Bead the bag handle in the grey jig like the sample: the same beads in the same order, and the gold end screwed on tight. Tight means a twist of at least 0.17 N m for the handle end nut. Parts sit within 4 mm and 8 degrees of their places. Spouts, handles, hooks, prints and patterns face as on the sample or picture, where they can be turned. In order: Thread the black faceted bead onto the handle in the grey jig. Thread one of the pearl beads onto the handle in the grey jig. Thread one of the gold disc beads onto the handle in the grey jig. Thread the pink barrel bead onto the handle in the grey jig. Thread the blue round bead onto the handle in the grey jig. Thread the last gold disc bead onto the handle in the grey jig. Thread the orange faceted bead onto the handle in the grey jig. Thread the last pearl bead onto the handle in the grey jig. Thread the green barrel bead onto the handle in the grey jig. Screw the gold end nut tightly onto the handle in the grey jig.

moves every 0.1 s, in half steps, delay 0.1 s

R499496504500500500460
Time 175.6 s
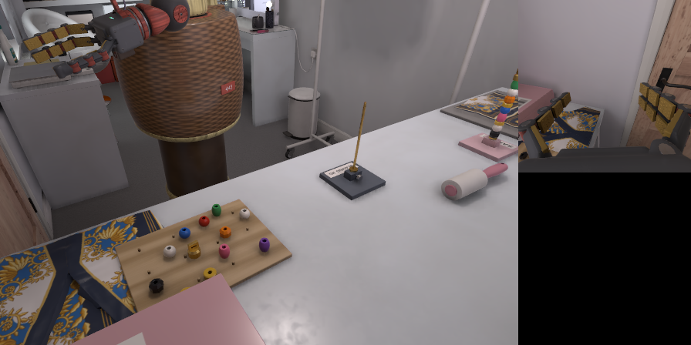C534 R405539402429521433431492572132e455419449

R505502497500498498460
R513512489503496497460
R524524477506490493500
R537536465508486490500
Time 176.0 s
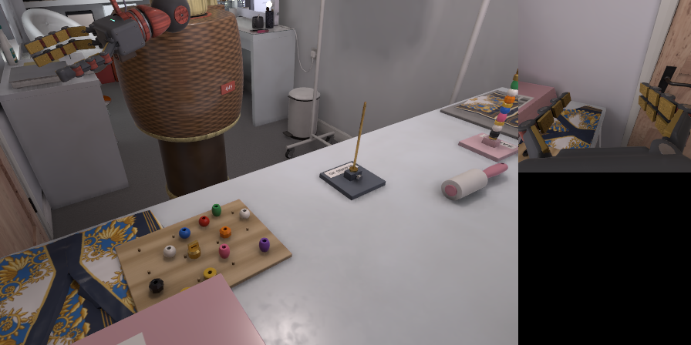C534 R407541400430523432429492570132e455420448

R545546453511484488460
R554554444513480487460
R556558441514478485460
R556558441516478485460
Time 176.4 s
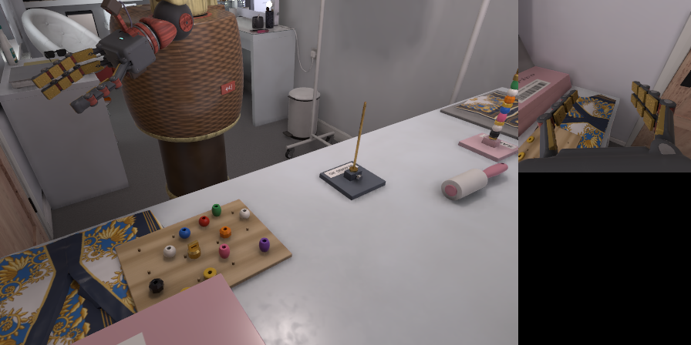C534 R417552389442535427420493560104e457423445

R556558441516478485460
R558558441518478486460
R558558441517478487460
R557556439517478487464
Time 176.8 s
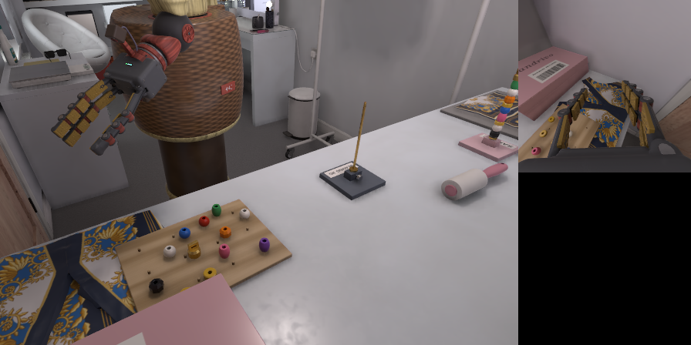C534 R429565375457548424412495547067e457427440

R556558441517478487500
R557556439517478489500
R556558441516478491500
R556556441518478492500
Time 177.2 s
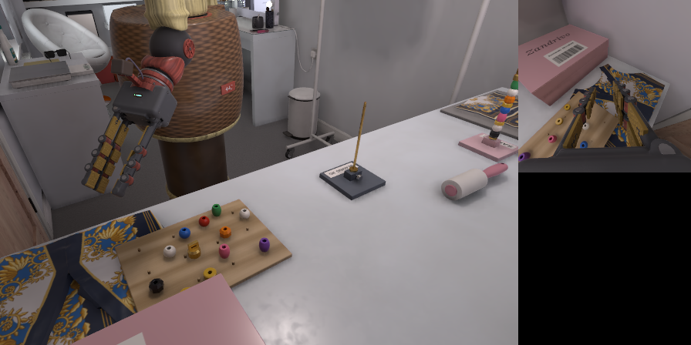C534 R442579362472560425406497533036e458433434

R553552446518480492500
R546546451514482493500
R537538461512484494500
R529526472509488496500
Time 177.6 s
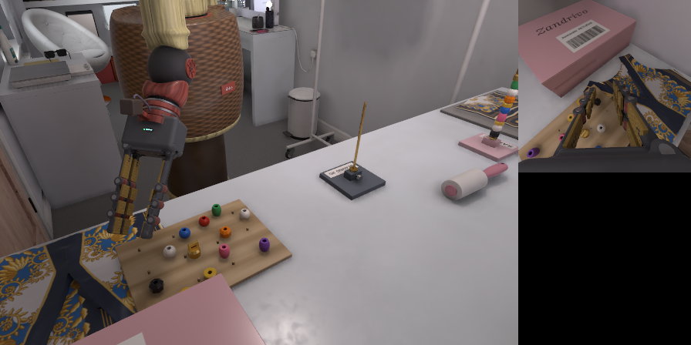C534 R452591350485570430402499520036e459440427

R518514482507492495500
R510508490
R505502497
R502498500500498500500
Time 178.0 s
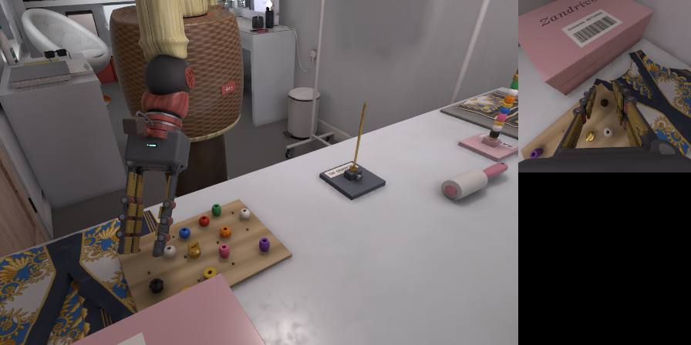C534 R456595346489573432401500515036e459444424

hold
hold
hold
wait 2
R499492504
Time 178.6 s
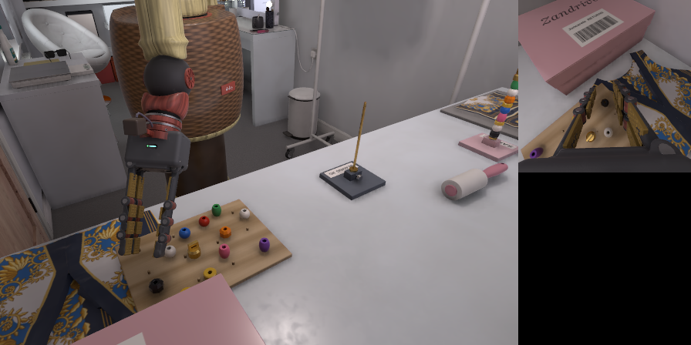C534 R456595346490573432401500515036e459444424

hold
hold
R499496504
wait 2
R502506502
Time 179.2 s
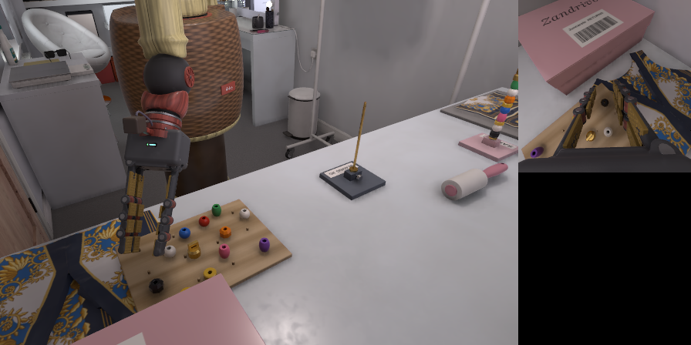C534 R456594346490573432401500515036e458443425

R501520504
R501534504
R501542504
R501546504
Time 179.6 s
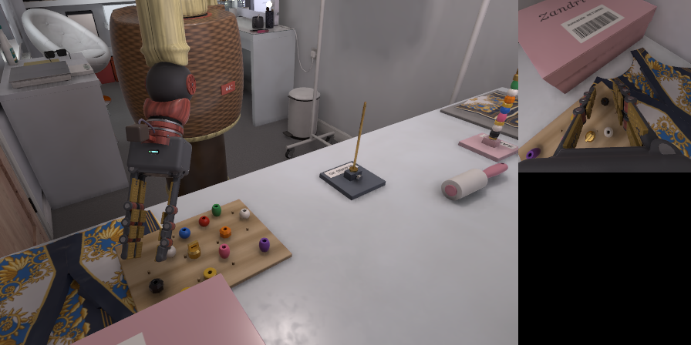C534 R456599346490573432401500515036e459447423

R501544504
R501532504
R499520504
hold
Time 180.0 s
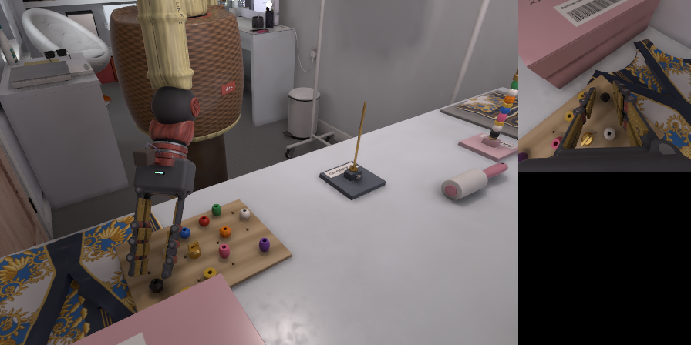C534 R457608346490573432401500515036e460456420

hold
R499496504
hold
R500498502
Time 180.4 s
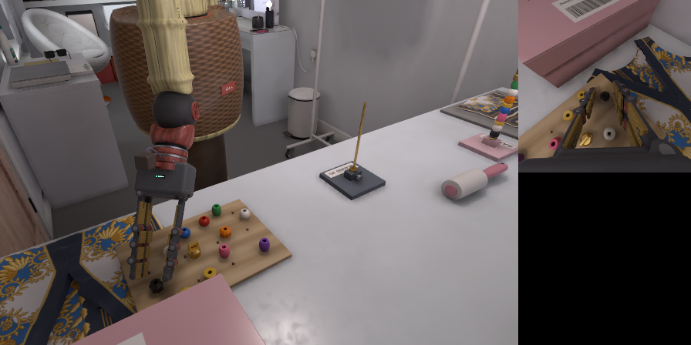C534 R457610347490573432401500515036e460457420

R500498502
R500500502
R500502502
R500502502
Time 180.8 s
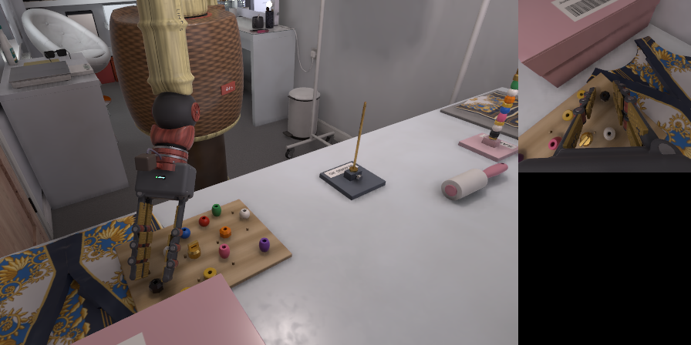C534 R457610347490573432401500515036e460458420

R500500502
R500500502
R499500504
R499502504
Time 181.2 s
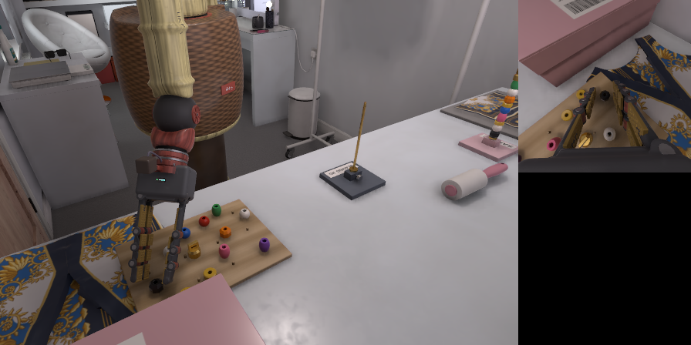C534 R457611346490573432401500515036e460459419

R500502502
hold
R500500502
R500502502
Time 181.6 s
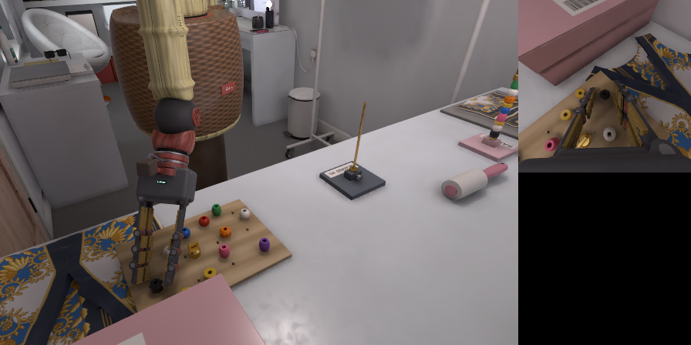C534 R457612347490573432401500515036e460460419

R500502502
R500500502
R499500504
R499502504
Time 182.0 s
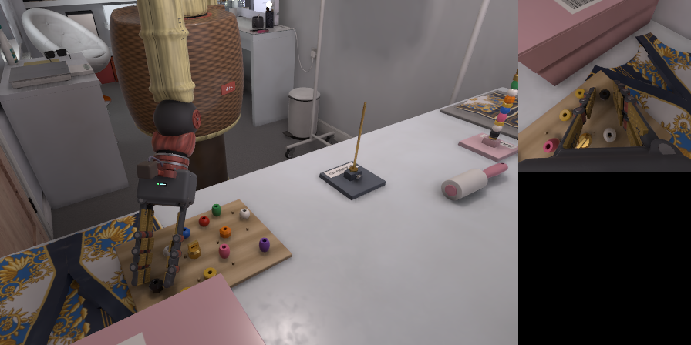C534 R457613346490573432401500515036e460461419

R499502504
R500502502
R500496502
hold
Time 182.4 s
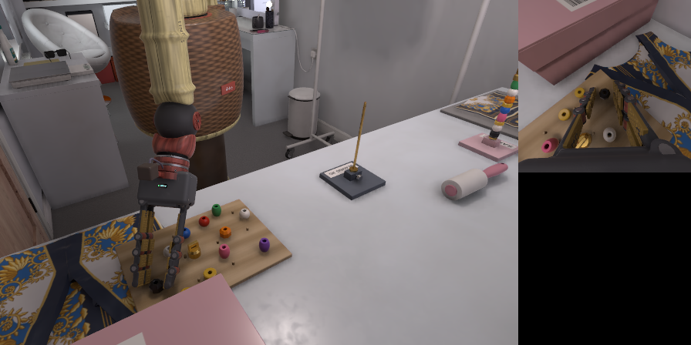C534 R457614346490573432401500515036e460462419

hold
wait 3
R500496502500500500482
hold
hold
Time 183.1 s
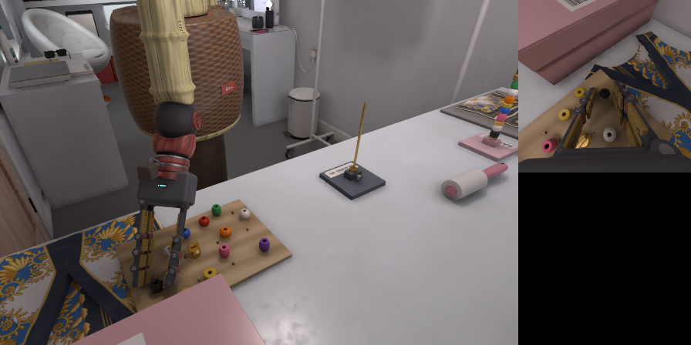C534 R457614346490573433401500515036e460462419

hold
hold
hold
hold
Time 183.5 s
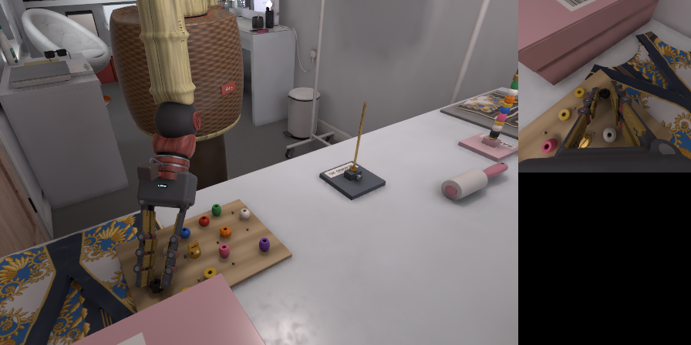C534 R457614346490573433401500515024e460462419

hold
hold
R499488504
R499476504
R503458505500498500500
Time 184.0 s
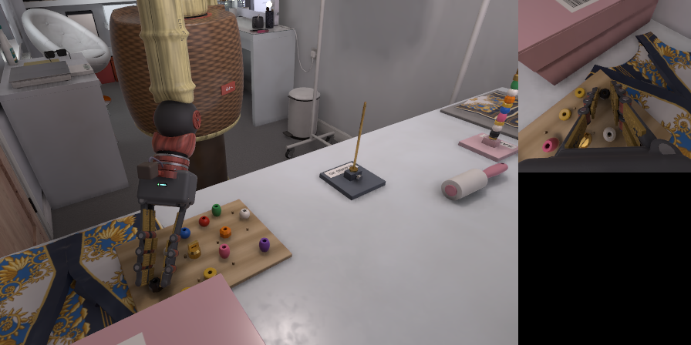C534 R457613347490573432401500515024e460461419

R510444510500496500500
R527436525500492500500
R548438542500488500500
R564442553500484500500
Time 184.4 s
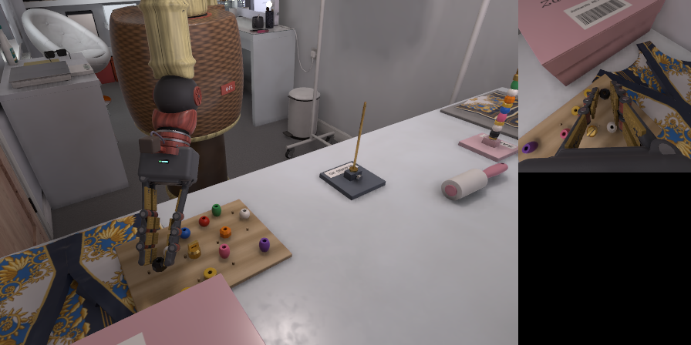C534 R461602350493573432401500510024e460451423

R573446557500484500500
R576450562500486498500
R576454562500486498500
R578456563500486500500
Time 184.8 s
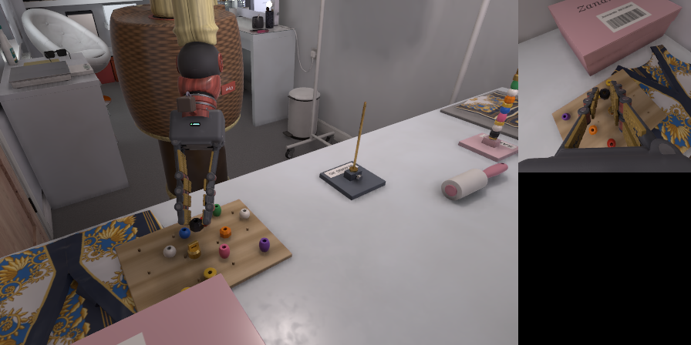C534 R478590364501573432400500499024e470437433

R578458565500486500500
R580460565500486500500
R580460565500488498500
R580460565500488498500
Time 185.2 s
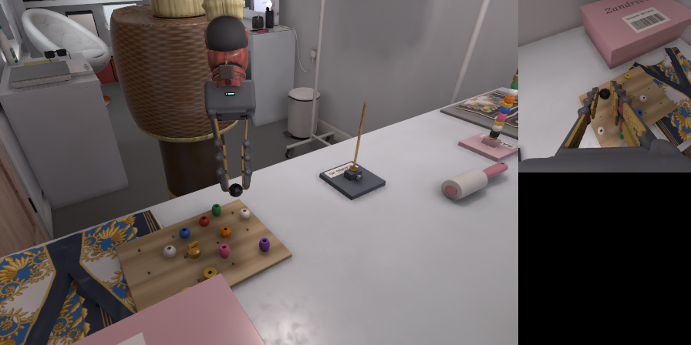C534 R494582377507573432401500490024e480428444

R580462565500488500500
R580464565500488500500
R582464566500488498500
R582464566500488498500
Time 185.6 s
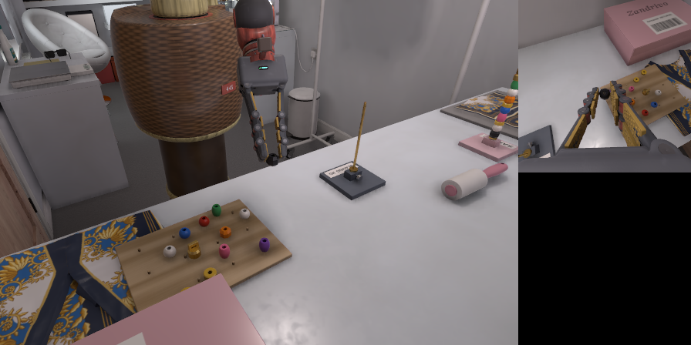C534 R509575389512573433402500482024e487423452

R580464565500488500500
R580464565500488500500
R580464565500488498500
R580466565502488498500
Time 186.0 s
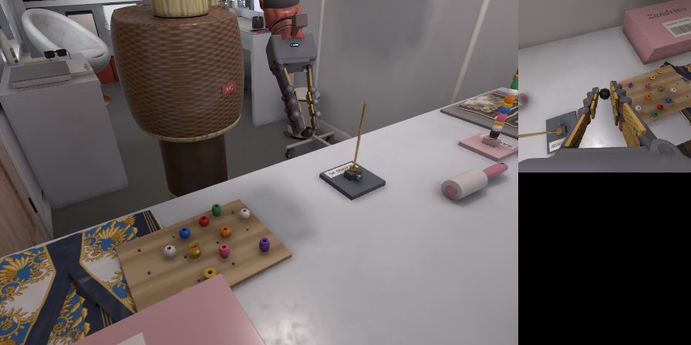C534 R529567404518573434404500473024e496415468

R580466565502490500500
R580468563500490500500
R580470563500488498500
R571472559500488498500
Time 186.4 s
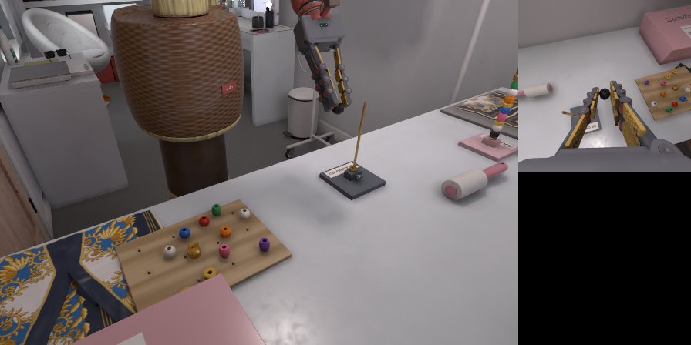C534 R544562416522573435406499467024e501411477

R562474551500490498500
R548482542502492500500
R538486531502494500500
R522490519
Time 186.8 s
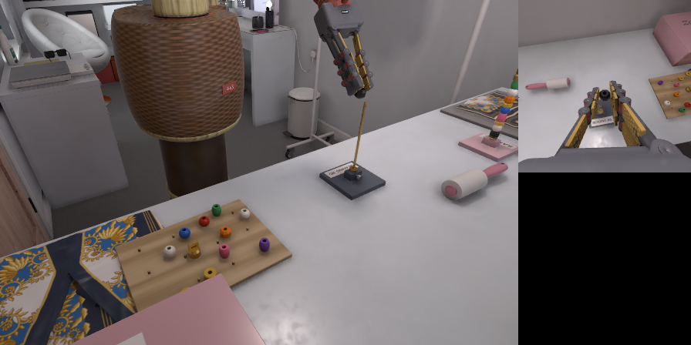C534 R558557427526573437408499461022e505408486

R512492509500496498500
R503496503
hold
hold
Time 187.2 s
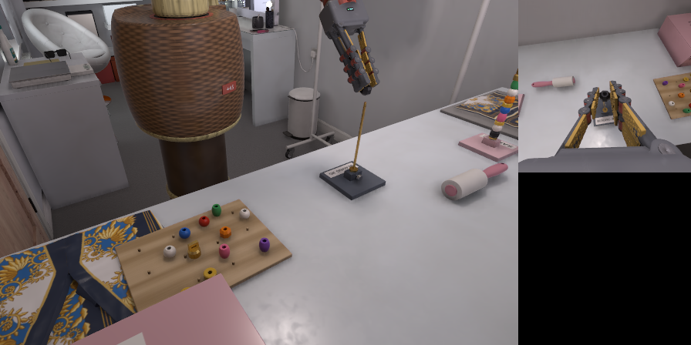C534 R560557429528573438409500459022e505408487

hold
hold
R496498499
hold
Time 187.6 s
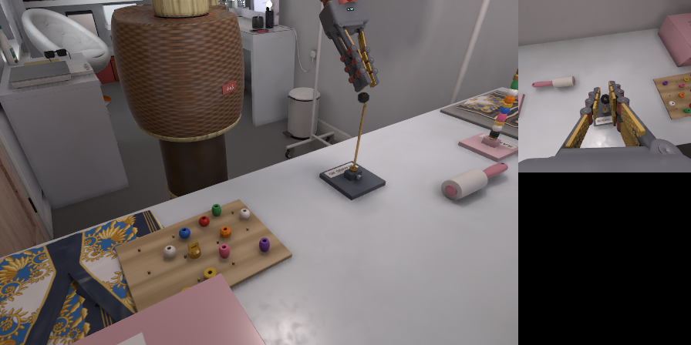C534 R560557429528573438409500459018e505408487

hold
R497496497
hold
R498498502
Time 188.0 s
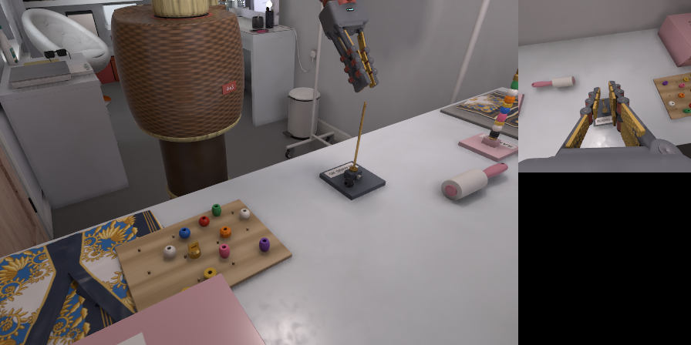C534 R560557428528573438409500459018e505408487

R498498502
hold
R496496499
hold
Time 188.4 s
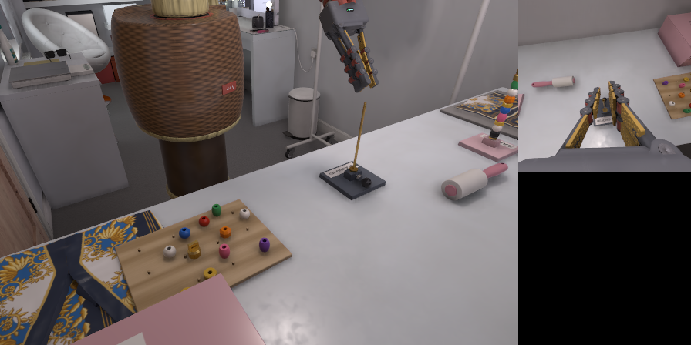C534 R560557429528573438409500459018e505408487

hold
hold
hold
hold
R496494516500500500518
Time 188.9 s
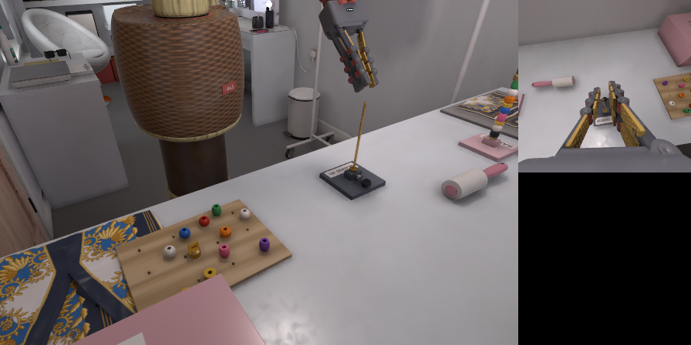C534 R560557429528573438409500459018e505408487

R498492536
R499490561
R497490577
R496494583
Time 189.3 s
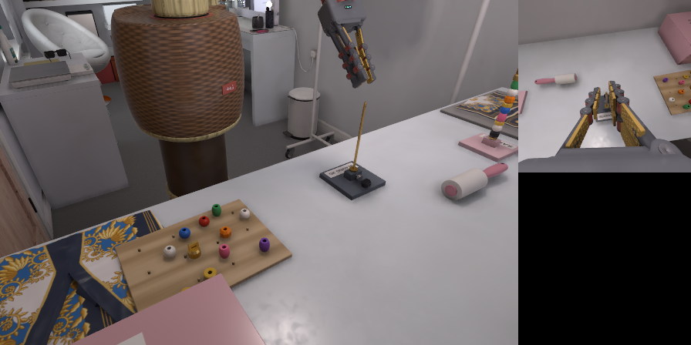C534 R560556436528573438409500459019e506407492

R497496577
R499500559
R499500543
R496500526
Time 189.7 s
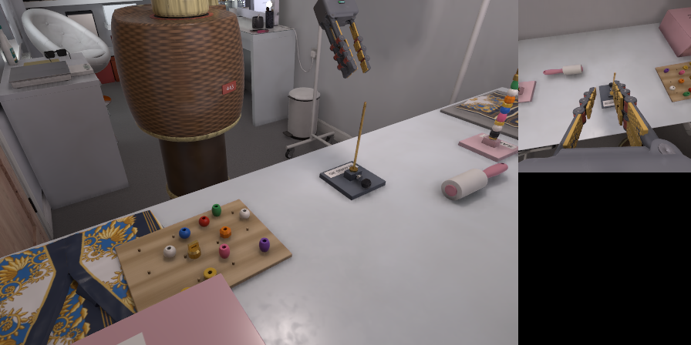C534 R560555452528573437409500459036e507406501

R496498516
R496498507
hold
hold
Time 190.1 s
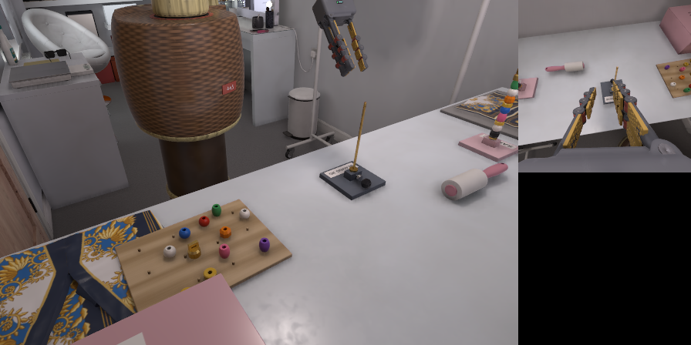C534 R560556456528573437409500459036e507406504

hold
R510502490504500501500
R527508481509502504500
R544518469517502508500
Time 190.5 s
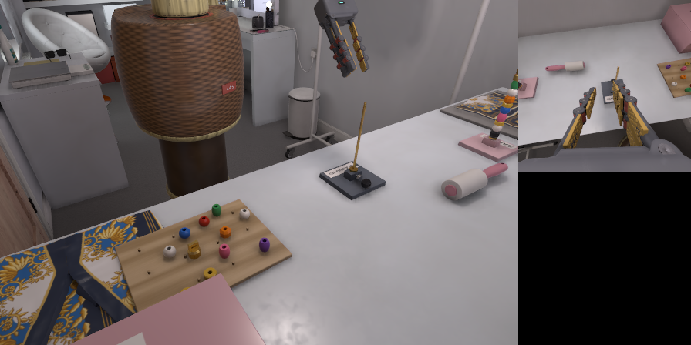C534 R561556455527574439409500459036e508406503

R554528459524502510500
R555532449528504512500
R549534447530504513500
R537532455528502510500
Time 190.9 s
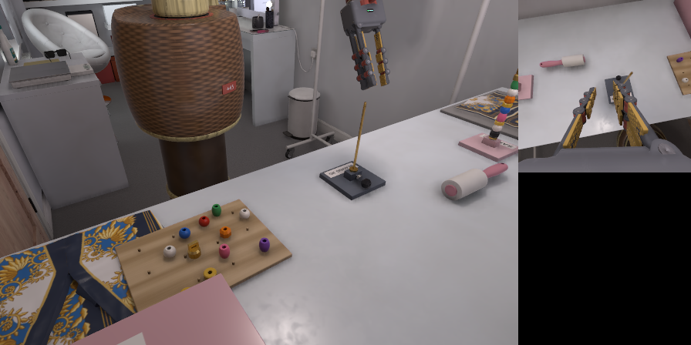C534 R573563446518586453407499462036e515408494

R525530461527500508500
R516526465525500508500
R510528465523500509500
R508528465521502509500
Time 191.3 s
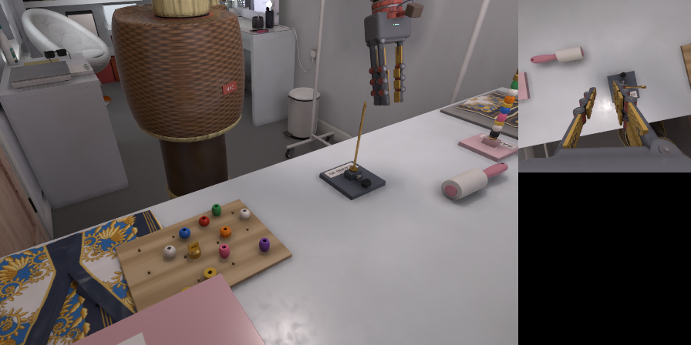C534 R579570437512595470407500463036e522412480

R504534462524502510500
R499540457528502510500
R492548455533502509500
R486552454533504509500
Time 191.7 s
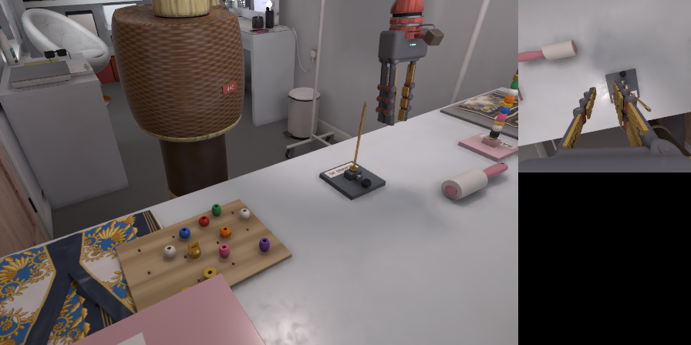C534 R581579428503599488406499465036e526421468

R476556452533504509500
R464560451533506509500
R454562457527506508500
R452560467519508506500
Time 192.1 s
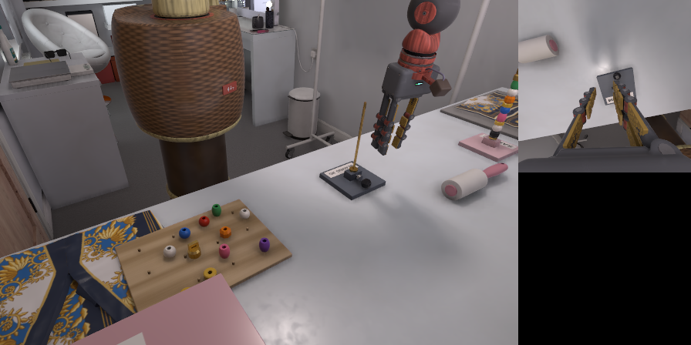C534 R575592418496599513405500469036e526438452

R458550478514508503500
R466540488
R478528497502502500500
R487518503500502500500
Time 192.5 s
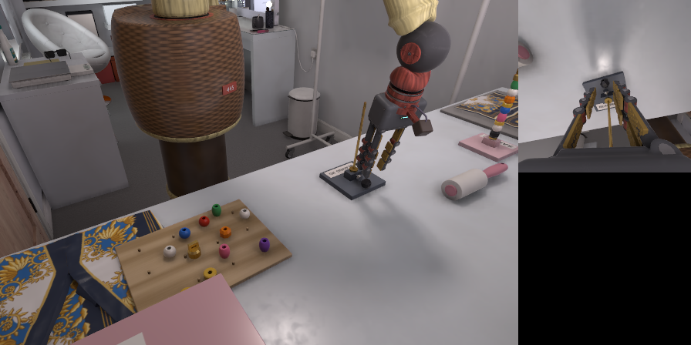C534 R567603414494597522404500473036e524450442

R495508503
R498500502
hold
hold
hold
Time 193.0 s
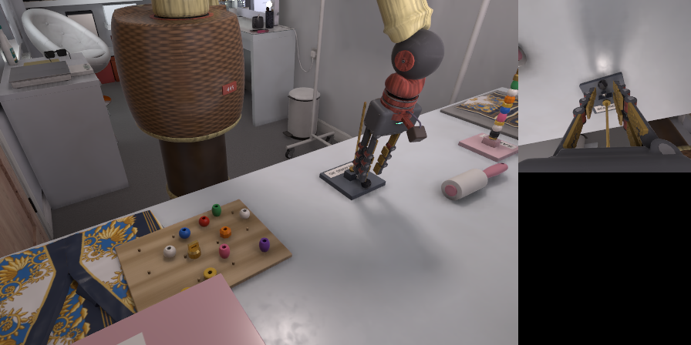C534 R566605414494597522404500474036e524451441

hold
R500496502
hold
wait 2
R498498502504496501500
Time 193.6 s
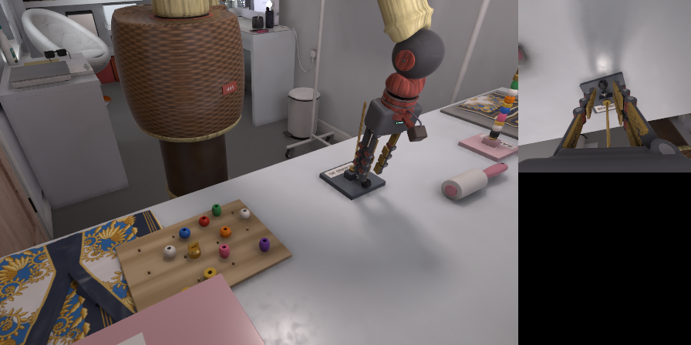C534 R567605414494597522404500474036e524451441

R498498502508492502500
R500498500511488505500
R502500498515482505500
R502502498517480506500
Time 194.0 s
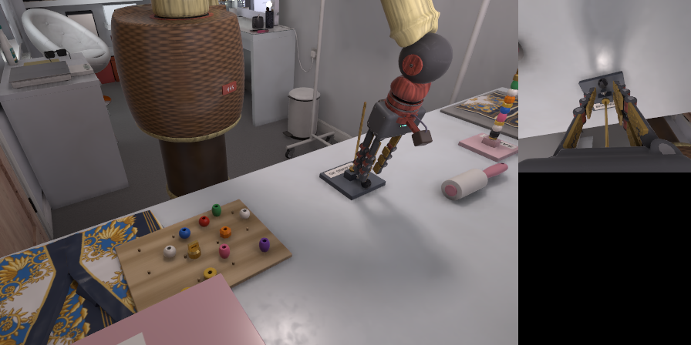C534 R567605414489595529406500465036e525457439

R500504500517478508500
R502504502517478508500
R503506503518478510500
R503510503518478510500
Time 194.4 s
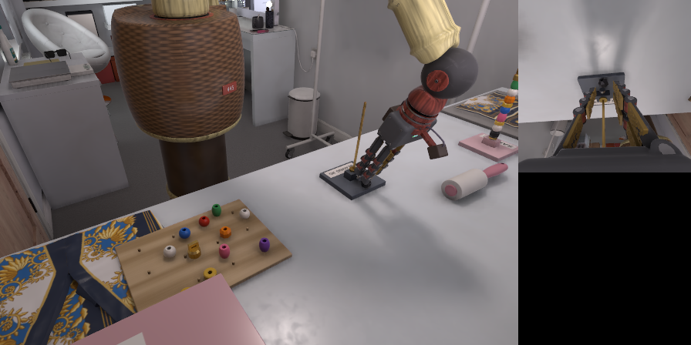C534 R568606414480591537412500452036e527466438

R502514502516478510500
R502518502514480509500
R502522502512484509500
R499522504507492506500
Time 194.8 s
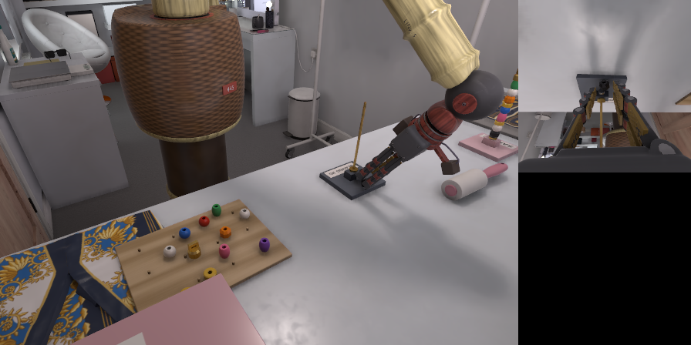C534 R569610414467584544421500439036e530483439

R497516503502496502500
R498508502500498500500
hold
R498498502
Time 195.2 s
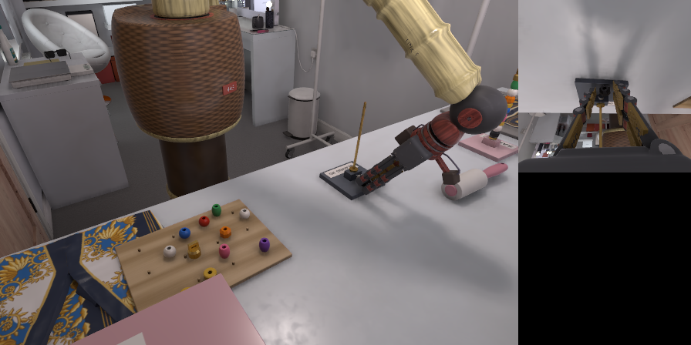C534 R569614414463582544423500437036e530494440

hold
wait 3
R496498501
R495502503
R495502503
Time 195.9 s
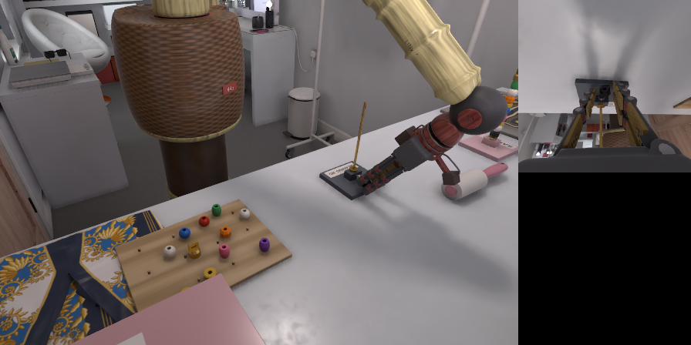C534 R570614414464582544423500437036e530494440

R495502503
R496502501
hold
R495498503
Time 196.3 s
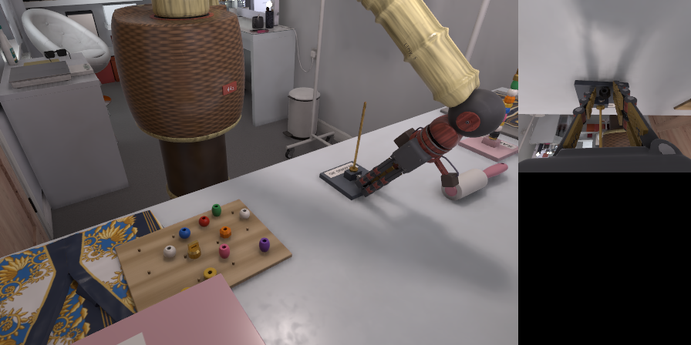C534 R569615414464582544423500437036e530495440

R495496503
hold
hold
hold
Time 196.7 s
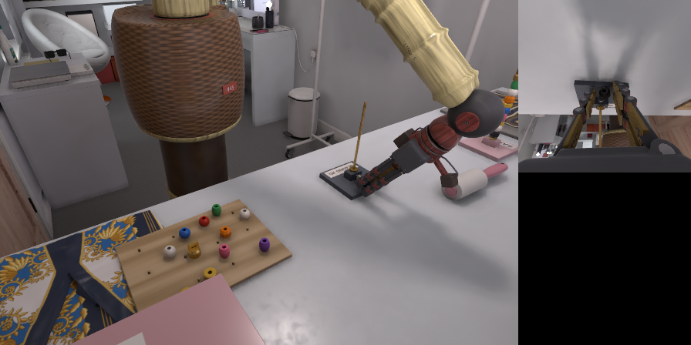C534 R569615414464582544423500437036e530495439

R498496502
hold
hold
hold
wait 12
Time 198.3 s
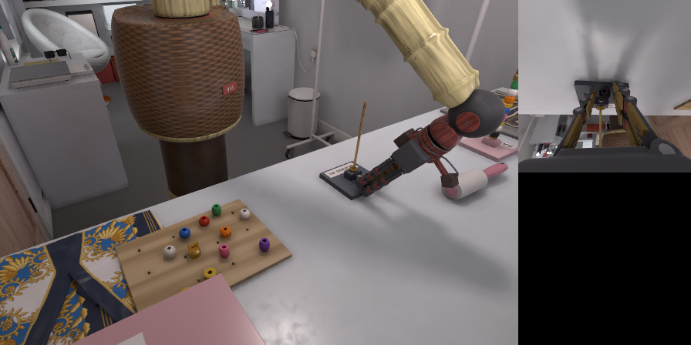C534 R569615414464582544423500437036e530495440

hold
hold
hold
hold
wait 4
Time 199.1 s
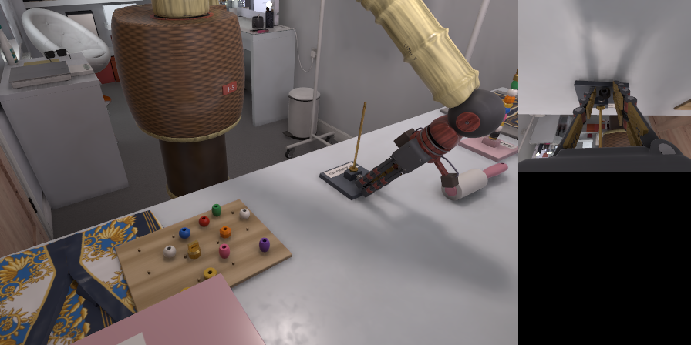C534 R569615414464582544423500437036e530495440

hold
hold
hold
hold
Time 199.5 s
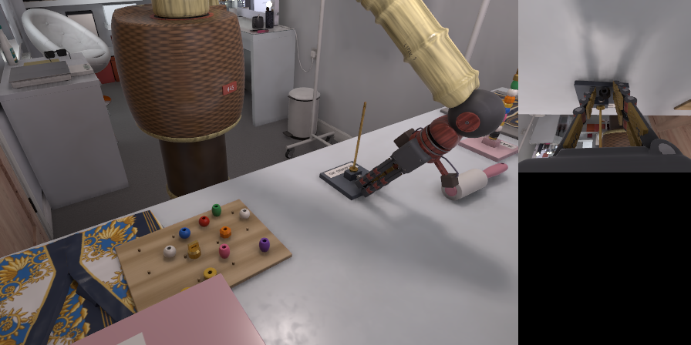C534 R569615414464582544423500437036e530495440

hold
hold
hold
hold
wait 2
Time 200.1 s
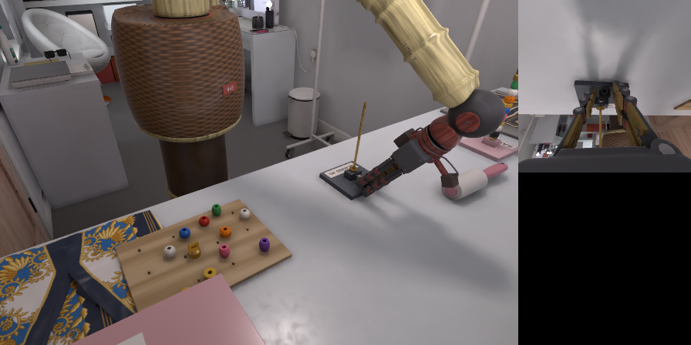C534 R569615414464582544423500437036e530495440

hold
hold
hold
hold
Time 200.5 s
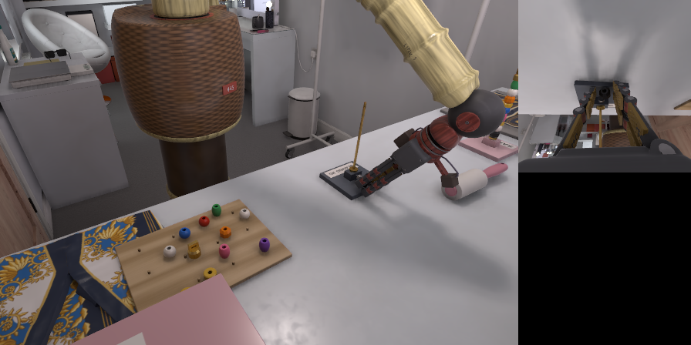C534 R569615414464582544423500437036e530495440

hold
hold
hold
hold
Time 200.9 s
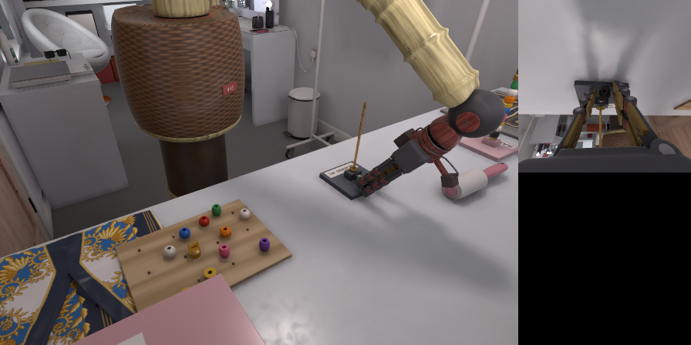C534 R569615414464582544423500437036e530495440

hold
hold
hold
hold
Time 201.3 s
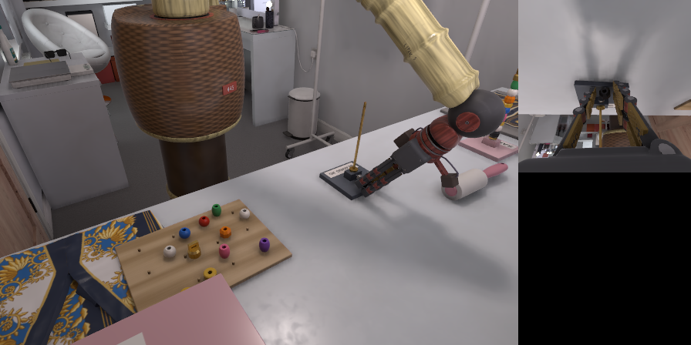C534 R569615414464582544423500437036e530495440

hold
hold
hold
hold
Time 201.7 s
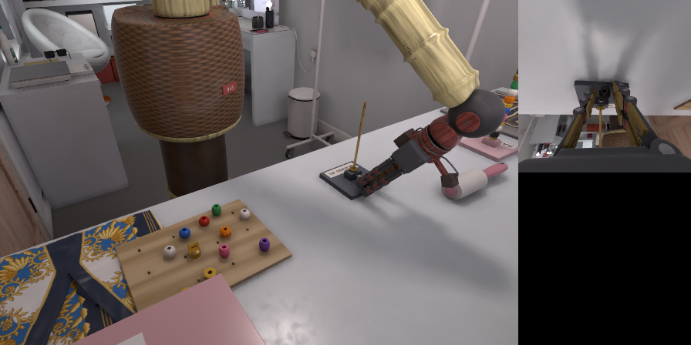C534 R569615414464582544423500437036e530495440

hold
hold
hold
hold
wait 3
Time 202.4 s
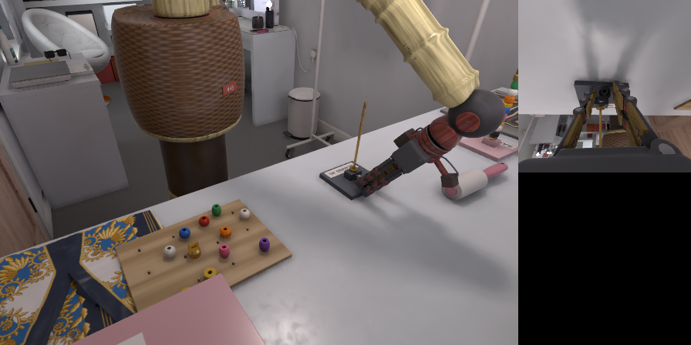C534 R569615414464582544423500437036e530495440

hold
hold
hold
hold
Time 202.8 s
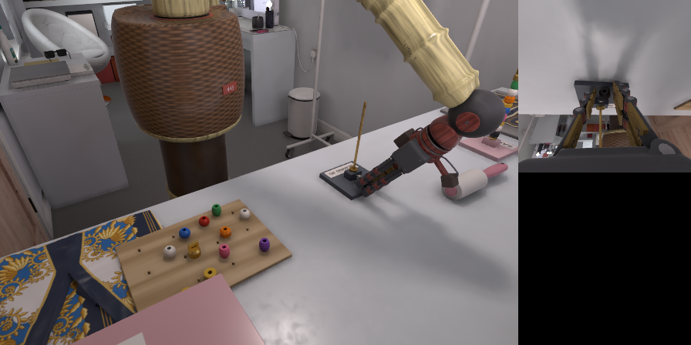C534 R569615414464582544423500437036e530495440

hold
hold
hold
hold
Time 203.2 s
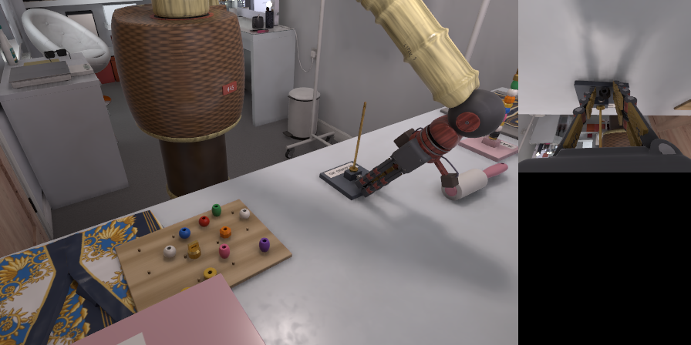C534 R569615414464582544423500437036e530495440

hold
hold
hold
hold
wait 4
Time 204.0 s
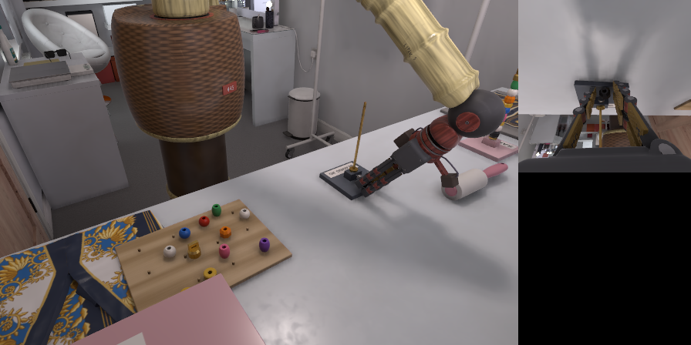C534 R569615414464582544423500437036e530495440

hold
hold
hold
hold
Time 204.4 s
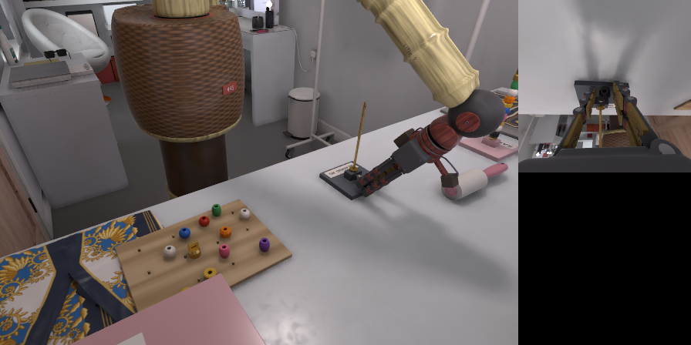C534 R569615414464582544423500437036e530495440

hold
R495496503500500500481
hold
hold
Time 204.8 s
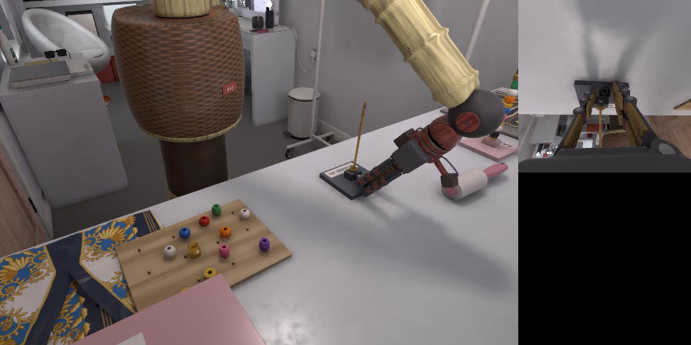C534 R569615414464582544423500437036e530495440

hold
hold
hold
hold
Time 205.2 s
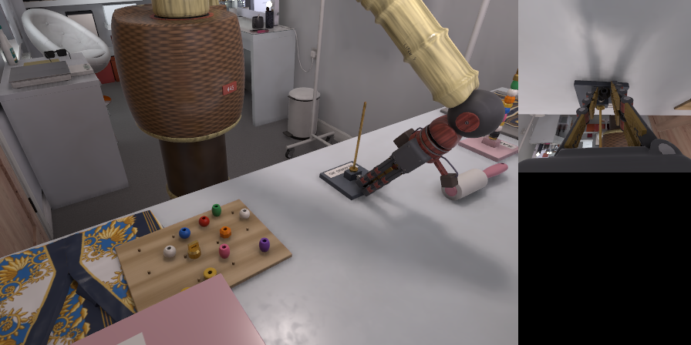C534 R569616414463582544423500437024e530495440

hold
hold
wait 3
R498490502
R498480500
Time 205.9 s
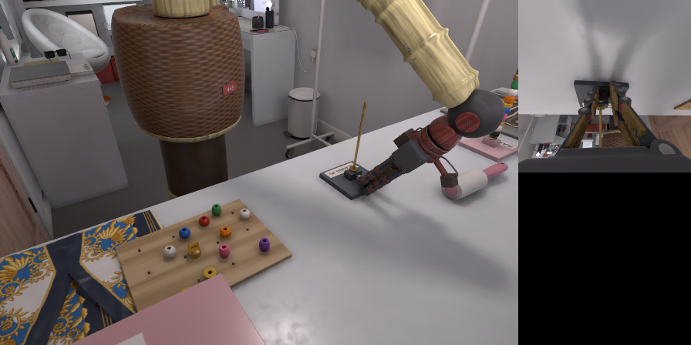C534 R569615414463582544423500437022e530495440

R499470496
R499466496498500498500
R497466495497502497500
R497466497497502497500
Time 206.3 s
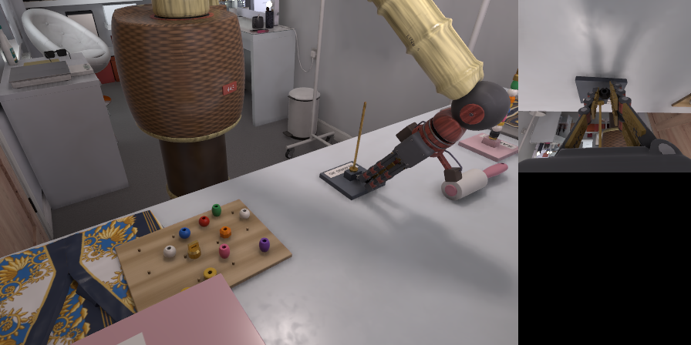C534 R570611413464582544423500437022e530490439

R497460495495502495500
R498442491488502489500
R494422490481504483500
R492410492474506480500
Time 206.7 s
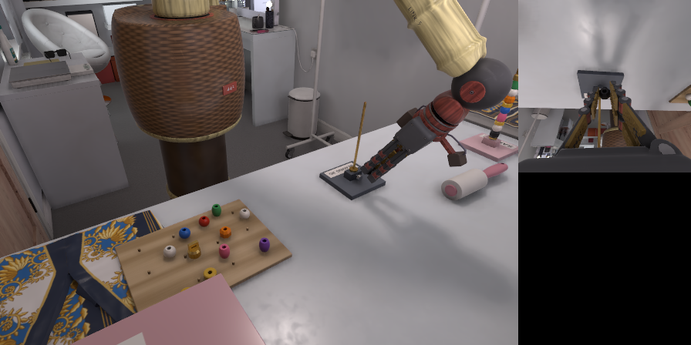C534 R569603412469586540421500438022e529476439

R491410496472506477500
R492416500472506477500
R492424500472506479500
R491432504470508479500
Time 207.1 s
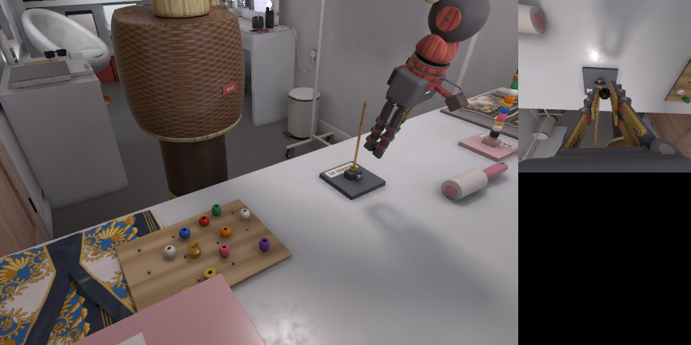C534 R568585411485596523419502442022e523442444

R490438508470508479500
R489444512470506479500
R489448514469506481500
R488454516469508481500
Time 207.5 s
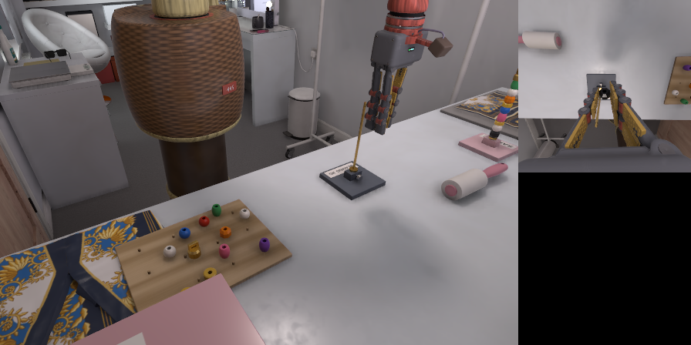C534 R566571412504600498416502446022e513416457

R488460516469508481500
R490466516473506484500
R492472517476506486500
R492478517476506486500
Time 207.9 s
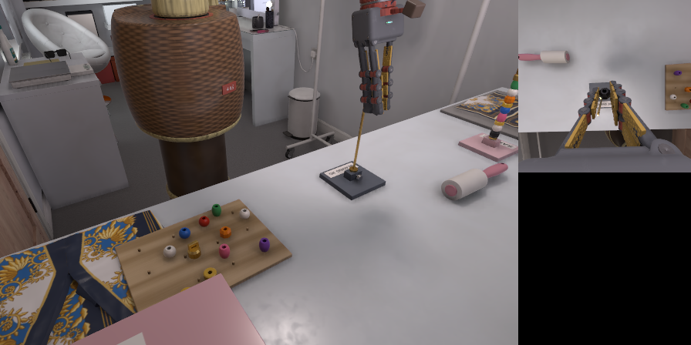C534 R564563416516596477413502450022e508407466

R492482519477506485500
R491480521475506484500
R488484526475506484500
R486488526473506484500
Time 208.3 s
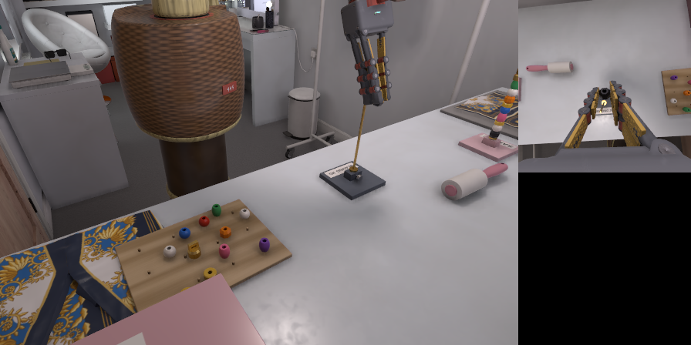C534 R564560419523590462412502453022e498410479

R486492526473506484500
R488494524471506483500
R486496524469508485500
R489498522471508485500
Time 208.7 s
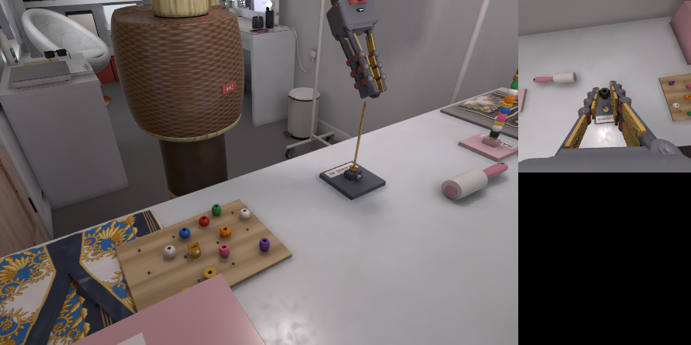C534 R562558423530579446411503455022e487419490

R493500521473506484500
R496498518478504487500
R495498513484504490500
R496498507487504493500e513514505
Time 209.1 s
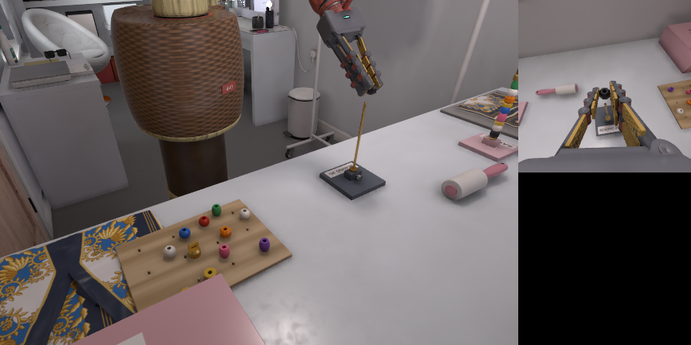C534 R561558428534563431409504459022e481429499

R495498505493502496500
R497498503496500499500
hold
hold
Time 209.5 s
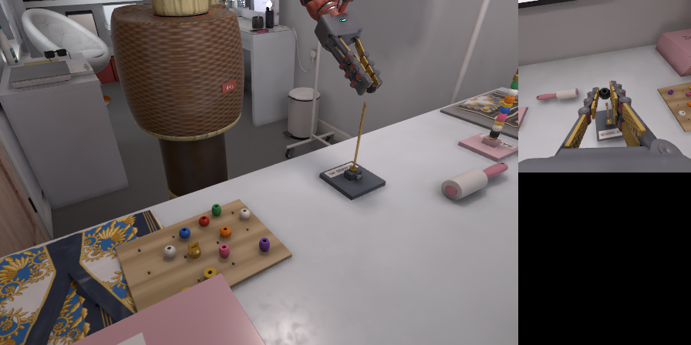C534 R561558429535558426408504460022e483430500

hold
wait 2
R497498497
R495498497
hold
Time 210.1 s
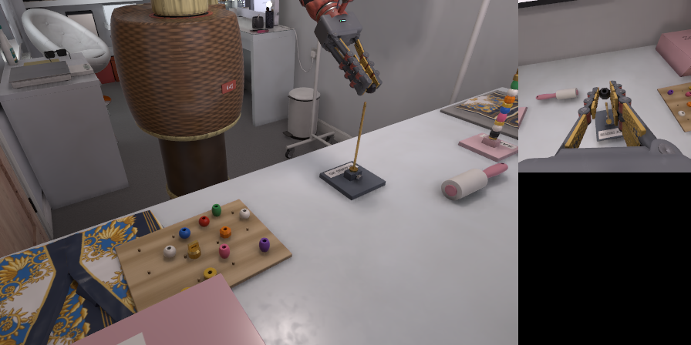C534 R561558429535558426408504460022e483431500

hold
hold
R497502505500500502500
R494508509497500503500
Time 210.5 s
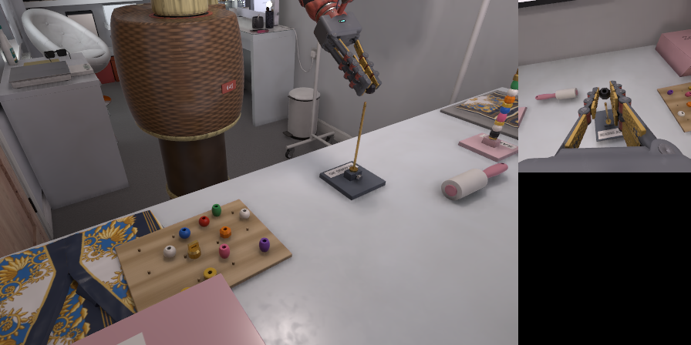C534 R561558429535558426408504460022e482431500

R494512509497500503500
R494514507499500504500
R495512505
R498508502
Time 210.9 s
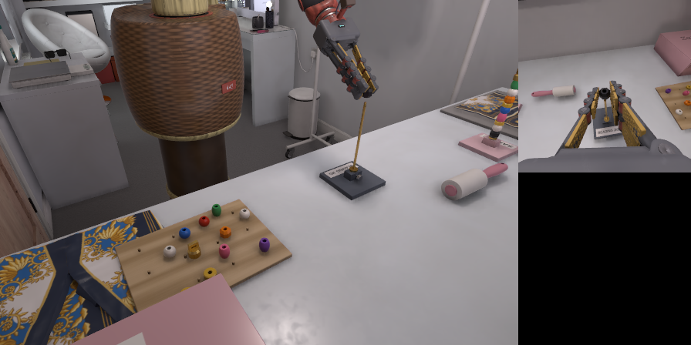C534 R560562430533558425408500460022e485433500

hold
R496498499
hold
Re544482487
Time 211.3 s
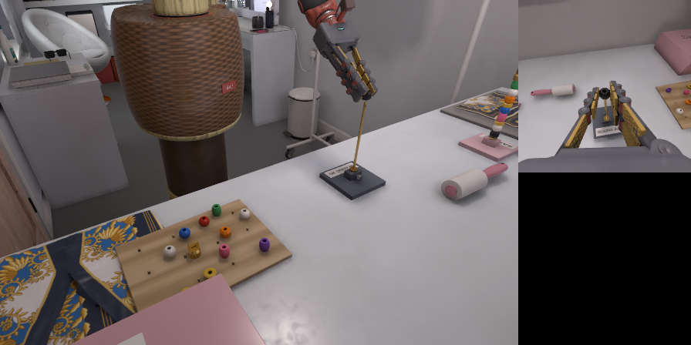C534 R560563430533558425408501460022e485433500

hold
Re533490491
hold
R496498501500500500500
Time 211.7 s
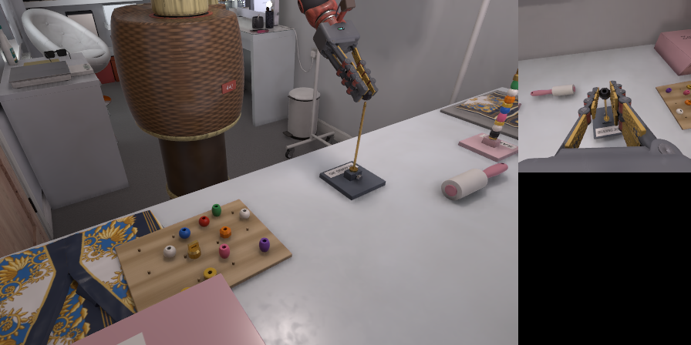C534 R560563430533558425408500460022e489431499

hold
R498500500
R498504500
R498508500
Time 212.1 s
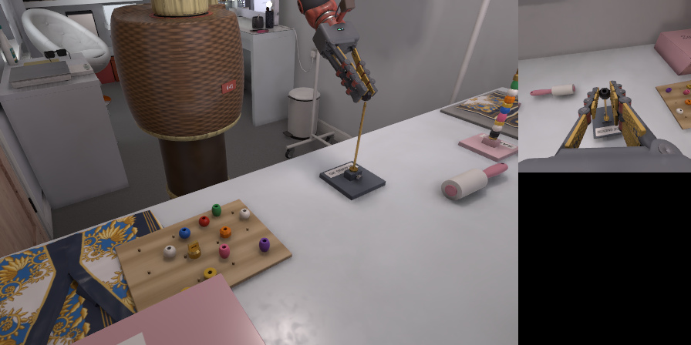C534 R560563431533558425408500460022e489431499

R498506500
R496504499
hold
hold
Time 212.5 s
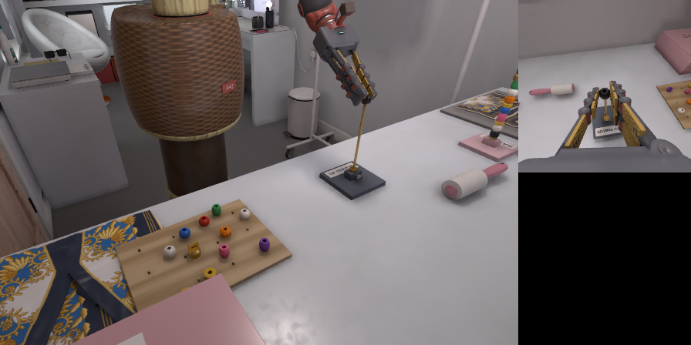C534 R560565430533558425408500460022e490433498

hold
R498514502
R498534500
R498554500
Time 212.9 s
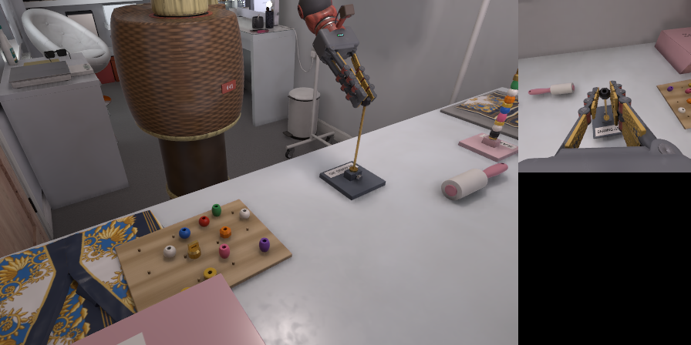C534 R560567430533557425408500460022e491434498

R496564499
R496568501
R496570501
R498568502
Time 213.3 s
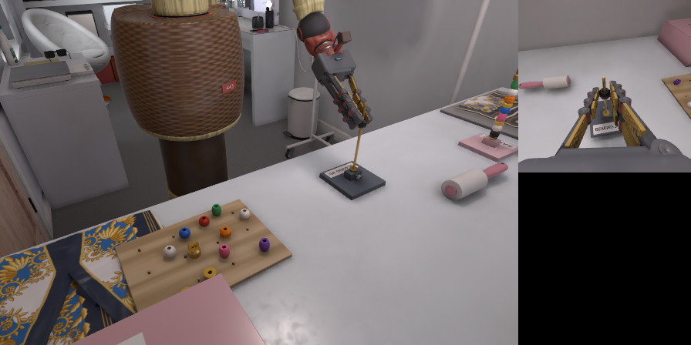C534 R560582430532558425408500460022e496444496

R498568502
R498568502
R498566502
R498556502
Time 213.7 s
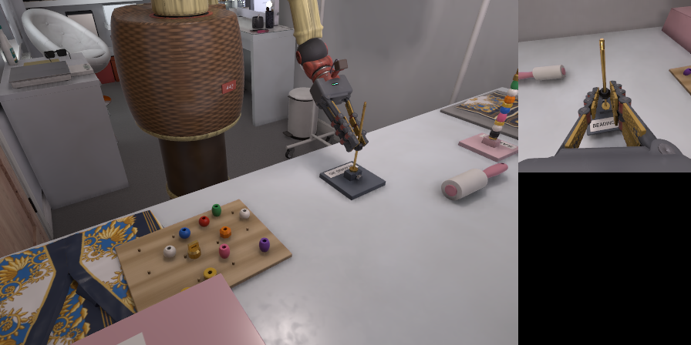C534 R560597430532557425408500461022e503457494

R498544502
R498528500
R498516500
hold
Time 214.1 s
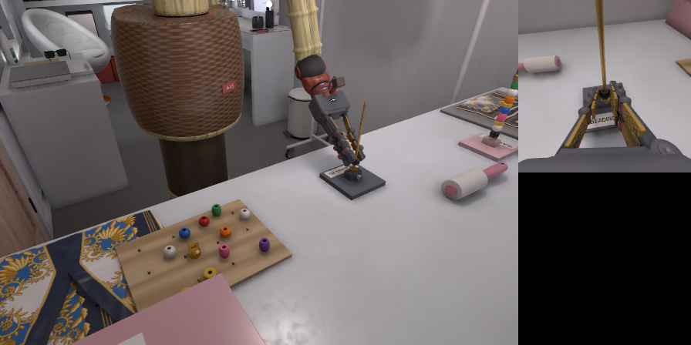C534 R560606430533557425408500460022e506466493

hold
hold
R498498500e509502498
R498502500e515504495
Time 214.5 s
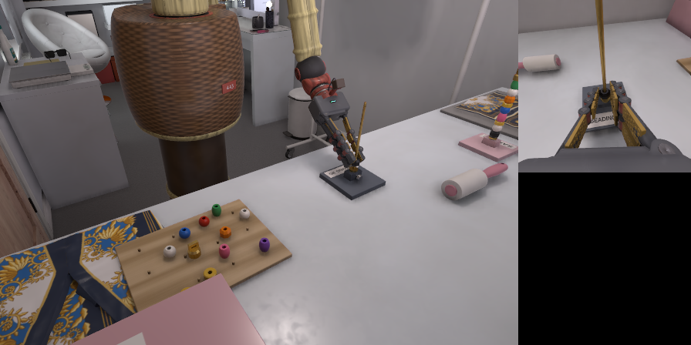C534 R560607430533558425408500460022e507467493

R498504502
R498504500
R498494500
hold
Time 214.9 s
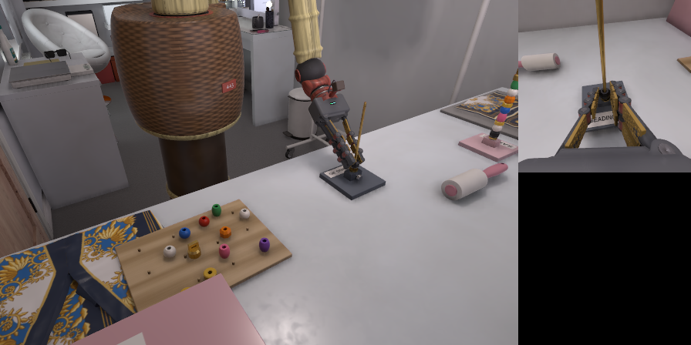C534 R560608430533558425408500460022e508467492

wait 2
R498498500
hold
R498498500500500500514
hold
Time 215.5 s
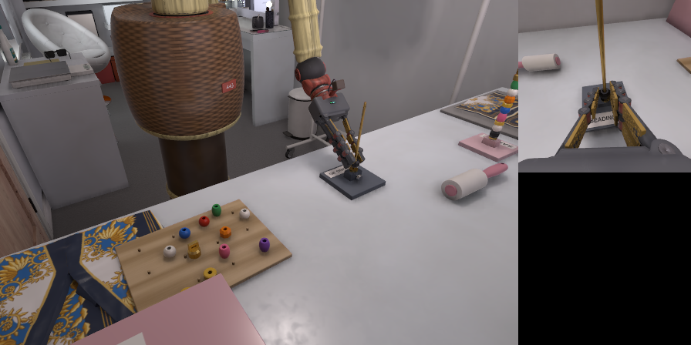C534 R560607430533558425408500460022e508467492

hold
hold
hold
R496496501
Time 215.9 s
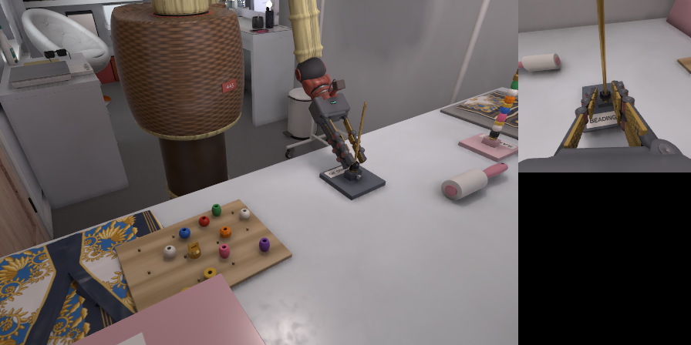C534 R560607430533558425408500460037e508467492

R495494505
R490490516
R484488527500502500500
R474484535500508500500
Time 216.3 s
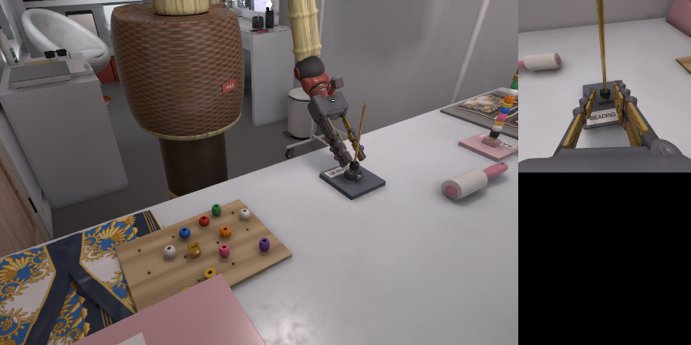C534 R559606433532558425408500460036e508466493

R462482530502514502500
R449480515503520503500
R438482494505526505500
R430484476505530505500
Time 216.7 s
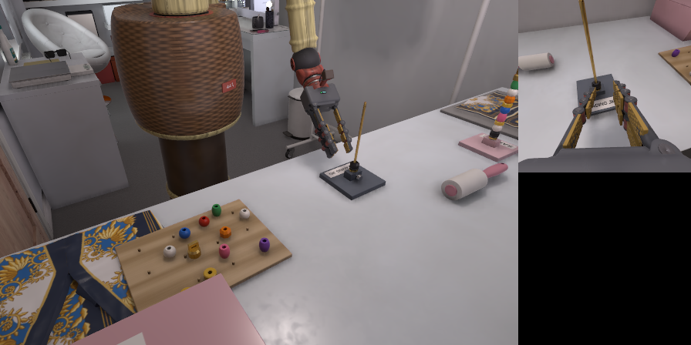C534 R551603438523559423404499471036e508462498

R422488462505534505500
R417490449507538506500
R415492440507540506500
R413496431507540506500
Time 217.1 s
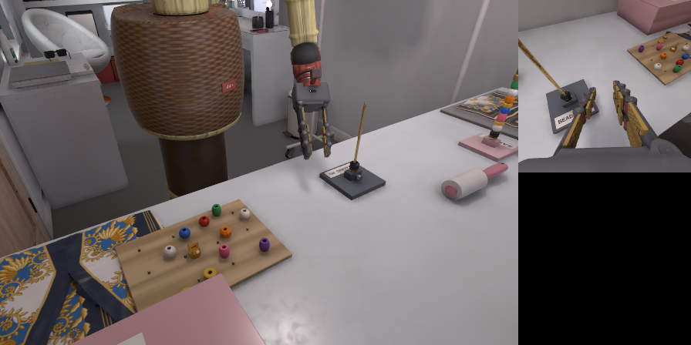C534 R535601429501563423400496495036e507457493

R414498427507540506500
R415500423507540504500
R416502419507538504500
R416504418507538504500
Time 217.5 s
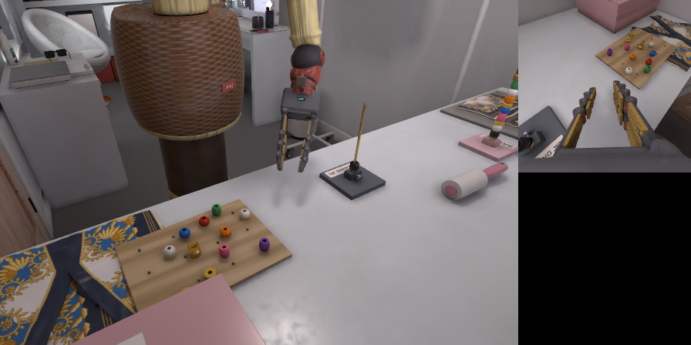C534 R517602414478567429403492523036e506455480

R420506418508538502500
R428508426506534501500
R440510439506530501500
R453510455504524501500
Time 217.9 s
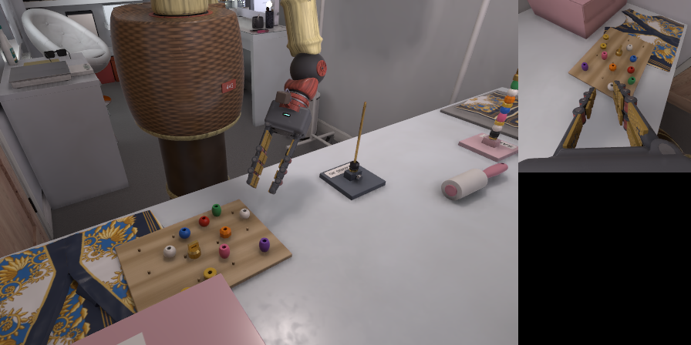C534 R502604398460570441412489546036e502456465

R466508468502516500500
R477504483502510500500
R487500493500506500500
R494498499
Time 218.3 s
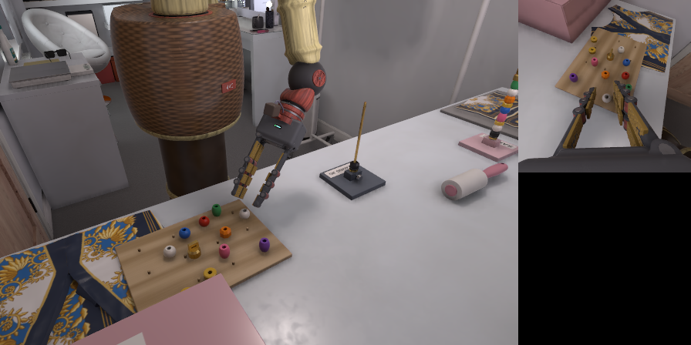C534 R496606392454572448418488556036e500458457

hold
hold
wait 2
R502498502
hold
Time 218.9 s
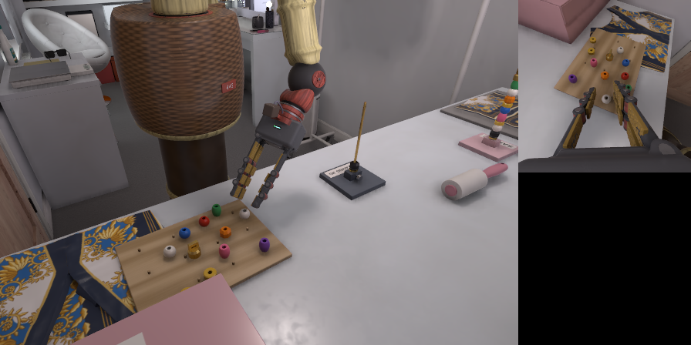C534 R495606392454571448418488556036e500459456

hold
hold
R497496503
R495496505
R493500505
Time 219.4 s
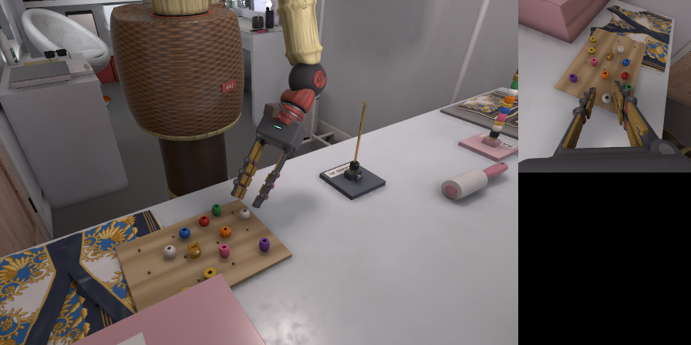C534 R496606392454571448418488556036e501459456

R493504505
R493512505
R495518503
R495524503
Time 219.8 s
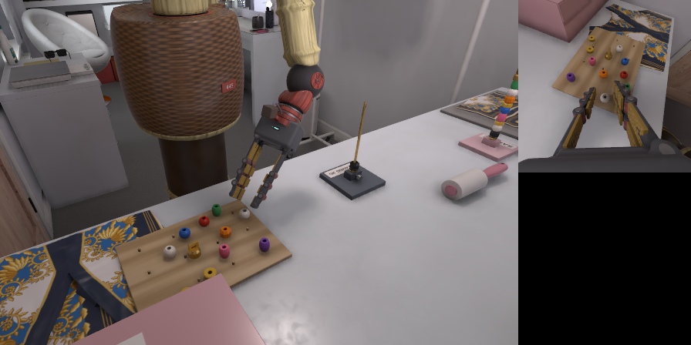C534 R495608393454572448418488556036e501461456

R498524502
R498522502
R500518502
R500512502
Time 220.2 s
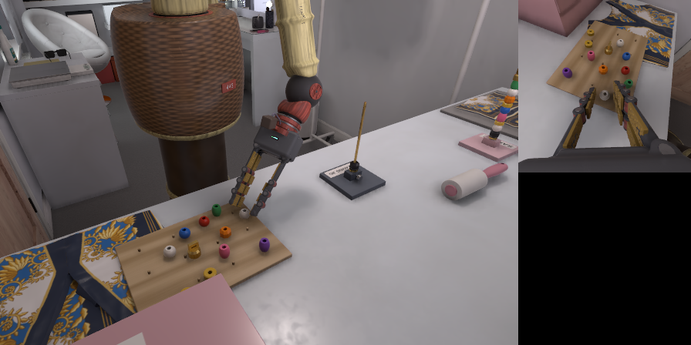C534 R494613393453571448418488556036e501465455

R500506502
hold
R498498502
hold
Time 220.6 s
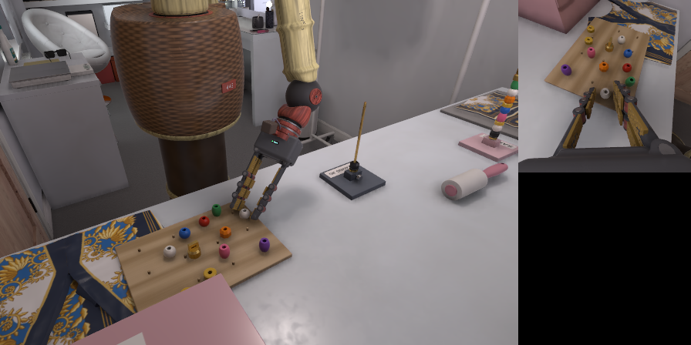C534 R494615393454571448418488556036e502467455

hold
R496498499500500500482
hold
hold
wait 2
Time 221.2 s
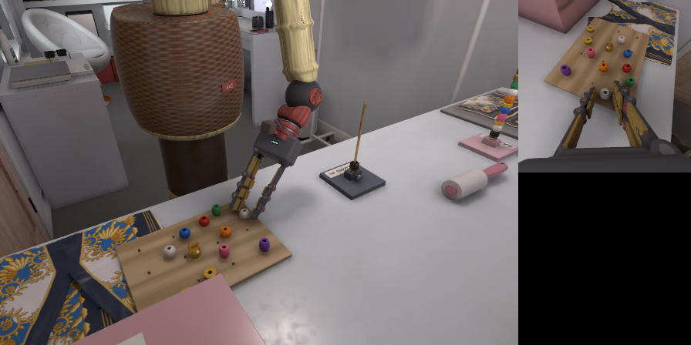C534 R494615393453571448418488556032e502467455

hold
hold
R498496500
R498486500
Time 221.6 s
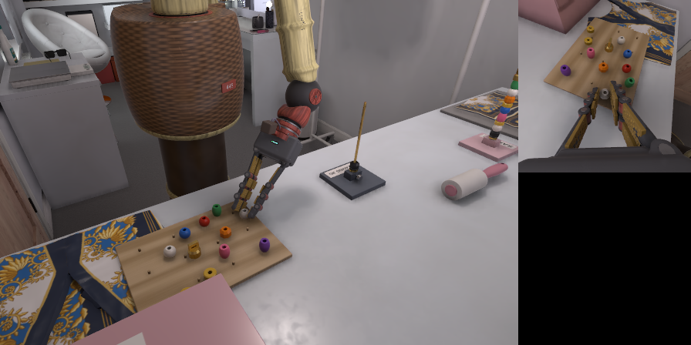C534 R494615393453571448418488556022e502467455

R498472502
R500452502500498500500
R503436505500494500500
R510418508500486500500
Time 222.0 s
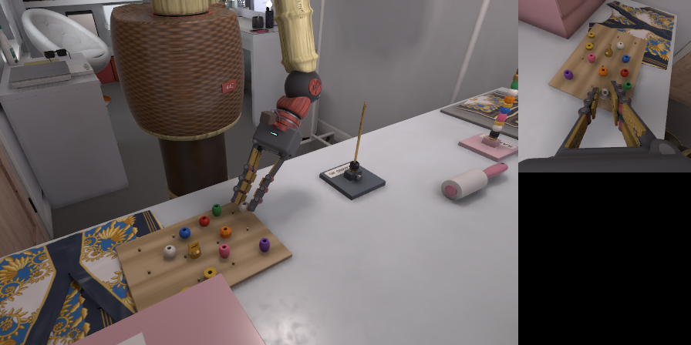C534 R495607393455572447417488554022e500459457

R520406513500478502500
R534402520500472502500
R545404527500466500500
R557410531500464500500
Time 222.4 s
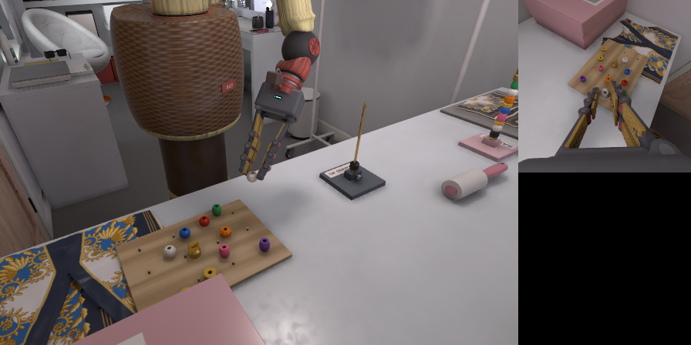C534 R500590396465572440409488539022e496445464

R564418535500464502500
R572430537500462502500
R580436538500462500500
R583442541500462500500
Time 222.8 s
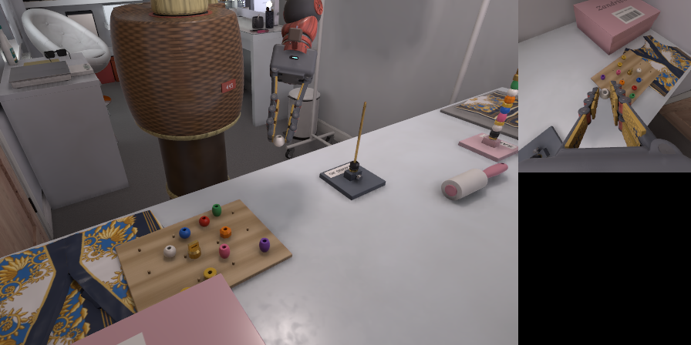C534 R514573404482571432402488513022e492430476

R588448545500462500500
R592454545502462500500
R596460546502464500500
R598468549500466498500
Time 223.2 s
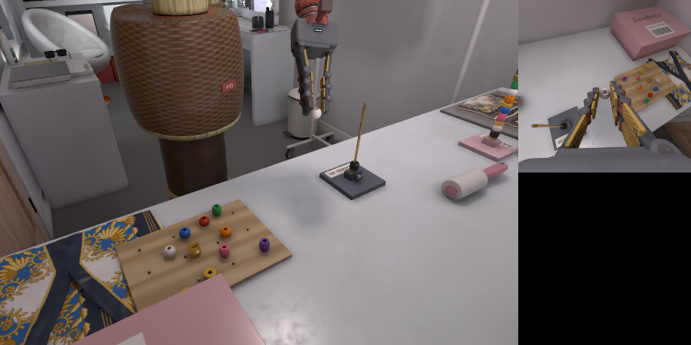C534 R533563413501571430402487486022e491421485

R596474548500468498500
R589480543500474498500e516498522
R578486536502480498500e521502515
R559492530502486500500e522504511
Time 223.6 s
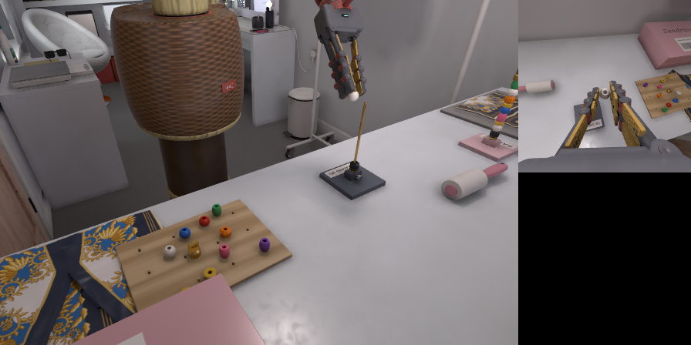C534 R553558423515571431407488466022e493419491

R545492520500490500500
R528496514500494498500
R515496507
hold
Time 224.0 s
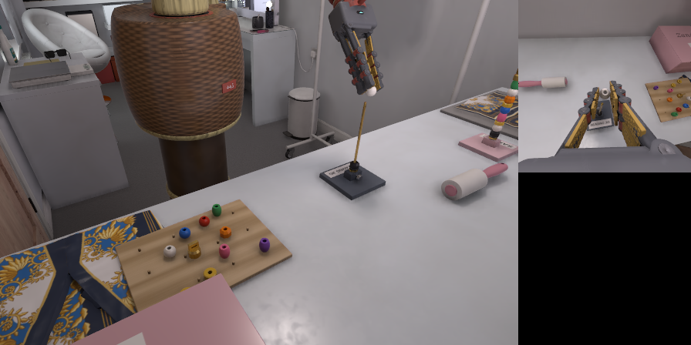C534 R562558427520571433409488461022e496419494

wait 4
R496498499
hold
hold
hold
R494500507
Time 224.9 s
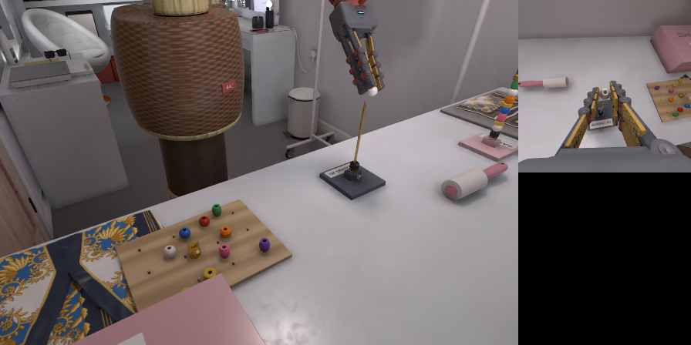C534 R562558427520572433409488461022e496419494

R491506514
R490512516
R493512513
R494512507
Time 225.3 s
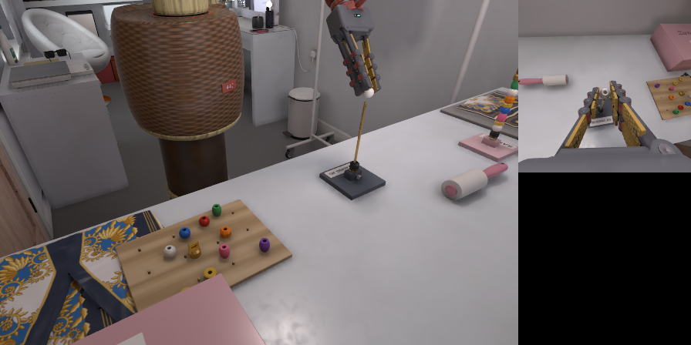C534 R561560429520571433409488461022e496420495

R495508503
R496504501
hold
hold
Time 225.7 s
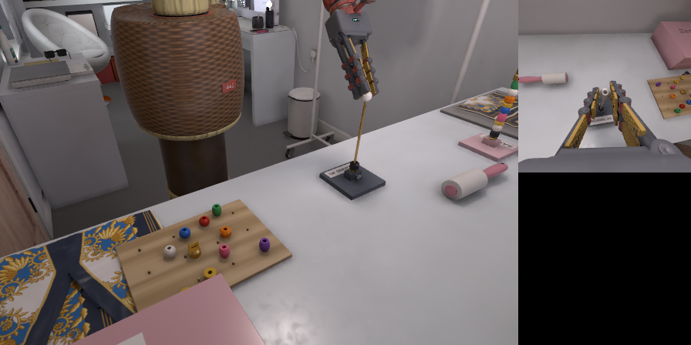C534 R561562430520571433409488461022e497422495

hold
R496498499
R496502499
R496506499
R498508500
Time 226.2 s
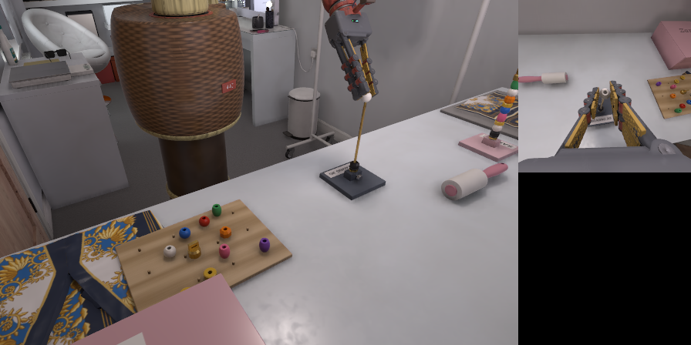C534 R561563430520572433409488461022e497422495

R498506500
hold
hold
hold
R496512501
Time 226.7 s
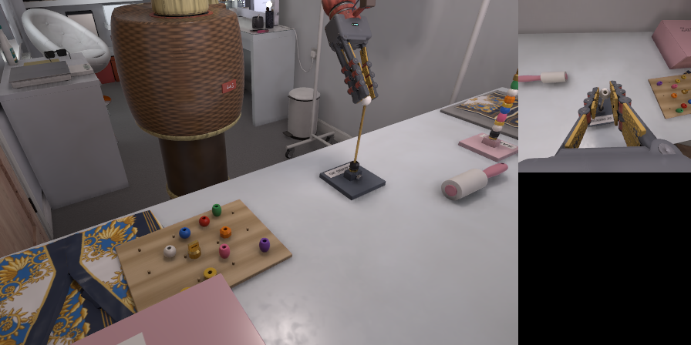C534 R561564430520571433409488461022e498423494

R496530499
R498548500
R498556500
R498562500
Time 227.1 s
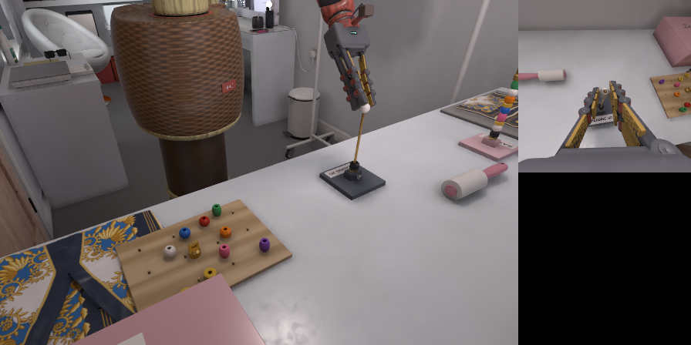C534 R561572430519572433409488461022e502431493

R498562500
R498560500
R498560502
R498560502
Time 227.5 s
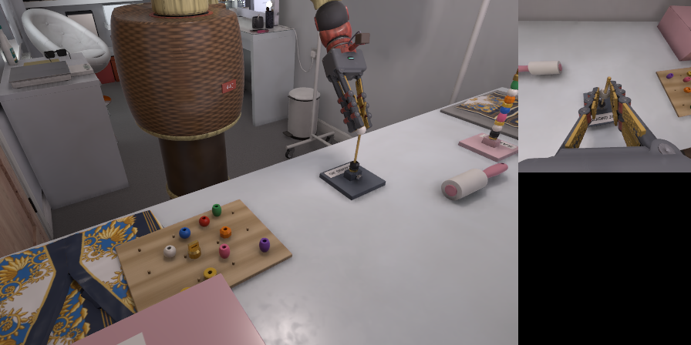C534 R561584430519571433409488461022e506439492

R498558502
R498550502
R498538502
R498524502
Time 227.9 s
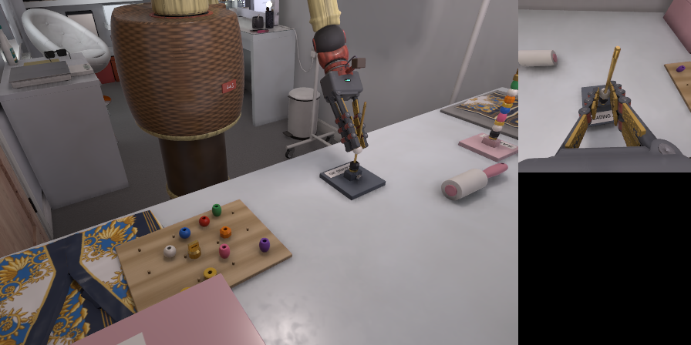C534 R561597430519571433409488461021e510450490

R498514500
hold
R498498500
hold
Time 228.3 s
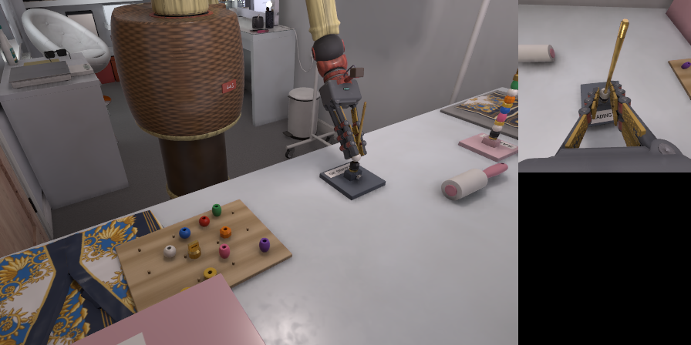C534 R561601430519572433409488461021e511454490

hold
R498498500
R498500500
R498504500
R498504500
R498504500
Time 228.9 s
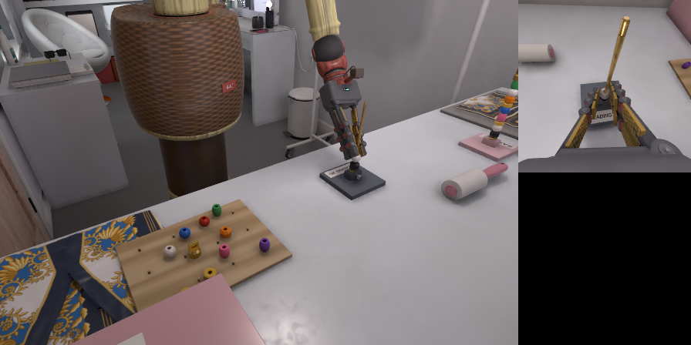C534 R561602430519571433409488461021e512455490

R498502500
R498496500
hold
hold
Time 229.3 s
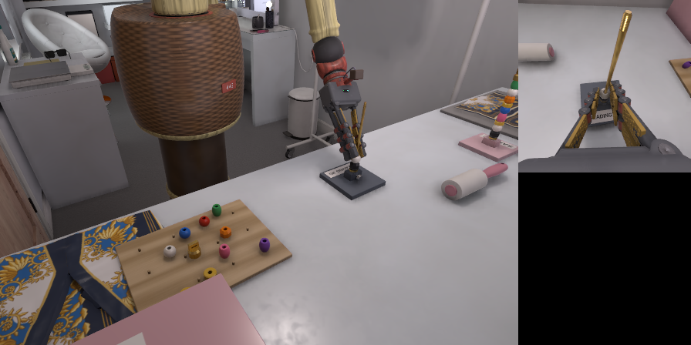C534 R561603430519571433409488461021e512455490

hold
hold
hold
R498496500500500500515
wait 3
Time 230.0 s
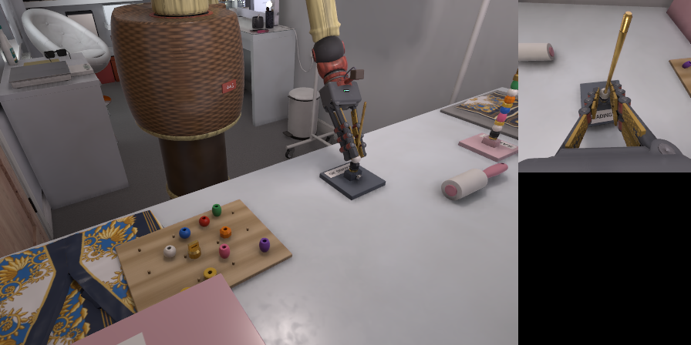C534 R561603430519572433409488461022e512455490

hold
R496498501
hold
hold
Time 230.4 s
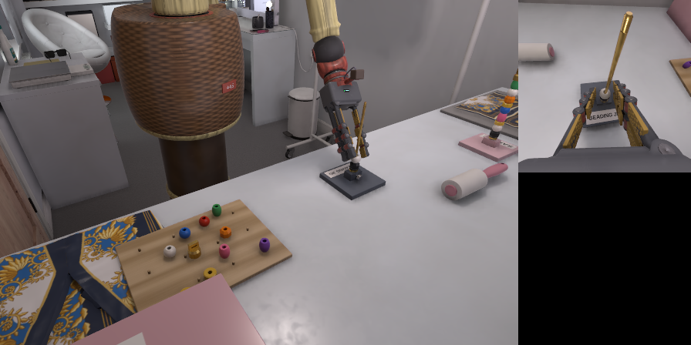C534 R561603430519572433409488461037e512455490

R495494505
R488490518
R479486530
R467482536500502498500
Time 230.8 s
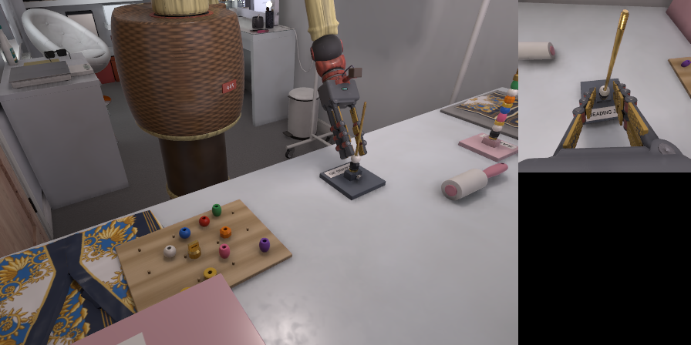C534 R560602433519572433409488461036e511454491

R452480524504508499500
R434480504508516500500
R425482477510524500500
R418486455510528500500
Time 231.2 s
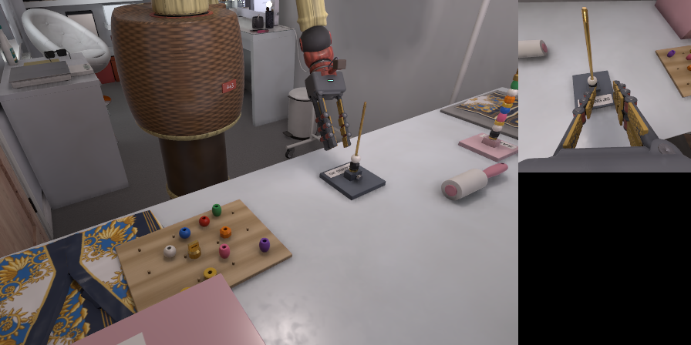C534 R549598436515574434406490467036e507448493

R415490440510530500500
R413492429510532500500
R415494421511530498500
R418496418511528498500
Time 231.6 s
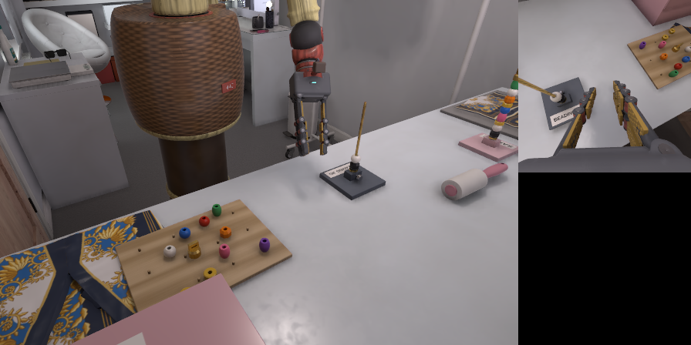C534 R529597421500580440401492490036e500442481

R421500415509528498500
R423502413509528498500
R426502410507526497500
R428504410507524497500
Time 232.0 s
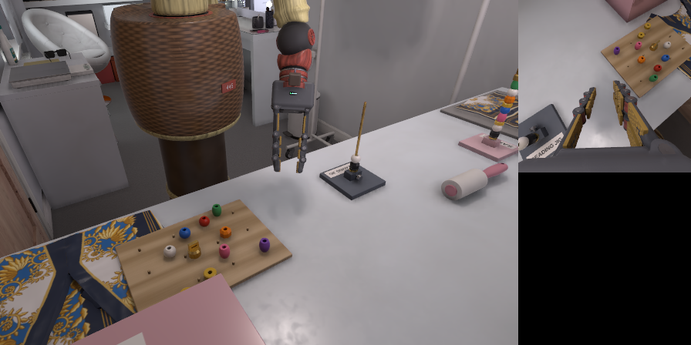C534 R515597405492584446400495507036e495441470

R430506410507522495500
R432506409507522495500
R432506409507522497500
R434508409505522497500
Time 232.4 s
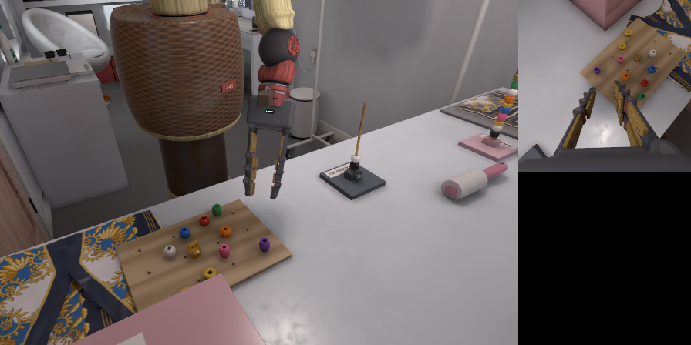C534 R499599383485587454403497525036e486443451

R436510410505522495500
R438510410505522495500
R442510413505520497500
R448512423503518497500
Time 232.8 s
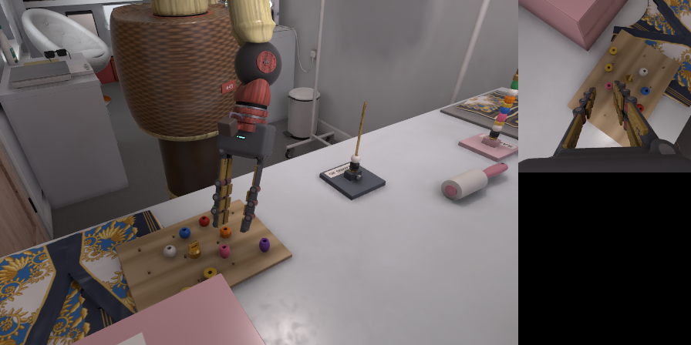C534 R486603364481590461408498540036e480446434

R457510437503514497500
R467508456501512496500
R478506470500508498500
R485504484500506500500
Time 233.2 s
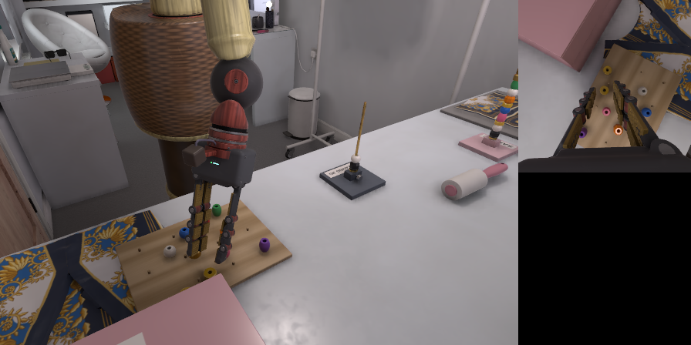C534 R479606353480591464412500548036e477449426

R492500492
hold
Re502500490
hold
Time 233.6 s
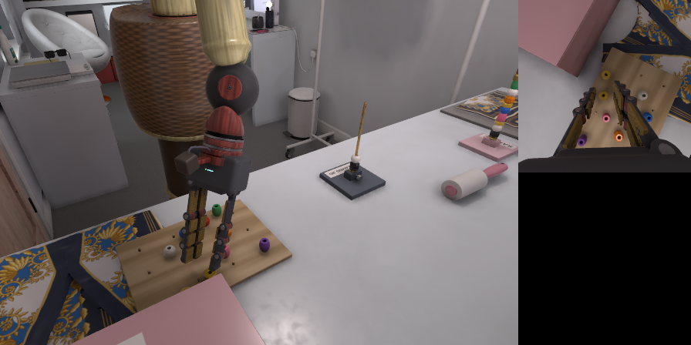C534 R478606351480591465413500549036e476451423

hold
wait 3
R501496506
R503496507
hold
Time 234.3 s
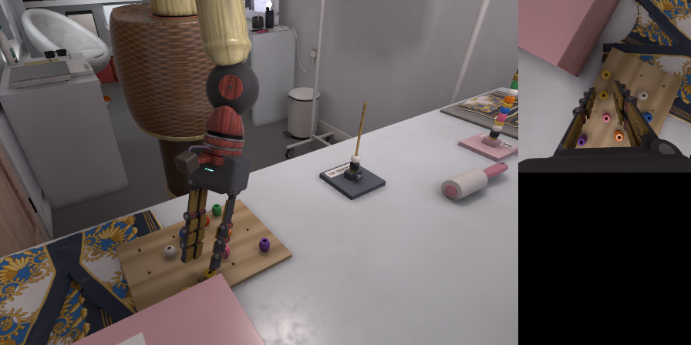C534 R478606351480591465413500549036e476450423

hold
R499496504
hold
R499502504500500498500
R502512502
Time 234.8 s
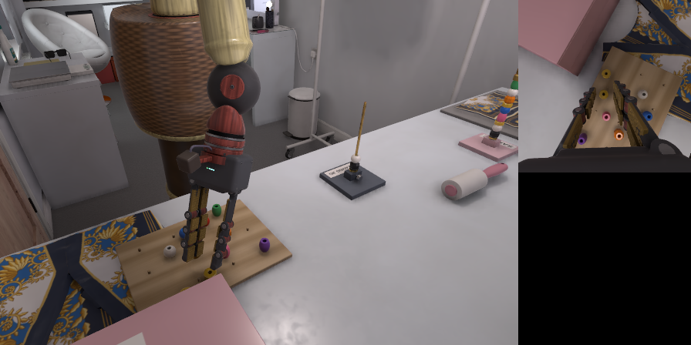C534 R478606352480591465413500549036e476450424

R504522501
R504526501
R503524503
R501520504
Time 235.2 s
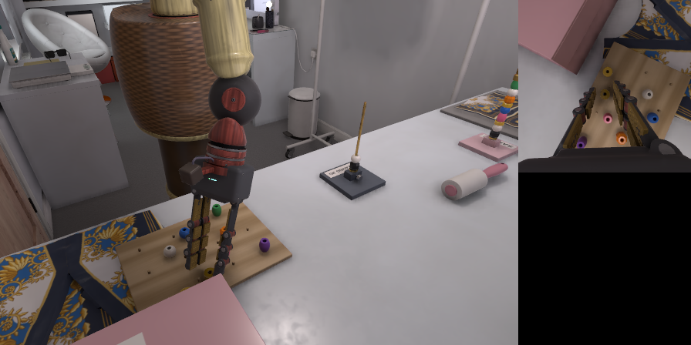C534 R479612351480592465413500549036e476454422

R499514504
R499506504
R500500502
hold
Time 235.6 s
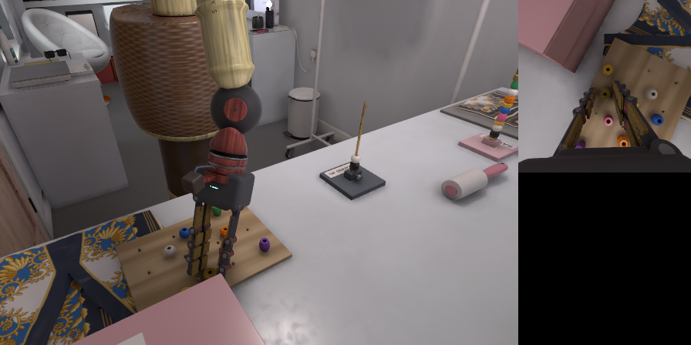C534 R479615351480592465413500549037e477458422

hold
hold
R499498504500500500482
hold
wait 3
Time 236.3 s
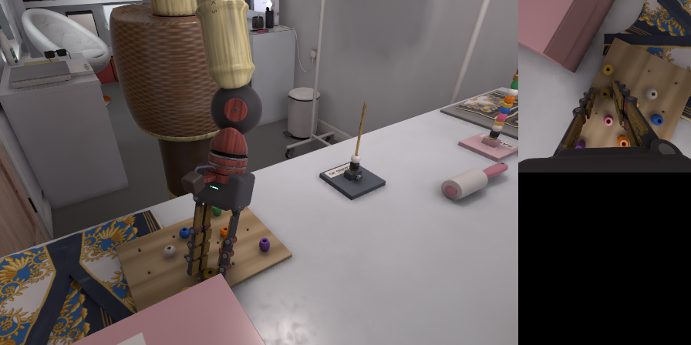C534 R479615351480592465413500549036e477458422

R500498502498500500500
hold
hold
R499494504
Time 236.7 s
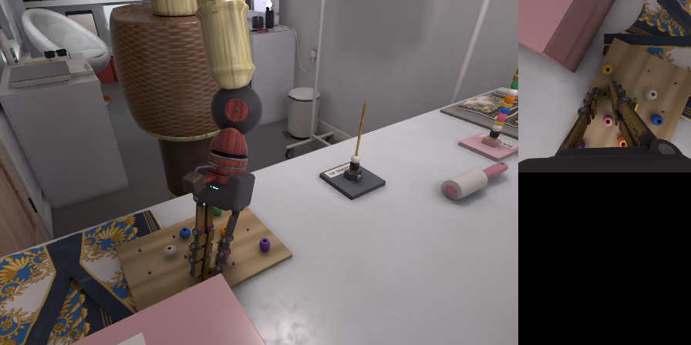C534 R479615351480591465413500549023e477458422

R499482504
R501468504
R505450507500496500500
R513440515500492500500
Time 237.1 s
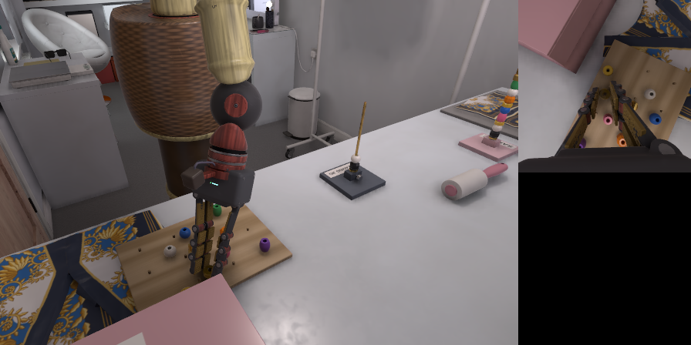C534 R479612351480591464413500549023e477455423

R532432530500486500500
R549434546500480500500
R563436557500478500500
R568442562502480500500
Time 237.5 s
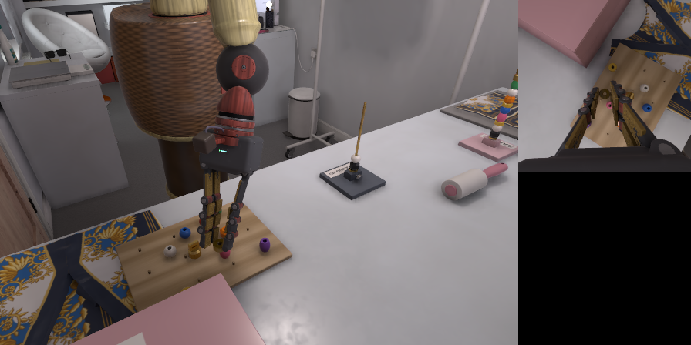C534 R487598358485591462408501538023e480440432

R572446563502480500500
R573450566502480500500
R575450566500480500500
R575452566500482500500
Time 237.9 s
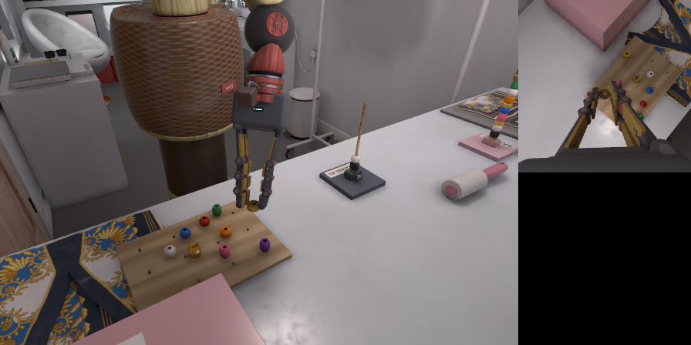C534 R501588370489591461403500526023e485431440

R575454568500482498500
R575454568502482498500
R577454567502482500500
R577456567502482500500
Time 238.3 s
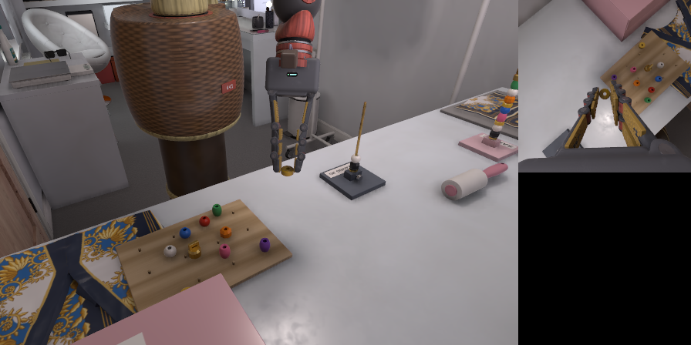C534 R516578383495591459401500513023e490422452

R577460569500482500500
R577460569500484498500
R577458567500484498500
R577460569502484500500
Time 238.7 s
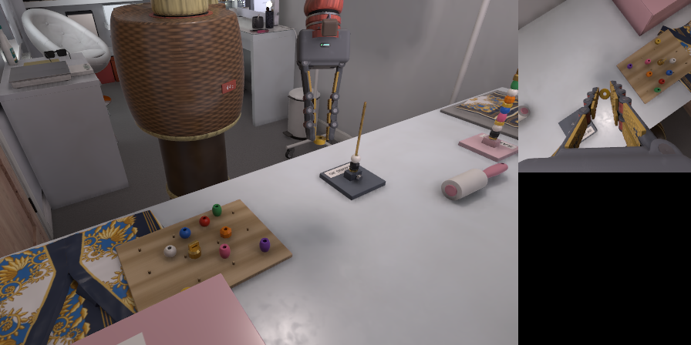C534 R535569399500591459400500499023e498413465

R577462567502484500500
R576466564502484498500
R566470560502484498500
R556474550500488498500
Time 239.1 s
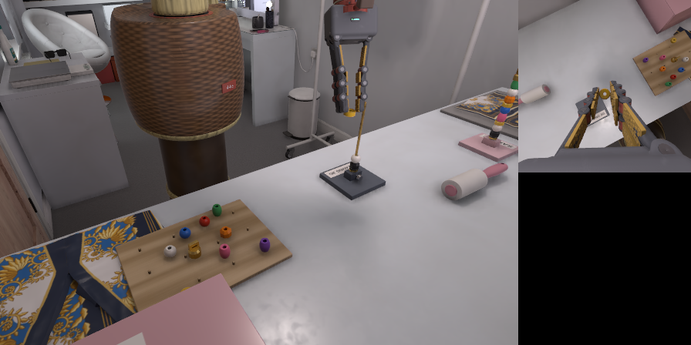C534 R552561413505591459401500487023e503408474

R543480538500490500500
R531488527500492500500
R521492517
R510496510502498498500
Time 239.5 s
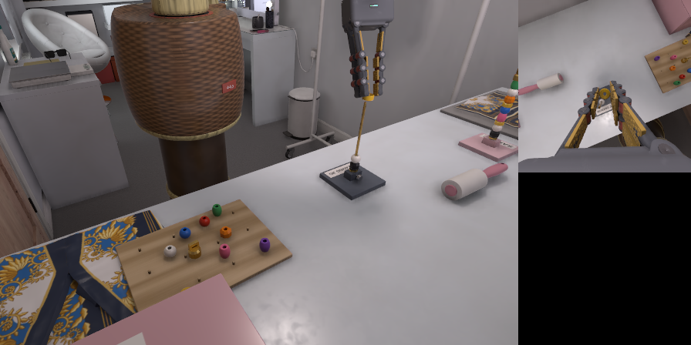C534 R560558420507591460402500481023e505407478

hold
hold
hold
hold
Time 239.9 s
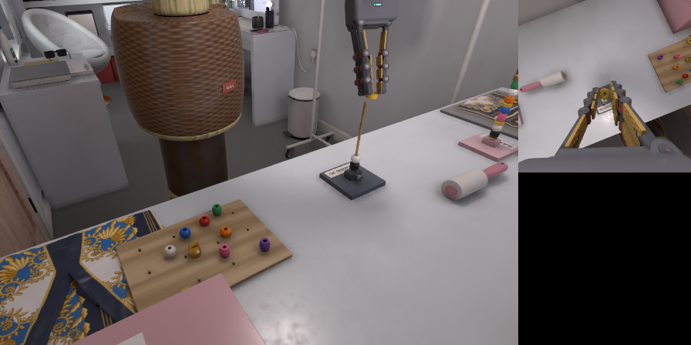C534 R562558421508592461402500480023e506406478

hold
R497496497
R495496495
R495498497
hold
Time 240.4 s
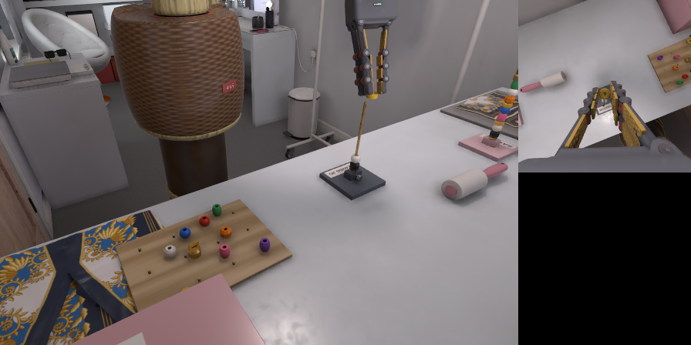C534 R562558421508592461402500480023e506406478

hold
R498496502
R497498512
R495498521
R494502527
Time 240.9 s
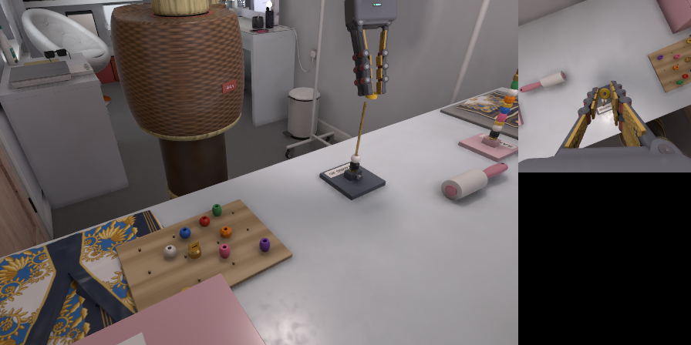C534 R562558422508592461402500480023e506406478

R496504528
R495510521
R496510516
R496512509
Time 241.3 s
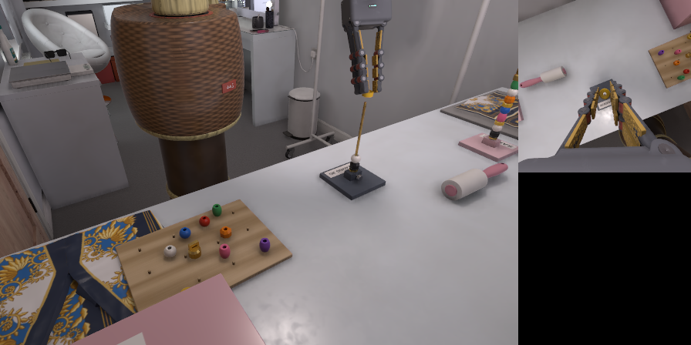C534 R561560428508591460402500480023e506407481

R497510503
R496506501
hold
hold
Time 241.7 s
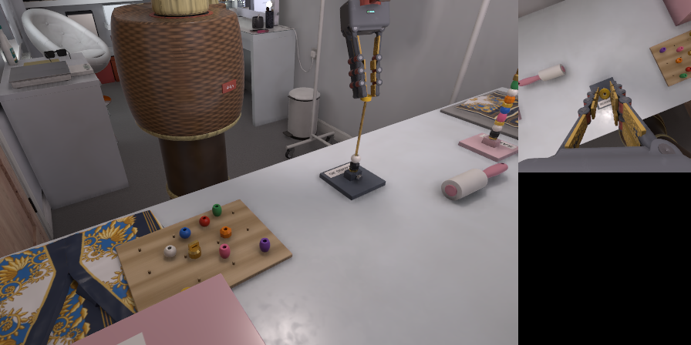C534 R561562428508592461402500480023e507408481

hold
R498500500
R498504500
R496508499
R496508501
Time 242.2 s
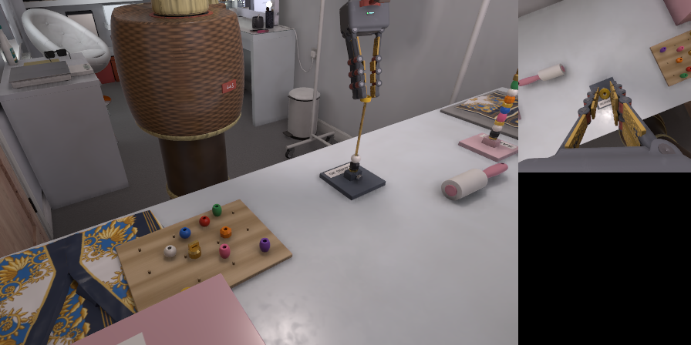C534 R561563429508592461402500480023e507409481

R496504501
hold
hold
R496516499
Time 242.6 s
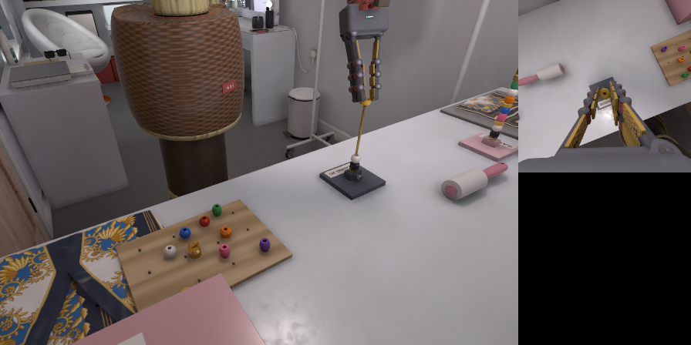C534 R561564429508591460402500480023e508410481

R498536500
R498554500
R498562500
R496566499
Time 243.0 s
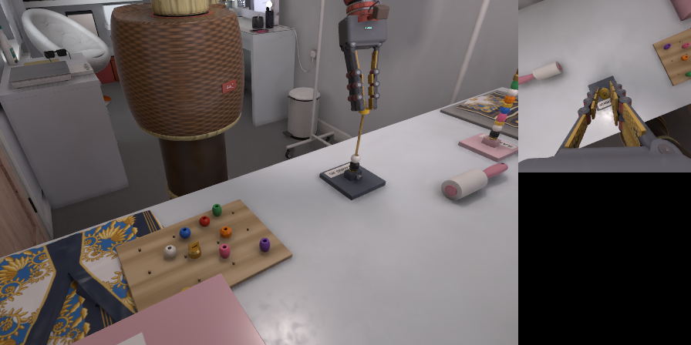C534 R561571429508592461402500480023e511415479

R496568499
R498566500
R498566502
R498556502
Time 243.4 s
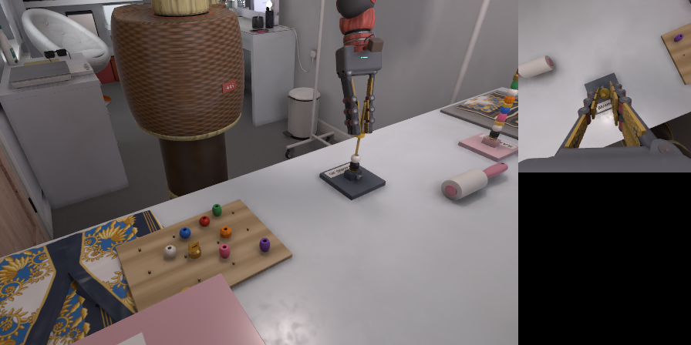C534 R561586428508592461402500480023e515428477

R496544501
R496526499
R496514499
R498504500
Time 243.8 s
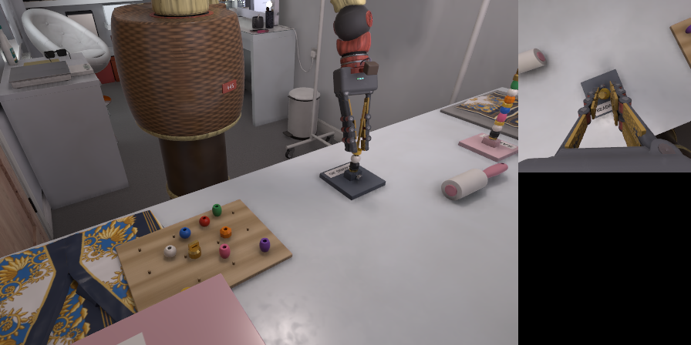C534 R561597428508592461402500480023e517437476

hold
hold
R496498499498498500513
hold
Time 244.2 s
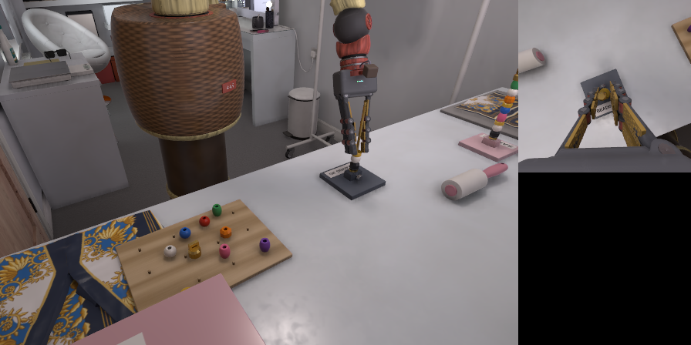C534 R561598428508591460402500480023e517438476

R496498501500500500500
hold
R498496500
hold
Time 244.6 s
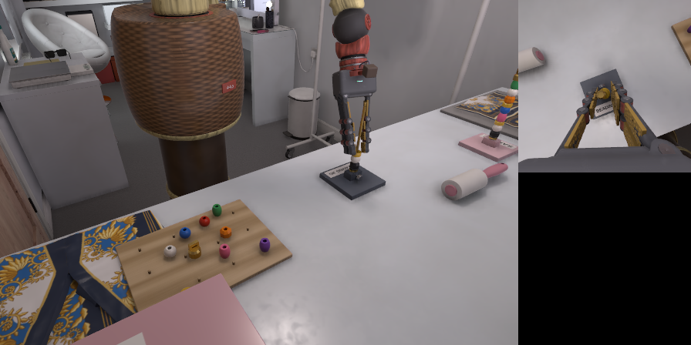C534 R561598429508591460402500480030e517438476

R498496502
R493492515
R490488528
R481482539498502500500
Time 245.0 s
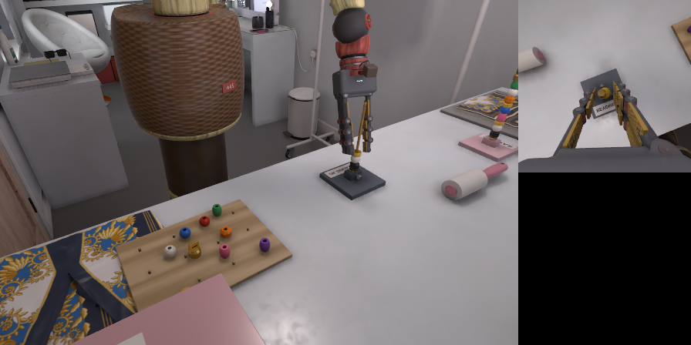C534 R561597430508591460402500480036e517437478

R468482540494506499500
R448482521490512498500
R431486497488514497500
R419492469486516497500
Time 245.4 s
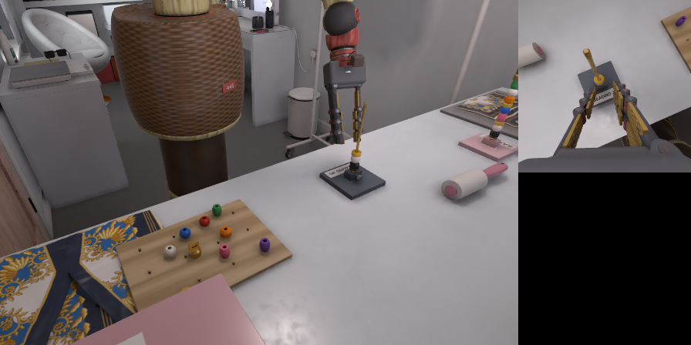C534 R555594437507590456401500484036e513435483

R415496450486516499500
R414500438486516499500
R416502428488514499500e473518467
R419504424487514501500
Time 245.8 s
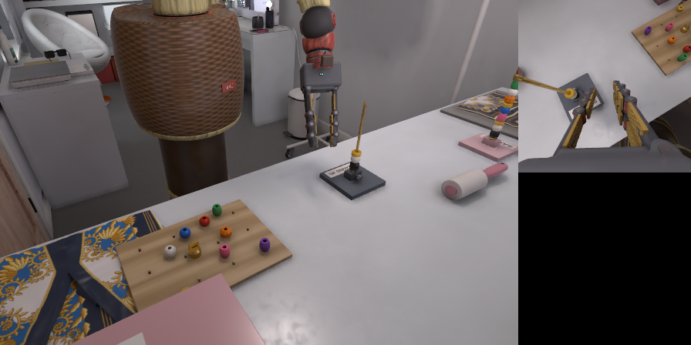C534 R538594427503585447400501495036e503437482

R421506421487512501500
R422508417487512501500
R422508417487512501500
R425508415487512501500
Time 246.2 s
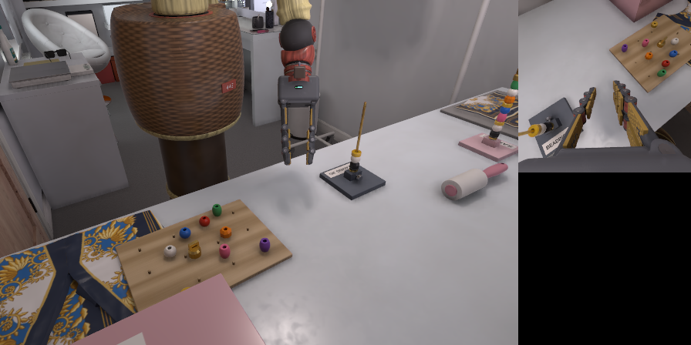C534 R521596411498580440400500504036e496441474

R427510414489510502500e475530447
R430510412489510502500e481528438
R430514412489510502500
R432514411489510502500
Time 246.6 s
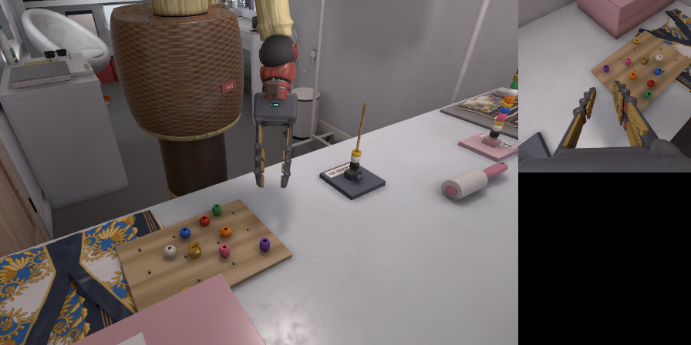C534 R506598393492576435401500512036e489447463

R431514415491510502500
R437514424491510502500
R447514435491508502500
R460512448493506503500
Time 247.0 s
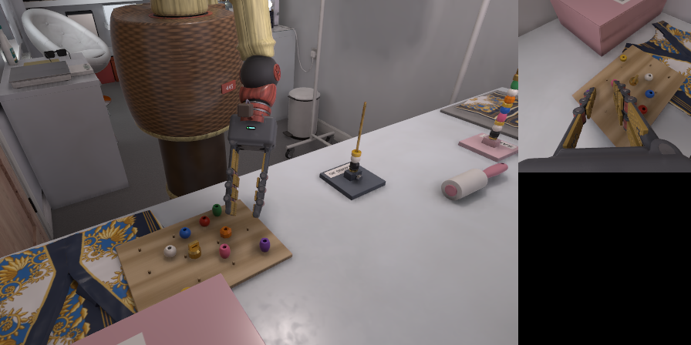C534 R492602375487571431402500519036e482454453

R470508462494504501500
R482504478496504501500
R488504491
hold
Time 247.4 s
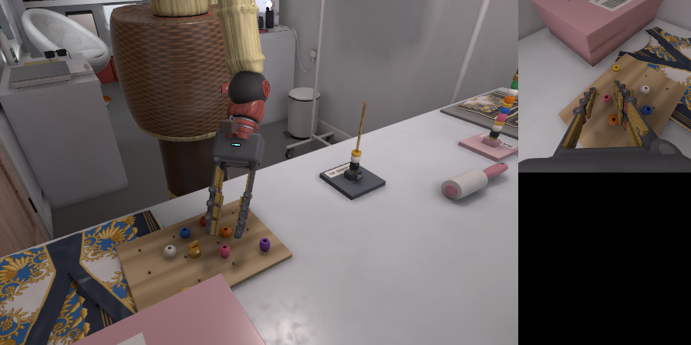C534 R485605366484569429403500523036e479459448

hold
R500496502
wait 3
R501496504
hold
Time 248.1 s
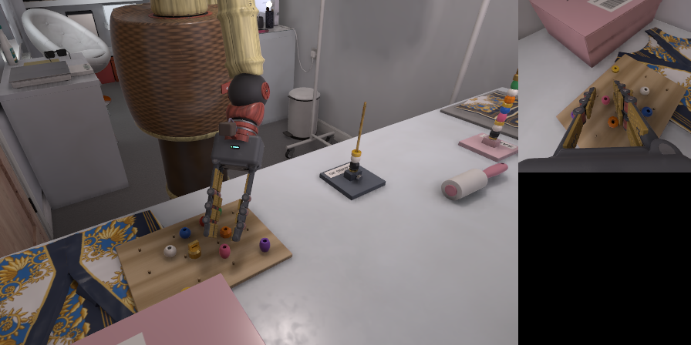C534 R485606365483569429403500523036e479460447

R501496504
hold
hold
hold
R497506503
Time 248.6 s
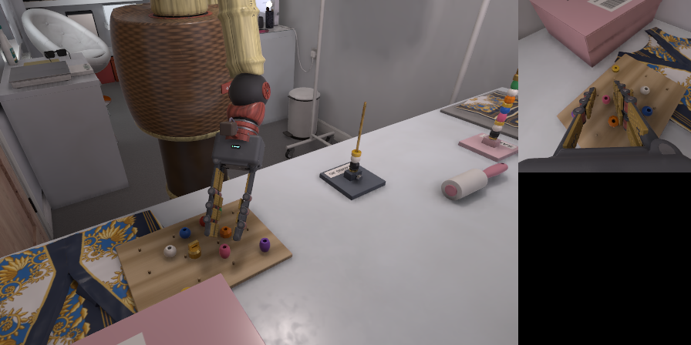C534 R485606365483569429403500523036e479460448

R497516503
R497524503
R499526504
R499524504
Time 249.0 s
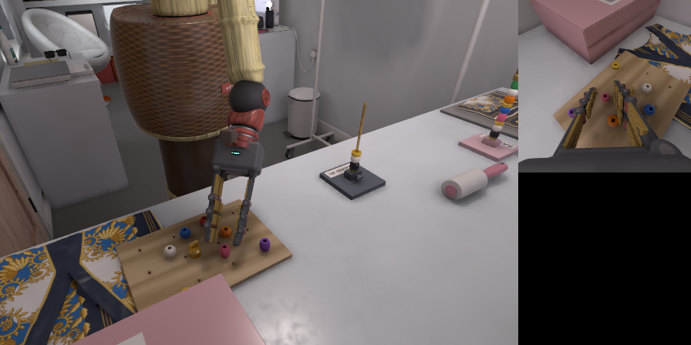C534 R485611366483569429403500523036e480465446

R499520504
R500510502
R497504503
hold
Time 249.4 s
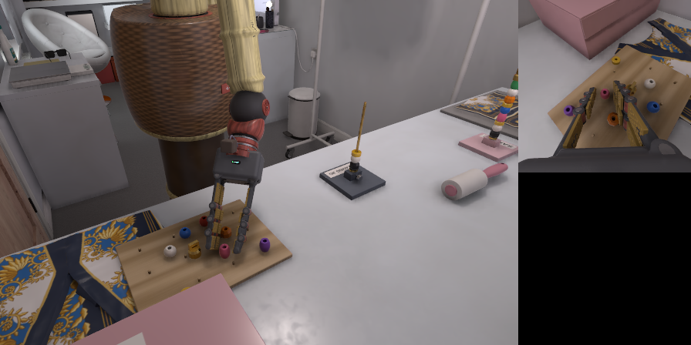C534 R485614366483568429403500523036e480468446

R500498502
hold
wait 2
R500496502498500500481
hold
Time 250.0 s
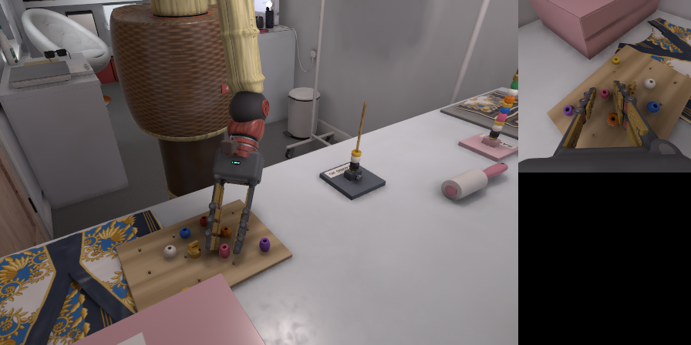C534 R484615366483568429403500523036e480468446

hold
hold
hold
hold
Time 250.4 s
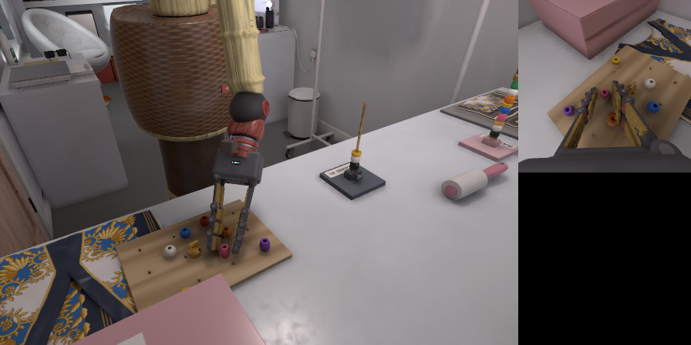C534 R484615366483568429403500523027e480468446

hold
hold
hold
R500486502
R499472504
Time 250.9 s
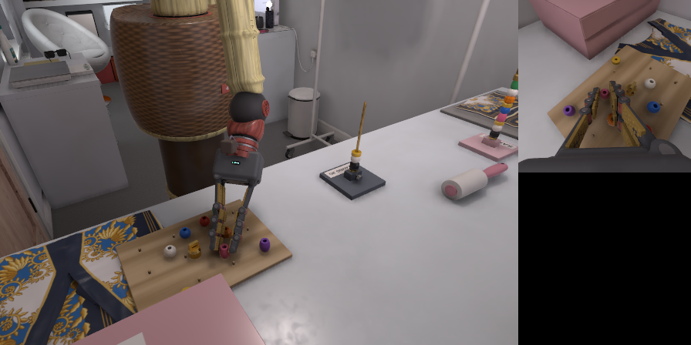C534 R484614366483568429403500523020e480468446

R503452507500496500500
R511440513500492500500
R529430525500488500500
R546430541500482500500
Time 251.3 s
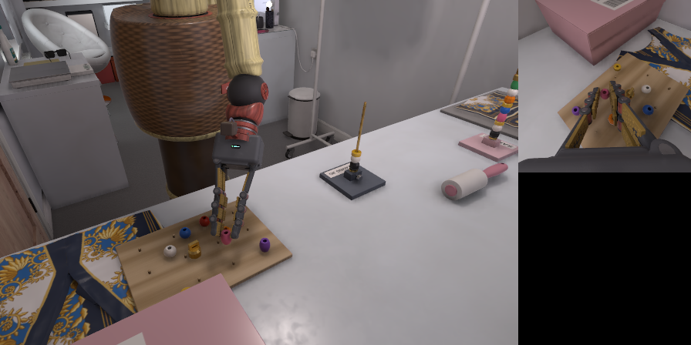C534 R486604367486568428402501519020e479460449

R560432552500480500500
R569436559500480500500
R574440562500480500500
R576444562500480500500
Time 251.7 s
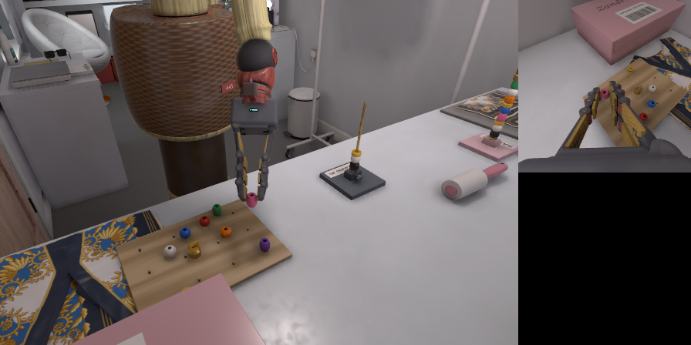C534 R499591378496568427400500505020e481447458

R576446562500480500500
R576448562502480500500
R578450565502482500500
R578450563500482500500
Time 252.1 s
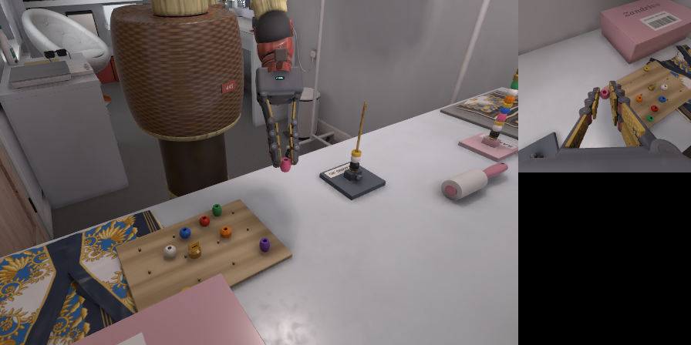C534 R518578393507568427401500490020e485434472

R578452563500482498500
R580452563500482498500
R580454563500484500500
R580456565500484500500
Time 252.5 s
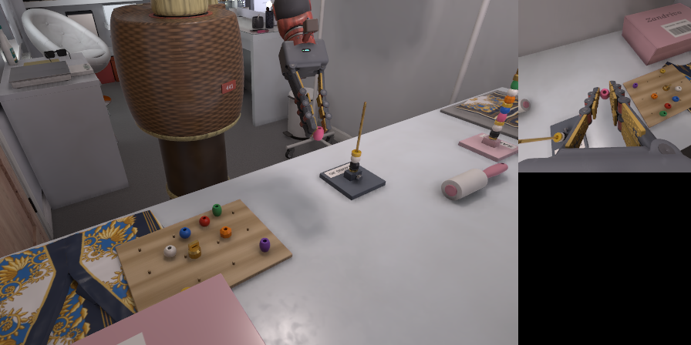C534 R535569406516568428403500478020e489426481

R580456565500482498500
R580456563500482498500
R571462557502484500500
R564470551502486500500
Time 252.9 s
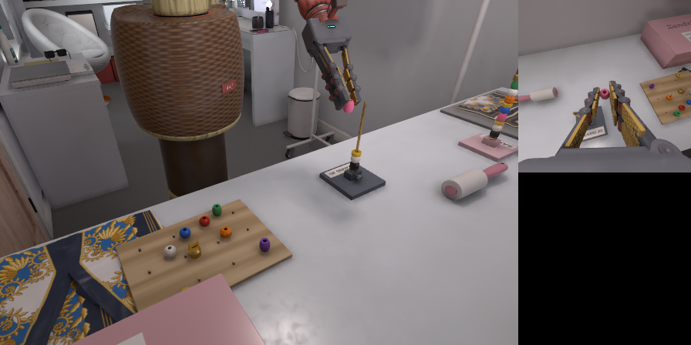C534 R550561418524568430405500467020e490421488

R550478540502490498500
R537484529500492498500
R521490517
R512494511500496500500
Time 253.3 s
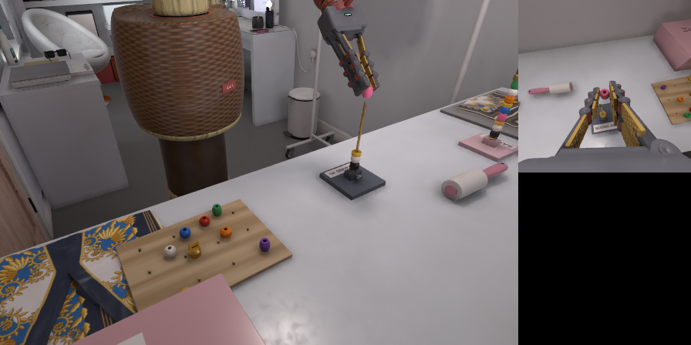C534 R560558426529568433408500461020e493418492

hold
hold
hold
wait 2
R495496497
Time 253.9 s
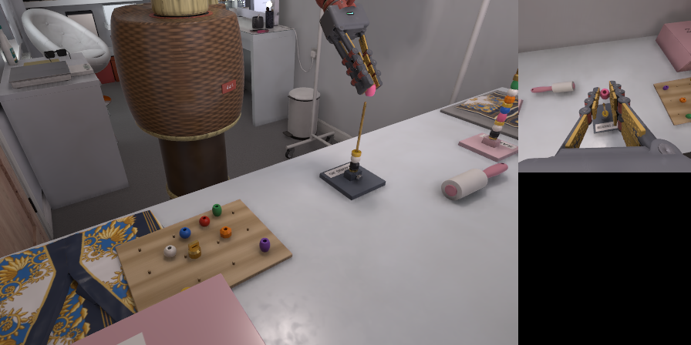C534 R561557427529568433408500460020e494418493

hold
hold
hold
R496502507
R496508516
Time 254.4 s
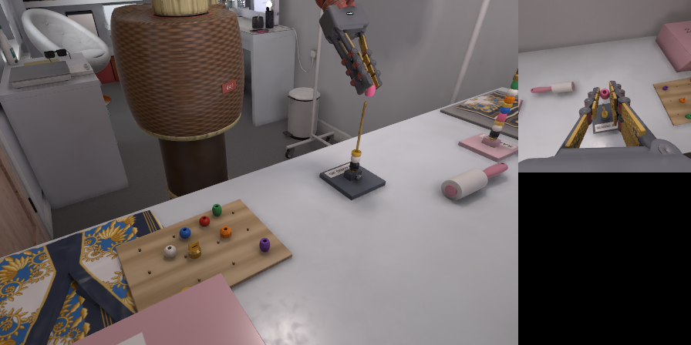C534 R561557426529568433408500460020e493418493

R496512518
R497512514
R496512507
R495510503
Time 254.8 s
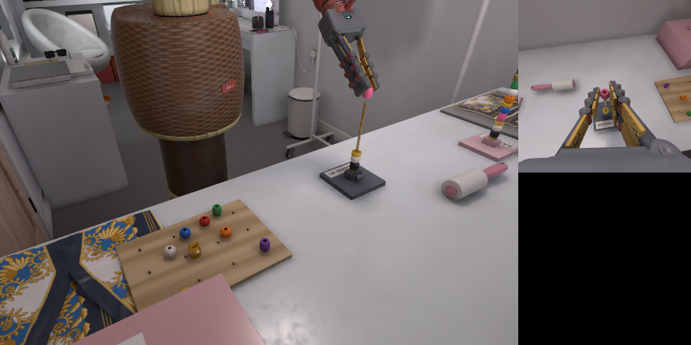C534 R561560430529568433408500460020e495420494

R496510501
R496510501
R498512502
R498516500e523514491
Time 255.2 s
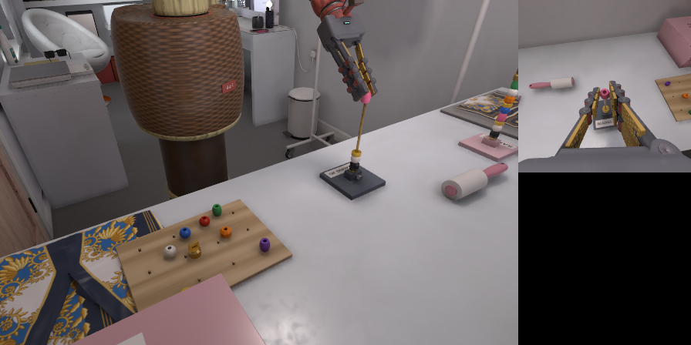C534 R560563430529568433408500460020e496422494

R498526500e529524490
R498538500e529532488
R496550501
R498552500
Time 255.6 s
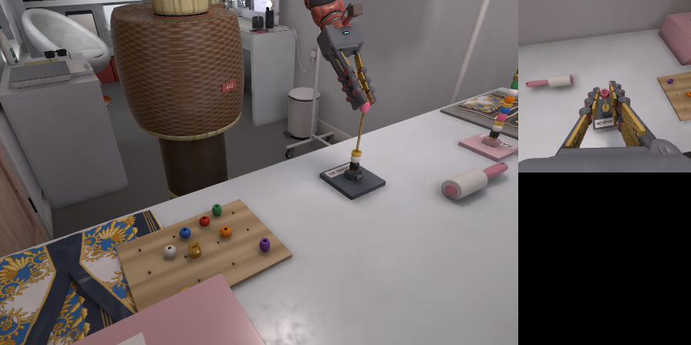C534 R560569430529568433408500460020e500426492

R496554501
R496556501
R496556499
R498556500
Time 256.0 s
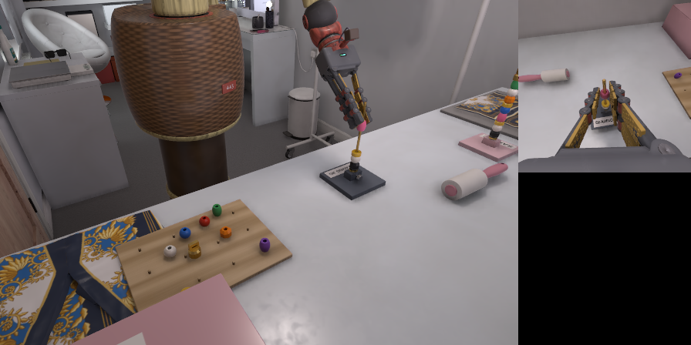C534 R560581430529568433408500460020e506436490

R498548500
R496536501
R496520501
R496512501
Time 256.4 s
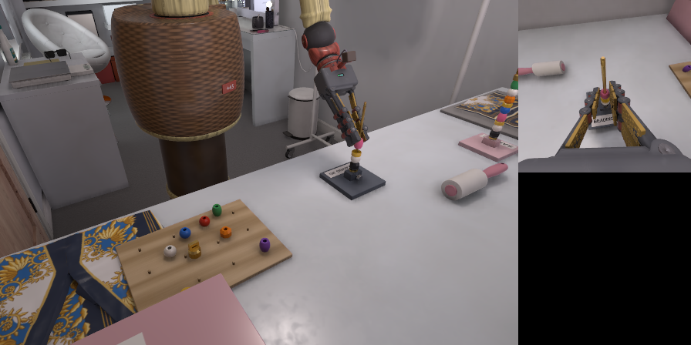C534 R560592430529568433408500460020e510445488

hold
hold
hold
R498498500500500500516
hold
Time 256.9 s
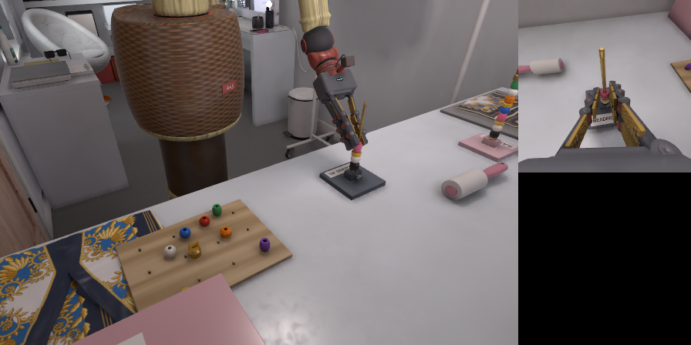C534 R560594430529568433408500460020e510447488

hold
hold
hold
R496496499
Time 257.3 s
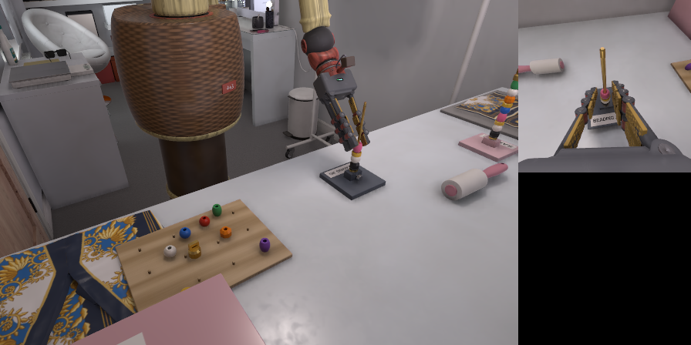C534 R560595430529568433408500460035e510447488

hold
hold
R494496507
R489494520
R479494530500502500500
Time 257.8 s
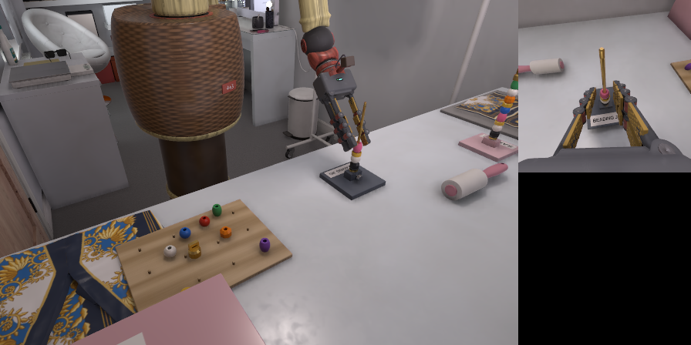C534 R560594431529568433408500460036e510447489

R467496536500506500500
R453498526500514500500
R438502511500520502500
R422506491501522504500
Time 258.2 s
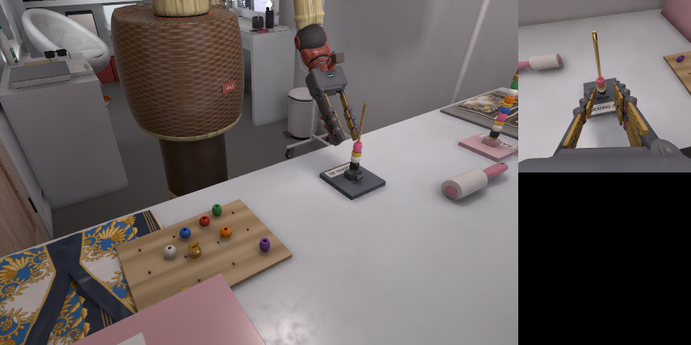C534 R554594437526568431406500465036e510445493

R415508475501524504500
R410508463501524504500
R406508454501524504500
R405506450501524504500
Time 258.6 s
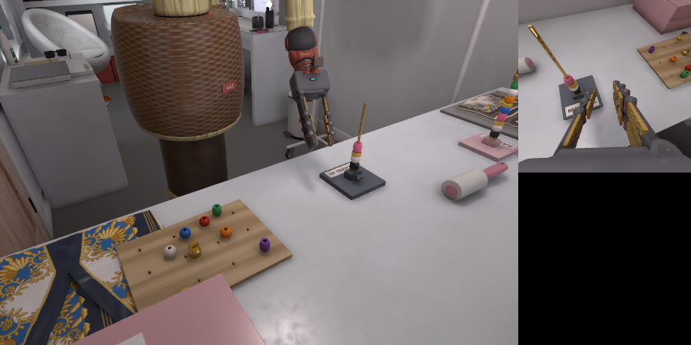C534 R537596433512569429402497481036e508445490

R408506446501524504500
R410506443501522504500
R411506439499520504500
R412506437499520504500
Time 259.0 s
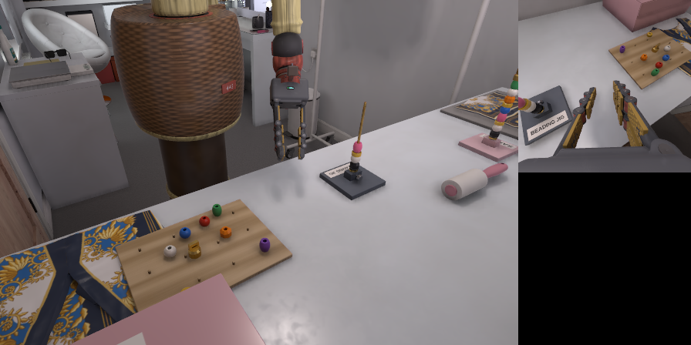C534 R517598422498570429400494497036e503446480

R414506437502520502500
R416504436502518502500
R416504434499518504500
R417506432499518504500
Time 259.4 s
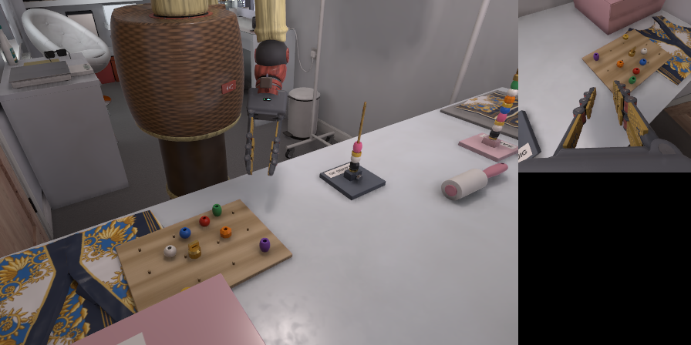C534 R499600409487571431401492511036e495447468

R417506432502518502500
R419506431502516502500
R419508431499516504500
R424508436499514504500
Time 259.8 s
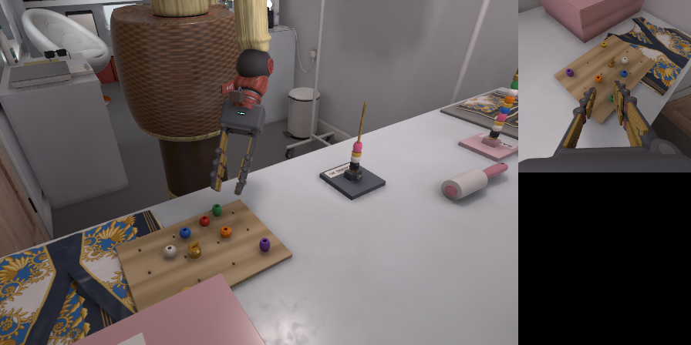C534 R482602394477572434403490523036e486450456

R433506442500514502500
R445506453500512502500
R458506466500508502500
R472504477500506502500
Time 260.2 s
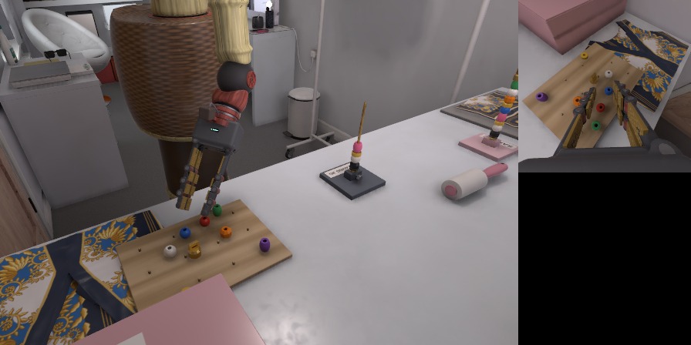C534 R468605382469572437406489533036e478453447

R484502490
R493500496500502500500
hold
hold
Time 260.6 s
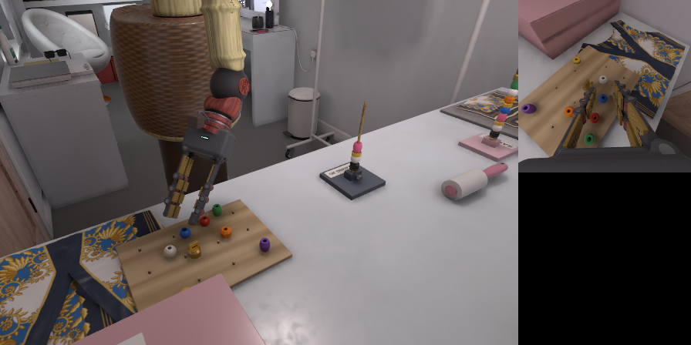C534 R463606378467572438407488535036e476455444

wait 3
R501496504
hold
R501496504
hold
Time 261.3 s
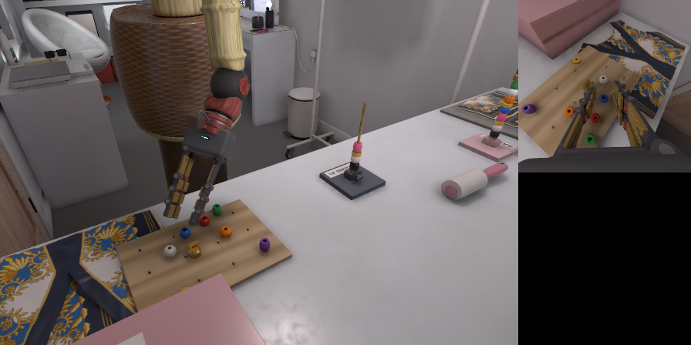C534 R464606378467572438407488536036e476455444

hold
R500506502
R500516502
R500526502
R502526502
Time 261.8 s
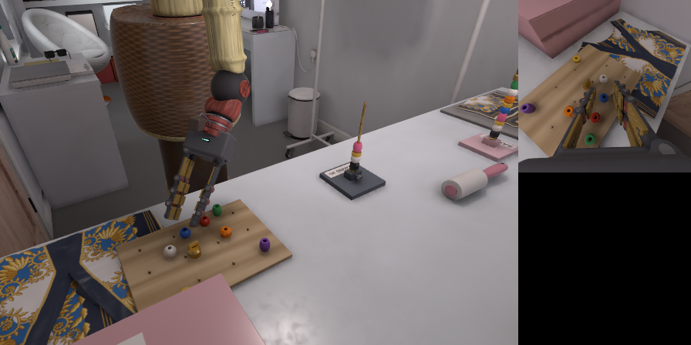C534 R464608378467572438407488536036e476457444

R502524502
R499518504
R499512504
R499504504
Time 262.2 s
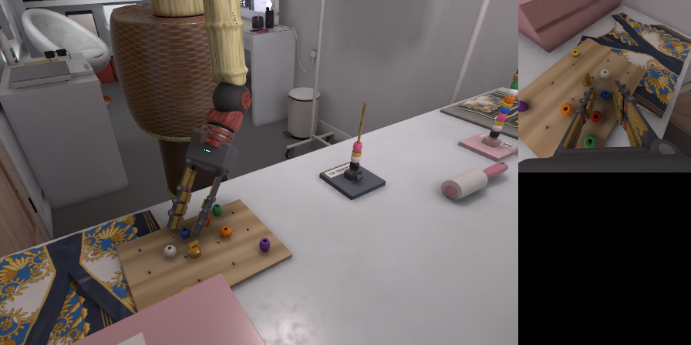C534 R464614379467572438407488536036e477463442

R500500502
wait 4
R500498502500500500482
hold
hold
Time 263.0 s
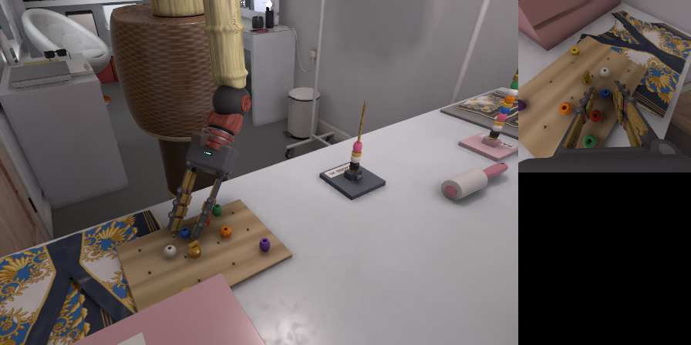C534 R464615378467572438407488536036e477463442

hold
hold
hold
hold
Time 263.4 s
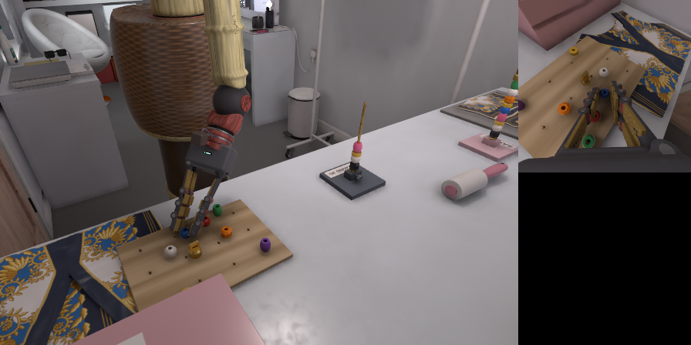C534 R464615379467572439407488536022e477463442

hold
R500496502
R500486502
R500474502
R503452503500496500500
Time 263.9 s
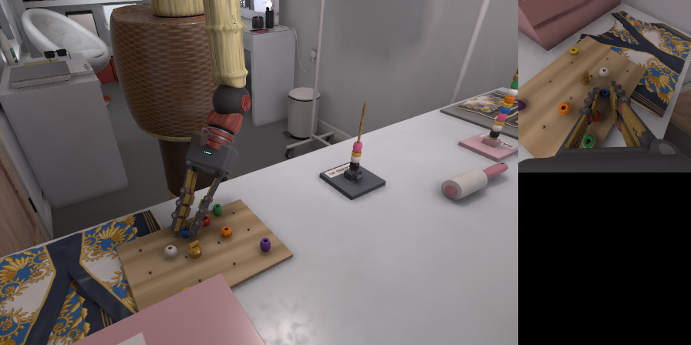C534 R464614379467572438407488535021e477462442

R510436508500492500500
R527426518498488500500
R545422529500482500500
R564424535500478502500
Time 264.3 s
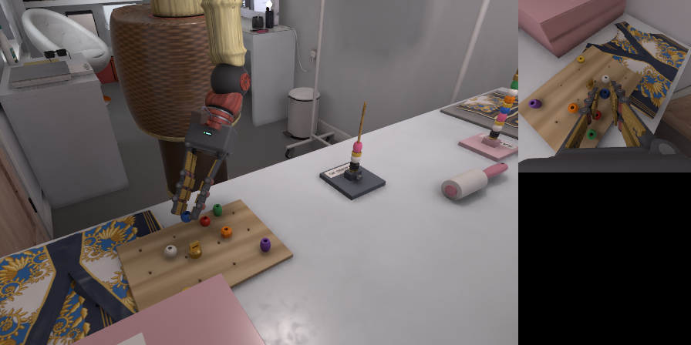C534 R468601381472571436405488529021e477447450

R578430538500476500500
R585438542500476500500
R587440542500478500500
R588446545500478500500
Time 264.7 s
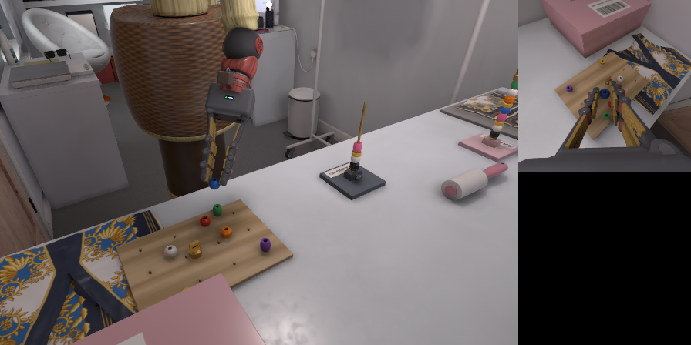C534 R482588388482571432402488514021e480437458

R590450547500478500500
R592452547500478500500
R594454548500480500500
R594456546500480498500
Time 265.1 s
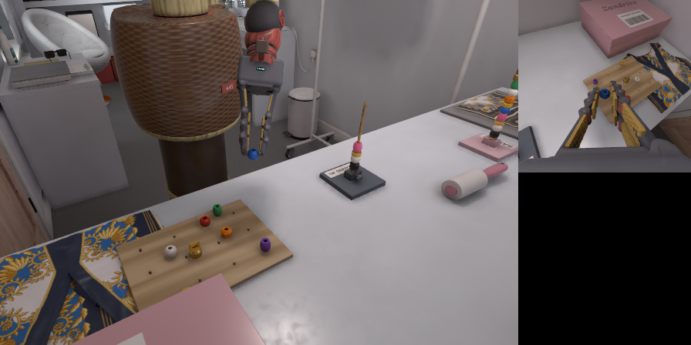C534 R501578397492571430401487499021e486428469

R594460548502480498500
R594460546500480498500
R596462546500480500500
R596466548500480500500
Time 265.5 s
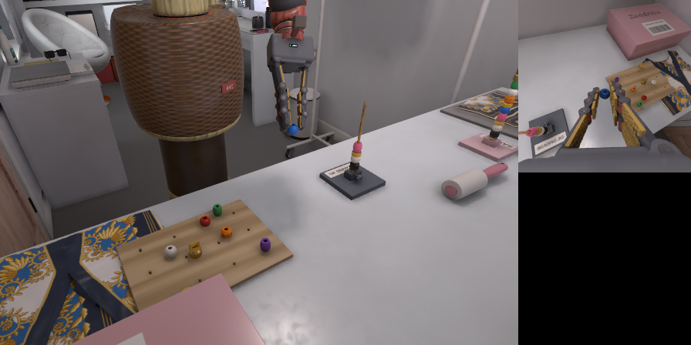C534 R524568408503571430402488483021e492420480

R596466546500482498500
R596468546500482498500
R596470546502482500500
R587474542502484500500
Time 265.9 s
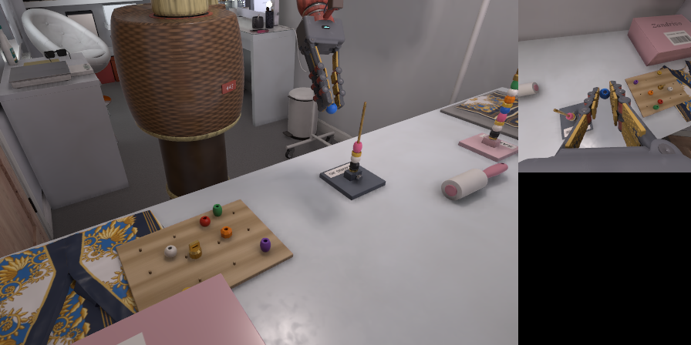C534 R542562417511571430405488472021e496417486

R574478537500486498500
R557486529500490498500
R541490519500492498500
R526494512
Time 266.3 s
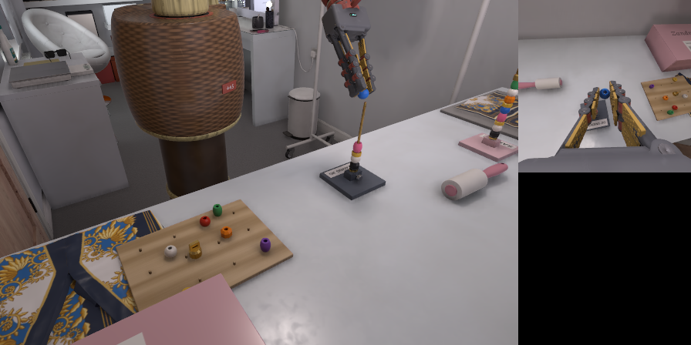C534 R558558425518571432408487463021e501416491

R513494507500496500500
R503496503500498500500
hold
hold
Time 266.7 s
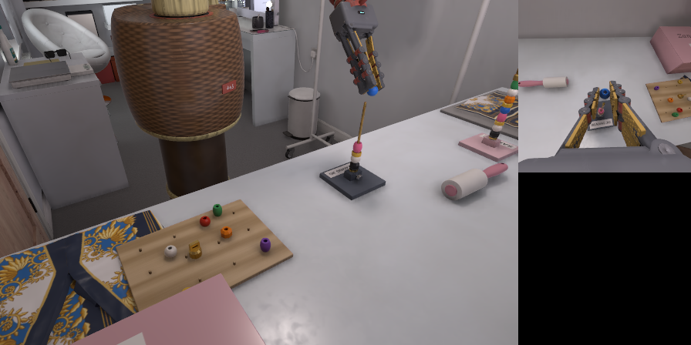C534 R563558427520571433409488460021e502416491

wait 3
R496498499
R495498497
hold
R496496499
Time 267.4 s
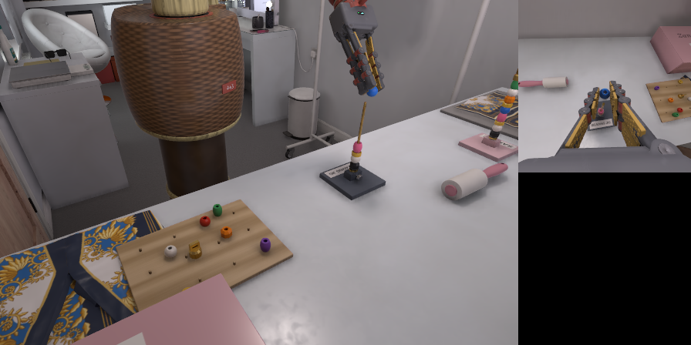C534 R562558427520571433409488460021e502416491

hold
hold
R494502507
R491508514
R490512516
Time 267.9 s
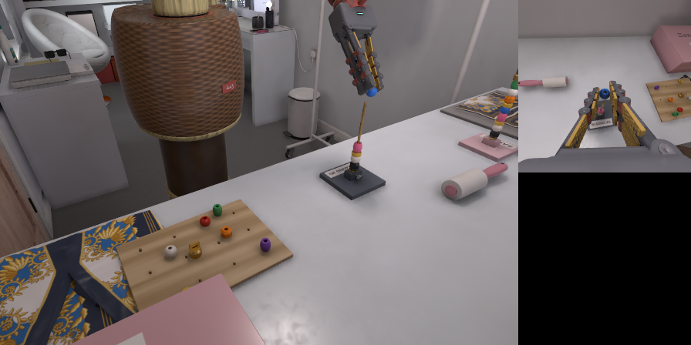C534 R562559428520571433409488460021e502416491

R491512514
R492510508
R495508503
R496510501
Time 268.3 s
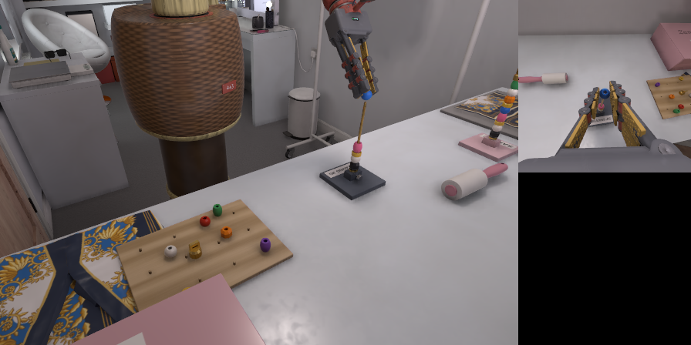C534 R561562430520571433409488460021e504418493

R496512499
R498514500
R498518502
R498526502
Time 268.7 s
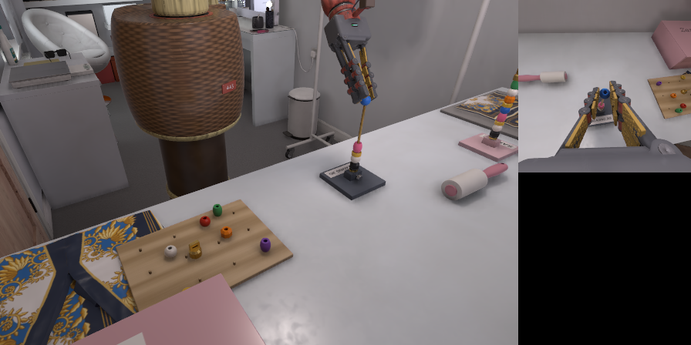C534 R561565430520571433409488460021e505420492

R496536499
R496548501
R498556502
R498558500
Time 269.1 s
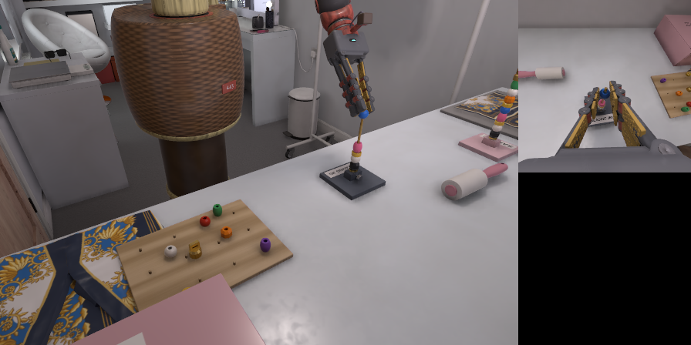C534 R561576430519571432409487461022e510429490

R496558499
R496548501
R496536501
R498522500
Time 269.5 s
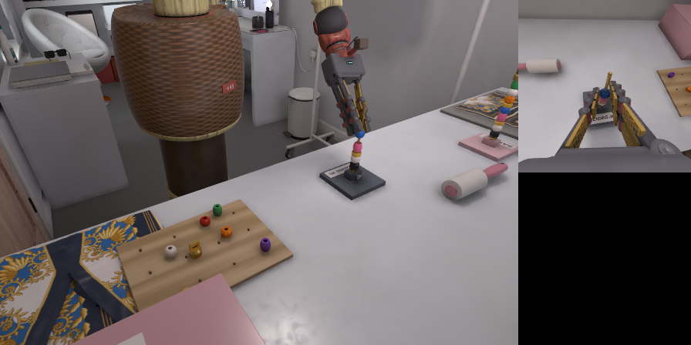C534 R561586430519571432409487461021e514437489

R498514502
hold
hold
R496498499502500500515
hold
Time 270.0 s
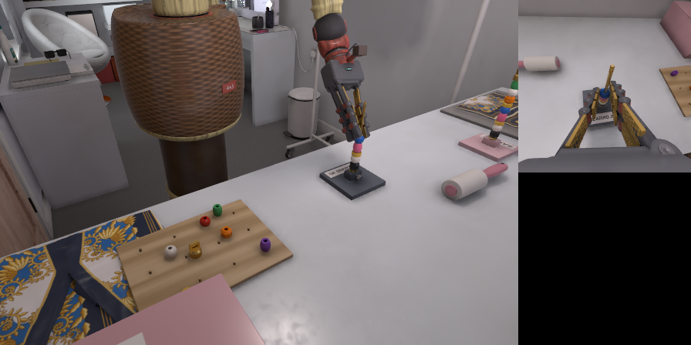C534 R561589430520571432409488461021e515440489

hold
hold
hold
R498496500
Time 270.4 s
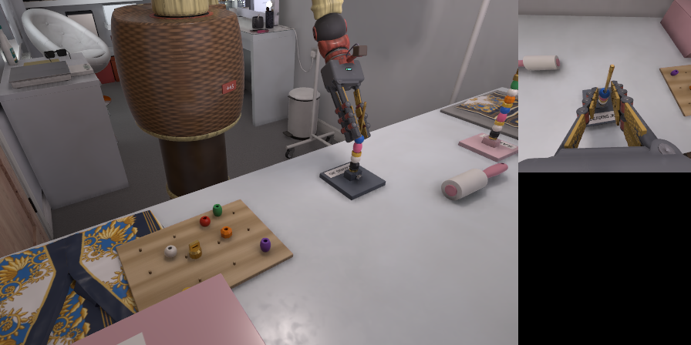C534 R561589430519572433409487460031e515440488

R497496503
R491494514
R482494527
R470494534502504498500
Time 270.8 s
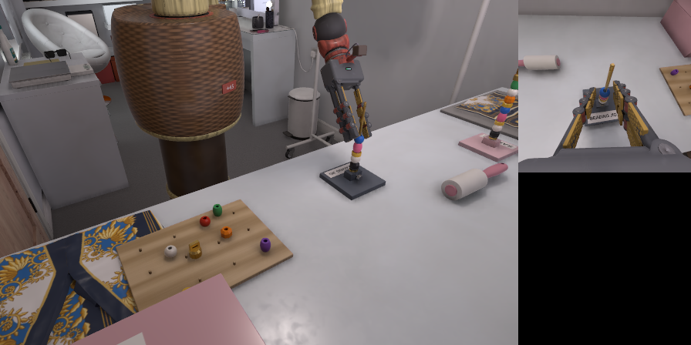C534 R560589431519572433409488461036e515440489

R456496533504510499500
R437502515506518499500
R422508491508524500500
R413510466510526500500
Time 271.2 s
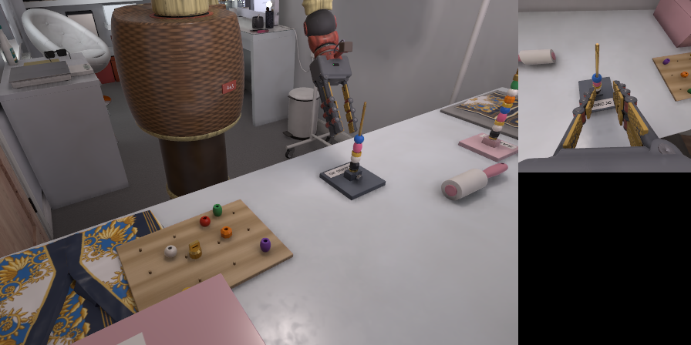C534 R552589438515573433406489467036e513437492

R412508452510526500500
R412510437508528500500
R411510429509528498500
R413510421509528498500
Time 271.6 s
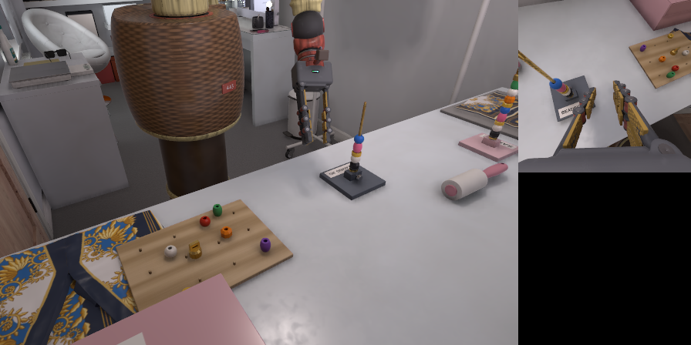C534 R533592428503578437402491485036e508436483

R418510418509526498500
R421510415509526498500
R424508411507524497500
R426508410507524497500
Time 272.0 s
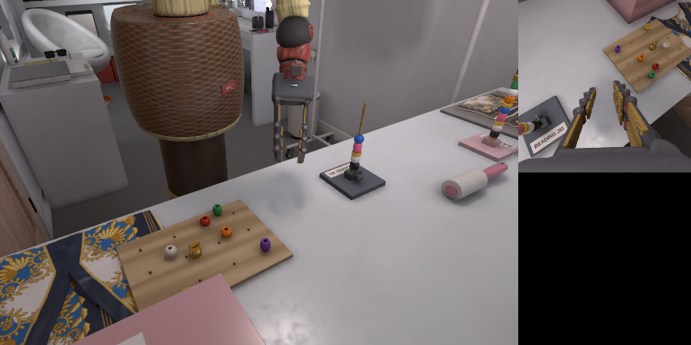C534 R514595409492583444400494506036e497437465

R428508410507522497500
R432508409505522497500
R432510409505522497500
R435510405505522497500
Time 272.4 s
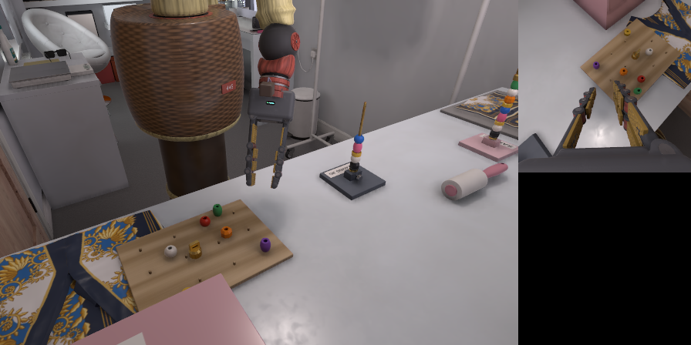C534 R501597392486585450402496520036e491439453

R437508406505522495500
R439508406505520495500
R439508406505520497500
R439510406503520497500
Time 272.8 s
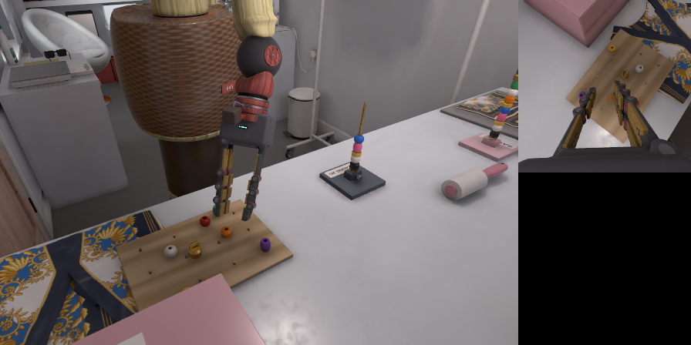C534 R486601368481589458407498537036e481443433

R443510409503518495500
R449510419503516495500
R457508429503516497500
R467508445502512498500
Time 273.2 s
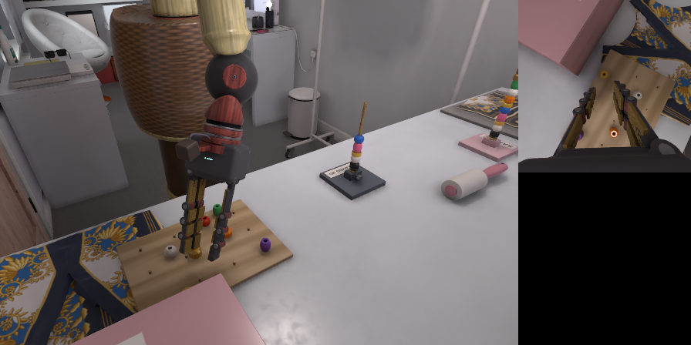C534 R476603351479591463412499547036e475447422

R476506462500508498500
R482504478498506498500
R488500489498504500500
hold
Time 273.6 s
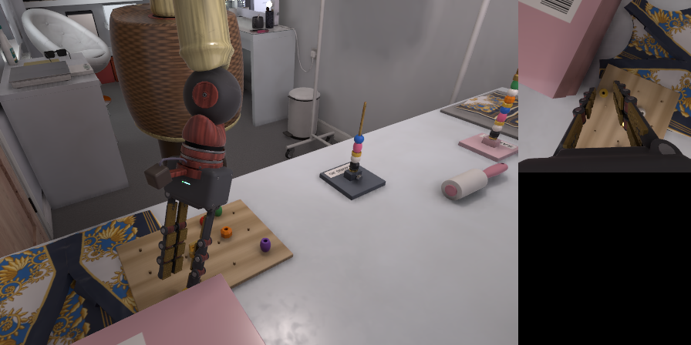C534 R470606341478592466416500554036e471451415

R500496500
hold
hold
hold
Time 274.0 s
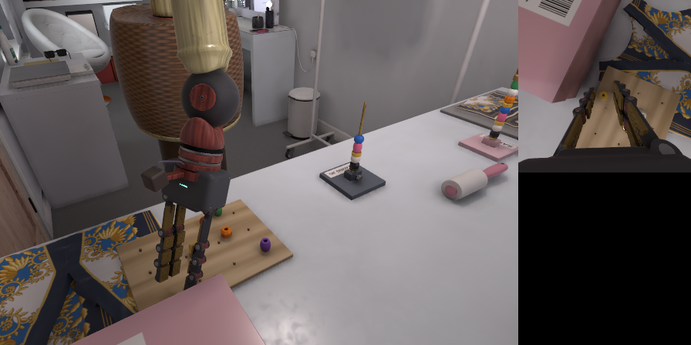C534 R470606341478591466416500554036e471451415

hold
R501494504
R501494506
hold
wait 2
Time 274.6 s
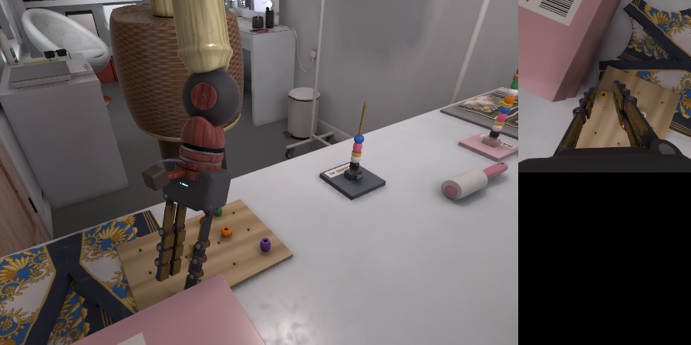C534 R470606341478591466416500554036e471451416

R503506505
R505516503
R505526503
R503528503
R501524504
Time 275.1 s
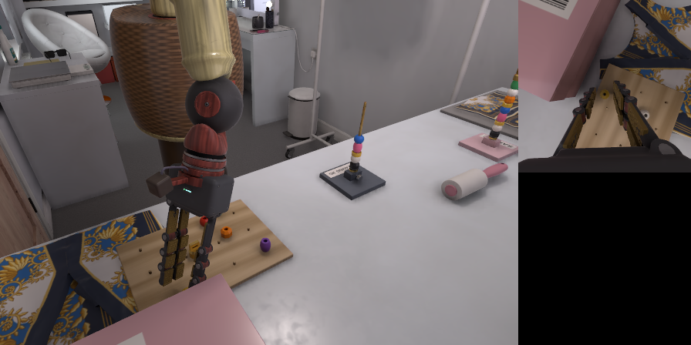C534 R471610341478591466416500554036e473456415

R500518502
R500510502
R500504502
hold
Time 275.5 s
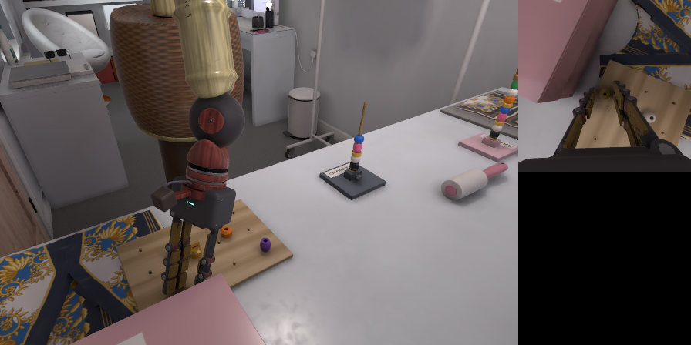C534 R471615341478591466416500554036e473459414

R499498504
hold
hold
R499496504500500500482
hold
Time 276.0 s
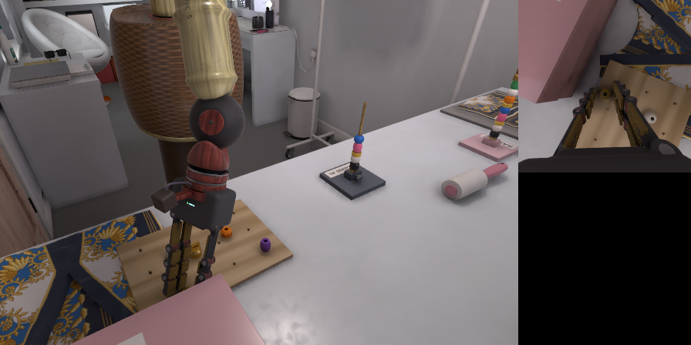C534 R471615341478591466416500554036e473459414

hold
hold
hold
hold
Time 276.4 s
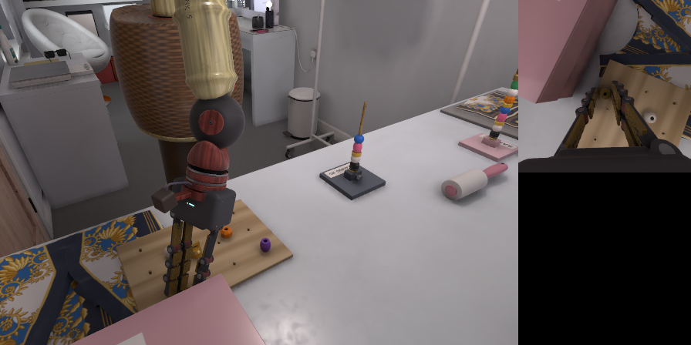C534 R471615341478591466416500554026e473459414

hold
hold
R499490504
R499480504
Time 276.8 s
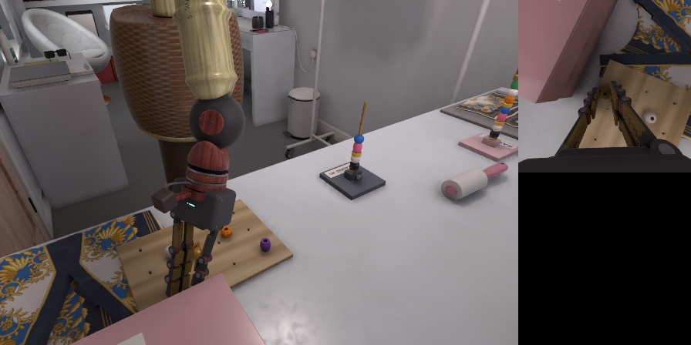C534 R471615341478591466416500554023e473459414

R503464507500498500500
R506448510500494500500
R520436521500490500500
R538434539500484500500
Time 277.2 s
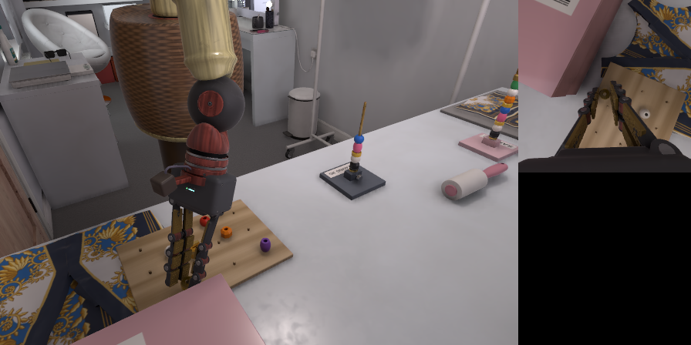C534 R473605342480591465414500551023e473450417

R556438554500480500500
R566444564500478500500
R571448567500480500500
R573452568502480500500
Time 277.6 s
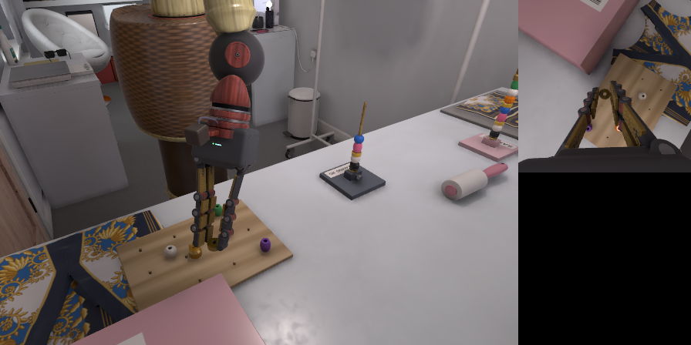C534 R484594353484591462408500539023e477440425

R573454568502480500500
R572456570502482498500
R574456570500482498500
R574456570500482500500
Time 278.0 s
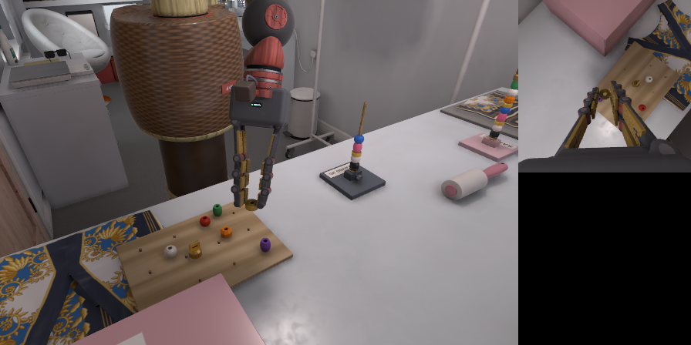C534 R500585367490591460403500526023e484429436

R574460572502482500500
R576460570502482500500
R577460569500484498500
R576460570500484498500
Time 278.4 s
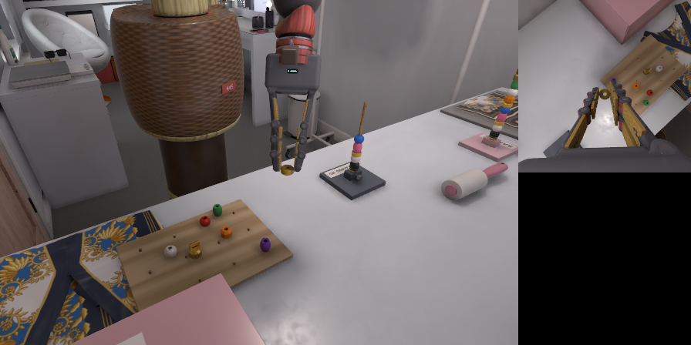C534 R516576381495591459401500513023e491421448

R576462572502484500500
R576464570502484500500
R577464569500484498500
R577464569500484498500
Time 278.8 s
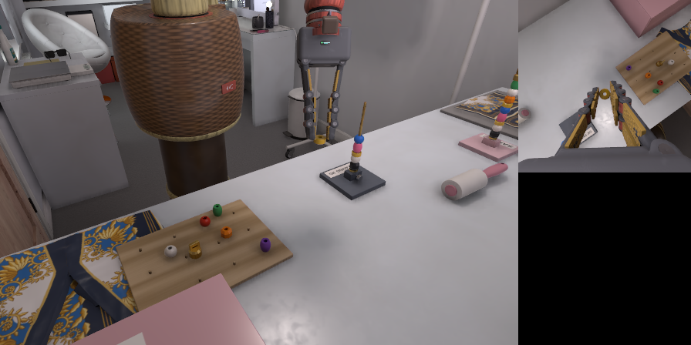C534 R533569396499591459400500501023e497414459

R574464570502484500500
R576468570502484500500
R573472568502484498500
R564474560500486498500
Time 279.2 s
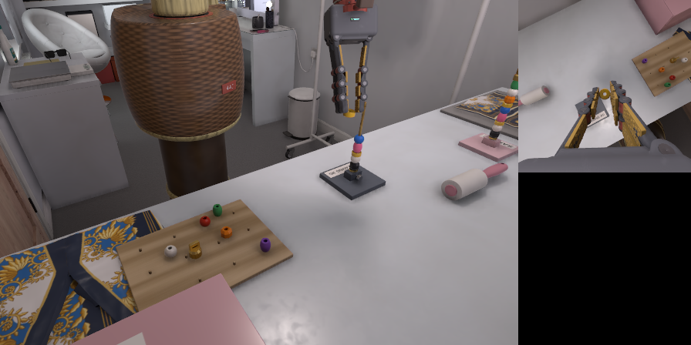C534 R550562410504591459401500489023e503408469

R551478548500488500500
R537484535500490500500
R525490524502494498500
R515494514502496498500
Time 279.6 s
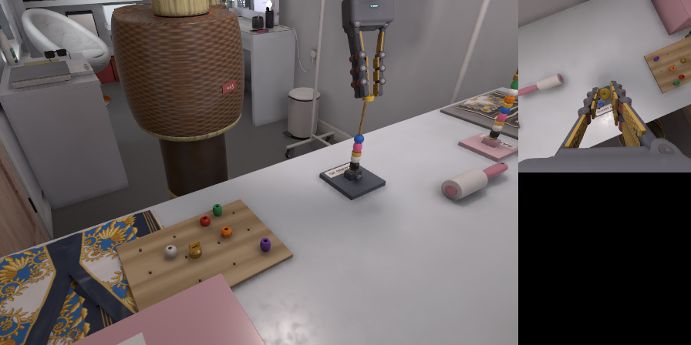C534 R560558420507591459402499481023e506406476

R507496506
hold
R498496502
hold
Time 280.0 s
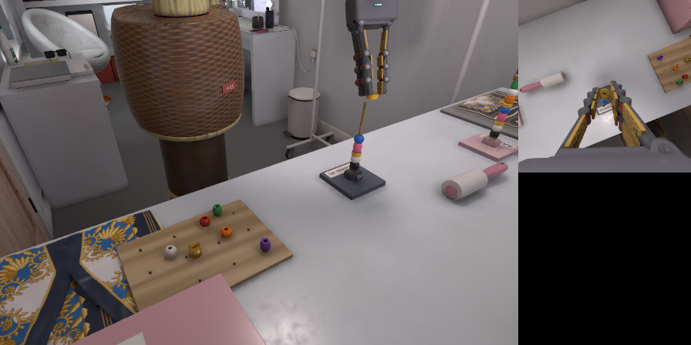C534 R562558421508591460402500480023e507405477

hold
hold
hold
R495498497
hold
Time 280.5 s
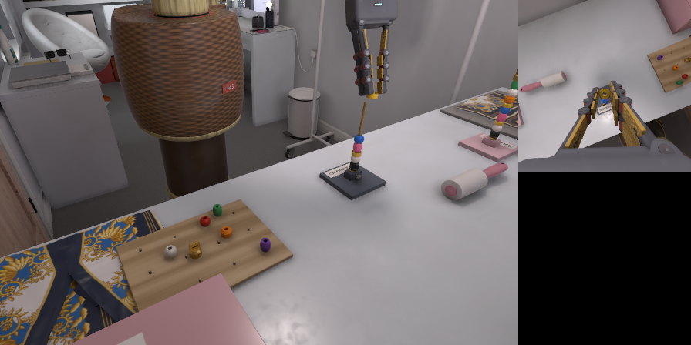C534 R562558421508591460402500480023e507405477

R495498497
hold
hold
R495498511
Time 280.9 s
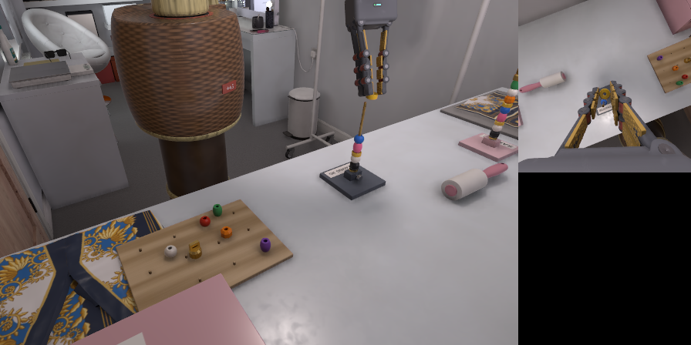C534 R562558421508591460402500480023e507405477

R495500521
R496502528
R498504528
R497510522
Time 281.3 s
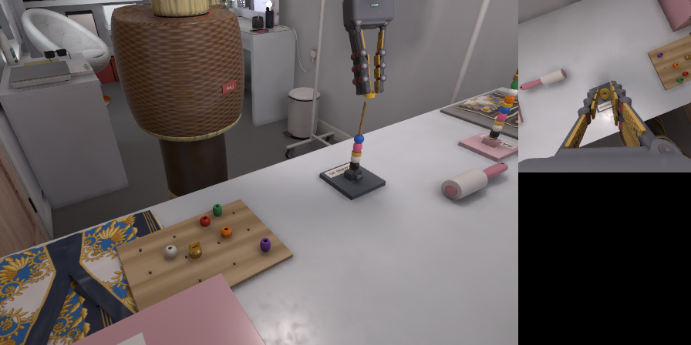C534 R562558425508591460402500480023e507405479

R496512516
R496512509
R497510505
R496510501
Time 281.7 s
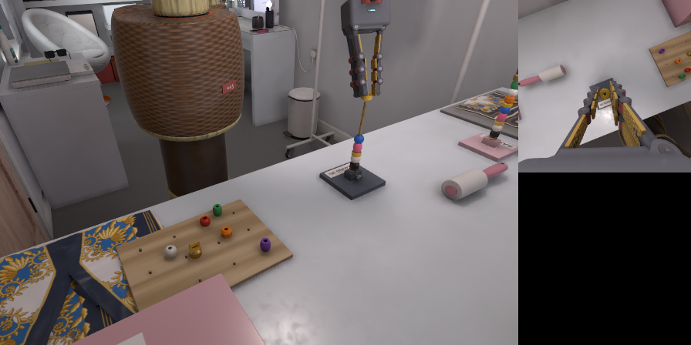C534 R561562428508591460402500480023e509407480

R496512499
R496516499
R496522499
R498530500
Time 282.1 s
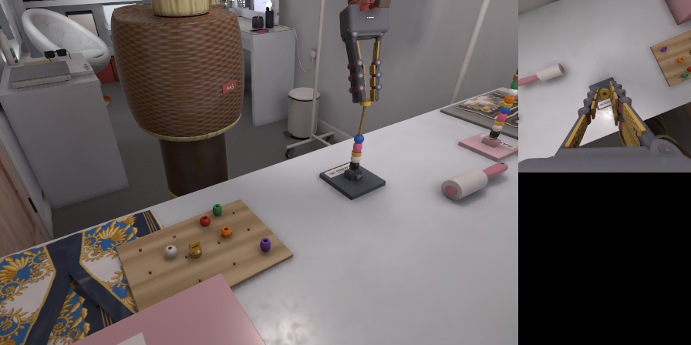C534 R561566428508591460402500480023e510410479

R498540500
R496552499
R496556499
R496552499
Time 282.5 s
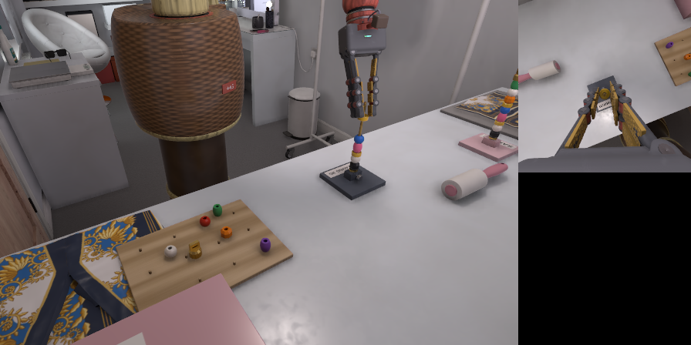C534 R561575428508592460402500480023e513416478

R498540502
R498524502
R496514501
R496504499
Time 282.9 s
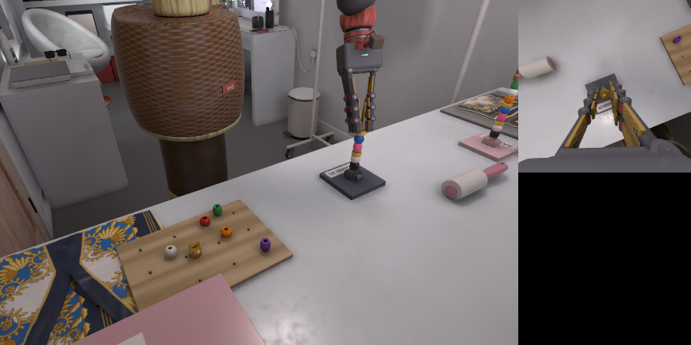C534 R562583428508591460402500480023e516424476

hold
hold
R498498500500500500513
hold
R496498501
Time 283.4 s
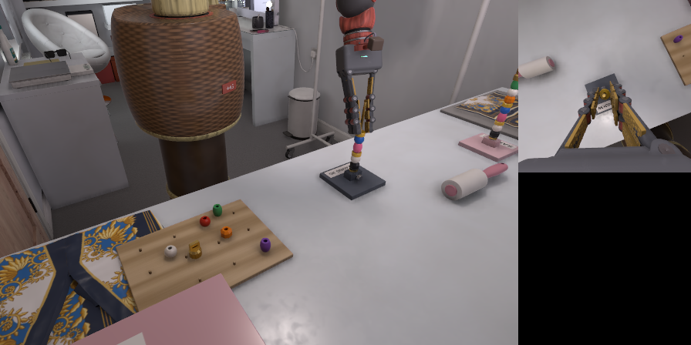C534 R562584428508591460402500480023e517425476

hold
hold
hold
hold
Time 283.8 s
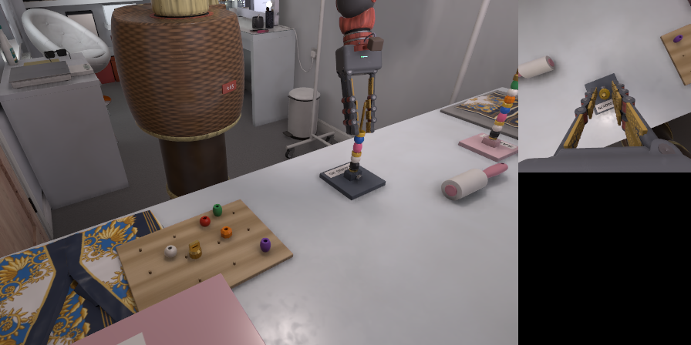C534 R561584428508591460402500480035e517425476

hold
R496496507
R493496521
R486494534
R478490544498500500500
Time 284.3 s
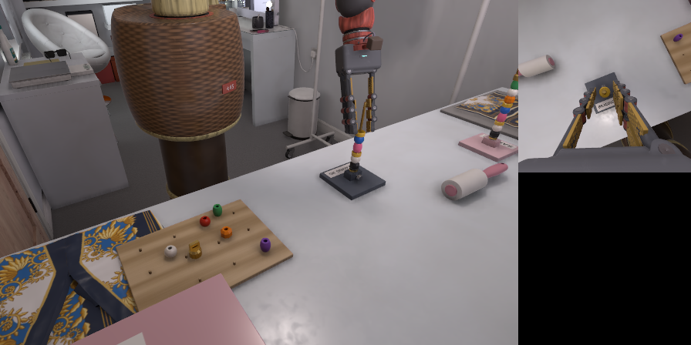C534 R561584430508591460402500480036e516425478

R460490542496502499500
R440494528494508499500
R425498506492512498500
R416504483490514498500
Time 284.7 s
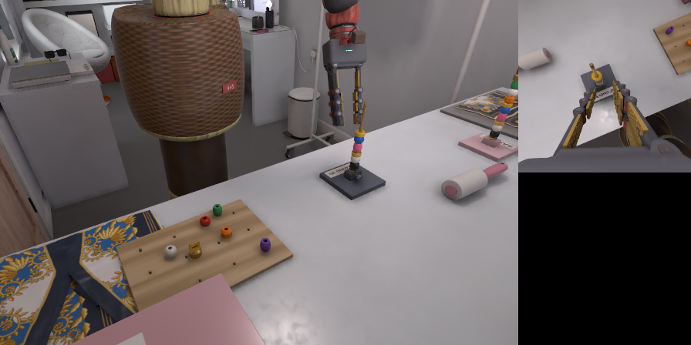C534 R552583438507590457401500484036e509423484

R411510466490514498500
R411514451488514499500
R411516441488514499500
R414518436490514500500
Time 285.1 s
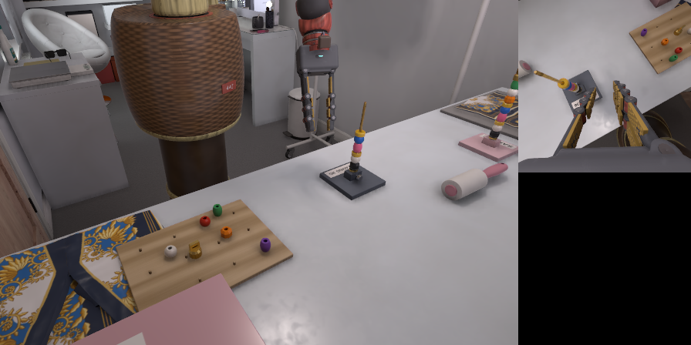C534 R535585432504587450400500493036e502426483

R419520431490512500500
R422522427490512500500
R425522426489512502500
R427522424489512502500
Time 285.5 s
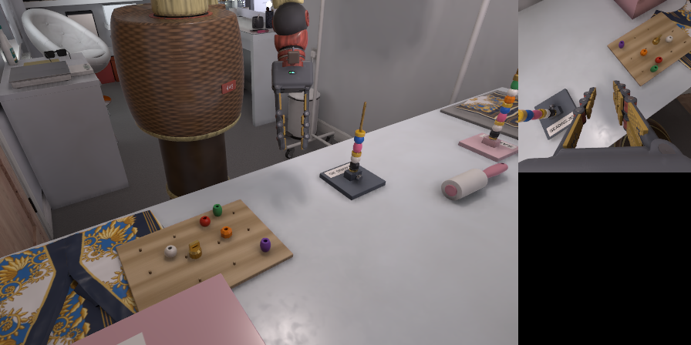C534 R517591416499583444400501503036e492434473

R429524423489510502500
R430526421490510500500
R430526421492510500500
R432526419491510502500
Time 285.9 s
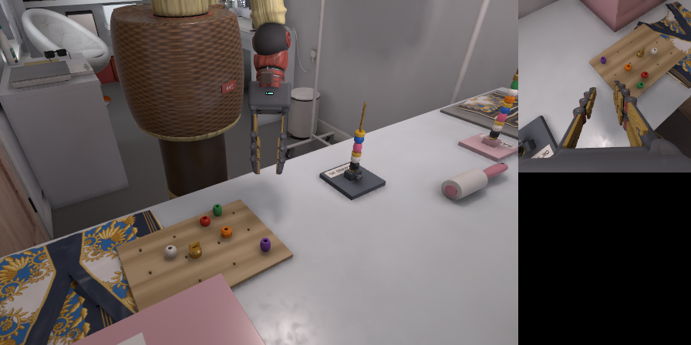C534 R502597399494579439401501510036e485443464

R437526424491510502500
R446524432491510502500
R455520445491508502500
R466516460493506503500
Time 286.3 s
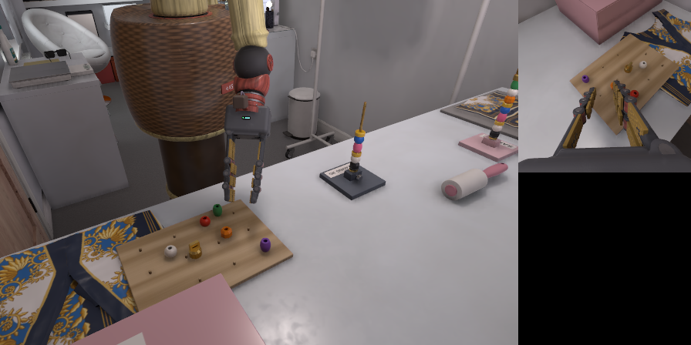C534 R491602385490576436401500516036e481450457

R477512476496506501500
R485506486496504501500
R493502494
hold
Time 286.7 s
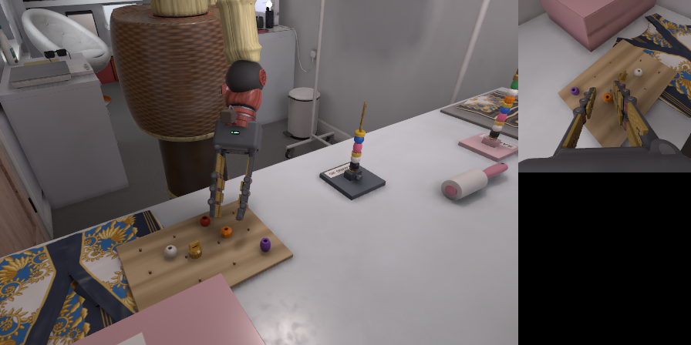C534 R485606379486574434402500520036e479455453

R500496502
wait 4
R501496504
hold
hold
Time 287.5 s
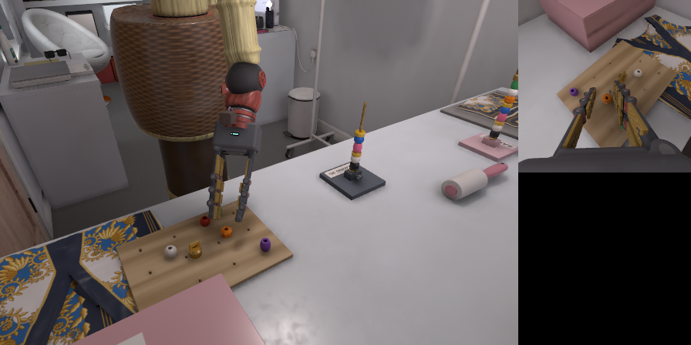C534 R485606378486573433402500520036e479455453

hold
R497506503
R495516503
R495524503
R495526503
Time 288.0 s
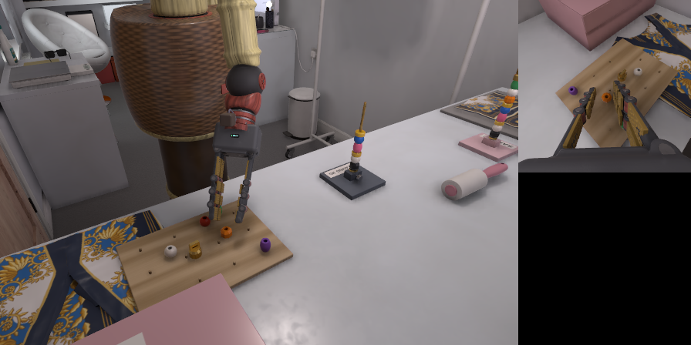C534 R485608379486573433402500520036e479458452

R497524503
R497520503
R500512502
R500504502
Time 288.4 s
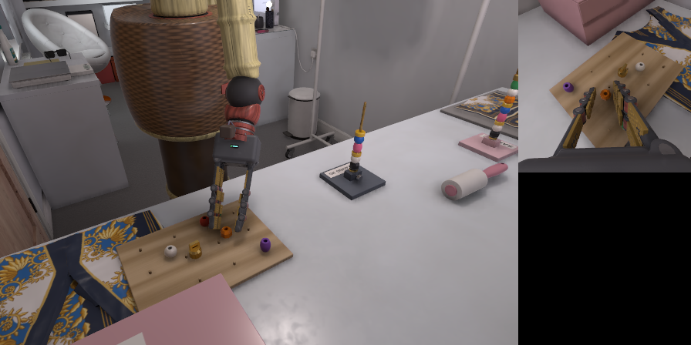C534 R484614379486573433402500520036e480462451

R500498502
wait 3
R499498504500500500482
hold
hold
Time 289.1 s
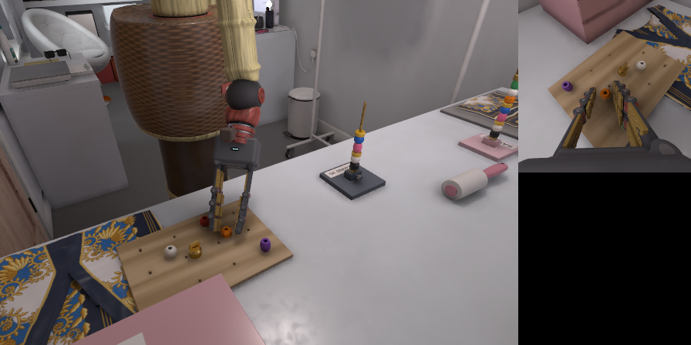C534 R484615379486573433402500520036e480463451

hold
hold
hold
hold
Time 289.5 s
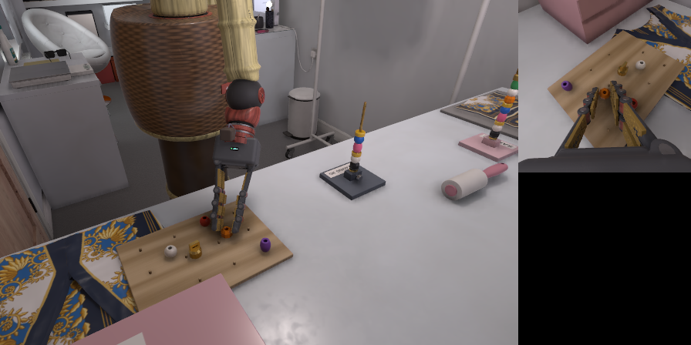C534 R484615379486573433402500520024e480463451

hold
R500496502
R500486502
R500474502
R502456502500498500500
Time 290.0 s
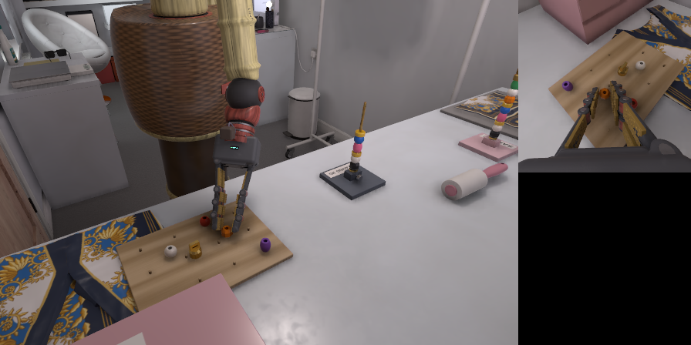C534 R484613379486573433402500520024e480463451

R506440508500494500500
R523430517498488500500
R538426531500482500500
R552428541500480500500
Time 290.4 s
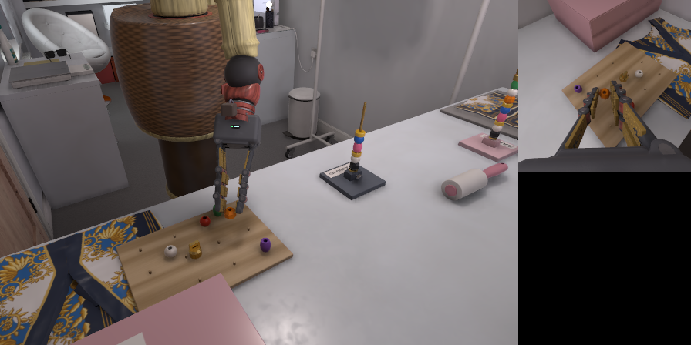C534 R489599382492573432401500512024e478449457

R559430546500478500500
R567434550500478500500
R569436550500478500500
R571438551500480500500
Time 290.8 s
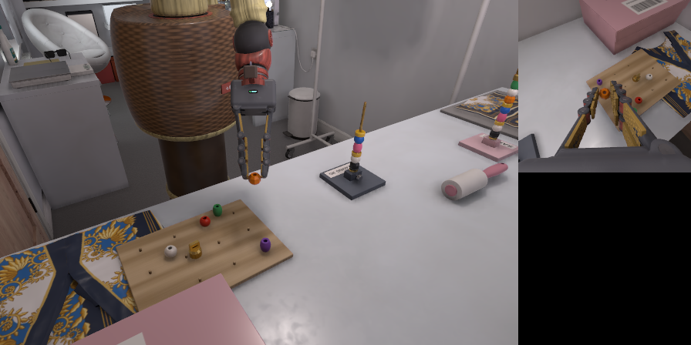C534 R502585392502573432400500497024e479436468

R570442553500480500500
R572444553500480500500
R572444553500480500500
R574444554502480498500
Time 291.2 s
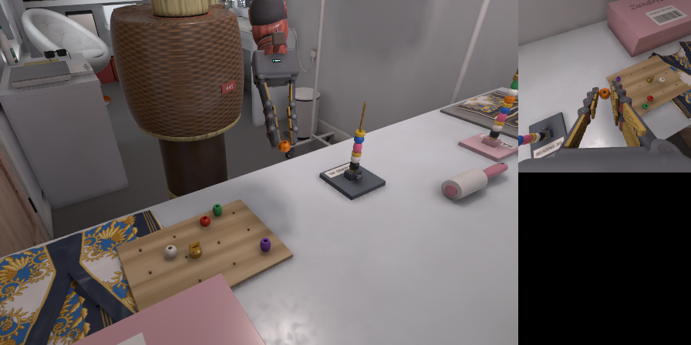C534 R516575402510573432401500484024e481428476

R574448554502480498500
R574450554500482500500
R574452554500482500500
R571456549500482498500
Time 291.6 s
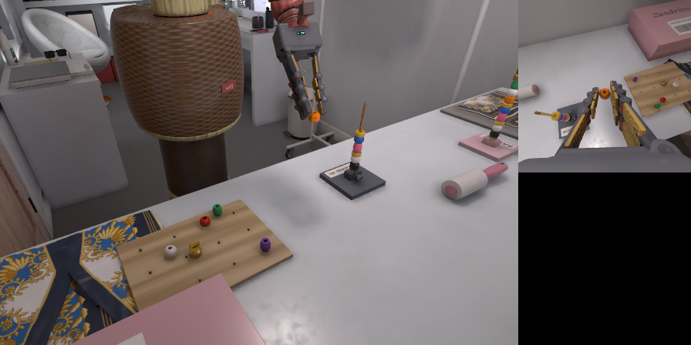C534 R531564413519573434404499471024e482419484

R560464542500484498500
R545474535502488500500
R535484526502492500500
R523490515500494498500
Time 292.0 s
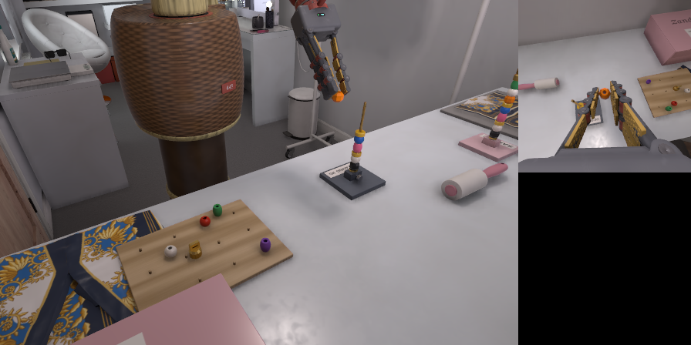C534 R543558422526573437407500462024e484414490

R512494509
hold
hold
hold
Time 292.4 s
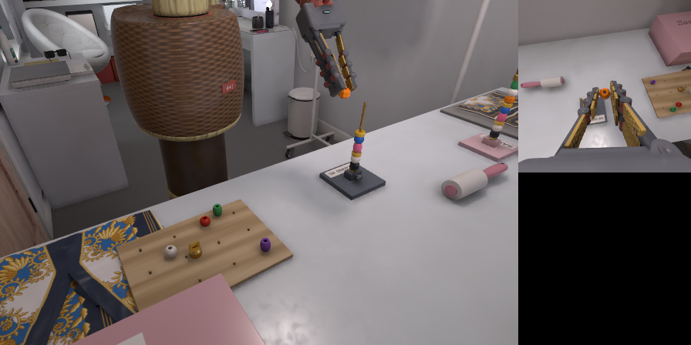C534 R546557424527573437408500460024e485414491

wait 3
R497498497
R495498497
hold
hold
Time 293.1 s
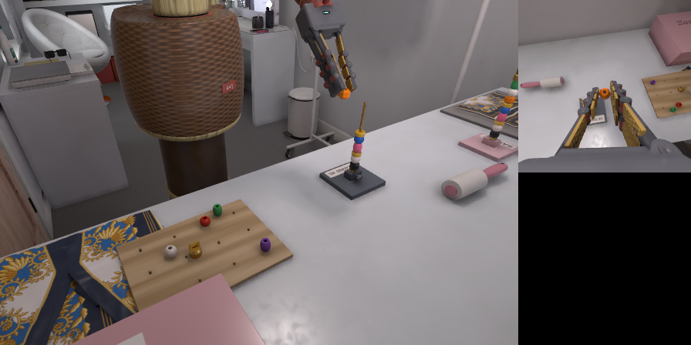C534 R546558423527573437408500460024e485414491

hold
R518498510
R538498521
R552500524
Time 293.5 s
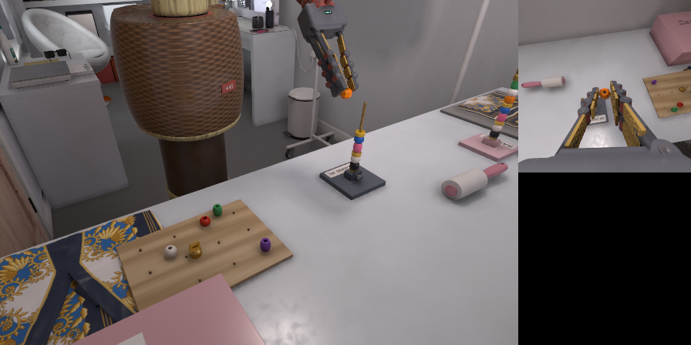C534 R548558425527573437408500460024e486414491

R552506524
R540508521
R527510516
R513508507
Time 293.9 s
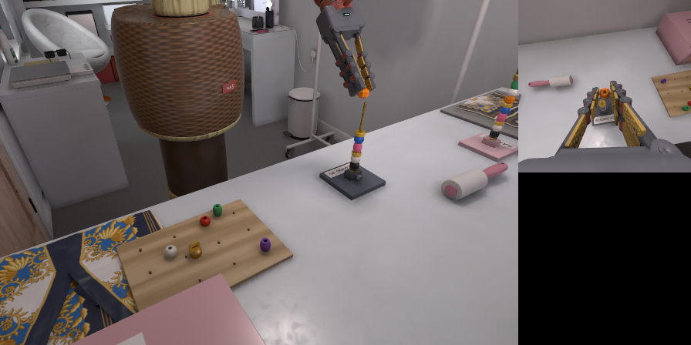C534 R559560429527573437408500461024e494416492

R505508503
R500510502
R498512502
R498516500e523512491
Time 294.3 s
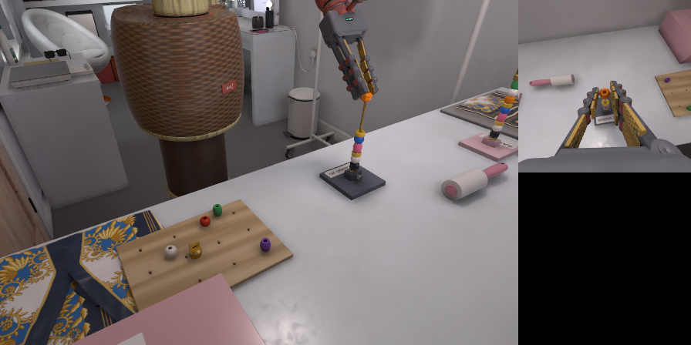C534 R560562430527573437408500460024e496418492

R498518500e523514491
R498526500e523522489
R496536499e523530489
R496544499
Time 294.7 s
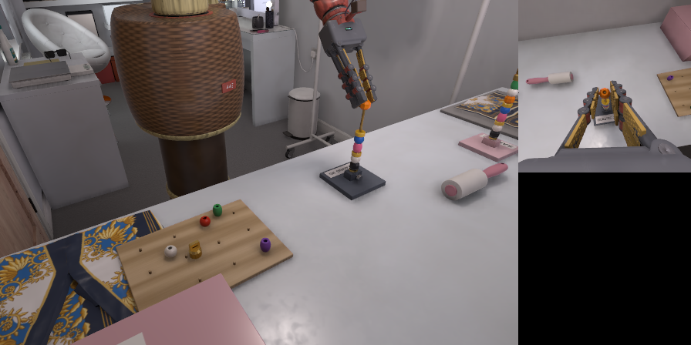C534 R560568430527573437408500460024e500421491

R496548499
R496544499
R496534501
R496522501
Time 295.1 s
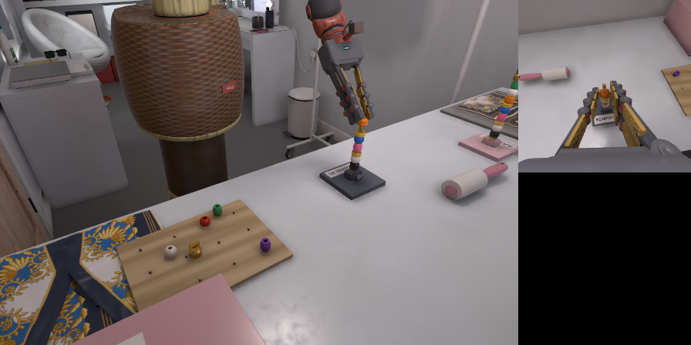C534 R560578430527573437408500460024e505429489

R498510500
hold
R496498499
hold
hold
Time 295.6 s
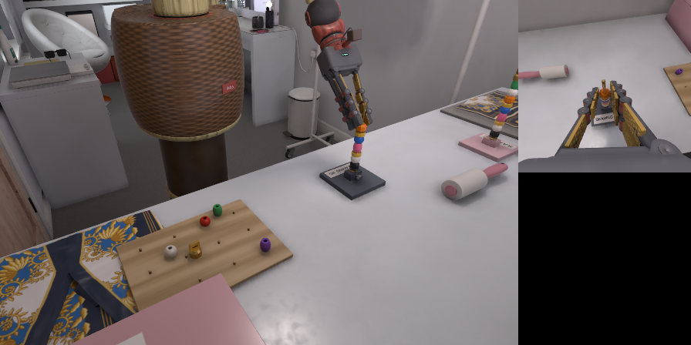C534 R560581430527573437408500460024e506432488

R498498500500500500512
hold
hold
hold
hold
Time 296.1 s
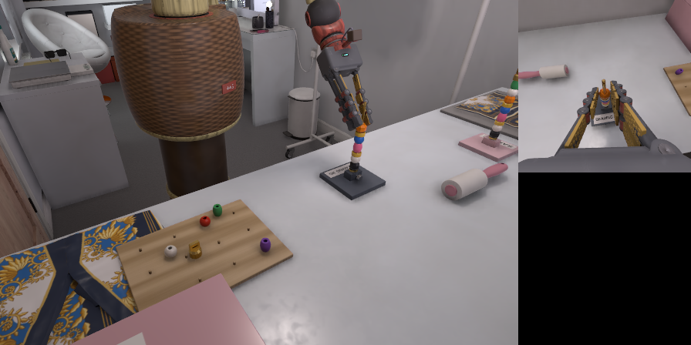C534 R560581430527573437408500460027e506432488

hold
R495496503
R491494514
R484494525
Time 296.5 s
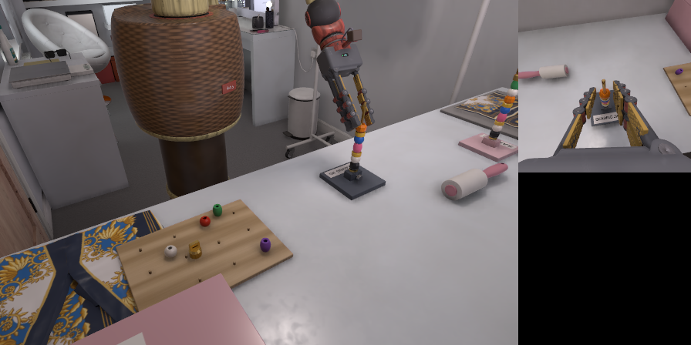C534 R560581430527573437408500460036e506432489

R472496533500502500500
R458500530502506500500
R444506514502514502500
R430512494502522502500
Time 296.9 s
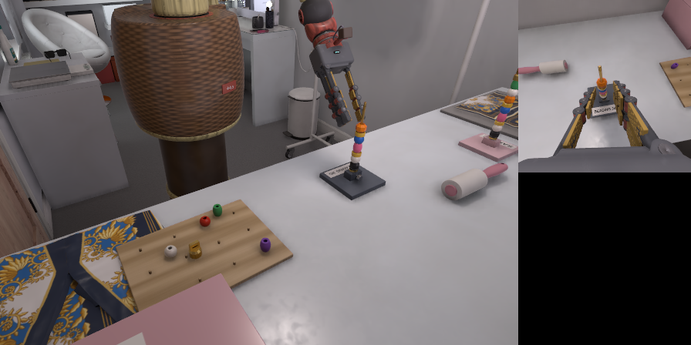C534 R554581437525573437407500463036e504431492

R417518475503528503500
R414520464503532505500
R409520457503534505500
R407520450503536505500
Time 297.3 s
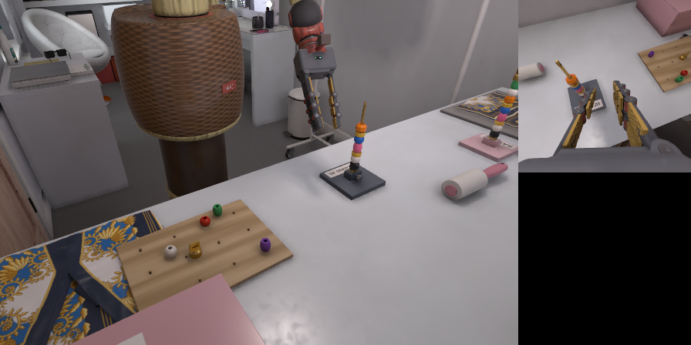C534 R539584432512575435402498480036e504432489

R406520442503536503500
R409520439503536503500
R412518437503536503500
R414516436503534505500
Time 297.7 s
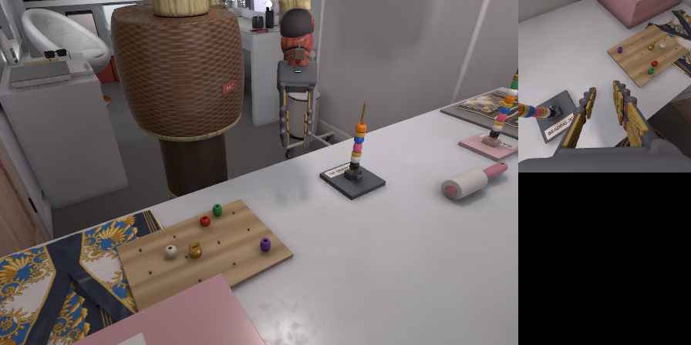C534 R520589421494577436400496506036e502434478

R416516434503534505500
R417516430503534503500
R417518430503534503500
R420516429502532502500
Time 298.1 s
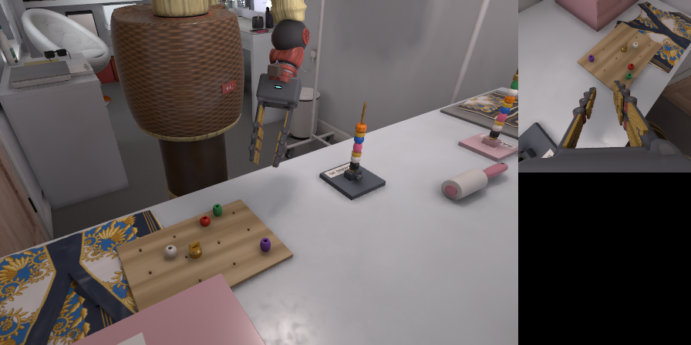C534 R502594407476578443405493530036e499438465

R420516427502532502500
R422514427504532501500
R424514428504530501500
R424514426504530501500
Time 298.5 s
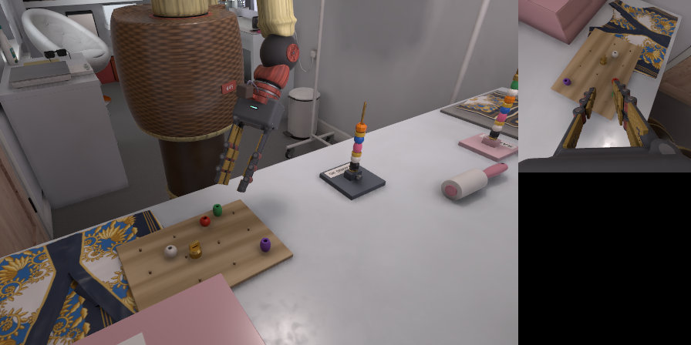C534 R486598392463580452415491551036e493442450

R425516426502530500500
R428516426502528500500
R435514434502524500500
R443512444502520500500
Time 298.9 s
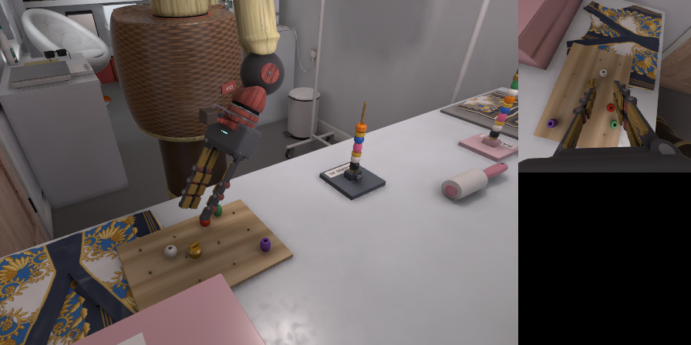C534 R470602376454581464428489568036e485448435

R456510459500516500500
R468508470500510500500
R482504482500506500500
R487502493
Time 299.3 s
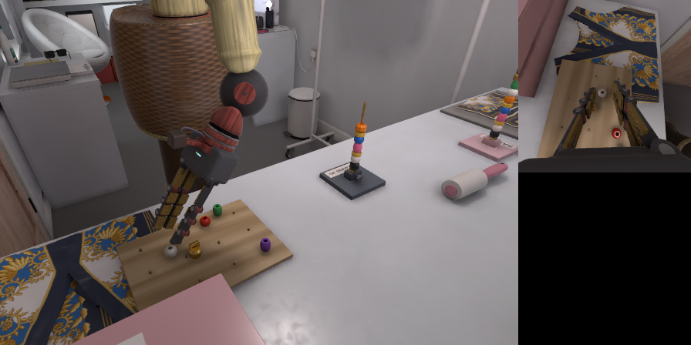C534 R460605366450582471437488577036e479453427

hold
hold
R500496502
hold
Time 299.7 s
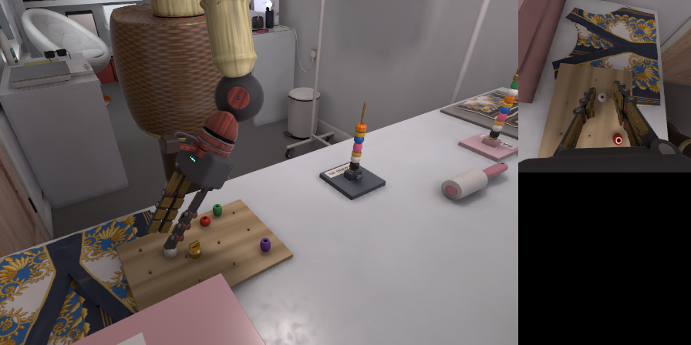C534 R459606365449582472438488577036e478454426

hold
hold
R501496504
R503496505
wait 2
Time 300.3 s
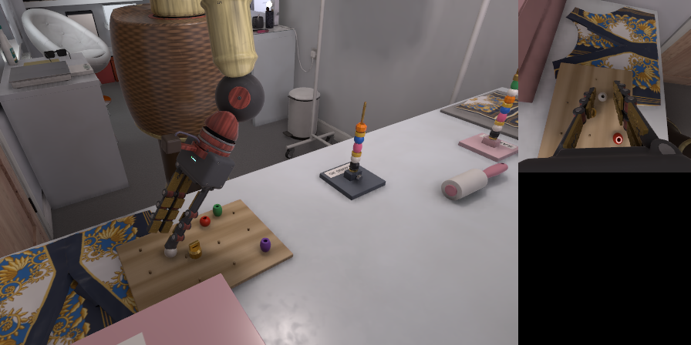C534 R459606365449582472438488577036e478454426

R499496504
hold
R500500502
R502510500
R502520502
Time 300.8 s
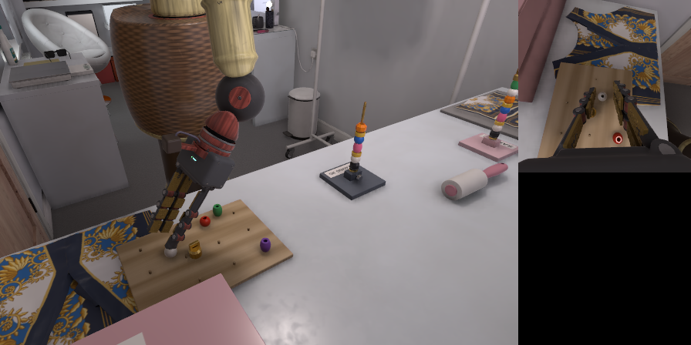C534 R459607365449582472438488577036e478455426

R502526502
R502524500
R500522502
R500514502
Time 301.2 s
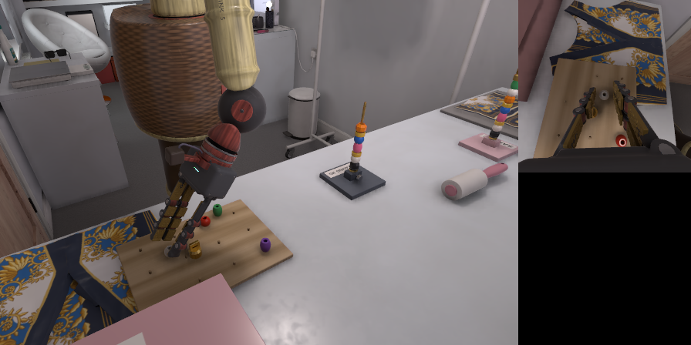C534 R459612364449582472438488577036e479459424

R499508504
R500502502
hold
hold
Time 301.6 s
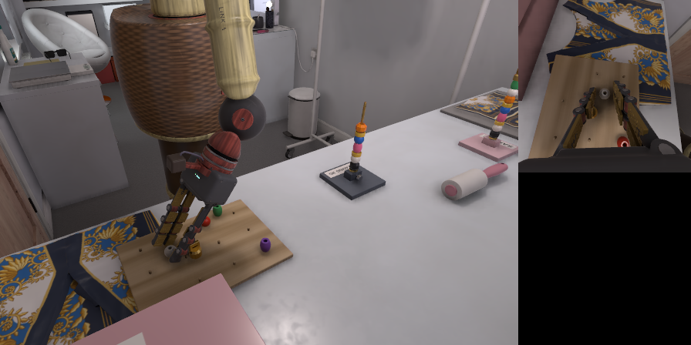C534 R459615365449582472438488577036e479462424

hold
R499496504500500502482
hold
hold
R500496502
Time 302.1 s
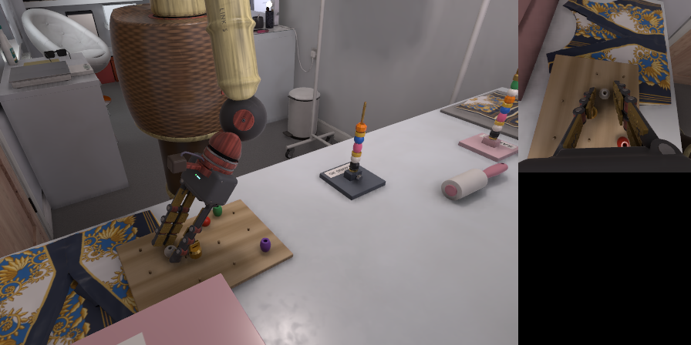C534 R459615365449581472438487577036e480462424

R500496502
hold
hold
hold
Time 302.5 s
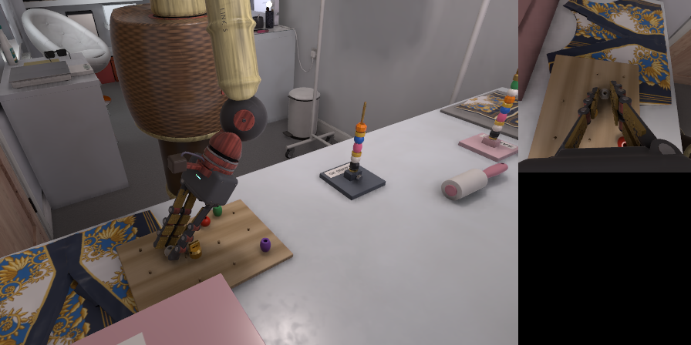C534 R459615364449581472438487577023e480462424

R499490504
R499478504
R503462505500498500500
R506446508500492500500
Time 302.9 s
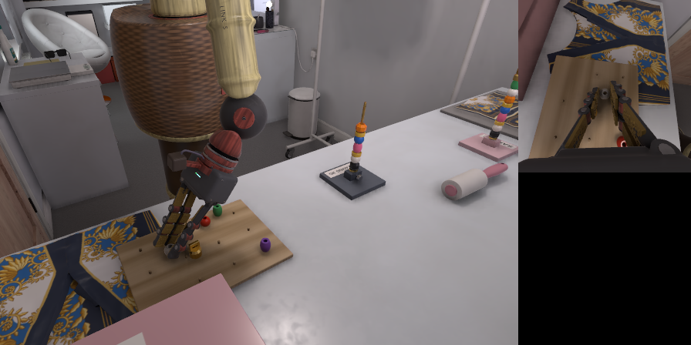C534 R459613365449581472438487577023e480461424

R521436517500484500500
R540430530500474500500
R558432544500468500500
R568434552500466500500
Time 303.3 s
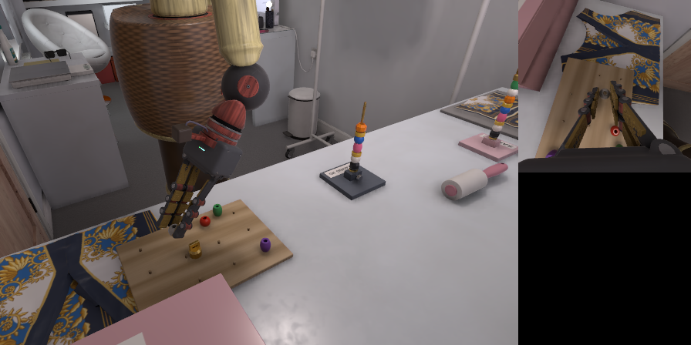C534 R464601368453581466429488569023e480448431

R576440556500466500500
R579444557500466500500
R579446557502468500500
R581448557502470500500
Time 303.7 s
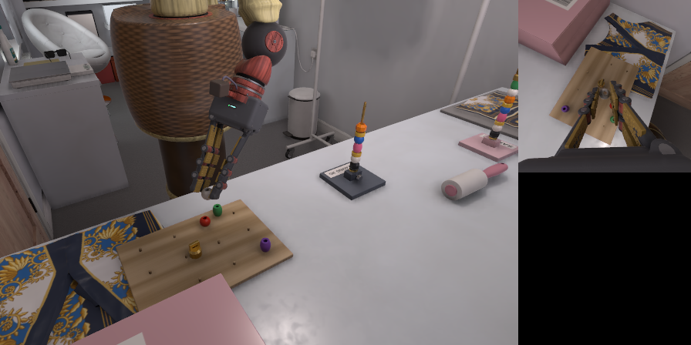C534 R480588379463581454414488549023e486435445

R581450557502470500500
R583450560500470500500
R585450560500470498500
R585452560500472498500
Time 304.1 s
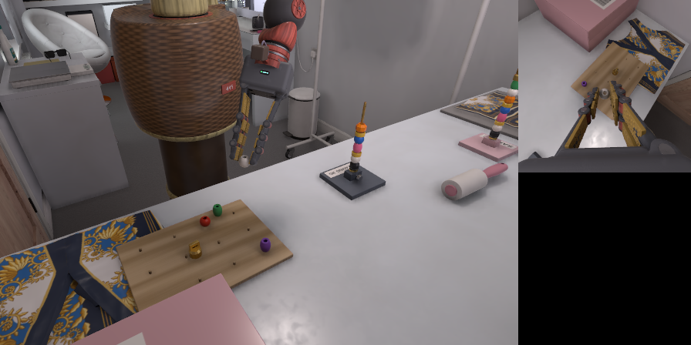C534 R497578391473581448405487529023e490425458

R583454558502472500500
R585456558502472500500
R587456559500472498500
R585458558500472498500
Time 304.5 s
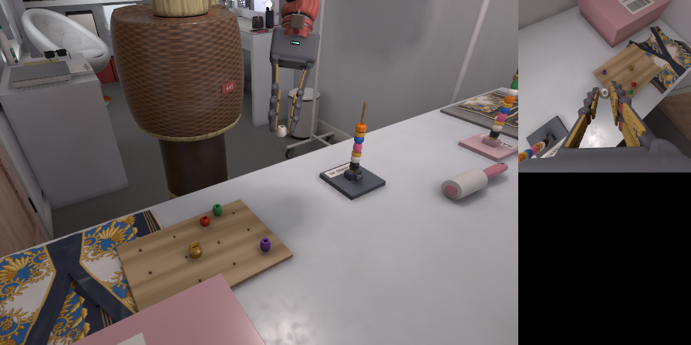C534 R516568403485581443401487508023e494416471

R580460555500474500500
R573466551502478500500
R561474540502480498500
R547482529502484498500
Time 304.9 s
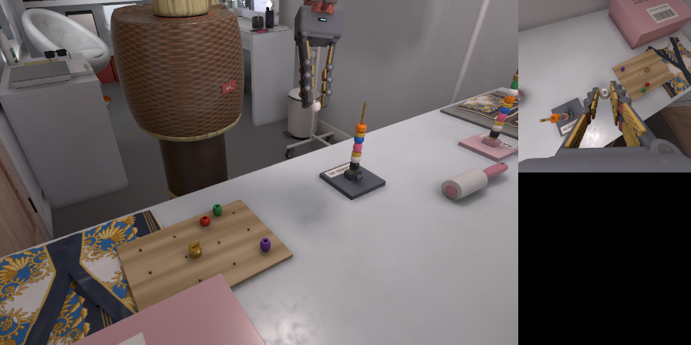C534 R533561415496581441401487490023e496410481

R532488520500488498500
R518492512
R508496508500496500500
hold
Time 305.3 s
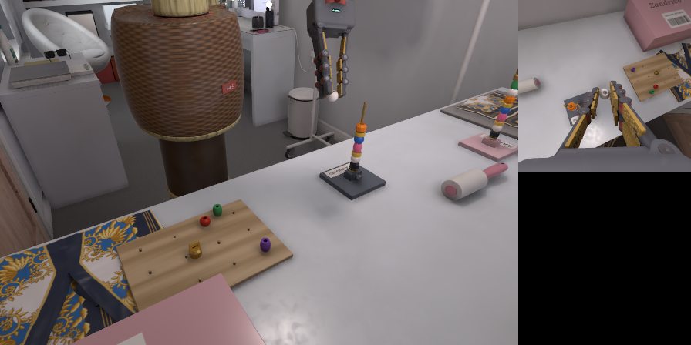C534 R541558421502581442403488481023e497409485

hold
hold
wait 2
R495496497
R493498496
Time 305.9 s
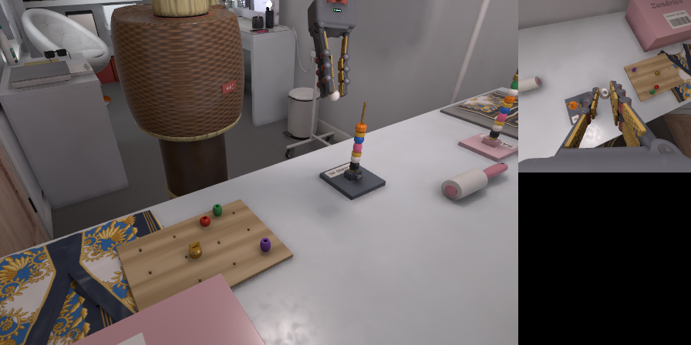C534 R541558421502581442403488480023e497409485

hold
R496498499
hold
hold
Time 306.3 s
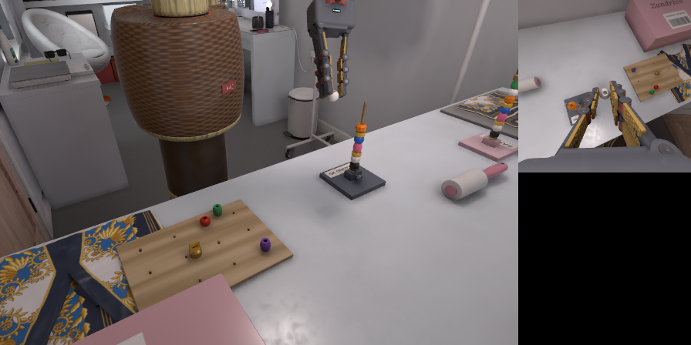C534 R541558420502581442403488480023e497409484

R517498508
R539498519
R556498525
R561500528
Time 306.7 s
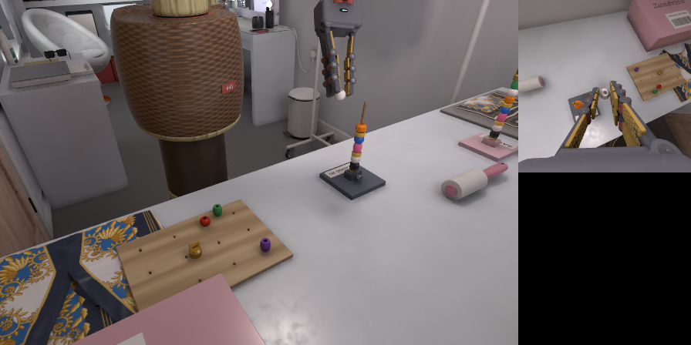C534 R546558423501581442403487480023e500409485

R557504527
R550506524
R535508516
R523508509
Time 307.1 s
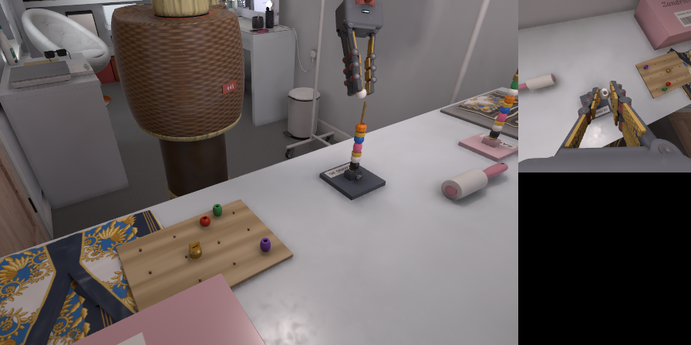C534 R559560428501581441403487480023e508412488

R511508505
R503508503
R500510502
R498512500
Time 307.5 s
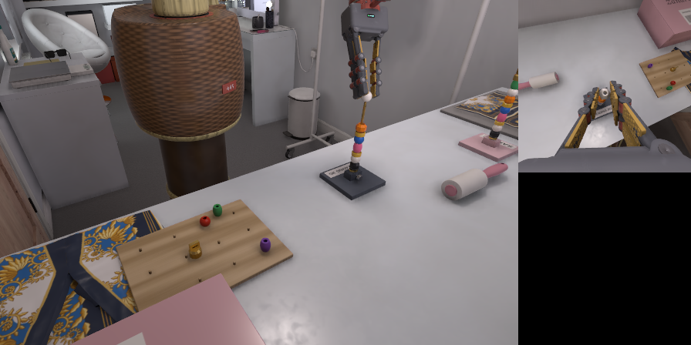C534 R562563429502581442403487480023e511415488

R496514499
R496520499
R498528500
R498536500
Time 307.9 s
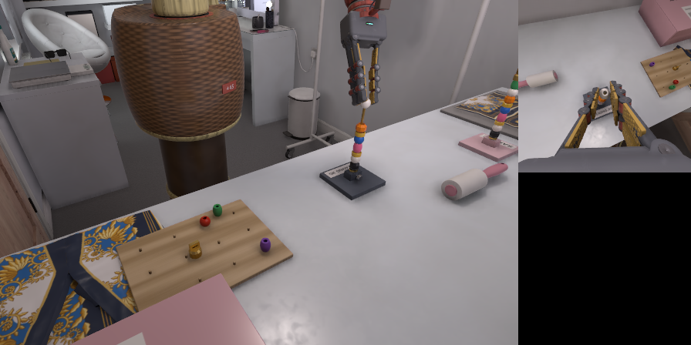C534 R562567429502581442403487480023e513418488

R496538499
R496536499
R496524499
R496514499
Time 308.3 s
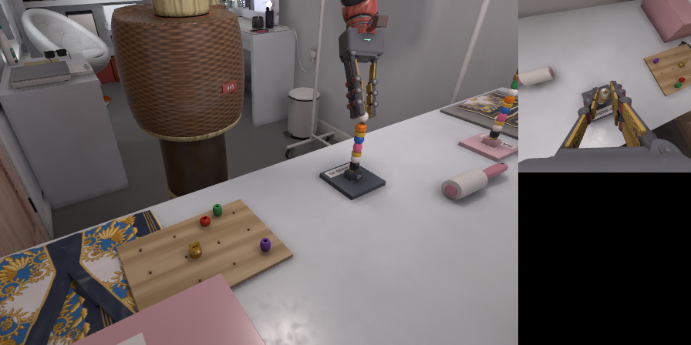C534 R562576429501581442403487480023e517425486

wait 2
R498498500
hold
R496498499500500500513
hold
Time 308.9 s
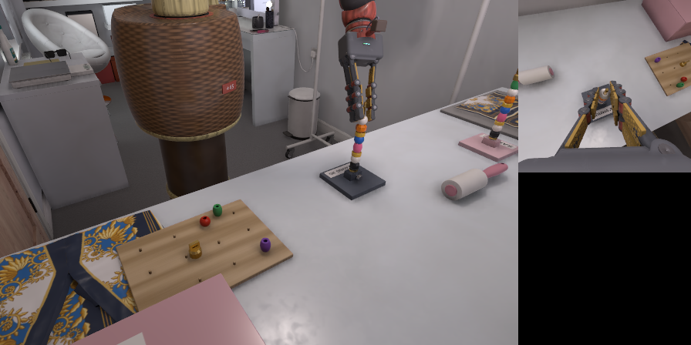C534 R562576429502581442403487480023e517426486

hold
hold
hold
hold
hold
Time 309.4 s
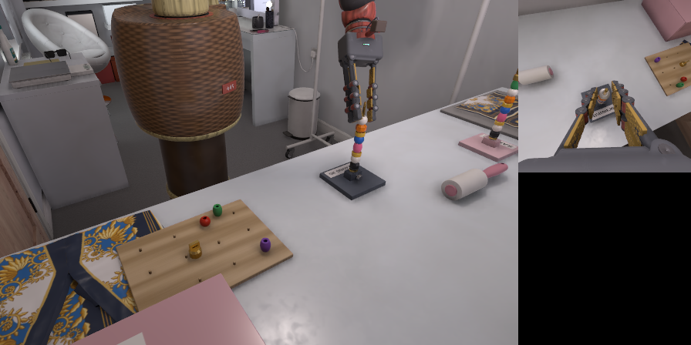C534 R561577429501581442403487480034e517426486

hold
R497496503
R495496515
R490494528
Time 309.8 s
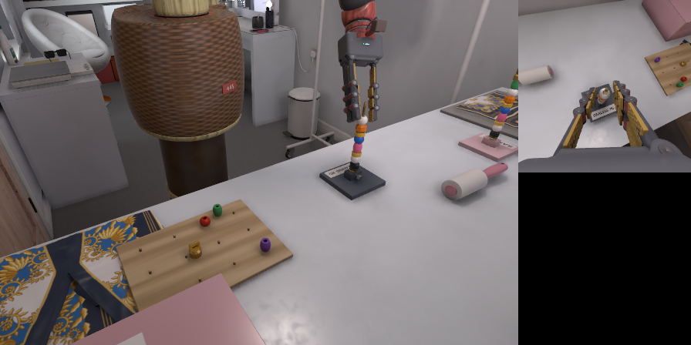C534 R561577430502581442403487480036e517425487

R479494540498504498500
R466498544498506498500
R446508529497510495500
R426516508493514494500
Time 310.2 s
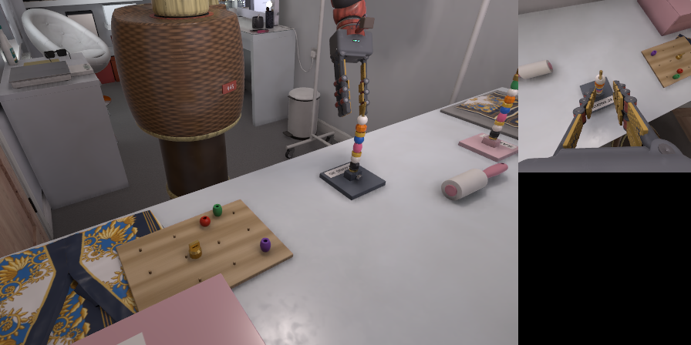C534 R557576438501580441402489483036e516424491

R415522487493516494500
R410524474493516494500
R404528462493516494500
R401530455493516496500
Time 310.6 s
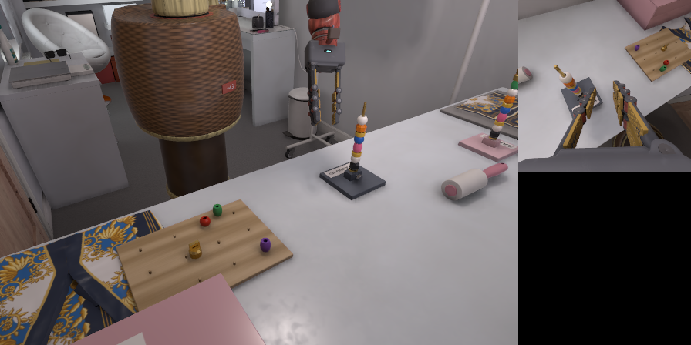C534 R539582435497577437400492495036e511427490

R401530449493514496500
R404530446493514496500
R404530444493512496500
R407530440493512496500
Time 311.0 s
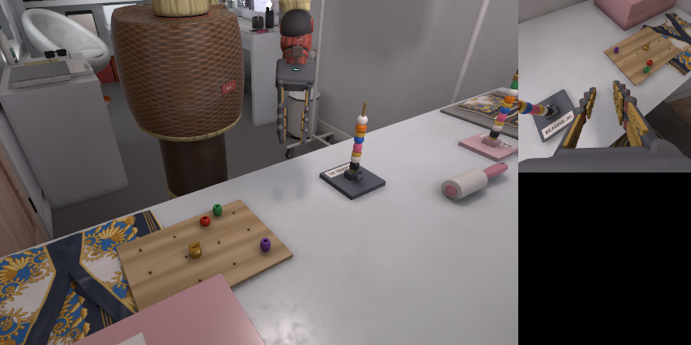C534 R516590422492574433400496507036e503436479

R407532438492512498500
R408532436492512498500
R410532437492510498500
R412530437492510498500
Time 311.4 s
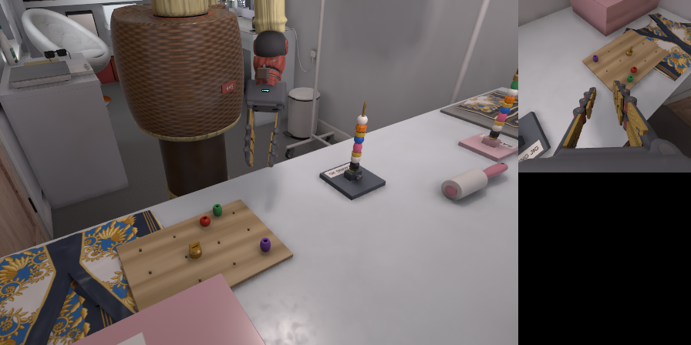C534 R499596411489571431401498514036e496442471

R419530443494510499500
R429526449496508499500e472536442
R445520461496506499500
R461516473
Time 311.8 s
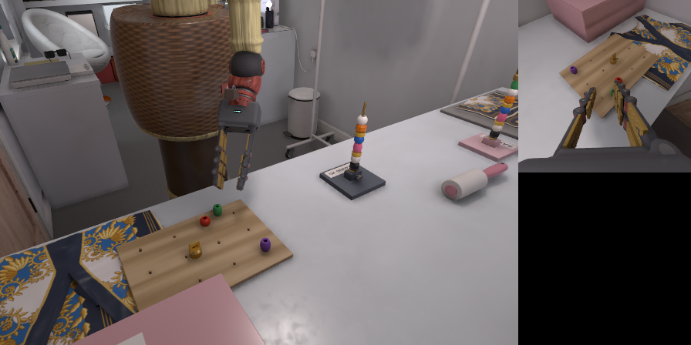C534 R482604398485569429402500521036e486452457

R474510486498502502500
R485504493
R492500498498502500500
R498498500
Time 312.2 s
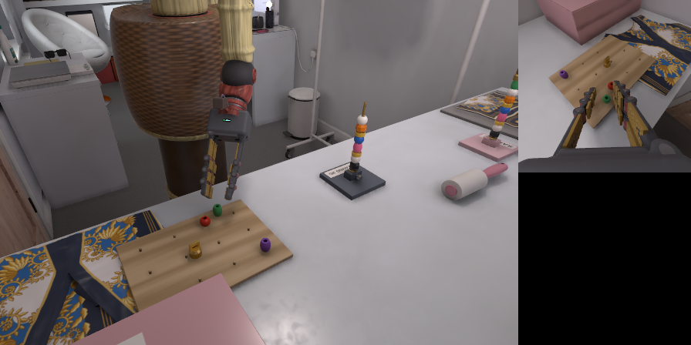C534 R478606396484568429402500522036e483454454

hold
hold
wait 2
R501496504
hold
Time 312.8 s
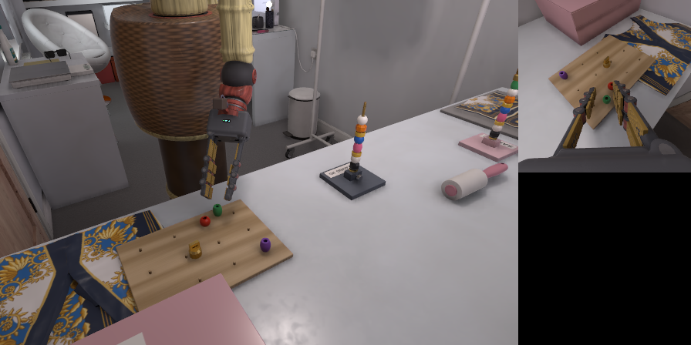C534 R478606396484568429402500522036e484455454

hold
hold
R498506502
R495518503
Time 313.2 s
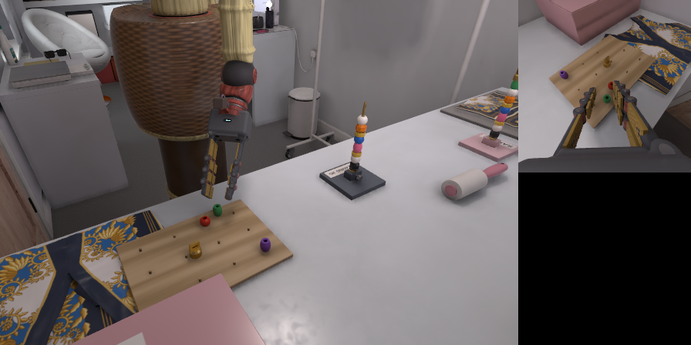C534 R479606396484568429402500522036e484454455

R495526503
R495526503
R495524503
R497520503
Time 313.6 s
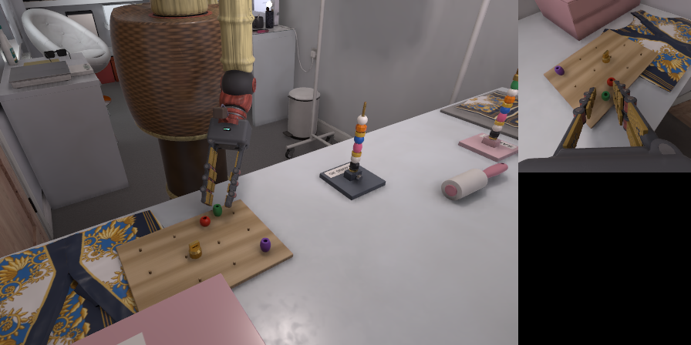C534 R478612396484568429402500522036e484460453

R498512502
R500506502
hold
hold
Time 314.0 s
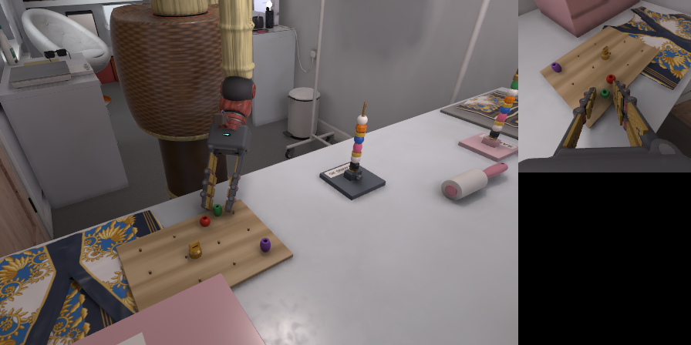C534 R478614396484568428403500522036e485463452

R500500502500500500481
hold
hold
hold
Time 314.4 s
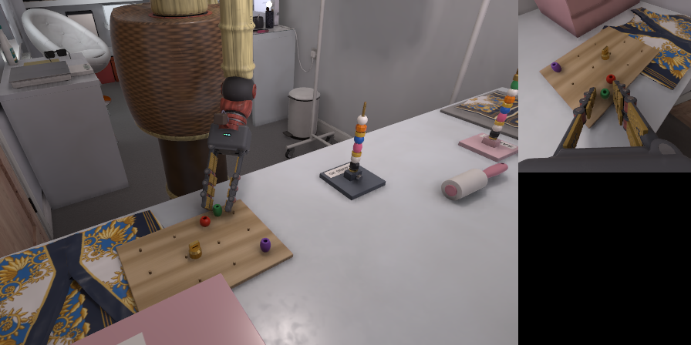C534 R478615396483568428403499522031e485463452

hold
hold
R500496502
R500486502
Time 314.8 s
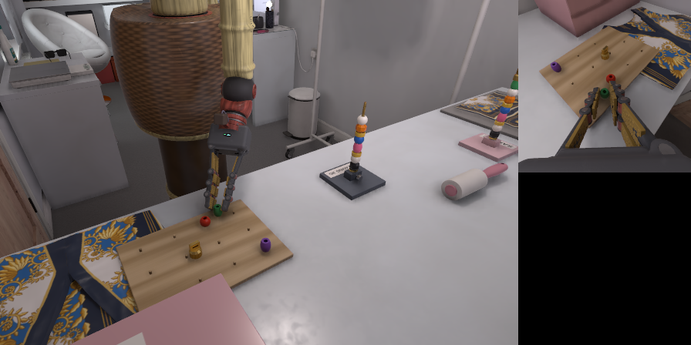C534 R478615396483568428402499522020e485463452

R500472502500498498500
R503452503500496498500
R508438508500492500500
R529426515500486502500
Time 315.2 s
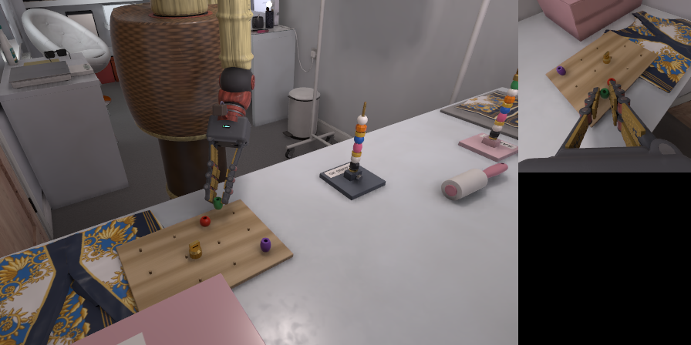C534 R479608397486568428402500520020e484458454

R550420522500480500500
R570420528500476500500
R577422532500474500500
R582426535500474500500
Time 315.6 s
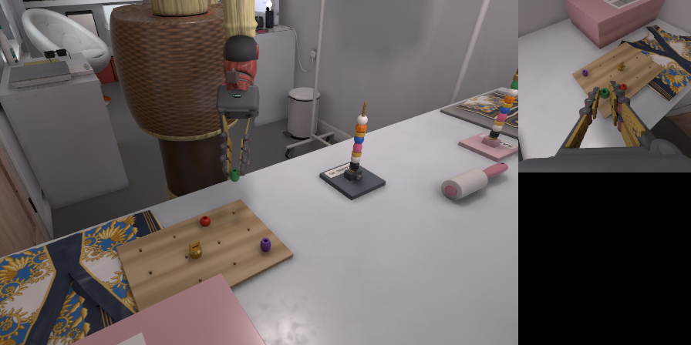C534 R490592402496568427400500505020e484443462

R586430536500476500500
R588434536498478500500
R590436537500478500500
R590438537500478500500
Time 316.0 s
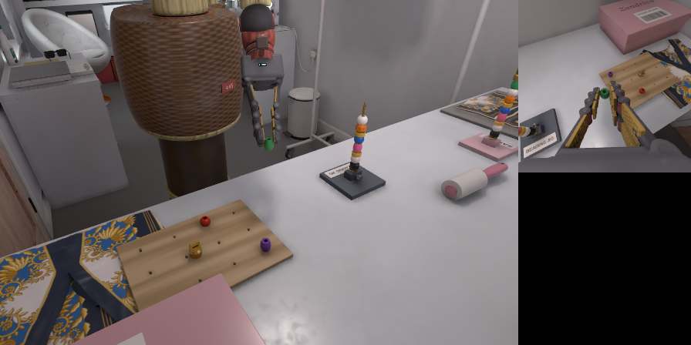C534 R508578409508568427401500488020e486429473

R593438535500478498500
R594442538500478498500
R594442536500478500500
R585450533500480500500
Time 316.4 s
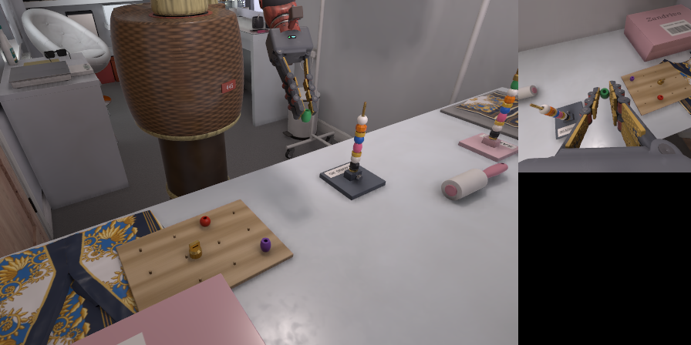C534 R528566417520568429404500473020e488419483

R575458529500482498500
R558470523500486498500
R544480516500490500500
R528490510502494500500
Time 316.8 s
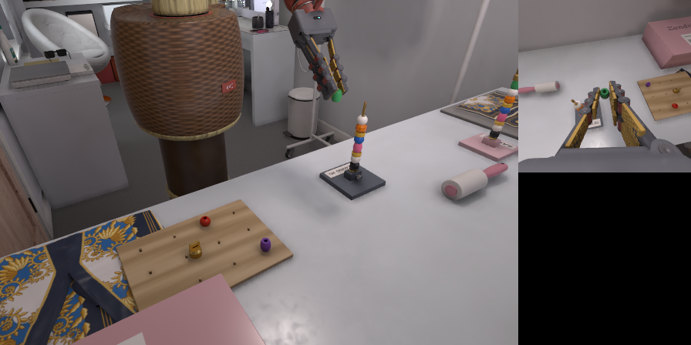C534 R544558423528568432408499462020e490413489

R515492505500496498500
R505494503
hold
hold
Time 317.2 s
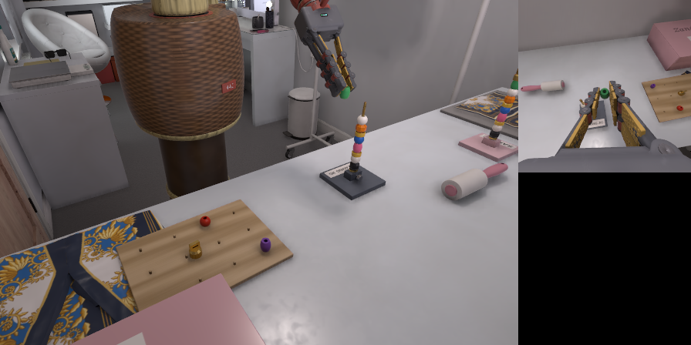C534 R546557424529568433408500460020e490413489

R496498499
R500498500
R517498508
R537498519
R548502523
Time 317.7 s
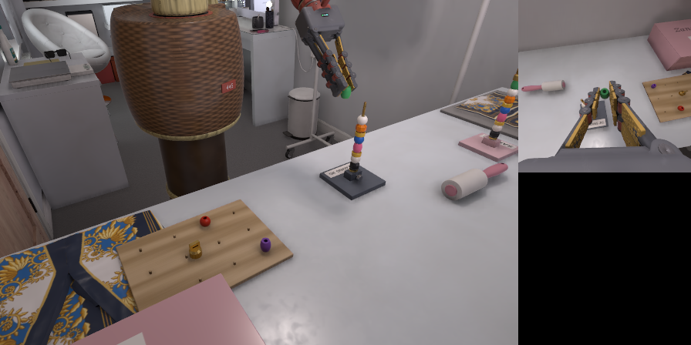C534 R548557424529568433408500460020e491414490

R550506524
R539510519
R526510514
R512508509
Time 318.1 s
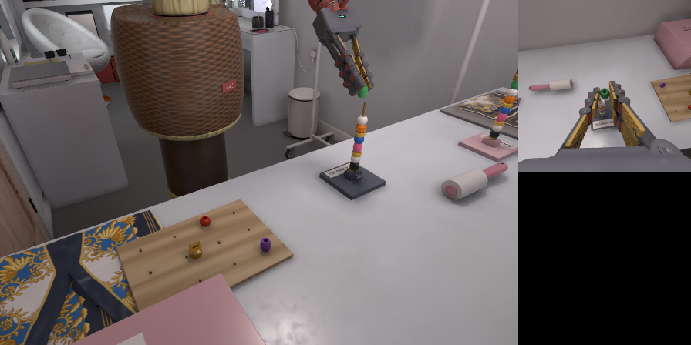C534 R559560429529568432408500460020e500417492

R503510505
R500510502
R500512500
R498516500
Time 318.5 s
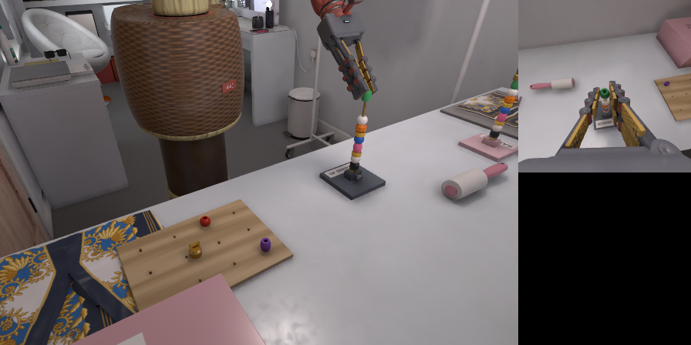C534 R560562430529568433408500460020e501418492

R498520500
R498524500
R498528500
R498524502
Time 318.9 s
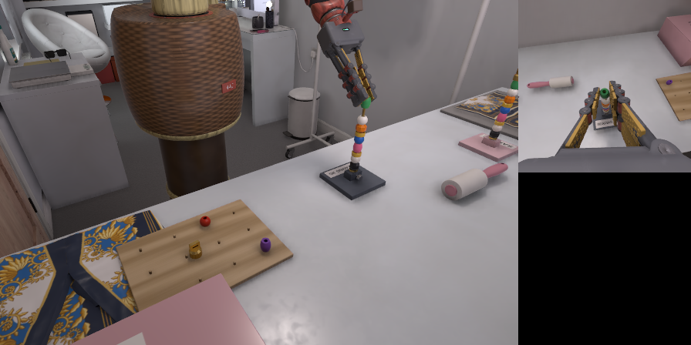C534 R560567430529568432408500460020e504422491

R498514502
R498504502
hold
hold
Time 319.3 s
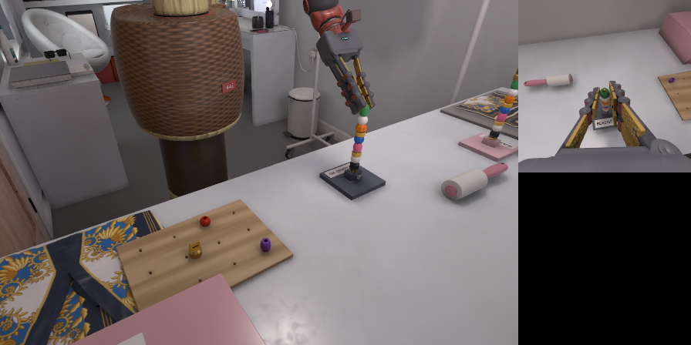C534 R560571430529568432408500460020e506425490

R498498500502500500516
hold
hold
hold
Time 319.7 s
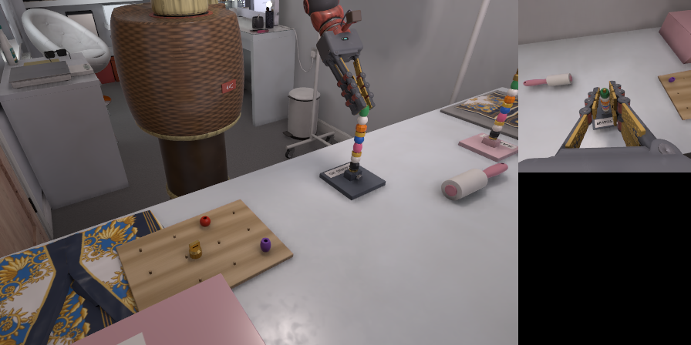C534 R560571430529568433408500460021e506425490

hold
hold
R493496503
R489494514
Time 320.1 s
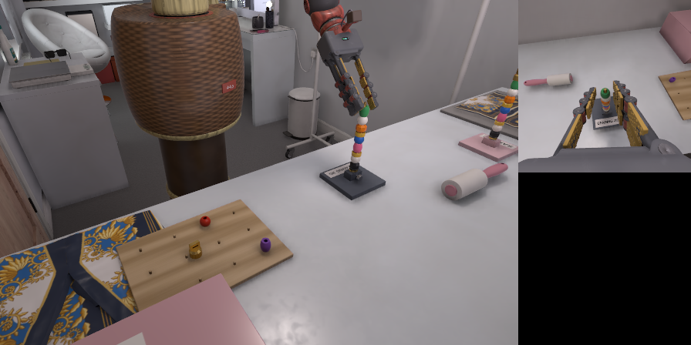C534 R561571430529568433408500460036e506425490

R484494527
R470498532502502500500
R455502529504506501500
R438510511507512504500
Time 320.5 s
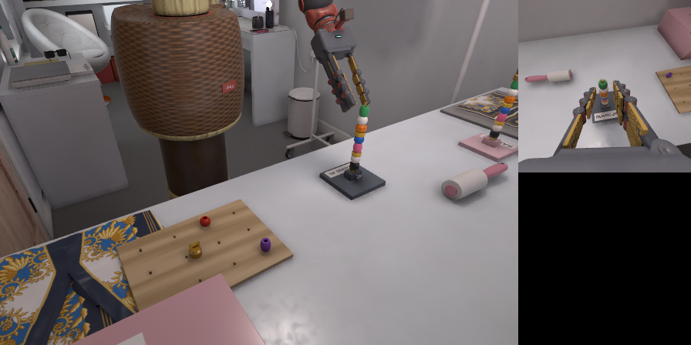C534 R556571436528569433408500461036e505424493

R427516488511518505500
R419524467517524506500
R412526456520528504500
R409528447520530504500
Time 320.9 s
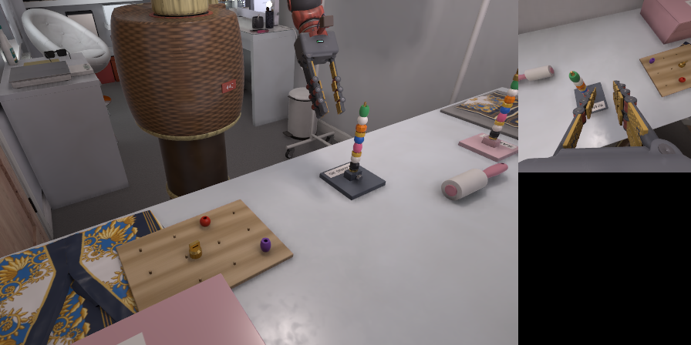C534 R538576431514577438403500477036e501422487

R409530441520530504500
R410530435522532503500
R413530429522532501500
R416530428520532500500
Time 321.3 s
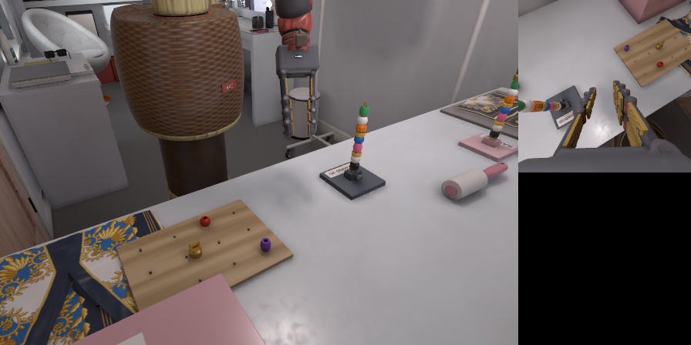C534 R522582420502585448400500497036e497423476

R418530426520532500500
R421530425521532499500
R421530425521532497500
R421530425522532495500
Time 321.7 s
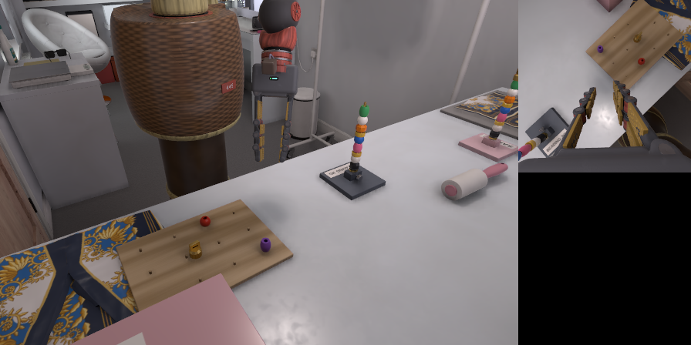C534 R503590402492594466403500524036e490425451

R425528426520530494500
R433526434515528495500
R441522442513524495500
R451518446513522495500e464522430
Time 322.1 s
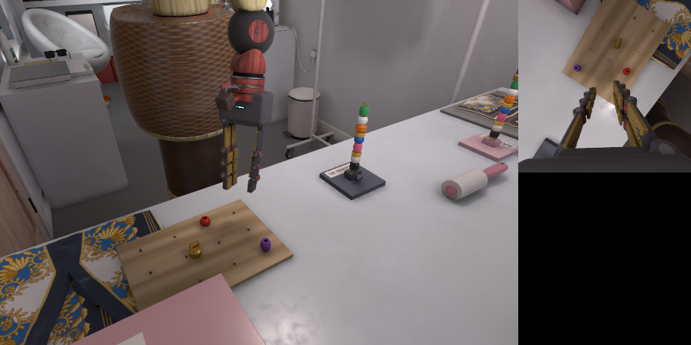C534 R491596389490597479409500541036e485428433

R454518449512522494500
R456516449510522492500
R454520451510520492500
R452520448512520492500
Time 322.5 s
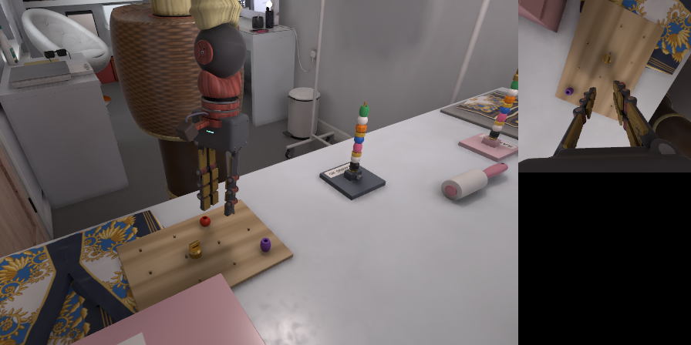C534 R481601377493599490417500555036e476432420

R452520448512522490500
R461518456508520490500
R470514469506514493500
R481508483503508497500
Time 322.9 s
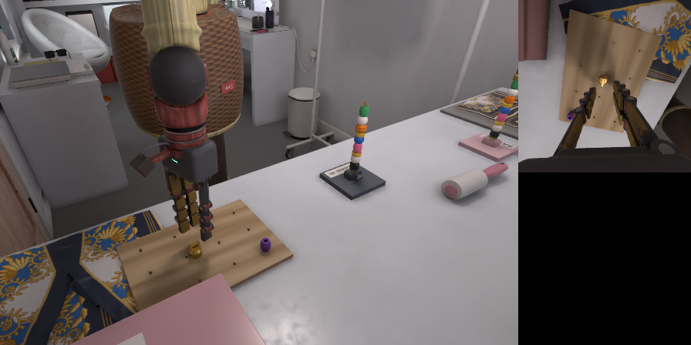C534 R471606367499600499426500567036e465440412

R490502492500506498500
R495498497
R498496500500500500500
hold
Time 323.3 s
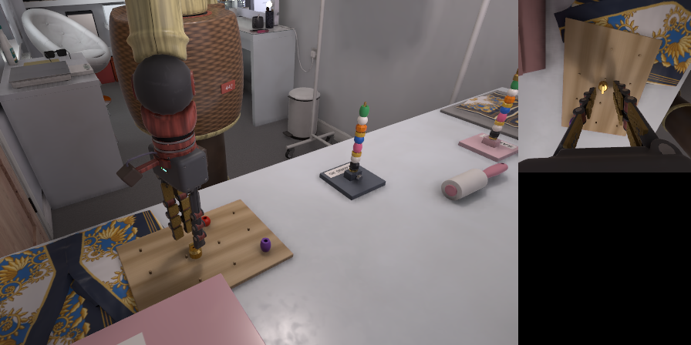C534 R469607365500600500428500569036e462443410

hold
R502508502
R502518502
R504524501
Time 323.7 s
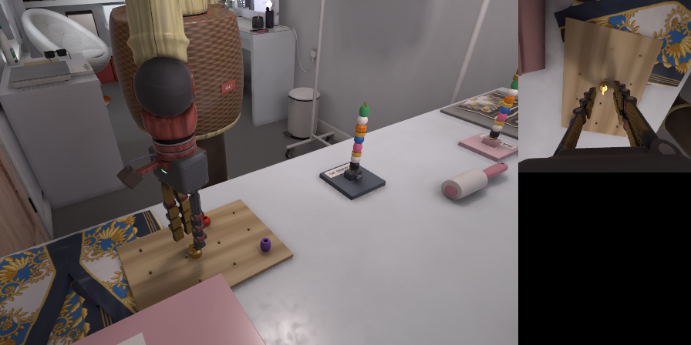C534 R469609364500600500428500569036e462443410

R504524499
R502524500
R501520504
R500512502
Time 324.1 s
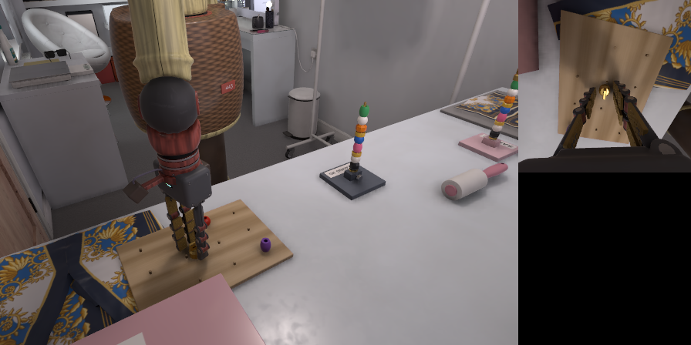C534 R470615364500600500428500569036e463450408

R500504502
R500500502
hold
hold
hold
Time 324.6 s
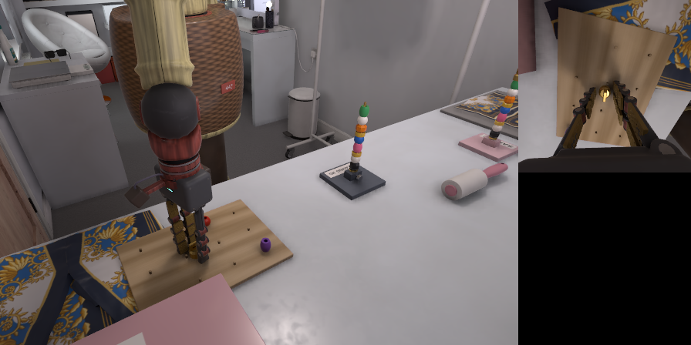C534 R470616364500600500428500569036e463451407

R499496504500500500483
hold
R500496502
hold
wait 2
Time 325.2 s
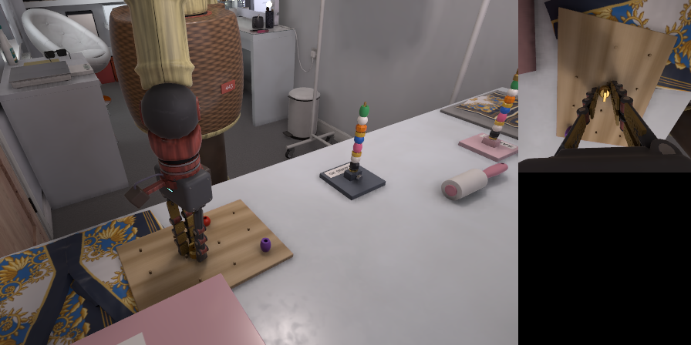C534 R470616364500600500428500569024e463451407

hold
hold
R499490504
R499478504
R502460502
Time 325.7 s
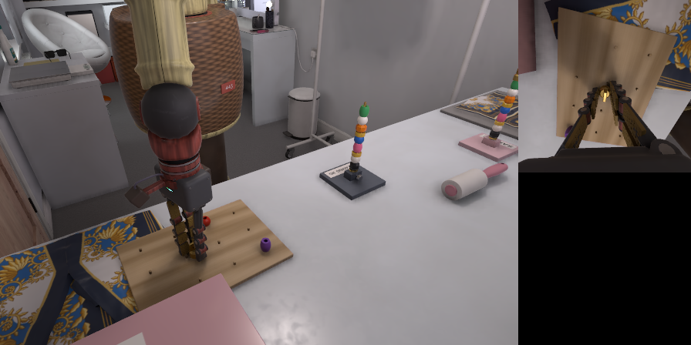C534 R470616364500600500428500569023e463451408

R502442502
R506424508
R513410513
R524402522
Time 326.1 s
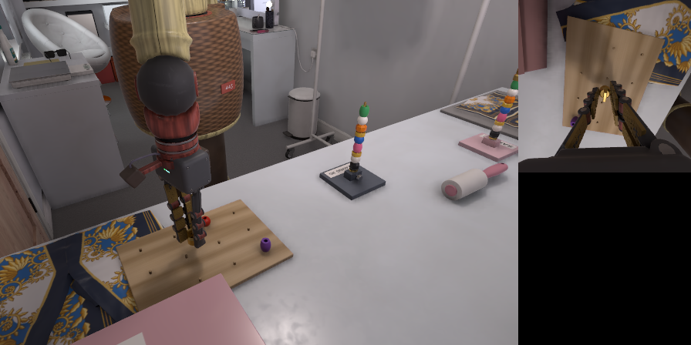C534 R471603365500600500428500569023e463437413

R536398531
R547402539
R555410545
R564422551
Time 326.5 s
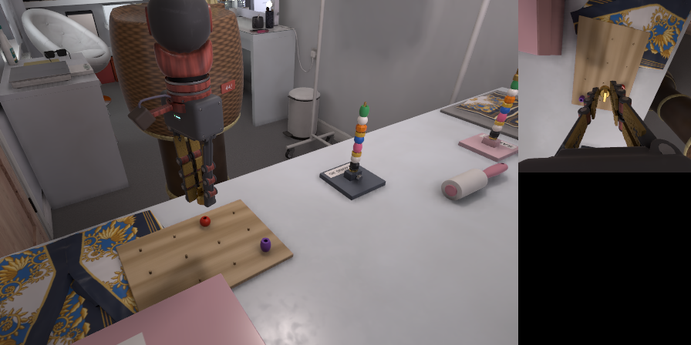C534 R478585370500600499428500569023e466423421

R572430555
R577438560
R580448563500498498500
R584456566
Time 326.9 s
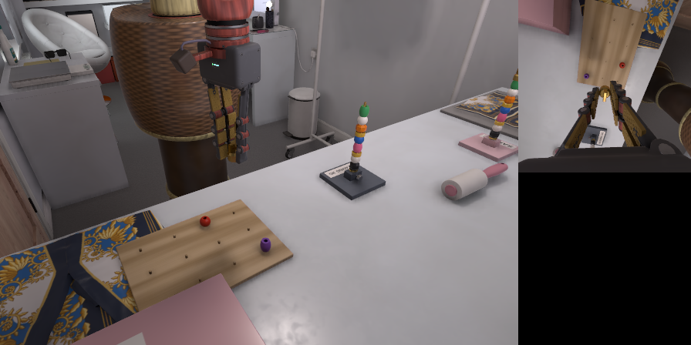C534 R495569383499600500428500569023e476409437

R585464568
R587470569
R589476569
R591480570
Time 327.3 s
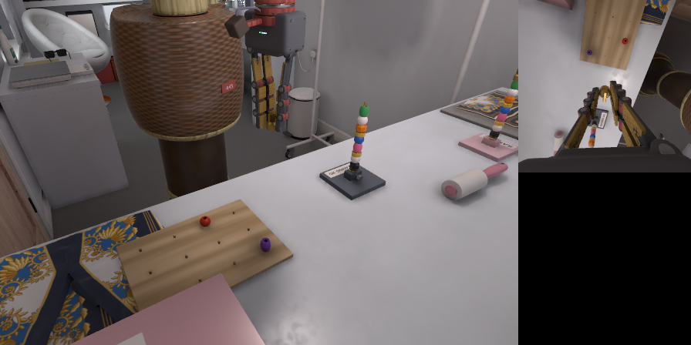C534 R511563395500600499427500569023e483404445

R590484572502498498500
R590488572
R589492571
R590496572
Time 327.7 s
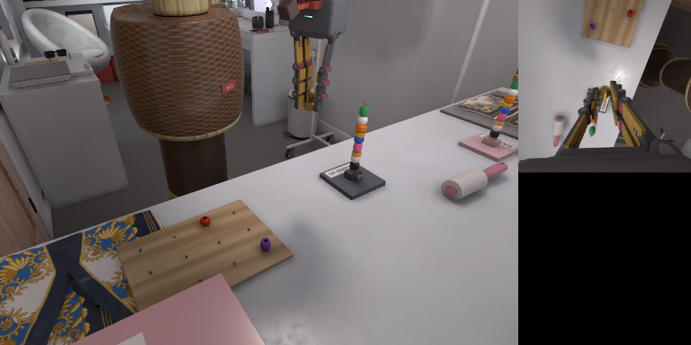C534 R530559409500600500427500568023e493402455

R591498570
R586498566
R575498560
R561498547
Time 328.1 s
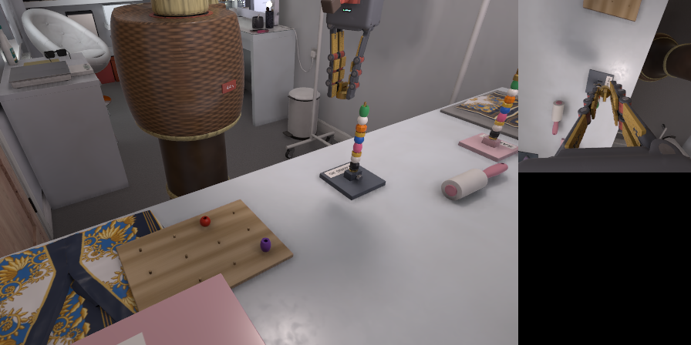C534 R549559424499600500427500568023e503403463

R547500535
R532498524
R517498514
R506496508
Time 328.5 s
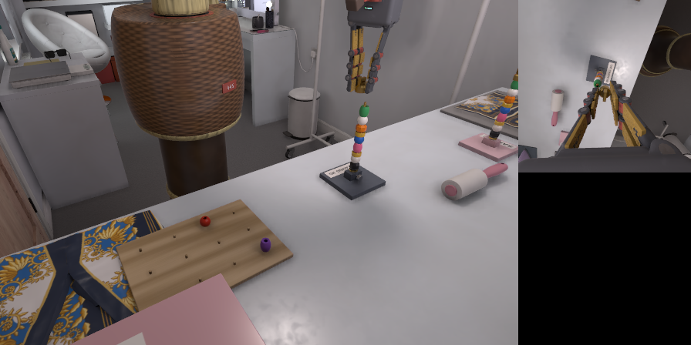C534 R560559432500600500427500568023e509404468

hold
hold
R498498500
hold
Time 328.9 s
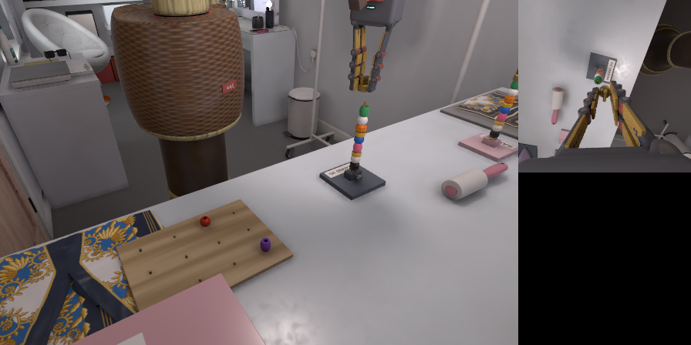C534 R561559433500600500427500568023e510404469

hold
hold
R494496499
hold
hold
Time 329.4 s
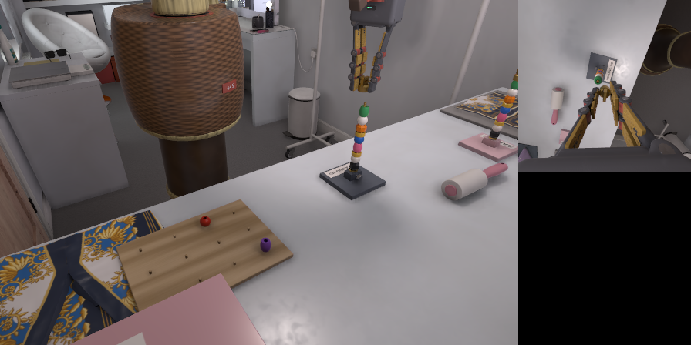C534 R561559433500600500427500568023e510405468

hold
R498502489
R501508478
R501512476
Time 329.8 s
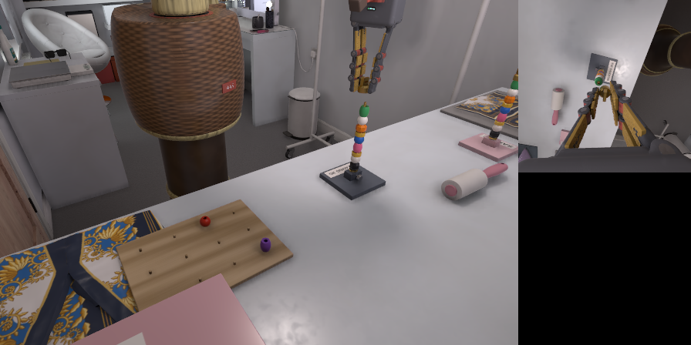C534 R561561431500600500427500568023e510406467

R502512480
R500510490
R497506495
R497500497498500500500
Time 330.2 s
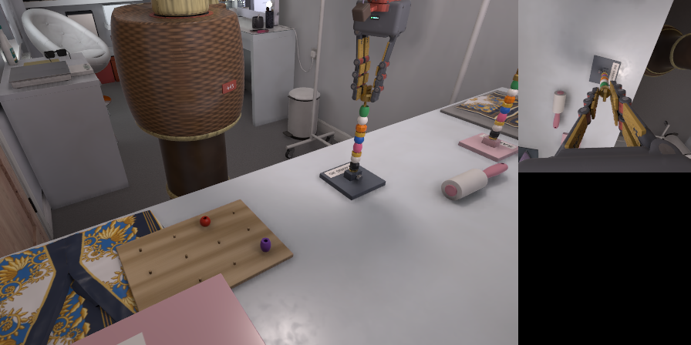C534 R562563428500600501427500568023e511408465

hold
hold
R498498500
R498502500
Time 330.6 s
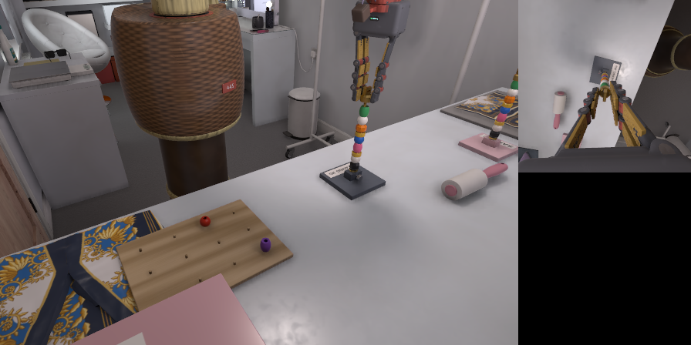C534 R562564428500600500427500568023e512409465

R498504500
R498504500
R498502502
R498502502
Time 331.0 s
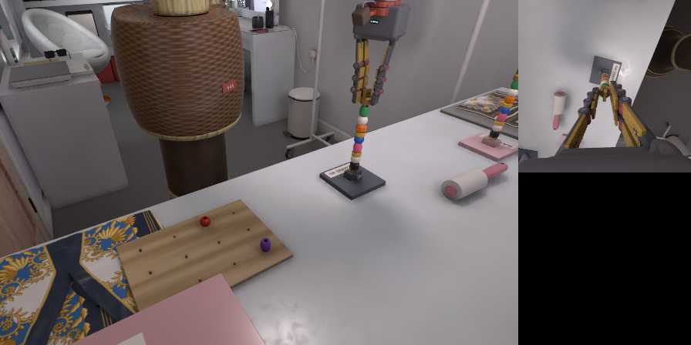C534 R562565428500600500427500568023e512409464

R498502500
R498496500
hold
hold
hold
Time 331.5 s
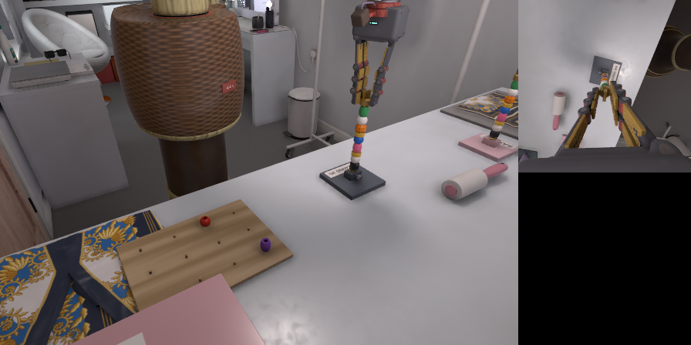C534 R562566428500600500427500568023e513410464

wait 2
R498496500500504500500
R498496500500526500500
R498496500500552500500
R498496500500578498500
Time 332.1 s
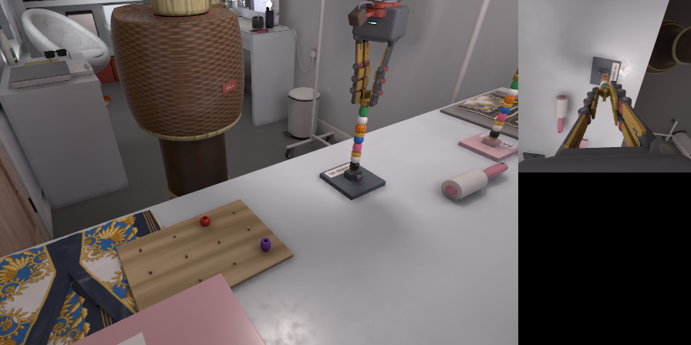C534 R562566428500600500436500577023e513410464

R498496500500598498500
R498496500500606498500
R498496500500606500500
R500496500500606498500
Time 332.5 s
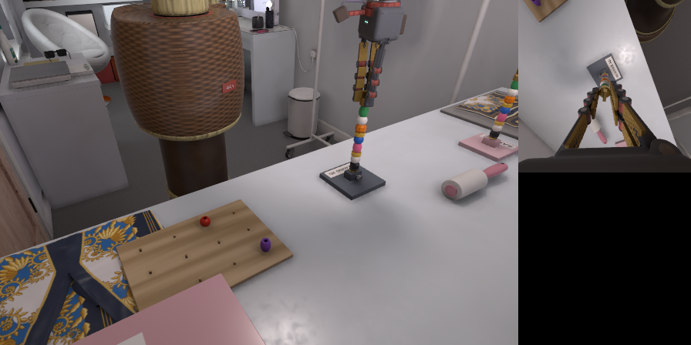C534 R562566428500600500511500599023e513410464

R500496500500608498500
R498496500500608498500
R498496500500606498500
R500496500500606498500
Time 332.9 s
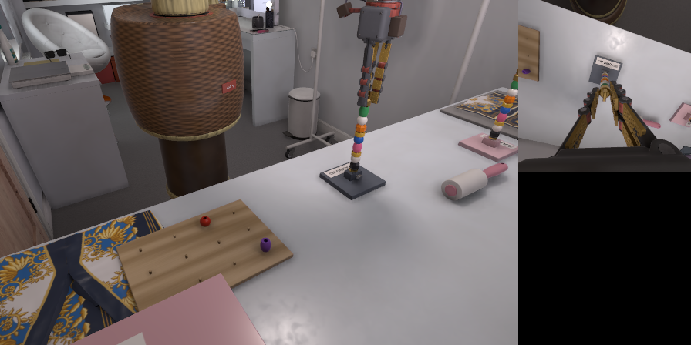C534 R562566428500600500572501570023e512410464

R500496500500606498500
R500496498500608498500
R498496498500608498500
R498496498498606498500
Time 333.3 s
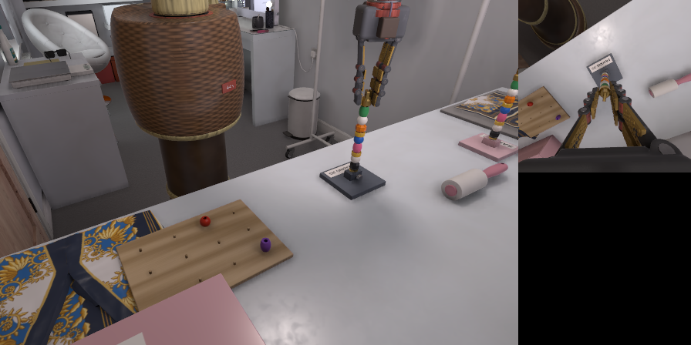C534 R562566428499600500600501498023e513410464

R498496500498606498500
R498496500498606498500
R498496498498608498500
R498496498498608498500
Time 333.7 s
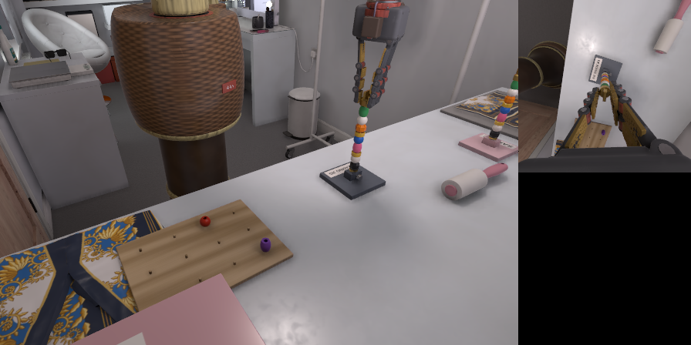C534 R562566428499600500570501429023e512410464

R498496498498606498500
R498496498498606498500
R498496498498604498500
R498496498498590498500
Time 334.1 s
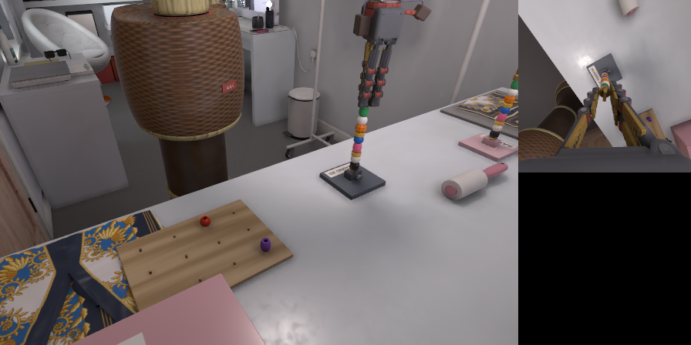C534 R562566428500600500490500401023e512410464

R498496498498570500500
R498496498498540500500
hold
hold
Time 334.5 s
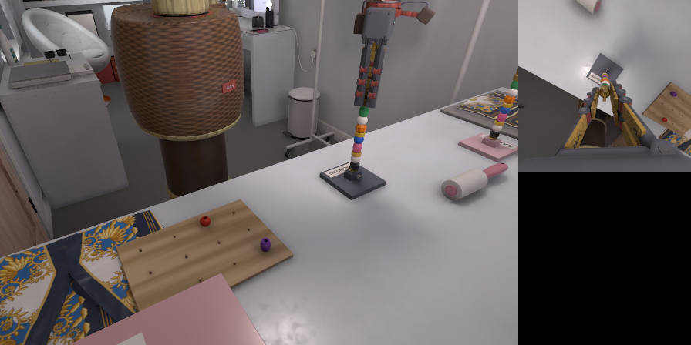C534 R562566428500600500458500409023e512411464

hold
R496496499500498500510
R496496499500494500509
R498496498498478500500
R498496498498458500500
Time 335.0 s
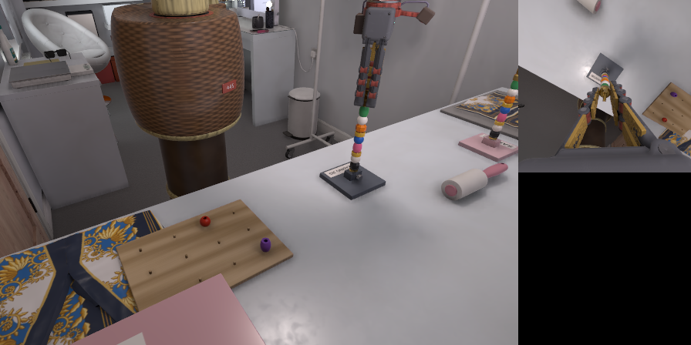C534 R562566428500600500461500408023e512411464

R496496499500430500500
R496498499500406500500
R496498501500394500500
R498496502500392500500
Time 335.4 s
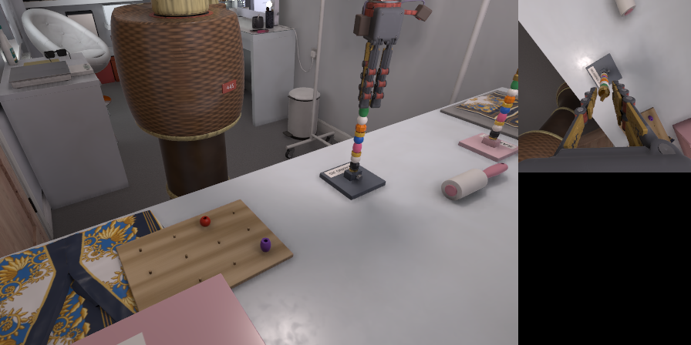C534 R562566428500600500525500403032e512411464

R496496501500394500500
R496498499500394500500
R496498499500394500500
R498496500500394500500
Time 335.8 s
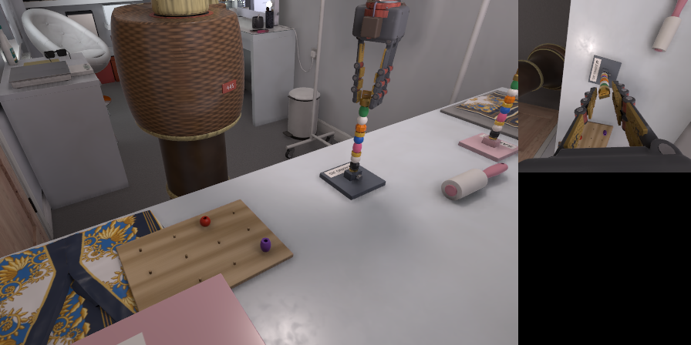C534 R562566428500600500581500441032e512411465

R498496500500394500500
R498496500500394500500
R496496499500394500500
R496496499500394500500
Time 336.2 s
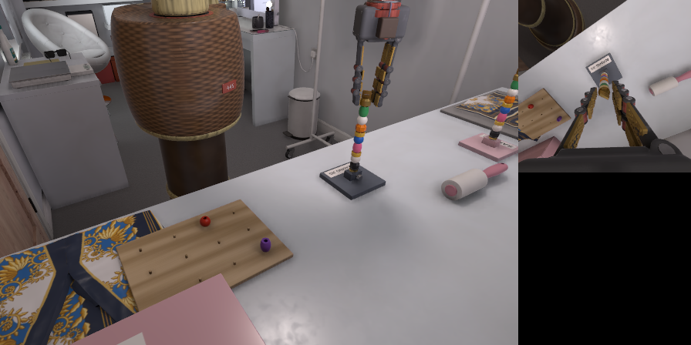C534 R562566428500600500597500525032e512411465

R496498499500394500500
R496498501500394500500
R498498502500394500500
R498496500500394500500
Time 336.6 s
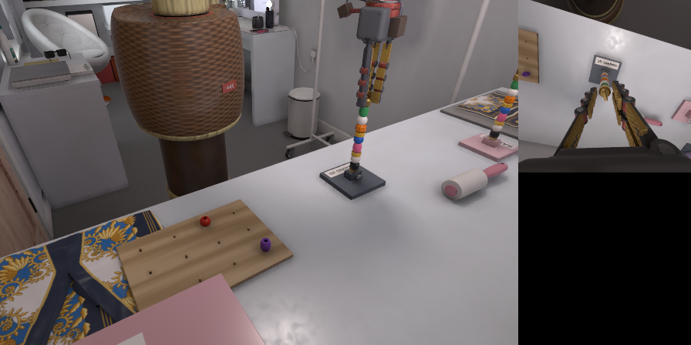C534 R562566428500600500552500586032e512411465

R498496500500394500500
R496496499500394500500
R496498499500394500500
R498496500500394500500
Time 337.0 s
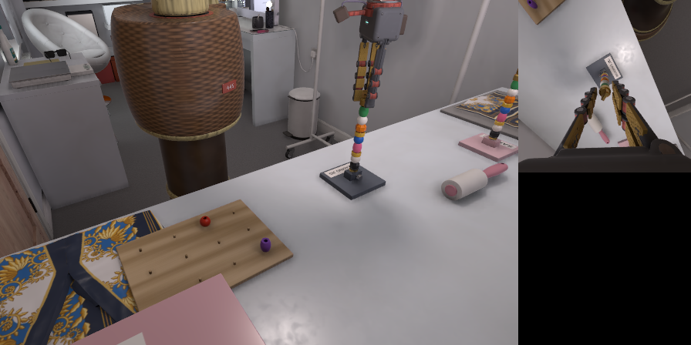C534 R562566428500600500486500599032e511411465

R498496500498394500500
R498496500498394500500
R496498501500394500500
R496496501500394500500
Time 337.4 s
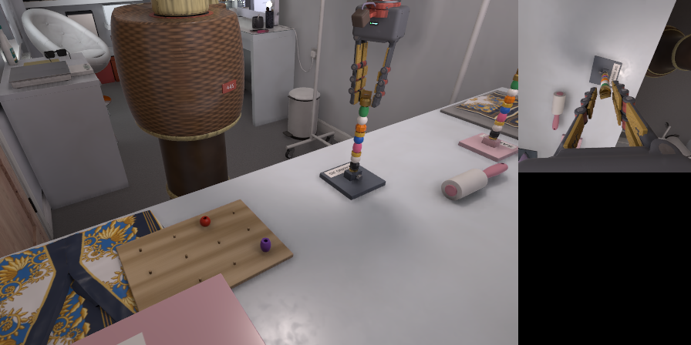C534 R562566428500600500420500560032e511411465

R496496499500394500500
R498496500500394500500
R498498500500394500500
R498498500500398500500
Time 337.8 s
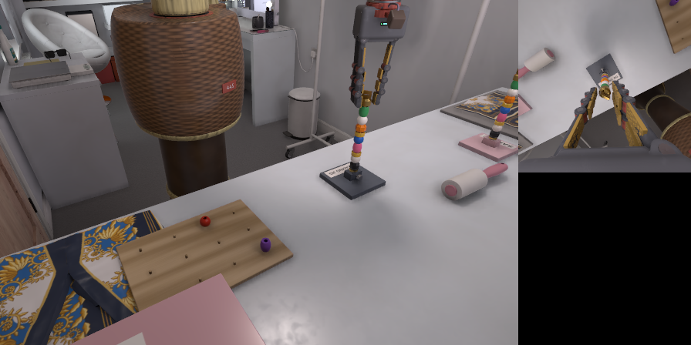C534 R562566428500600500401500486032e511411465

R496496499500412500500
R496496501500432500500
R496496501500460500500
hold
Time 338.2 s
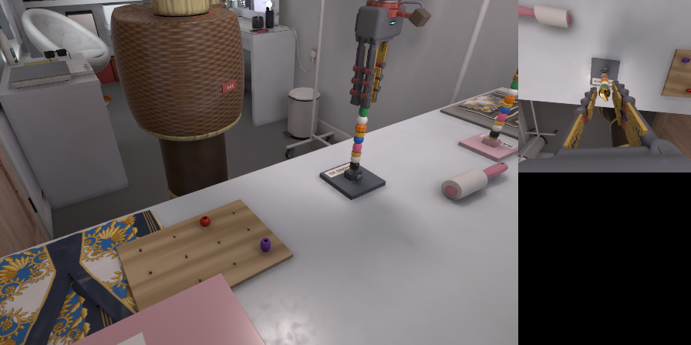C534 R562566428500600500425500434032e511411465

hold
hold
R498498500500502500486
R498498500500508500500
R496498501500530500500
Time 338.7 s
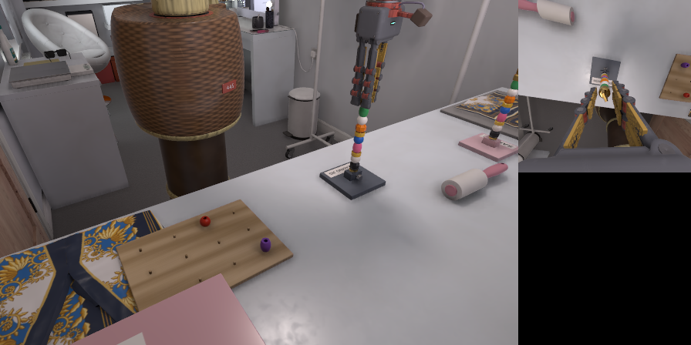C534 R562566428500600500425500434032e511411465

R496496501500558498500
R496496499500584498500
R498496500500602500500
R498498500500610500500
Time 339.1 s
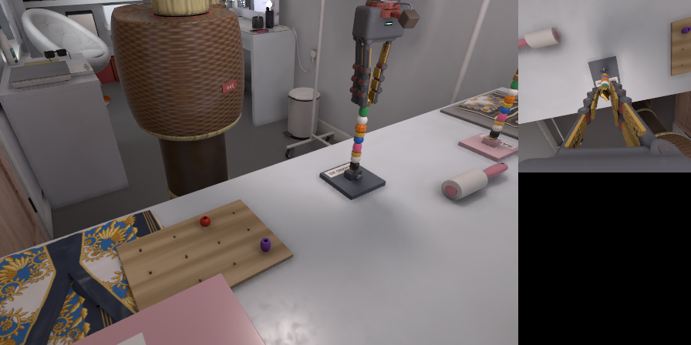C534 R562566428500600500403500475023e511411465

R498498500500612500500
R498498500500614500500
R498498500500614500500
R498498500500612500500
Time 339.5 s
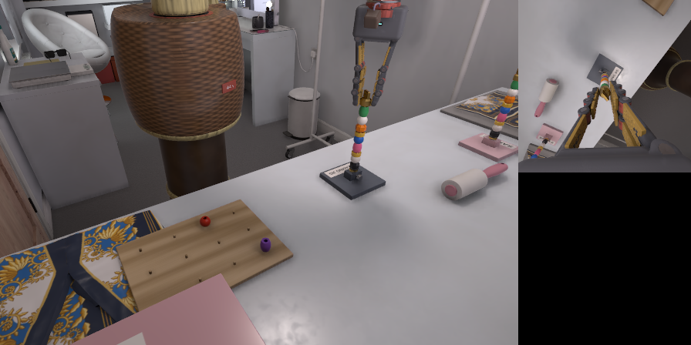C534 R562566428500600500416500554023e511411465

R498498500500612498500
R498498500500612498500
R500498500500612500500
R500498500500614500500
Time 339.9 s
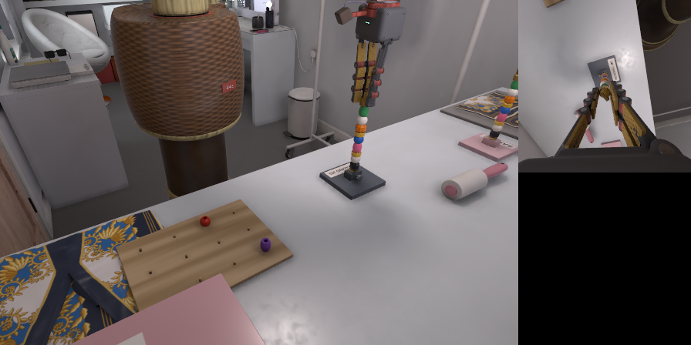C534 R562566428500600500483500598023e511411465

R500498500500614498500
R498498498500612498500
R500498498500612498500
R500498498498612500500
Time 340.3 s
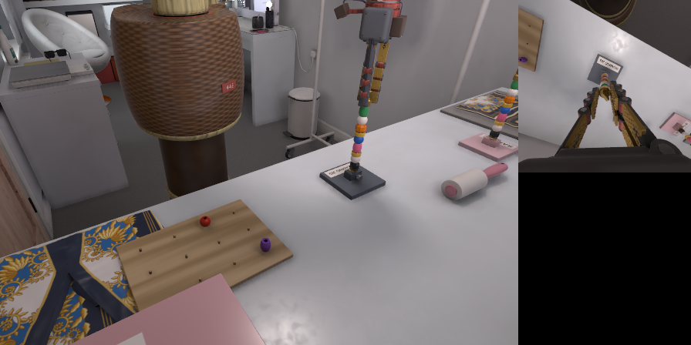C534 R562566428500600500561500579023e511412465

R500498498498614500500
R498498500500614498500
R498498498500612498500
R498496498498612498500
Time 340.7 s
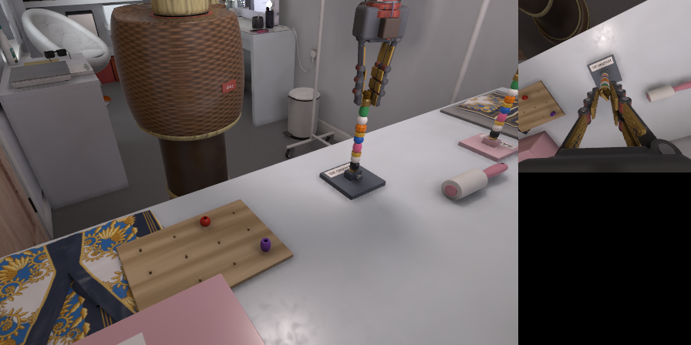C534 R562566428499600500600501508023e511412465

R498498498498612498500
R498498498498612498500
R498496498498614498500
R498496498498614498500
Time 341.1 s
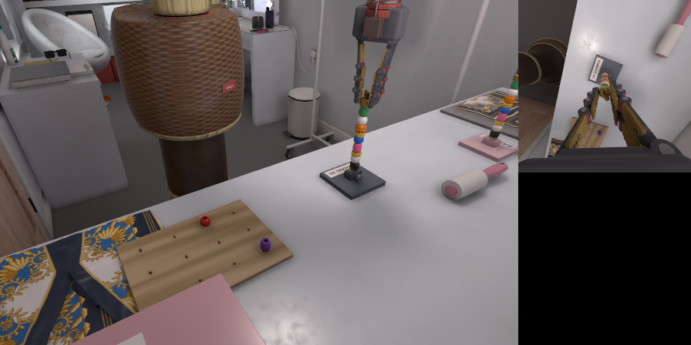C534 R562566428499600500574501432023e511412465

R498496498498612498500
R498496498498612500500
R498496498498610500500
R498496498498594500500
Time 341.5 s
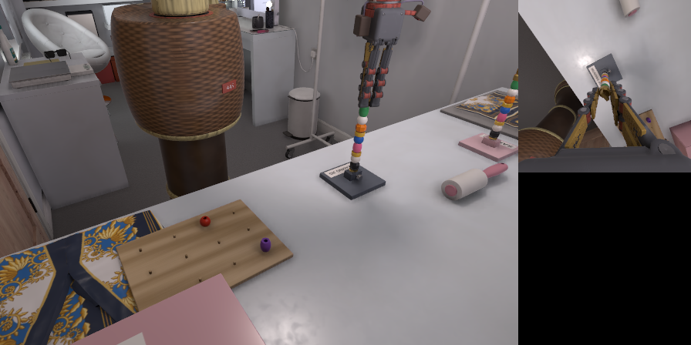C534 R562566428499600500490500400023e511412465

R497496497498574498500
R497496497498542500500
hold
R497496497500502500500
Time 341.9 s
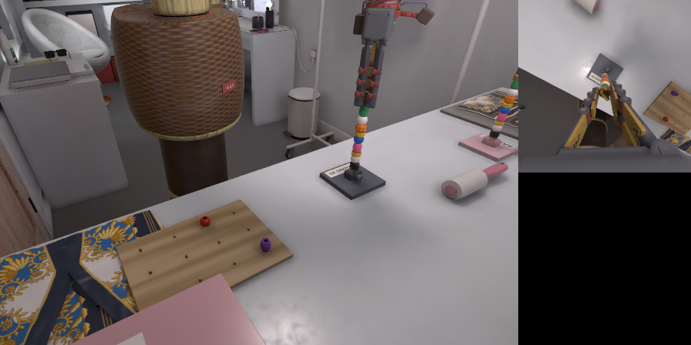C534 R562566428500600500457500410023e510412465

hold
hold
R496496499498498500510
R496496499498494500509
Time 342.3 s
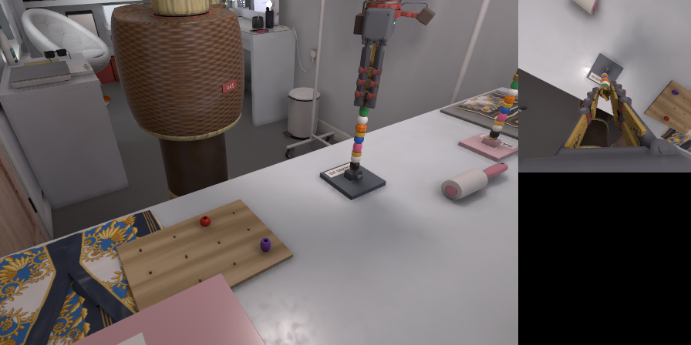C534 R562566428500600500456500410023e510412465

R496496499500478500500
R496496499500456500500
R496498499500428500500
R498498502500406500500
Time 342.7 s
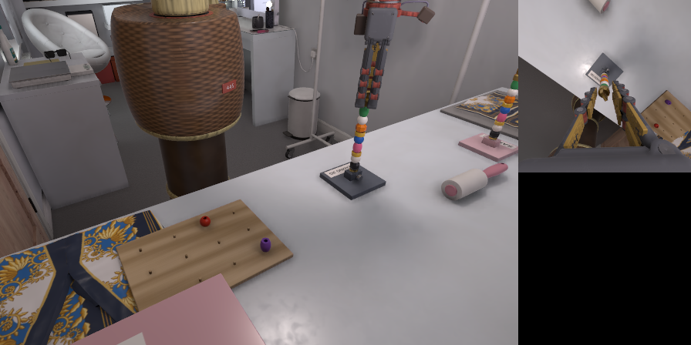C534 R562566428500600500477500403032e510412465

R498496502500396500500
R498496502500394500500
R496496499500394500500
R496498499500394500500
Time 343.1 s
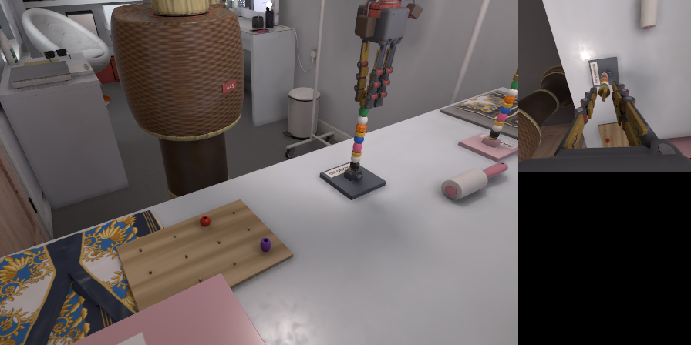C534 R562566428500600500551500414032e510412466

R496498499500394500500
R498496500500394500500
R498496500500394500500
R498496500500394500500
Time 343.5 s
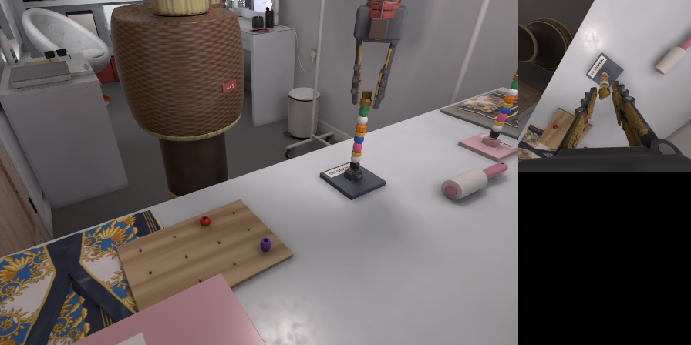C534 R562566428500600500597500475032e510412466

R496498499500394500500
R498496500500394500500
R496496499500394500500
R498496500500392500500
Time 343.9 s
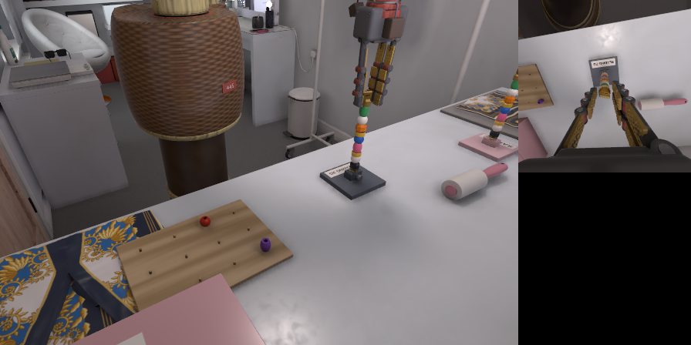C534 R562566428500600500587500550032e510412466

R496498501500394500500
R496498501500394500500
R496498499500394500500
R498496500500394500500
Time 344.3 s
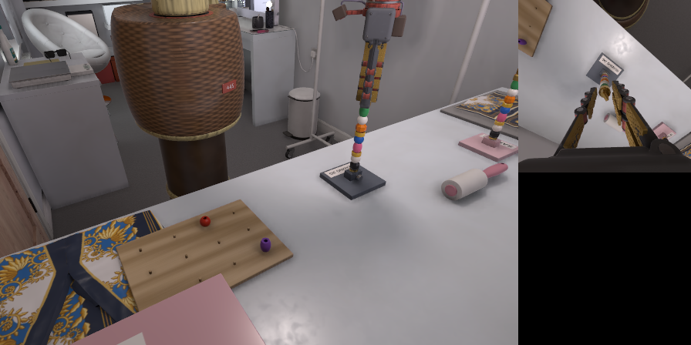C534 R562566428500600500516500599032e510412466

R498496500500394500500
R498496500500394500500
R498498500500394500500
R498498500500394500500
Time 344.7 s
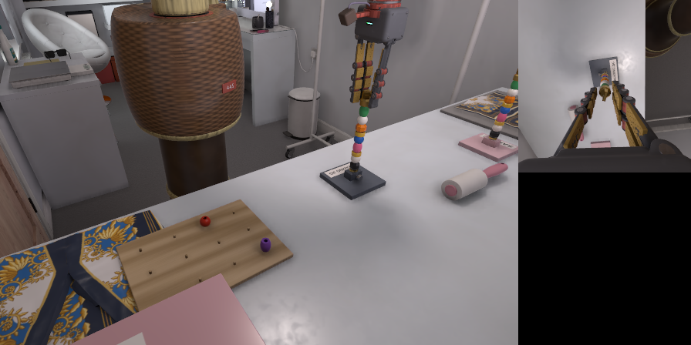C534 R562566428500600500450500587032e510413466

R496496501500394500500
R496496501500394500500
R496496499498394500500
R498496500498392500500
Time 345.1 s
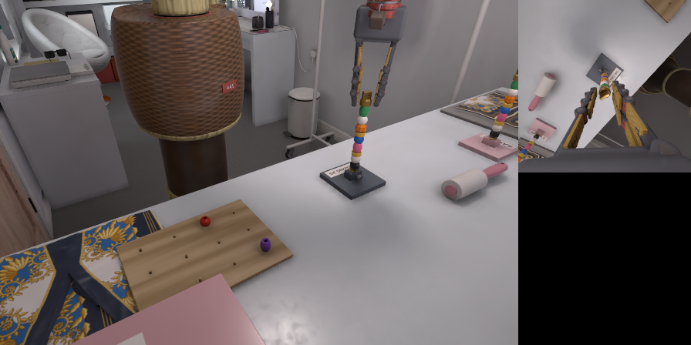C534 R562566428500600500404500526032e510413466

R498496500500392500500
R498498500500396500500
R496498499500412500500
R496496501500432500500
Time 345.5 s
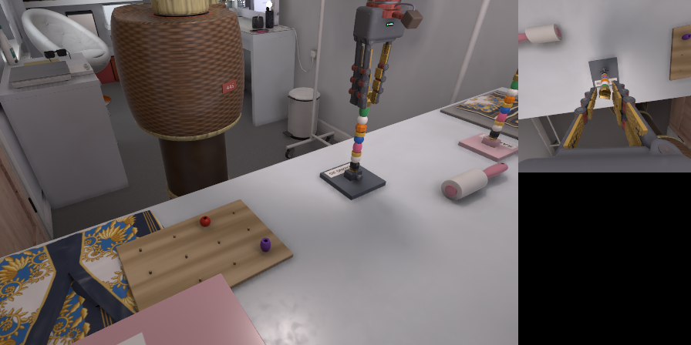C534 R562566428500600500416500446032e510413466

R496496501500462500500
R496496501500486500500
hold
R498496500
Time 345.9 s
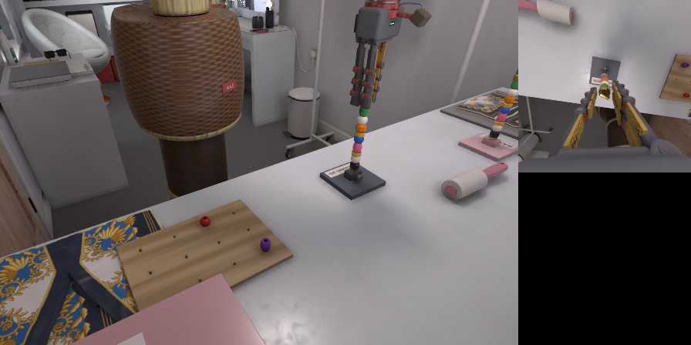C534 R562566428500600500427500432032e510413466

R498498500500502500486
hold
R496496499500508500500
R496496499500530498500
R498496500500556498500
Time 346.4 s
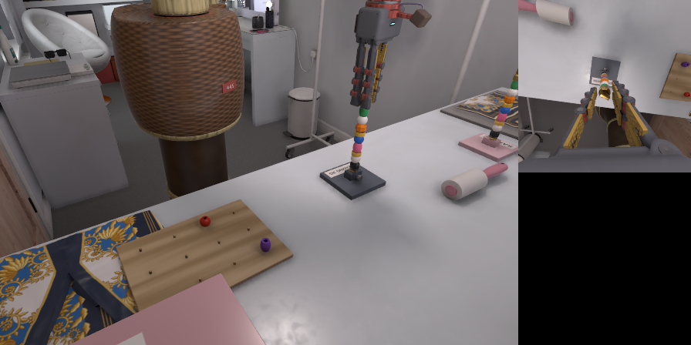C534 R562566428500600500425500434032e510413466

R498498500500584500500
R498496500500602500500
R498496500500610498500
R498496500500612498500
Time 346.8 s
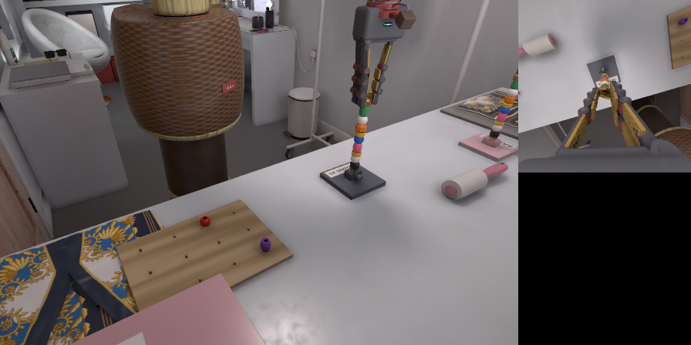C534 R562566428500600500401500485023e510413466

R498496500500614498500
R498496500500614498500
R498496500500612498500
R498496500500612498500
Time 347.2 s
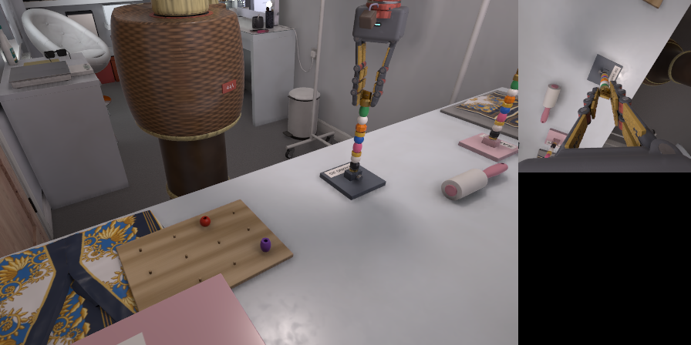C534 R562566428500600500422500563023e510413466

R498496500500612498500
R498496500498612500500
R498496500498614500500
R498496500498614498500
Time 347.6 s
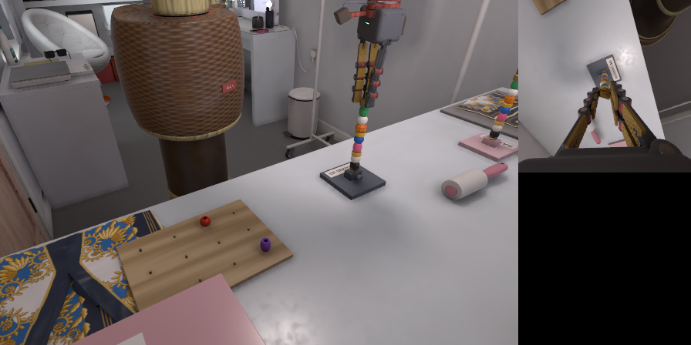C534 R562566428499600500503500600023e510413466

R498496498498612498500
R498496498500612500500
R498496498500612500500
R498498500498612500500
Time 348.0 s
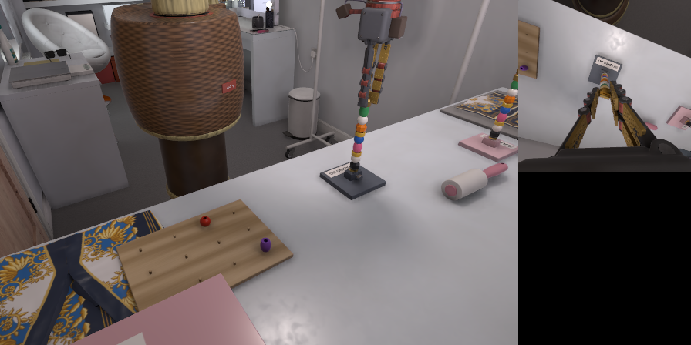C534 R562566428500600500569500572023e510413466

R498498500498612500500
R496498501498612500500
R496498499500612498500
R496498499500612498500
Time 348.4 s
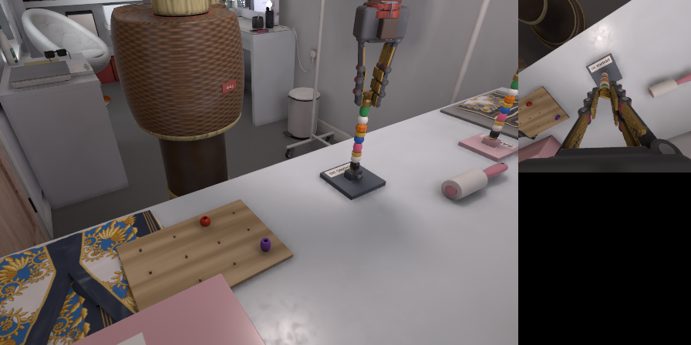C534 R562566428499600500600501498023e510413466

R496496499500614500500
R496496499500614500500
R496496499500612500500
R496496499500612500500
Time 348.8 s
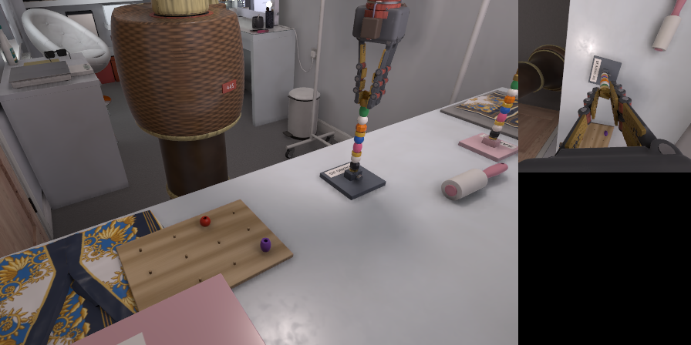C534 R562566428500600500558500419023e509413466

R496496499500612500500
R496496499500610500500
R496496499500594500500
R496496499500572500500
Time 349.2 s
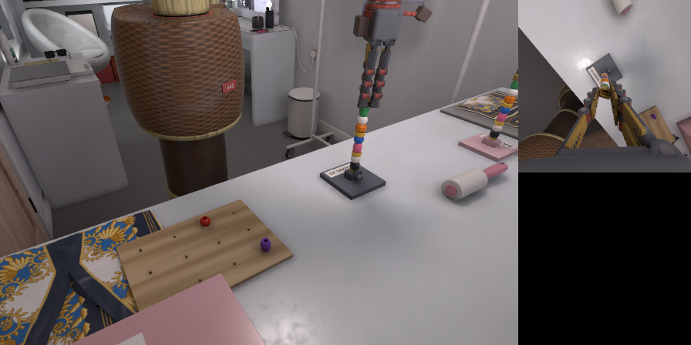C534 R562566428500600500490500400023e509413466

R496496499500542500500
hold
hold
hold
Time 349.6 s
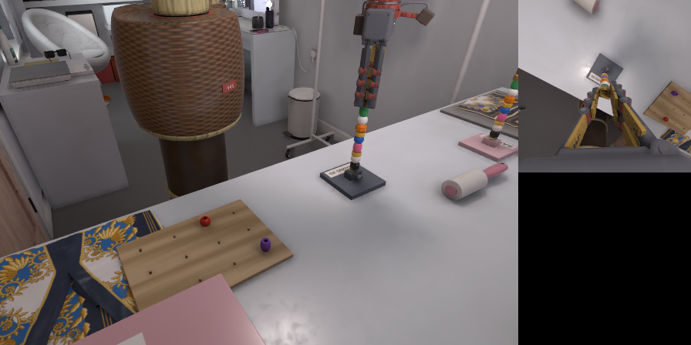C534 R562566428500600500457500410023e509413466

R496496499500498500510
R496496499500494500509
R496496499500478500500
R496496499500458500500
R496496499500428500500
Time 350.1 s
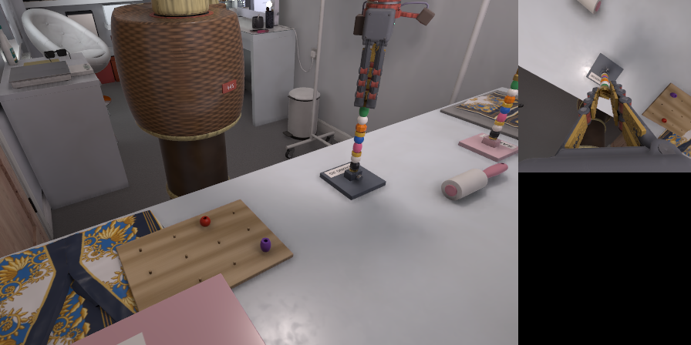C534 R562566428500600500463500407023e509413466

R496496499500404500500
R498498500500394500500
R498498502500394500500
R498498502500394500500
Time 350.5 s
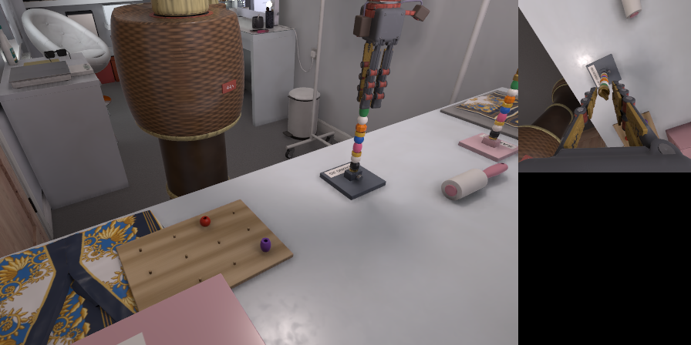C534 R562566428500600500524500403032e509413466

R498496502500394500500
R496496499500394500500
R496496499500394500500
R496496499500394500500
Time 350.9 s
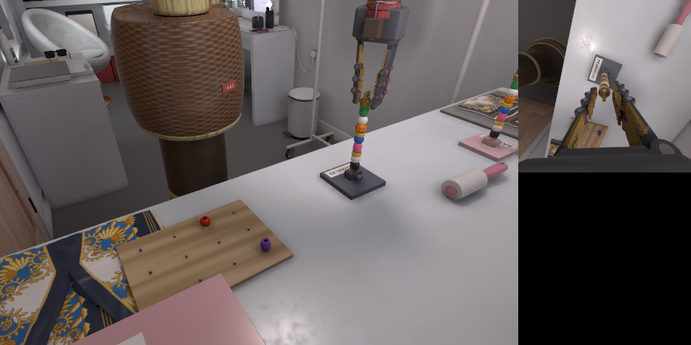C534 R562566428500600500586500448032e509413467

R498496500500394500500
R498498500500394500500
R498498500500394500500
R496498499500394500500
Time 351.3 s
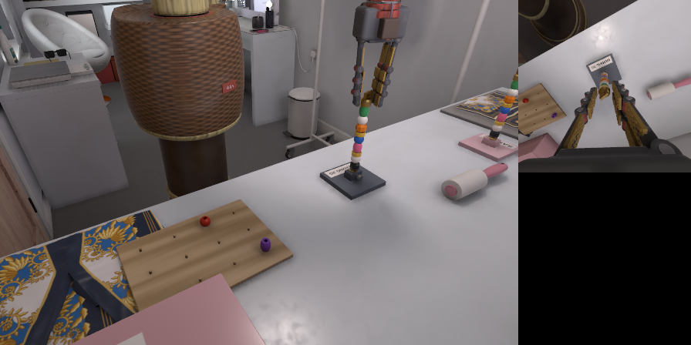C534 R562566428500600500594500533032e509414466

R496496499500394500500
R496496499500394500500
R498496500500394500500
R498496502500394500500
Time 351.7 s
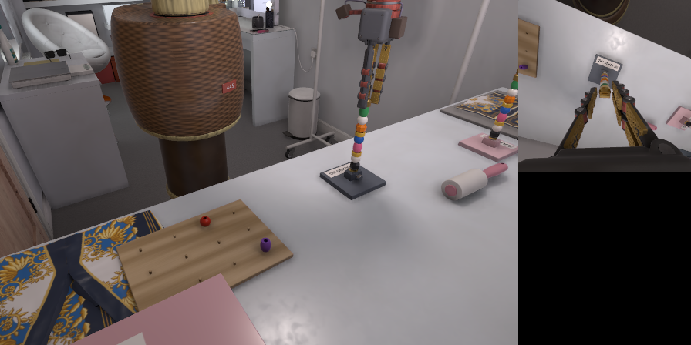C534 R562566428500600500552500585032e509414466

R498496502500394500500
R496496499498394500500
R496498499498392500500
R496498501500392500500
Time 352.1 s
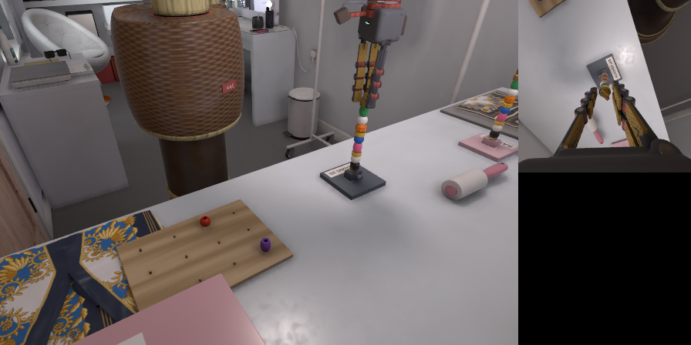C534 R562566428500600500467500595032e509414467

R498498500500394500500
R498496500500394500500
R498496500500394500500
R496496501500394500500
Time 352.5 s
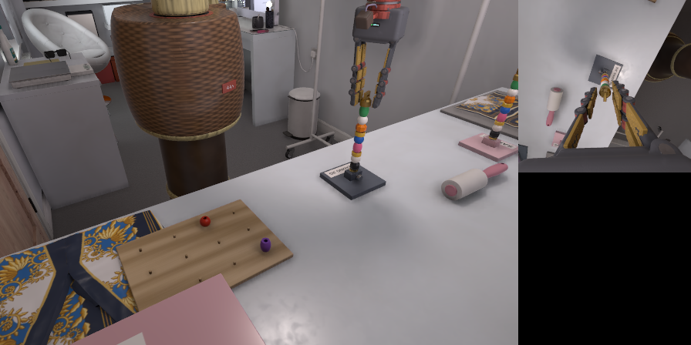C534 R562566428500600500415500552032e509414467

R496498501500394500500
R496498499500394500500
R498496500500398500500
R498496500500412500500
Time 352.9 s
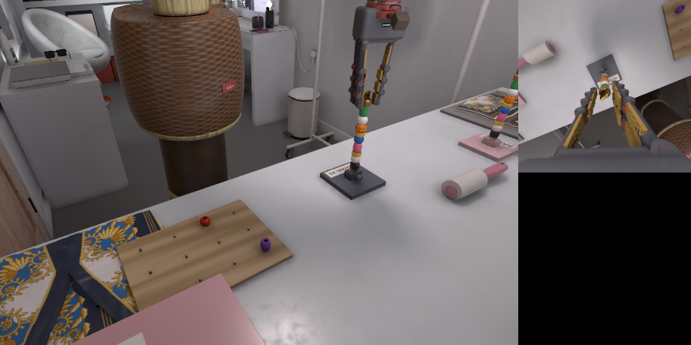C534 R562566428500600500403500477032e509414467

R498496502498430500500
R496498501500460500500
R496498501500486500500
hold
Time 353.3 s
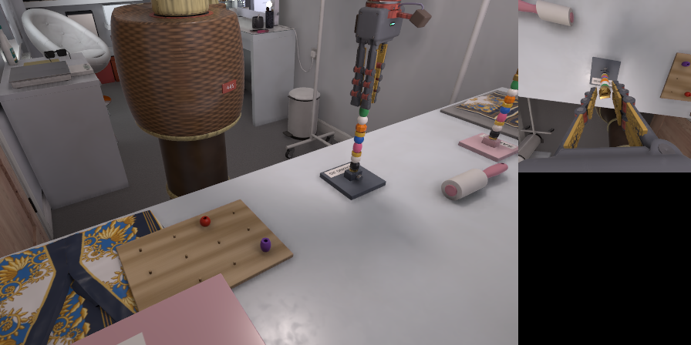C534 R562566428500600500426500432032e509414467

hold
R496496499500504500486
R496496499500508500500
R498496500500530500500
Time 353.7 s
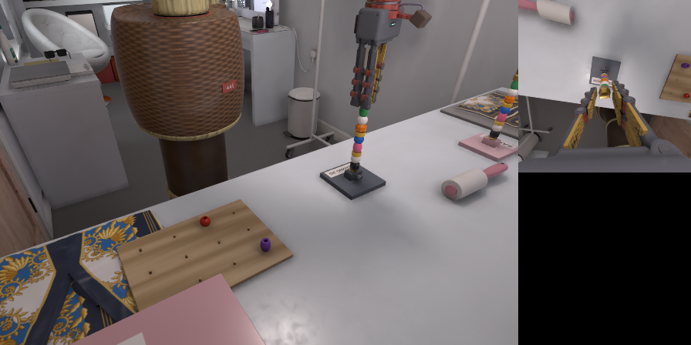C534 R562566428500600500426500432032e509414467

R498496500500556498500
R498496500500584498500
R496498499500602500500
R496498499500610500500
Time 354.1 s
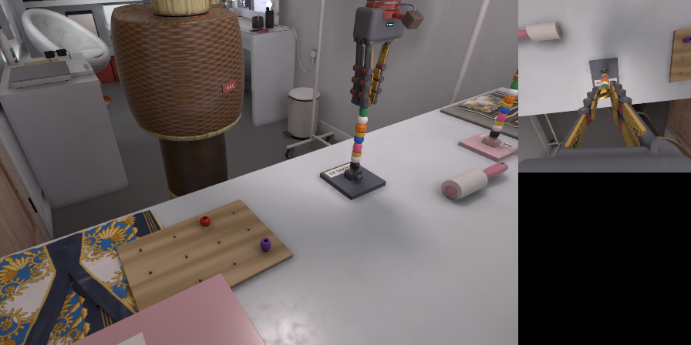C534 R562566428500600500403500474023e509414467

R496498501500612500500
R498498502500614500500
R498498502500614500500
R498498500500612498500
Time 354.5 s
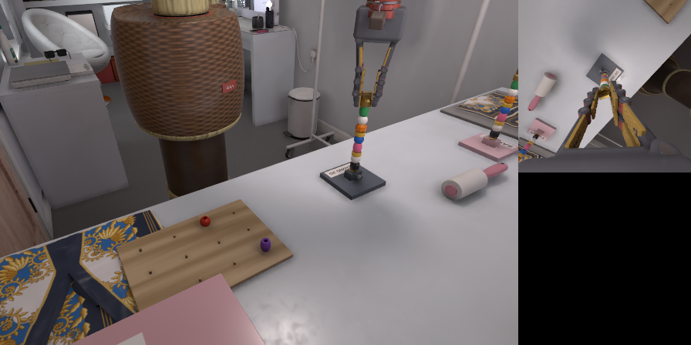C534 R562566428500600500411500545023e509414467

R498498500500612498500
R498498500500612498500
R498498500500614500500
R498498500500614500500
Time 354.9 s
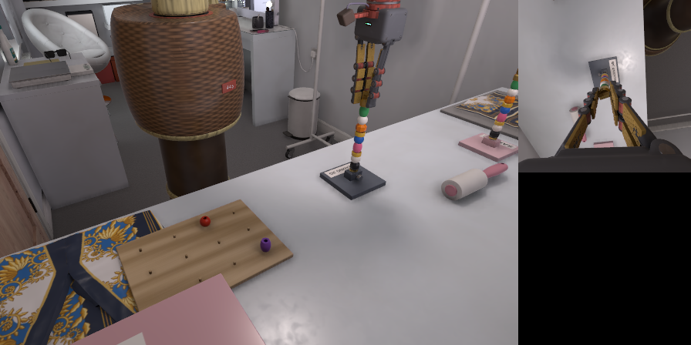C534 R562566428500600500472500596023e509414467

R500496500500612498500
R500496500500612498500
R498498498500612498500
R498498498500612498500
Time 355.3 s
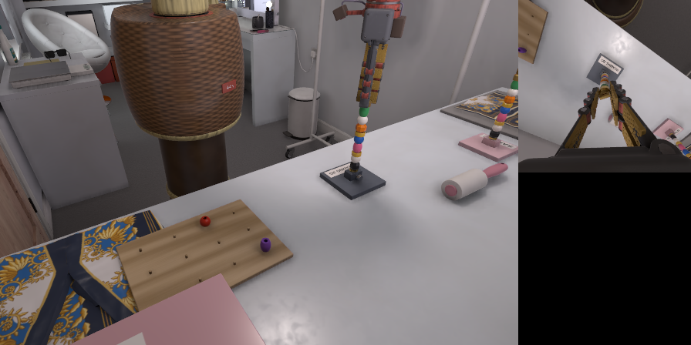C534 R562566428500600500552500585023e509414467

R498498498500614500500
R498496498500614500500
R498496498498612498500
R498496498498612498500
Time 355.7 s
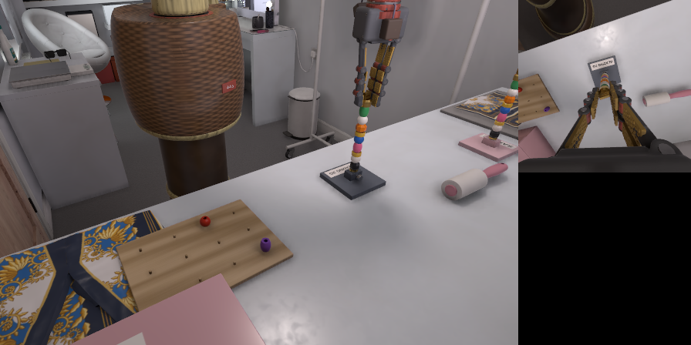C534 R562566428499600501598500519023e509414467

R498498498498614500500
R498496498500614500500
R497498497500612498500
R497496497498612498500
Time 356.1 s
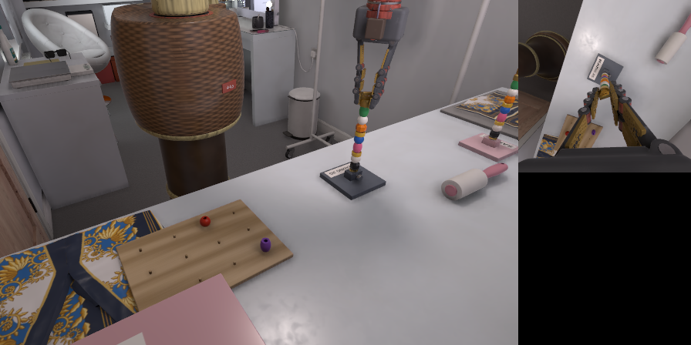C534 R562566428499600500580501440023e509415467

R497496497498612500500
R497498497498612500500
R496496499498610500500
R496496499500596500500
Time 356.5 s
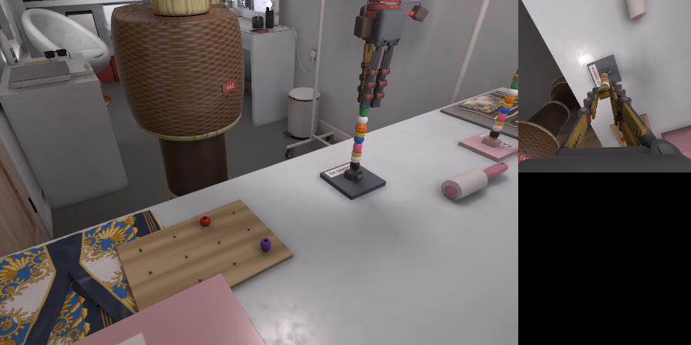C534 R562566428500600500511500401023e509415467

R496496499500574500500
R496496499498542500500
hold
hold
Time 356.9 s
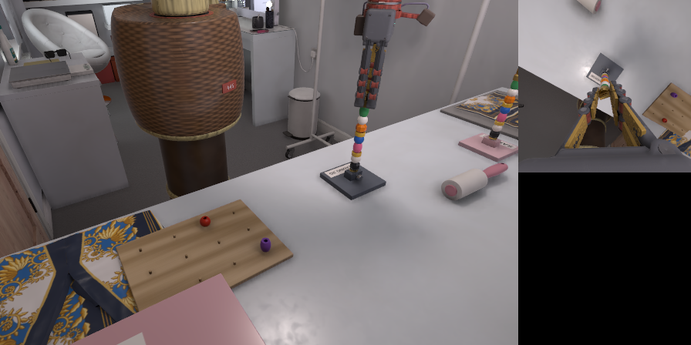C534 R562566428500600500458500409023e509414467

hold
R496496499500498500510
R496496499500494500509
R496496499500480500500
R496496499500458500500
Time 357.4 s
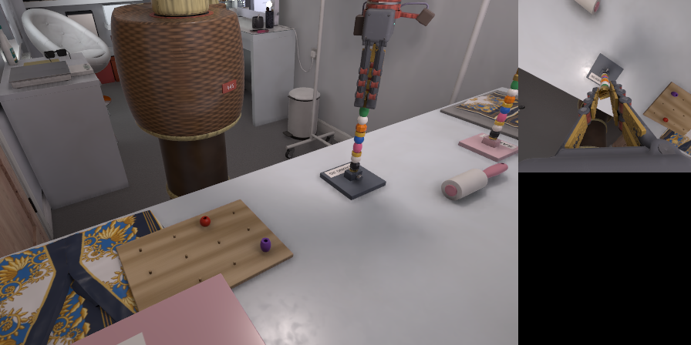C534 R562566428500600500460500408023e509414467

R496496499500430500500
R496498499500408500500
R498498500500396500500
R498498502500394500500
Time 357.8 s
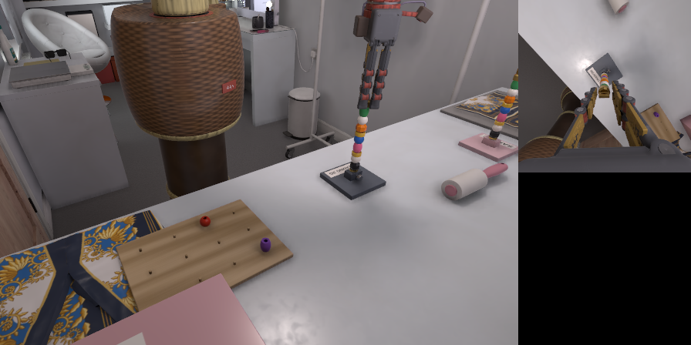C534 R562566428500600500504500400032e508414467

R498496502500394500500
R496496501500394500500
R496496499500394500500
R496496499500394500500
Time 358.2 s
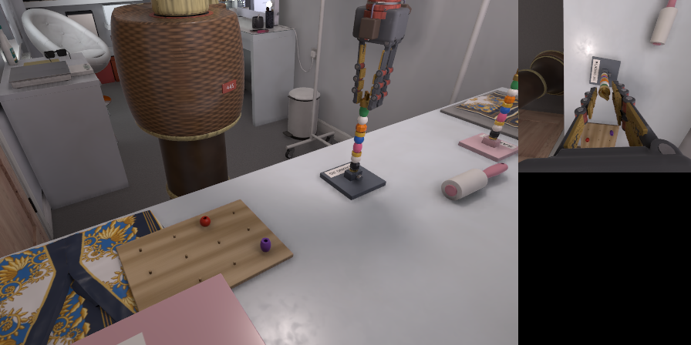C534 R562566428500600500574500432032e508414467

R498496500500394500500
R498496500500394500500
R498498500500396500500
R496498499500396500500
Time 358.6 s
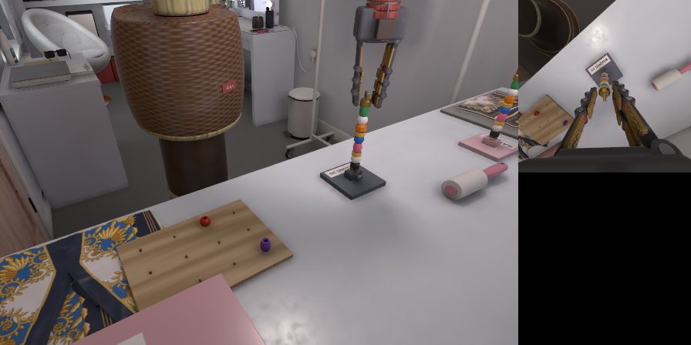C534 R562566428500600500600500504032e508414467

R496496499500394500500
R496496499500394500500
R498496500500394500500
R498498500500394500500
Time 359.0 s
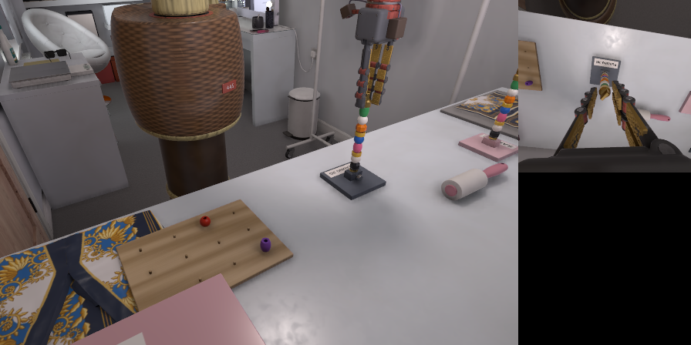C534 R562566428500600500569500573032e508415467

R498496500500394500500
R496496501500394500500
R498496500500394500500
R498498500500394500500
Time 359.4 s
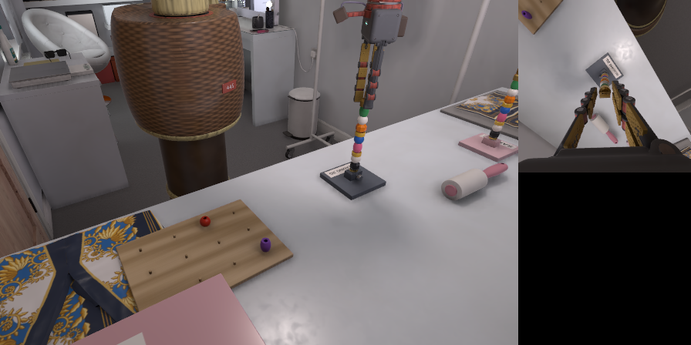C534 R562566428500600500498500600032e508415467

R498498500500394500500
R496496499498394500500
R496496499498394500500
R498496502500396500500
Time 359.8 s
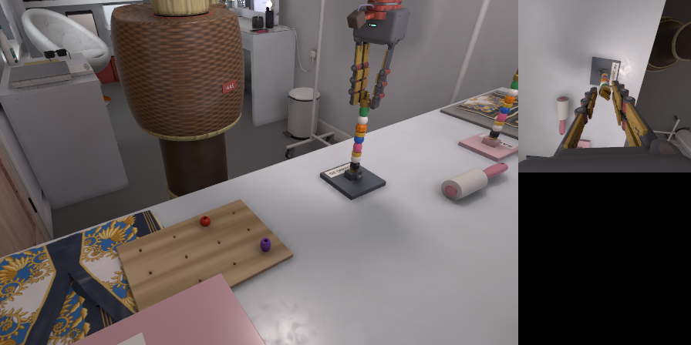C534 R562566428500600500428500569032e508415467

R498498502500396500500
R498498500500394500500
R496496499500394500500
R496496499500396500500
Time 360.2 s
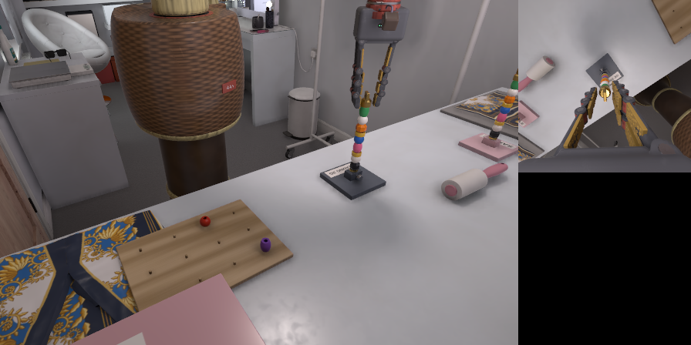C534 R562567428500600500400500499032e508415467

R496496499500412500500
R496498501500432500500
R498496502500462500500
R498496500500486500500
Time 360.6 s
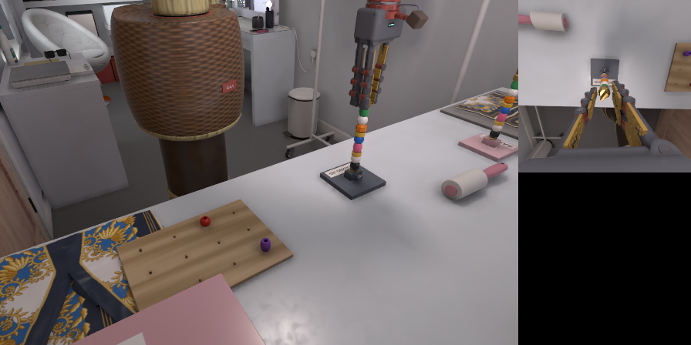C534 R562566428500600500421500439032e508415467

hold
R496498499
R496498499500502500486
hold
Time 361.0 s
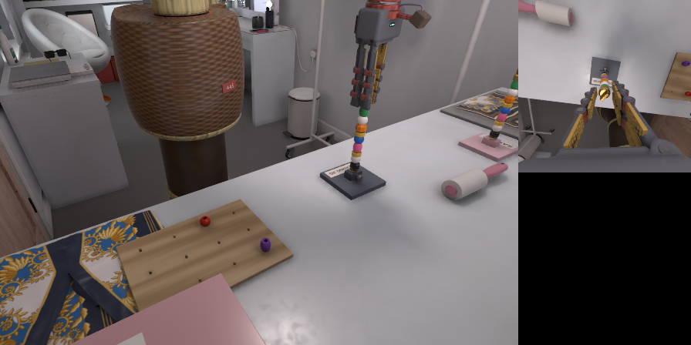C534 R562566428500600500425500434032e508415467

R498496502500508500500
R498496502500530500500
R498496500500556498500
R496496499500584498500
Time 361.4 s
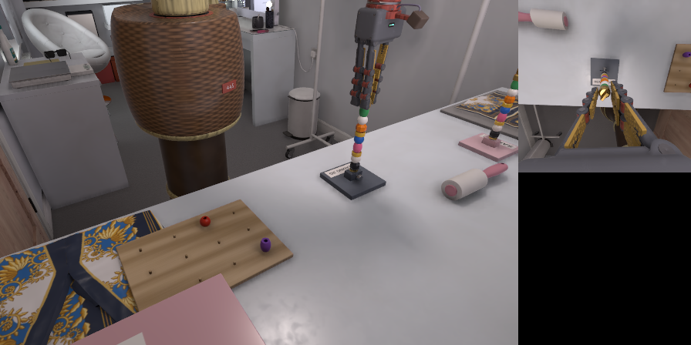C534 R562566428500600500412500452024e508415467

R496496499500604500500
R496496499500612500500
R496496499500612500500
R496496499500612500500
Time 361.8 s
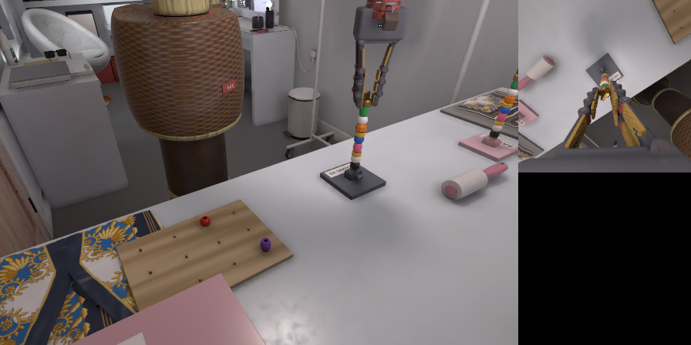C534 R562566428500600500402500518023e508415467

R496496499500612500500
R496496499500614500500
R496496499500614500500
R496496499500612498500
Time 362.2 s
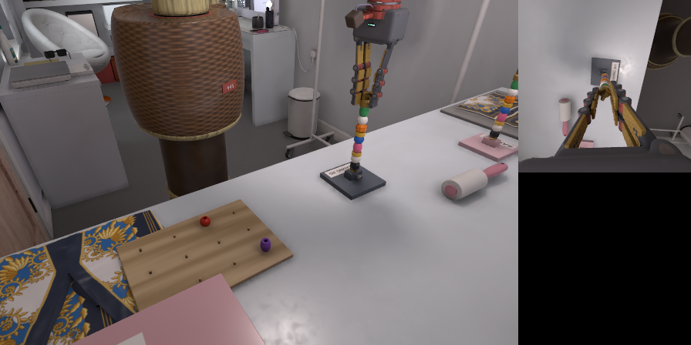C534 R562567428500600500457500590023e508415467

R496496499500612498500
R498496500500614500500
R498496500500614500500
R498496500500612498500
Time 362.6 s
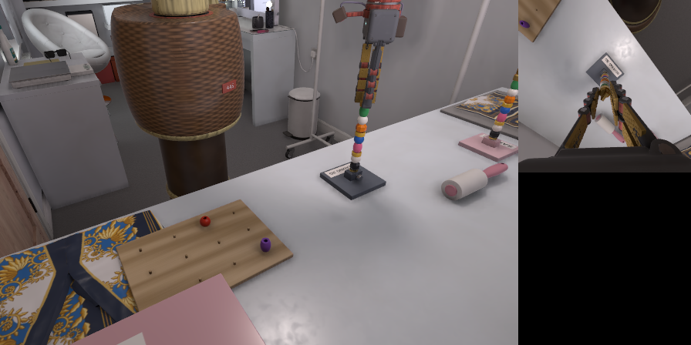C534 R562567428499600500527501596023e508415467

R498496500500612498500
R498496500500612498500
R498496500500614498500
R498496500500614498500
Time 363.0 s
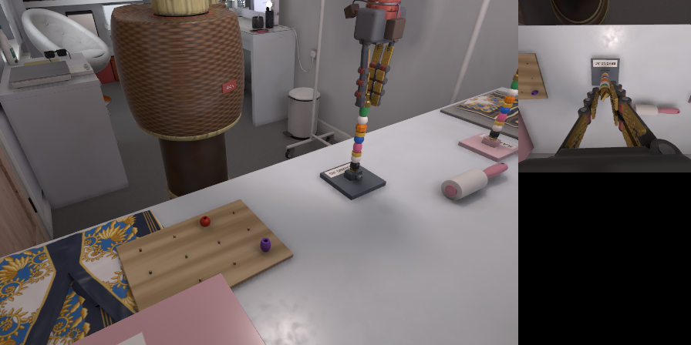C534 R562567428499600500589501545023e508415467

R498496500500612498500
R498496500500612498500
R498496500498612498500
R498496498498602498500
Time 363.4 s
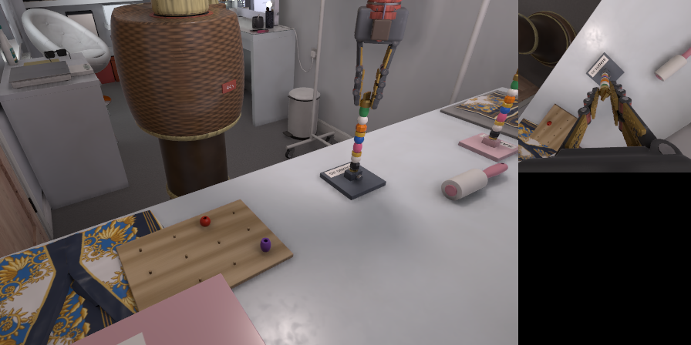C534 R562567428499600500594501465023e508415467

R497496497500590498500
R496496499500574500500
R498496500500558500500
R498496500498542500500
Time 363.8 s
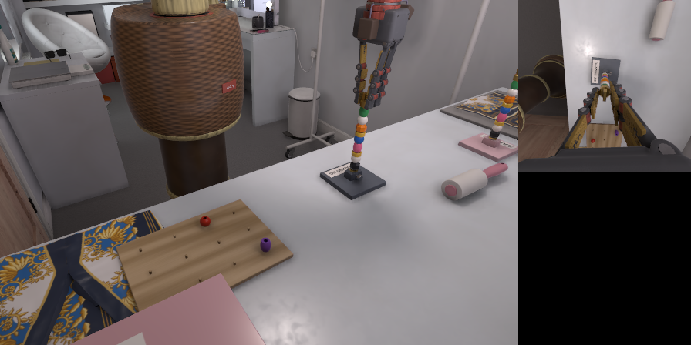C534 R562567428499600501553501415023e508415467

R498496498498528498500
R497496497498514498500
hold
hold
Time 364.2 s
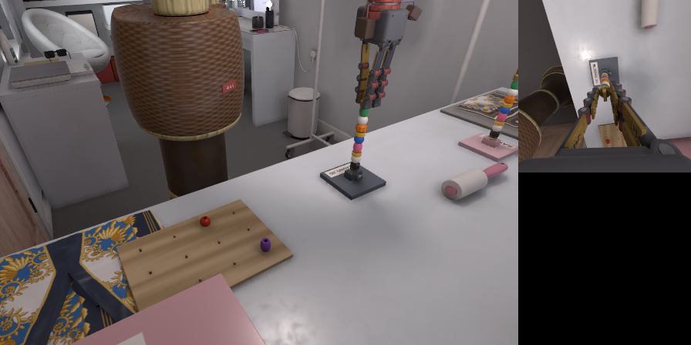C534 R562567428500600500542500409023e508415467

R496496499498502500490
R496496499498504500500
R496496499500516500500
R496496499500528500500
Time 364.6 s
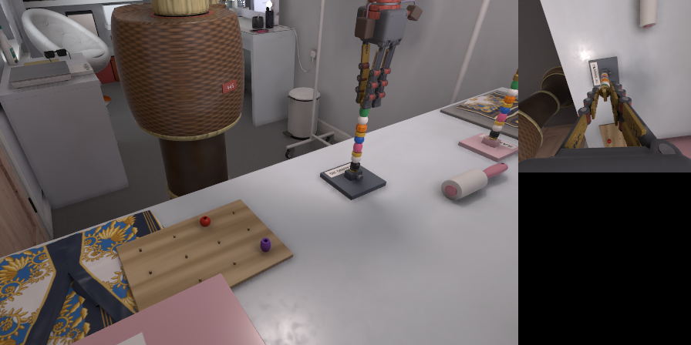C534 R562567428500600500539500408023e508415467

R497496497498530500500
R496496499498524500500
hold
R496498499500506500500
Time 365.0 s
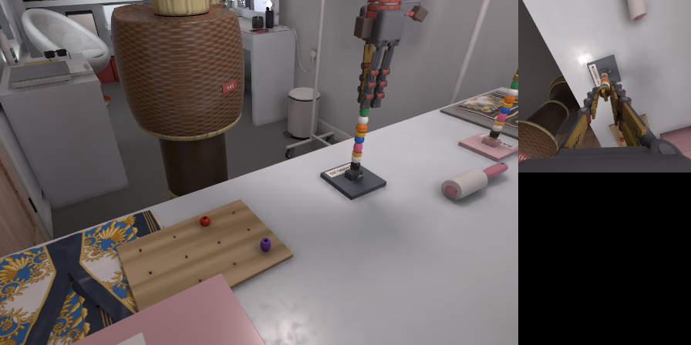C534 R562567428500600500521500402023e508415467

hold
hold
R494496499500500500537
hold
hold
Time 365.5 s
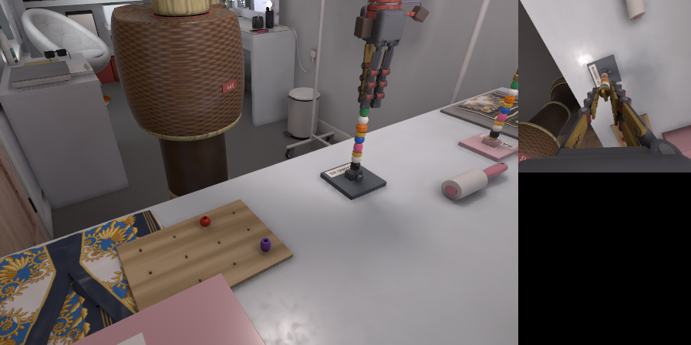C534 R562567428500600500520500402022e508415467

hold
hold
hold
hold
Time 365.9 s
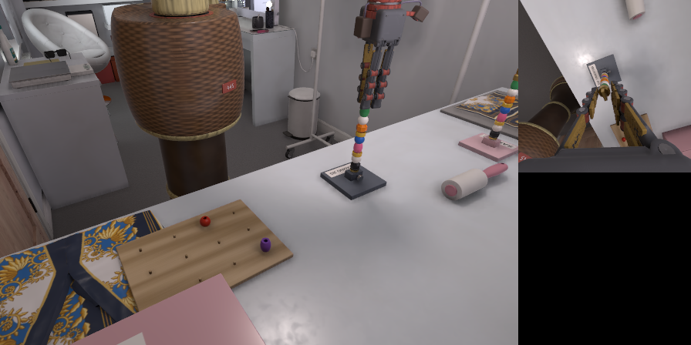C534 R562566428500600500520500402031e508415467

R498498502
hold
hold
R496494499
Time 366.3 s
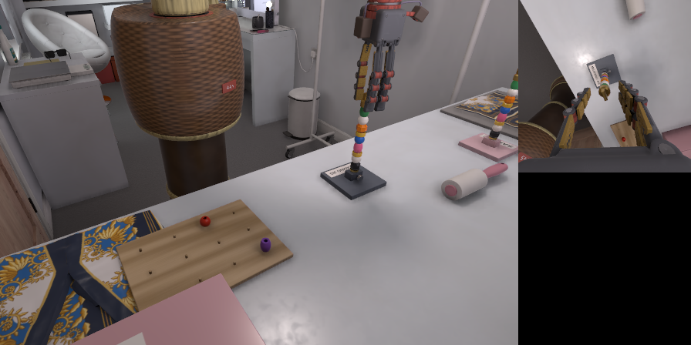C534 R562567428500600500520500402060e508415467

R496484501
R496468501
R491448504
R484432509
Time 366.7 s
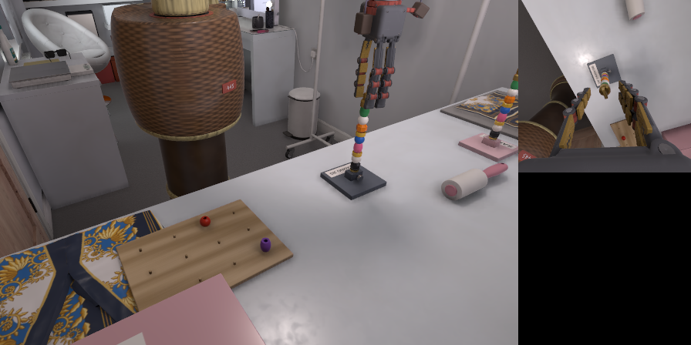C534 R562563428500600500520500402060e506411469

R471428518
R461432526
R456448531500500500500
R457462529
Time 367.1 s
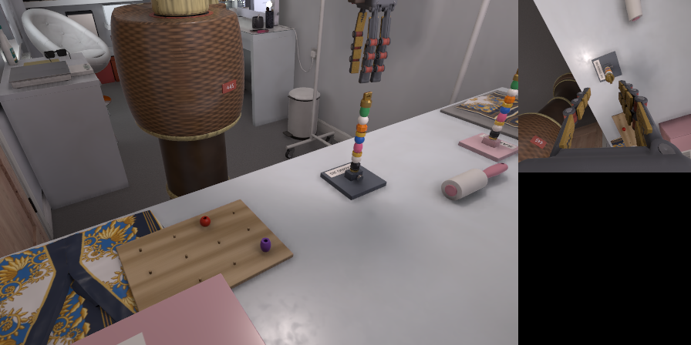C534 R557550432500600500520500402060e498403474

R461478526
R469486520
R478492514
R488494508
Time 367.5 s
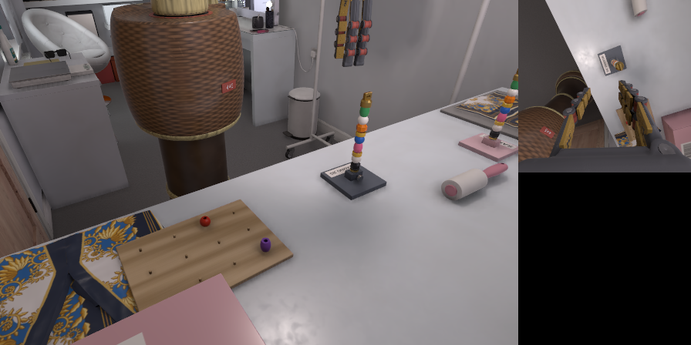C534 R549545437500600499520499402060e492397479

R493496503
R496496501
hold
hold
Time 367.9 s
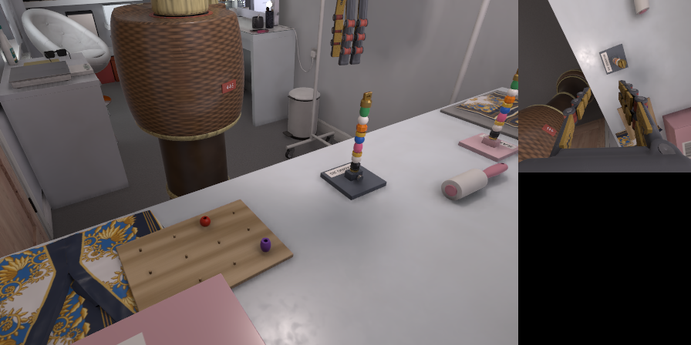C534 R548544438500600500520500402060e491397480

hold
hold
hold
hold
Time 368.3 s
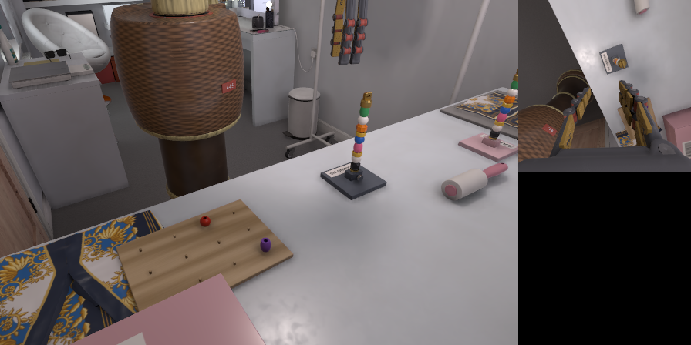C534 R548544438500600500520500402060e491397480

hold
hold
hold
hold
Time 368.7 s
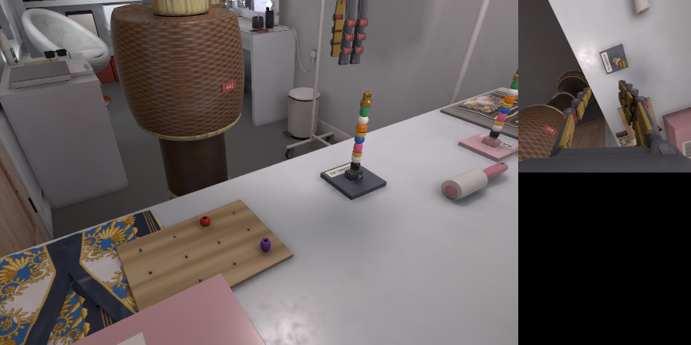C534 R548544438500600500520500402060e491397480

done
